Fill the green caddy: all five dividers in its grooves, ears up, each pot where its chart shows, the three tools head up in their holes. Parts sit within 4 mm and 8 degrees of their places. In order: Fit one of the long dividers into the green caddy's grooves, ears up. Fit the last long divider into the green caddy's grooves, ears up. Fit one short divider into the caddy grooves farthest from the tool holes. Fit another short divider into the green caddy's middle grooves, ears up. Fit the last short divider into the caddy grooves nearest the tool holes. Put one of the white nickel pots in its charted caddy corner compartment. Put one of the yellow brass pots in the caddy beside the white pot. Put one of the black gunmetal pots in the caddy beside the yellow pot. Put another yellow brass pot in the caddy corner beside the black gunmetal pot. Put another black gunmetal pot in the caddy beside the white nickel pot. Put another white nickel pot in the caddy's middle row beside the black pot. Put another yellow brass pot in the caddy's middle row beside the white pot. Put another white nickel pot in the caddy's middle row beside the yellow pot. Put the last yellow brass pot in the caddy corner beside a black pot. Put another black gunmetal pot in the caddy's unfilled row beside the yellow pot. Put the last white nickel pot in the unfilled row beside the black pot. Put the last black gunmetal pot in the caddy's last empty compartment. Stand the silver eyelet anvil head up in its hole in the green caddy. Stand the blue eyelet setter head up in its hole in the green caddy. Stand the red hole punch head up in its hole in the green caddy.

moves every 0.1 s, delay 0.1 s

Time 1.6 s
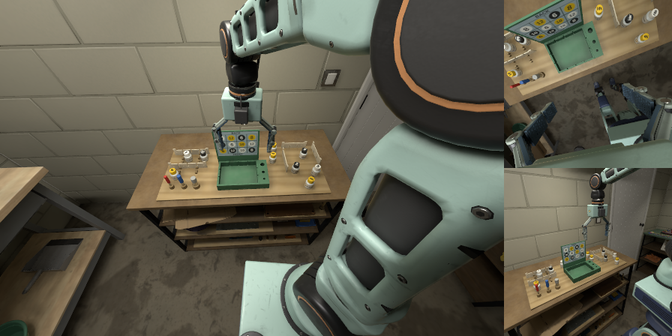C550 R493591349499600500600501493138e527500270

hold
B501502501
B504507504
B508514507
B511521510
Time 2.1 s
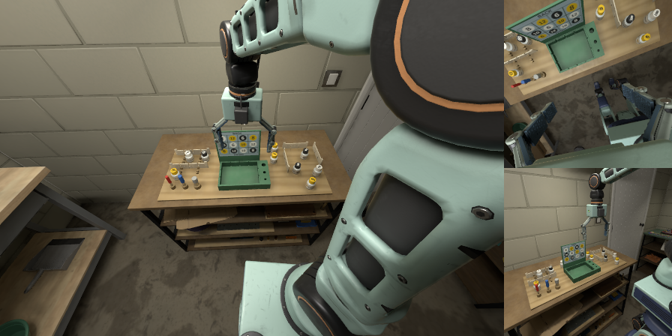C549 R493591349499600500600501493138e527500270

B514527513
B517531516
B518533517
B518534517
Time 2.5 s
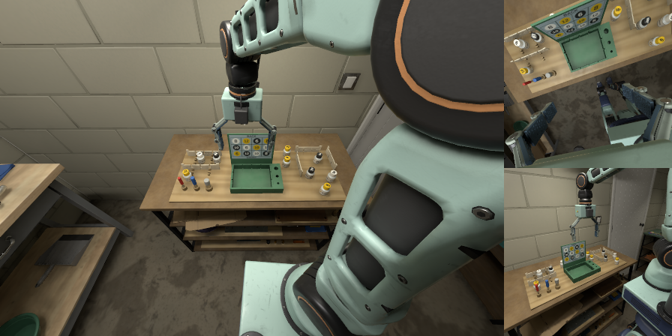C550 R493591349499600500600501493138e529500269

B517533516
B516531515
B514526513
B511521510
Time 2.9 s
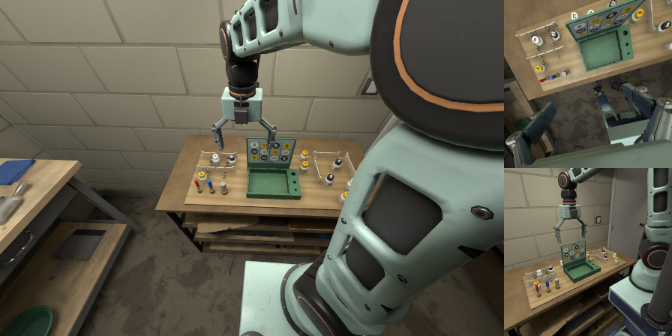C550 R493591349500600500600500493138e529500269

B507514507
B504507504
hold
hold
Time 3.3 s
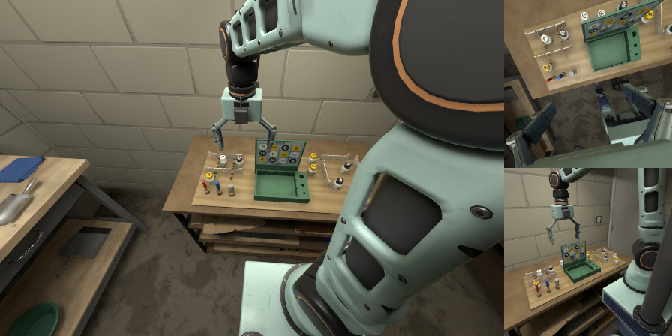C550 R493591349500600500600500493138e527500270

hold
hold
hold
R500499500500500500460
R499492501500499500460
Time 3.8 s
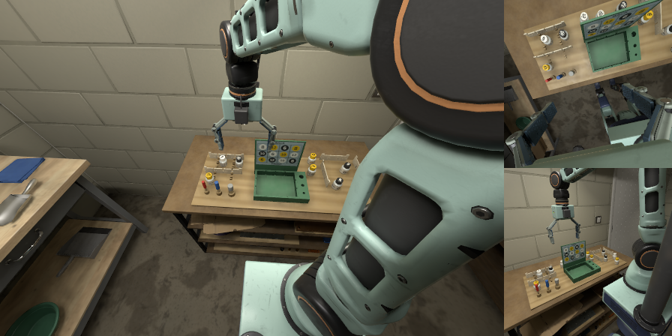C550 R493591349499600500600501493138e527500270

R498486503500496500460
R495491508500491500460
R492502513500486500460
R487517518500481500460
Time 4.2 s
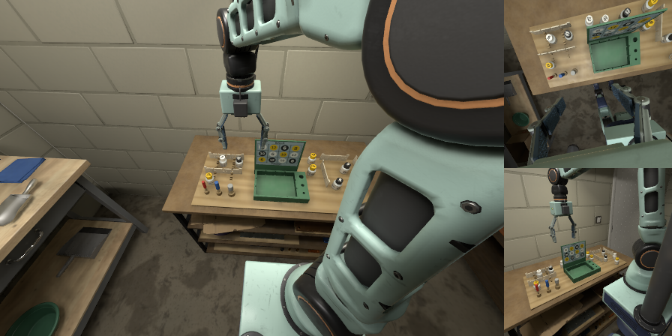C549 R491588352499600500600501502098e526500271

R484528522500476500460
R482536526500471500460
R482540528501469500460
R480544529501468501468
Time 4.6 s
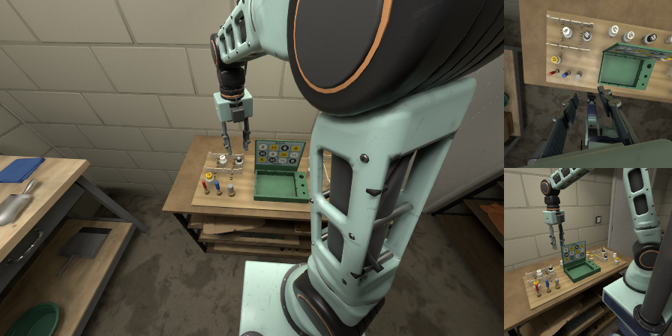C550 R485600361500600499592501539040e519504282

R480545529501468501500
R480545529501468501500
R480545529501468500500
R481545529501469500500
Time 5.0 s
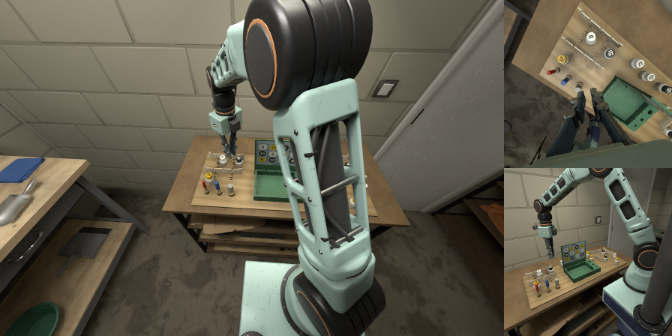C550 R476620374499600499564501577015e511513298

R481546528501469501500
R483544527501472501500
R484543524501473501500
R487538519501480500500
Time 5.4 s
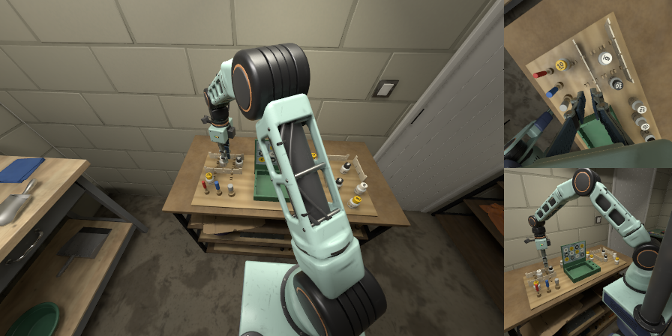C550 R469639385499600499525501597015e505526315

R491531513501486500500
R495521507501493501500
R499512502501497501500
R500506500
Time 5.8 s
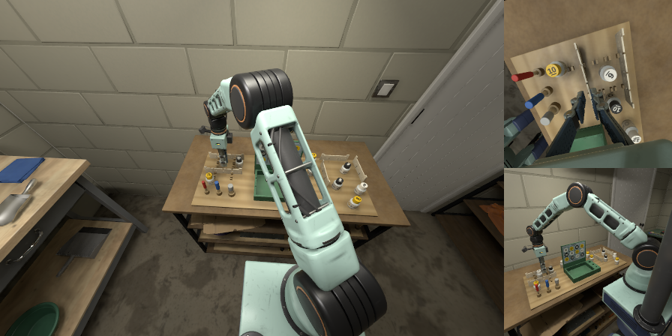C550 R465651390499600499507501600015e503537323

hold
R500501500
hold
hold
hold
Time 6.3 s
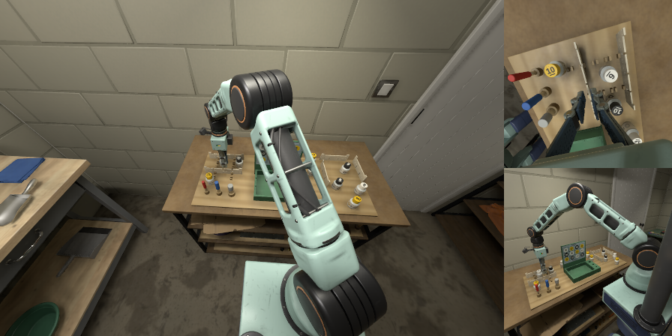C550 R465652390499600500506500600015e503538323

hold
R501502500
R502506501500500499500
R502513501
R500519500
R500523500
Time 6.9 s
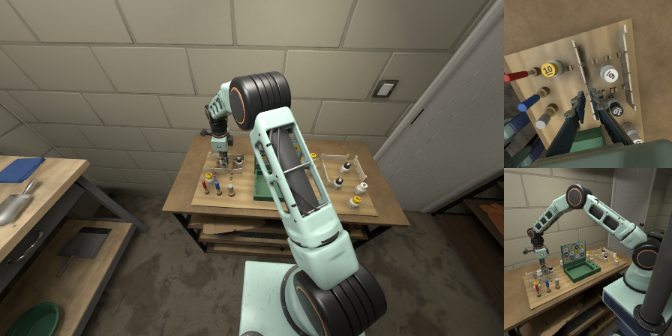C550 R466655390500600500506500600015e502539324

R500522500
R500515500
R500507500
hold
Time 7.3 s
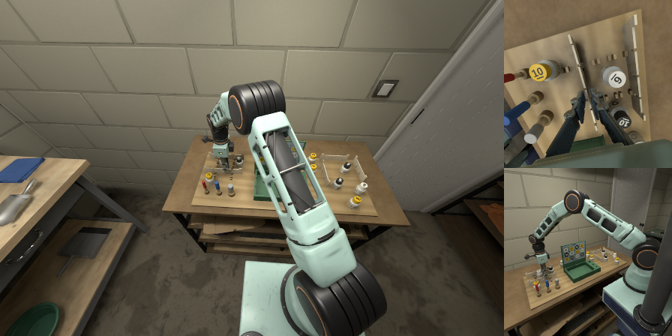C550 R466664390500600499506501600015e501543327

hold
hold
R500500500500500500485
hold
hold
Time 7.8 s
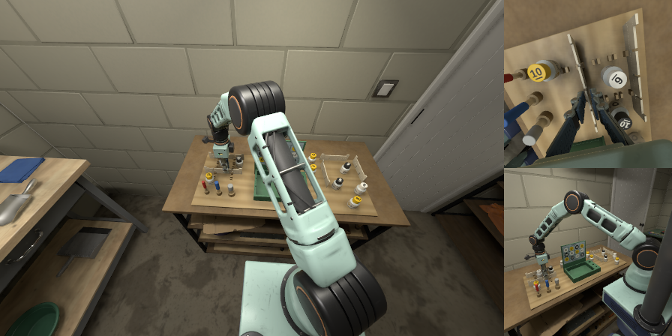C550 R466664390500600500507500600013e501544327

hold
hold
hold
R500495500
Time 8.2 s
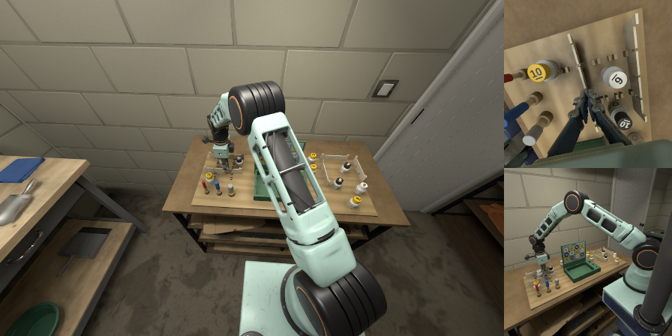C550 R466664390500600500507500600003e501544327

R500487500e499493495
R502478499e500487491
R506473496501500500500
R514474491503500499500
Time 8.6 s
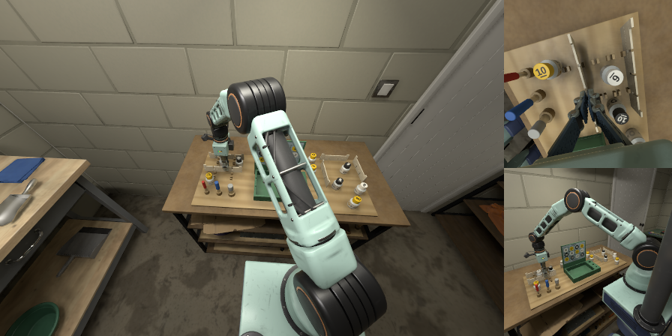C550 R466659390500600500506500600003e501541325

R525480485505501498500
R534485480507501497500
R541489476508501496500
R546491475507500497500
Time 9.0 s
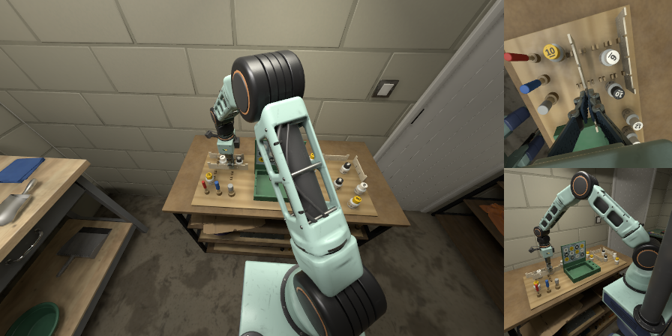C550 R476650384502600507507492599003e506527316

R548494478505500498500
R552495483501500499500
R553496488497500500500
R553497494494500501500
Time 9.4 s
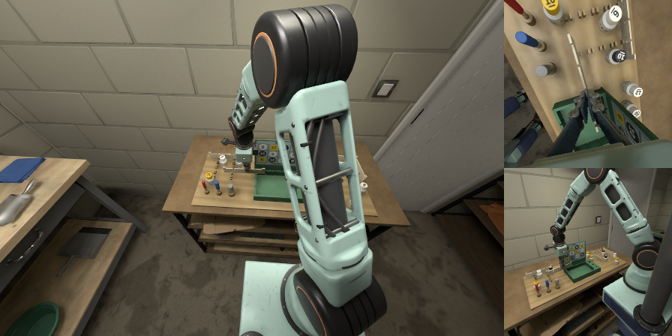C550 R497647375505599516507484598003e514515305

R554498497492500502500
R550499498492500502500
R546501498493500502500
R536506499494500502500
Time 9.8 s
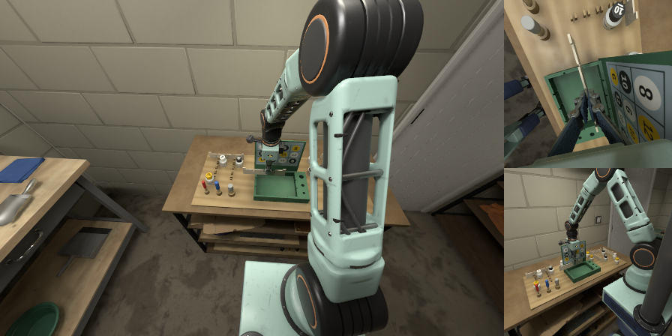C550 R520646373502600506507494600003e528514307

R526512500496500501500
R515514500498500500500
R506512500
R501507500
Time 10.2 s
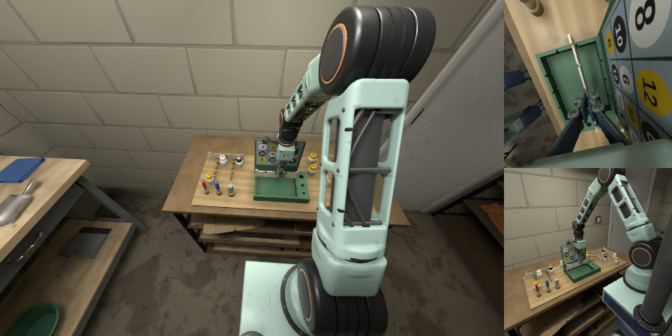C550 R532650373499600500507500600003e535517311

R500504500
hold
hold
hold
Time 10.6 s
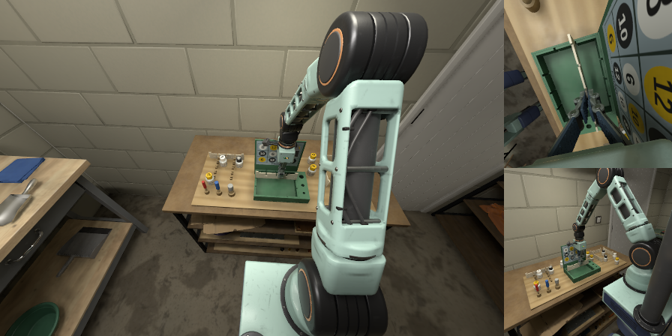C550 R532652373500600500507500600003e535518312

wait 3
R501503502
R501506503
R501506502
R500503500
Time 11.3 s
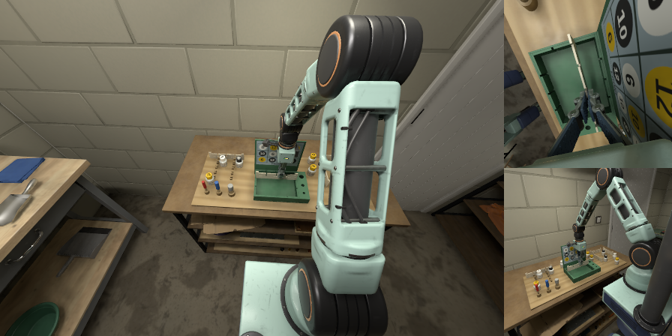C550 R532654373500600500507500600003e535519313

R500501499
R500502498
R500502497
hold
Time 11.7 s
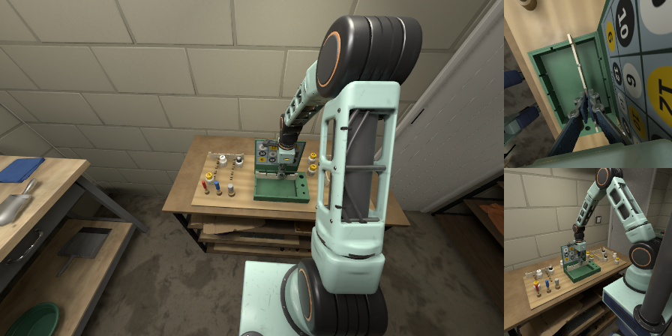C550 R532654373500600500507500600003e535519314

R500502498
hold
hold
hold
R500505499
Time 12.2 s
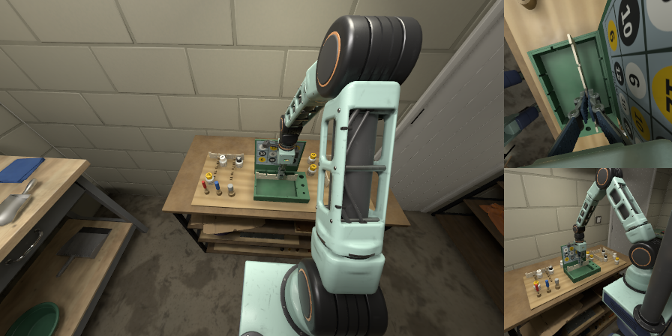C550 R532655373500600501507499600003e535519314

R500510500
R500514500
R500515500e496508509
R500511500
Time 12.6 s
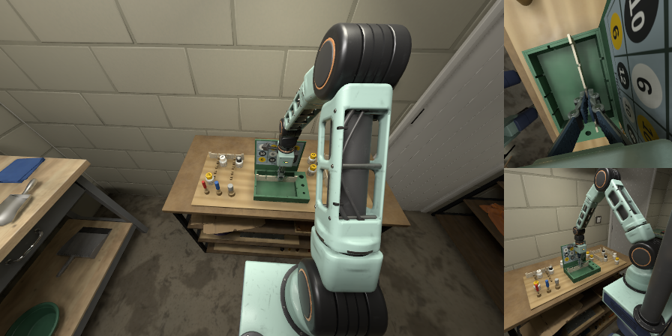C550 R533659373500600500507500600003e535521316

R500507500
R500504499
hold
hold
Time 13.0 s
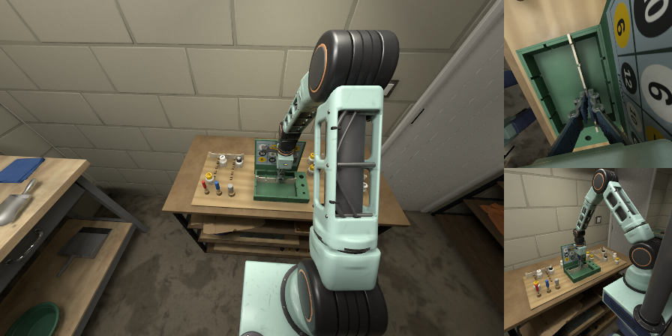C550 R532662373500600500507500600003e534523318

R500500500500500500510
R500500500500500500508
R500500500
hold
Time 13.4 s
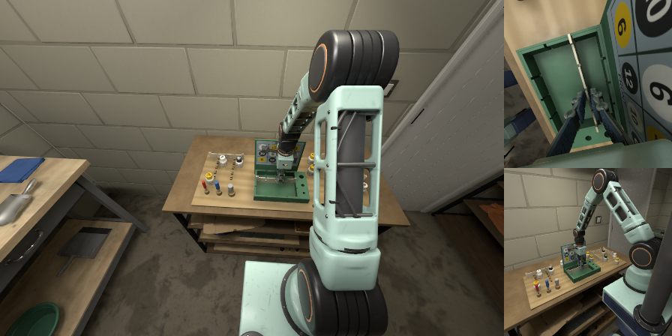C550 R533662373500600500507500600014e534523318

R500499500
R500491500
R499483501
R498474501
R496471500
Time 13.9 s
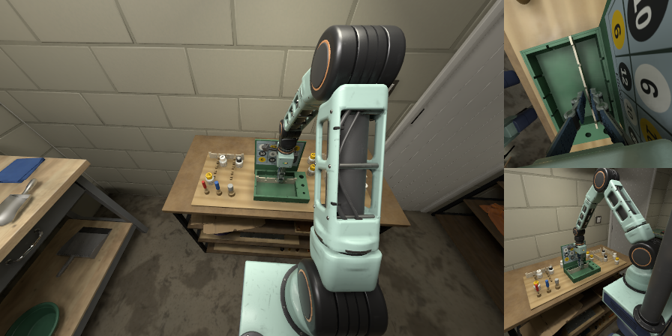C550 R532658373500600500507500600014e534521316

R488473500502500499500
R478479500503500498500
R466486500505500497500
R457491501507500496500
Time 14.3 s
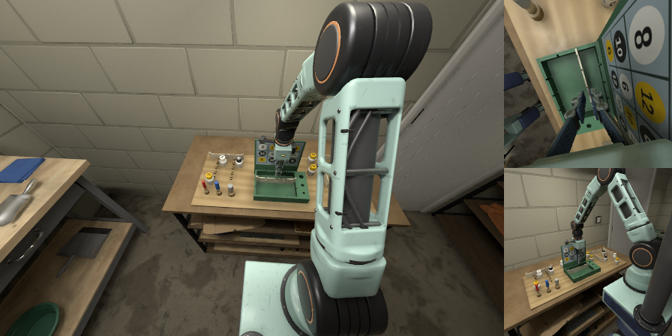C550 R527647373501600503507497600014e531515309

R452494502507500496500
R449496505507500496500
R450498510505500497500
R450499516503500498500
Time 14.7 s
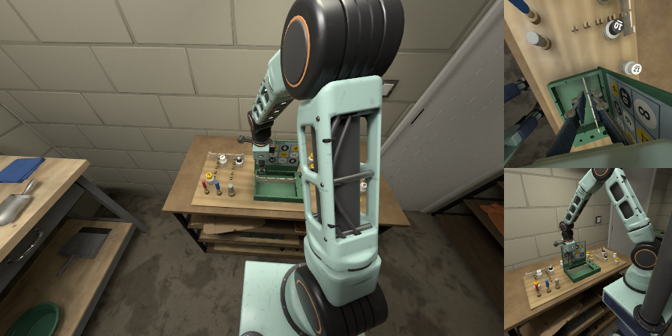C550 R507644374507599513507487599014e519514304

R454500525501501499500
R459501531498501501500
R465502537496501503500
R469503542494501504500e490536534
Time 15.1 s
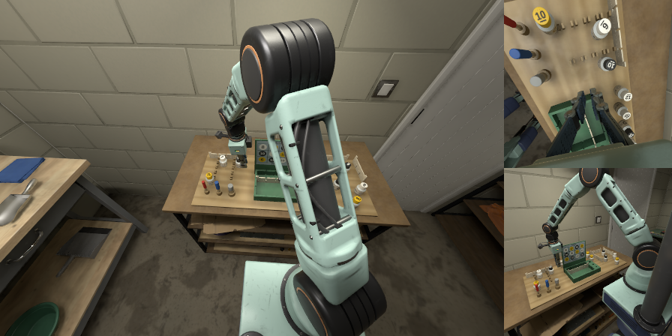C550 R487644384509599514508485599014e509521310

R472506545494501506500
R473508545495500509500
R477510543496499512500
R482513539497498514500
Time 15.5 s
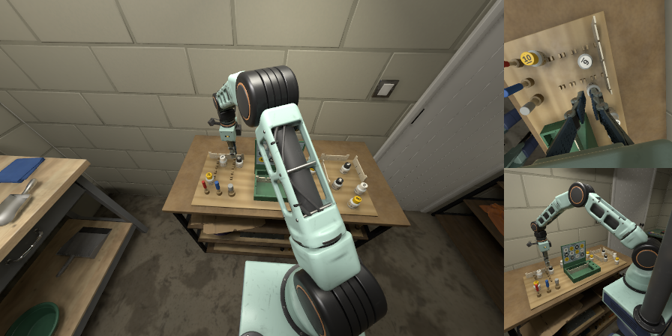C550 R475646402501600504509496599014e506539326

R487517531499498513500
R493519521500499510500
R496515511501499506500
R498509505
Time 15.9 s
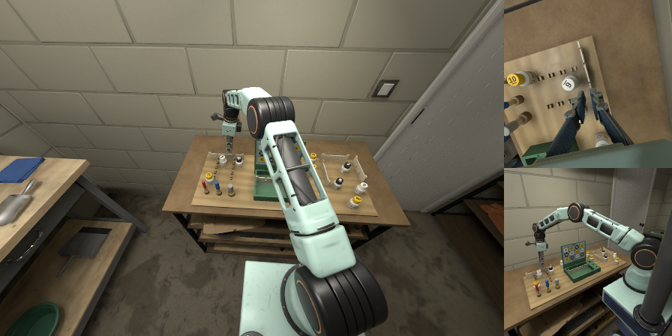C550 R469653415485599500507501600014e510556337

R499504502
R500502501
hold
hold
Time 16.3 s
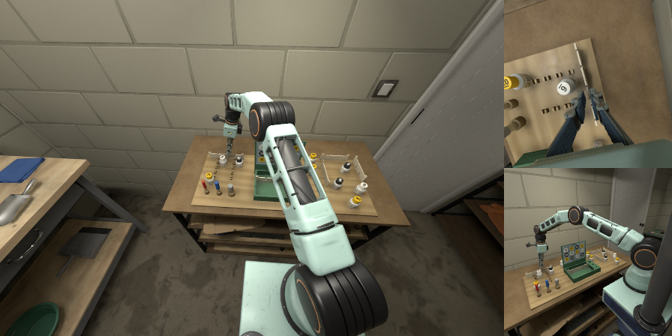C550 R468656416482598501507501600014e511559338

hold
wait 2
R500503500
R500507500
R500515500
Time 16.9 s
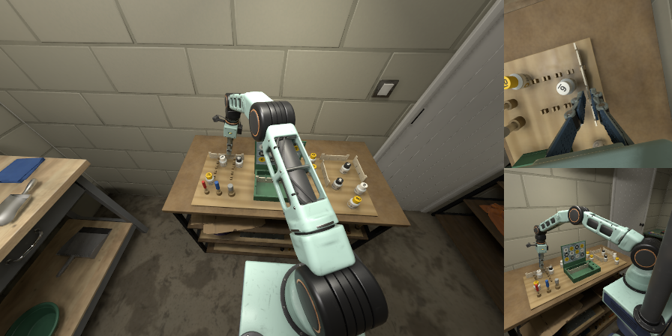C550 R468656416482598501507500600014e511559338

R500521500
R500517500
R500508500
hold
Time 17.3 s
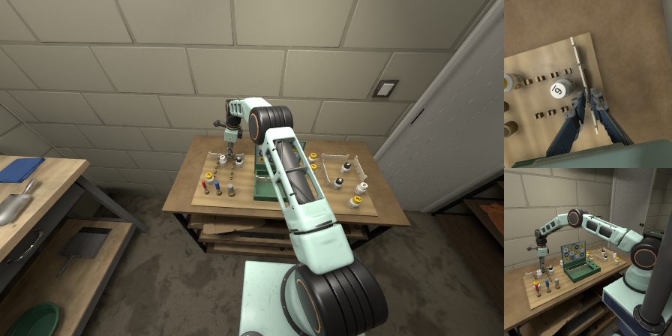C550 R468663416482598501507501600014e511562339

R500501499
hold
R500500500
hold
hold
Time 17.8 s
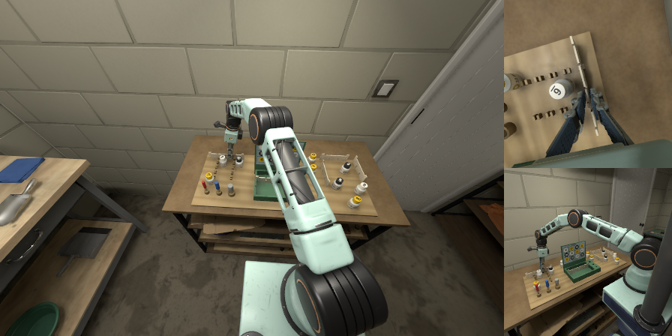C550 R468664416482598501507500600014e511563339

R500500500500500500486
hold
hold
hold
hold
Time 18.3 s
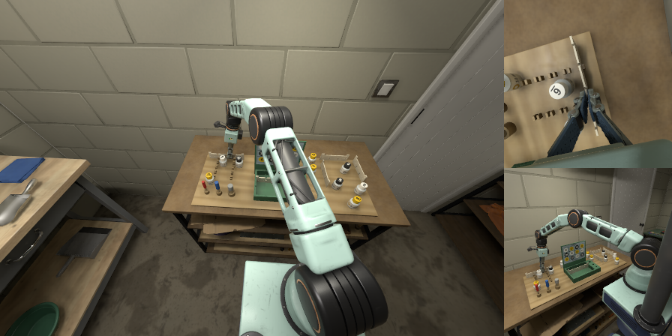C550 R468664416482598501507500600003e511563339

hold
R500499500
R500491500
R500480500
R501469497501501499500
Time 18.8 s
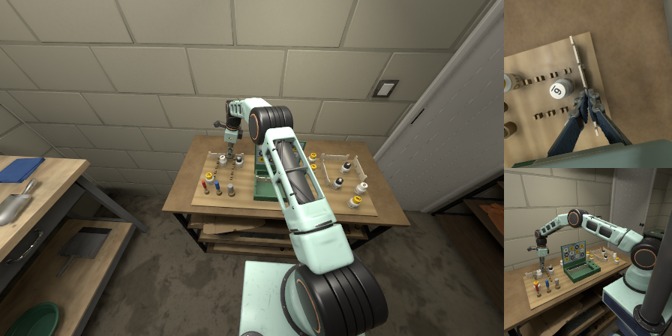C550 R468663416482598501507500600003e511562339

R502462494501502498500
R503462487502504497500
R505467479503506496500
R507476467504507496500
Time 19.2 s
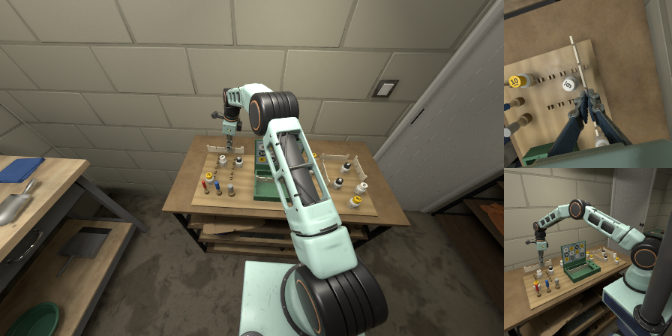C550 R469648413485599504510498599003e511549334

R509484457504508497500
R515492451503508498500
R521497449502506499500
R529501452502504499500
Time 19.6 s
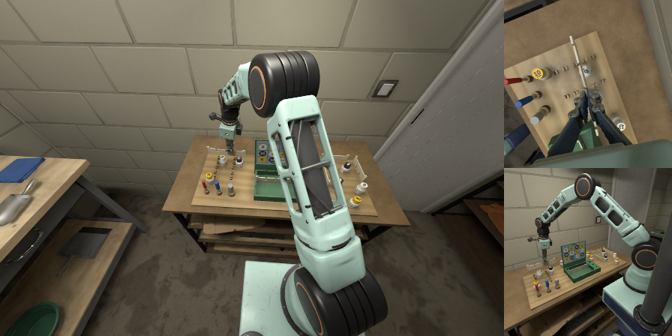C550 R473640397490599512521491597003e512527319

R536502458502501499500e513472470
R543503464500499499500
R547504469498497500500
R550505474497495501500
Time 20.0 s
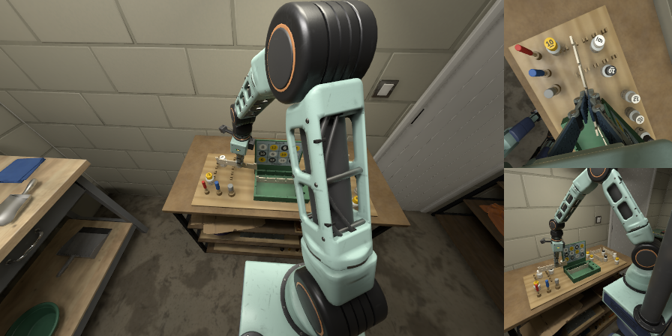C550 R488641378491598516524486596003e518514305

R550505478496494502500
R552506480495494502500
R551507482494494502500
R550509484494494503500
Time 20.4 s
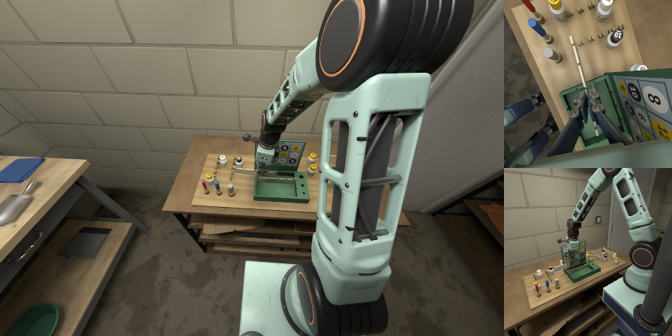C550 R510643368487599511516491598003e532510301

R545510486494494503500
R535513489495495502500
R525516492497497500500
R512515496
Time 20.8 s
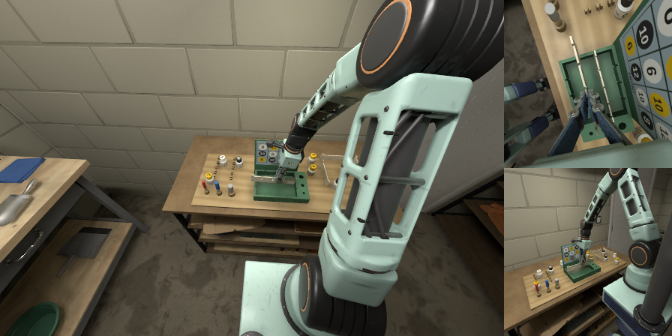C550 R529647362482598502508500600003e544512303

R504510499
R501505500500500500500
R500502500
R500501500
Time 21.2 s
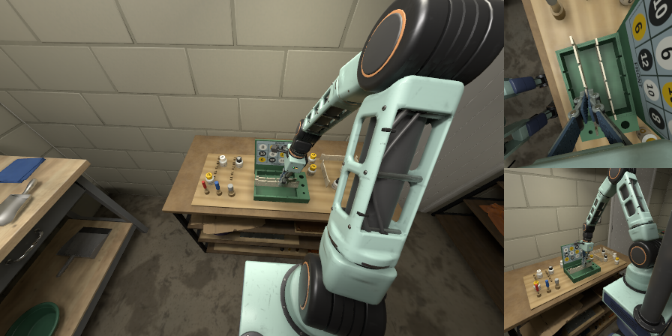C550 R532652361483598500507501600003e546514306

hold
hold
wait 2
R500503501
R501506502
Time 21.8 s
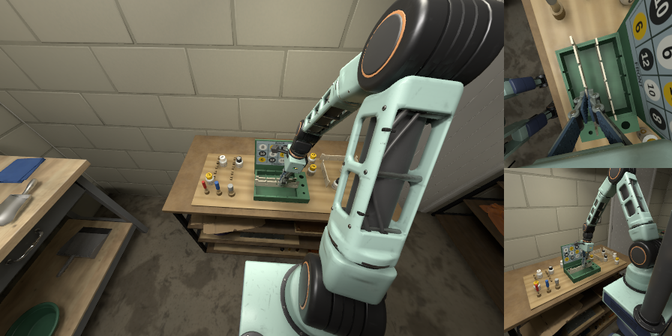C550 R532653361482598501507501600003e546514306

R501506502
R501503500
hold
R500502498
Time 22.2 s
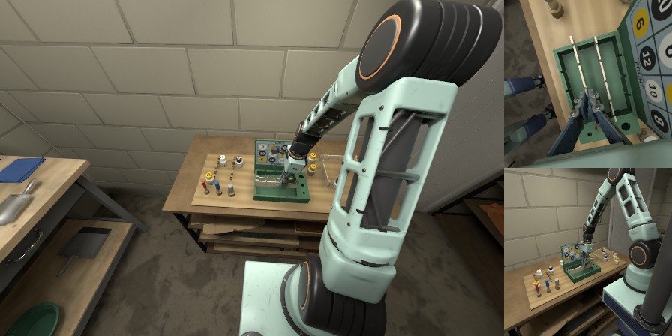C550 R533654362482598501507500600003e547515308

R500502497
hold
R500503497
hold
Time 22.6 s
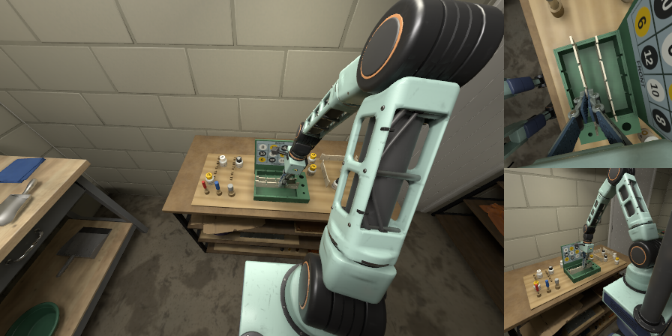C550 R533655361482598501507500600003e547515307

hold
hold
R499505499
R499510500
R500514500
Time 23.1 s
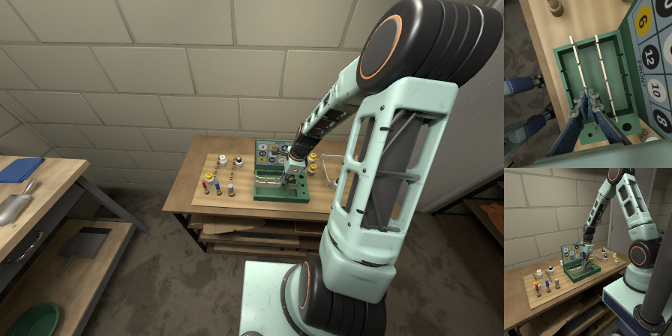C550 R533656361482598501507500600003e547516308

R500515500
R500511500
R500507500
hold
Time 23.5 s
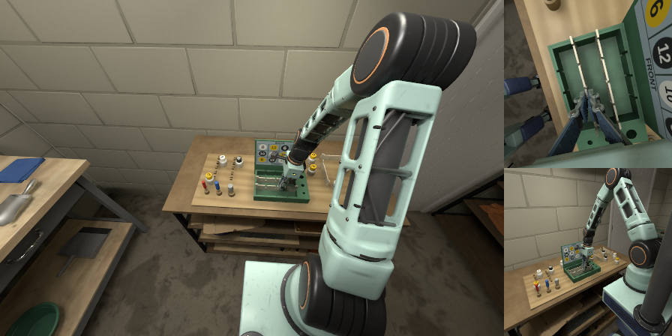C550 R533661361482598501507501600003e548519312

R500501500
hold
hold
R500500500500500500510
R500500500500500500508
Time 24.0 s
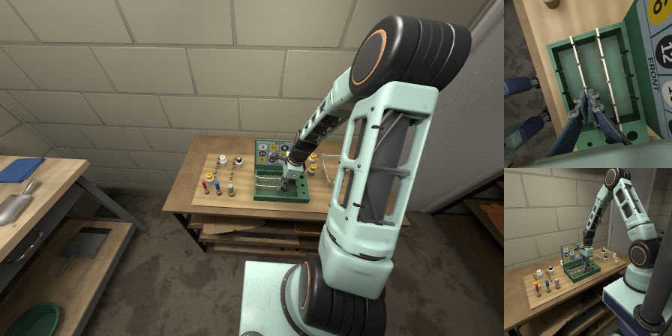C550 R533662361482598501507501600003e548519313

hold
hold
R500495500
R500487500
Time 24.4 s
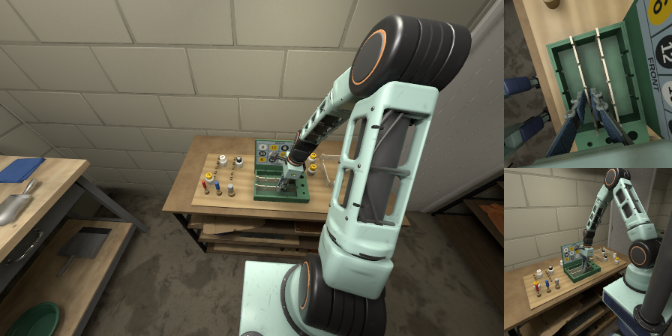C550 R533662361482598501507501600014e548519313

R500478500e493488485
R501471500500501500500
R506470502500505500500
R514476504500510500500
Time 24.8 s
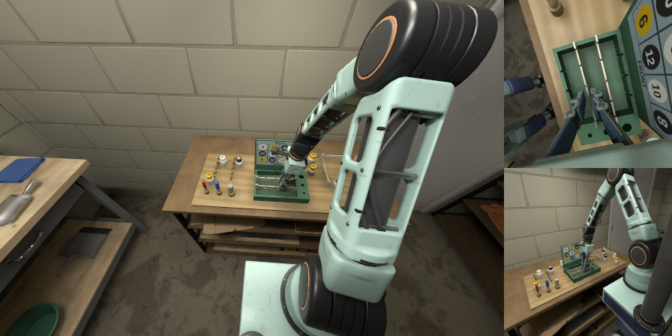C550 R533653361483598501508500600014e546515307

R523484507500516499500
R531491511500522499500
R536496512500527499500
R540500514499530498500
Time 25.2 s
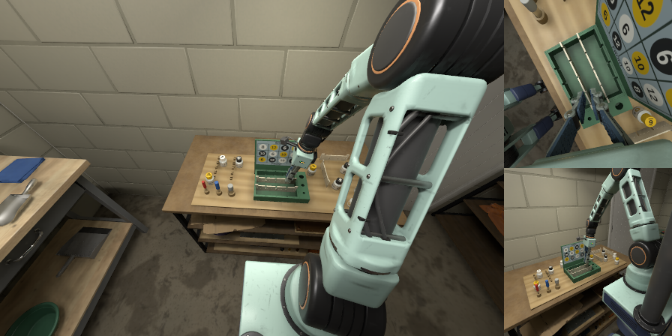C550 R542646364484599505530500595014e546511302

R541501514499531497500
R541502516499531497500
R540503517498530497500
R540504518497530497500
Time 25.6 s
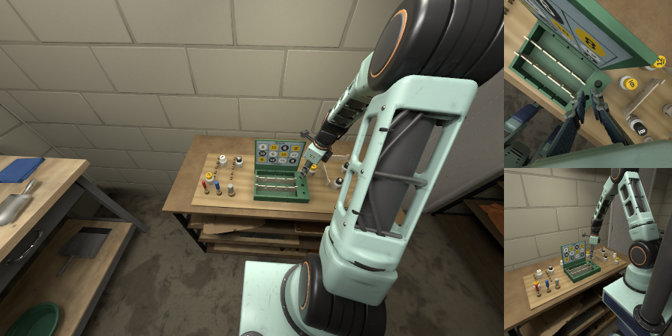C550 R559646371490599509569500572014e548514305

R541504519496531497500
R540505519496531497500
R539506519496530498500
R537507518496528499500
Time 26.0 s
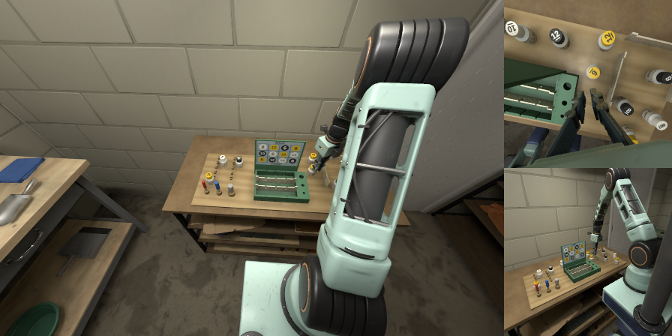C550 R577648378497600506594500534014e548521314

R533510516496525499500e504526525
R524514512497518499500e504524521
R515515508498512499500e504519515
R508512503e503511508
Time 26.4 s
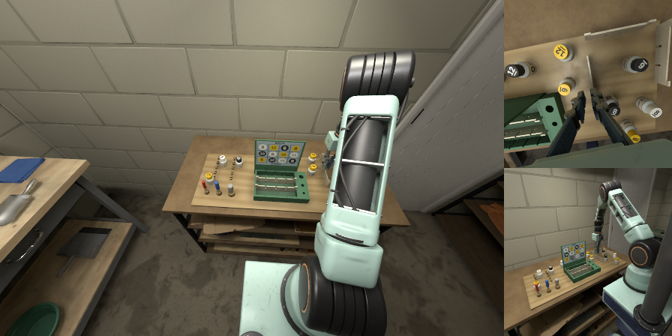C550 R590652385499600500600501499014e551532325

R503507501501502500500e501504503
R500503500
R500501500
hold
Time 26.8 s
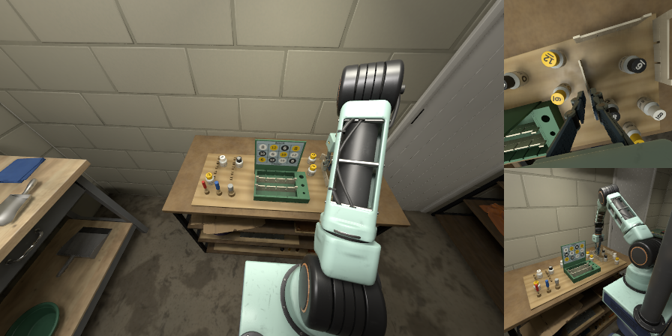C550 R593656386499600500600501493014e552535327

hold
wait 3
R501503500
R501506501
R501510501
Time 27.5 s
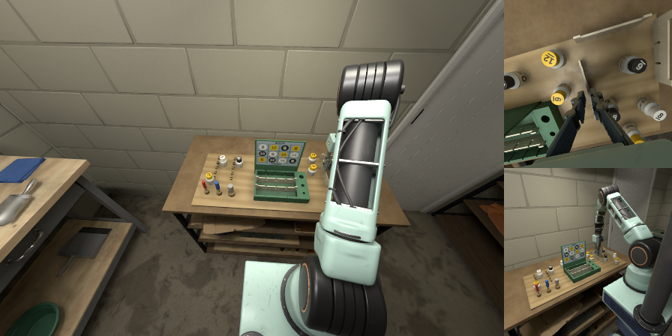C550 R593656386499600500600501493014e552535327

R500513500
R500514500
R499513500
R499510500
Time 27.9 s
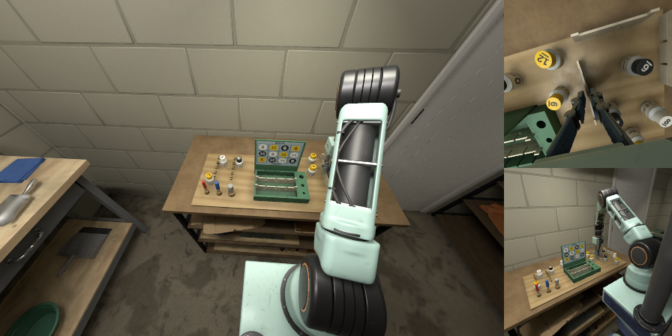C550 R593661386499600500600501493014e553538329

R500506500
hold
R500501500
hold
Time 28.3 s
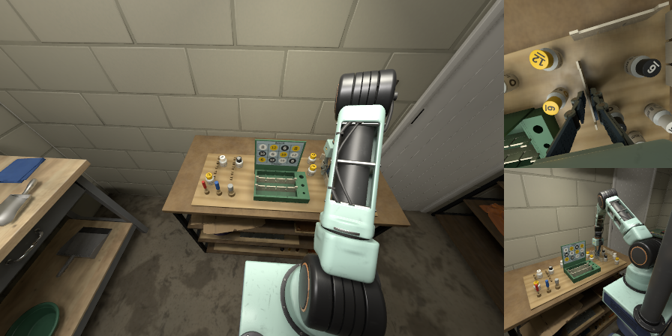C550 R593664386499600500600501493014e553540330

hold
hold
R500500500500500500486
hold
hold
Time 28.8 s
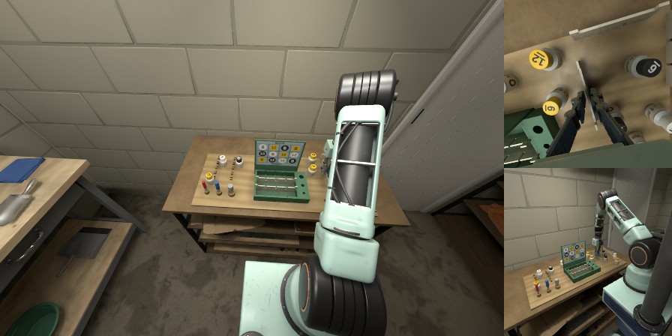C550 R593665386499600500600501493012e553540330

hold
hold
hold
R500495500
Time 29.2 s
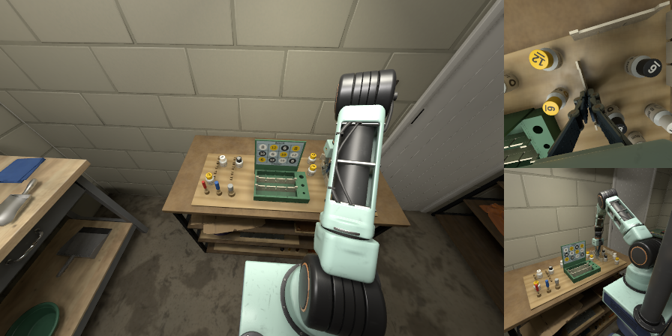C550 R593665386499600500600501493003e553540330

R500486500
R498476497
R494469493500501500500
R486467486501503499500
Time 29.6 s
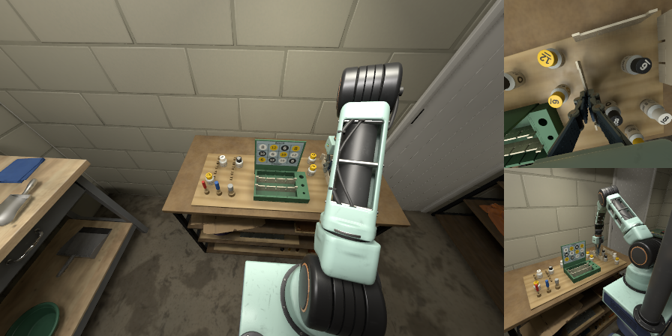C550 R592657385499600500600501493003e552536328

R477470477502504499500
R469476471502504499500
R462481468501504499500
R457487468499503499500
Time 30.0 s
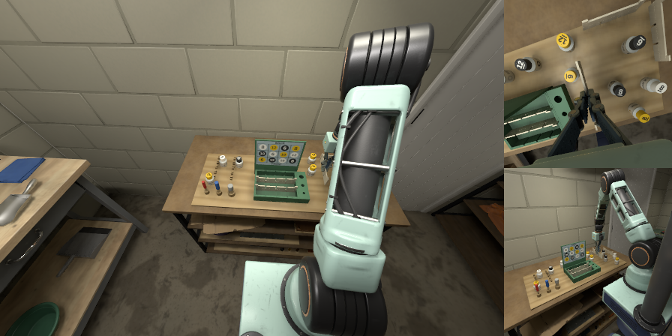C550 R581645375501600504599499488003e544522316

R454493468498502500500
R452498473497501501500
R450500479
R447501487497499501500
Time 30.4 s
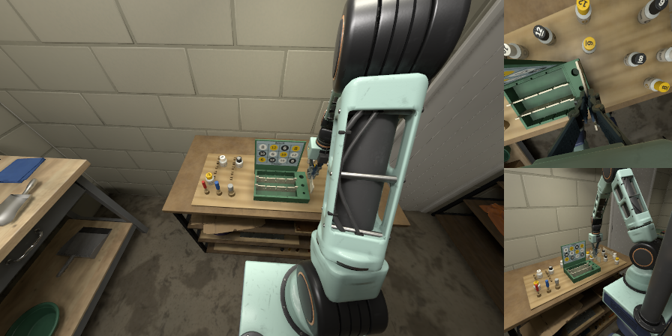C550 R561643363502600502599498485003e534512304

R445501496498498501500
R445502505499497501500
R446503511499497502500e478505503
R449504513500497502500
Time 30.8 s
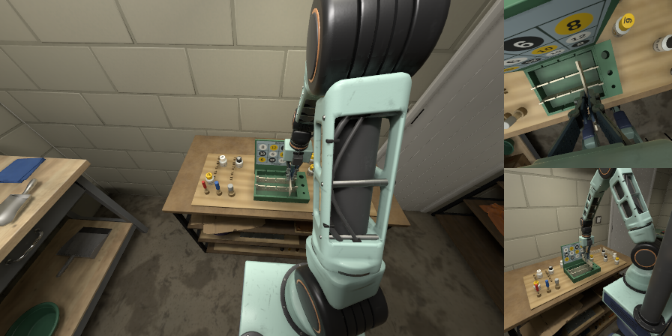C550 R537643362501600500599499488003e525511301

R452505514500497501500
R460508512500497501500
R471514508500497501500
R484515505
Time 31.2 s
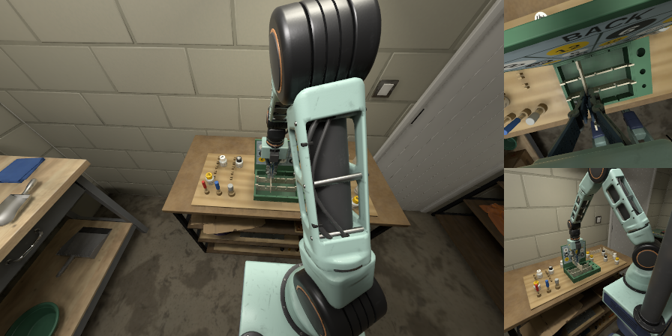C550 R518646367500600499600500493003e517514304

R493512502
R498507501
R500504500
hold
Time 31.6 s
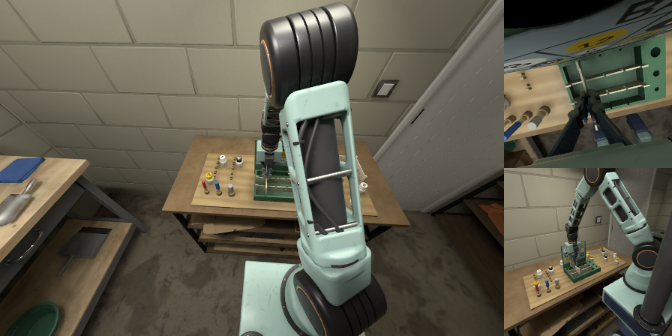C550 R515651368500600499600500493003e514517307

hold
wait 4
R500502500
R500504501
R500505502500500501500
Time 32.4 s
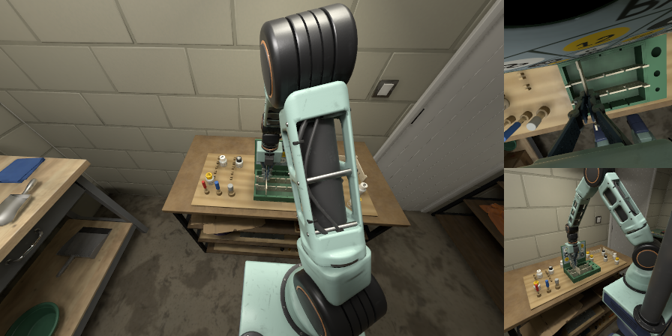C550 R515651368499600499600500493003e514517308

R500504502
R500503501
R501502500
hold
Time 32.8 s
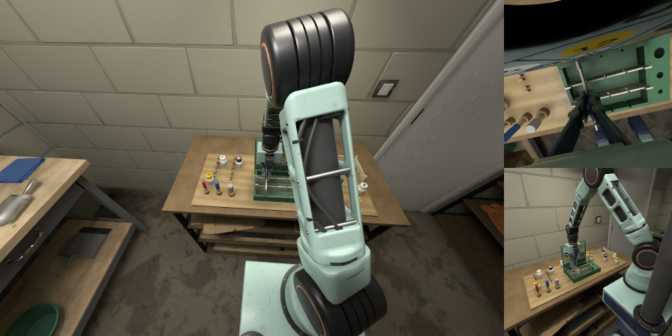C550 R515653369499600499600501493003e515518309

R502502499
R503502499
R502503499
R500503499
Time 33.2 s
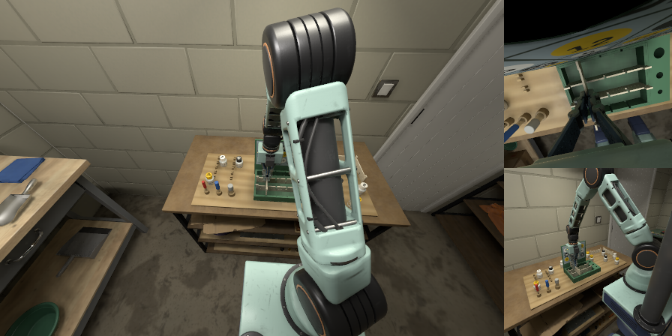C550 R516653369498600499600502493003e515518309

R500503499
R500503499
R499502500
hold
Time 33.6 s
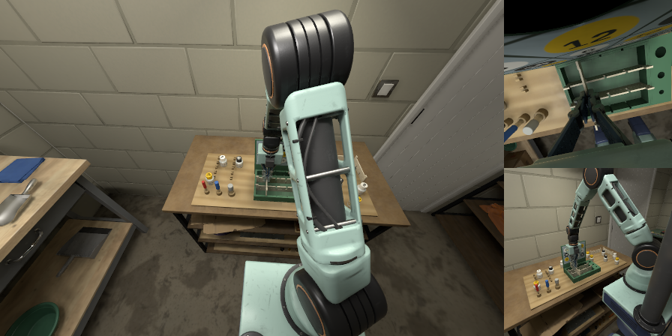C550 R516654368498600499600501493003e515519310

R498502500
R497502500
hold
R498503500
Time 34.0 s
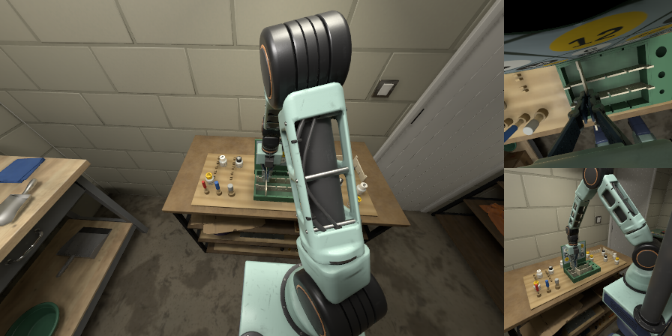C550 R515655368499600499600501493003e514519310

hold
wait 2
R499501501
R500503501
R501505501
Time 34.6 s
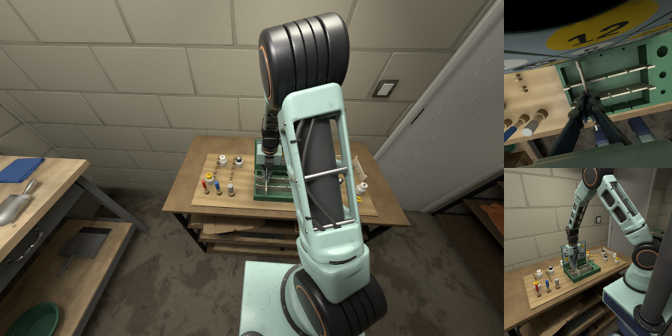C550 R515655368499600499600501493003e514519310

R502506500
R502505500
hold
R501501500
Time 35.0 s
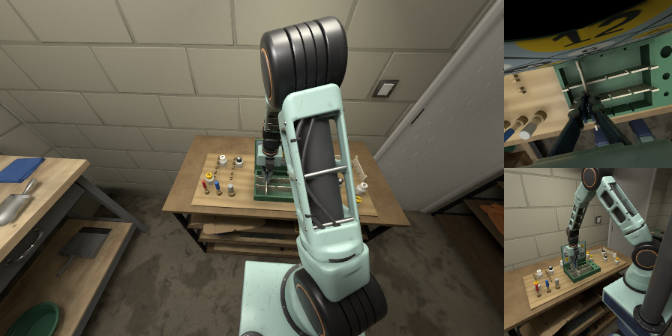C550 R516658368498600499600502493003e515520312

R501501499
R500501498
hold
R499500499
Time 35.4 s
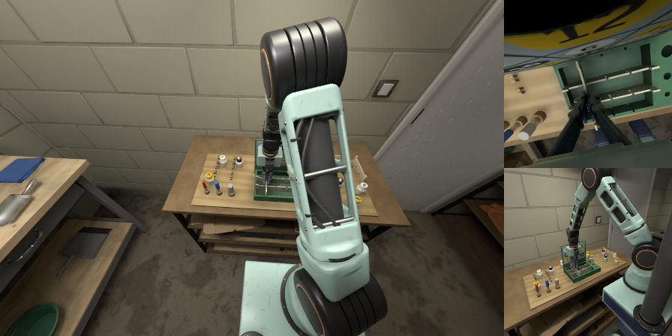C550 R516658368498600499600502493003e515520312

hold
R499501500
hold
R499501501
hold
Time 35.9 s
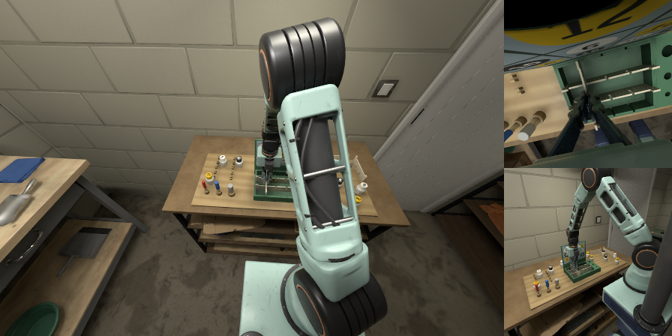C550 R515658368499600499600501493003e514521312

hold
R500505500
R500509500
R500510500
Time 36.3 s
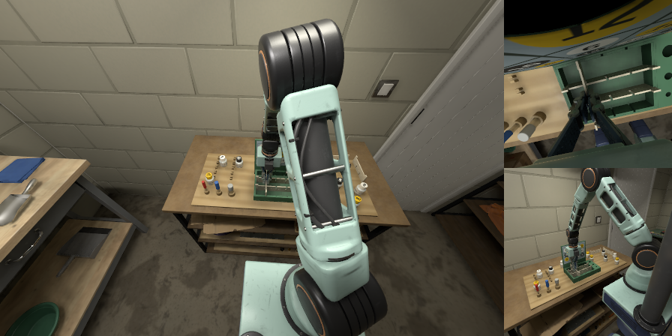C550 R515659368499600499600501493003e514521313

R500507500
R500504500
hold
hold
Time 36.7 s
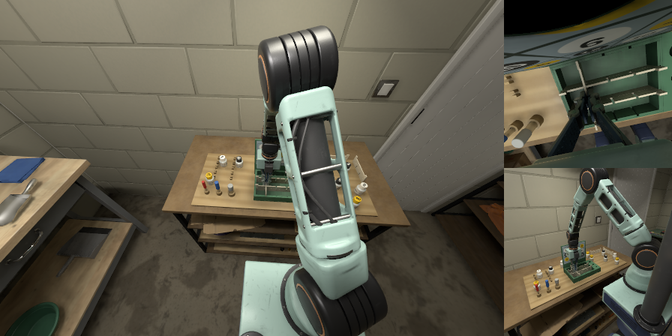C550 R515662368499600499600501493003e514523314

R500500500500500500510
R500500500500500500508
hold
hold
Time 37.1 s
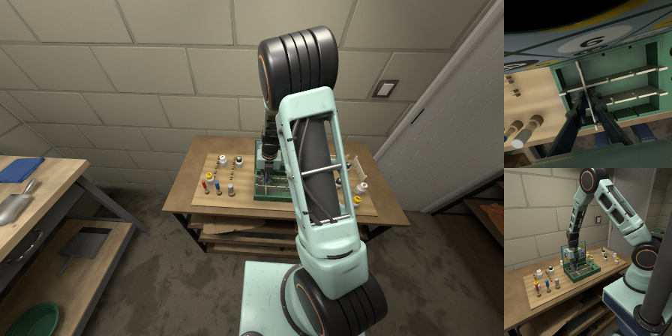C550 R515662368499600499600501493016e514523314

R500499500
R500492500
R500482500
R502474500
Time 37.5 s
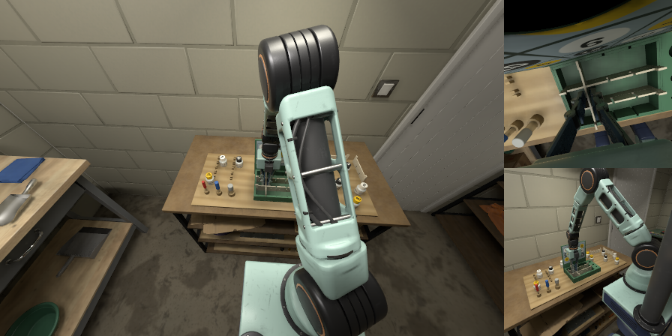C550 R515661368499600499600501493014e514522313

R505471500501500500500
R515474501502500500500
R525479502503500500500
R538485503504500501500
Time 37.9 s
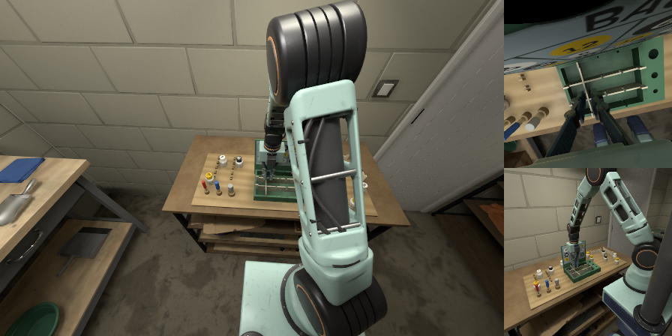C550 R518650369499600501600501493014e517516307

R546491504505500501500
R552494505506499500500
R553495504506499500500
R552496505506500500500
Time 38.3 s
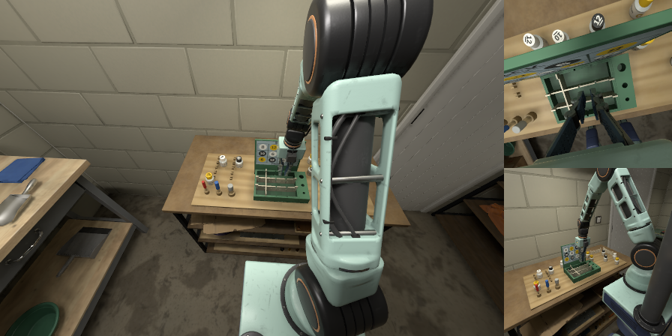C550 R537645370498600509600503494014e527512303

R552498506505500500500e522500502
R552500508504500500500
R553501510503500499500
R552501511502500499500
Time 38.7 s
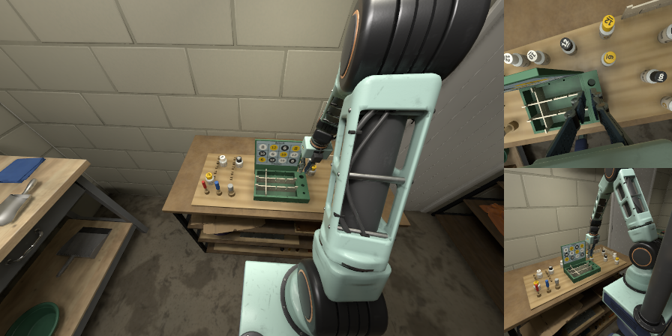C550 R560644373497599516600504495014e538512304

R553502511
R553503512501500499500
R552503513
R552503514501501499500
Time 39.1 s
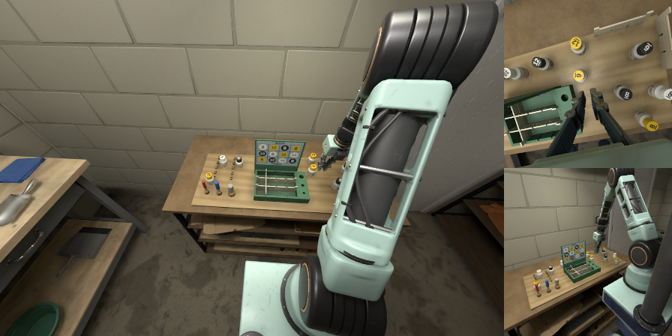C550 R583645378498598518600503495014e549517309

R552504514500501499500
R552505513
R551505513
R552505513500501498500
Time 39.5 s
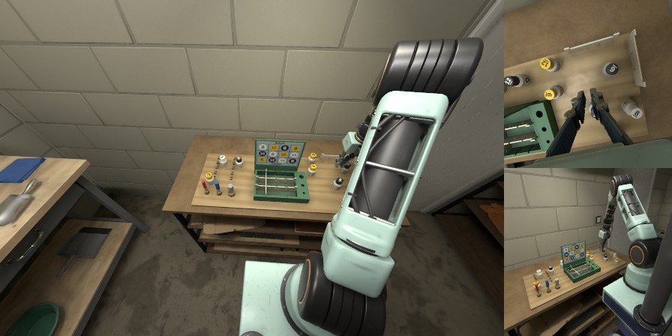C550 R605646384498598518600503495014e561526316

R550507513
R549508514
R546510513
R537512510500500498500e519532510
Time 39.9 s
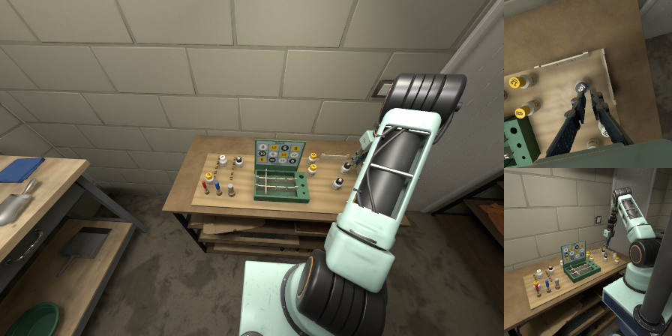C550 R627649389499598517600502494014e574539321

R526515508e513527509
R513512505
R506509502
R502505501
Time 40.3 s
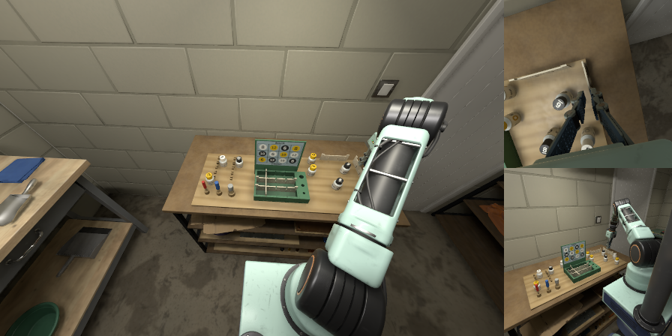C550 R639655392500599517600501494014e581551324

hold
hold
hold
hold
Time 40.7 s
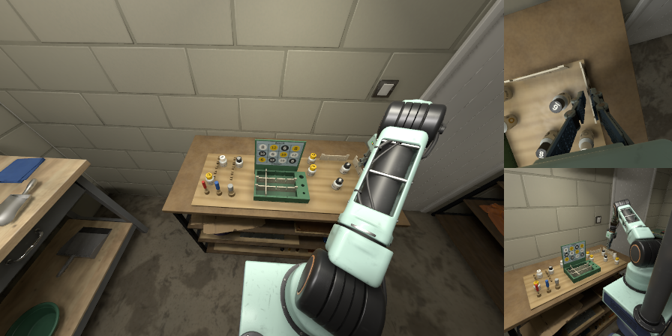C550 R640656393501598517600500494014e581552324

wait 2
R500503500
R500506500
R500510500
R500512499
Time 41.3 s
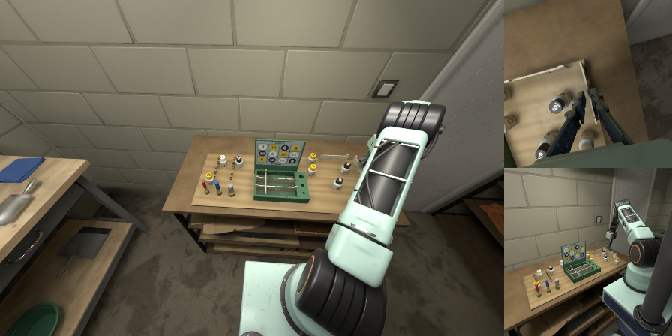C550 R640657393501598517600500494014e581553325

R500513499
R500513500
R501510501
R500506500
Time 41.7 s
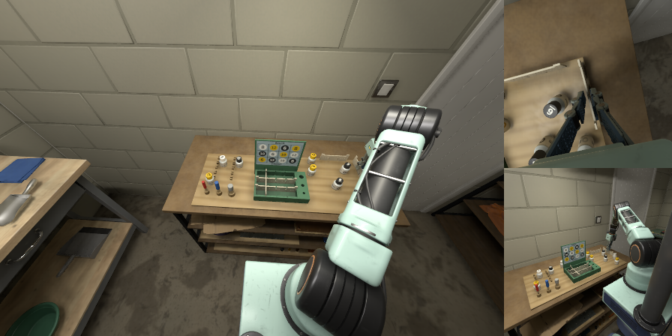C550 R640663393501598517600500494014e582555325

hold
R500501500
hold
hold
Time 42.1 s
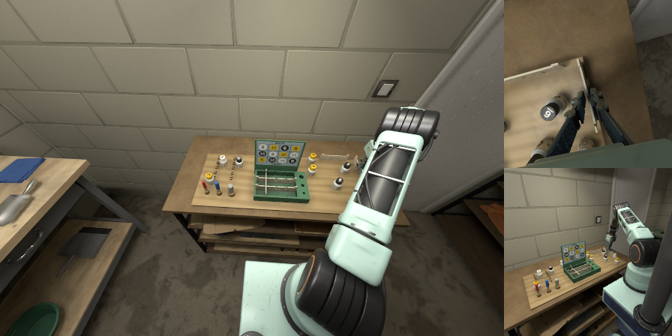C550 R640664393501598517600500494014e583556326

hold
R500500500500500501486
hold
hold
hold
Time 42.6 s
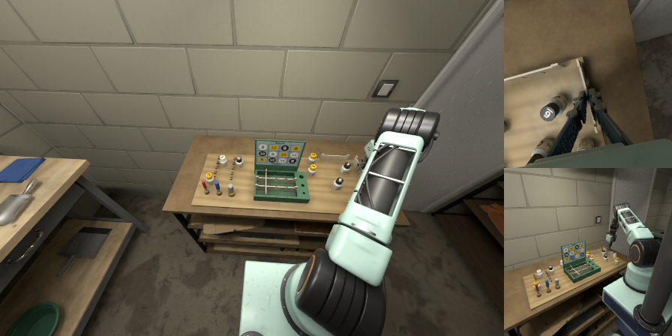C550 R640664393500598517600501494004e583557326

R500498500
R500491500500500499500
R499482499
R494473497
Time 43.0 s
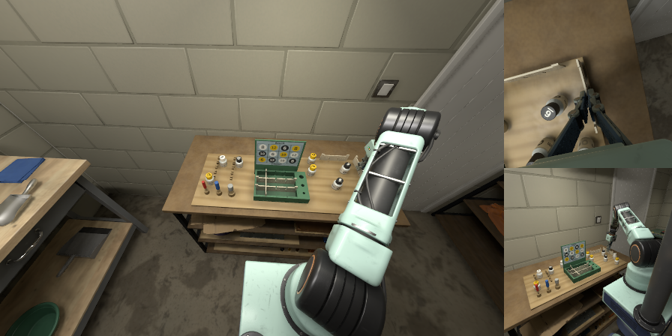C550 R640663393500598517600501494003e582556325

R488467494501501500500
R477465488502501500500
R467469483502501500500
R458476480502500500500
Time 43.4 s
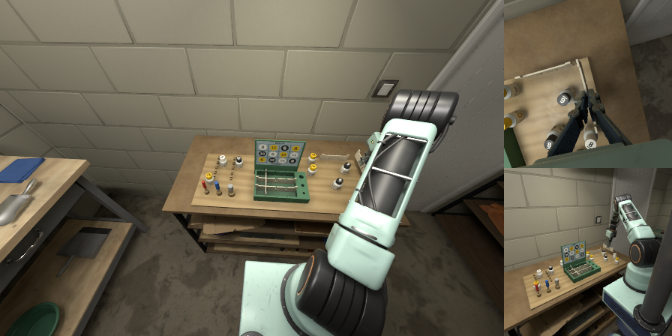C550 R635650390501598519600500493003e577542321

R454483479501500500500
R451490479
R450494480e468473485
R450498480498500501500
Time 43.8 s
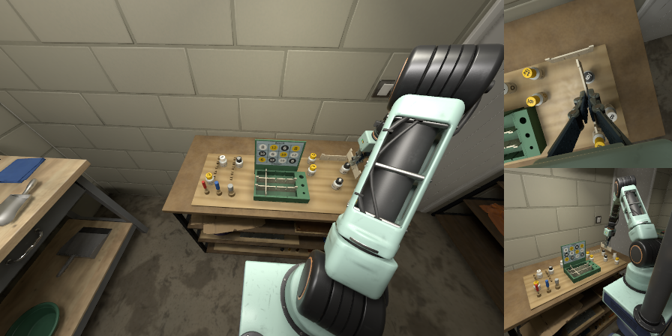C550 R616642381503597522600499492003e564524312

R450500479
R451501479
R451502479498500501500
R449502479498501501500
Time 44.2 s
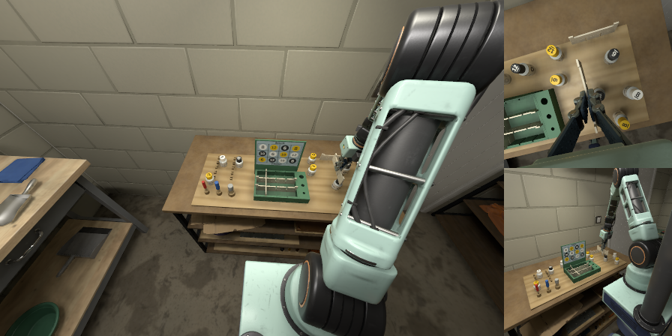C550 R594641372502598521600499492003e552515305

R450502480498501500500
R450502481498501500500
R449502484498501501500
R447502489
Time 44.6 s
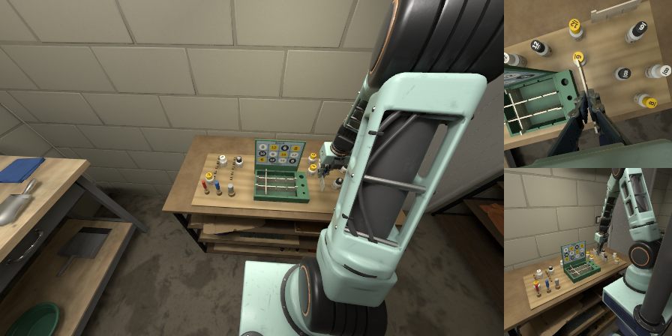C550 R572642364503598519600499491003e541509298

R448502495
R447503501499499501500
R447504506
R452505511499498501500
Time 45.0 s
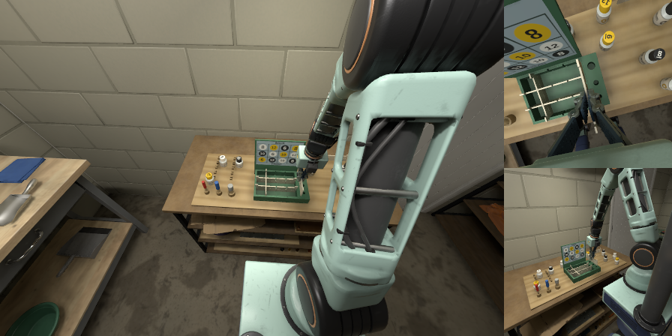C550 R549643361502598517600499491003e531507294

R457507513500498502500
R467511511500498502500
R477514509
R488513505
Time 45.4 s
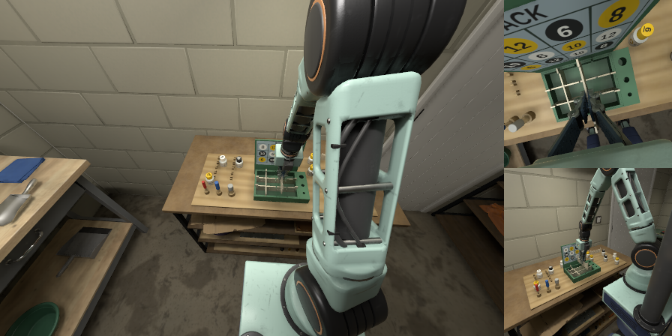C550 R531647366501599516600501493003e524510298

R496509502
R499504500
R500502499
R501501500
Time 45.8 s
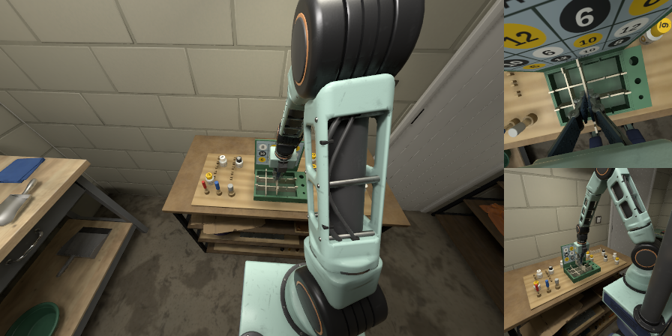C550 R527651367500599516600501493003e522512302

hold
hold
R500500500
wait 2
R500501500
R500503501
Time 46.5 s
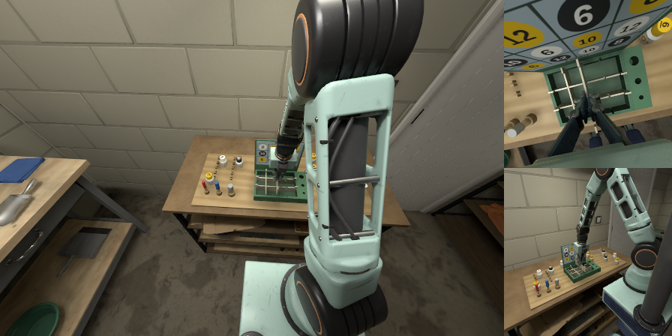C550 R527651367500599516600501493003e522512302

R499505501
R499505501
R500503500
hold
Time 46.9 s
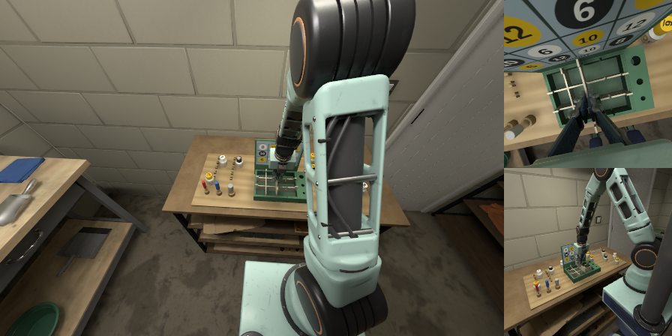C550 R527653367500599517600501493003e522513303

R502502499
hold
R502502499
R501502500
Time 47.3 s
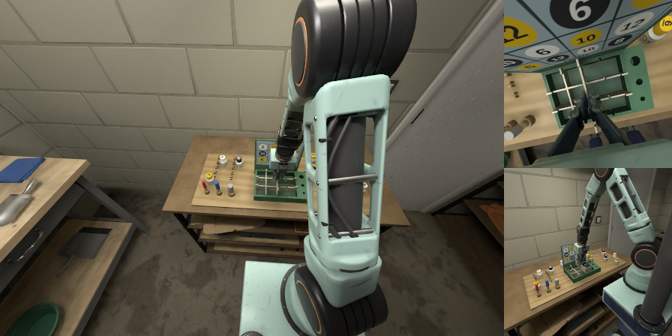C550 R528653367500599517600501493003e523513304

R501503499
R500503499
R500503499
R499502500
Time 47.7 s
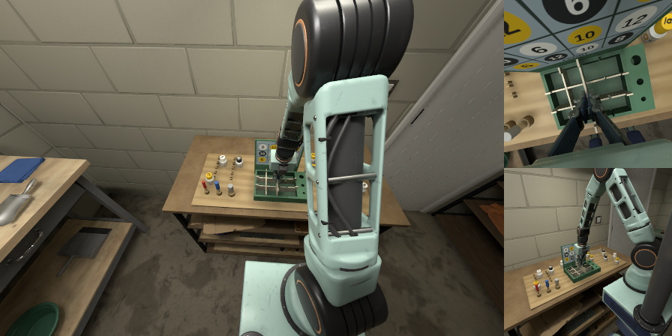C550 R528654367500599517600501493003e523513304

R498502500
R497502500
R497502500500500500500
R497503500
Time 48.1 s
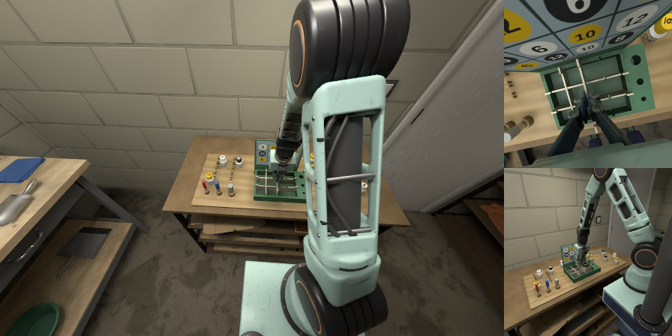C550 R528654367500599517600501493003e522513305

hold
hold
R499500500
R499502501
R500504501
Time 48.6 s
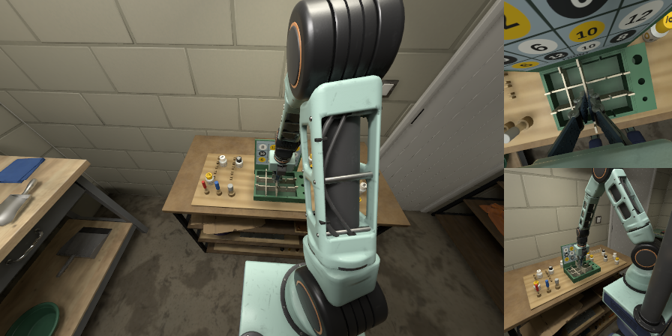C550 R527655367501599517600501493003e522514305

R501505501
R502505500
R502504500
R501503500
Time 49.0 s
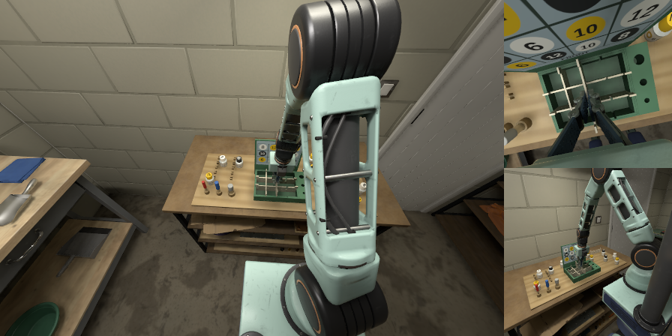C550 R528657367500599517600501493003e523515307

hold
R501501499
R500501498
hold
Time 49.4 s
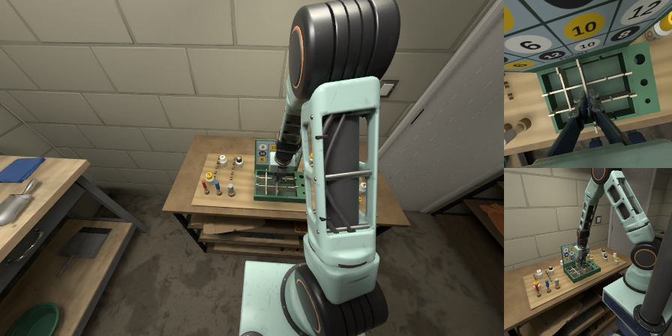C550 R528658367500599517600501493003e523515307

R499501498
R499501500
R499501500
R499501500
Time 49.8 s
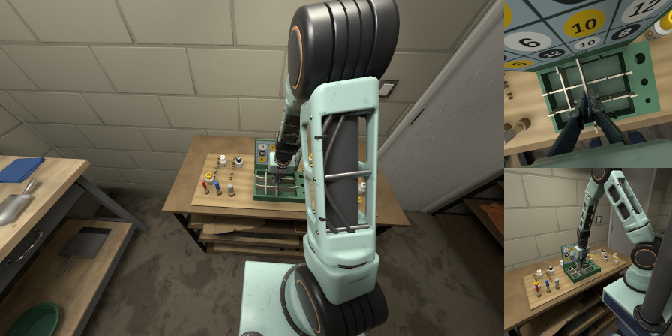C550 R528658366500599517600501493003e522515307

R499501500
hold
hold
hold
R500505500
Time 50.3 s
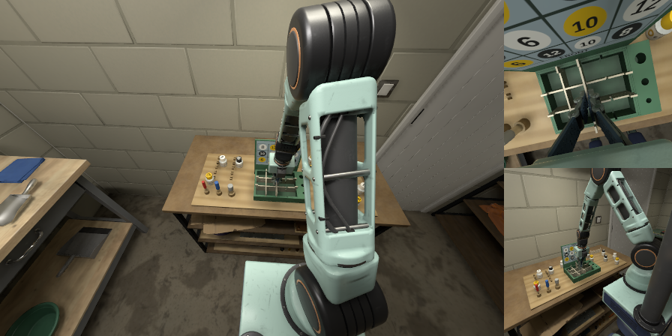C550 R527659367500599517600501493003e522515307

R501509500
R501509500
R500507500
R500504500
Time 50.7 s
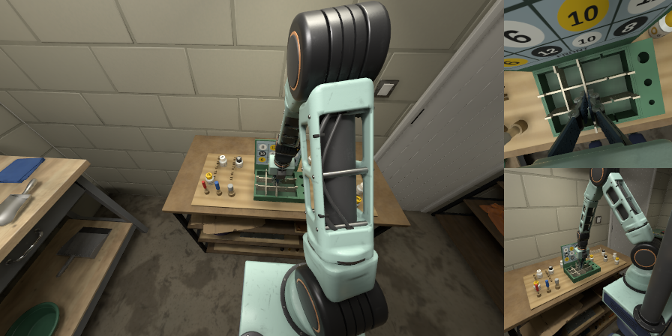C550 R528661366500599517600501493003e523517309

hold
hold
R500501500500500500510
R500501500500500500508
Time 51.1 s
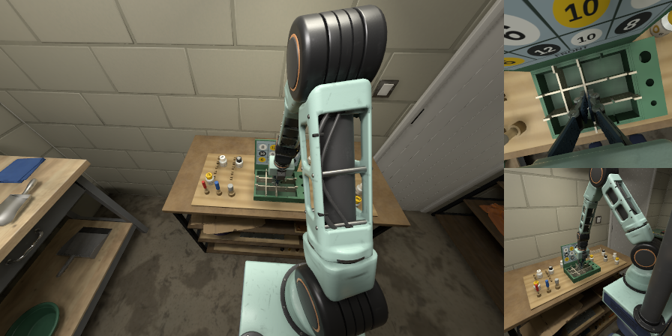C550 R528662367500599517600501493003e523517310

hold
hold
R500495500
R500486500
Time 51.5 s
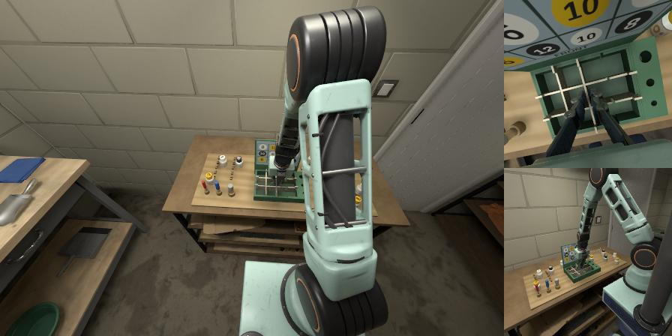C550 R528663366500599517600501493014e523517310

R500477500e494489483
R502472500500501500500
R507472501500503501500
R517476503500506502500
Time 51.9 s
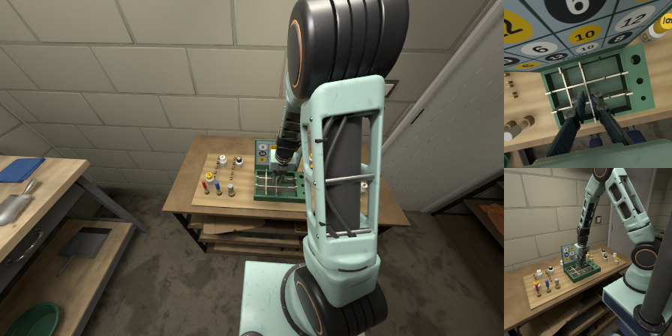C550 R528652367500599517600501492014e522513304

R528483505500511503500
R538489507501515504500
R545493509502517505500
R550496510502519505500
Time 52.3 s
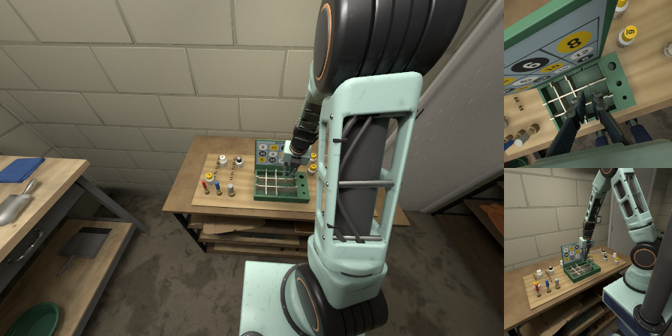C550 R542645369498598518596507475014e527510300

R550497512502520505500
R550498515502521504500
R549500519501522503500
R548502523500523502500
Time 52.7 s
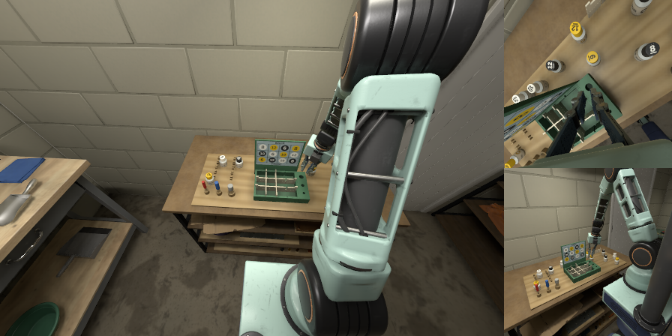C550 R563644375497598522584514447014e537512304

R547502527499524501500
R545502530498524500500
R543503532498524499500
R541504534498525498500
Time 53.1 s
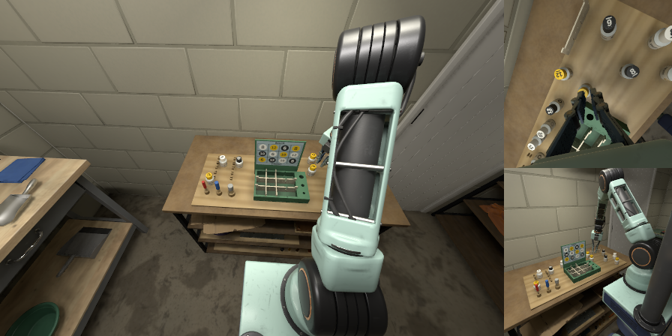C550 R583645387502598519560514421014e541521315

R539505534497526498500
R539506536496528497500
R538508536496527496500
R535509535496525496500
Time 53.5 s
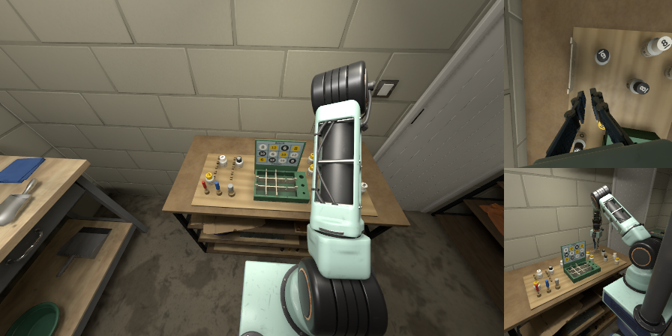C550 R600648402511599510525507403014e542538331

R529510530496521496500
R522513523497516497500
R514514516499511498500
R507511508
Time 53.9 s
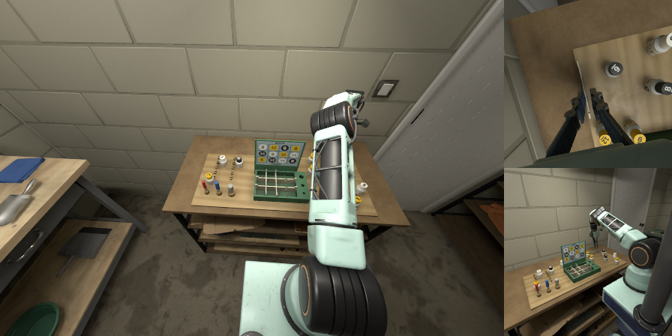C550 R611653412516599499496499400014e551563341

R502507504
R500503502501500500500
hold
hold
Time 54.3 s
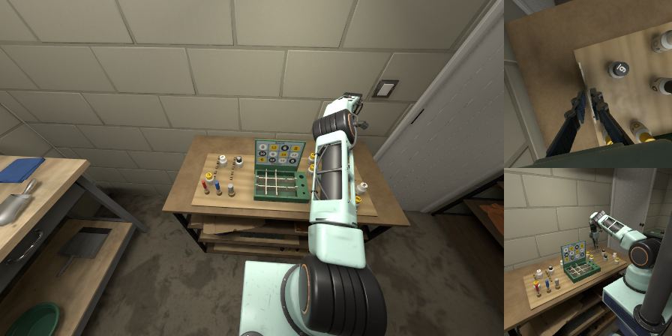C550 R612656414516599499494500400014e555569342

R500500500
hold
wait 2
R500502501
R499506501
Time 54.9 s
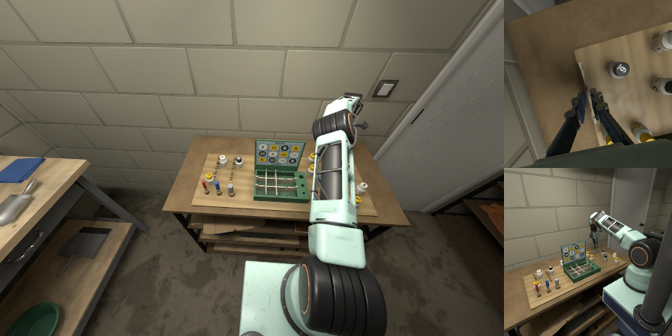C550 R612656414516599499494500400014e555569342

R499511500
R499513500501499500500
R500515500
R500514500500500500500
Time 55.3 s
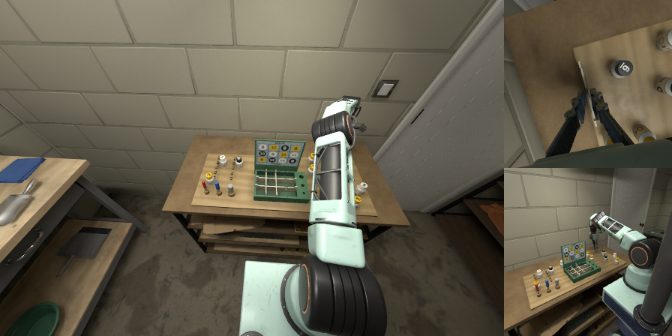C550 R612660414516599500494501400014e554570342

R501511500
R501506500
R500502500
hold
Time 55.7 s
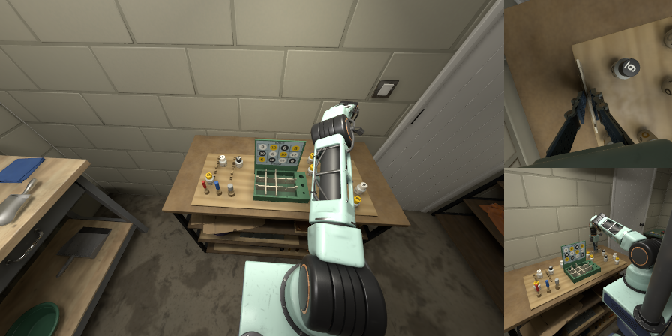C550 R612665414516599499494500400014e555573343

hold
hold
R500500500500500500486
hold
hold
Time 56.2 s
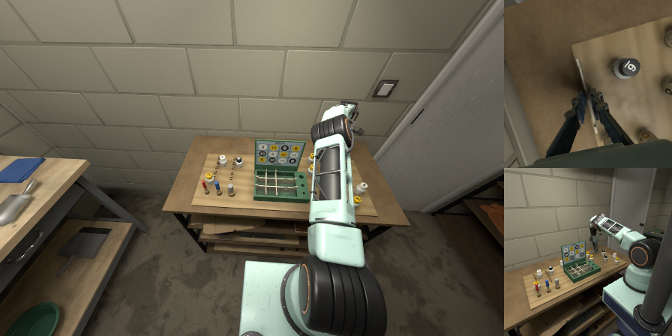C550 R612665414516599500494501400014e555573343

hold
hold
hold
R500498500
R500491500
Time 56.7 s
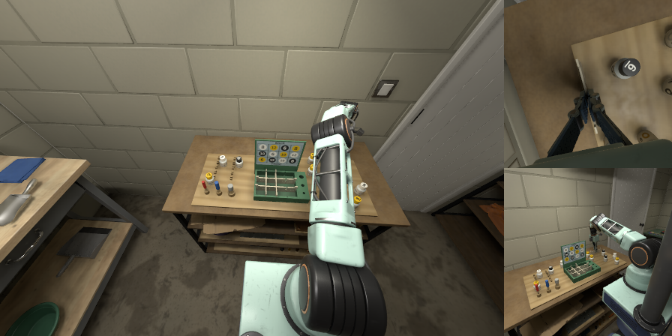C550 R612665414516599500494501400003e555573343

R499483499
R497475495500497501500
R493471490500494501500e483469494
R487472481501488502500
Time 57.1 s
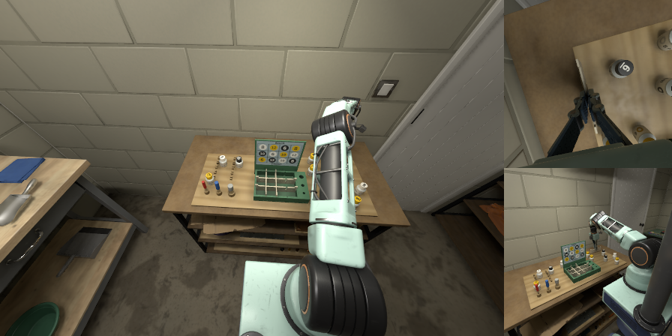C550 R612659413516599500496501400003e553568342

R479476473501482503500
R471480466501477504500
R465483463500476504500
R462488463500475503500
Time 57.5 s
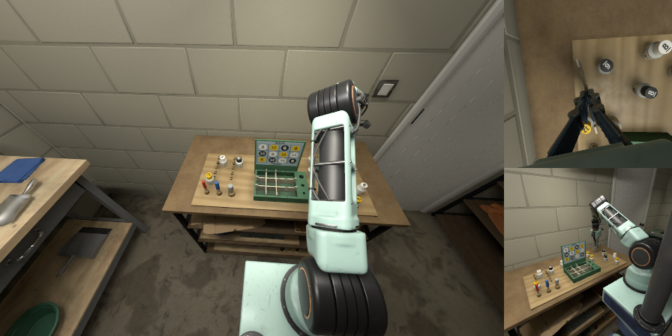C550 R604648403512599507521504402003e544546335

R460492464499475502500
R460496465499476501500
R459498466499476500500
R459499467500477499500
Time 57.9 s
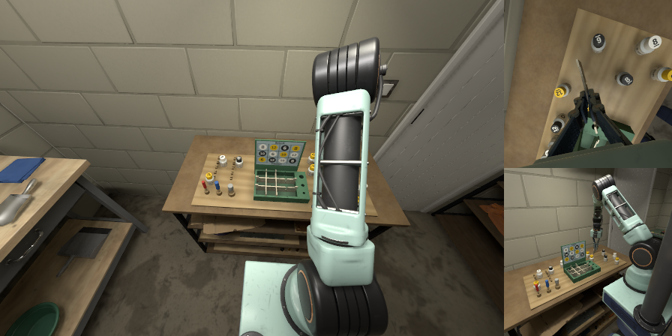C550 R587643388506599511555506416003e537526321

R458499468500478498500
R457501469500477498500
R457501470500477498500
R456502473500476498500
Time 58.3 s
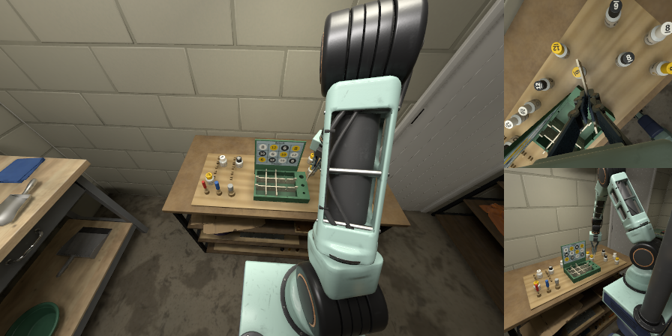C550 R568643374505599514580504440003e532514307

R454503478500475498500
R457505488500475499500
R462507498500477499500
R470511503500482499500
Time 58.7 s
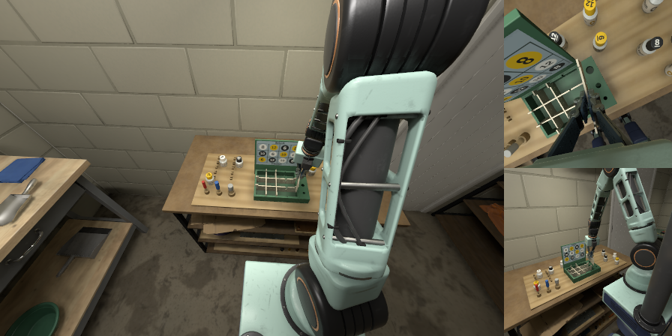C549 R549644365503598517596502473003e529509298

R479515504500488500500
R490513504500494501500
R498509502500498501500
R500505500
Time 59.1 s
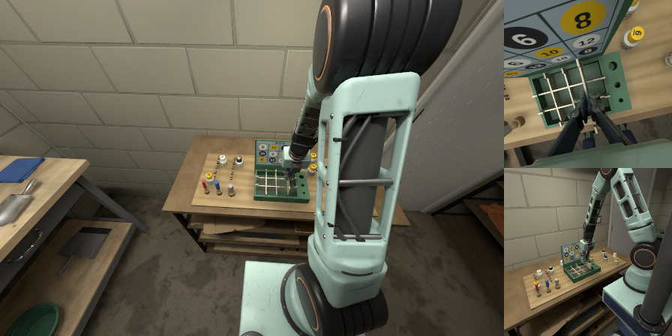C550 R540650366501599517600501493003e528511301

R500502500500500500500
R500501500
hold
hold
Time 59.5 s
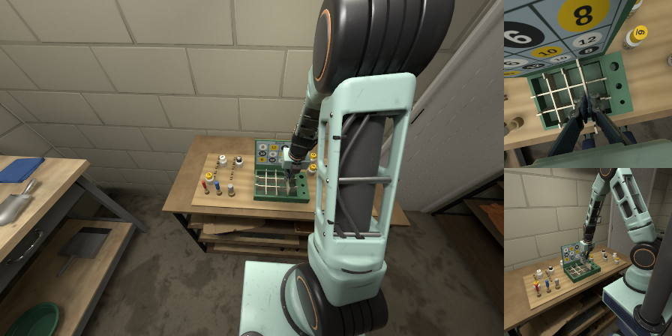C550 R540651366500599517600501493003e528511302

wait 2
R500501500
R499503500
R499505501
R499505501
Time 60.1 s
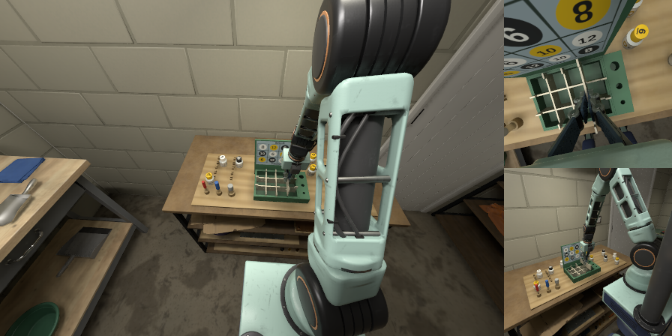C550 R539652366500599517600501493003e528512303

hold
R501501500
R502501500
hold
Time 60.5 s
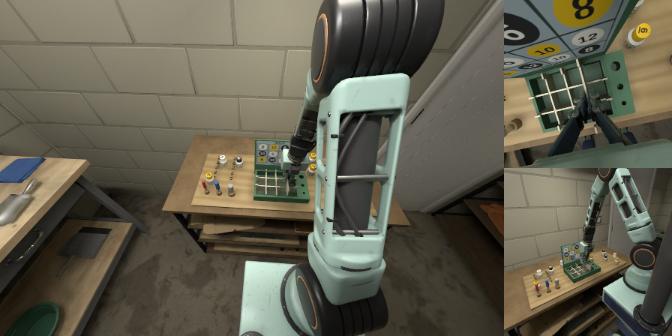C550 R540653366500598517600501493003e528512304

R502501500
R501502499
R501503499
R500503499
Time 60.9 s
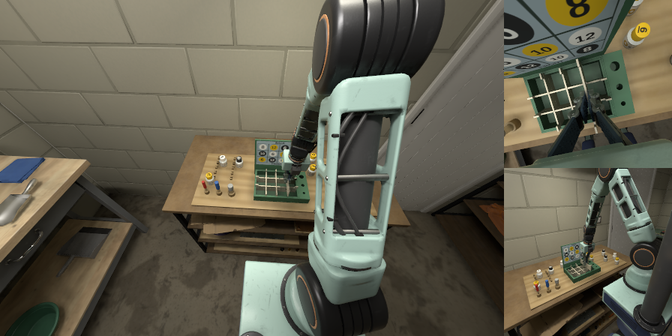C550 R540654366500599517600501493003e529513304

R499502500
R499502500
R498501500
hold
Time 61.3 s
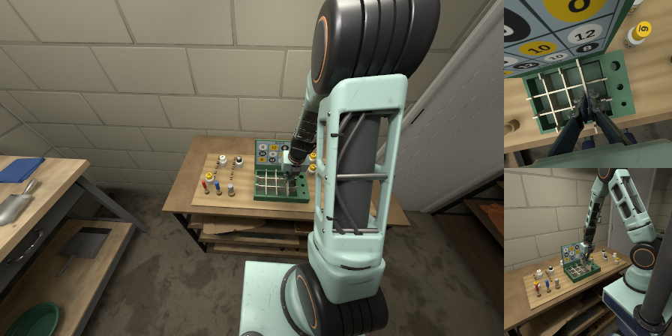C550 R540655366500598517600501493003e529513305

R498501500
R498501500
R498501500
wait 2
R499501500
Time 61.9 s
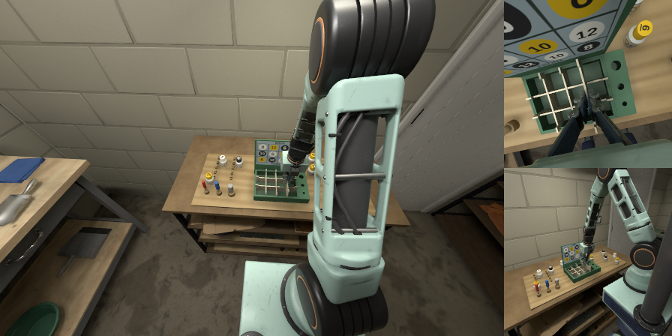C550 R539655366501599517600501493003e528513305

R499502500
R500504500
R501505501
R502505501
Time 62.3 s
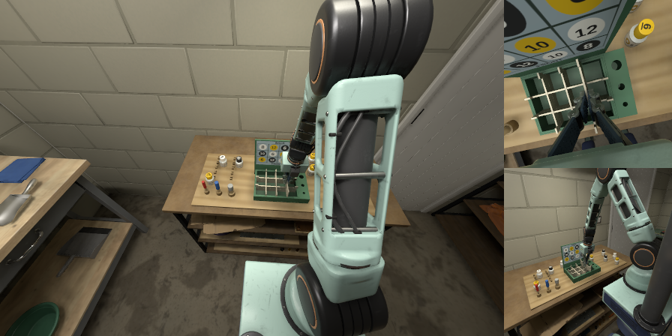C550 R540656366500599517600501493003e529514306

R502504501
R501503500
R501502499
hold
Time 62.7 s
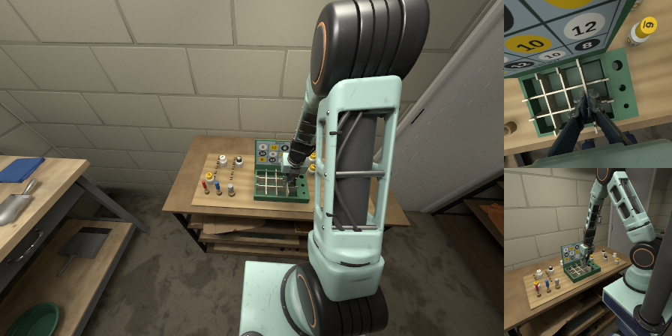C550 R540658366500599517600501493003e530515308

R500501498
hold
R499501498
hold
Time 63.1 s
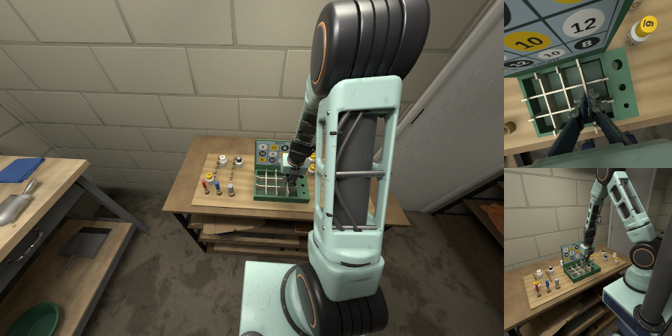C550 R540658366500598517600501493003e530514307

R499501500
R499501500
R499501500
hold
hold
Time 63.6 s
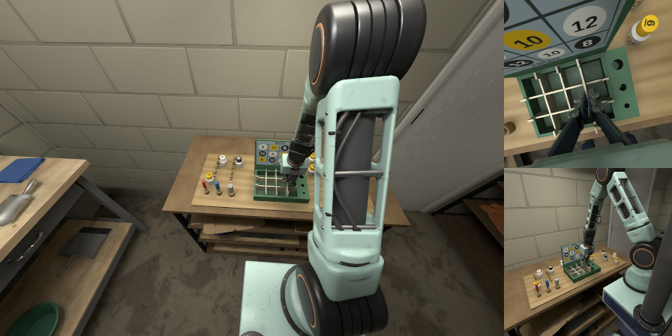C550 R540658366500599517600501493003e529515308

R500505500
R501509500
R501509500
R500506500
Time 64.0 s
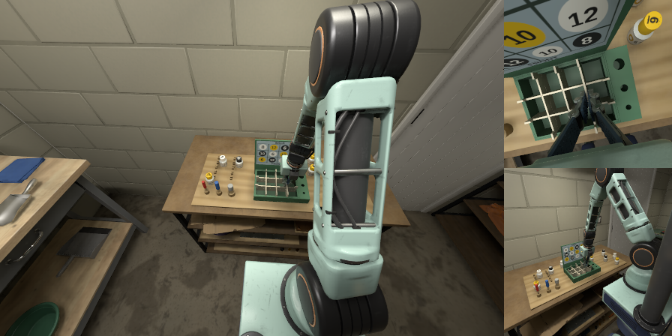C550 R540661366500599517600501493003e530516309

R500504500
hold
R500501500
hold
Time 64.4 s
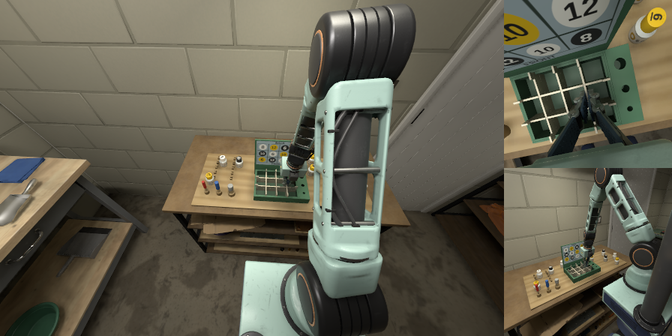C550 R540663366500599517600501493003e530517311

hold
R500500500500500500510
R500500500500500500508
hold
hold
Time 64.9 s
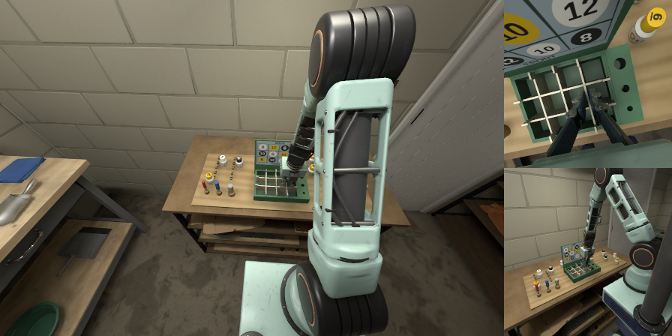C550 R540663366500599517600501493015e530517311

R500498500
R500491500e494496494
R500483500
R501474500
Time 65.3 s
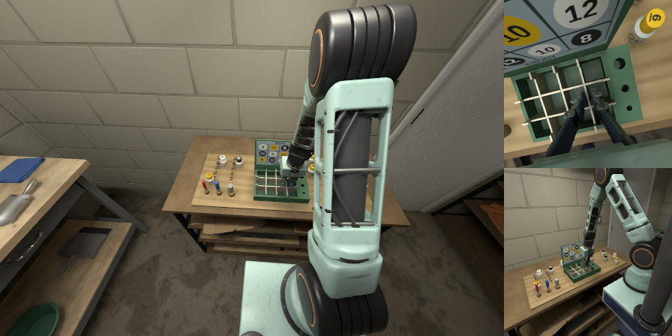C550 R540661366500599517600501493014e529516310

R504470499
R511472499
R520478499
R532486498500500500500
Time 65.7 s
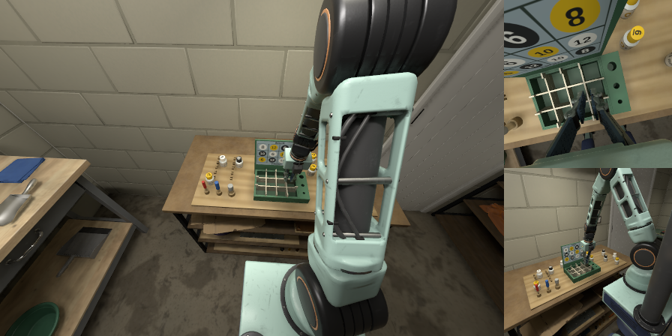C550 R542649366500598517600501493014e529511301

R542492497
R549494496501500500500
R552496496
R552498496
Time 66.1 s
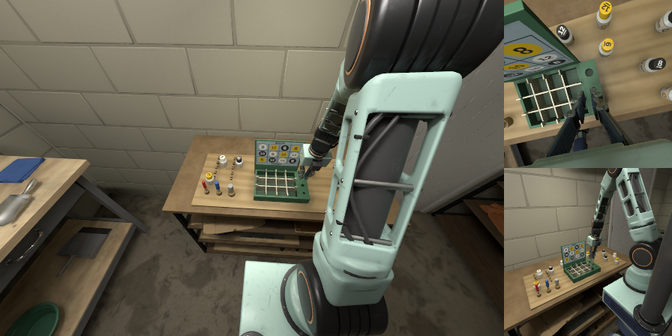C550 R559645364500598518600501493014e537509298

R552499496
R552499496501500499500
R552500495
R553501496
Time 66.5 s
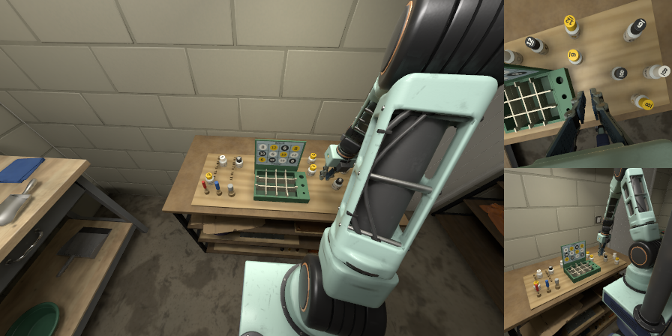C550 R582644363500598519600501494014e548510299

R554501496
R553501496501500499500e524511507
R552502496
R549503496
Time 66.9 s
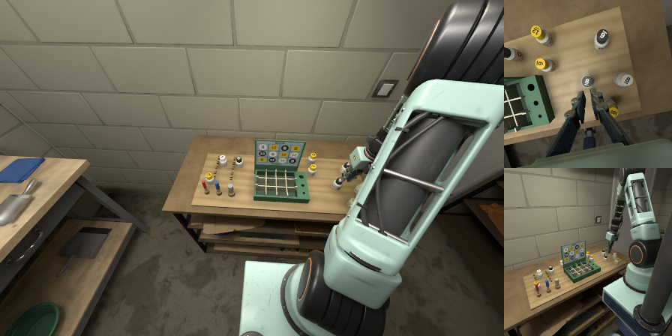C550 R605644361500598520600501494014e559515302

R546505496501501500500
R535509497
R525512498
R513512500
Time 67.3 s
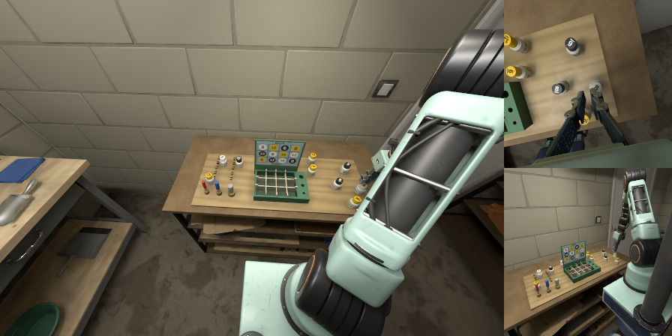C550 R624647359500598521600502493014e570521304

R505509500
R501505500
hold
hold
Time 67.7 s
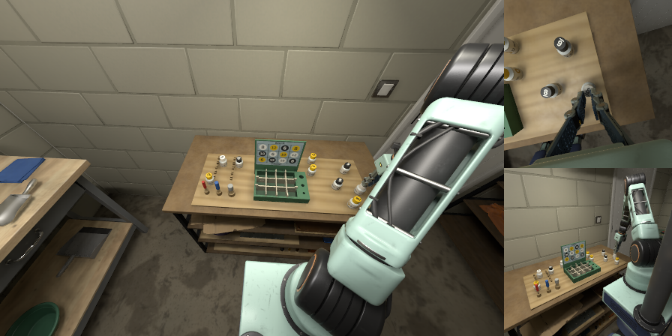C550 R628651359500598521600501493014e574524305

hold
hold
R500506500500500500526
R501511500
R501512500
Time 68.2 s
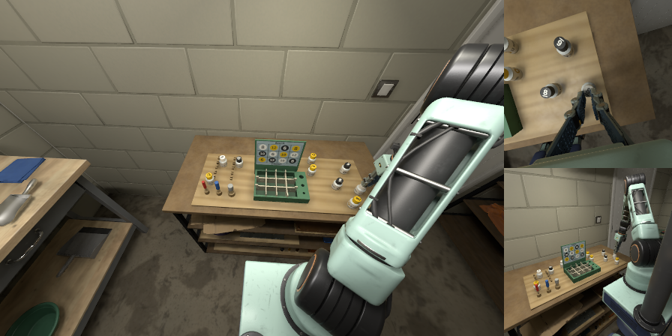C550 R628652359500598521600501493016e574524306

R501510500
R500508500
R500505500
R500502500
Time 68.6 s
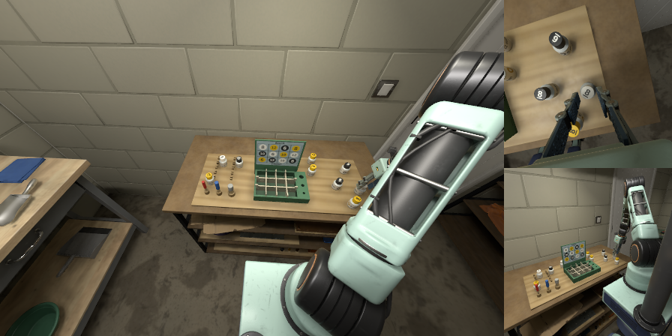C550 R628656359500598521600501493040e576527307

hold
hold
R500500500500500499480
hold
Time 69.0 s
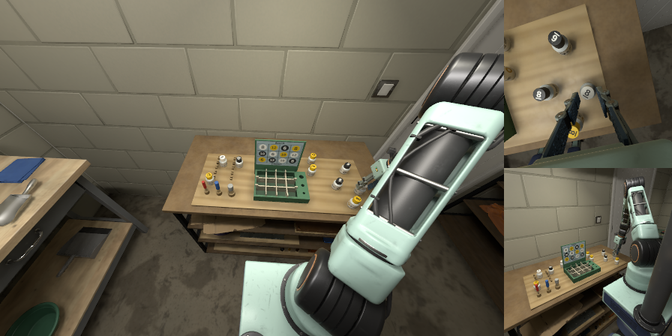C550 R628657359501598521600501493040e576527307

R500500500
hold
R500499500
R500491500500500501500
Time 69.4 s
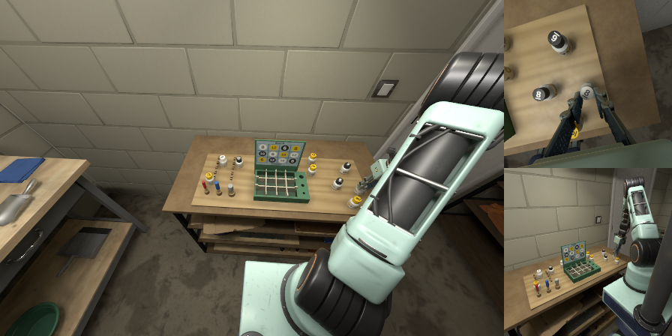C550 R628657359501598521600500493028e576527307

R498482500500500501490
R492473501
R483468501
R472466502501500500500
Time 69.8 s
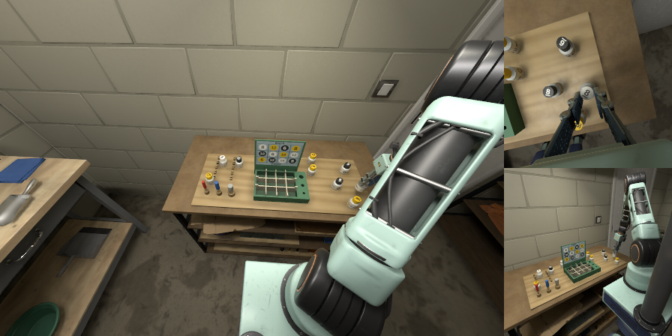C550 R625648359500598521600501493027e573523305

R462469503
R454474505
R450481506
R449488507
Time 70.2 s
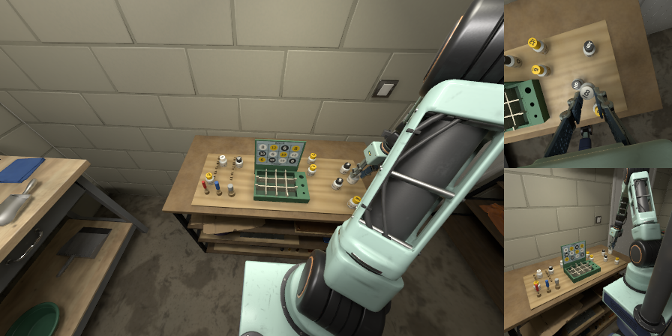C550 R608636361501597522600501493027e560513298

R449493508
R448497508
R447499508
R448500508499500500500
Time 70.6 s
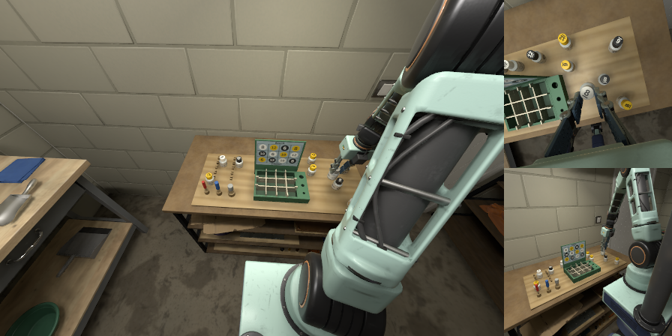C550 R586633364501598522600501493027e549508294

R447501509
R448501509e477498499
R448502508
R448501509
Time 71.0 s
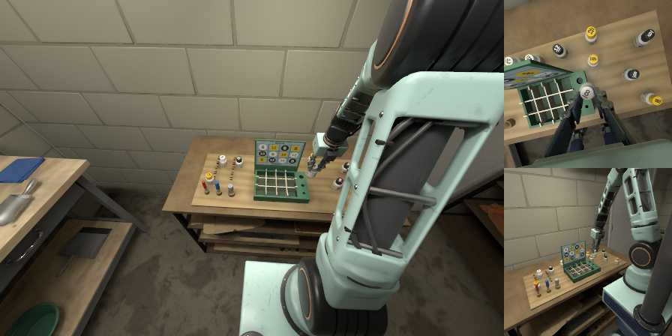C550 R563633368501598521600500493027e539506292

R448502509
R447503509
R448503510
R448503511
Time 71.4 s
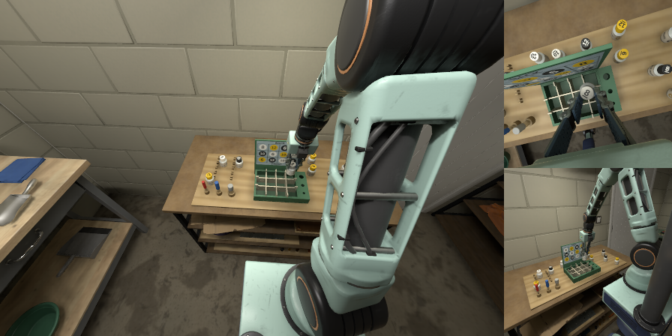C550 R540634372501598521600501493027e530506293

R450504511
R452506511500499501500
R456508511
R467511508
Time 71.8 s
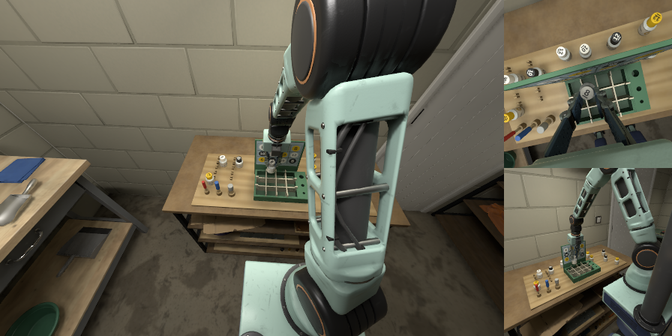C550 R519637376501598520600501493027e521509296

R478514505
R489513503
R496509501
R500504500
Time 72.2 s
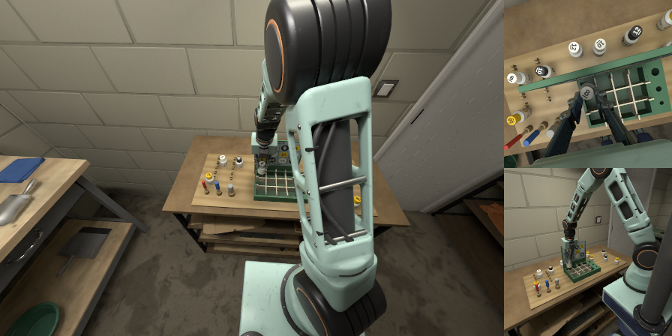C550 R510642378500598520600501493027e515512300

R501502500
hold
hold
R500500500
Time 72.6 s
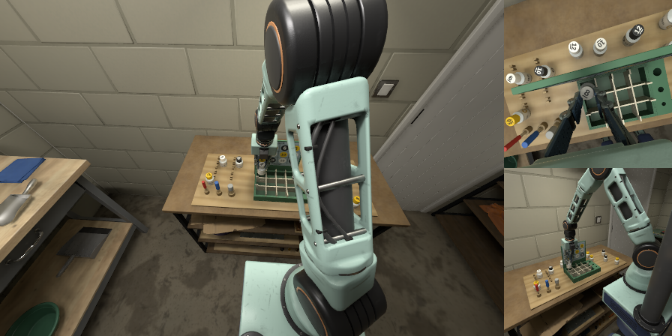C550 R510643378500598521600501493027e515513301

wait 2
R500503500
R500507499
R500514499
R500519500
R500520501
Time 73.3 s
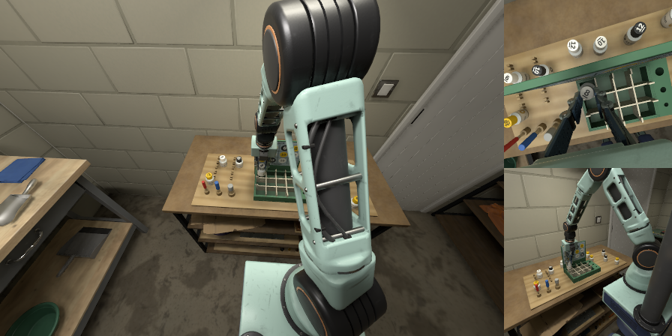C550 R510646378500598520600501494027e515514303

R500519500
R500513500
R500507500
R500502500
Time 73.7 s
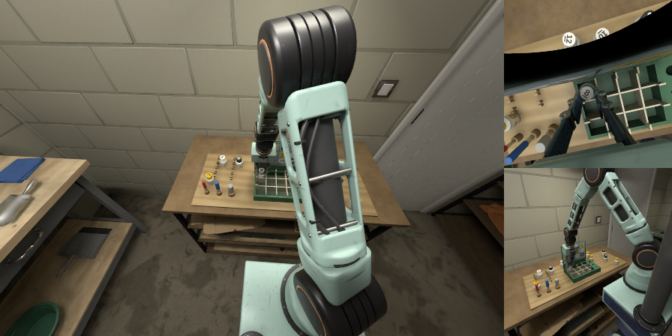C550 R510654378500598520600501493027e514518308

R500501500
hold
hold
R500500500500500499510
R500500500500500499507
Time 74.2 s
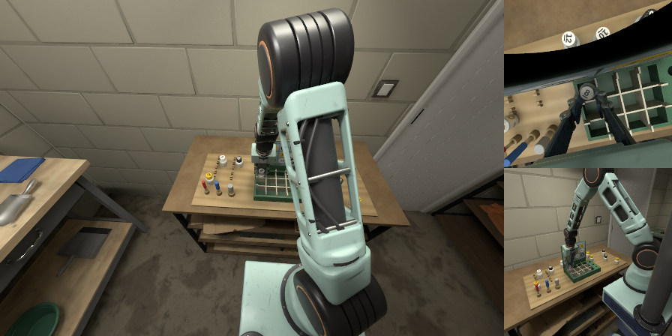C550 R510655378500598521600501493027e514518308

R499500500500500500500
R500500500
R500499500
R500492500
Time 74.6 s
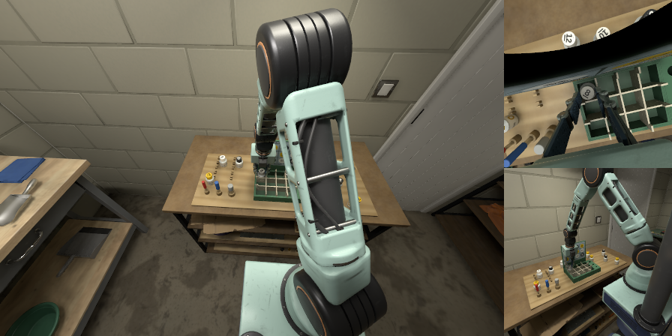C550 R510655378501598521600501493035e513518308

R501483500
R505476499
R510474498500499501500
R520480497501498501500
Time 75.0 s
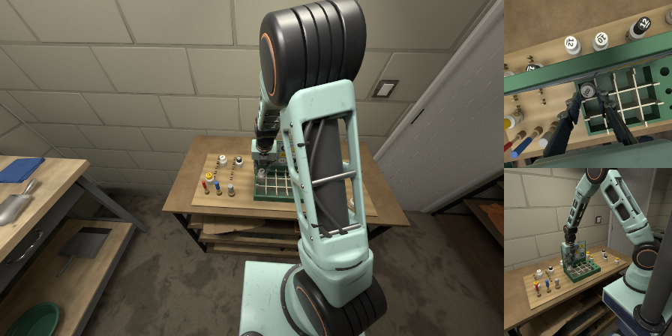C550 R511649378500598521600501494035e515515304

R531486497501498501500
R542492495501498501500
R549496495502497502500
R553499494502496502500
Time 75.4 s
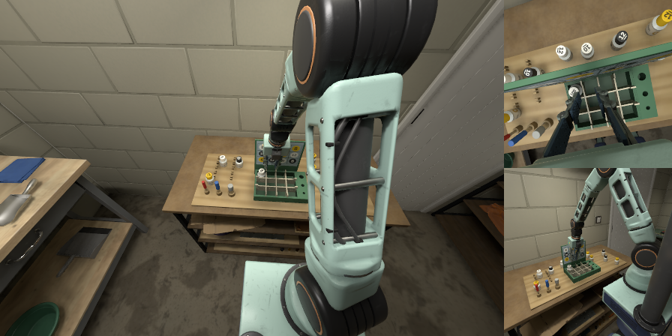C550 R523642377498597522600503497035e524510300

R554500494502496502500
R554501495502496501500
R554502497502497501500
R552503502502498501500e527505504
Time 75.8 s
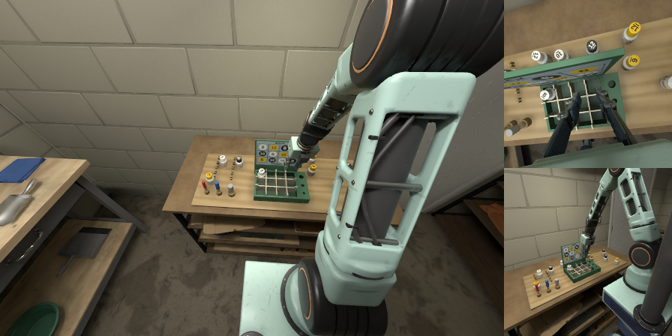C550 R547641375494597525600505503035e539509298

R551503509
R544502519
R535503528500501499500
R527504538500503497500
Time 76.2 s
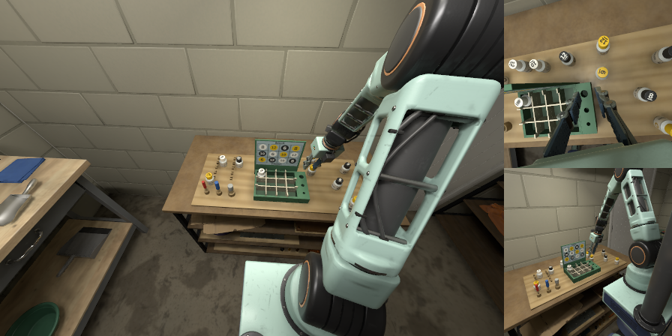C550 R568642378492596527600507505035e550512302

R521505546500505497500
R516506548499506497500
R513507545499506497500
R509510535500504497500
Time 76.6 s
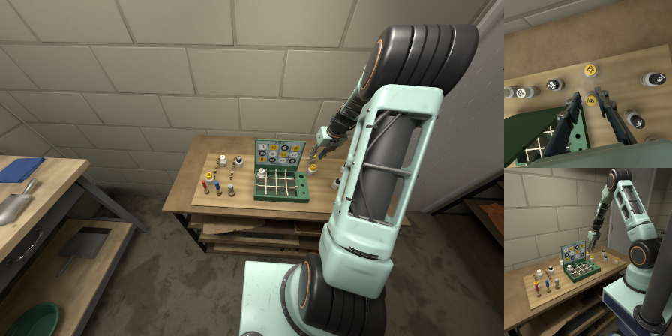C550 R578645397497597526600504498035e552522315

R506513525501503498500
R504512514
R502508506501501499500
R501504502
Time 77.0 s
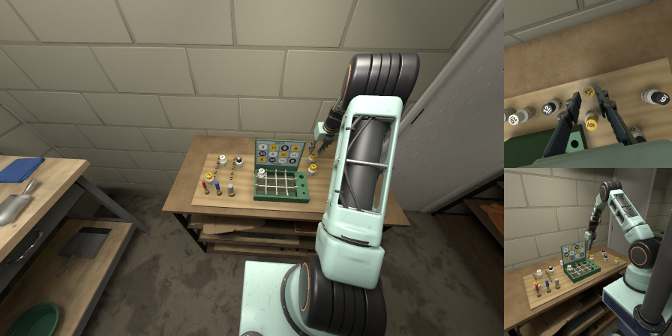C550 R581650408500597525600501494035e551531324

R500502500
hold
hold
hold
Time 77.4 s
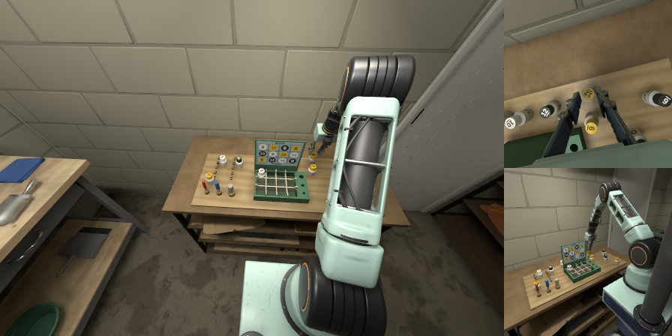C550 R581651408501597526600501493035e551532325

R500506500500500500506
R500511499
R500513500
R500511500
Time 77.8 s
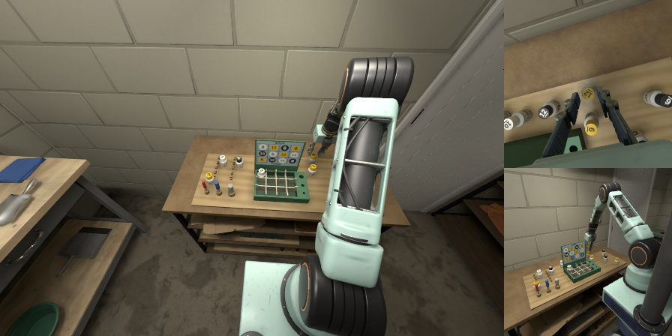C550 R581653408501597526600501493041e552533325

R500508500
R500505500
R500503500
hold
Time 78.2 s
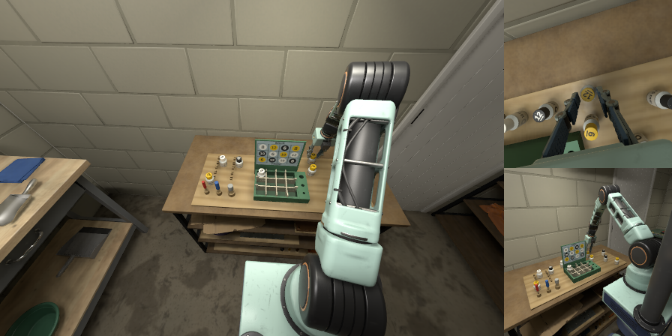C550 R581657408501597526600501493041e552535327

hold
hold
R500500500500500500479
hold
hold
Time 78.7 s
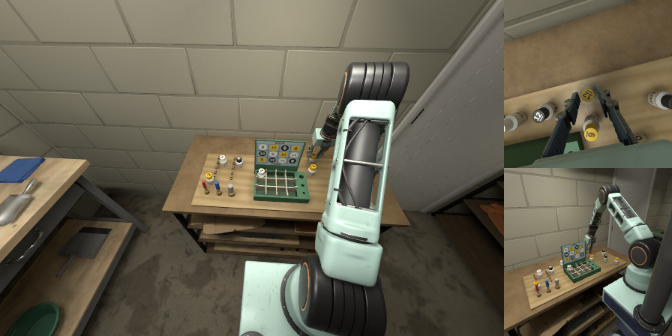C550 R581657408501597526600501493038e552535327

hold
hold
hold
R500495500
R500487499
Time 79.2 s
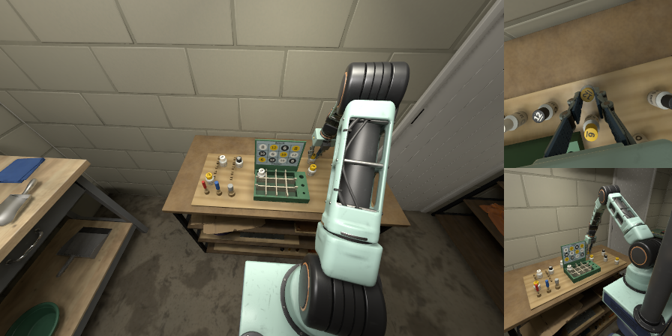C550 R581657408501597526600501493028e552535327

R499476496
R498466491501499501500
R497462483501498501500
R496464474501497502500
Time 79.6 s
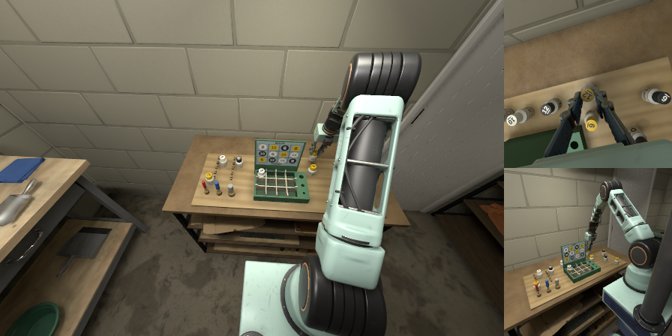C550 R581648406501596527600501494028e551529322

R491471464501496503500
R487479456500496504500
R481487452499497503500
R475494453499497503500
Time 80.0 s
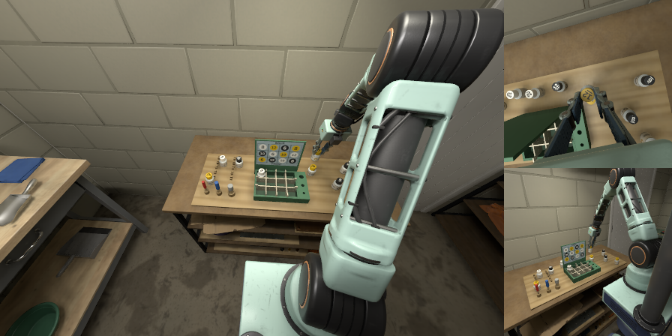C550 R577635392496596529600504499028e551516307

R468499460498498502500
R462501470497500501500
R455503482497501499500
R450503493498502498500
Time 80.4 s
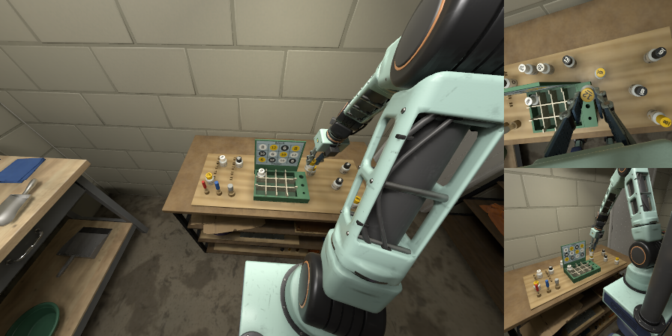C550 R564633375493596527600507501028e546507294

R446503501499503498500
R445505507499503498500
R448506510500503498500
R453507511e471506509
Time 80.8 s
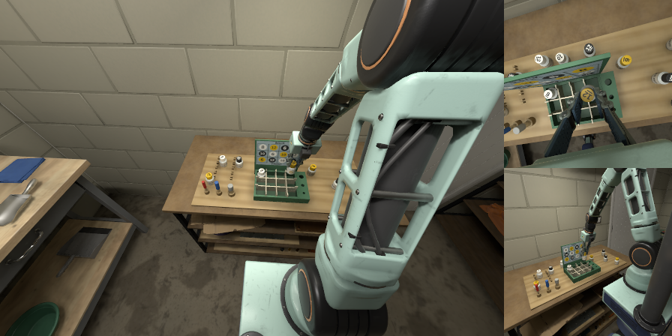C550 R541635374497597525600503497028e535506293

R460509510501502499500e473507510
R471513508
R483515504
R493512501500501500500
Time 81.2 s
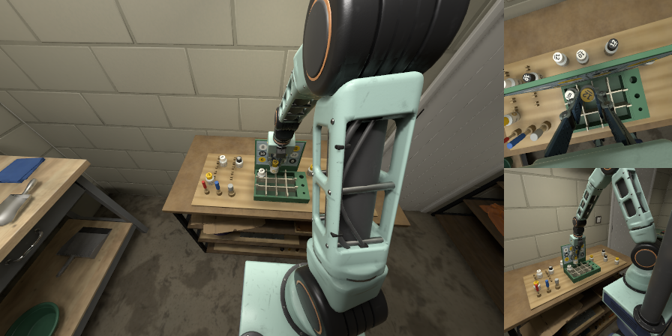C550 R524639378501597526600501494028e524509298

R499507500
R500504500
hold
hold
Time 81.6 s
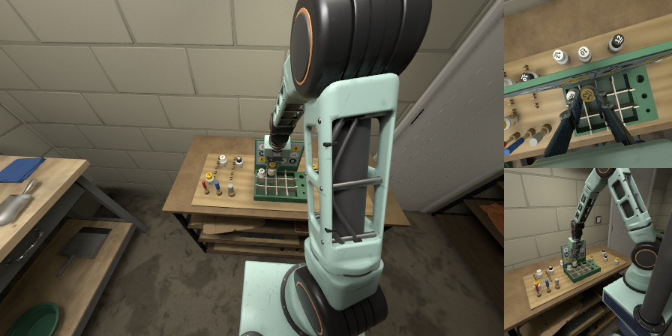C550 R522643378501597526600501493028e522511300

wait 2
R500503500
R499508500
R499514500
R500519500
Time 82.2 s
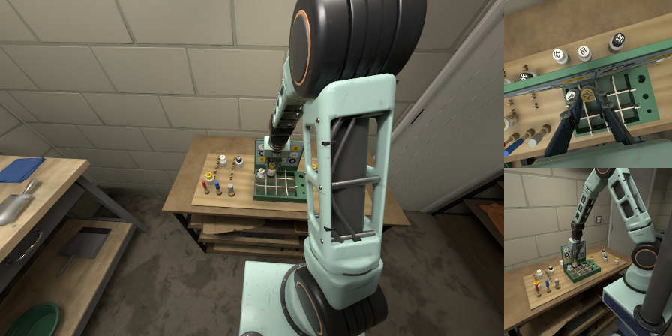C550 R522645379501597526600501493028e522512302

R501520500
R501519500
R500513500
R500507500
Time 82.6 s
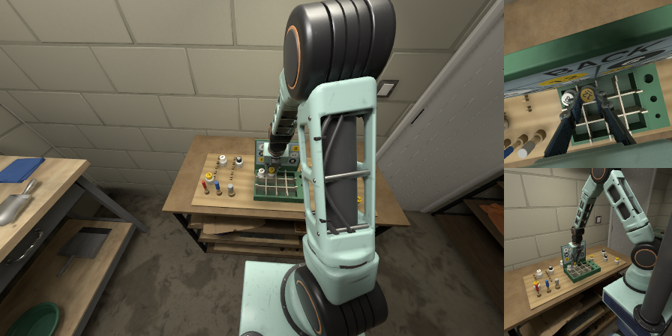C550 R522653379501597525600501493028e521515307

hold
R500501500
hold
hold
hold
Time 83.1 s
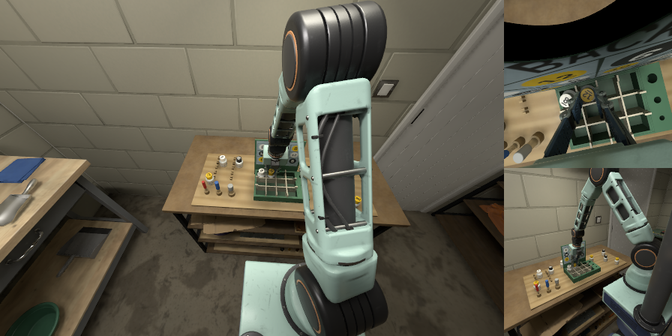C550 R522655379501597526600501493028e521516309

R500500500500500500510
R500500500500500500506
hold
hold
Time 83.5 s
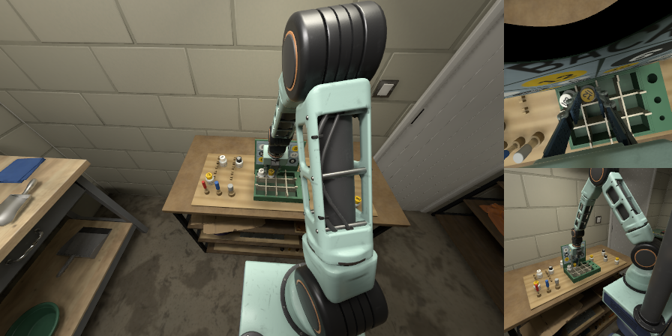C550 R522655379501597526600501493034e521516309

R500495499
R500486500
R503478499
R507473499
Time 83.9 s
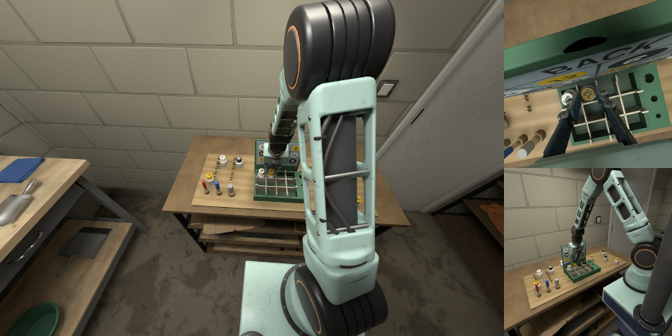C550 R522651379501597526600501493034e521515307

R516476497
R528483495500499500500
R540491494499499500500
R549495494499498501500
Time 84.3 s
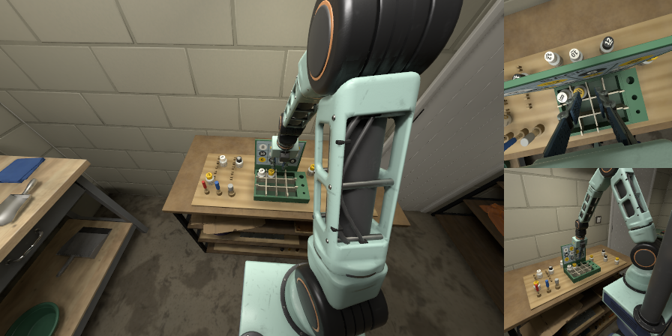C550 R532642377501597526600501494034e526510300

R554498495
R556499497499499500500
R555501500499499500500
R555502504499499500500
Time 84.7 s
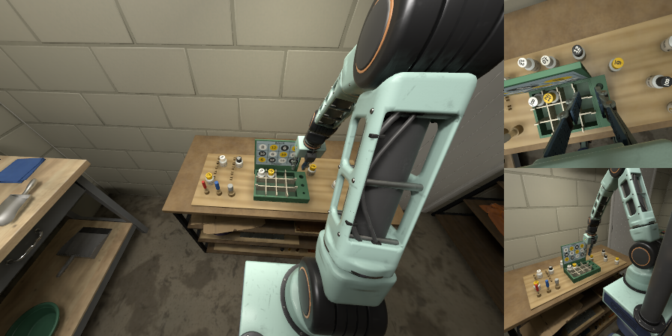C550 R555641375499597525600502496034e539509299

R555502506
R555502509
R554503512499501499500
R554503514
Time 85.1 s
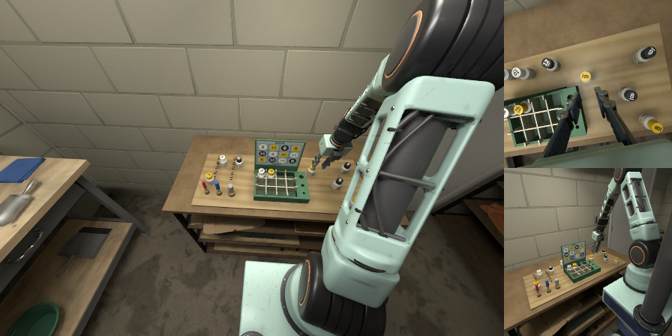C550 R579642378499597524600502497034e551513303

R554503516499501499500
R553504516
R551505515500502499500
R550505515500502499500
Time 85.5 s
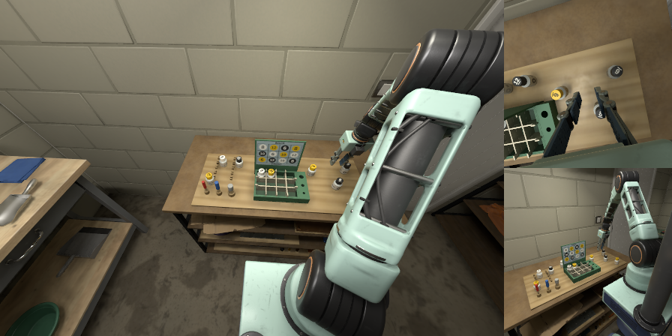C550 R602644385499598522600502496034e563522310

R544508513
R534512510500501499500
R522513507
R510511504
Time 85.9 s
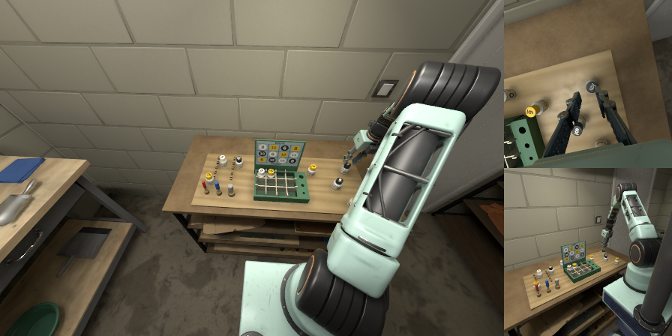C550 R619648390500598521600501494034e573532315

R503507501
R500504500
R499502500500500500500
hold
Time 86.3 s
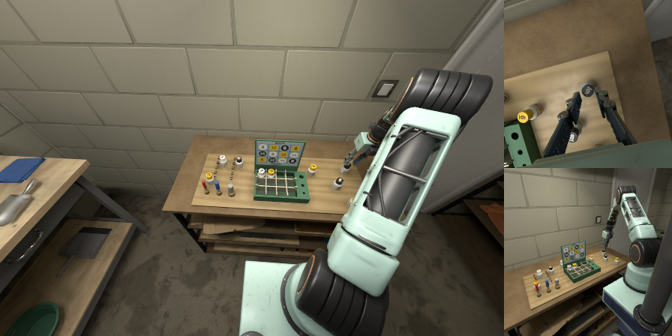C550 R621651390501598521600501493034e575535317

hold
hold
R500505500500500500506
R500511501
R500513501
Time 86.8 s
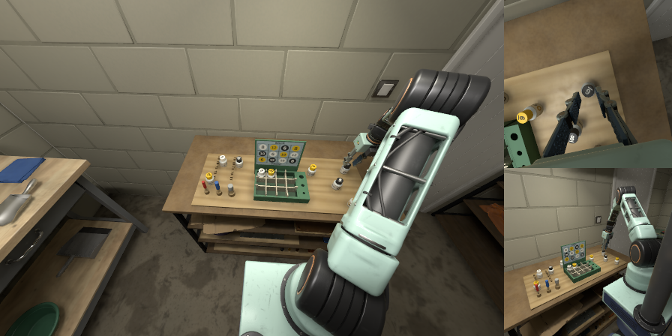C550 R621652391500598521600501493039e575535317

R500511500
R500508499
R500505500
hold
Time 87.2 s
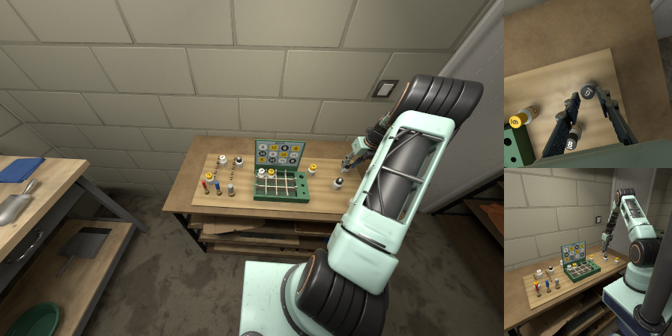C550 R621657391500598521600501493040e576538318

R500501500
hold
hold
hold
R500500500500500500480
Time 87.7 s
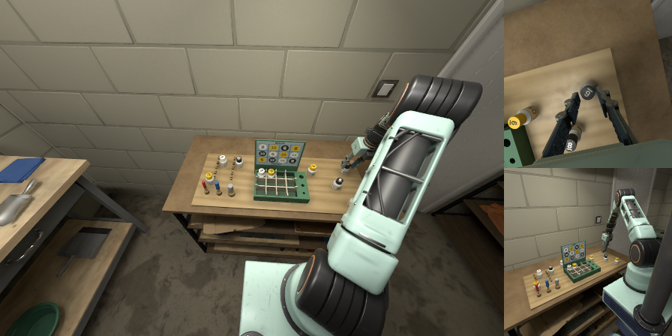C550 R621657391500598521600501493040e576538318

hold
hold
hold
hold
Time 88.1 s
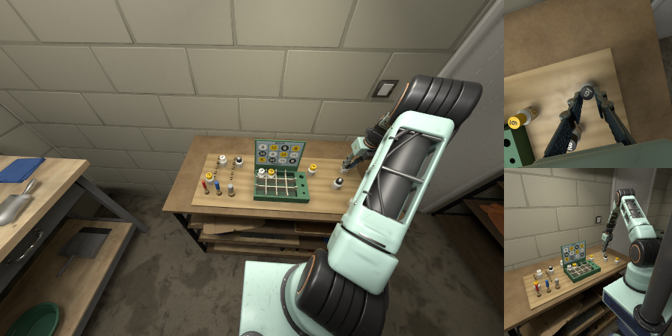C550 R621657391500598521600501493028e576538319

hold
R500495500
R499486500
R494478498
R486476494499500500500
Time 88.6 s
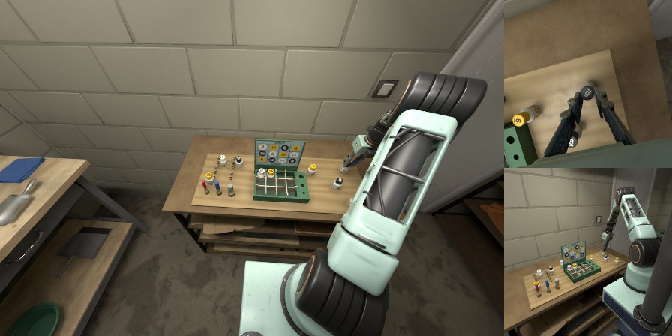C550 R620653391501598521600501493028e576537318

R475478489
R464482485498500500500
R455486482497500500500
R452489480497500500500e466476488
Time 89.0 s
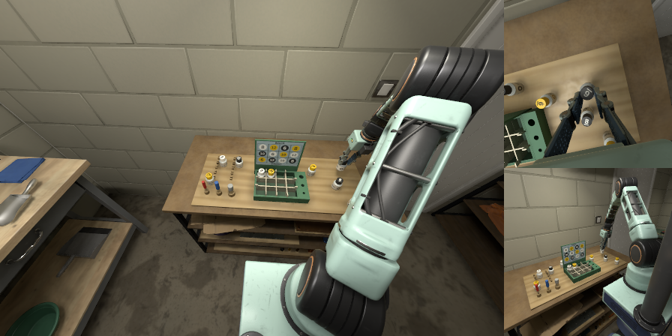C550 R608644386501598520600500493028e568527313

R449490479497500500500e466477487
R448491480497500500500
R449493483
R447494485
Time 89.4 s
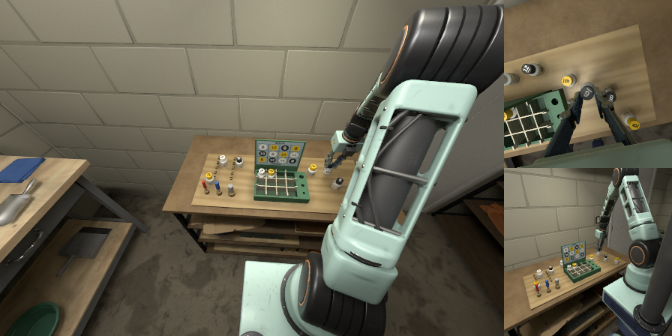C550 R586640377502599516600499493028e554516307

R445494488
R446495492500500501500
R444496497501500501500
R446497502
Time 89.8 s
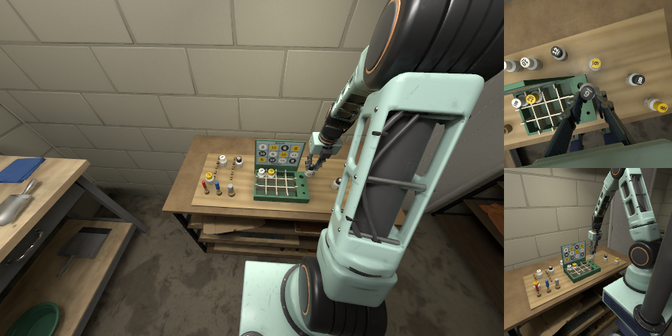C550 R562638372502599517600500493028e542510300

R448498506502500501500
R452500509
R460504509502500501500
R470510508
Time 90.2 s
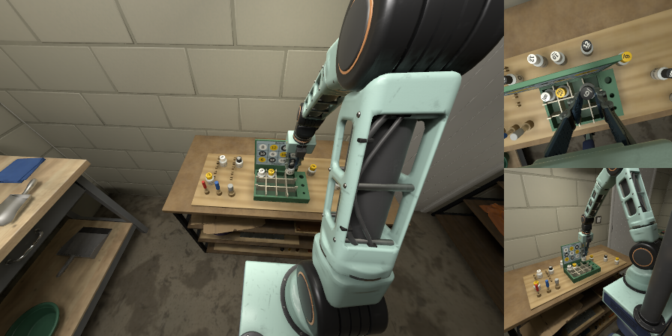C550 R541638375501598519600500493028e533508298

R483513505501499501500
R493511503
R499507500
R500504500
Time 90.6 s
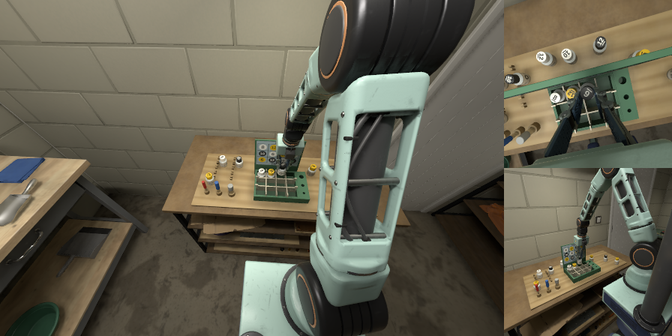C550 R534642377500598520600501494028e530510301

hold
hold
R500500500
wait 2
R500503500
R500507499501500500500
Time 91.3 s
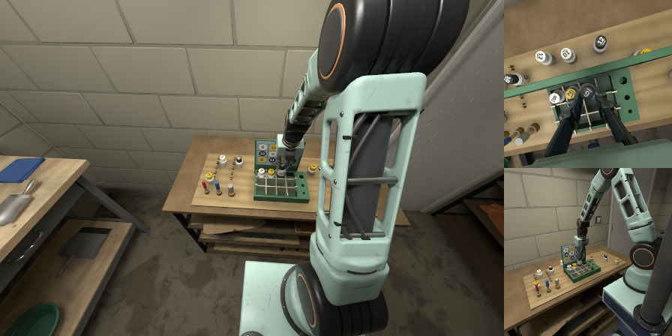C550 R534643377500598520600501494028e530511302

R500514500
R500518500
R500521500
R500519500
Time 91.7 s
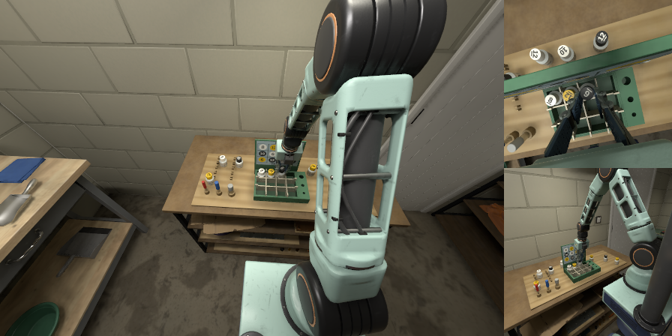C550 R534650377500598521600501494028e530513305

R500514500
R500507500
R500502500
hold
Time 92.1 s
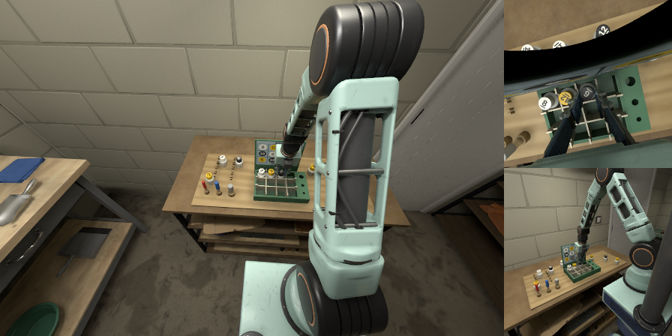C550 R534655377500598521600501494028e530516309

hold
R500500500500500500510
R500500500500500500506
hold
hold
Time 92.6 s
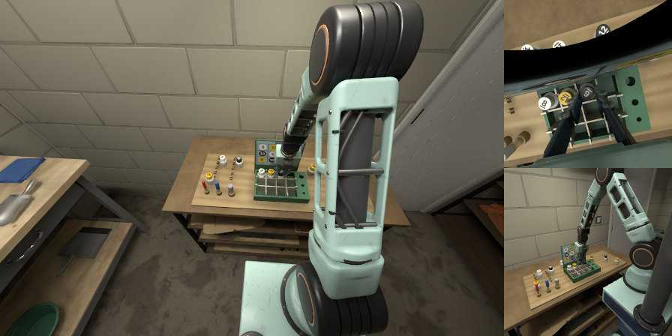C550 R534655377500598521600501494034e530516309

R500498500
R500491500
R501482499
R504475498
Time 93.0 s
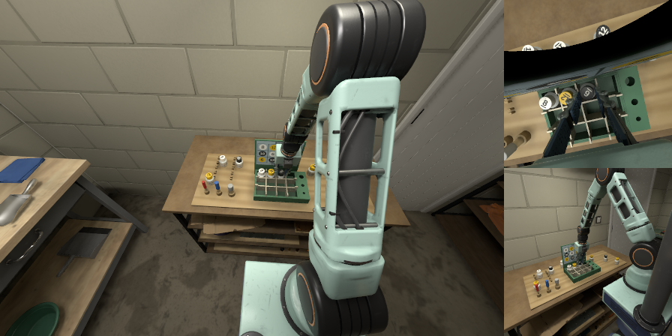C550 R534654377500598521600501494034e530515308

R510474495
R520480491
R530487487
R540493482
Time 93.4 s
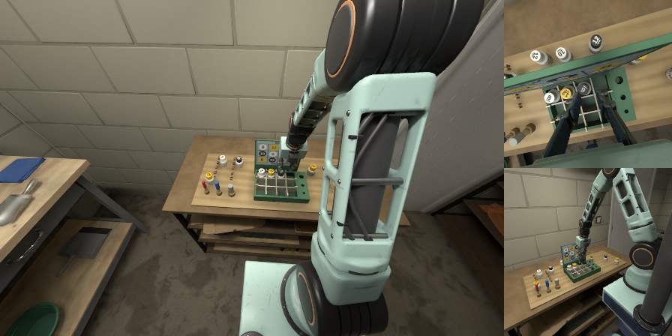C550 R539643375500598521600501494034e533510300

R546496480
R549499478
R551501477
R550502478
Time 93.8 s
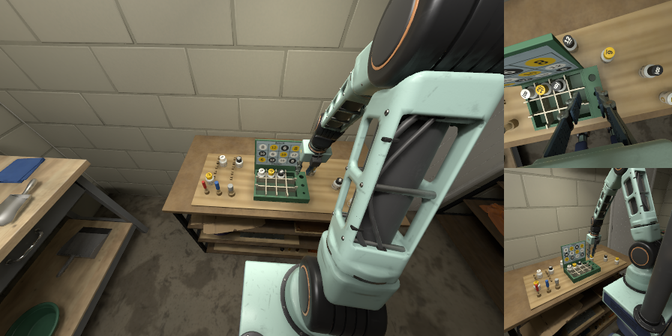C550 R558641366500598521600501494034e542507295

R550503478
R551503477
R550503478
R549504479
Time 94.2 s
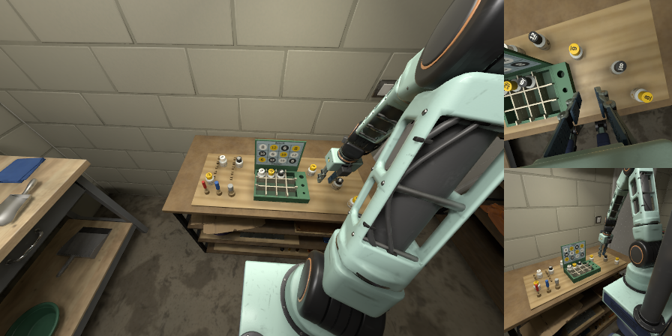C550 R580642357500598521600502494034e552507291

R550505478
R548506478
R544507480
R536511485
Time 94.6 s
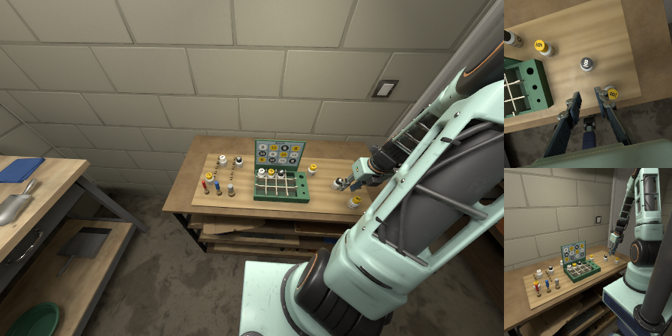C550 R601644347500598521600502494034e563509289

R526514489499501499500
R514513494
R505509498
R501505500
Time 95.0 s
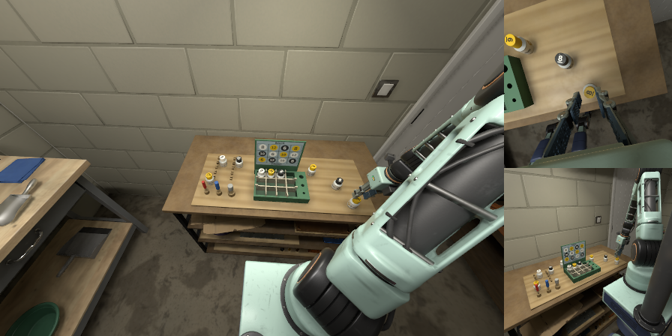C550 R613649342500598521600501493034e571513289

hold
hold
hold
hold
R500506500500500500506
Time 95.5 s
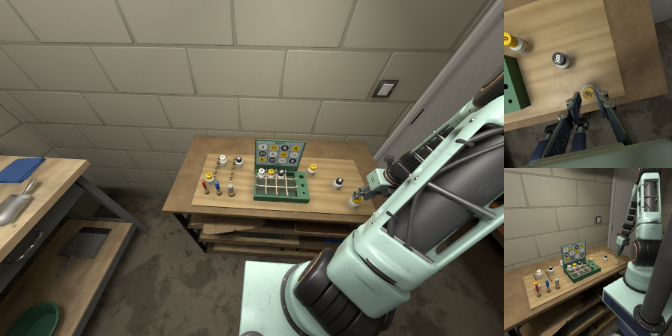C550 R613651342501598521600501493034e572514290

R500511500
R500512500
R500511500
R500508500
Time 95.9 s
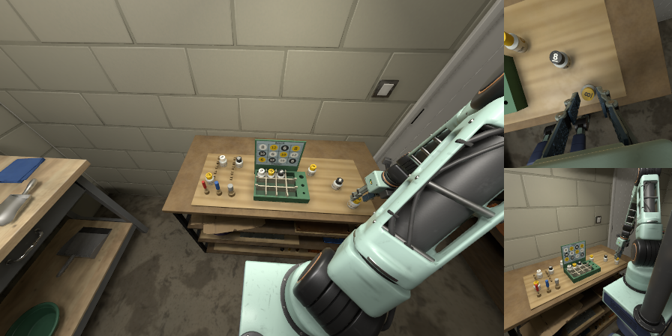C550 R613654342501598521600501493040e574515291

R500505501
hold
R500501500
hold
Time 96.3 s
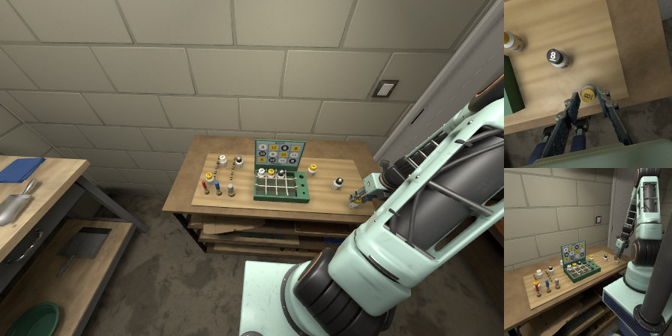C550 R613657342501598521600501493040e575517292

hold
R500500500500500500480
hold
hold
hold
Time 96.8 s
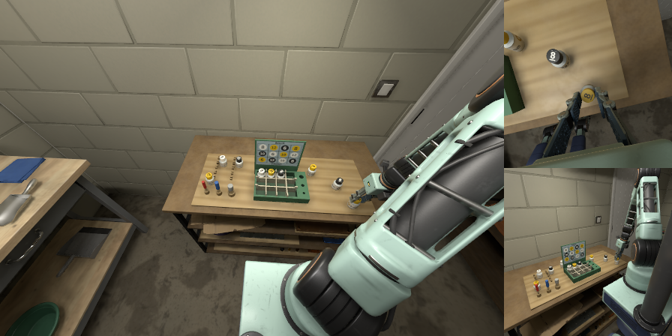C550 R614657342501598521600501493028e575517292

hold
hold
R499495500e494497501
R499486500
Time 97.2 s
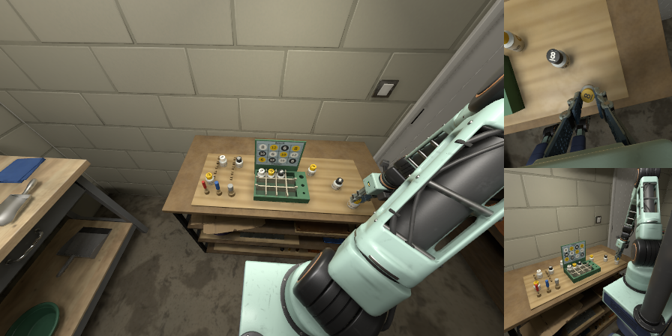C550 R613657342501598521600501493028e575517292

R495479503
R489476506500500500490
R478478511
R467482517
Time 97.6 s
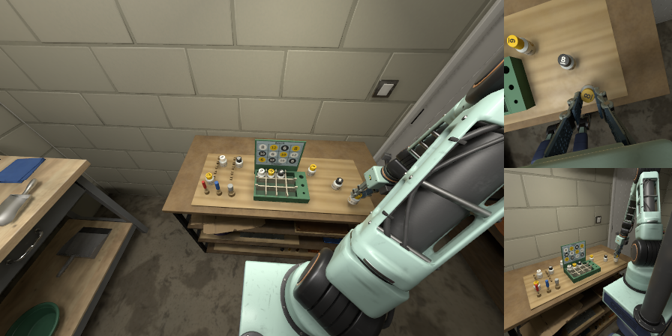C550 R610648344501598521600501493027e569513291

R459486522
R455488525
R453490525
R452492525
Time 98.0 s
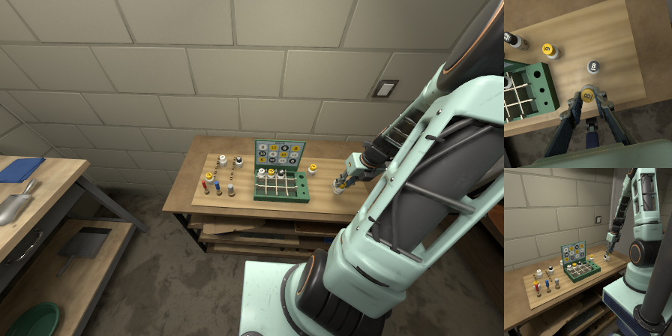C550 R592642354501598520600500493027e557508291

R451493526
R452493526
R453493526
R452494526
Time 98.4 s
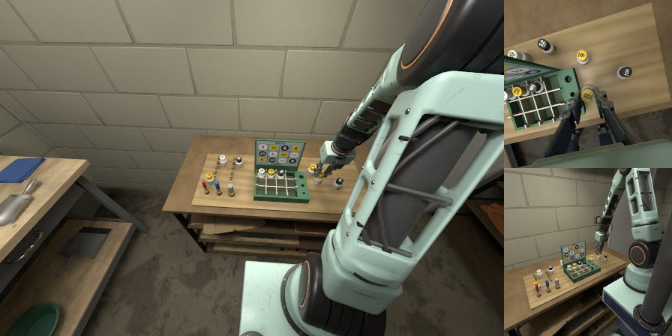C550 R571639365501598520600500493027e547507293

R454497524
R459499522
R467503517
R476509513
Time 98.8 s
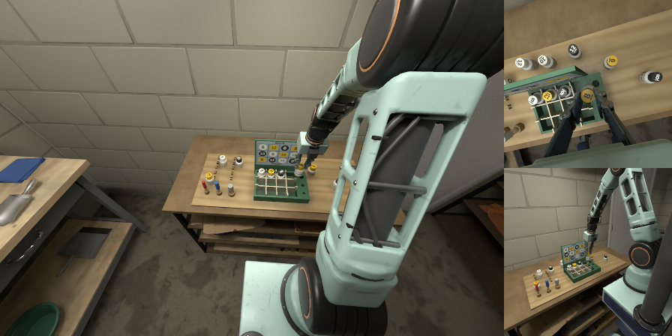C550 R552638375501598520600501493027e539508297

R486513508
R494511504
R498508500
hold
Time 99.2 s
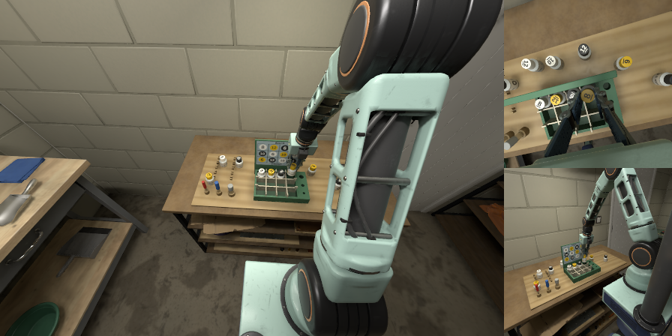C550 R546642378501598520600501493027e536511302

R500501500
hold
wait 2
R500503500
R501508500
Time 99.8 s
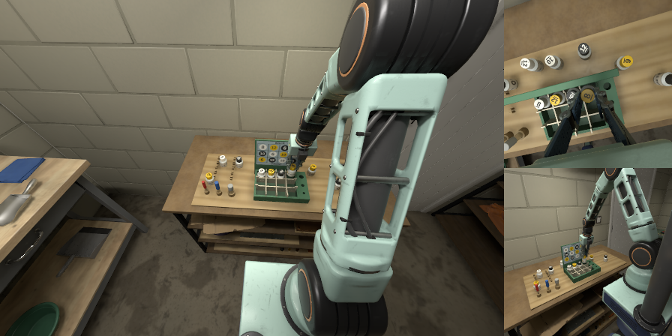C550 R546643378500598521600501493027e536511302

R501514500
R500518500
R499520500
R500520500
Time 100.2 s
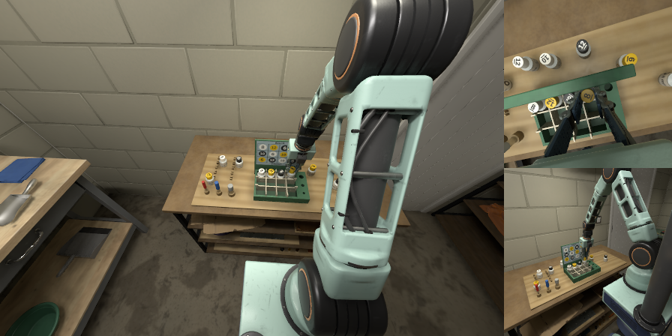C550 R546650378500598520600501493027e537513306

R500514500
R500507500
R500502500
hold
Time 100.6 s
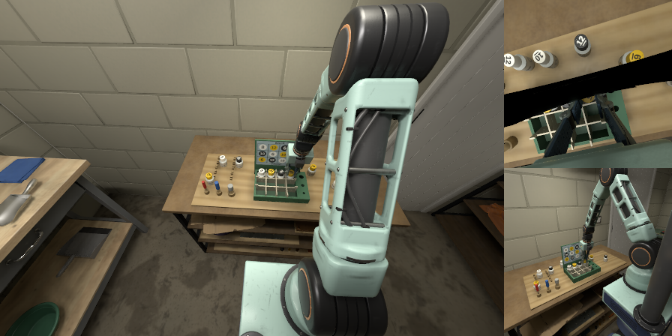C550 R546655378500598520600501493027e537516310

hold
R500500500500499500510
R500500500500499500506
hold
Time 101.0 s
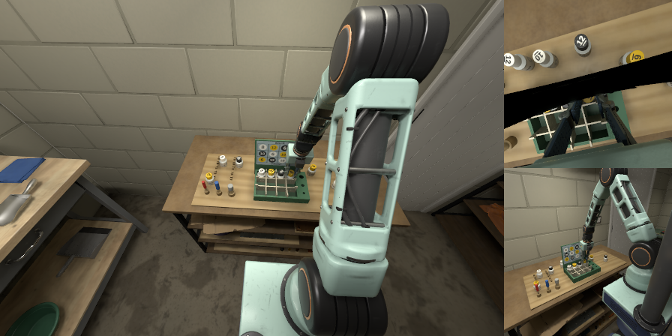C550 R546655378500598521600501494034e538516310

hold
R500495500
R500487500500501500500
R497478499
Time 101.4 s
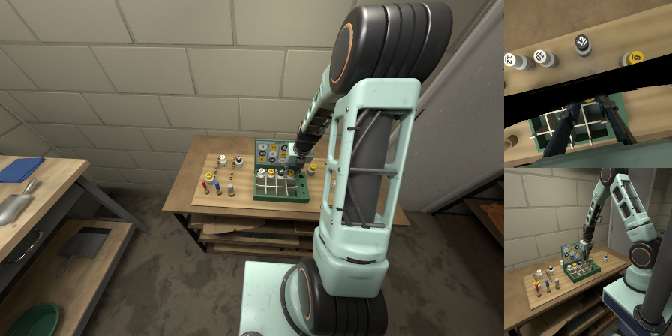C550 R546653378500598520600501494034e538516310

R492473499
R484476500499501499500
R473483500
R462490501498502499500
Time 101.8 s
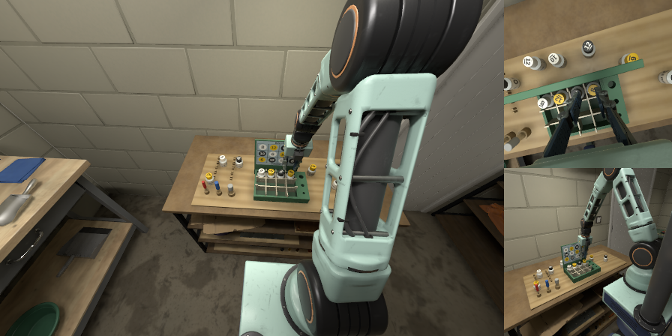C550 R541643378501598520600500492034e534511303

R453494501498503498500
R447496501
R444498501499502498500
R446500503498503498500
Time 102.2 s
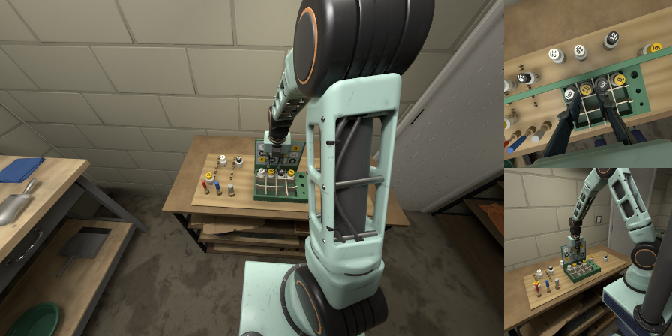C550 R521641378504598518599498489034e523511301

R446502504498503498500
R447503506498502498500
R449503508498501499500e469516507
R456504515497500500500e476519514
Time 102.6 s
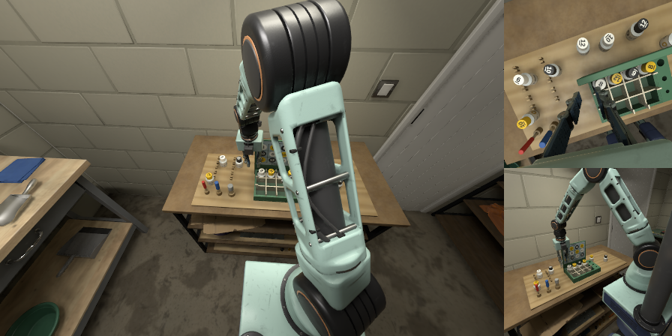C550 R497641380508599514599494486034e510515303

R466505524496499502500e487523523
R477507534494497504500e496529533
R485508542493496505500
R491511541493496506500
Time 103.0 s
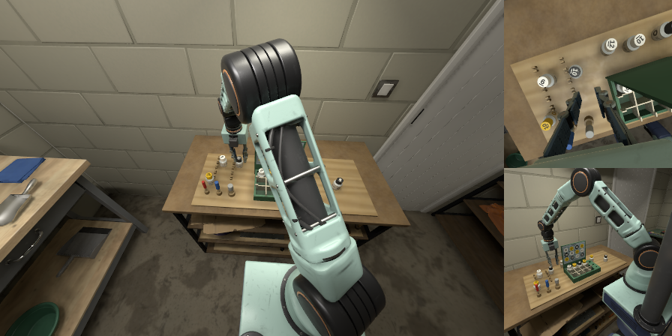C550 R484643391505600507599496489034e502526312

R495514532495496505500
R498514520497497503500
R498511510
R499507503
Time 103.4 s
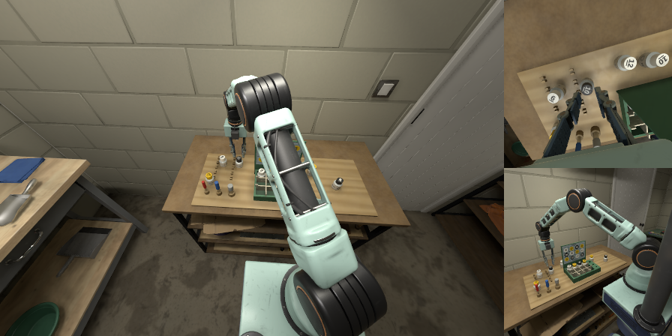C550 R482649403500600499600500494034e504541326

R500503501501500501500
hold
R500500500
R500501500
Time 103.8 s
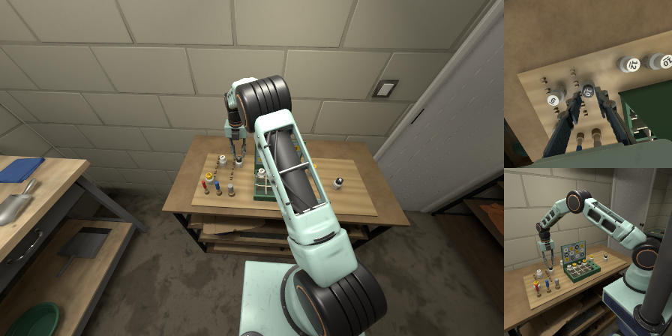C550 R481651403499600499600501494034e505542327

hold
hold
hold
R500505500500500500507
R500511500
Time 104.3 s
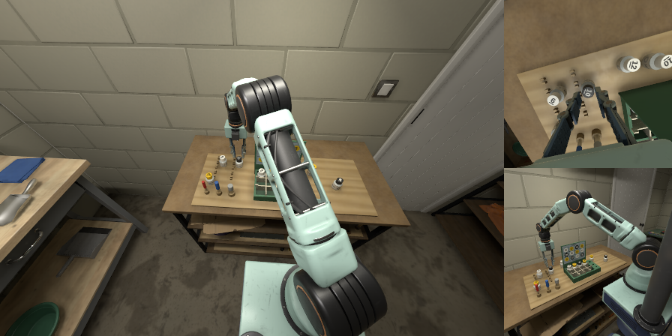C550 R481651403499600500600501494034e505542328

R500513500
R500511500
R500508500
R500505500
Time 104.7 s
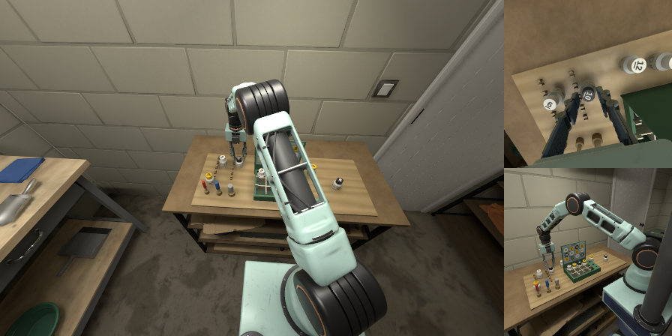C550 R481656403499600499600501494041e504544329

R500503500
hold
hold
hold
R501500500500500500479
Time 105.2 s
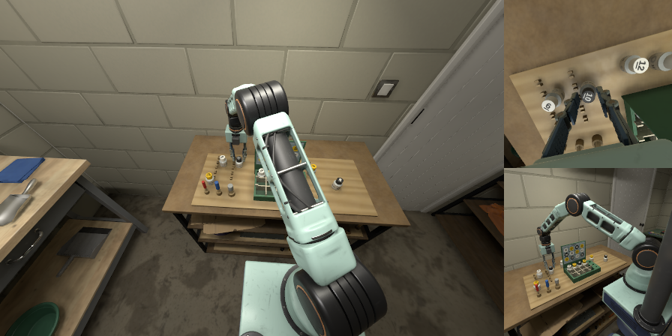C550 R481657403499600499600501494041e504545329

hold
hold
hold
hold
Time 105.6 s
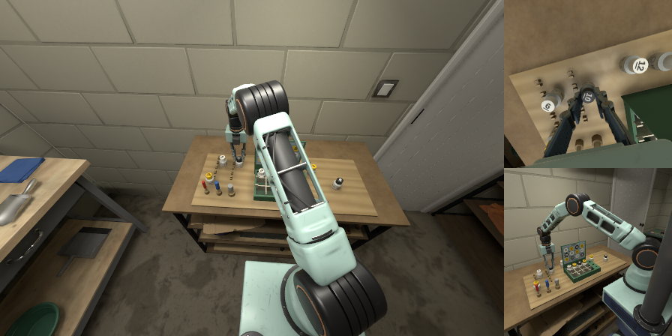C550 R482657403499600499600501493028e504545329

hold
R499495500
R499486499
R500477495500500499500
R502473488501500498500
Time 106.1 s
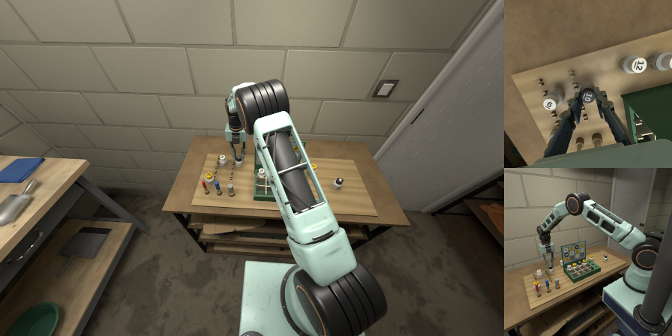C550 R481654403499600500600501494028e504544328

R503474478502501497500
R505478466502501496500
R511481458502501496500
R518483455501501496500
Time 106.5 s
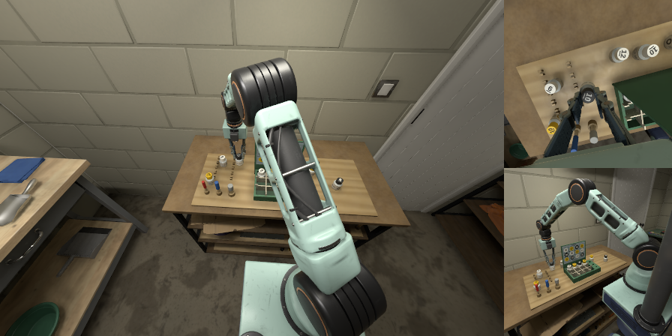C550 R483644394503600502600497493028e504531318

R527486458499501499500
R536489464497500502500
R541492472497499504500
R540496478497499504500
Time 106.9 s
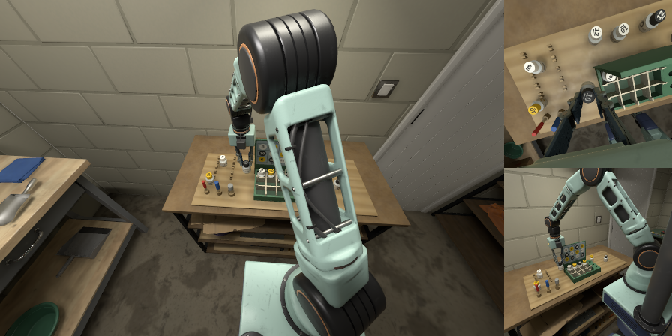C550 R494638376504600503600496492028e510516305

R533504484497499503500
R523513490
R513515495499499501500
R505512498
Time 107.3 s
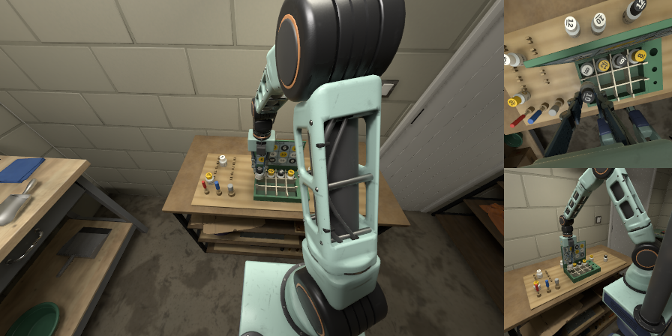C550 R508639369499600500600501493028e519512302

R502508500
R500505500
R500502500
hold
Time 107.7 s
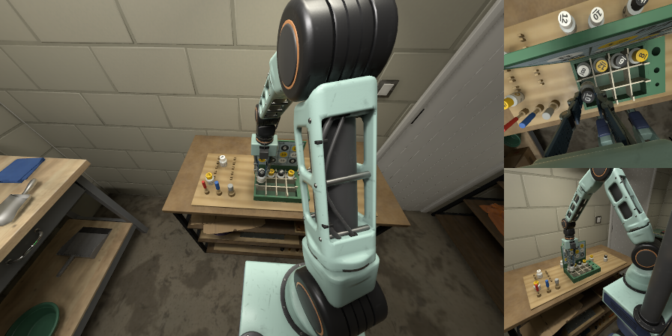C550 R510643368499600500600501494028e519514304

hold
hold
R500503500
R500508500
R500514500
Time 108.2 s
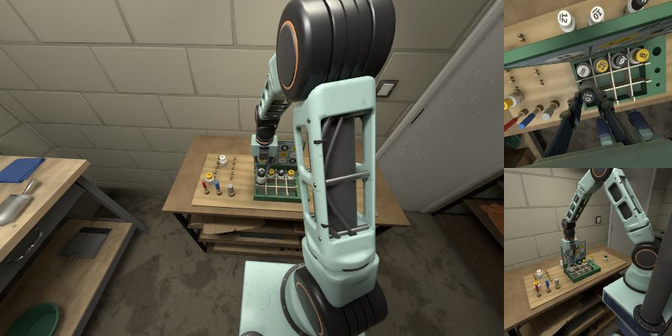C550 R510644369499600500600501494028e519514304

R500518500
R500521500
R500520500
R500513500
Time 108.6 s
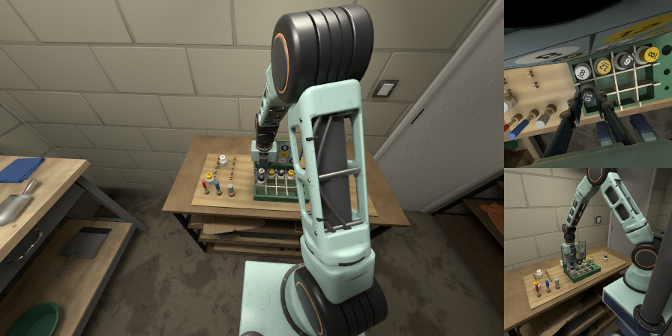C550 R510652368499600500600501494028e518517308

R500506500
R500502500
hold
hold
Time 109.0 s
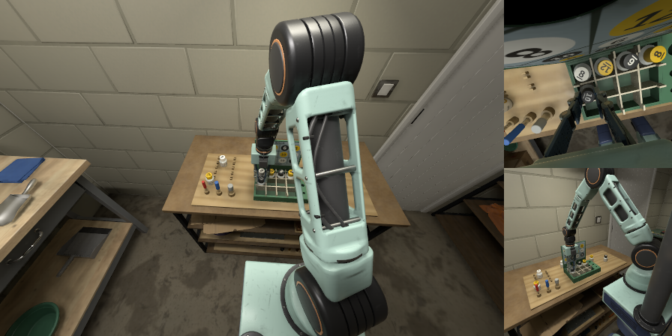C550 R510655369499600500600501494028e518519311

R500500500500500500510
R500500500500500500506
hold
hold
R500499500
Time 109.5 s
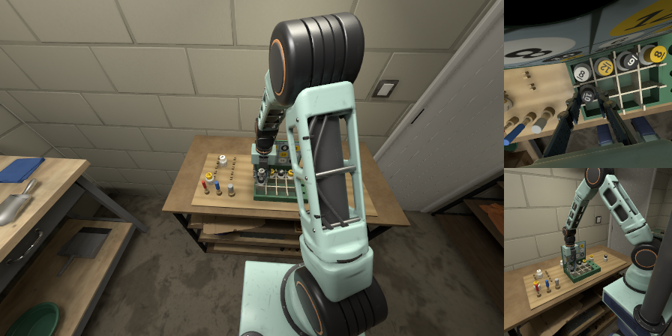C550 R510655369499600500600501494034e518519311

R500492500
R500483500
R497475501501499500500
R492473503501497499500
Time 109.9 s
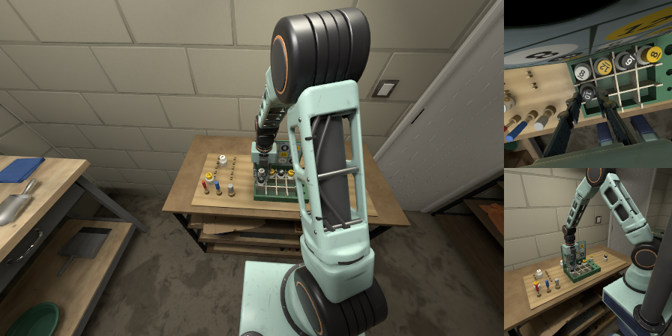C550 R510651368499600500600501494034e518517308

R484478507501494498500
R475485511502491498500
R467491516503487498500
R461495521502485498500
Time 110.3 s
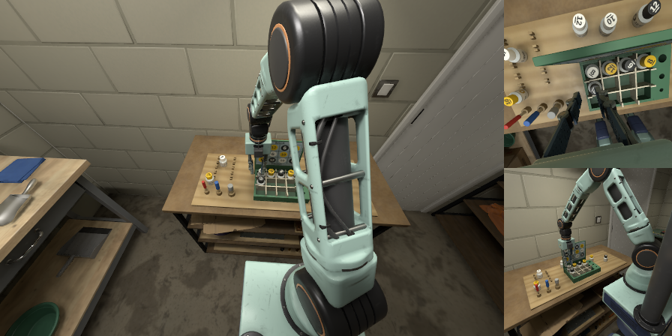C550 R503642371500600502600500502034e516514304

R458499525501483498500
R459503529500483499500
R462504530499483500500
R463505532499482501500
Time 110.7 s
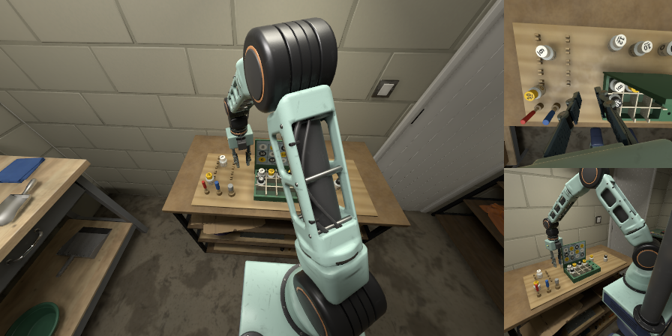C550 R486641382502600504596497526034e509521310

R463506532498482501500
R465506532498483501500
R468507531499484502500
R472508528499486502500
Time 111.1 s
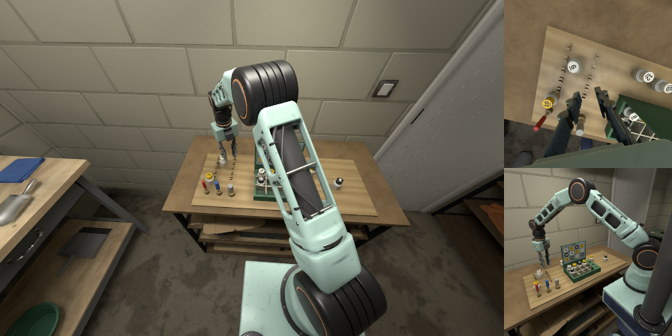C550 R470643395501600501586499551034e503536322

R479512521499489501500
R485515515500492501500
R491513508
R497508503
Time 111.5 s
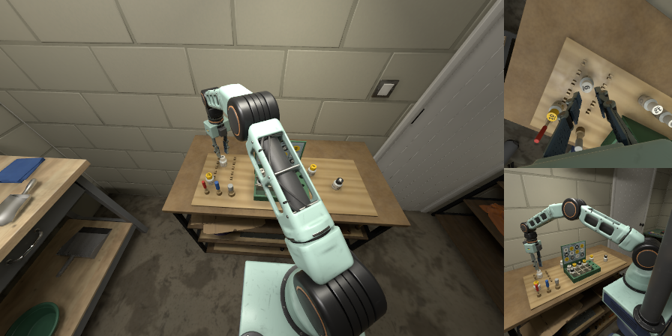C550 R461648404500600498576501565034e500551330

R499504501501500500500
R500502501
hold
hold
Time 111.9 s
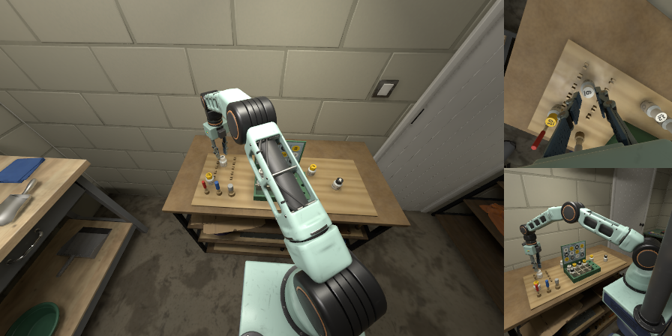C550 R459651405499600499575501566034e499554331

hold
R500505499500500500506
R501511499
R501512499
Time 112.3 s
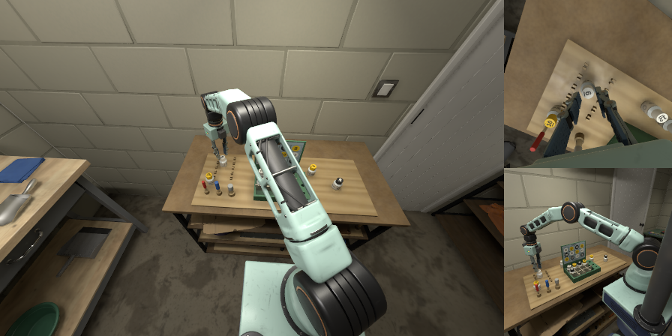C550 R460652405499600499576501566038e499554331

R500510500
R500507500
R500505500
hold
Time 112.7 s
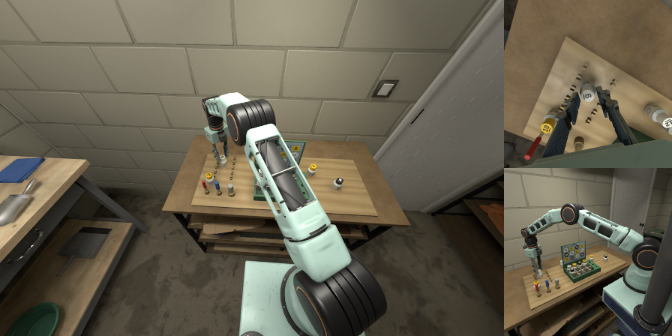C550 R460656405499600499576501566040e499555332

R500501501
hold
R500500500
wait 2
R500500500500500500480
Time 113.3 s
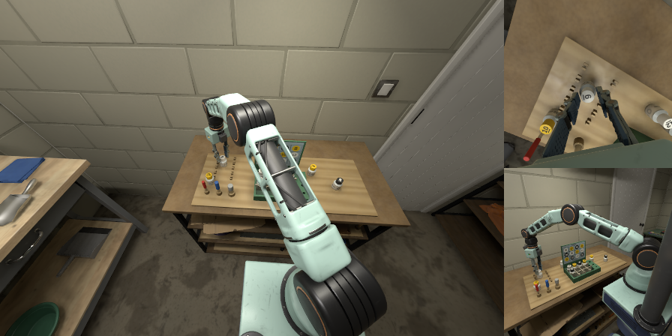C550 R460657405499600499576501566040e498556332

hold
hold
hold
R500499500
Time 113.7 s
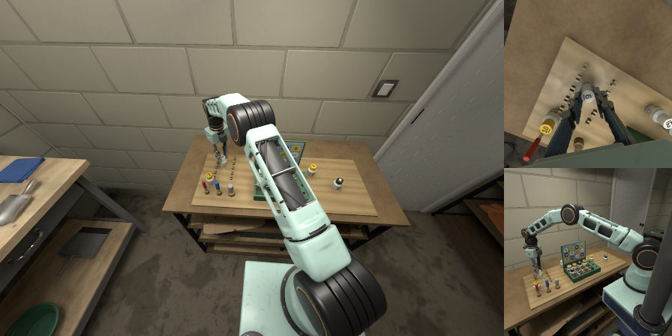C550 R460657405499600499576501566028e499556332

R500491499
R502481498500500500490
R508474492
R515473485500500499500
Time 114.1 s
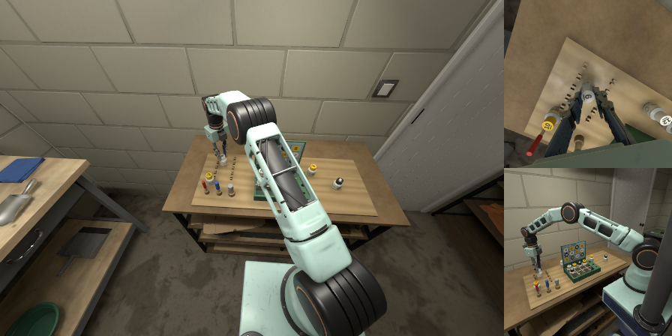C550 R460653404499600500576501566027e499553331

R524476476501500499500
R531480469501500498500e513453472
R536482464501500498500
R538484463501500498500
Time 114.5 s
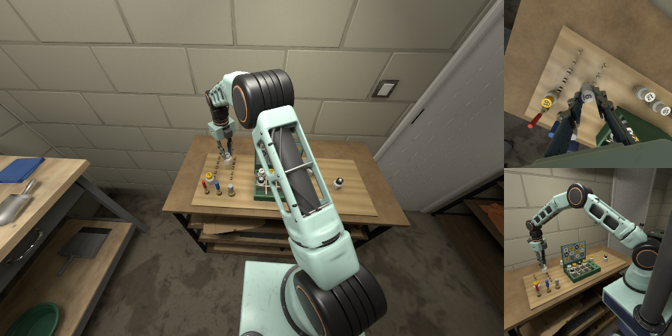C550 R470643395501600502576498565027e504535322

R540487463501500497500
R542488463501500497500
R544489468
R548490472
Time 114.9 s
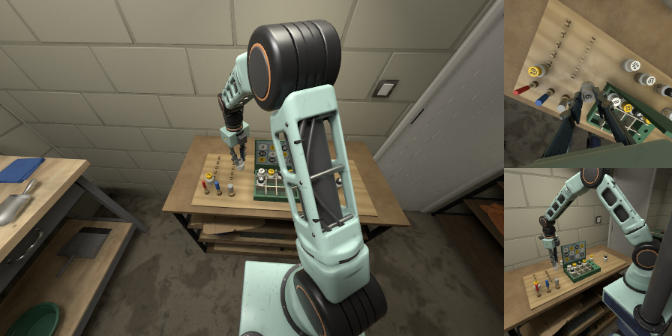C550 R487636379504600505575494565027e513518308

R552493479497500500500
R553496485
R546502491497500501500
R539508494496500502500
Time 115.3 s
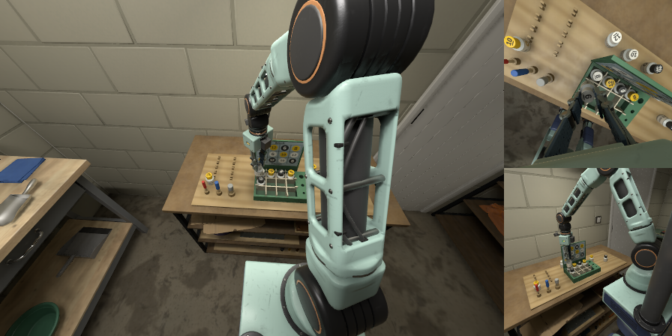C550 R508633370503600504575495566027e523510299

R528516496497500502500
R517521497498500502500
R507518498
R502512500
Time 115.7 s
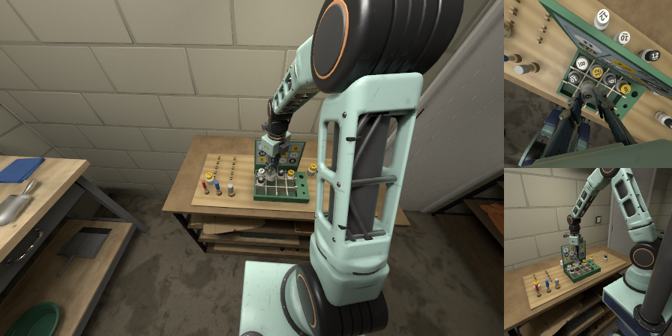C550 R521639368500600499575501566027e529511302

R500506500
hold
R500500500
R500500500
hold
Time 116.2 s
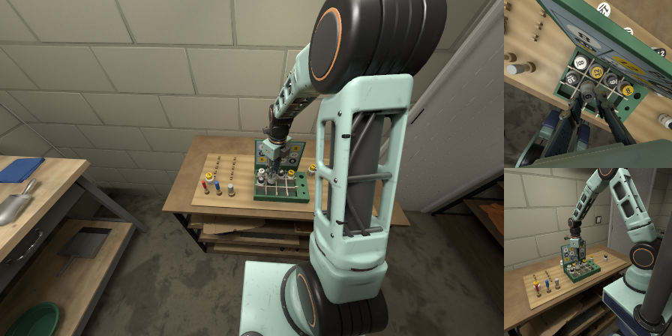C550 R522643368500600499575501566027e529512304

hold
R499503500500500501500
R499507500
R500514500
R500519500
R500521500
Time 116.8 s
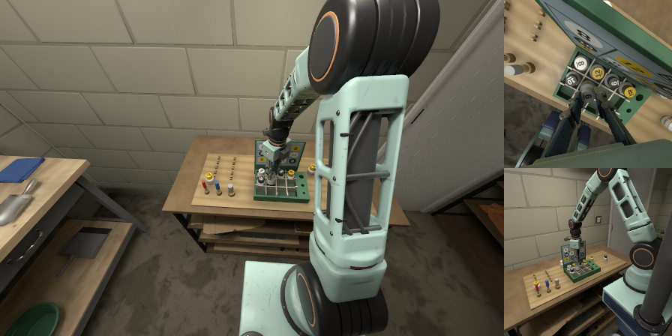C550 R521646368499600499575501566027e529514306

R500519500
R500514500
R500507500
R500502500
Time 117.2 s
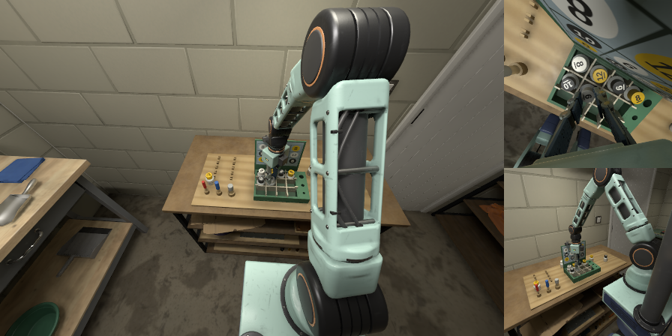C550 R522654368499600499575501566027e529517311

hold
hold
R500500500500500500510
R500500500500500500507
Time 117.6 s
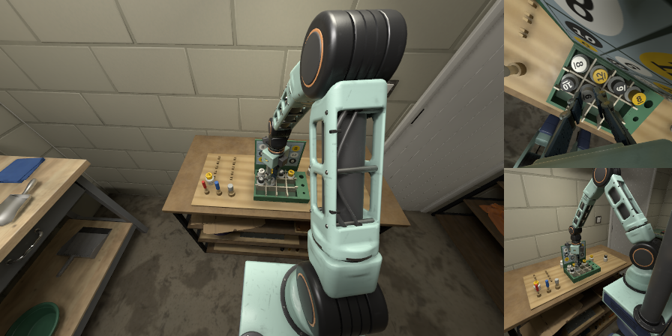C550 R522655368499600499575501566028e529517311

hold
hold
R500495500
R500486500
R497478500
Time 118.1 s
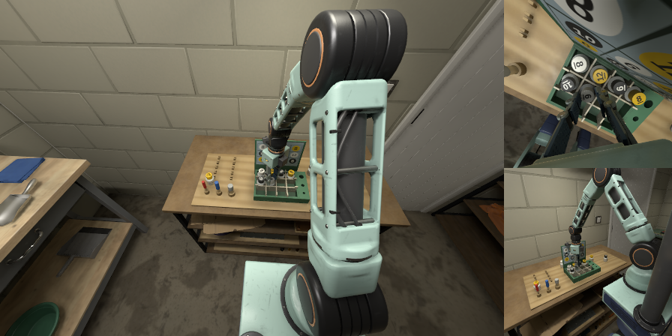C550 R522654368499600499575501566035e529517311

R492474500
R482477502
R471485503
R460493504
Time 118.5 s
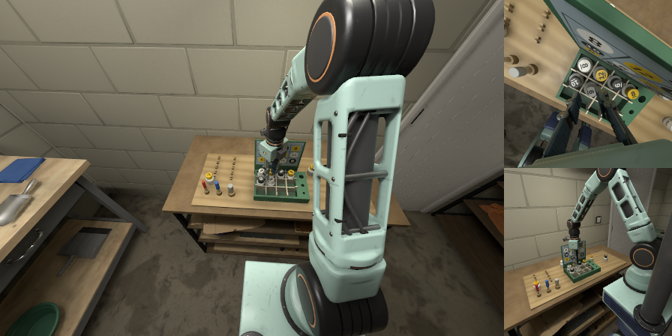C550 R517644368499600500575501566035e528513305

R451496505
R446498505
R445500506
R446503506
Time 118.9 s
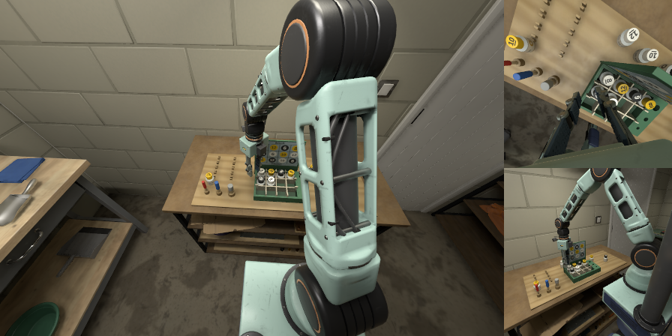C550 R498641370499600499575501566035e520515306

R444503506e471513506
R445503505
R444504505
R447505506
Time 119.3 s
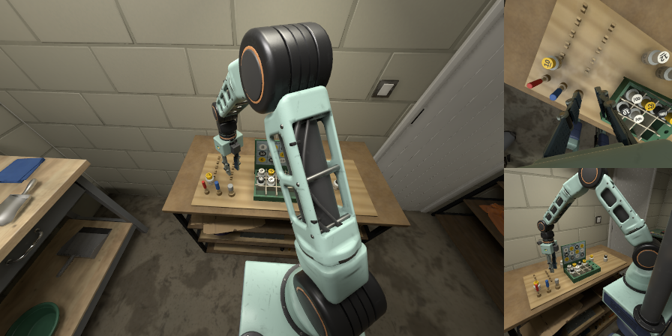C550 R474642372499600499575501566035e508521310

R449506506
R457509505501500501500
R467513503
R480514502
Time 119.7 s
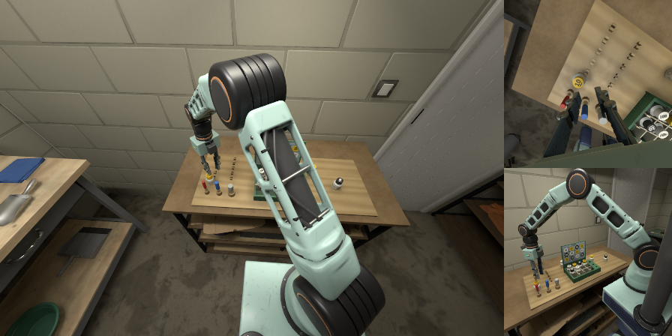C550 R452645374499600499575501566035e496530313

R491511502
R498508501
R500504500
hold
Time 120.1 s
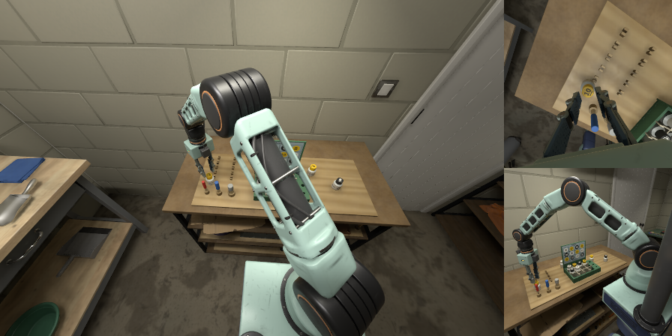C550 R447650375499600499575501566035e493535315

R500500500
hold
hold
R500505500500500500506
R499510500
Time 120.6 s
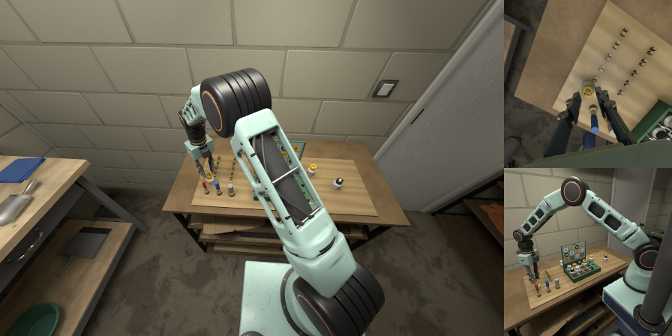C550 R447651375499600499575502566035e493535315

R499512500
R500510500
R500508500
R500506500
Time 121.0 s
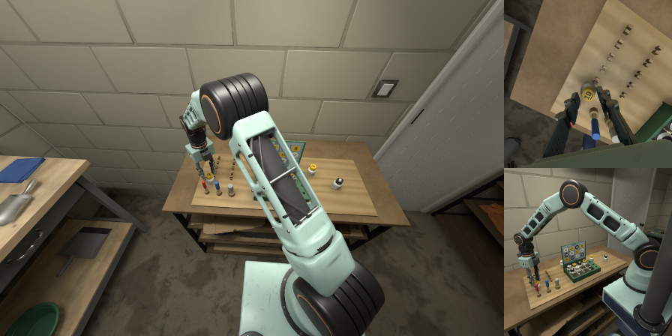C550 R447656375499600499575501566041e492537316

hold
hold
hold
R500500500500500499479
hold
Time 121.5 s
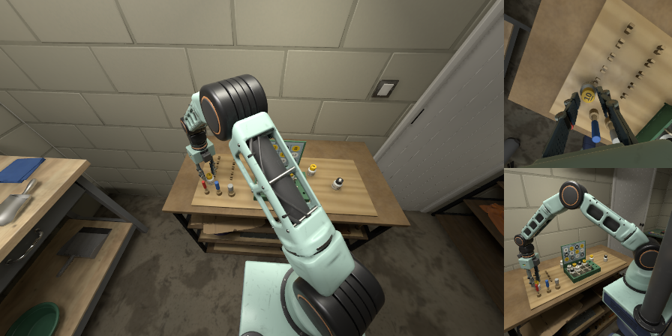C550 R446657375499600499575501566041e491538317

hold
hold
hold
hold
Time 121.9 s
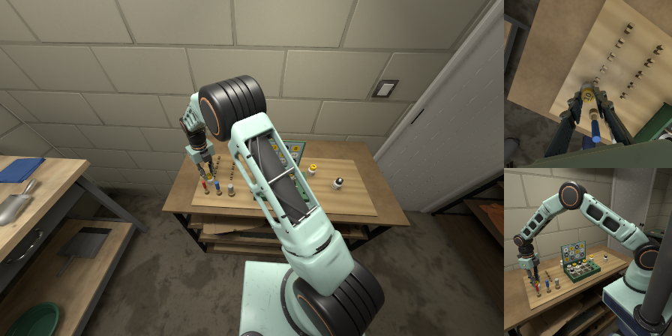C550 R446657375500600499575501566028e491538317

R500495500
R501486500500500501500
R507478499
R516475498
R528475497
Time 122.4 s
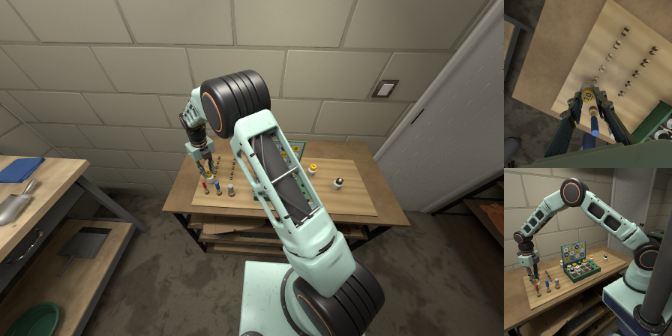C550 R448652375499600499575501566028e493535315

R540479496499500499500
R550482496
R554484495
R555485495500500498500
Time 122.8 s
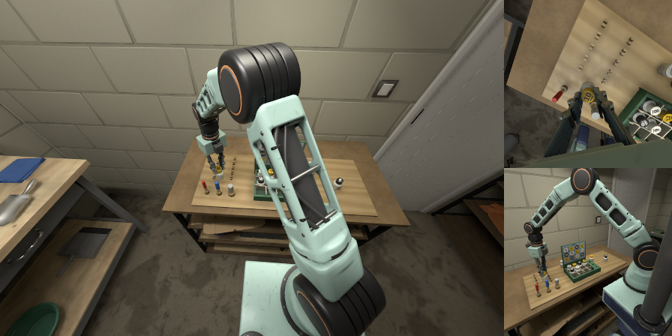C550 R463642374499600499575501566028e503524311

R554487495
R554488495499500498500
R555489495499500498500
R554491495
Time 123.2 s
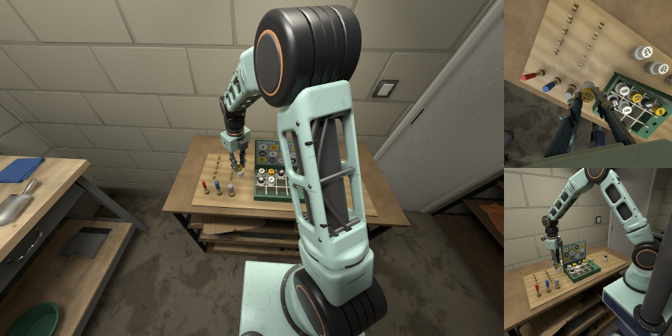C550 R487636371500600500575500566028e515515305

R554493495
R555495496500500499500
R556497496
R551501495
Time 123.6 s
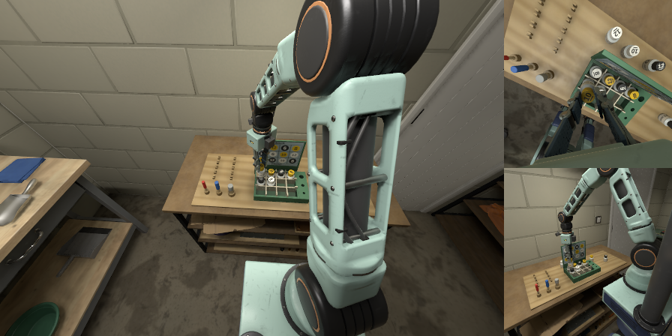C550 R511633370501600500575499566028e525510300

R544507495
R534513496500500501500
R522520497500500502500
R511521499
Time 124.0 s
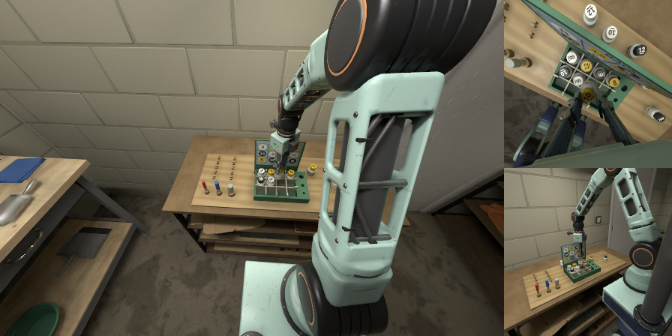C550 R530636368501600500575500566028e532510300

R504516500
R500508500500500500500
R500504499
hold
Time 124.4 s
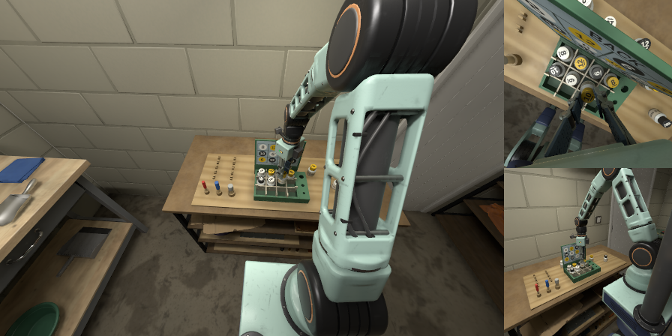C550 R534643367499600500575501566028e534512303

hold
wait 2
R500503501
R500508501
R500514500e496506508
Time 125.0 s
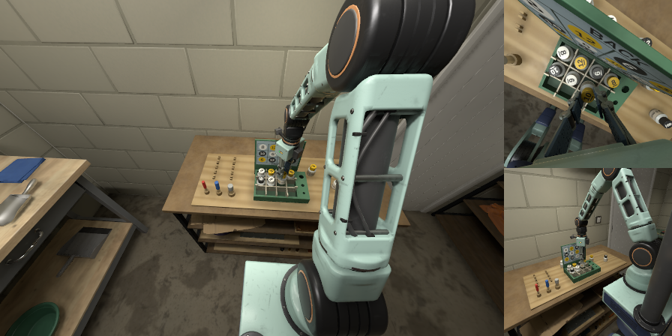C550 R534643367499600500575501566028e534512304

R500518500
R500520500
R500519500
R500514499
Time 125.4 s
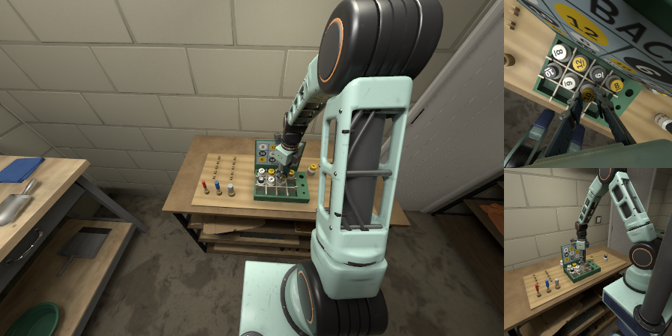C550 R534651367499600499575501566028e533515309

R500507500
R500502500
hold
R500501500
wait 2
R500501500500500500510
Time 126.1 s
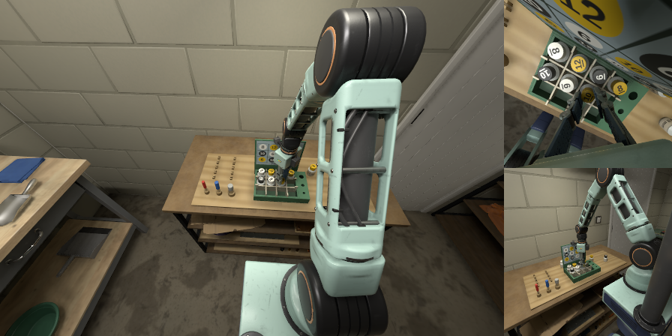C550 R534655367499600500575501566028e533517311

R500501500500500500506
hold
hold
R500495500
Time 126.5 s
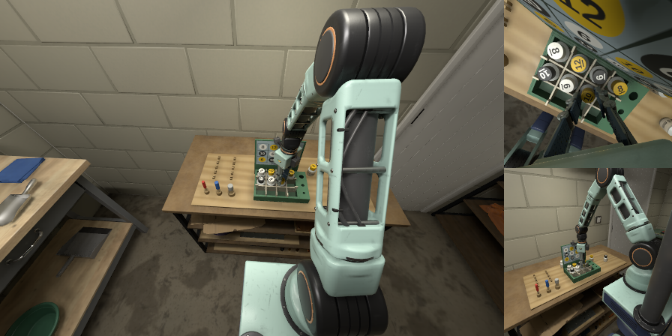C550 R534655367499600499575501566034e533517311

R500486500
R497478500
R492475500500498499500
R482477502500495497500
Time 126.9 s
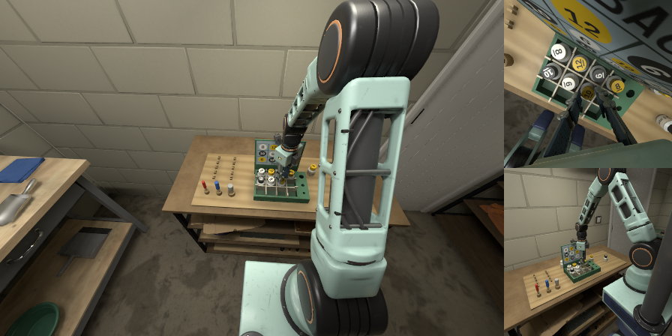C550 R533650367499600500575501566034e533515308

R471482504500492495500
R460488505500489494500
R452492507500487493500
R449495509500486493500
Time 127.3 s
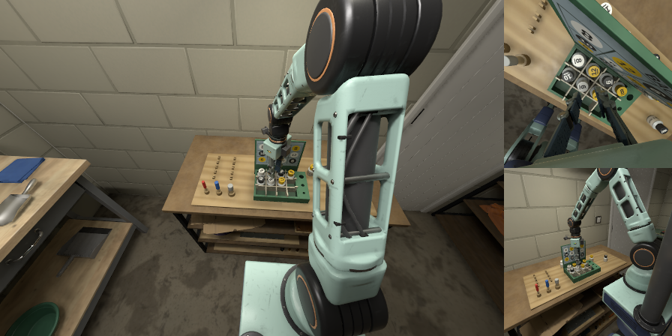C550 R521641369506600500567496574034e526512304

R447497511500485493500
R452499513499486494500
R457499516499487495500
R466500522498488497500
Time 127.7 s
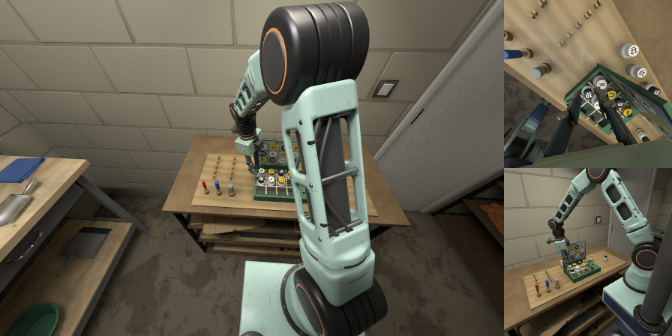C550 R500640373516599502549491586034e514517307

R480500528497489499500
R493501536496490502500
R503501543494491503500
R512503547494491505500
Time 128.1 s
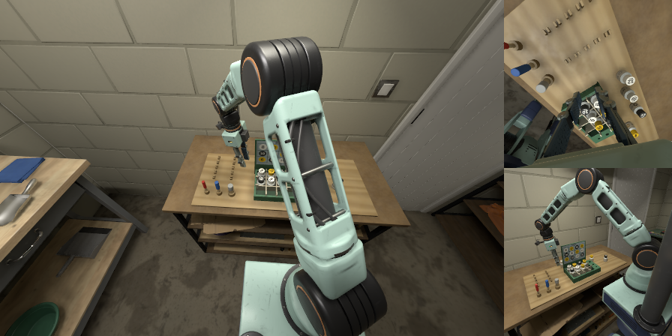C550 R490640385518598500534494594034e509526316

R520505548495490506500
R527507542497489507500
R531511532501489509500
R530514521504490509500
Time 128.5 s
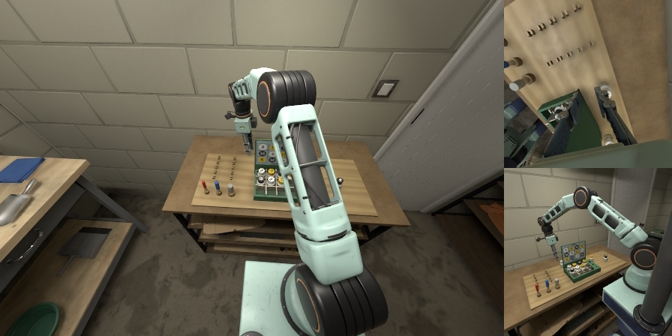C550 R497642404511599493519504598034e516541330

R526517512504492507500
R516516506503495505500
R508513502
R503507501501499501500
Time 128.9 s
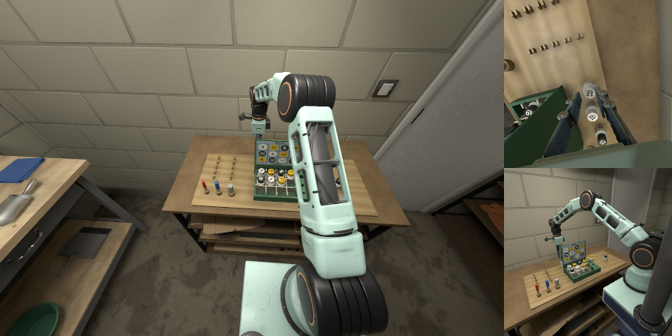C550 R508649410500600498507502600034e527542333

R500503500
R500501500
R500501500
hold
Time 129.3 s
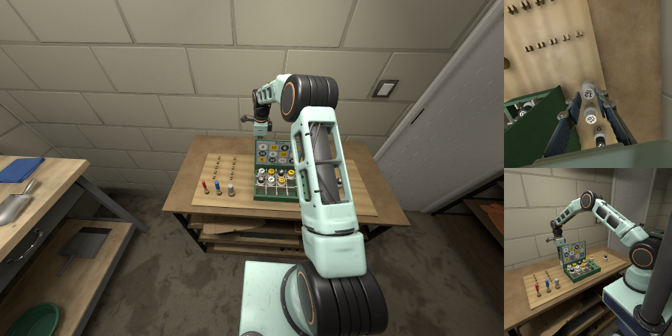C550 R509651411499600499506501600034e528543334

hold
hold
R500505500500500500506
R500510500
R500512500
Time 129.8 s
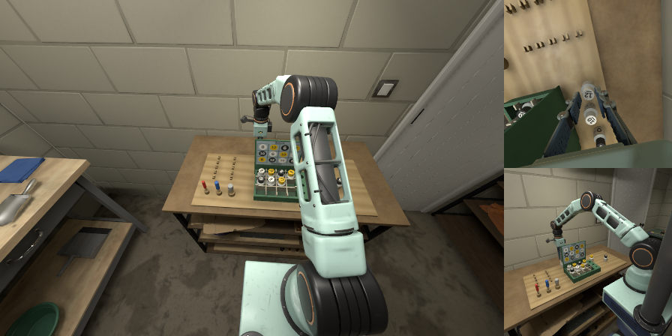C550 R509652411500600499506501600036e528543334

R500511500
R500508500
R500505500
R500502500
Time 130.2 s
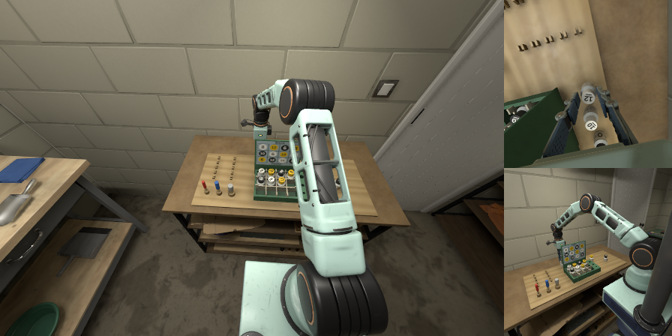C550 R509656411500600499506501600040e528545335

R500501500
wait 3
R500500500500500500480
hold
hold
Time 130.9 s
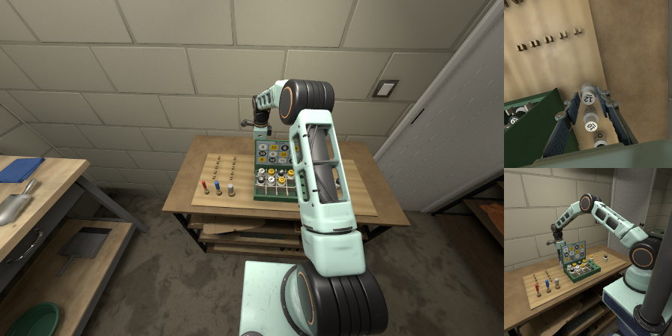C550 R509657411500600499506501600040e528546335

hold
hold
hold
R500495500
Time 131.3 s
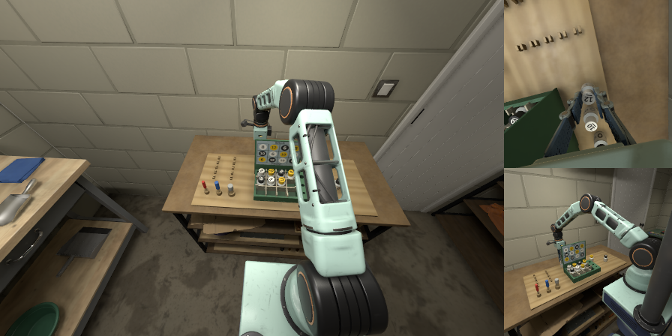C550 R509657411500600499506501600028e528546335

R499487500
R494479499499500499500
R486473497497500498500
R476472492496500498500
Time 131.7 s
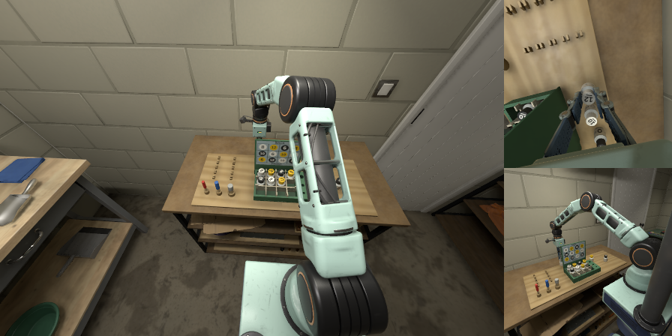C550 R507650410500600498507502600028e527544334

R468475485495500498500
R465478476
R467482467499499499500
R477486460502498499500e489463470
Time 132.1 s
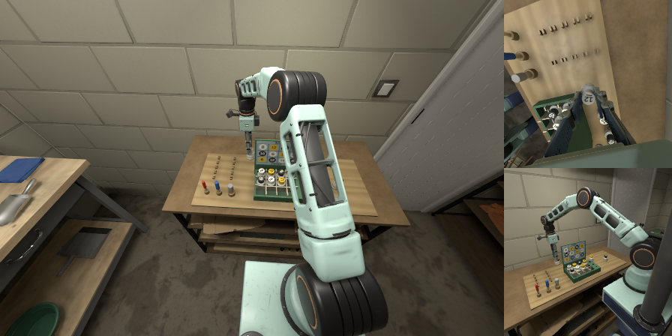C550 R494640402503600493506507600028e521540331

R487488455504498499500
R498490453505498499500
R510492455504498498500
R521494461503499498500
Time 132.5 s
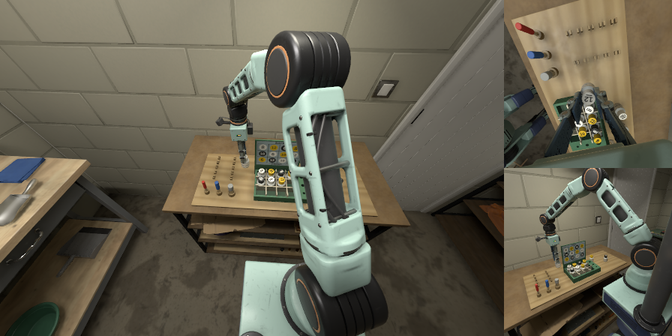C550 R489635383505600501503499600028e518523316

R530495468502499498500
R539496476
R546496485
R551496490499501500500
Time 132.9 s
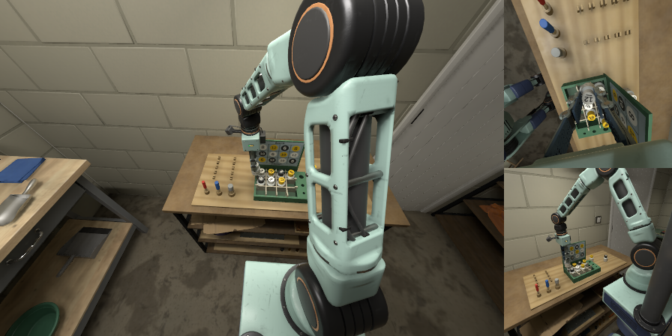C550 R503633371507600504502496600028e523512302

R552495493499502500500
R552497494498502501500
R552500496498502501500
R549505497498502502500
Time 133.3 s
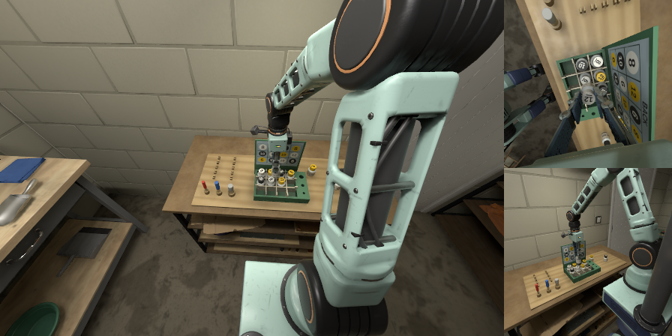C550 R526632368505600502504498600028e532508297

R542511497498502503500
R532518498498501503500
R521522499499501503500
R510520499
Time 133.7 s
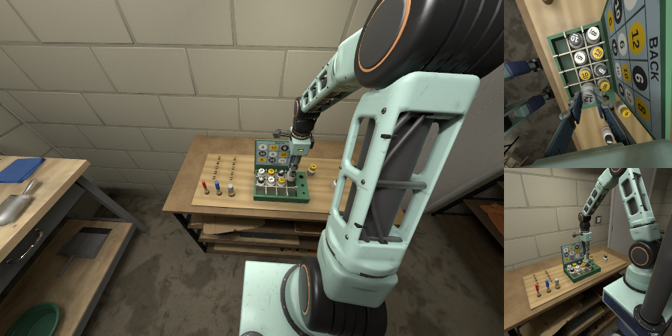C550 R543637367501600499507501600028e540510299

R504514499
R501508500
hold
R500501500
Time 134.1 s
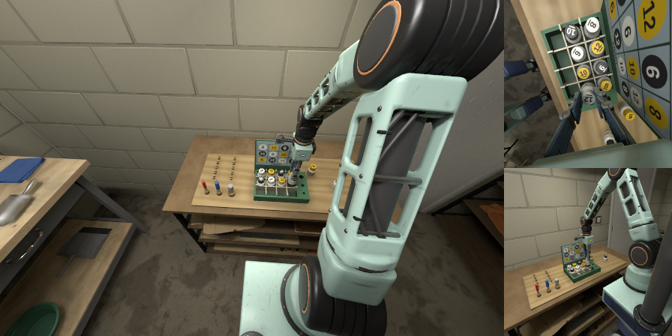C550 R544643367500600500507500600028e542512303

hold
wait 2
R500503500
R500508500
R500514500
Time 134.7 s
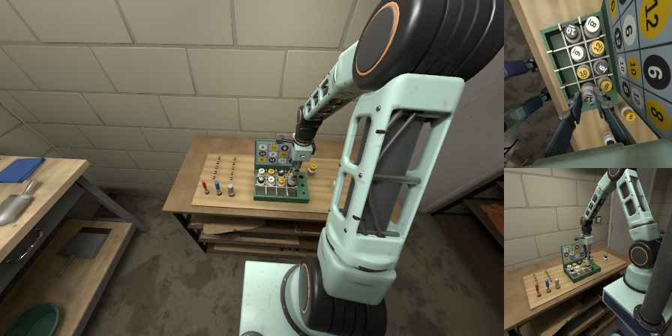C550 R544644367500600499507501600028e542512304

R500518500
R500520499
R500519500
R499513500
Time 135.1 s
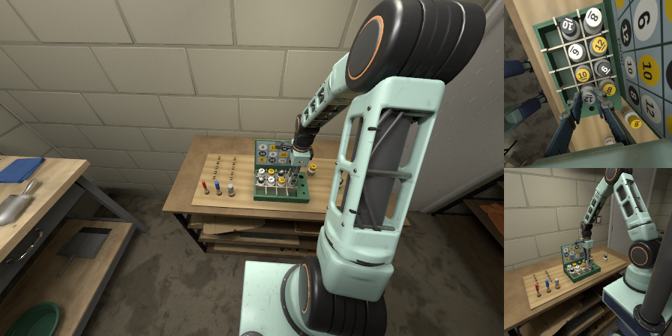C550 R545652366500600499507501600028e543515308

R499507500
R500503500
hold
hold
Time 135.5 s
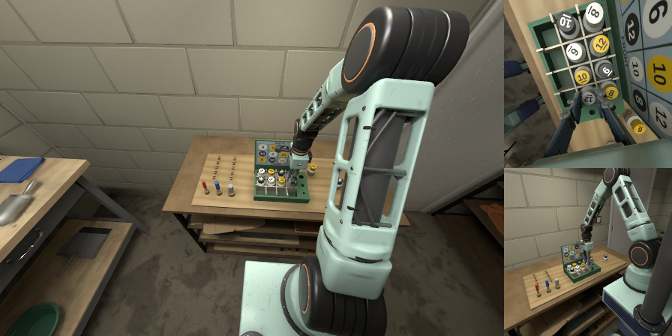C550 R544655367500600500507500600028e543517310

R500500500500500500510
R500500500500500500506
hold
hold
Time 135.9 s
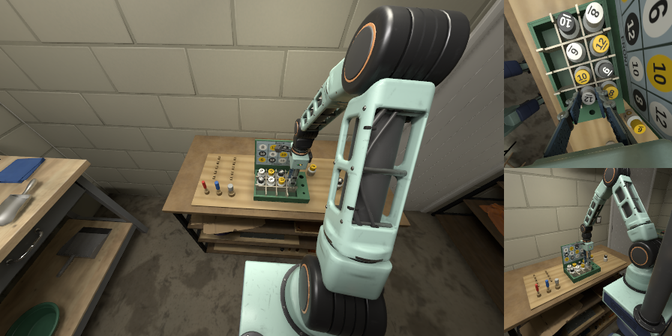C550 R544655367500600500507500600034e543517310

R500498500
R500491500
R500483500
R503476500
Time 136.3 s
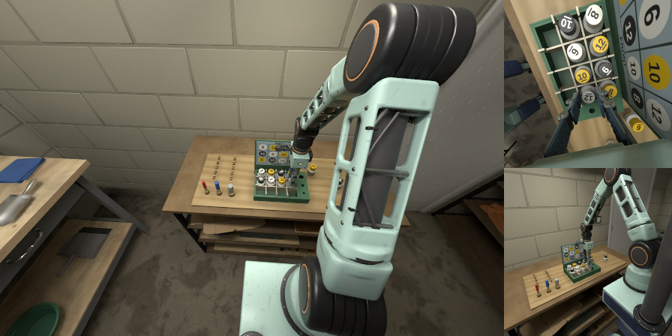C550 R544652367500600500507500600034e543516309

R507473501501502501500
R516478502502504502500
R525486504502505503500
R536492510503507503500e514501497
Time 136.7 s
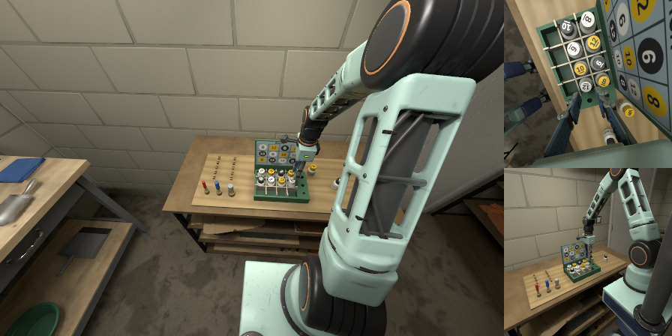C550 R549642367498600502511498599034e545512303

R541496516503509503500e516506504
R541500524501509502500
R538504532499508501500
R531509536498508499500
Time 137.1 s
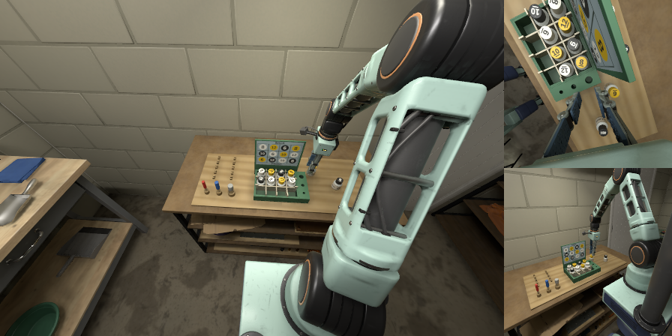C549 R566641376494600505523497597034e552514305

R525512534497507496500
R516516526497505495500
R509518517498503496500
R504515508
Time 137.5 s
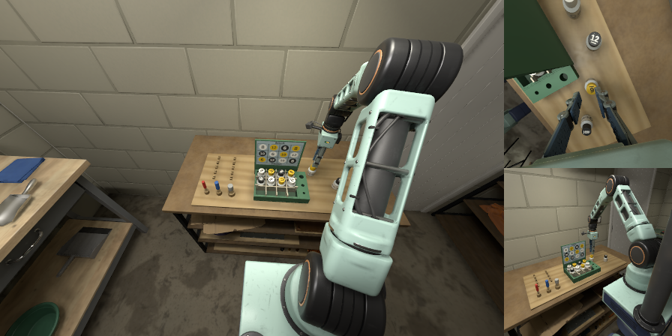C550 R576647388499600500532500595034e555525317

R501510502
R500505500
hold
hold
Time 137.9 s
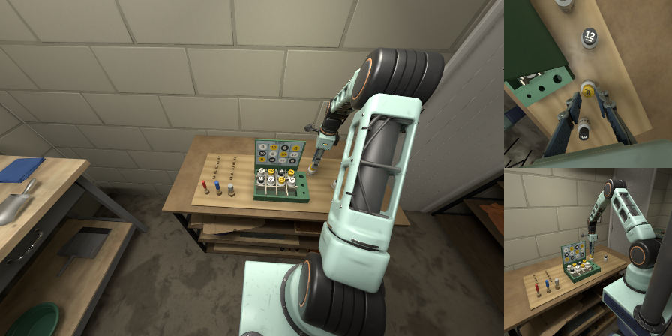C550 R576651390500600500532500595034e556529321

R500500500
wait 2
R500505500500500500506
R500510500
R500512500499500500500
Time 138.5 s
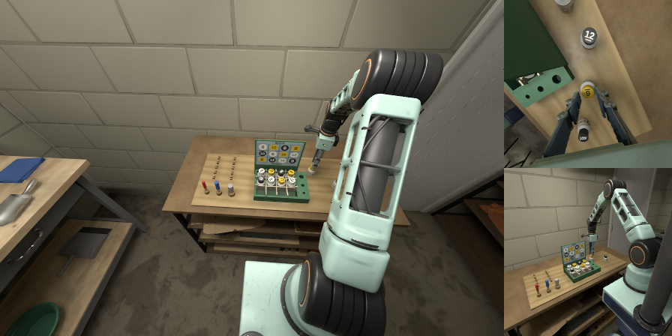C550 R576652390500600500532500595039e556529321

R500511500
R500508501
R500505501
hold
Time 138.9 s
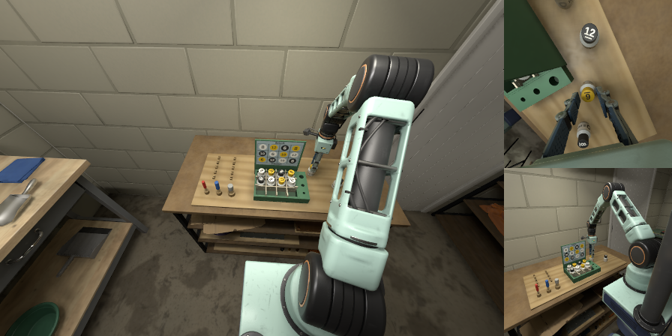C550 R576656390500600499532501595040e556532323

R500501500
hold
hold
R500500500500500500480
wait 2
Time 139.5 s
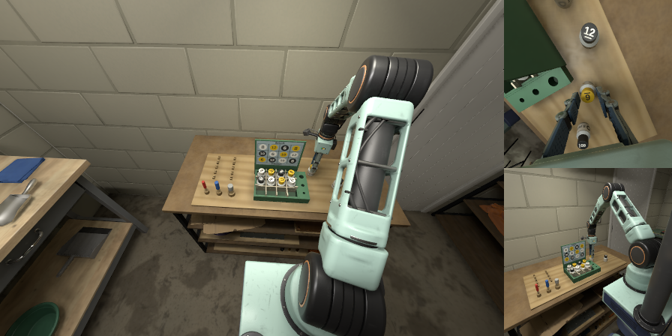C550 R576657390500600499532501595037e556532323

hold
hold
hold
R500496499
R500487499500500500490
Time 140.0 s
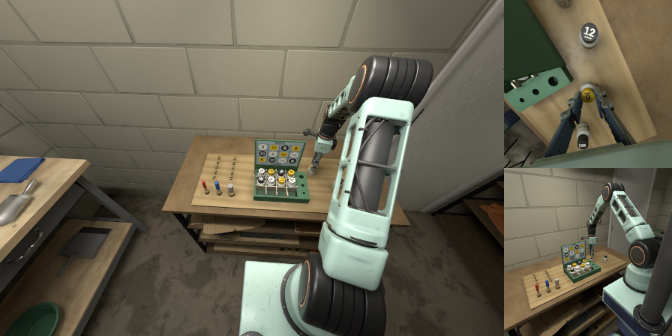C550 R576657390500600499532501595027e556532323

R500477497500501501500
R499470492501503501500
R495470484501506502500
R488472477501508503500
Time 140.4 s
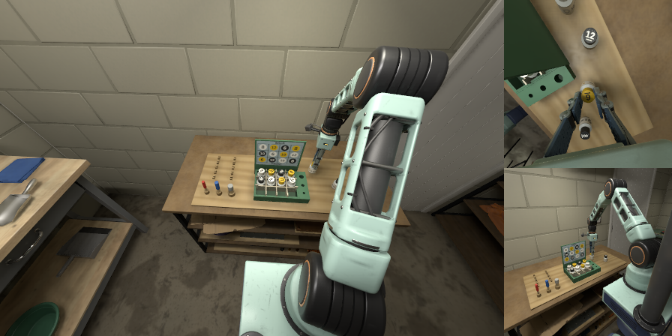C550 R576648388499600500534500594027e555527319

R478477473501510503500
R469481471501510502500
R460484471500511501500
R456487472499511501500
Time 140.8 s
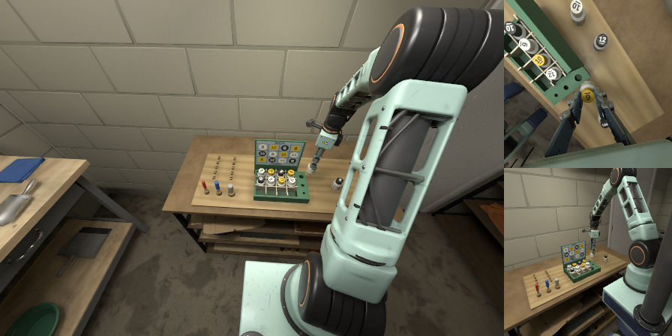C550 R567638377496600503547499588027e550515306

R454491476499510501500
R452494480499509500500
R450496482498508499500
R450498485498508499500
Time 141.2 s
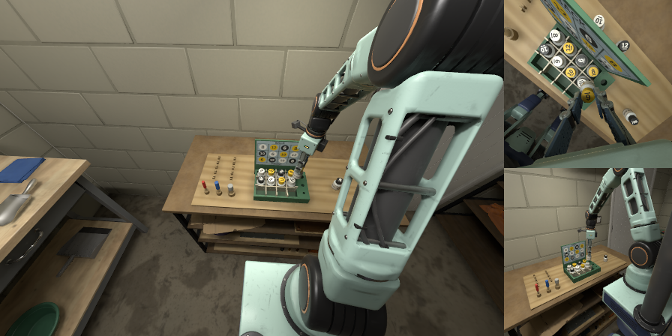C550 R548633366496600504560499580027e541508296

R449500487498508500500
R450502487498507500500
R452505488498507499500
R455509490499507499500
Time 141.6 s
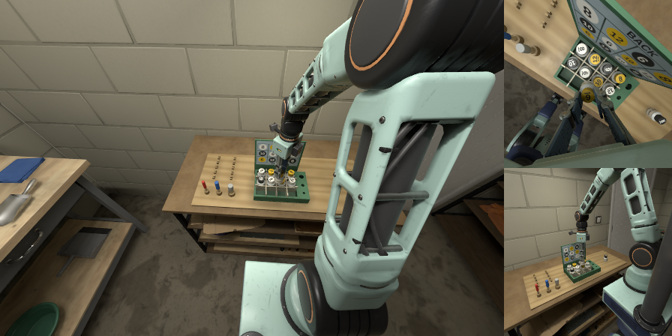C550 R526633360498600501569500573027e533506292

R464514493499506500500
R476519496499504500500
R487518499e489506511
R495513500
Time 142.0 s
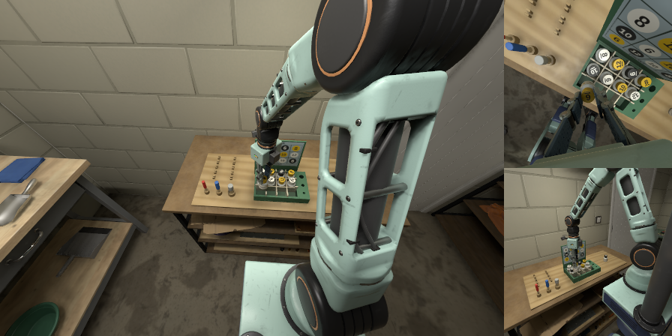C550 R510639357500600499575500567027e526508295

R499507500
R501503500500501500500
R500501500
hold
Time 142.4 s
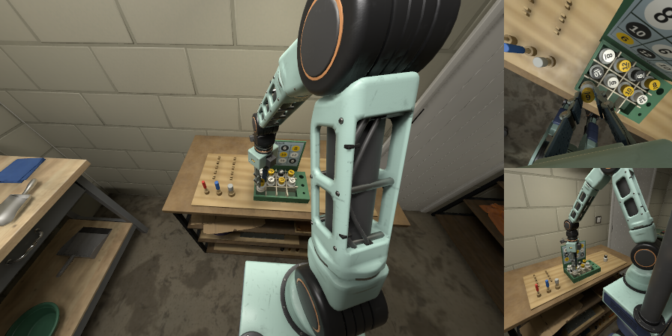C550 R509643357500600499575501566027e524509298

hold
hold
R500503500
R500508500500500501500
R500514500
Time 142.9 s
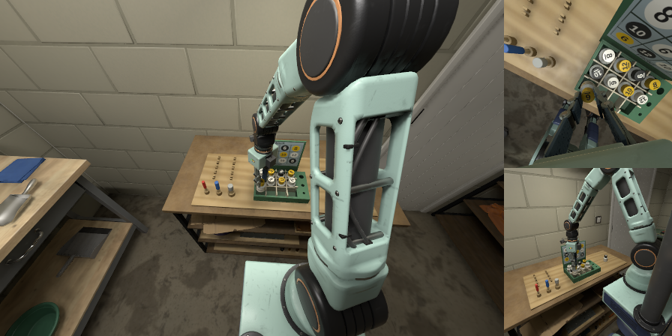C550 R509643357500600499575501566027e524509298

R500518500
R499521500
R499520500
R500514499
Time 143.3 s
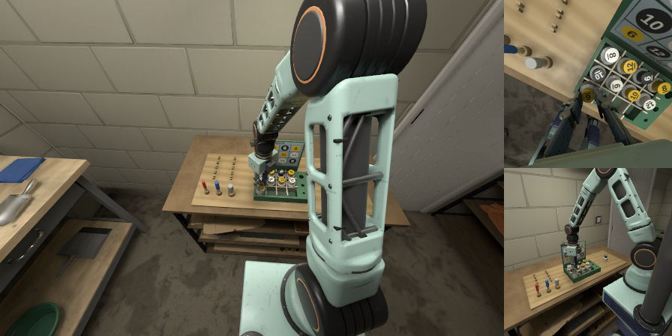C550 R509651357499600499575501566027e523512303

R500507499
R500502500
hold
hold
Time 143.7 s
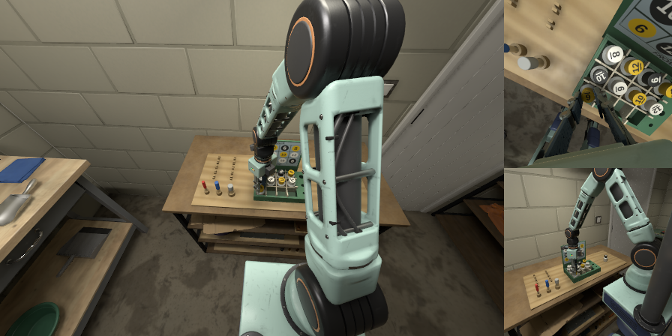C550 R508655357499600499575501566027e522514306

R500500500
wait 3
R500500500500500500510
R500500500500500500507
hold
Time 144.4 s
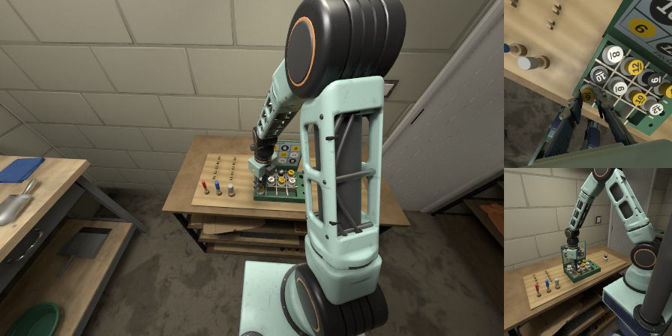C550 R508655356499600499575501566030e523514306

hold
R500497500
R500489500
R503481500
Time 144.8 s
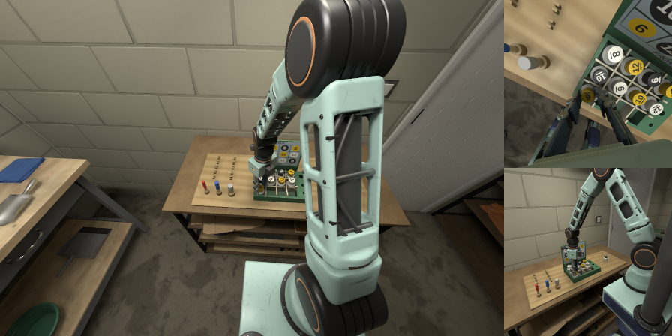C550 R508654356499600499575501566035e523514305

R508476501
R517477504501500501500
R528482508502499503500
R538489509501499504500
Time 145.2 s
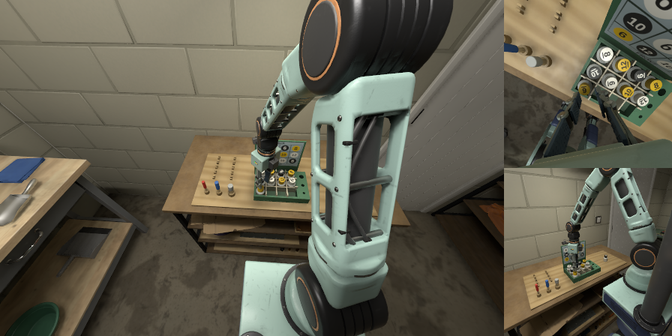C550 R512645357498600500575501566035e526510299

R546493512501499504500
R550495514502499504500
R551496515502498504500
R550497516502498504500
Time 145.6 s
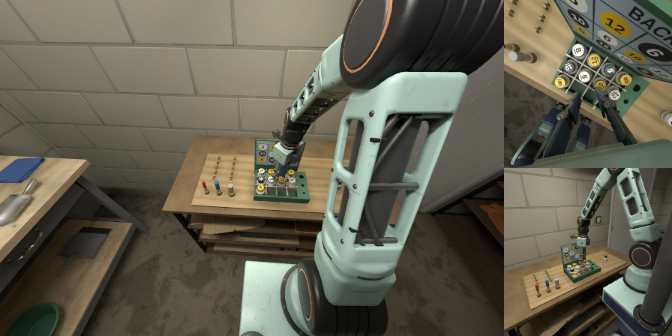C550 R531641362492600503574504567035e537509298

R550498520502497504500
R548499523501496504500
R545501527500495504500
R542502532500494503500
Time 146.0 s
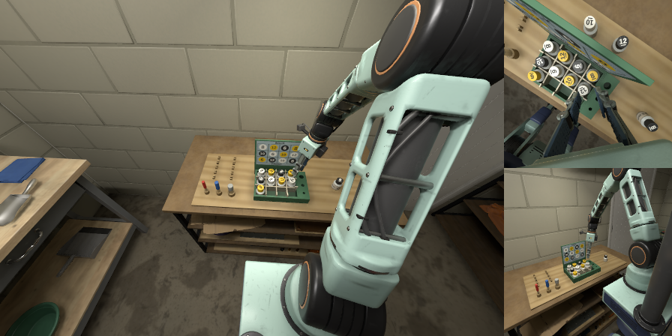C550 R552640371485599504570507571035e549512303

R536503537499493502500
R527504539498493501500
R516505539498493499500
R503505536499494497500
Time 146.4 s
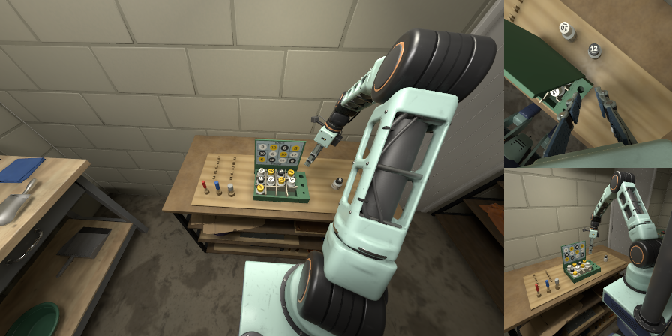C550 R568641386480598500562512577035e559524315

R488505533500496494500
R476506530501497492500
R466507526502497491500
R464509521502498491500
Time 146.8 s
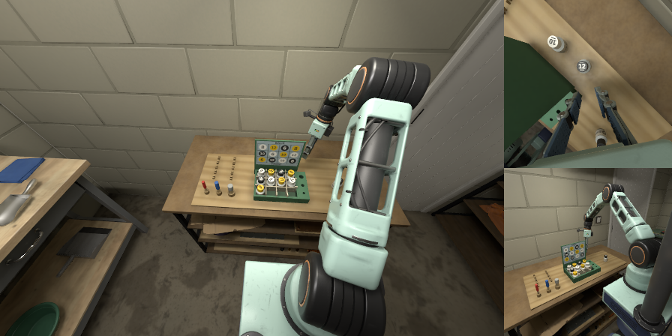C550 R564644400487599497557509581035e555534325

R469512515502498492500
R479514510501499494500
R491512505
R497508501
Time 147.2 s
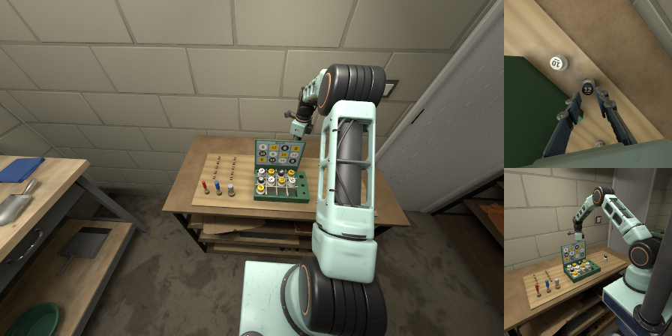C550 R552648407499600499556502583035e544537330

R500503500
hold
hold
R500501500
hold
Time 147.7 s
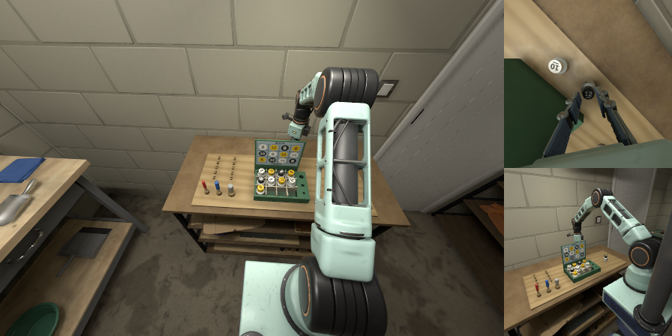C550 R551651407499600499556501583035e544539331

hold
hold
R500505500500500500506
R500510500
R500513500
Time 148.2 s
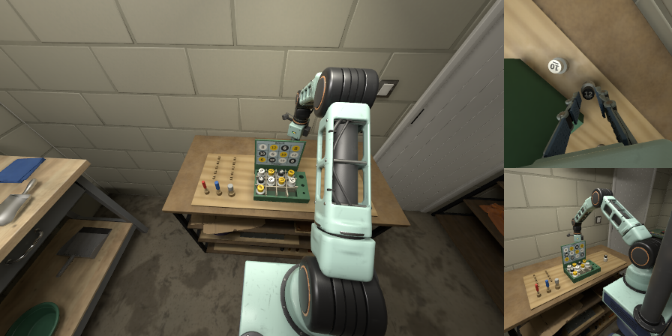C550 R551652407499600499556501583036e544539331

R500511500
R500507500
R500505500
hold
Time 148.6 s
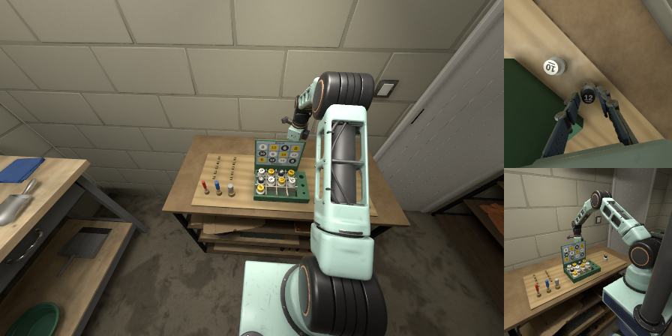C550 R551656407499600499556501583041e544541332

hold
R500500500
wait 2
R500500500500500500479
hold
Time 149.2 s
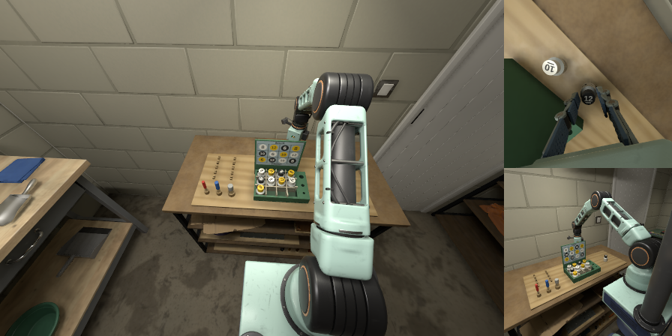C550 R551657407499600499556501583041e544541333

hold
hold
hold
hold
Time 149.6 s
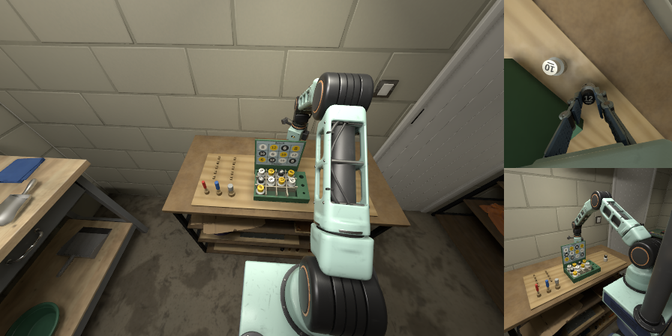C550 R551657407499600499556501583028e544541333

R500495500
R501487499
R507479497499502501500
R515475494498504503500
R524477488497506505500
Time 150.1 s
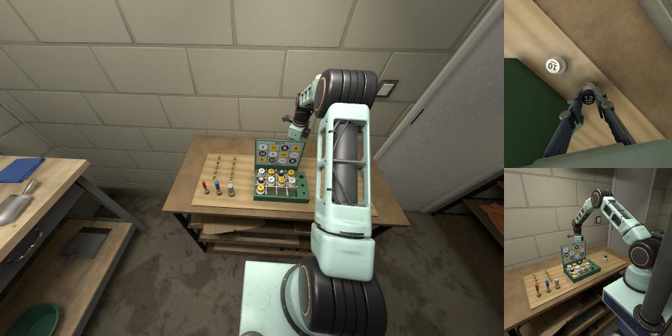C550 R552652407499600499557502582028e545539331

R533480482496509508500e522492490
R537484475496511508500
R535485469497513508500
R523487466498513506500
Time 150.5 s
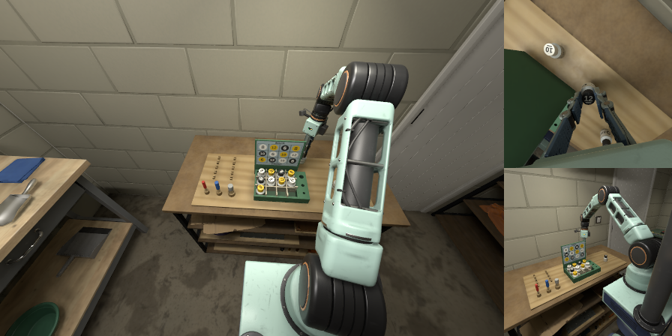C550 R565643399489599495566511574028e553535326

R509489465499513503500
R493490464499515500500
R480490463500517498500
R469490465499517496500
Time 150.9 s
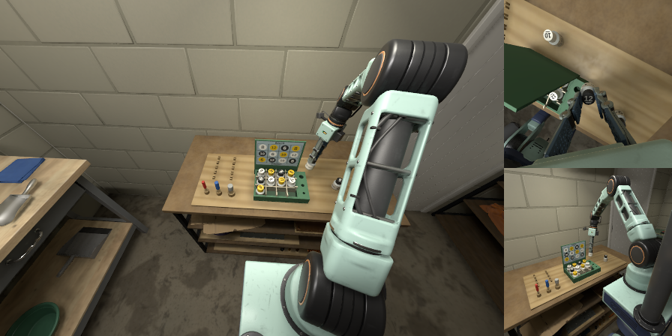C550 R570638384482598497579516559028e556524315

R461491469499517496500
R456492473498518496500
R453493476498518496500
R453495478498517495500
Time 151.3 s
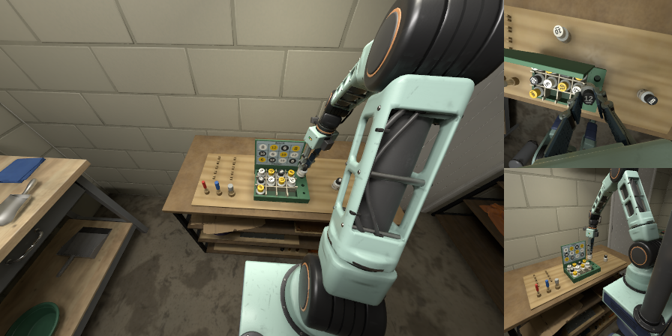C550 R554634371487599501593511535028e544511302

R451498478498518495500
R453503479498518496500
R455508482499517496500
R464514488499514497500
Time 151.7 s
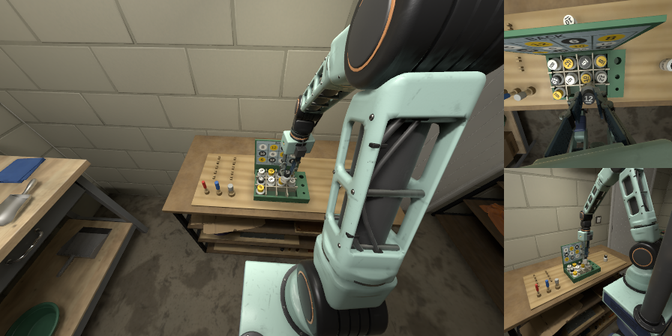C550 R533634361495600501599505510028e533506294

R474520492499510498500
R485519495499506500500
R494514498
R499508499
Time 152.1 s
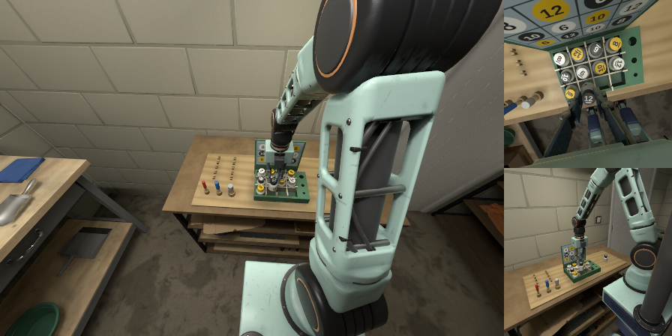C550 R521641357499600500600501494028e526508295

hold
R500501500
hold
hold
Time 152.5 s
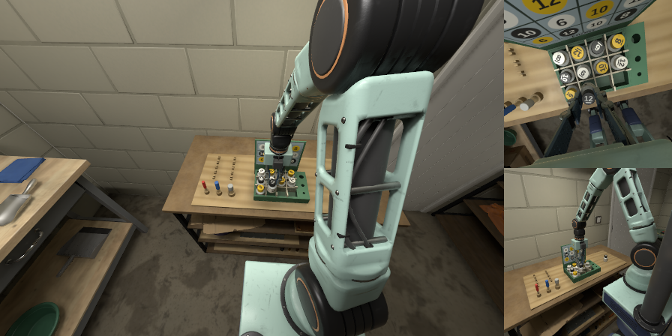C550 R521643357498600500600502493028e526508297

hold
R500503501
R500508501
R500514500
R500518500
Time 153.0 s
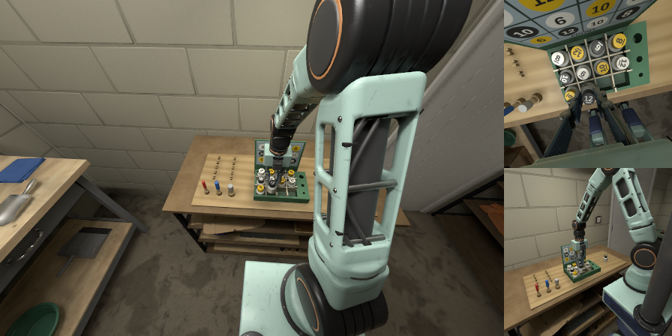C550 R521645357498600500600501494028e526509298

R500520500
R500519500
R500513500
R500507500
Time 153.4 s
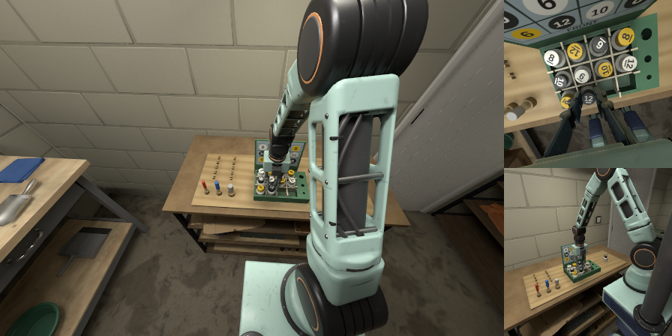C550 R521654357499600500600501494028e525513304

hold
R500501500
hold
hold
R499500500500500500510
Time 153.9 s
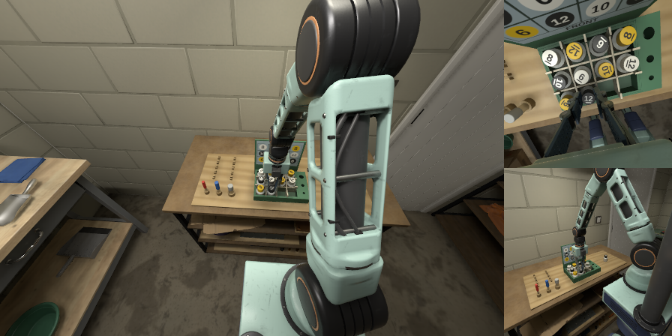C550 R521655357499600500600501493028e525513305

R499500500500500500506
R500500500
hold
R501495500
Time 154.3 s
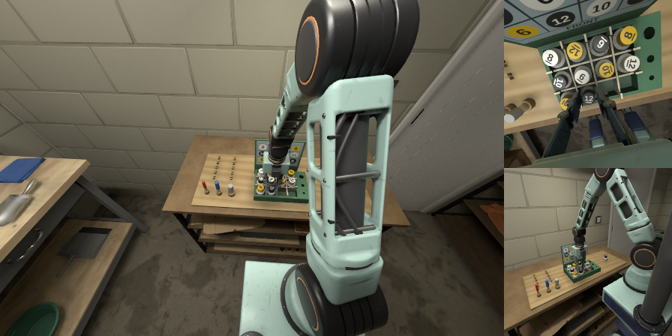C550 R521655357499600500600501494034e525513305

R500486500
R497478502500498500500
R492474505499495499500
R482477511498491497500
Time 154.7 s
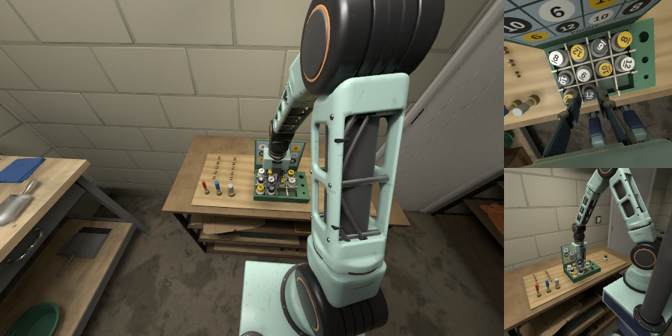C550 R520648358499600500600501496034e525511302

R470484518497486496500
R461490523496482495500
R456493527496479493500
R454495531496476493500
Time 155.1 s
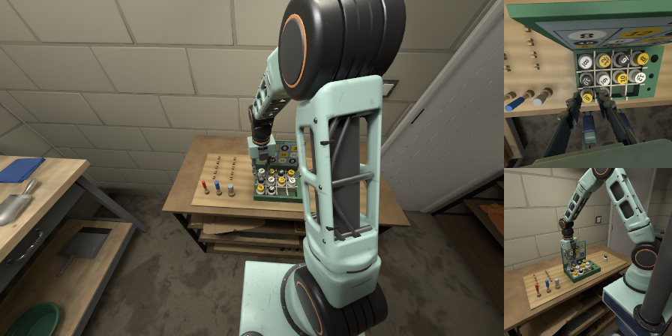C550 R507641365506600495598495518034e520513303

R454497534497474494500
R463499537497474495500
R474499538497475497500
R489500540497477500500
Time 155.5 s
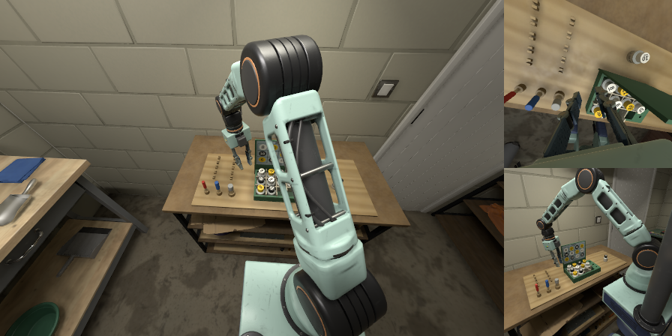C550 R489640380517598494584489554034e509524314

R505500542497479502500
R521501542496479504500
R533502541496479506500
R542503534497478507500
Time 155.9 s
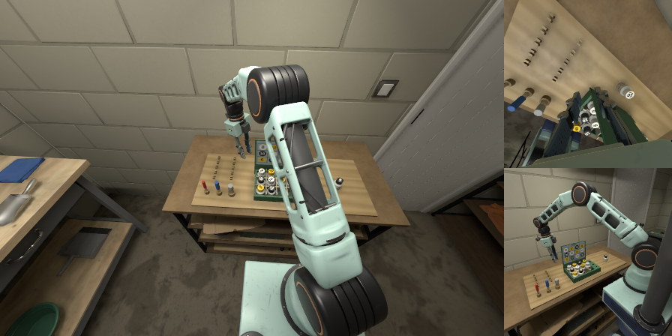C550 R493640398516599493562496579034e510536325

R548505524499475507500
R552508514501474507500
R552510506502474507500
R545512500502477507500
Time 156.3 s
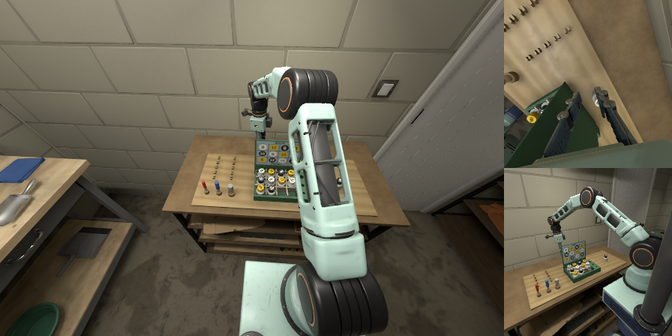C550 R514643407507600496530502596034e526539331

R534515497502483506500
R521515498502489504500
R511513499
R503508500500499500500
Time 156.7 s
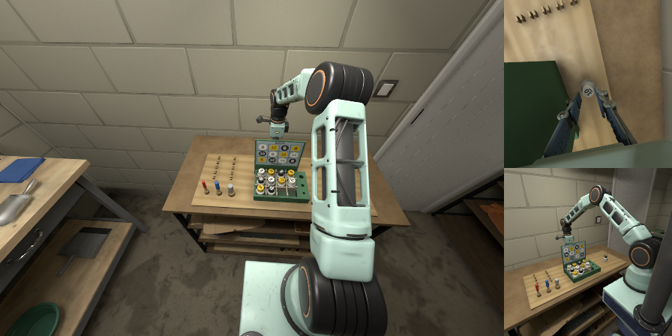C550 R527649407500600500507500600034e539537330

R501504500
R500501500500500500500
hold
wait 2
R500506499500500500506
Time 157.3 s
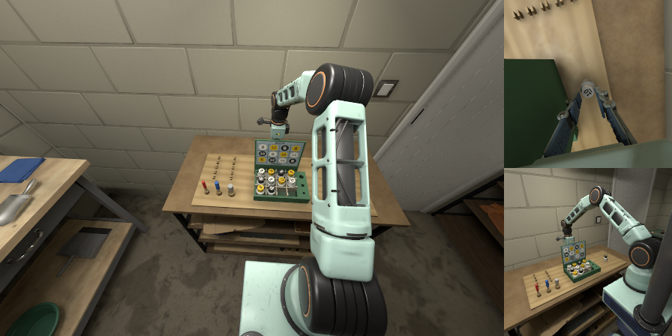C550 R527651407500600500507500600034e540538331

R500511499
R500512500
R500510500
R500507500
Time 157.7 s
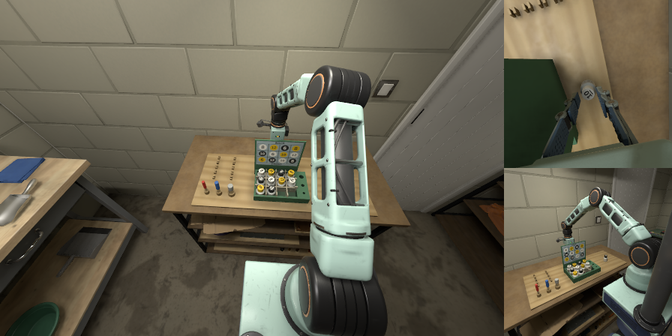C550 R527654406500600500507500600040e540539332

R500505500
hold
R500501500
hold
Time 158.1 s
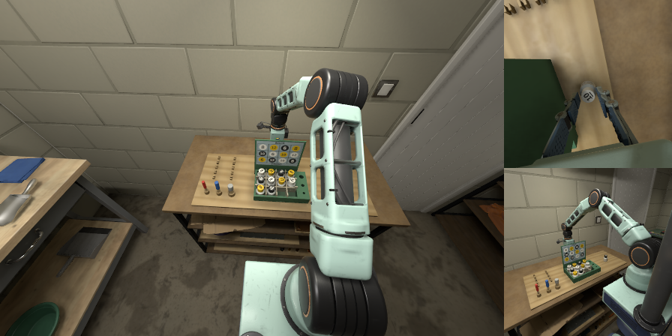C550 R527657407500600500507500600040e540541332

hold
R500500500500500500480
hold
hold
hold
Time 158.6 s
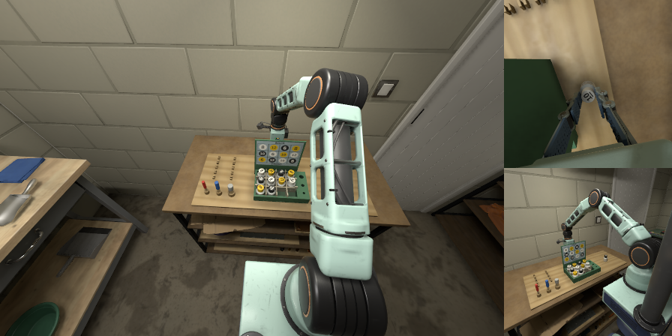C550 R527657407500600500507500600028e540541332

hold
hold
R500496500
R501487500500500500490
R507479500499500501500
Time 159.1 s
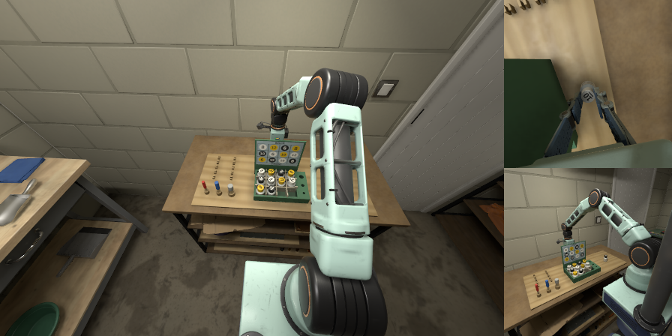C550 R527656406500600500507500600028e540540332

R515476499498500501500
R527479499497499502500
R538482500496499503500
R546485499496499504500
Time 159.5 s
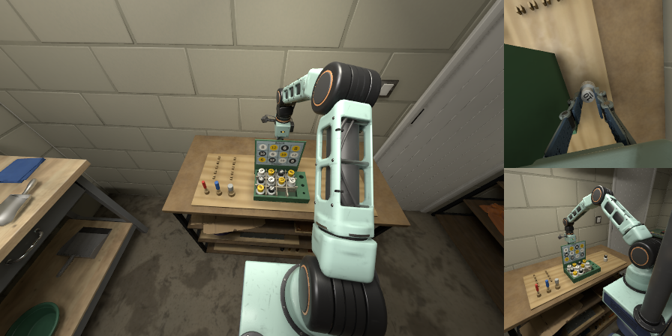C550 R534647406498600498506503600027e544537330

R549488496496499504500
R550489492497499504500
R546490486498499503500
R539491478499500501500
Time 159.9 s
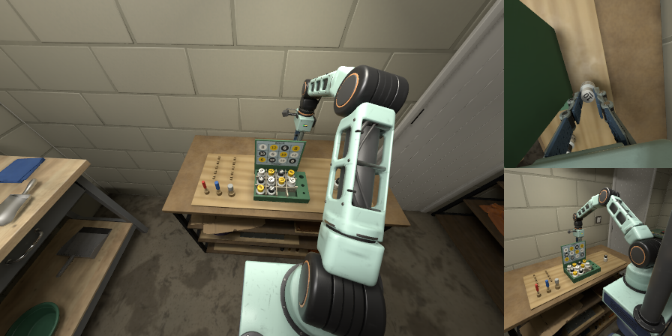C550 R555641405492599492504508600027e556539328

R530491469500501500500
R519491461502502499500e504467470
R508491455503503499500e497462464
R497491452503503499500
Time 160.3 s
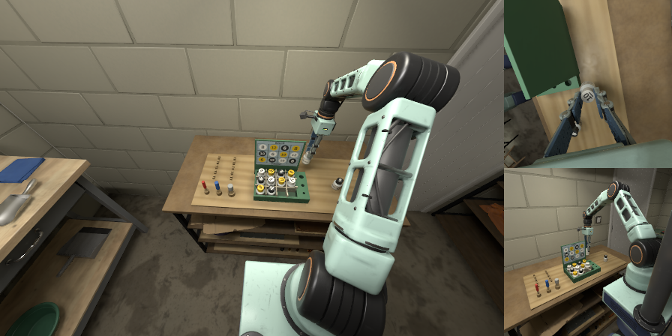C550 R568638392491599493505507600027e562529318

R486492452502503500500
R475493455501502500500
R467494461501501499500
R460495466501500498500
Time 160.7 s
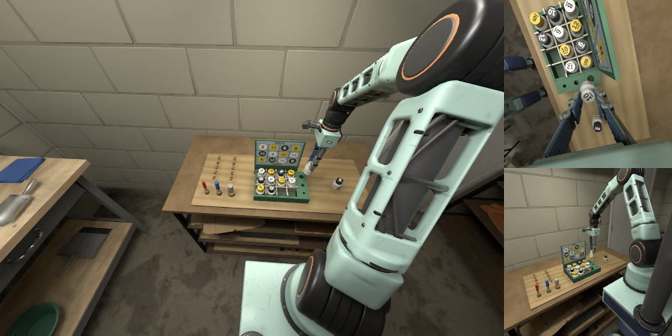C550 R563634372492600499510502600027e557514301

R456498472500499497500
R456503478499498497500
R457510483499498497500
R465515487500498497500
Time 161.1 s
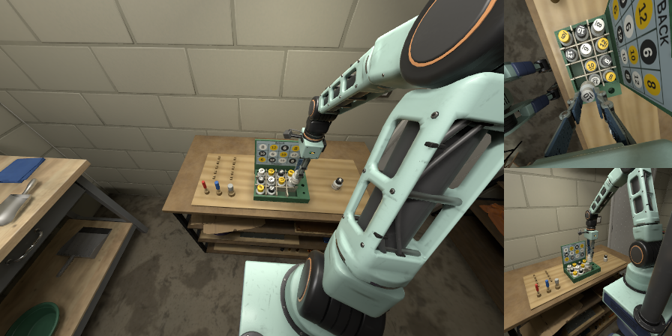C550 R545633359496600500509500600027e547507292

R475519492
R486518496
R495513499500500500500
R499508499
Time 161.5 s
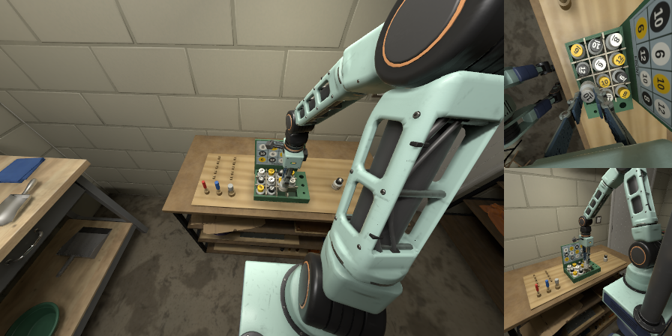C550 R533641355500600500507500600027e543507295

hold
R500501500
hold
hold
hold
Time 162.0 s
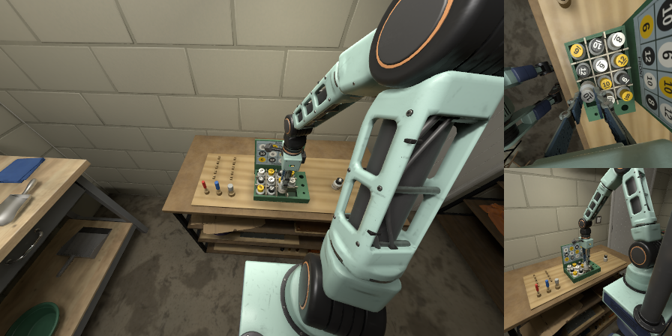C550 R533643355500600500507500600027e543508296

R500503500
R500508500
R500514500
R500518500500499501500
R500520500
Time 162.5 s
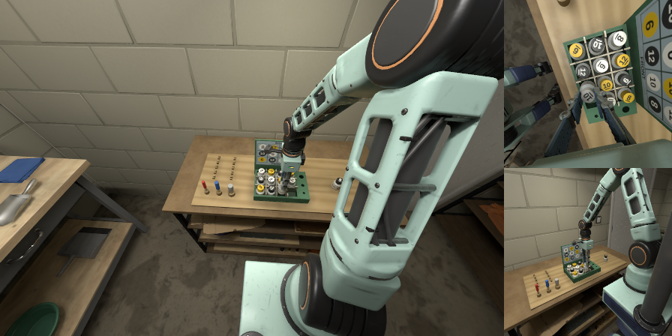C550 R533646355500600500507500600027e543509299

R500520500
R499513500
R500507500
hold
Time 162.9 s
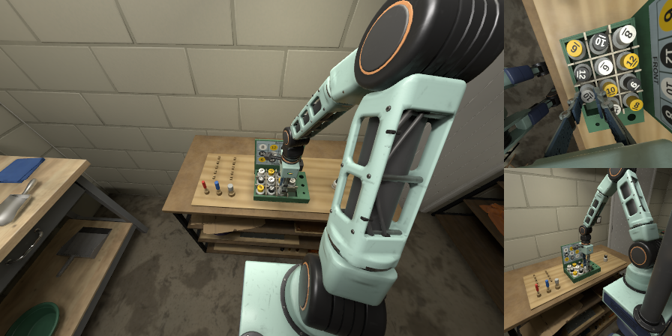C550 R533654355499600500506501600027e544513304

hold
hold
R500501500500500500510
R500501500500500500507
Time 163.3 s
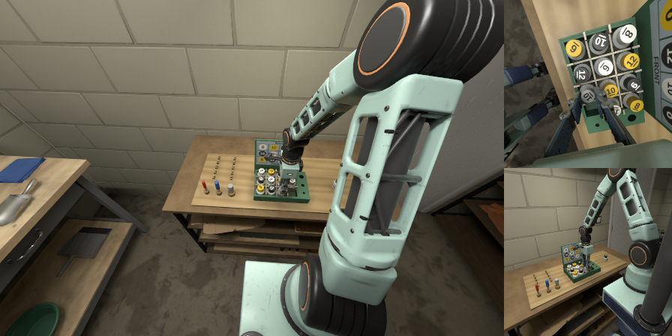C550 R533655355499600500506500600027e544513305

hold
hold
R500495500
R500486500
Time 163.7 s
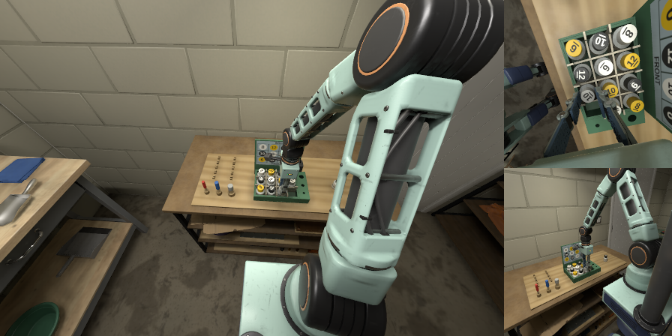C550 R533655355499600500506500600035e544513305

R503479500
R507474501
R515477503
R525484505
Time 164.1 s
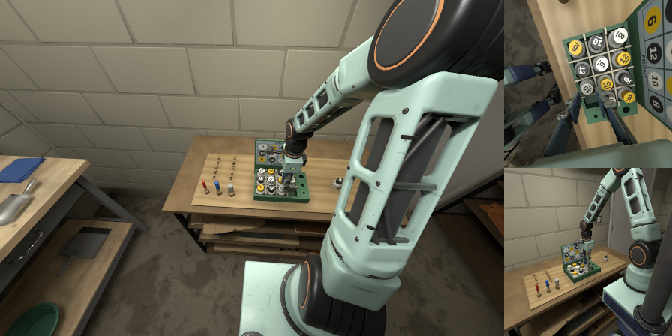C550 R535645356499600500506500600035e544510299

R535491507
R544495509
R549498509500500499500
R553500510
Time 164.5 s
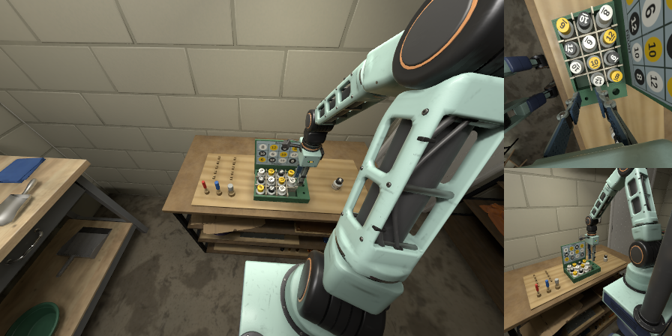C550 R551641359499600500506500600035e550509296

R553502510
R552503510
R551503510
R553503511
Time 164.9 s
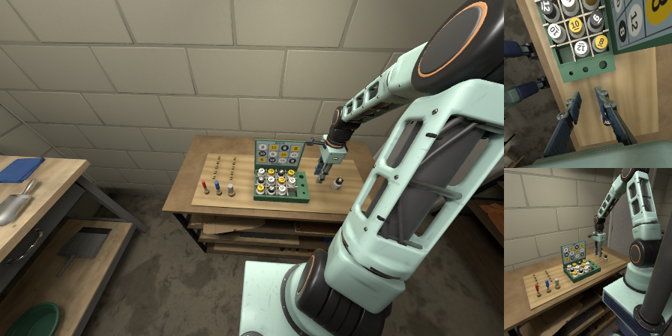C550 R574642363499600500506500600035e559513299

R550505510
R545507509
R538509507
R528513505
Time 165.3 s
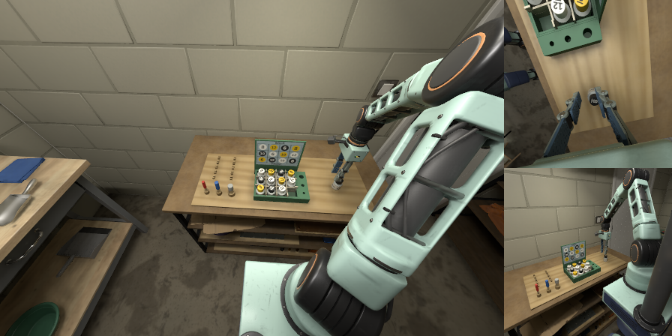C550 R595645367499600500506500600035e570519302

R517514503
R508511502
R502507501
R500503500
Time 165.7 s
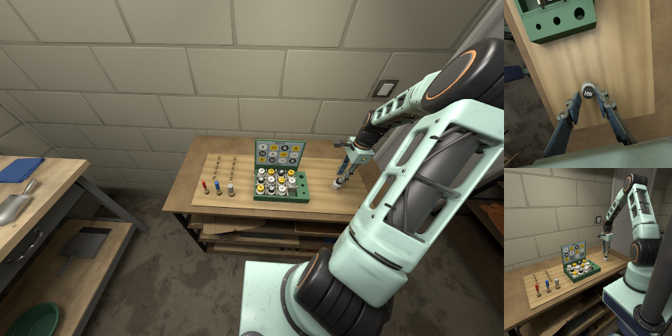C550 R602650368499600500506500600035e575524305

R500501500
hold
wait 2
R500505500500500500506
R500511500
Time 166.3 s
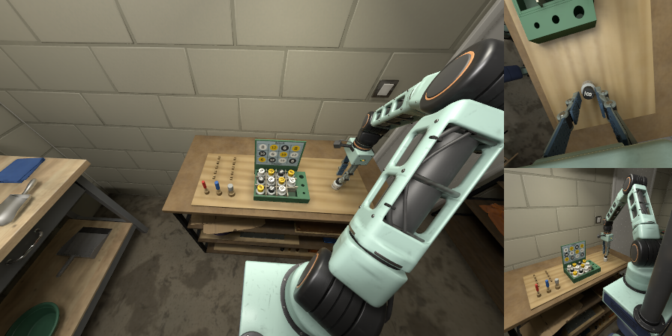C550 R602650368500600500506500600035e575525305

R500513500
R500512500
R499508500
R500505501
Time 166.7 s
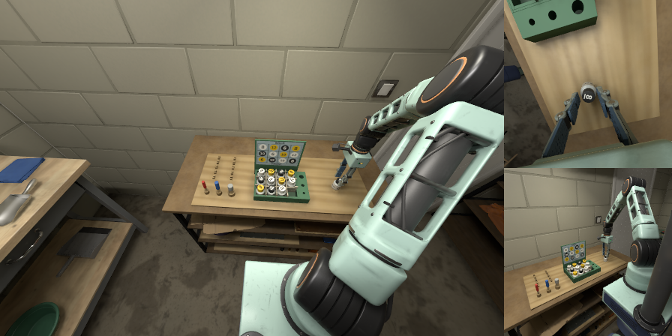C550 R602655368500600500506500600041e576527307

R500503500
hold
hold
hold
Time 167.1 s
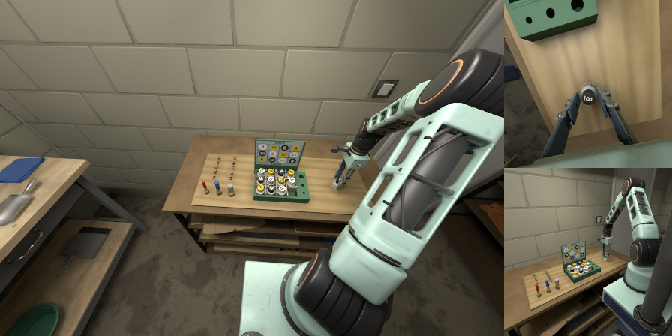C550 R602657368500600500506500600041e577528308

R500500500500500500479
hold
hold
hold
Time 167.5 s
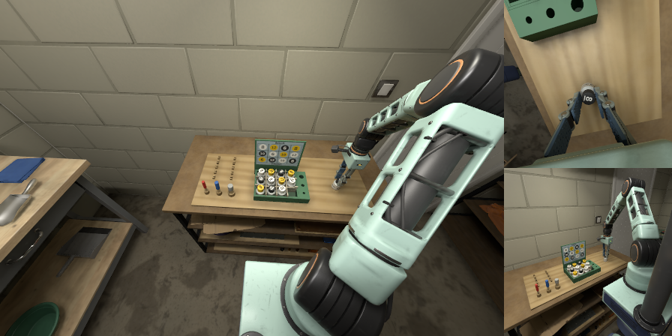C550 R602657368500600500506500600028e577528308

hold
hold
R500495500
R499487500
R495479499
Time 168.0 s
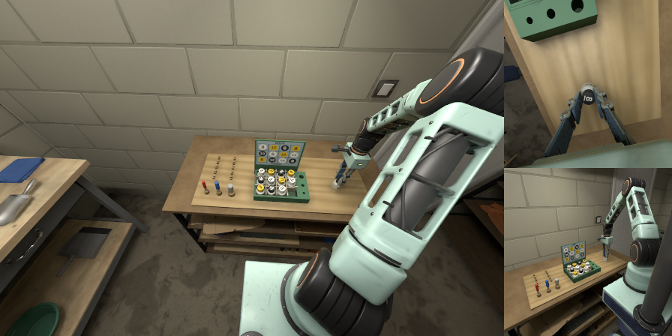C550 R602655368500600500506500600027e576527307

R489475497
R480477495
R468480492
R458484490
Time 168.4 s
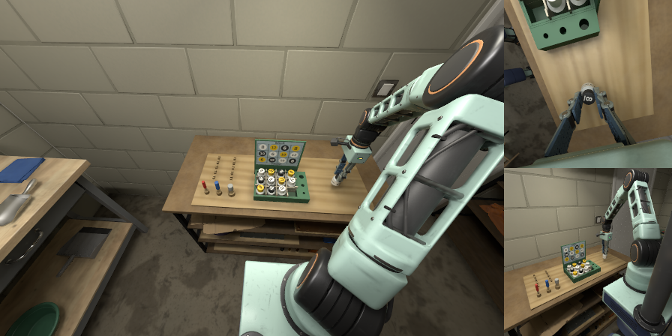C550 R595646367500600500506500600027e572521303

R453487488
R450489488
R449490488
R448491487
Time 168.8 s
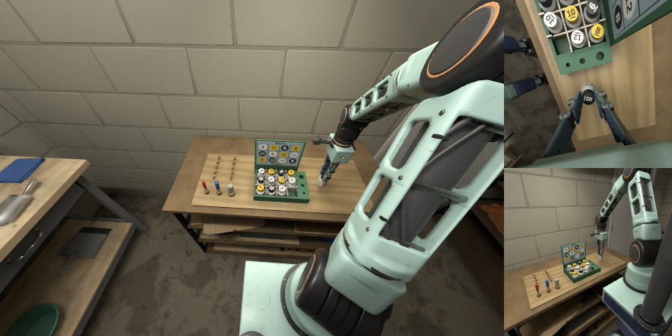C550 R574640362500600501506499600027e561513297

R448493487
R452495489
R457498490
R467504492
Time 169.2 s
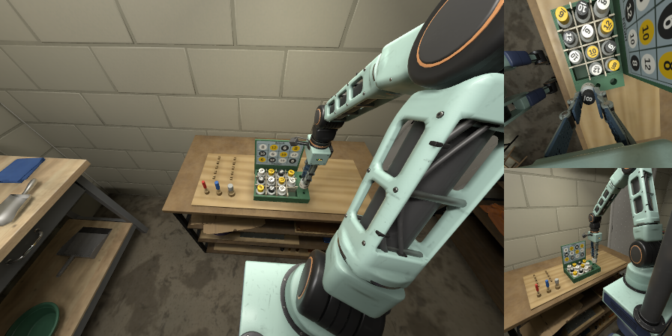C550 R553637357500600500506500600027e550507292

R477511495
R486514498
R495511500
R499507500
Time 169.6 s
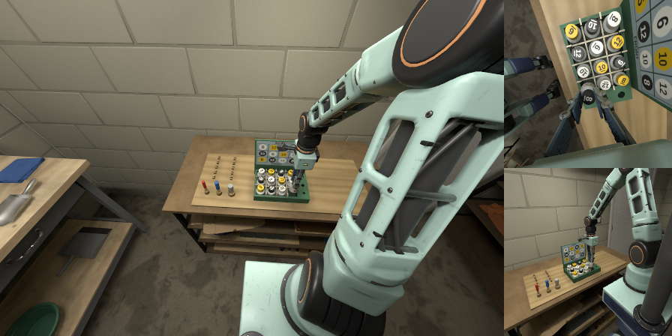C550 R544642355500600500506500600027e547507293

R500504499
hold
R500500500
hold
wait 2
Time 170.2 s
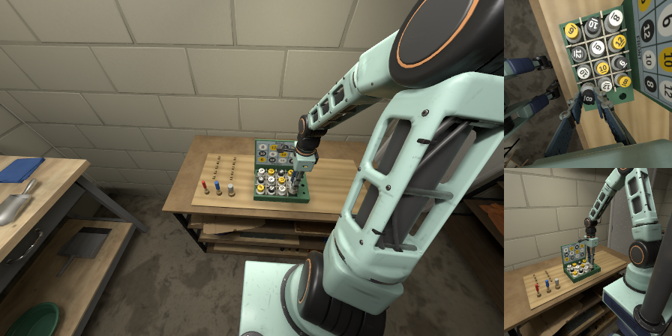C550 R544643355500600500506500600027e547508295

R501503500
R501508501500501500500
R500514501
R500518500
R500520499
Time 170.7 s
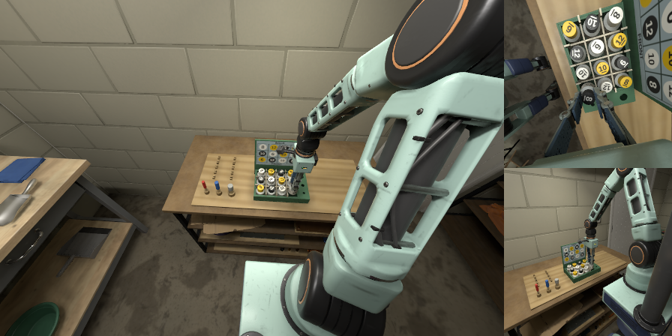C550 R544646355499600500507500600027e548509298

R500519500
R500513501
R500507500
hold
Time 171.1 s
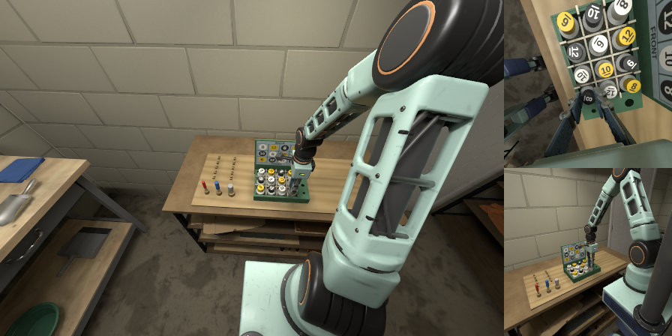C550 R544654355500600500507500600027e549513303

hold
R500500500
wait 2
R500500500500500501510
R500500500500500501506
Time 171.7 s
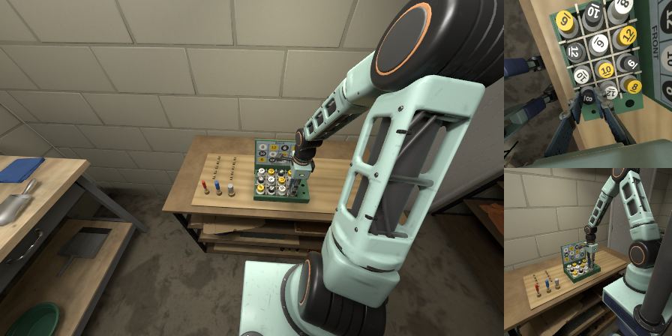C550 R544655355500600500507500600027e549513303

hold
hold
R499496500
R500487500500500499500
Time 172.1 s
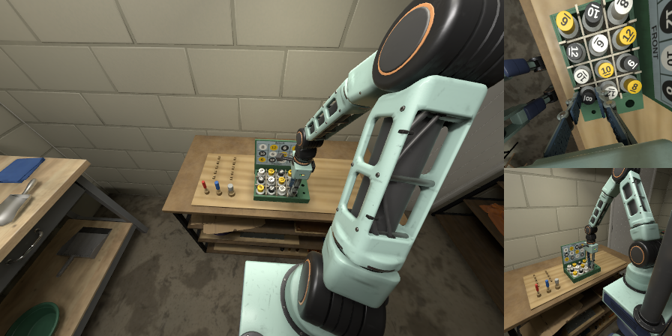C550 R544655355499600500507500600034e550513303

R498479500
R494474500
R486476501500500501500
R476483501500500503500
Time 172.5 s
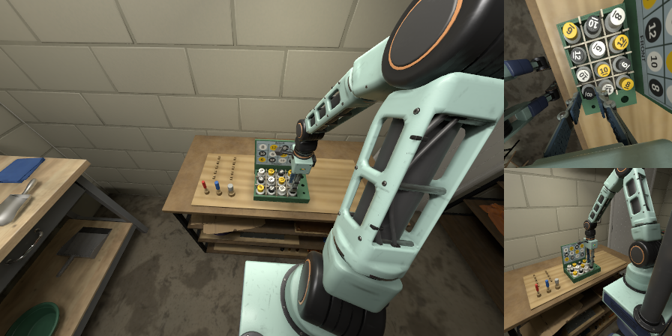C550 R542645355500600500507500600034e548509298

R465489502500500504500
R456493503500500504500
R450496503500500504500
R448499502500500505500
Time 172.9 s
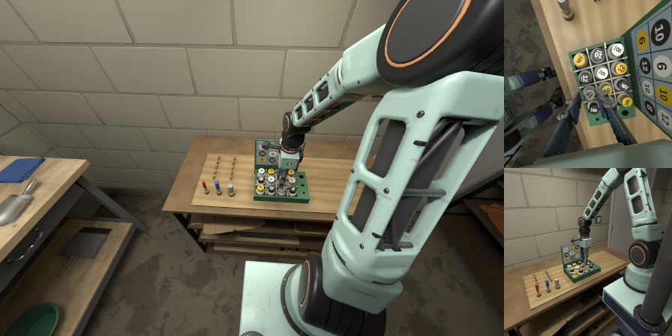C550 R526641356494600500507500600034e544508295

R448501503500500505500
R448501503500500505500
R447502503500500505500
R447502503501500506500
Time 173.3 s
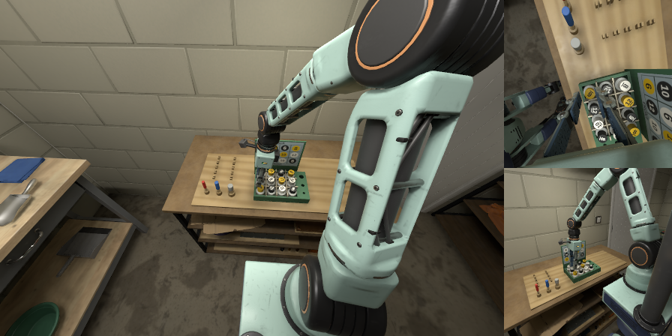C550 R503641357488599500507501600034e539509299

R449504503501500505500
R454505503501500505500
R462508502500500504500
R473511502500500503500
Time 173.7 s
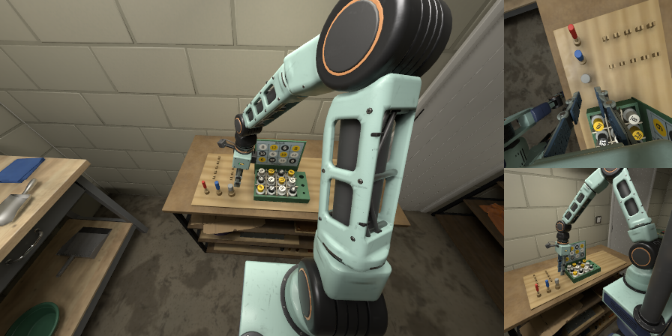C550 R482643358481598501507501600034e533512305

R483513501
R492511501501500502500
R498507500
R501504499
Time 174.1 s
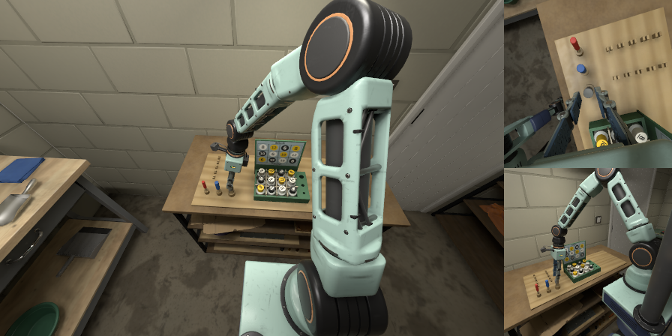C550 R475648358479598501507500600034e529516309

hold
hold
R500500500
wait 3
R500505500500500500503
R500511501
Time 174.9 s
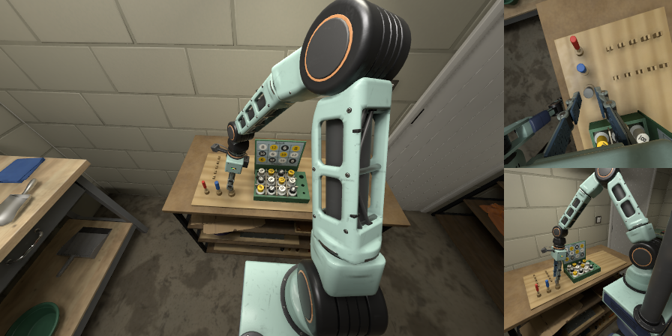C550 R475648358478598501507500600034e529516310

R500515501
R500516500
R500512499
R500506500
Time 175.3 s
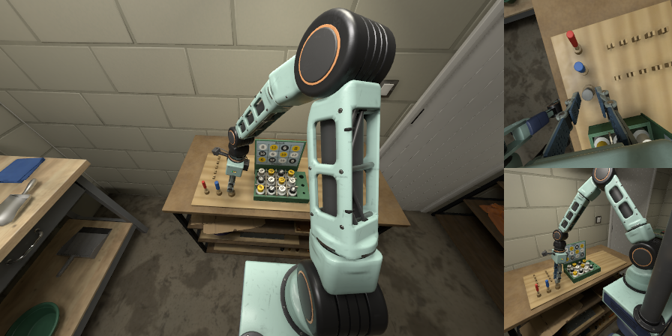C550 R475654358478598501507500600037e528519313

R500503500
hold
hold
hold
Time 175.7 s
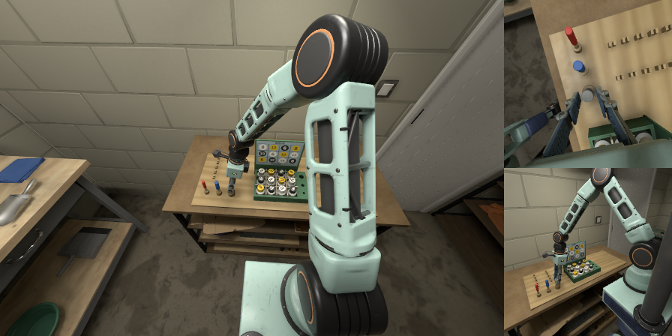C550 R475656358478598501507500600037e528520315

R500500500500500499479
hold
R500500500500500500500
hold
hold
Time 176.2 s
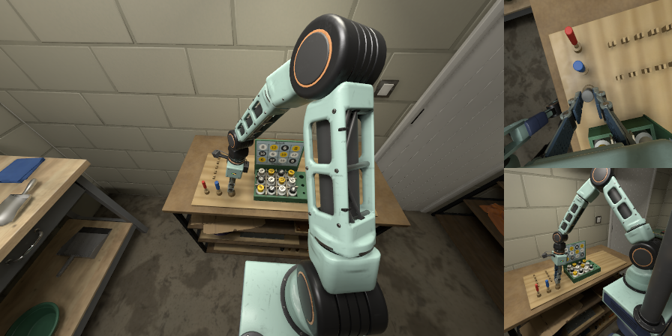C550 R475656358479598501507500600025e528520314

hold
R500495500
R500486500
R501477501e503488485
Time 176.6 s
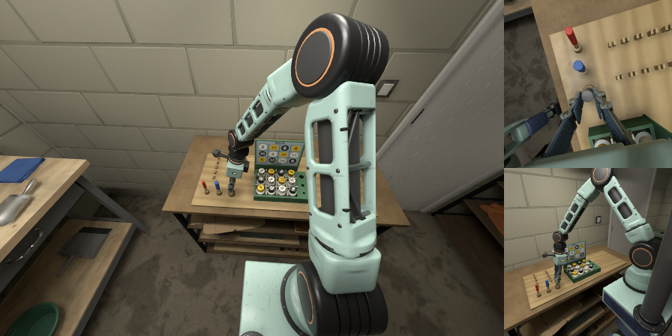C550 R475655358479598501507500600024e528520314

R505470501e506485482
R513469502e511485481
R524472504e516486482
R536478505500500501500e520489483
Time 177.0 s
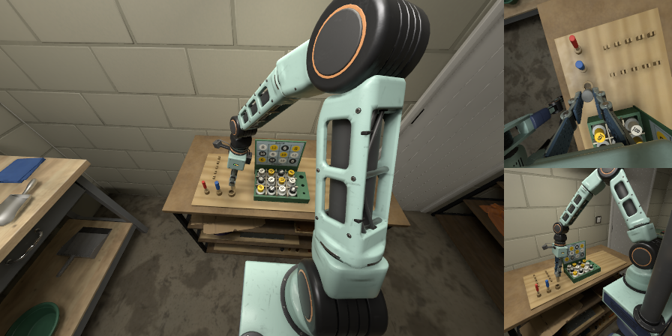C550 R479643359479598502507500600024e531514307

R545481507
R550484508
R553486508500501500500
R554489508
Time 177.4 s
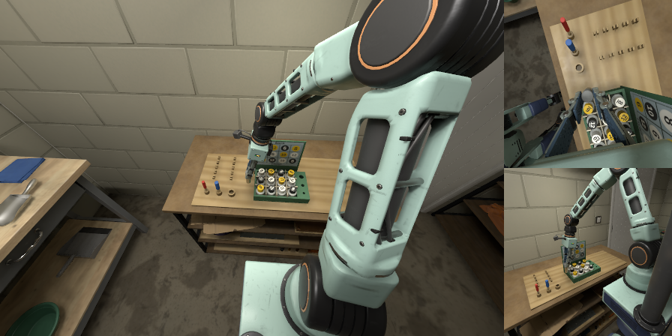C550 R499635362478597502507500600024e540510300

R554492507501501500500
R554495508
R554497507
R555498508501501500500
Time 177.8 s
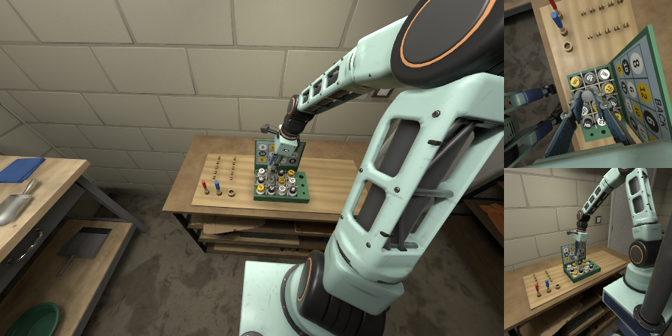C550 R522632366477597503508499600024e548508295

R554499507
R553501506501501500500
R553505507501501500500
R547509510500500500500
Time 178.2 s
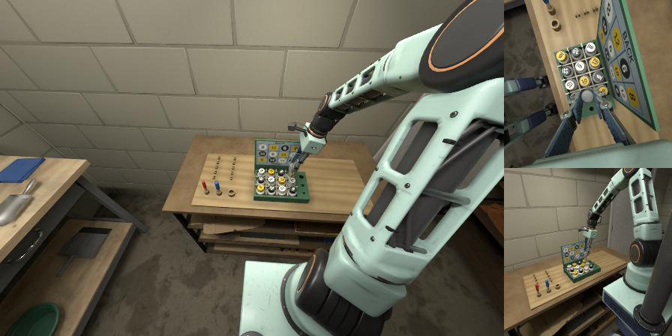C550 R546632368477597505510497599024e557510295

R536512516499499499500
R524516519498498498500
R513521517498498498500
R506520512499499498500
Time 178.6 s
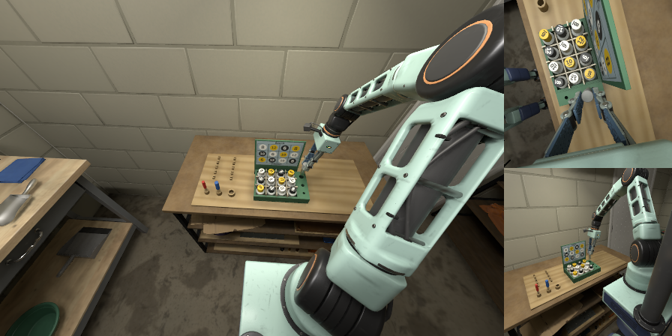C550 R560638375477597502508500600024e566517302

R502514505
R500507501
R500503500
hold
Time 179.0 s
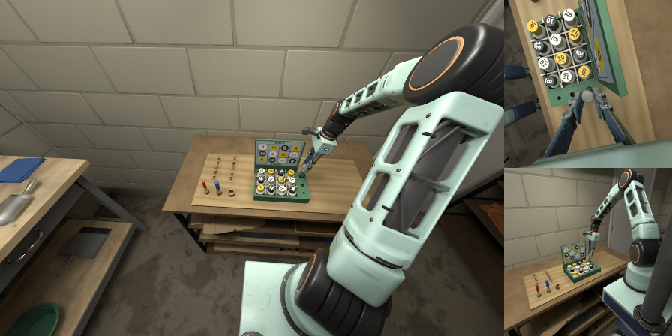C550 R561644377479598501507500600024e567521307

hold
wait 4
R500501500
R500503499500499500500
R500504499
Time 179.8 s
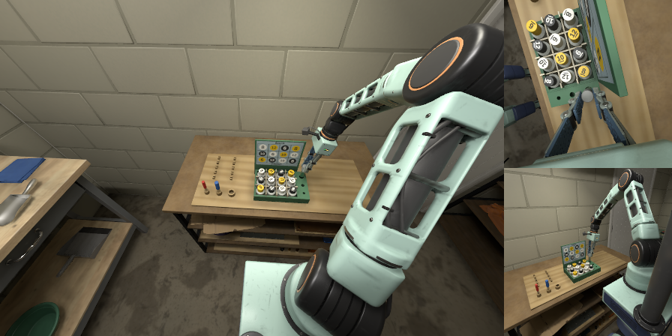C550 R561645377479598502507500600024e567522307

R500504500
R500505500
R500505500
R500505500
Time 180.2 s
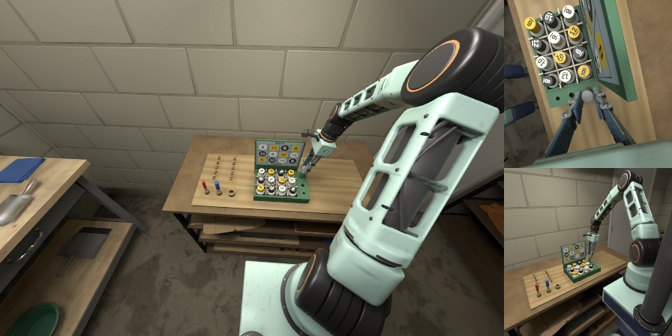C550 R561647377479598501506500600024e568523308

R500505500
R500505500
R500505500
R500505500
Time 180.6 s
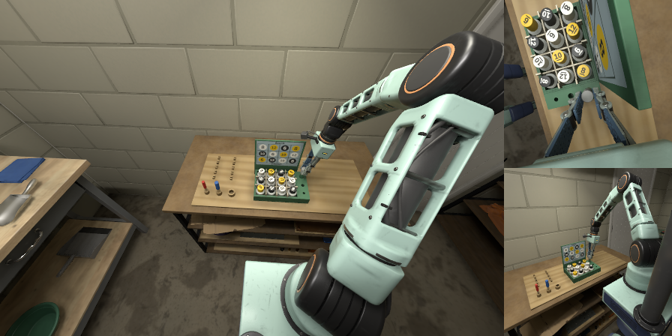C550 R561649377479598501506500600024e569524309

R500505500
R500505500
R500505500
R500505499
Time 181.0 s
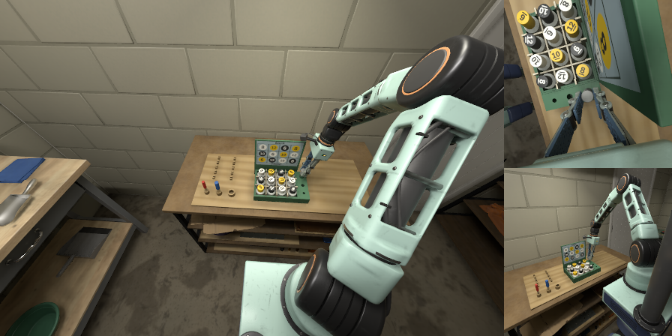C550 R561652377479598501506500600024e569525310

R500505499
R500503500
hold
hold
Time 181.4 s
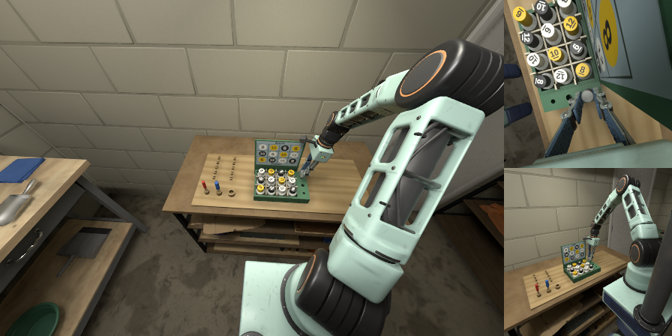C550 R561654377479598501506500600024e570526311

hold
R500500500500500500510
R500500500500500500509
hold
hold
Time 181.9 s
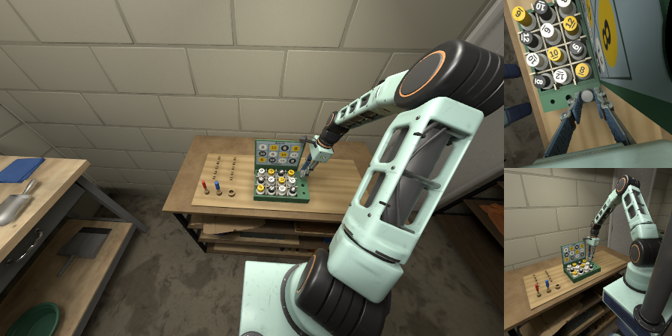C550 R561654377479598501506500600031e570526311

R500497500
R500489500
R500480499
R499473496500501500500
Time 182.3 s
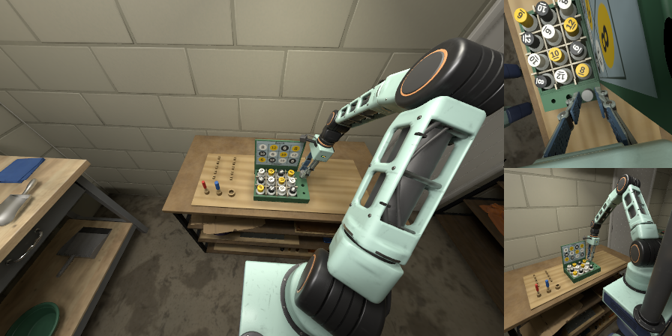C550 R561652377479598501506500600033e569525310

R496471492501502500500
R490477484502503501500
R482484480503503501500
R471490481502503500500
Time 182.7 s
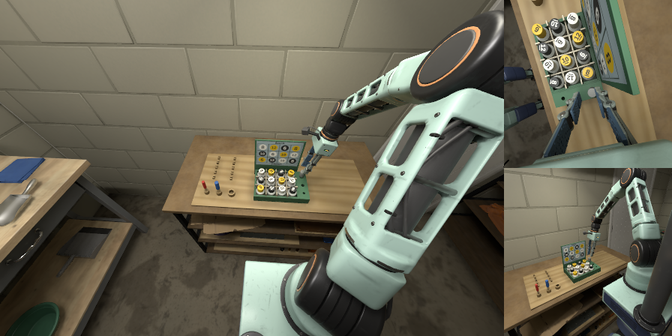C550 R559641374478598504509498600033e566517302

R459494485501502499500
R450496490499500497500
R446497494498499497500
R446498496499499497500
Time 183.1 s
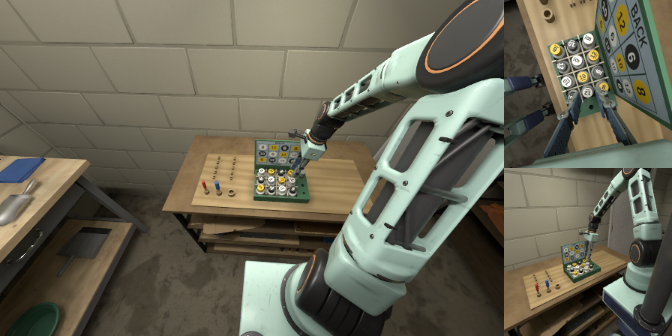C550 R542638367481598506512496599033e556511296

R446499495499499497500
R445499494499499496500
R446499495499499496500
R446499495499499497500
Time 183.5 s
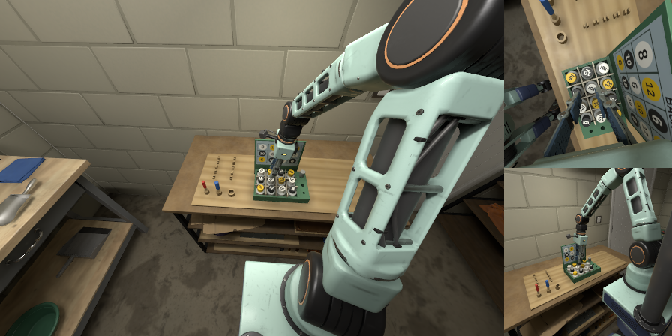C550 R519637365486599504510497599033e544509298

R445499495499499497500
R446500496499499497500
R445501496499499497500
R445502495499499497500
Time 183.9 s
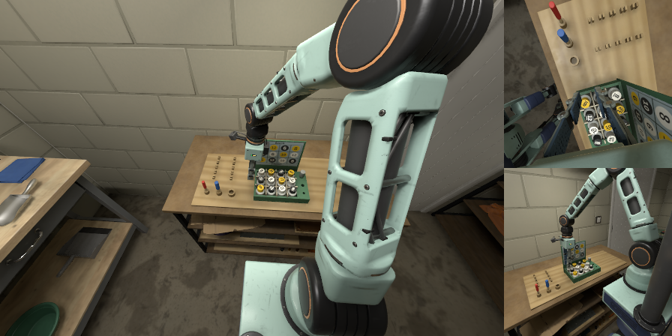C550 R495637362492600503509498600033e533510301

R447502496499499497500
R447503496499499497500
R453505496499500498500
R462509496499500498500
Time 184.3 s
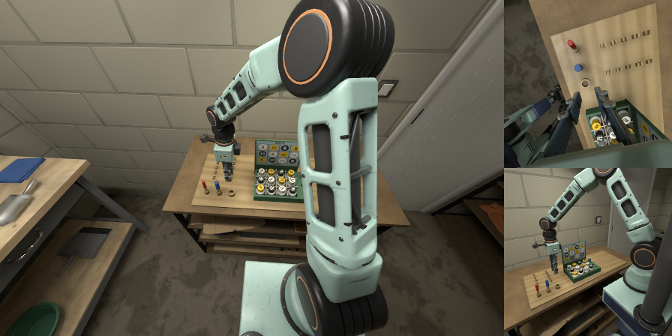C550 R472638360497600500507500600033e520515306

R474511498
R486511499
R496508500
R499505500
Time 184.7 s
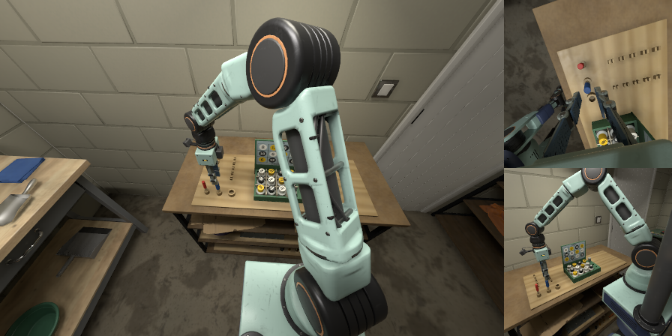C550 R460642359500600499507501600033e512520310

hold
hold
hold
hold
hold
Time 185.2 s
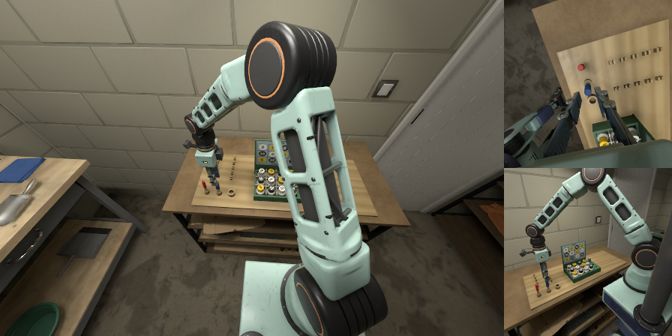C550 R459643359499600499507501600033e512521311

hold
R500506500500499500495
R501512499
R501518499
R500521500
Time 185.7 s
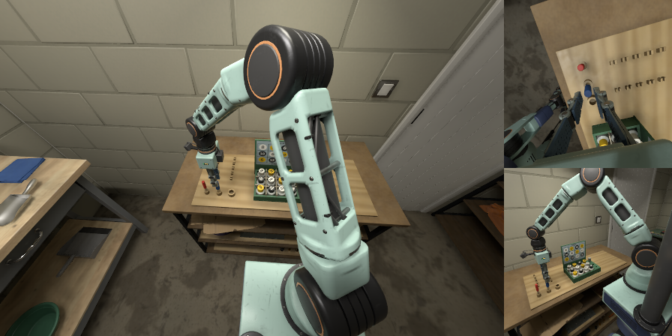C550 R459647359499600499507501600028e511522312

R499516500
R499508500
R500502500
hold
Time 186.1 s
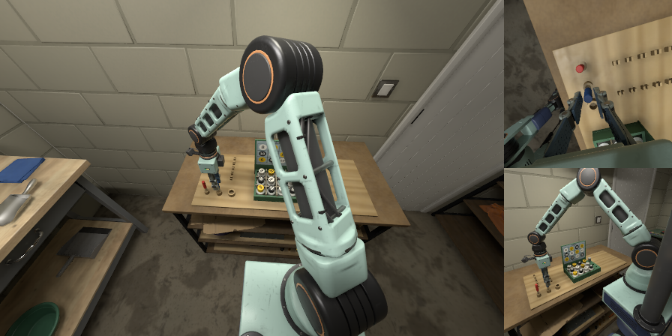C550 R459652359499600499507501600028e509524314

hold
R500500500500500500481
hold
hold
hold
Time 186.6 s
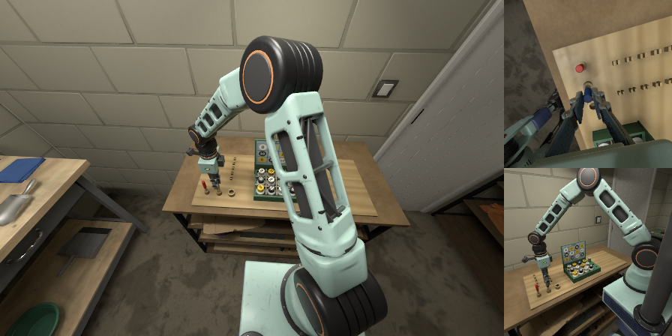C550 R459652359499600499507501600017e509525314

hold
hold
R500495500
R500487500
R501478500
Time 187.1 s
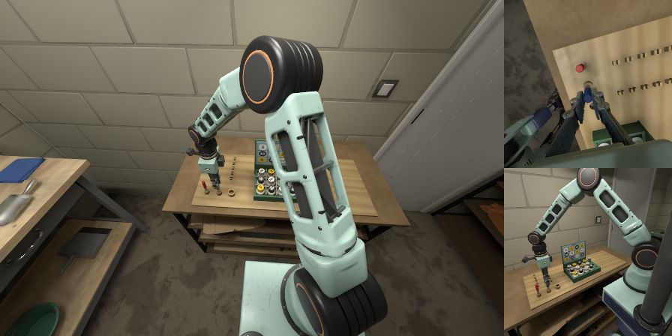C550 R459652359499600499507501600017e510524314

R504472500
R512471501
R524475501
R535480501499500499500
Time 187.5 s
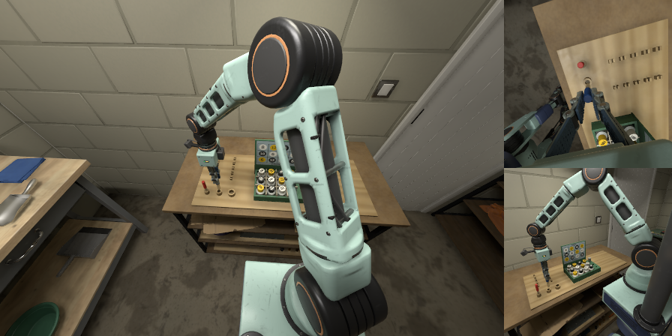C550 R462641359499600500506500600017e514519309

R544484501
R549487502
R552488502500500499500
R552489502
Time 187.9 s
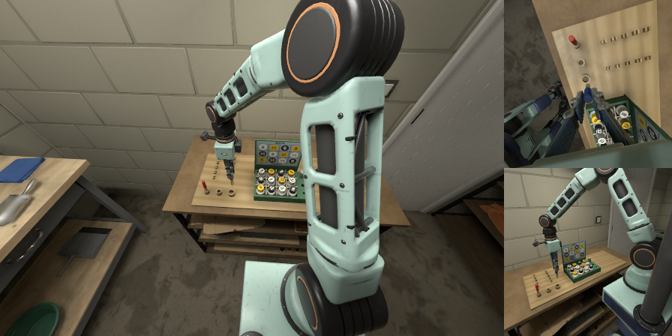C550 R479634360499600499506501600017e524512303

R551491502
R553493502499500498500
R553494502
R553495502
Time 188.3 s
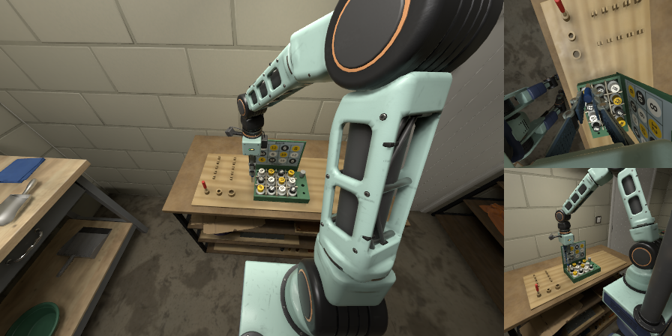C550 R502630361501600499506501600017e532508297

R554495502
R554496502500501499500
R553497501
R553499501499500498500
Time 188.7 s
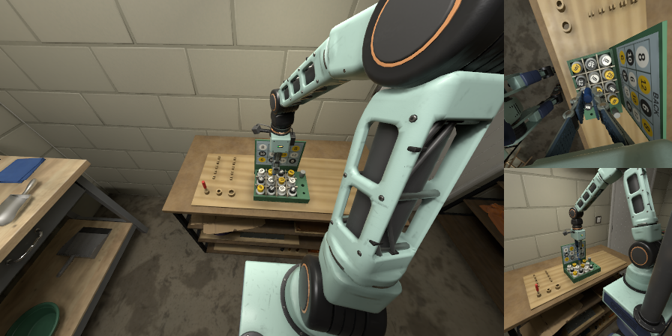C550 R525628362501600499507501600017e539506292

R554501502
R550507504500500500500
R544515505501500501500
R534520505501500501500
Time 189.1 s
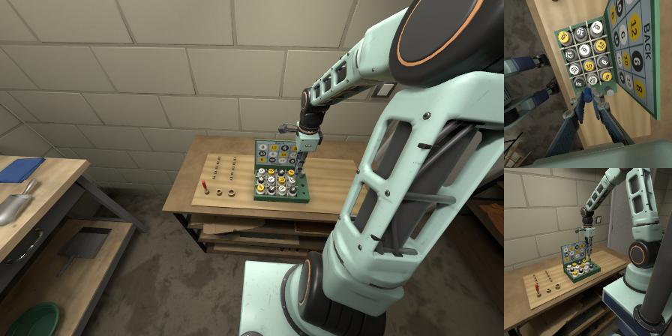C550 R548629363502600498507502600017e546507293

R522523503501500501500
R511520502501500501500
R504514501
R501507501
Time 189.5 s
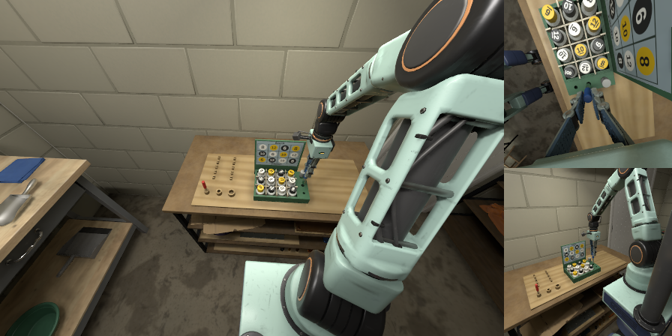C550 R559638364499600499507501600017e552511298

R500503500
hold
hold
R500500500
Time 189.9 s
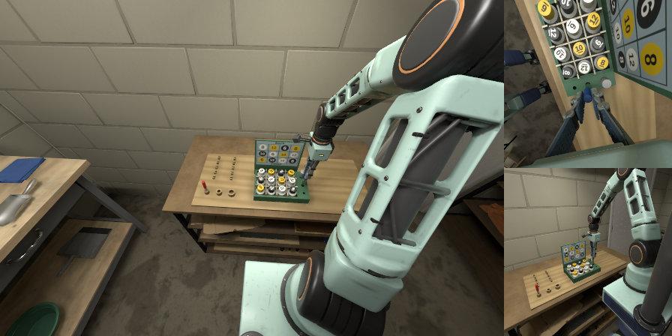C550 R559640364500600500507500600017e553511299

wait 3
R500501500
R500503500
R500505500
R500505500500500501500
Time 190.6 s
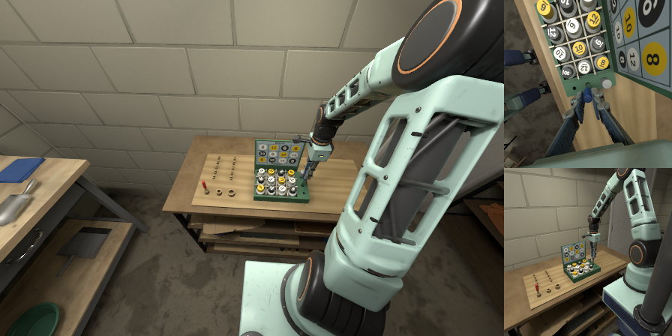C550 R559641364500600500507500600017e553512300

R500505500
R500505500
R500505500
R500505500
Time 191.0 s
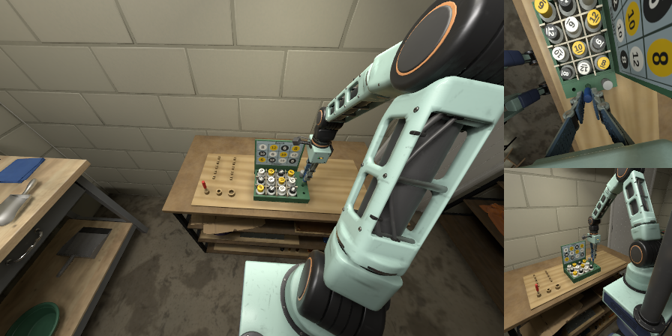C550 R559644365499600500507500600017e554513301

R500505500
R500506500
R500506500
R500505500
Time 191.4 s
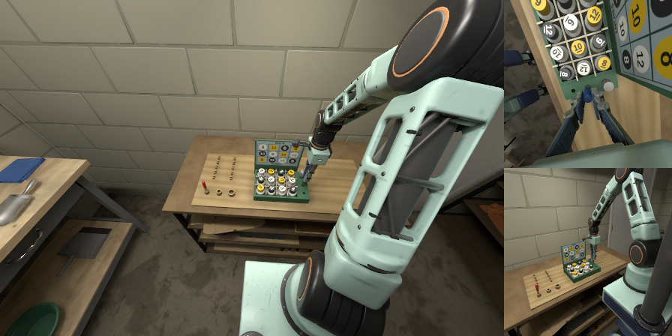C550 R559647365499600500507500600017e554514303

R500505500
R500505500
R500505500
R500505500
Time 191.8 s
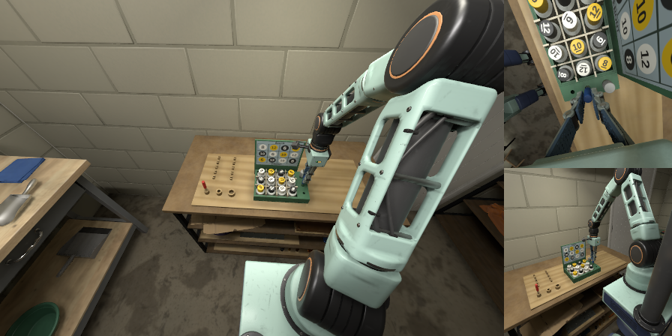C550 R559649365499600500507500600017e555515304

R500503500
R500501500
hold
hold
R500500500500500500510
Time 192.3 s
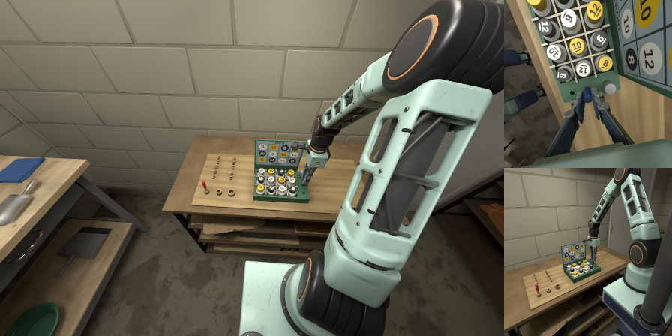C550 R559650365499600500507500600017e555515305

R500500500500500500508
hold
hold
R500498499
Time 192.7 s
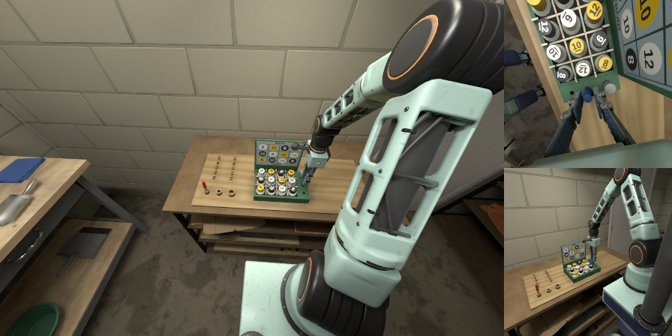C550 R559650365499600500507500600025e555515305

R500490499
R499482500
R497475500500501500500
R493472500
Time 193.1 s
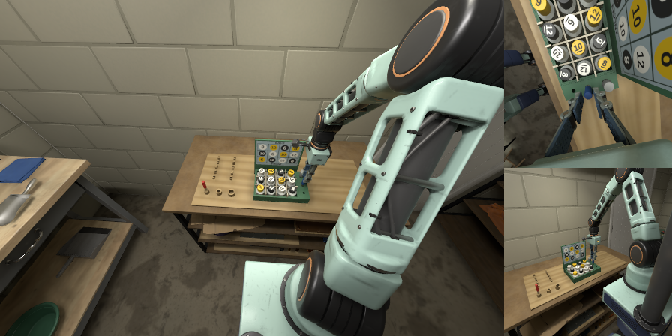C550 R559645364499600500507500600025e554514303

R484476500500503500500
R473483499500506500500
R461490499500508500500
R452494498500509500500
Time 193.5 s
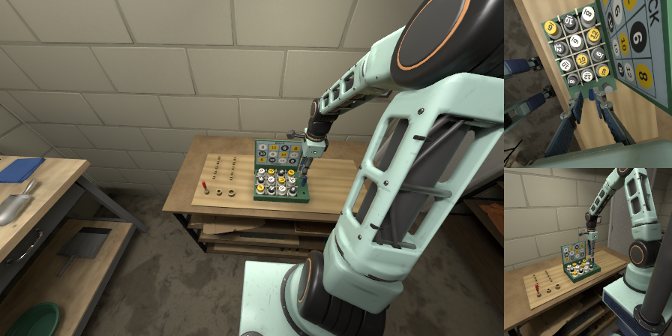C550 R550636364499600500513500599025e549509297

R448497498499510500500
R447498498500510500500
R446499498500510500500
R447500498500510500500
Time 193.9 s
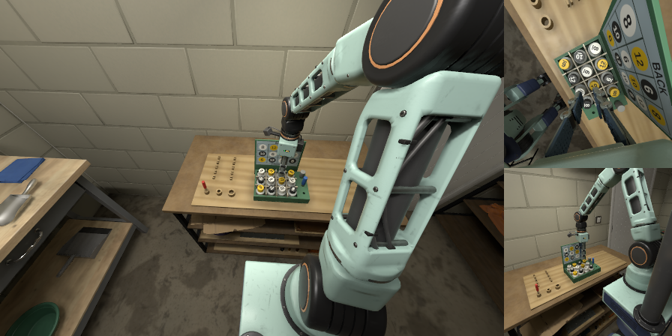C550 R528634363499600500528500596025e541508296

R448501498500511501500
R447502499500511501500
R447502498500510500500
R446502498500510500500
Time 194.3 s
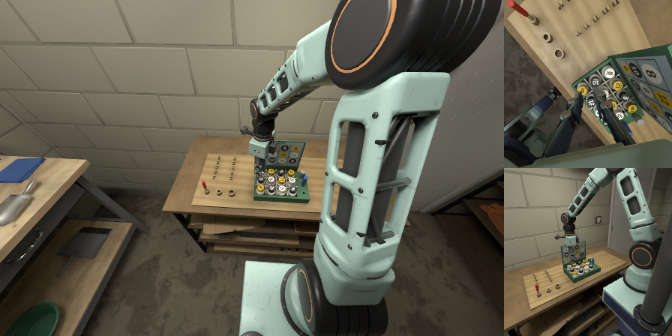C550 R505635362500600500542500591025e532509298

R447501498500511501500
R448502498500511501500
R447502498500511501500
R446503498500510501500
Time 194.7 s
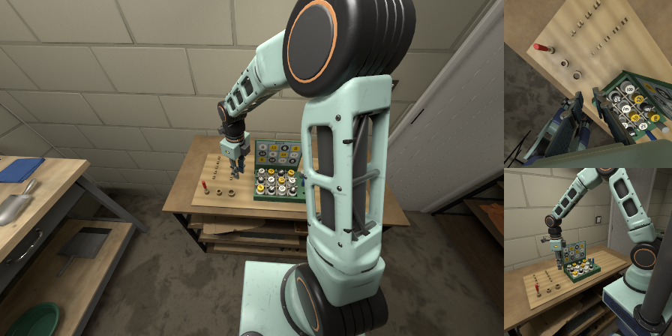C550 R481635361500600499556501583025e522512302

R447503498500510500500
R447504499500510500500
R450505499500510501500
R456507499501509501500
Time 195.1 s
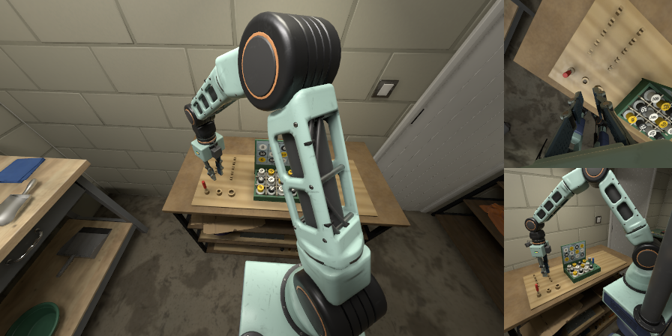C550 R458637360500600499568501573025e510518306

R465510498501507501500
R474513499500505501500
R487511500
R496508500
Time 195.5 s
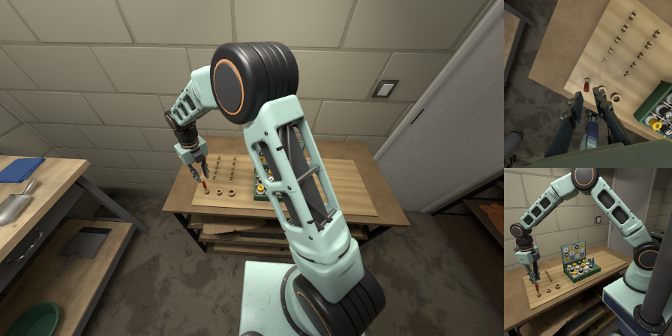C550 R445642360500600499575501566025e500524309

R499504500
hold
R500501500
hold
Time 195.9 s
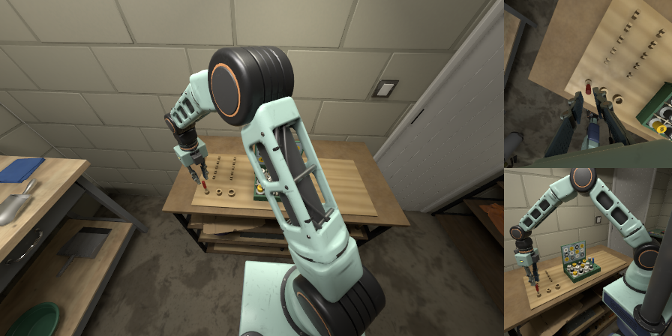C550 R444643360499600499575501566025e499525310

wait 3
R500505500
R501512500
R501519500
R500520500
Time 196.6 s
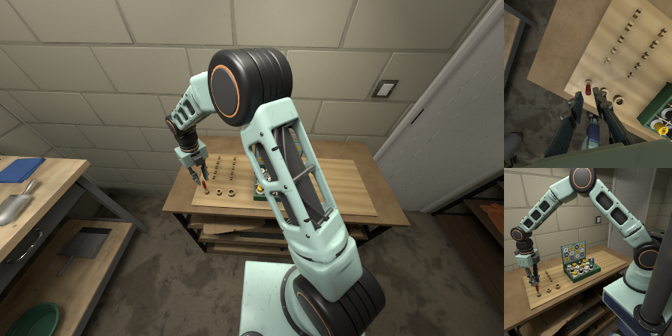C550 R444646360499600499575501566025e498526311

R500514500
R500508500
R500503500
hold
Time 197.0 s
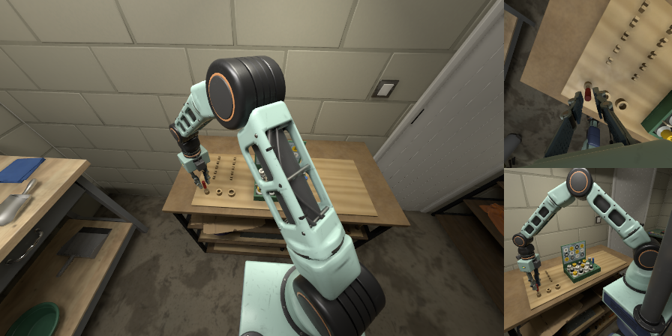C550 R444652360499600499575501566025e497529312

hold
hold
R500500500500501500482
hold
hold
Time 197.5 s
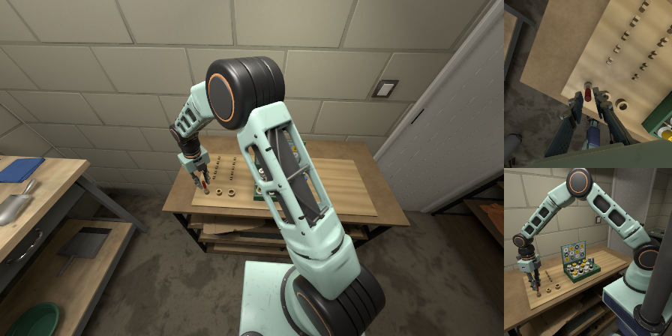C550 R444652360499600499575501566025e497529313

hold
hold
hold
R500495500
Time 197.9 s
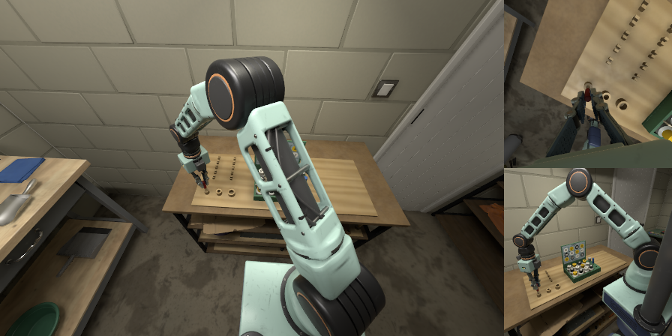C550 R444652360499600499576501565013e497529312

R500487500500499500500
R502478500
R505472500
R514472499
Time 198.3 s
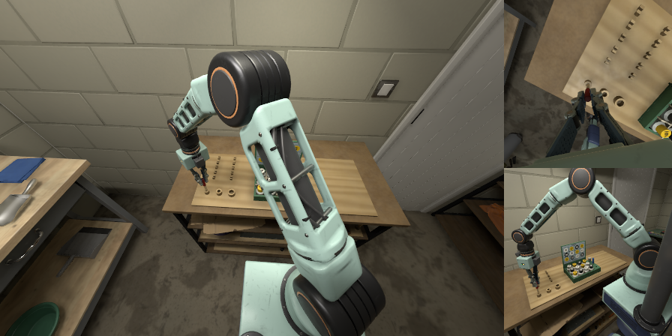C550 R445646360499600499575501566013e498527311

R525477498
R537482498500500499500
R546486497
R551489497
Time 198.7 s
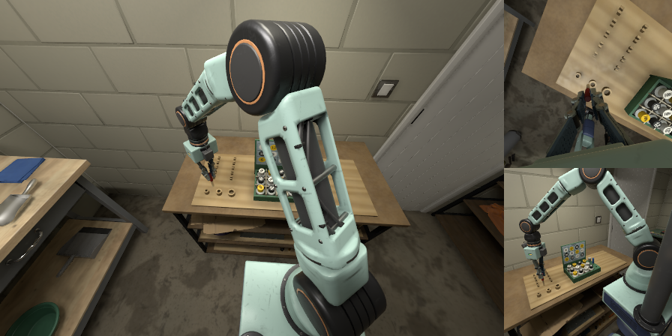C550 R457636359499600500575501566013e506519306

R552490497499500499500
R553491497499500498500
R552492497
R553493497
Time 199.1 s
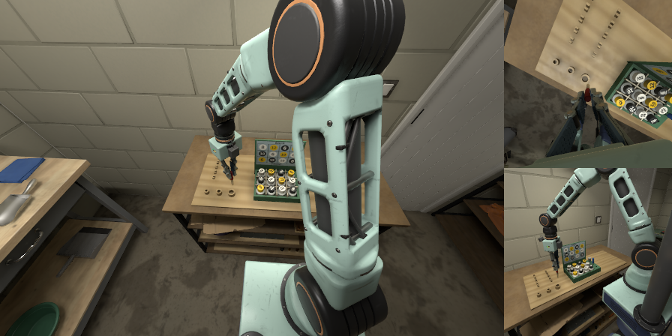C550 R480632358500600499575500566013e518511299

R553494497499500498500
R554494497
R554495497
R553495497500501499500
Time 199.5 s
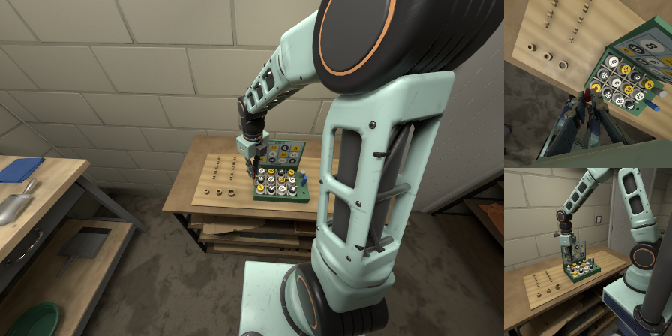C550 R503630357501600499575500566013e527506293

R554496497
R553496497500500498500
R555496497
R554498497
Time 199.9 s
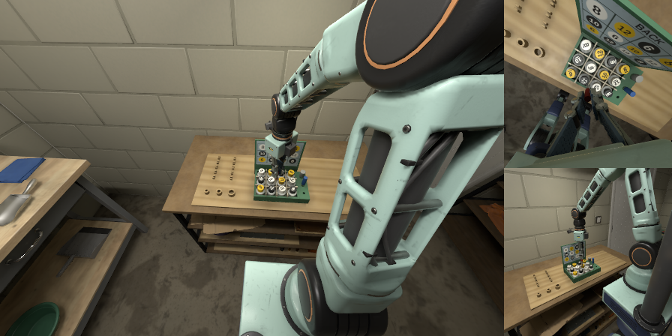C550 R526628355503600499575499566013e534504287

R554501497
R552507497500500500500
R546515497500500501500
R536521498500500502500
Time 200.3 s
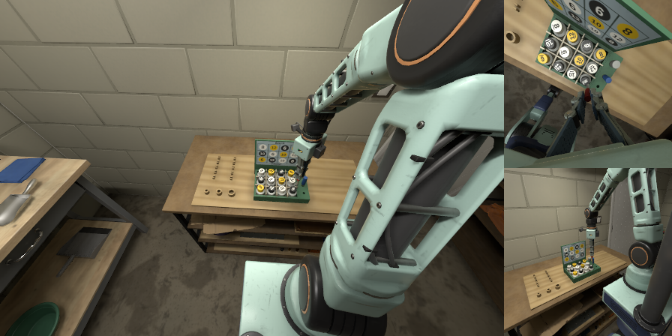C550 R549630354502600499575499566013e539504286

R524524499500500502500
R513521499
R504514500
R500508500
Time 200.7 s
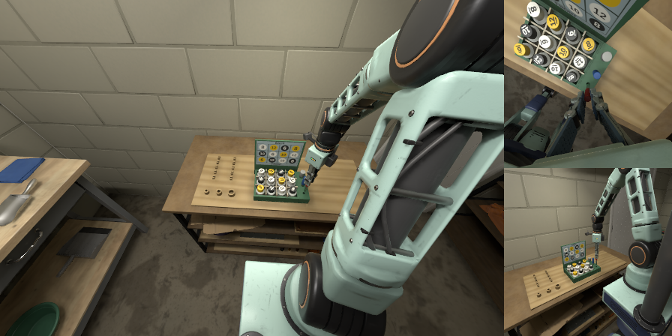C550 R558639354499600499575501566013e545507292

hold
R500501500
hold
R500500500
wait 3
R500501499
R500503499
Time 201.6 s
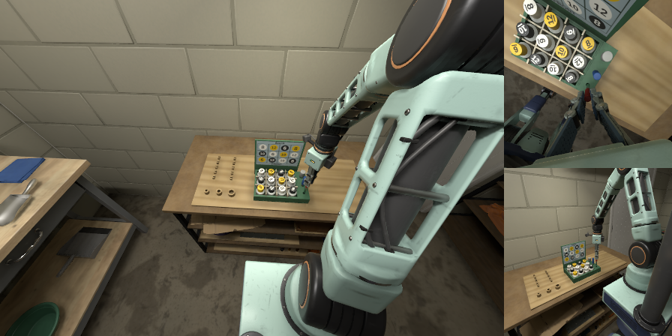C550 R559641354500600499575501566013e545507294

R500505500
R500505500
R500505500
R500505500
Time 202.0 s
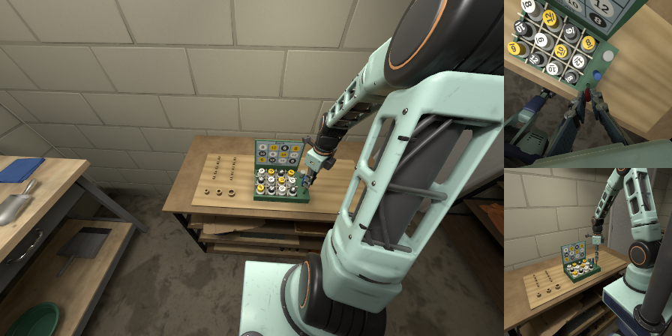C550 R559643354500600499575501566013e546508295

R500505500
R500506500
R500506500
R500505500
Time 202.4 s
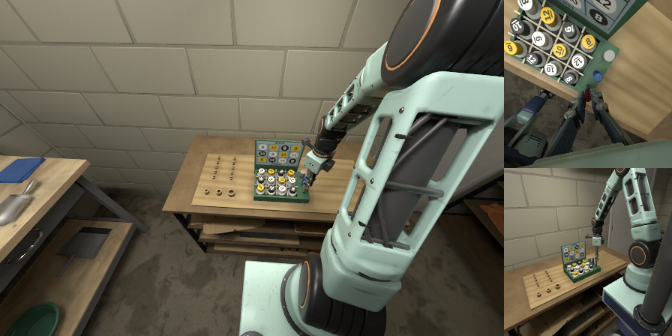C550 R559645354500600499575501566013e546509297

R500505500
R500505500
R500505500
R500506500
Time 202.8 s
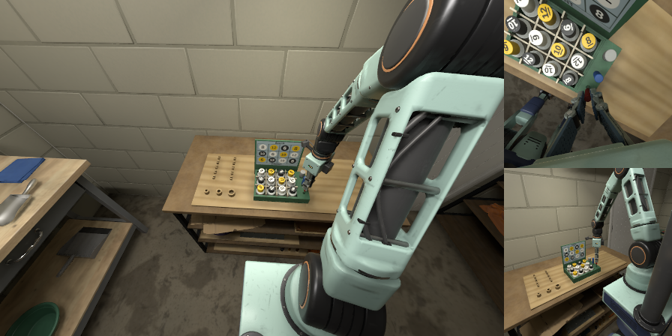C550 R559647354500600499575501566013e546510299

R500506500
R500505500
R500503500
hold
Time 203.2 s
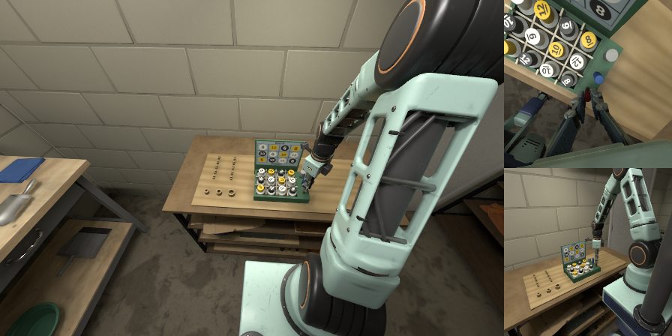C550 R559650354500600499575501566013e547511300

hold
R500500500501500501540
R500500500501500501540
R500500500500500500540
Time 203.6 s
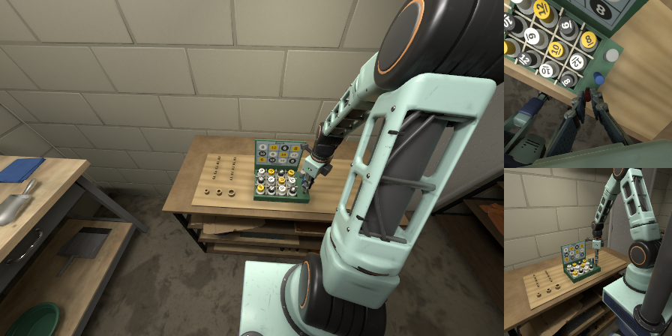C550 R559650354499600500575501566014e547511300

R499500500499500500540
R500500500500500500534
hold
hold
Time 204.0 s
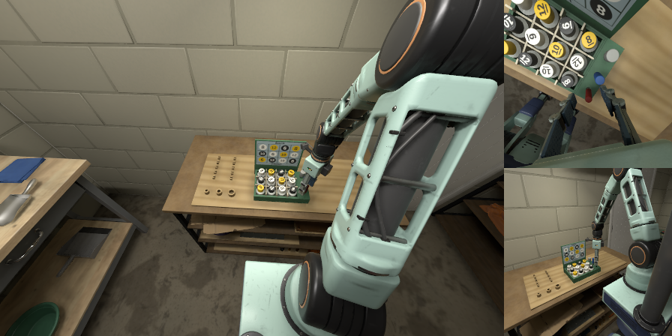C550 R559650354499600500575501566064e547511300

hold
hold
R499494500
R499485500499500499500
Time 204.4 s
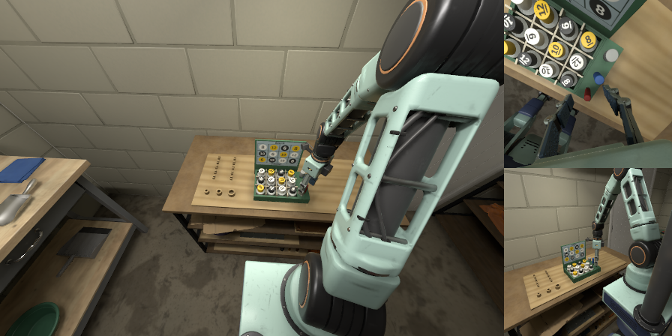C550 R559650354499600500575501566070e547511300

R500475499
R502468498500500500500
R507468495501500501500
R512470490502500502500
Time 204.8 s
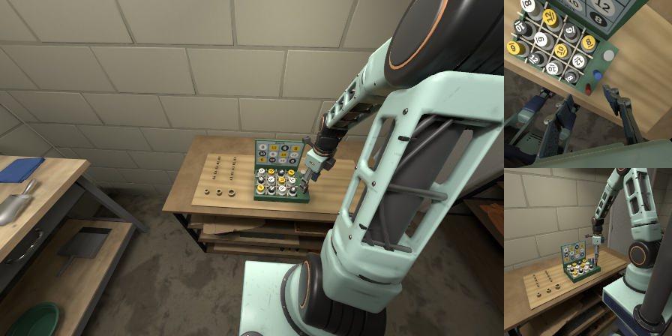C550 R559641353500600500575500566070e545507293

R520476482504500504500
R530478475505500505500
R533481472506500506500
R532482473506500506500
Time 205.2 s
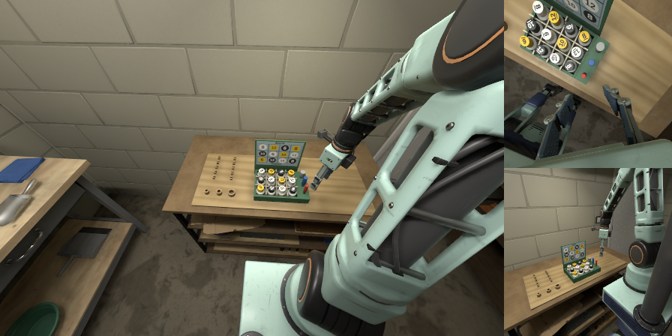C550 R567629346495600505575500566070e546502280

R524481479504500504500
R517479485502500502500
R509482493501500501500
R503488498
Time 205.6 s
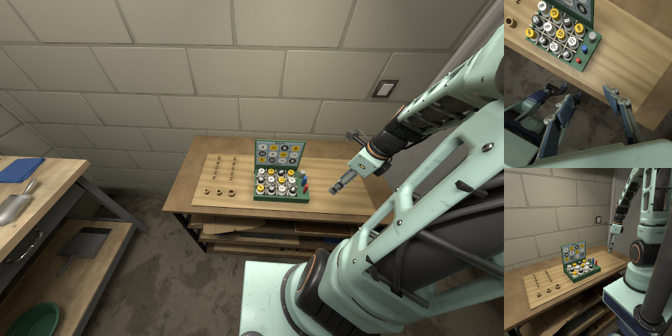C550 R578620337489599513575500566070e544500270

R501493500
hold
R500499500
hold
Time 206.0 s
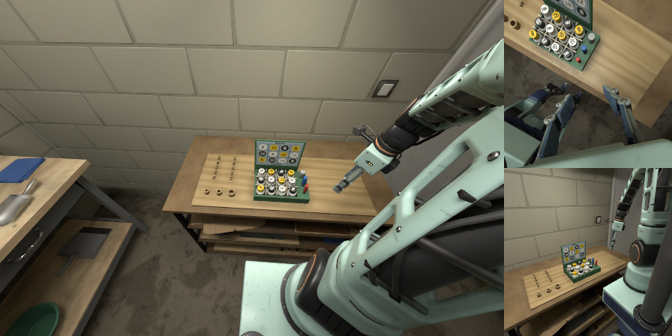C550 R579617336488598513575500566070e543499268

hold
hold
hold
hold
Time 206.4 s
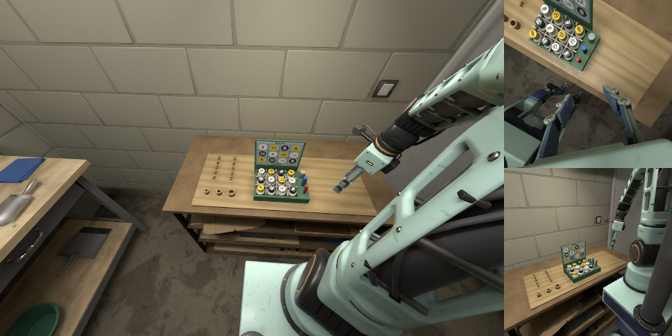C550 R579617336488598513575500566070e543499268

hold
hold
hold
hold
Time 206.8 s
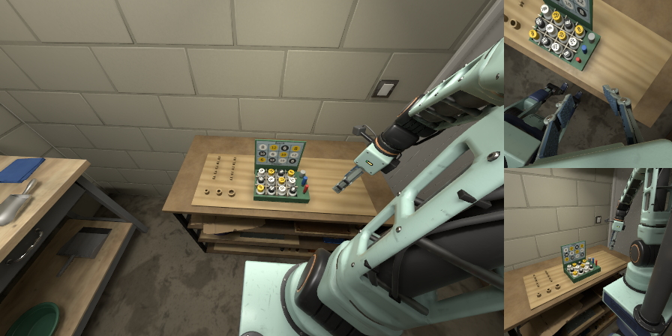C550 R579617336488598513575500566070e543499268

done
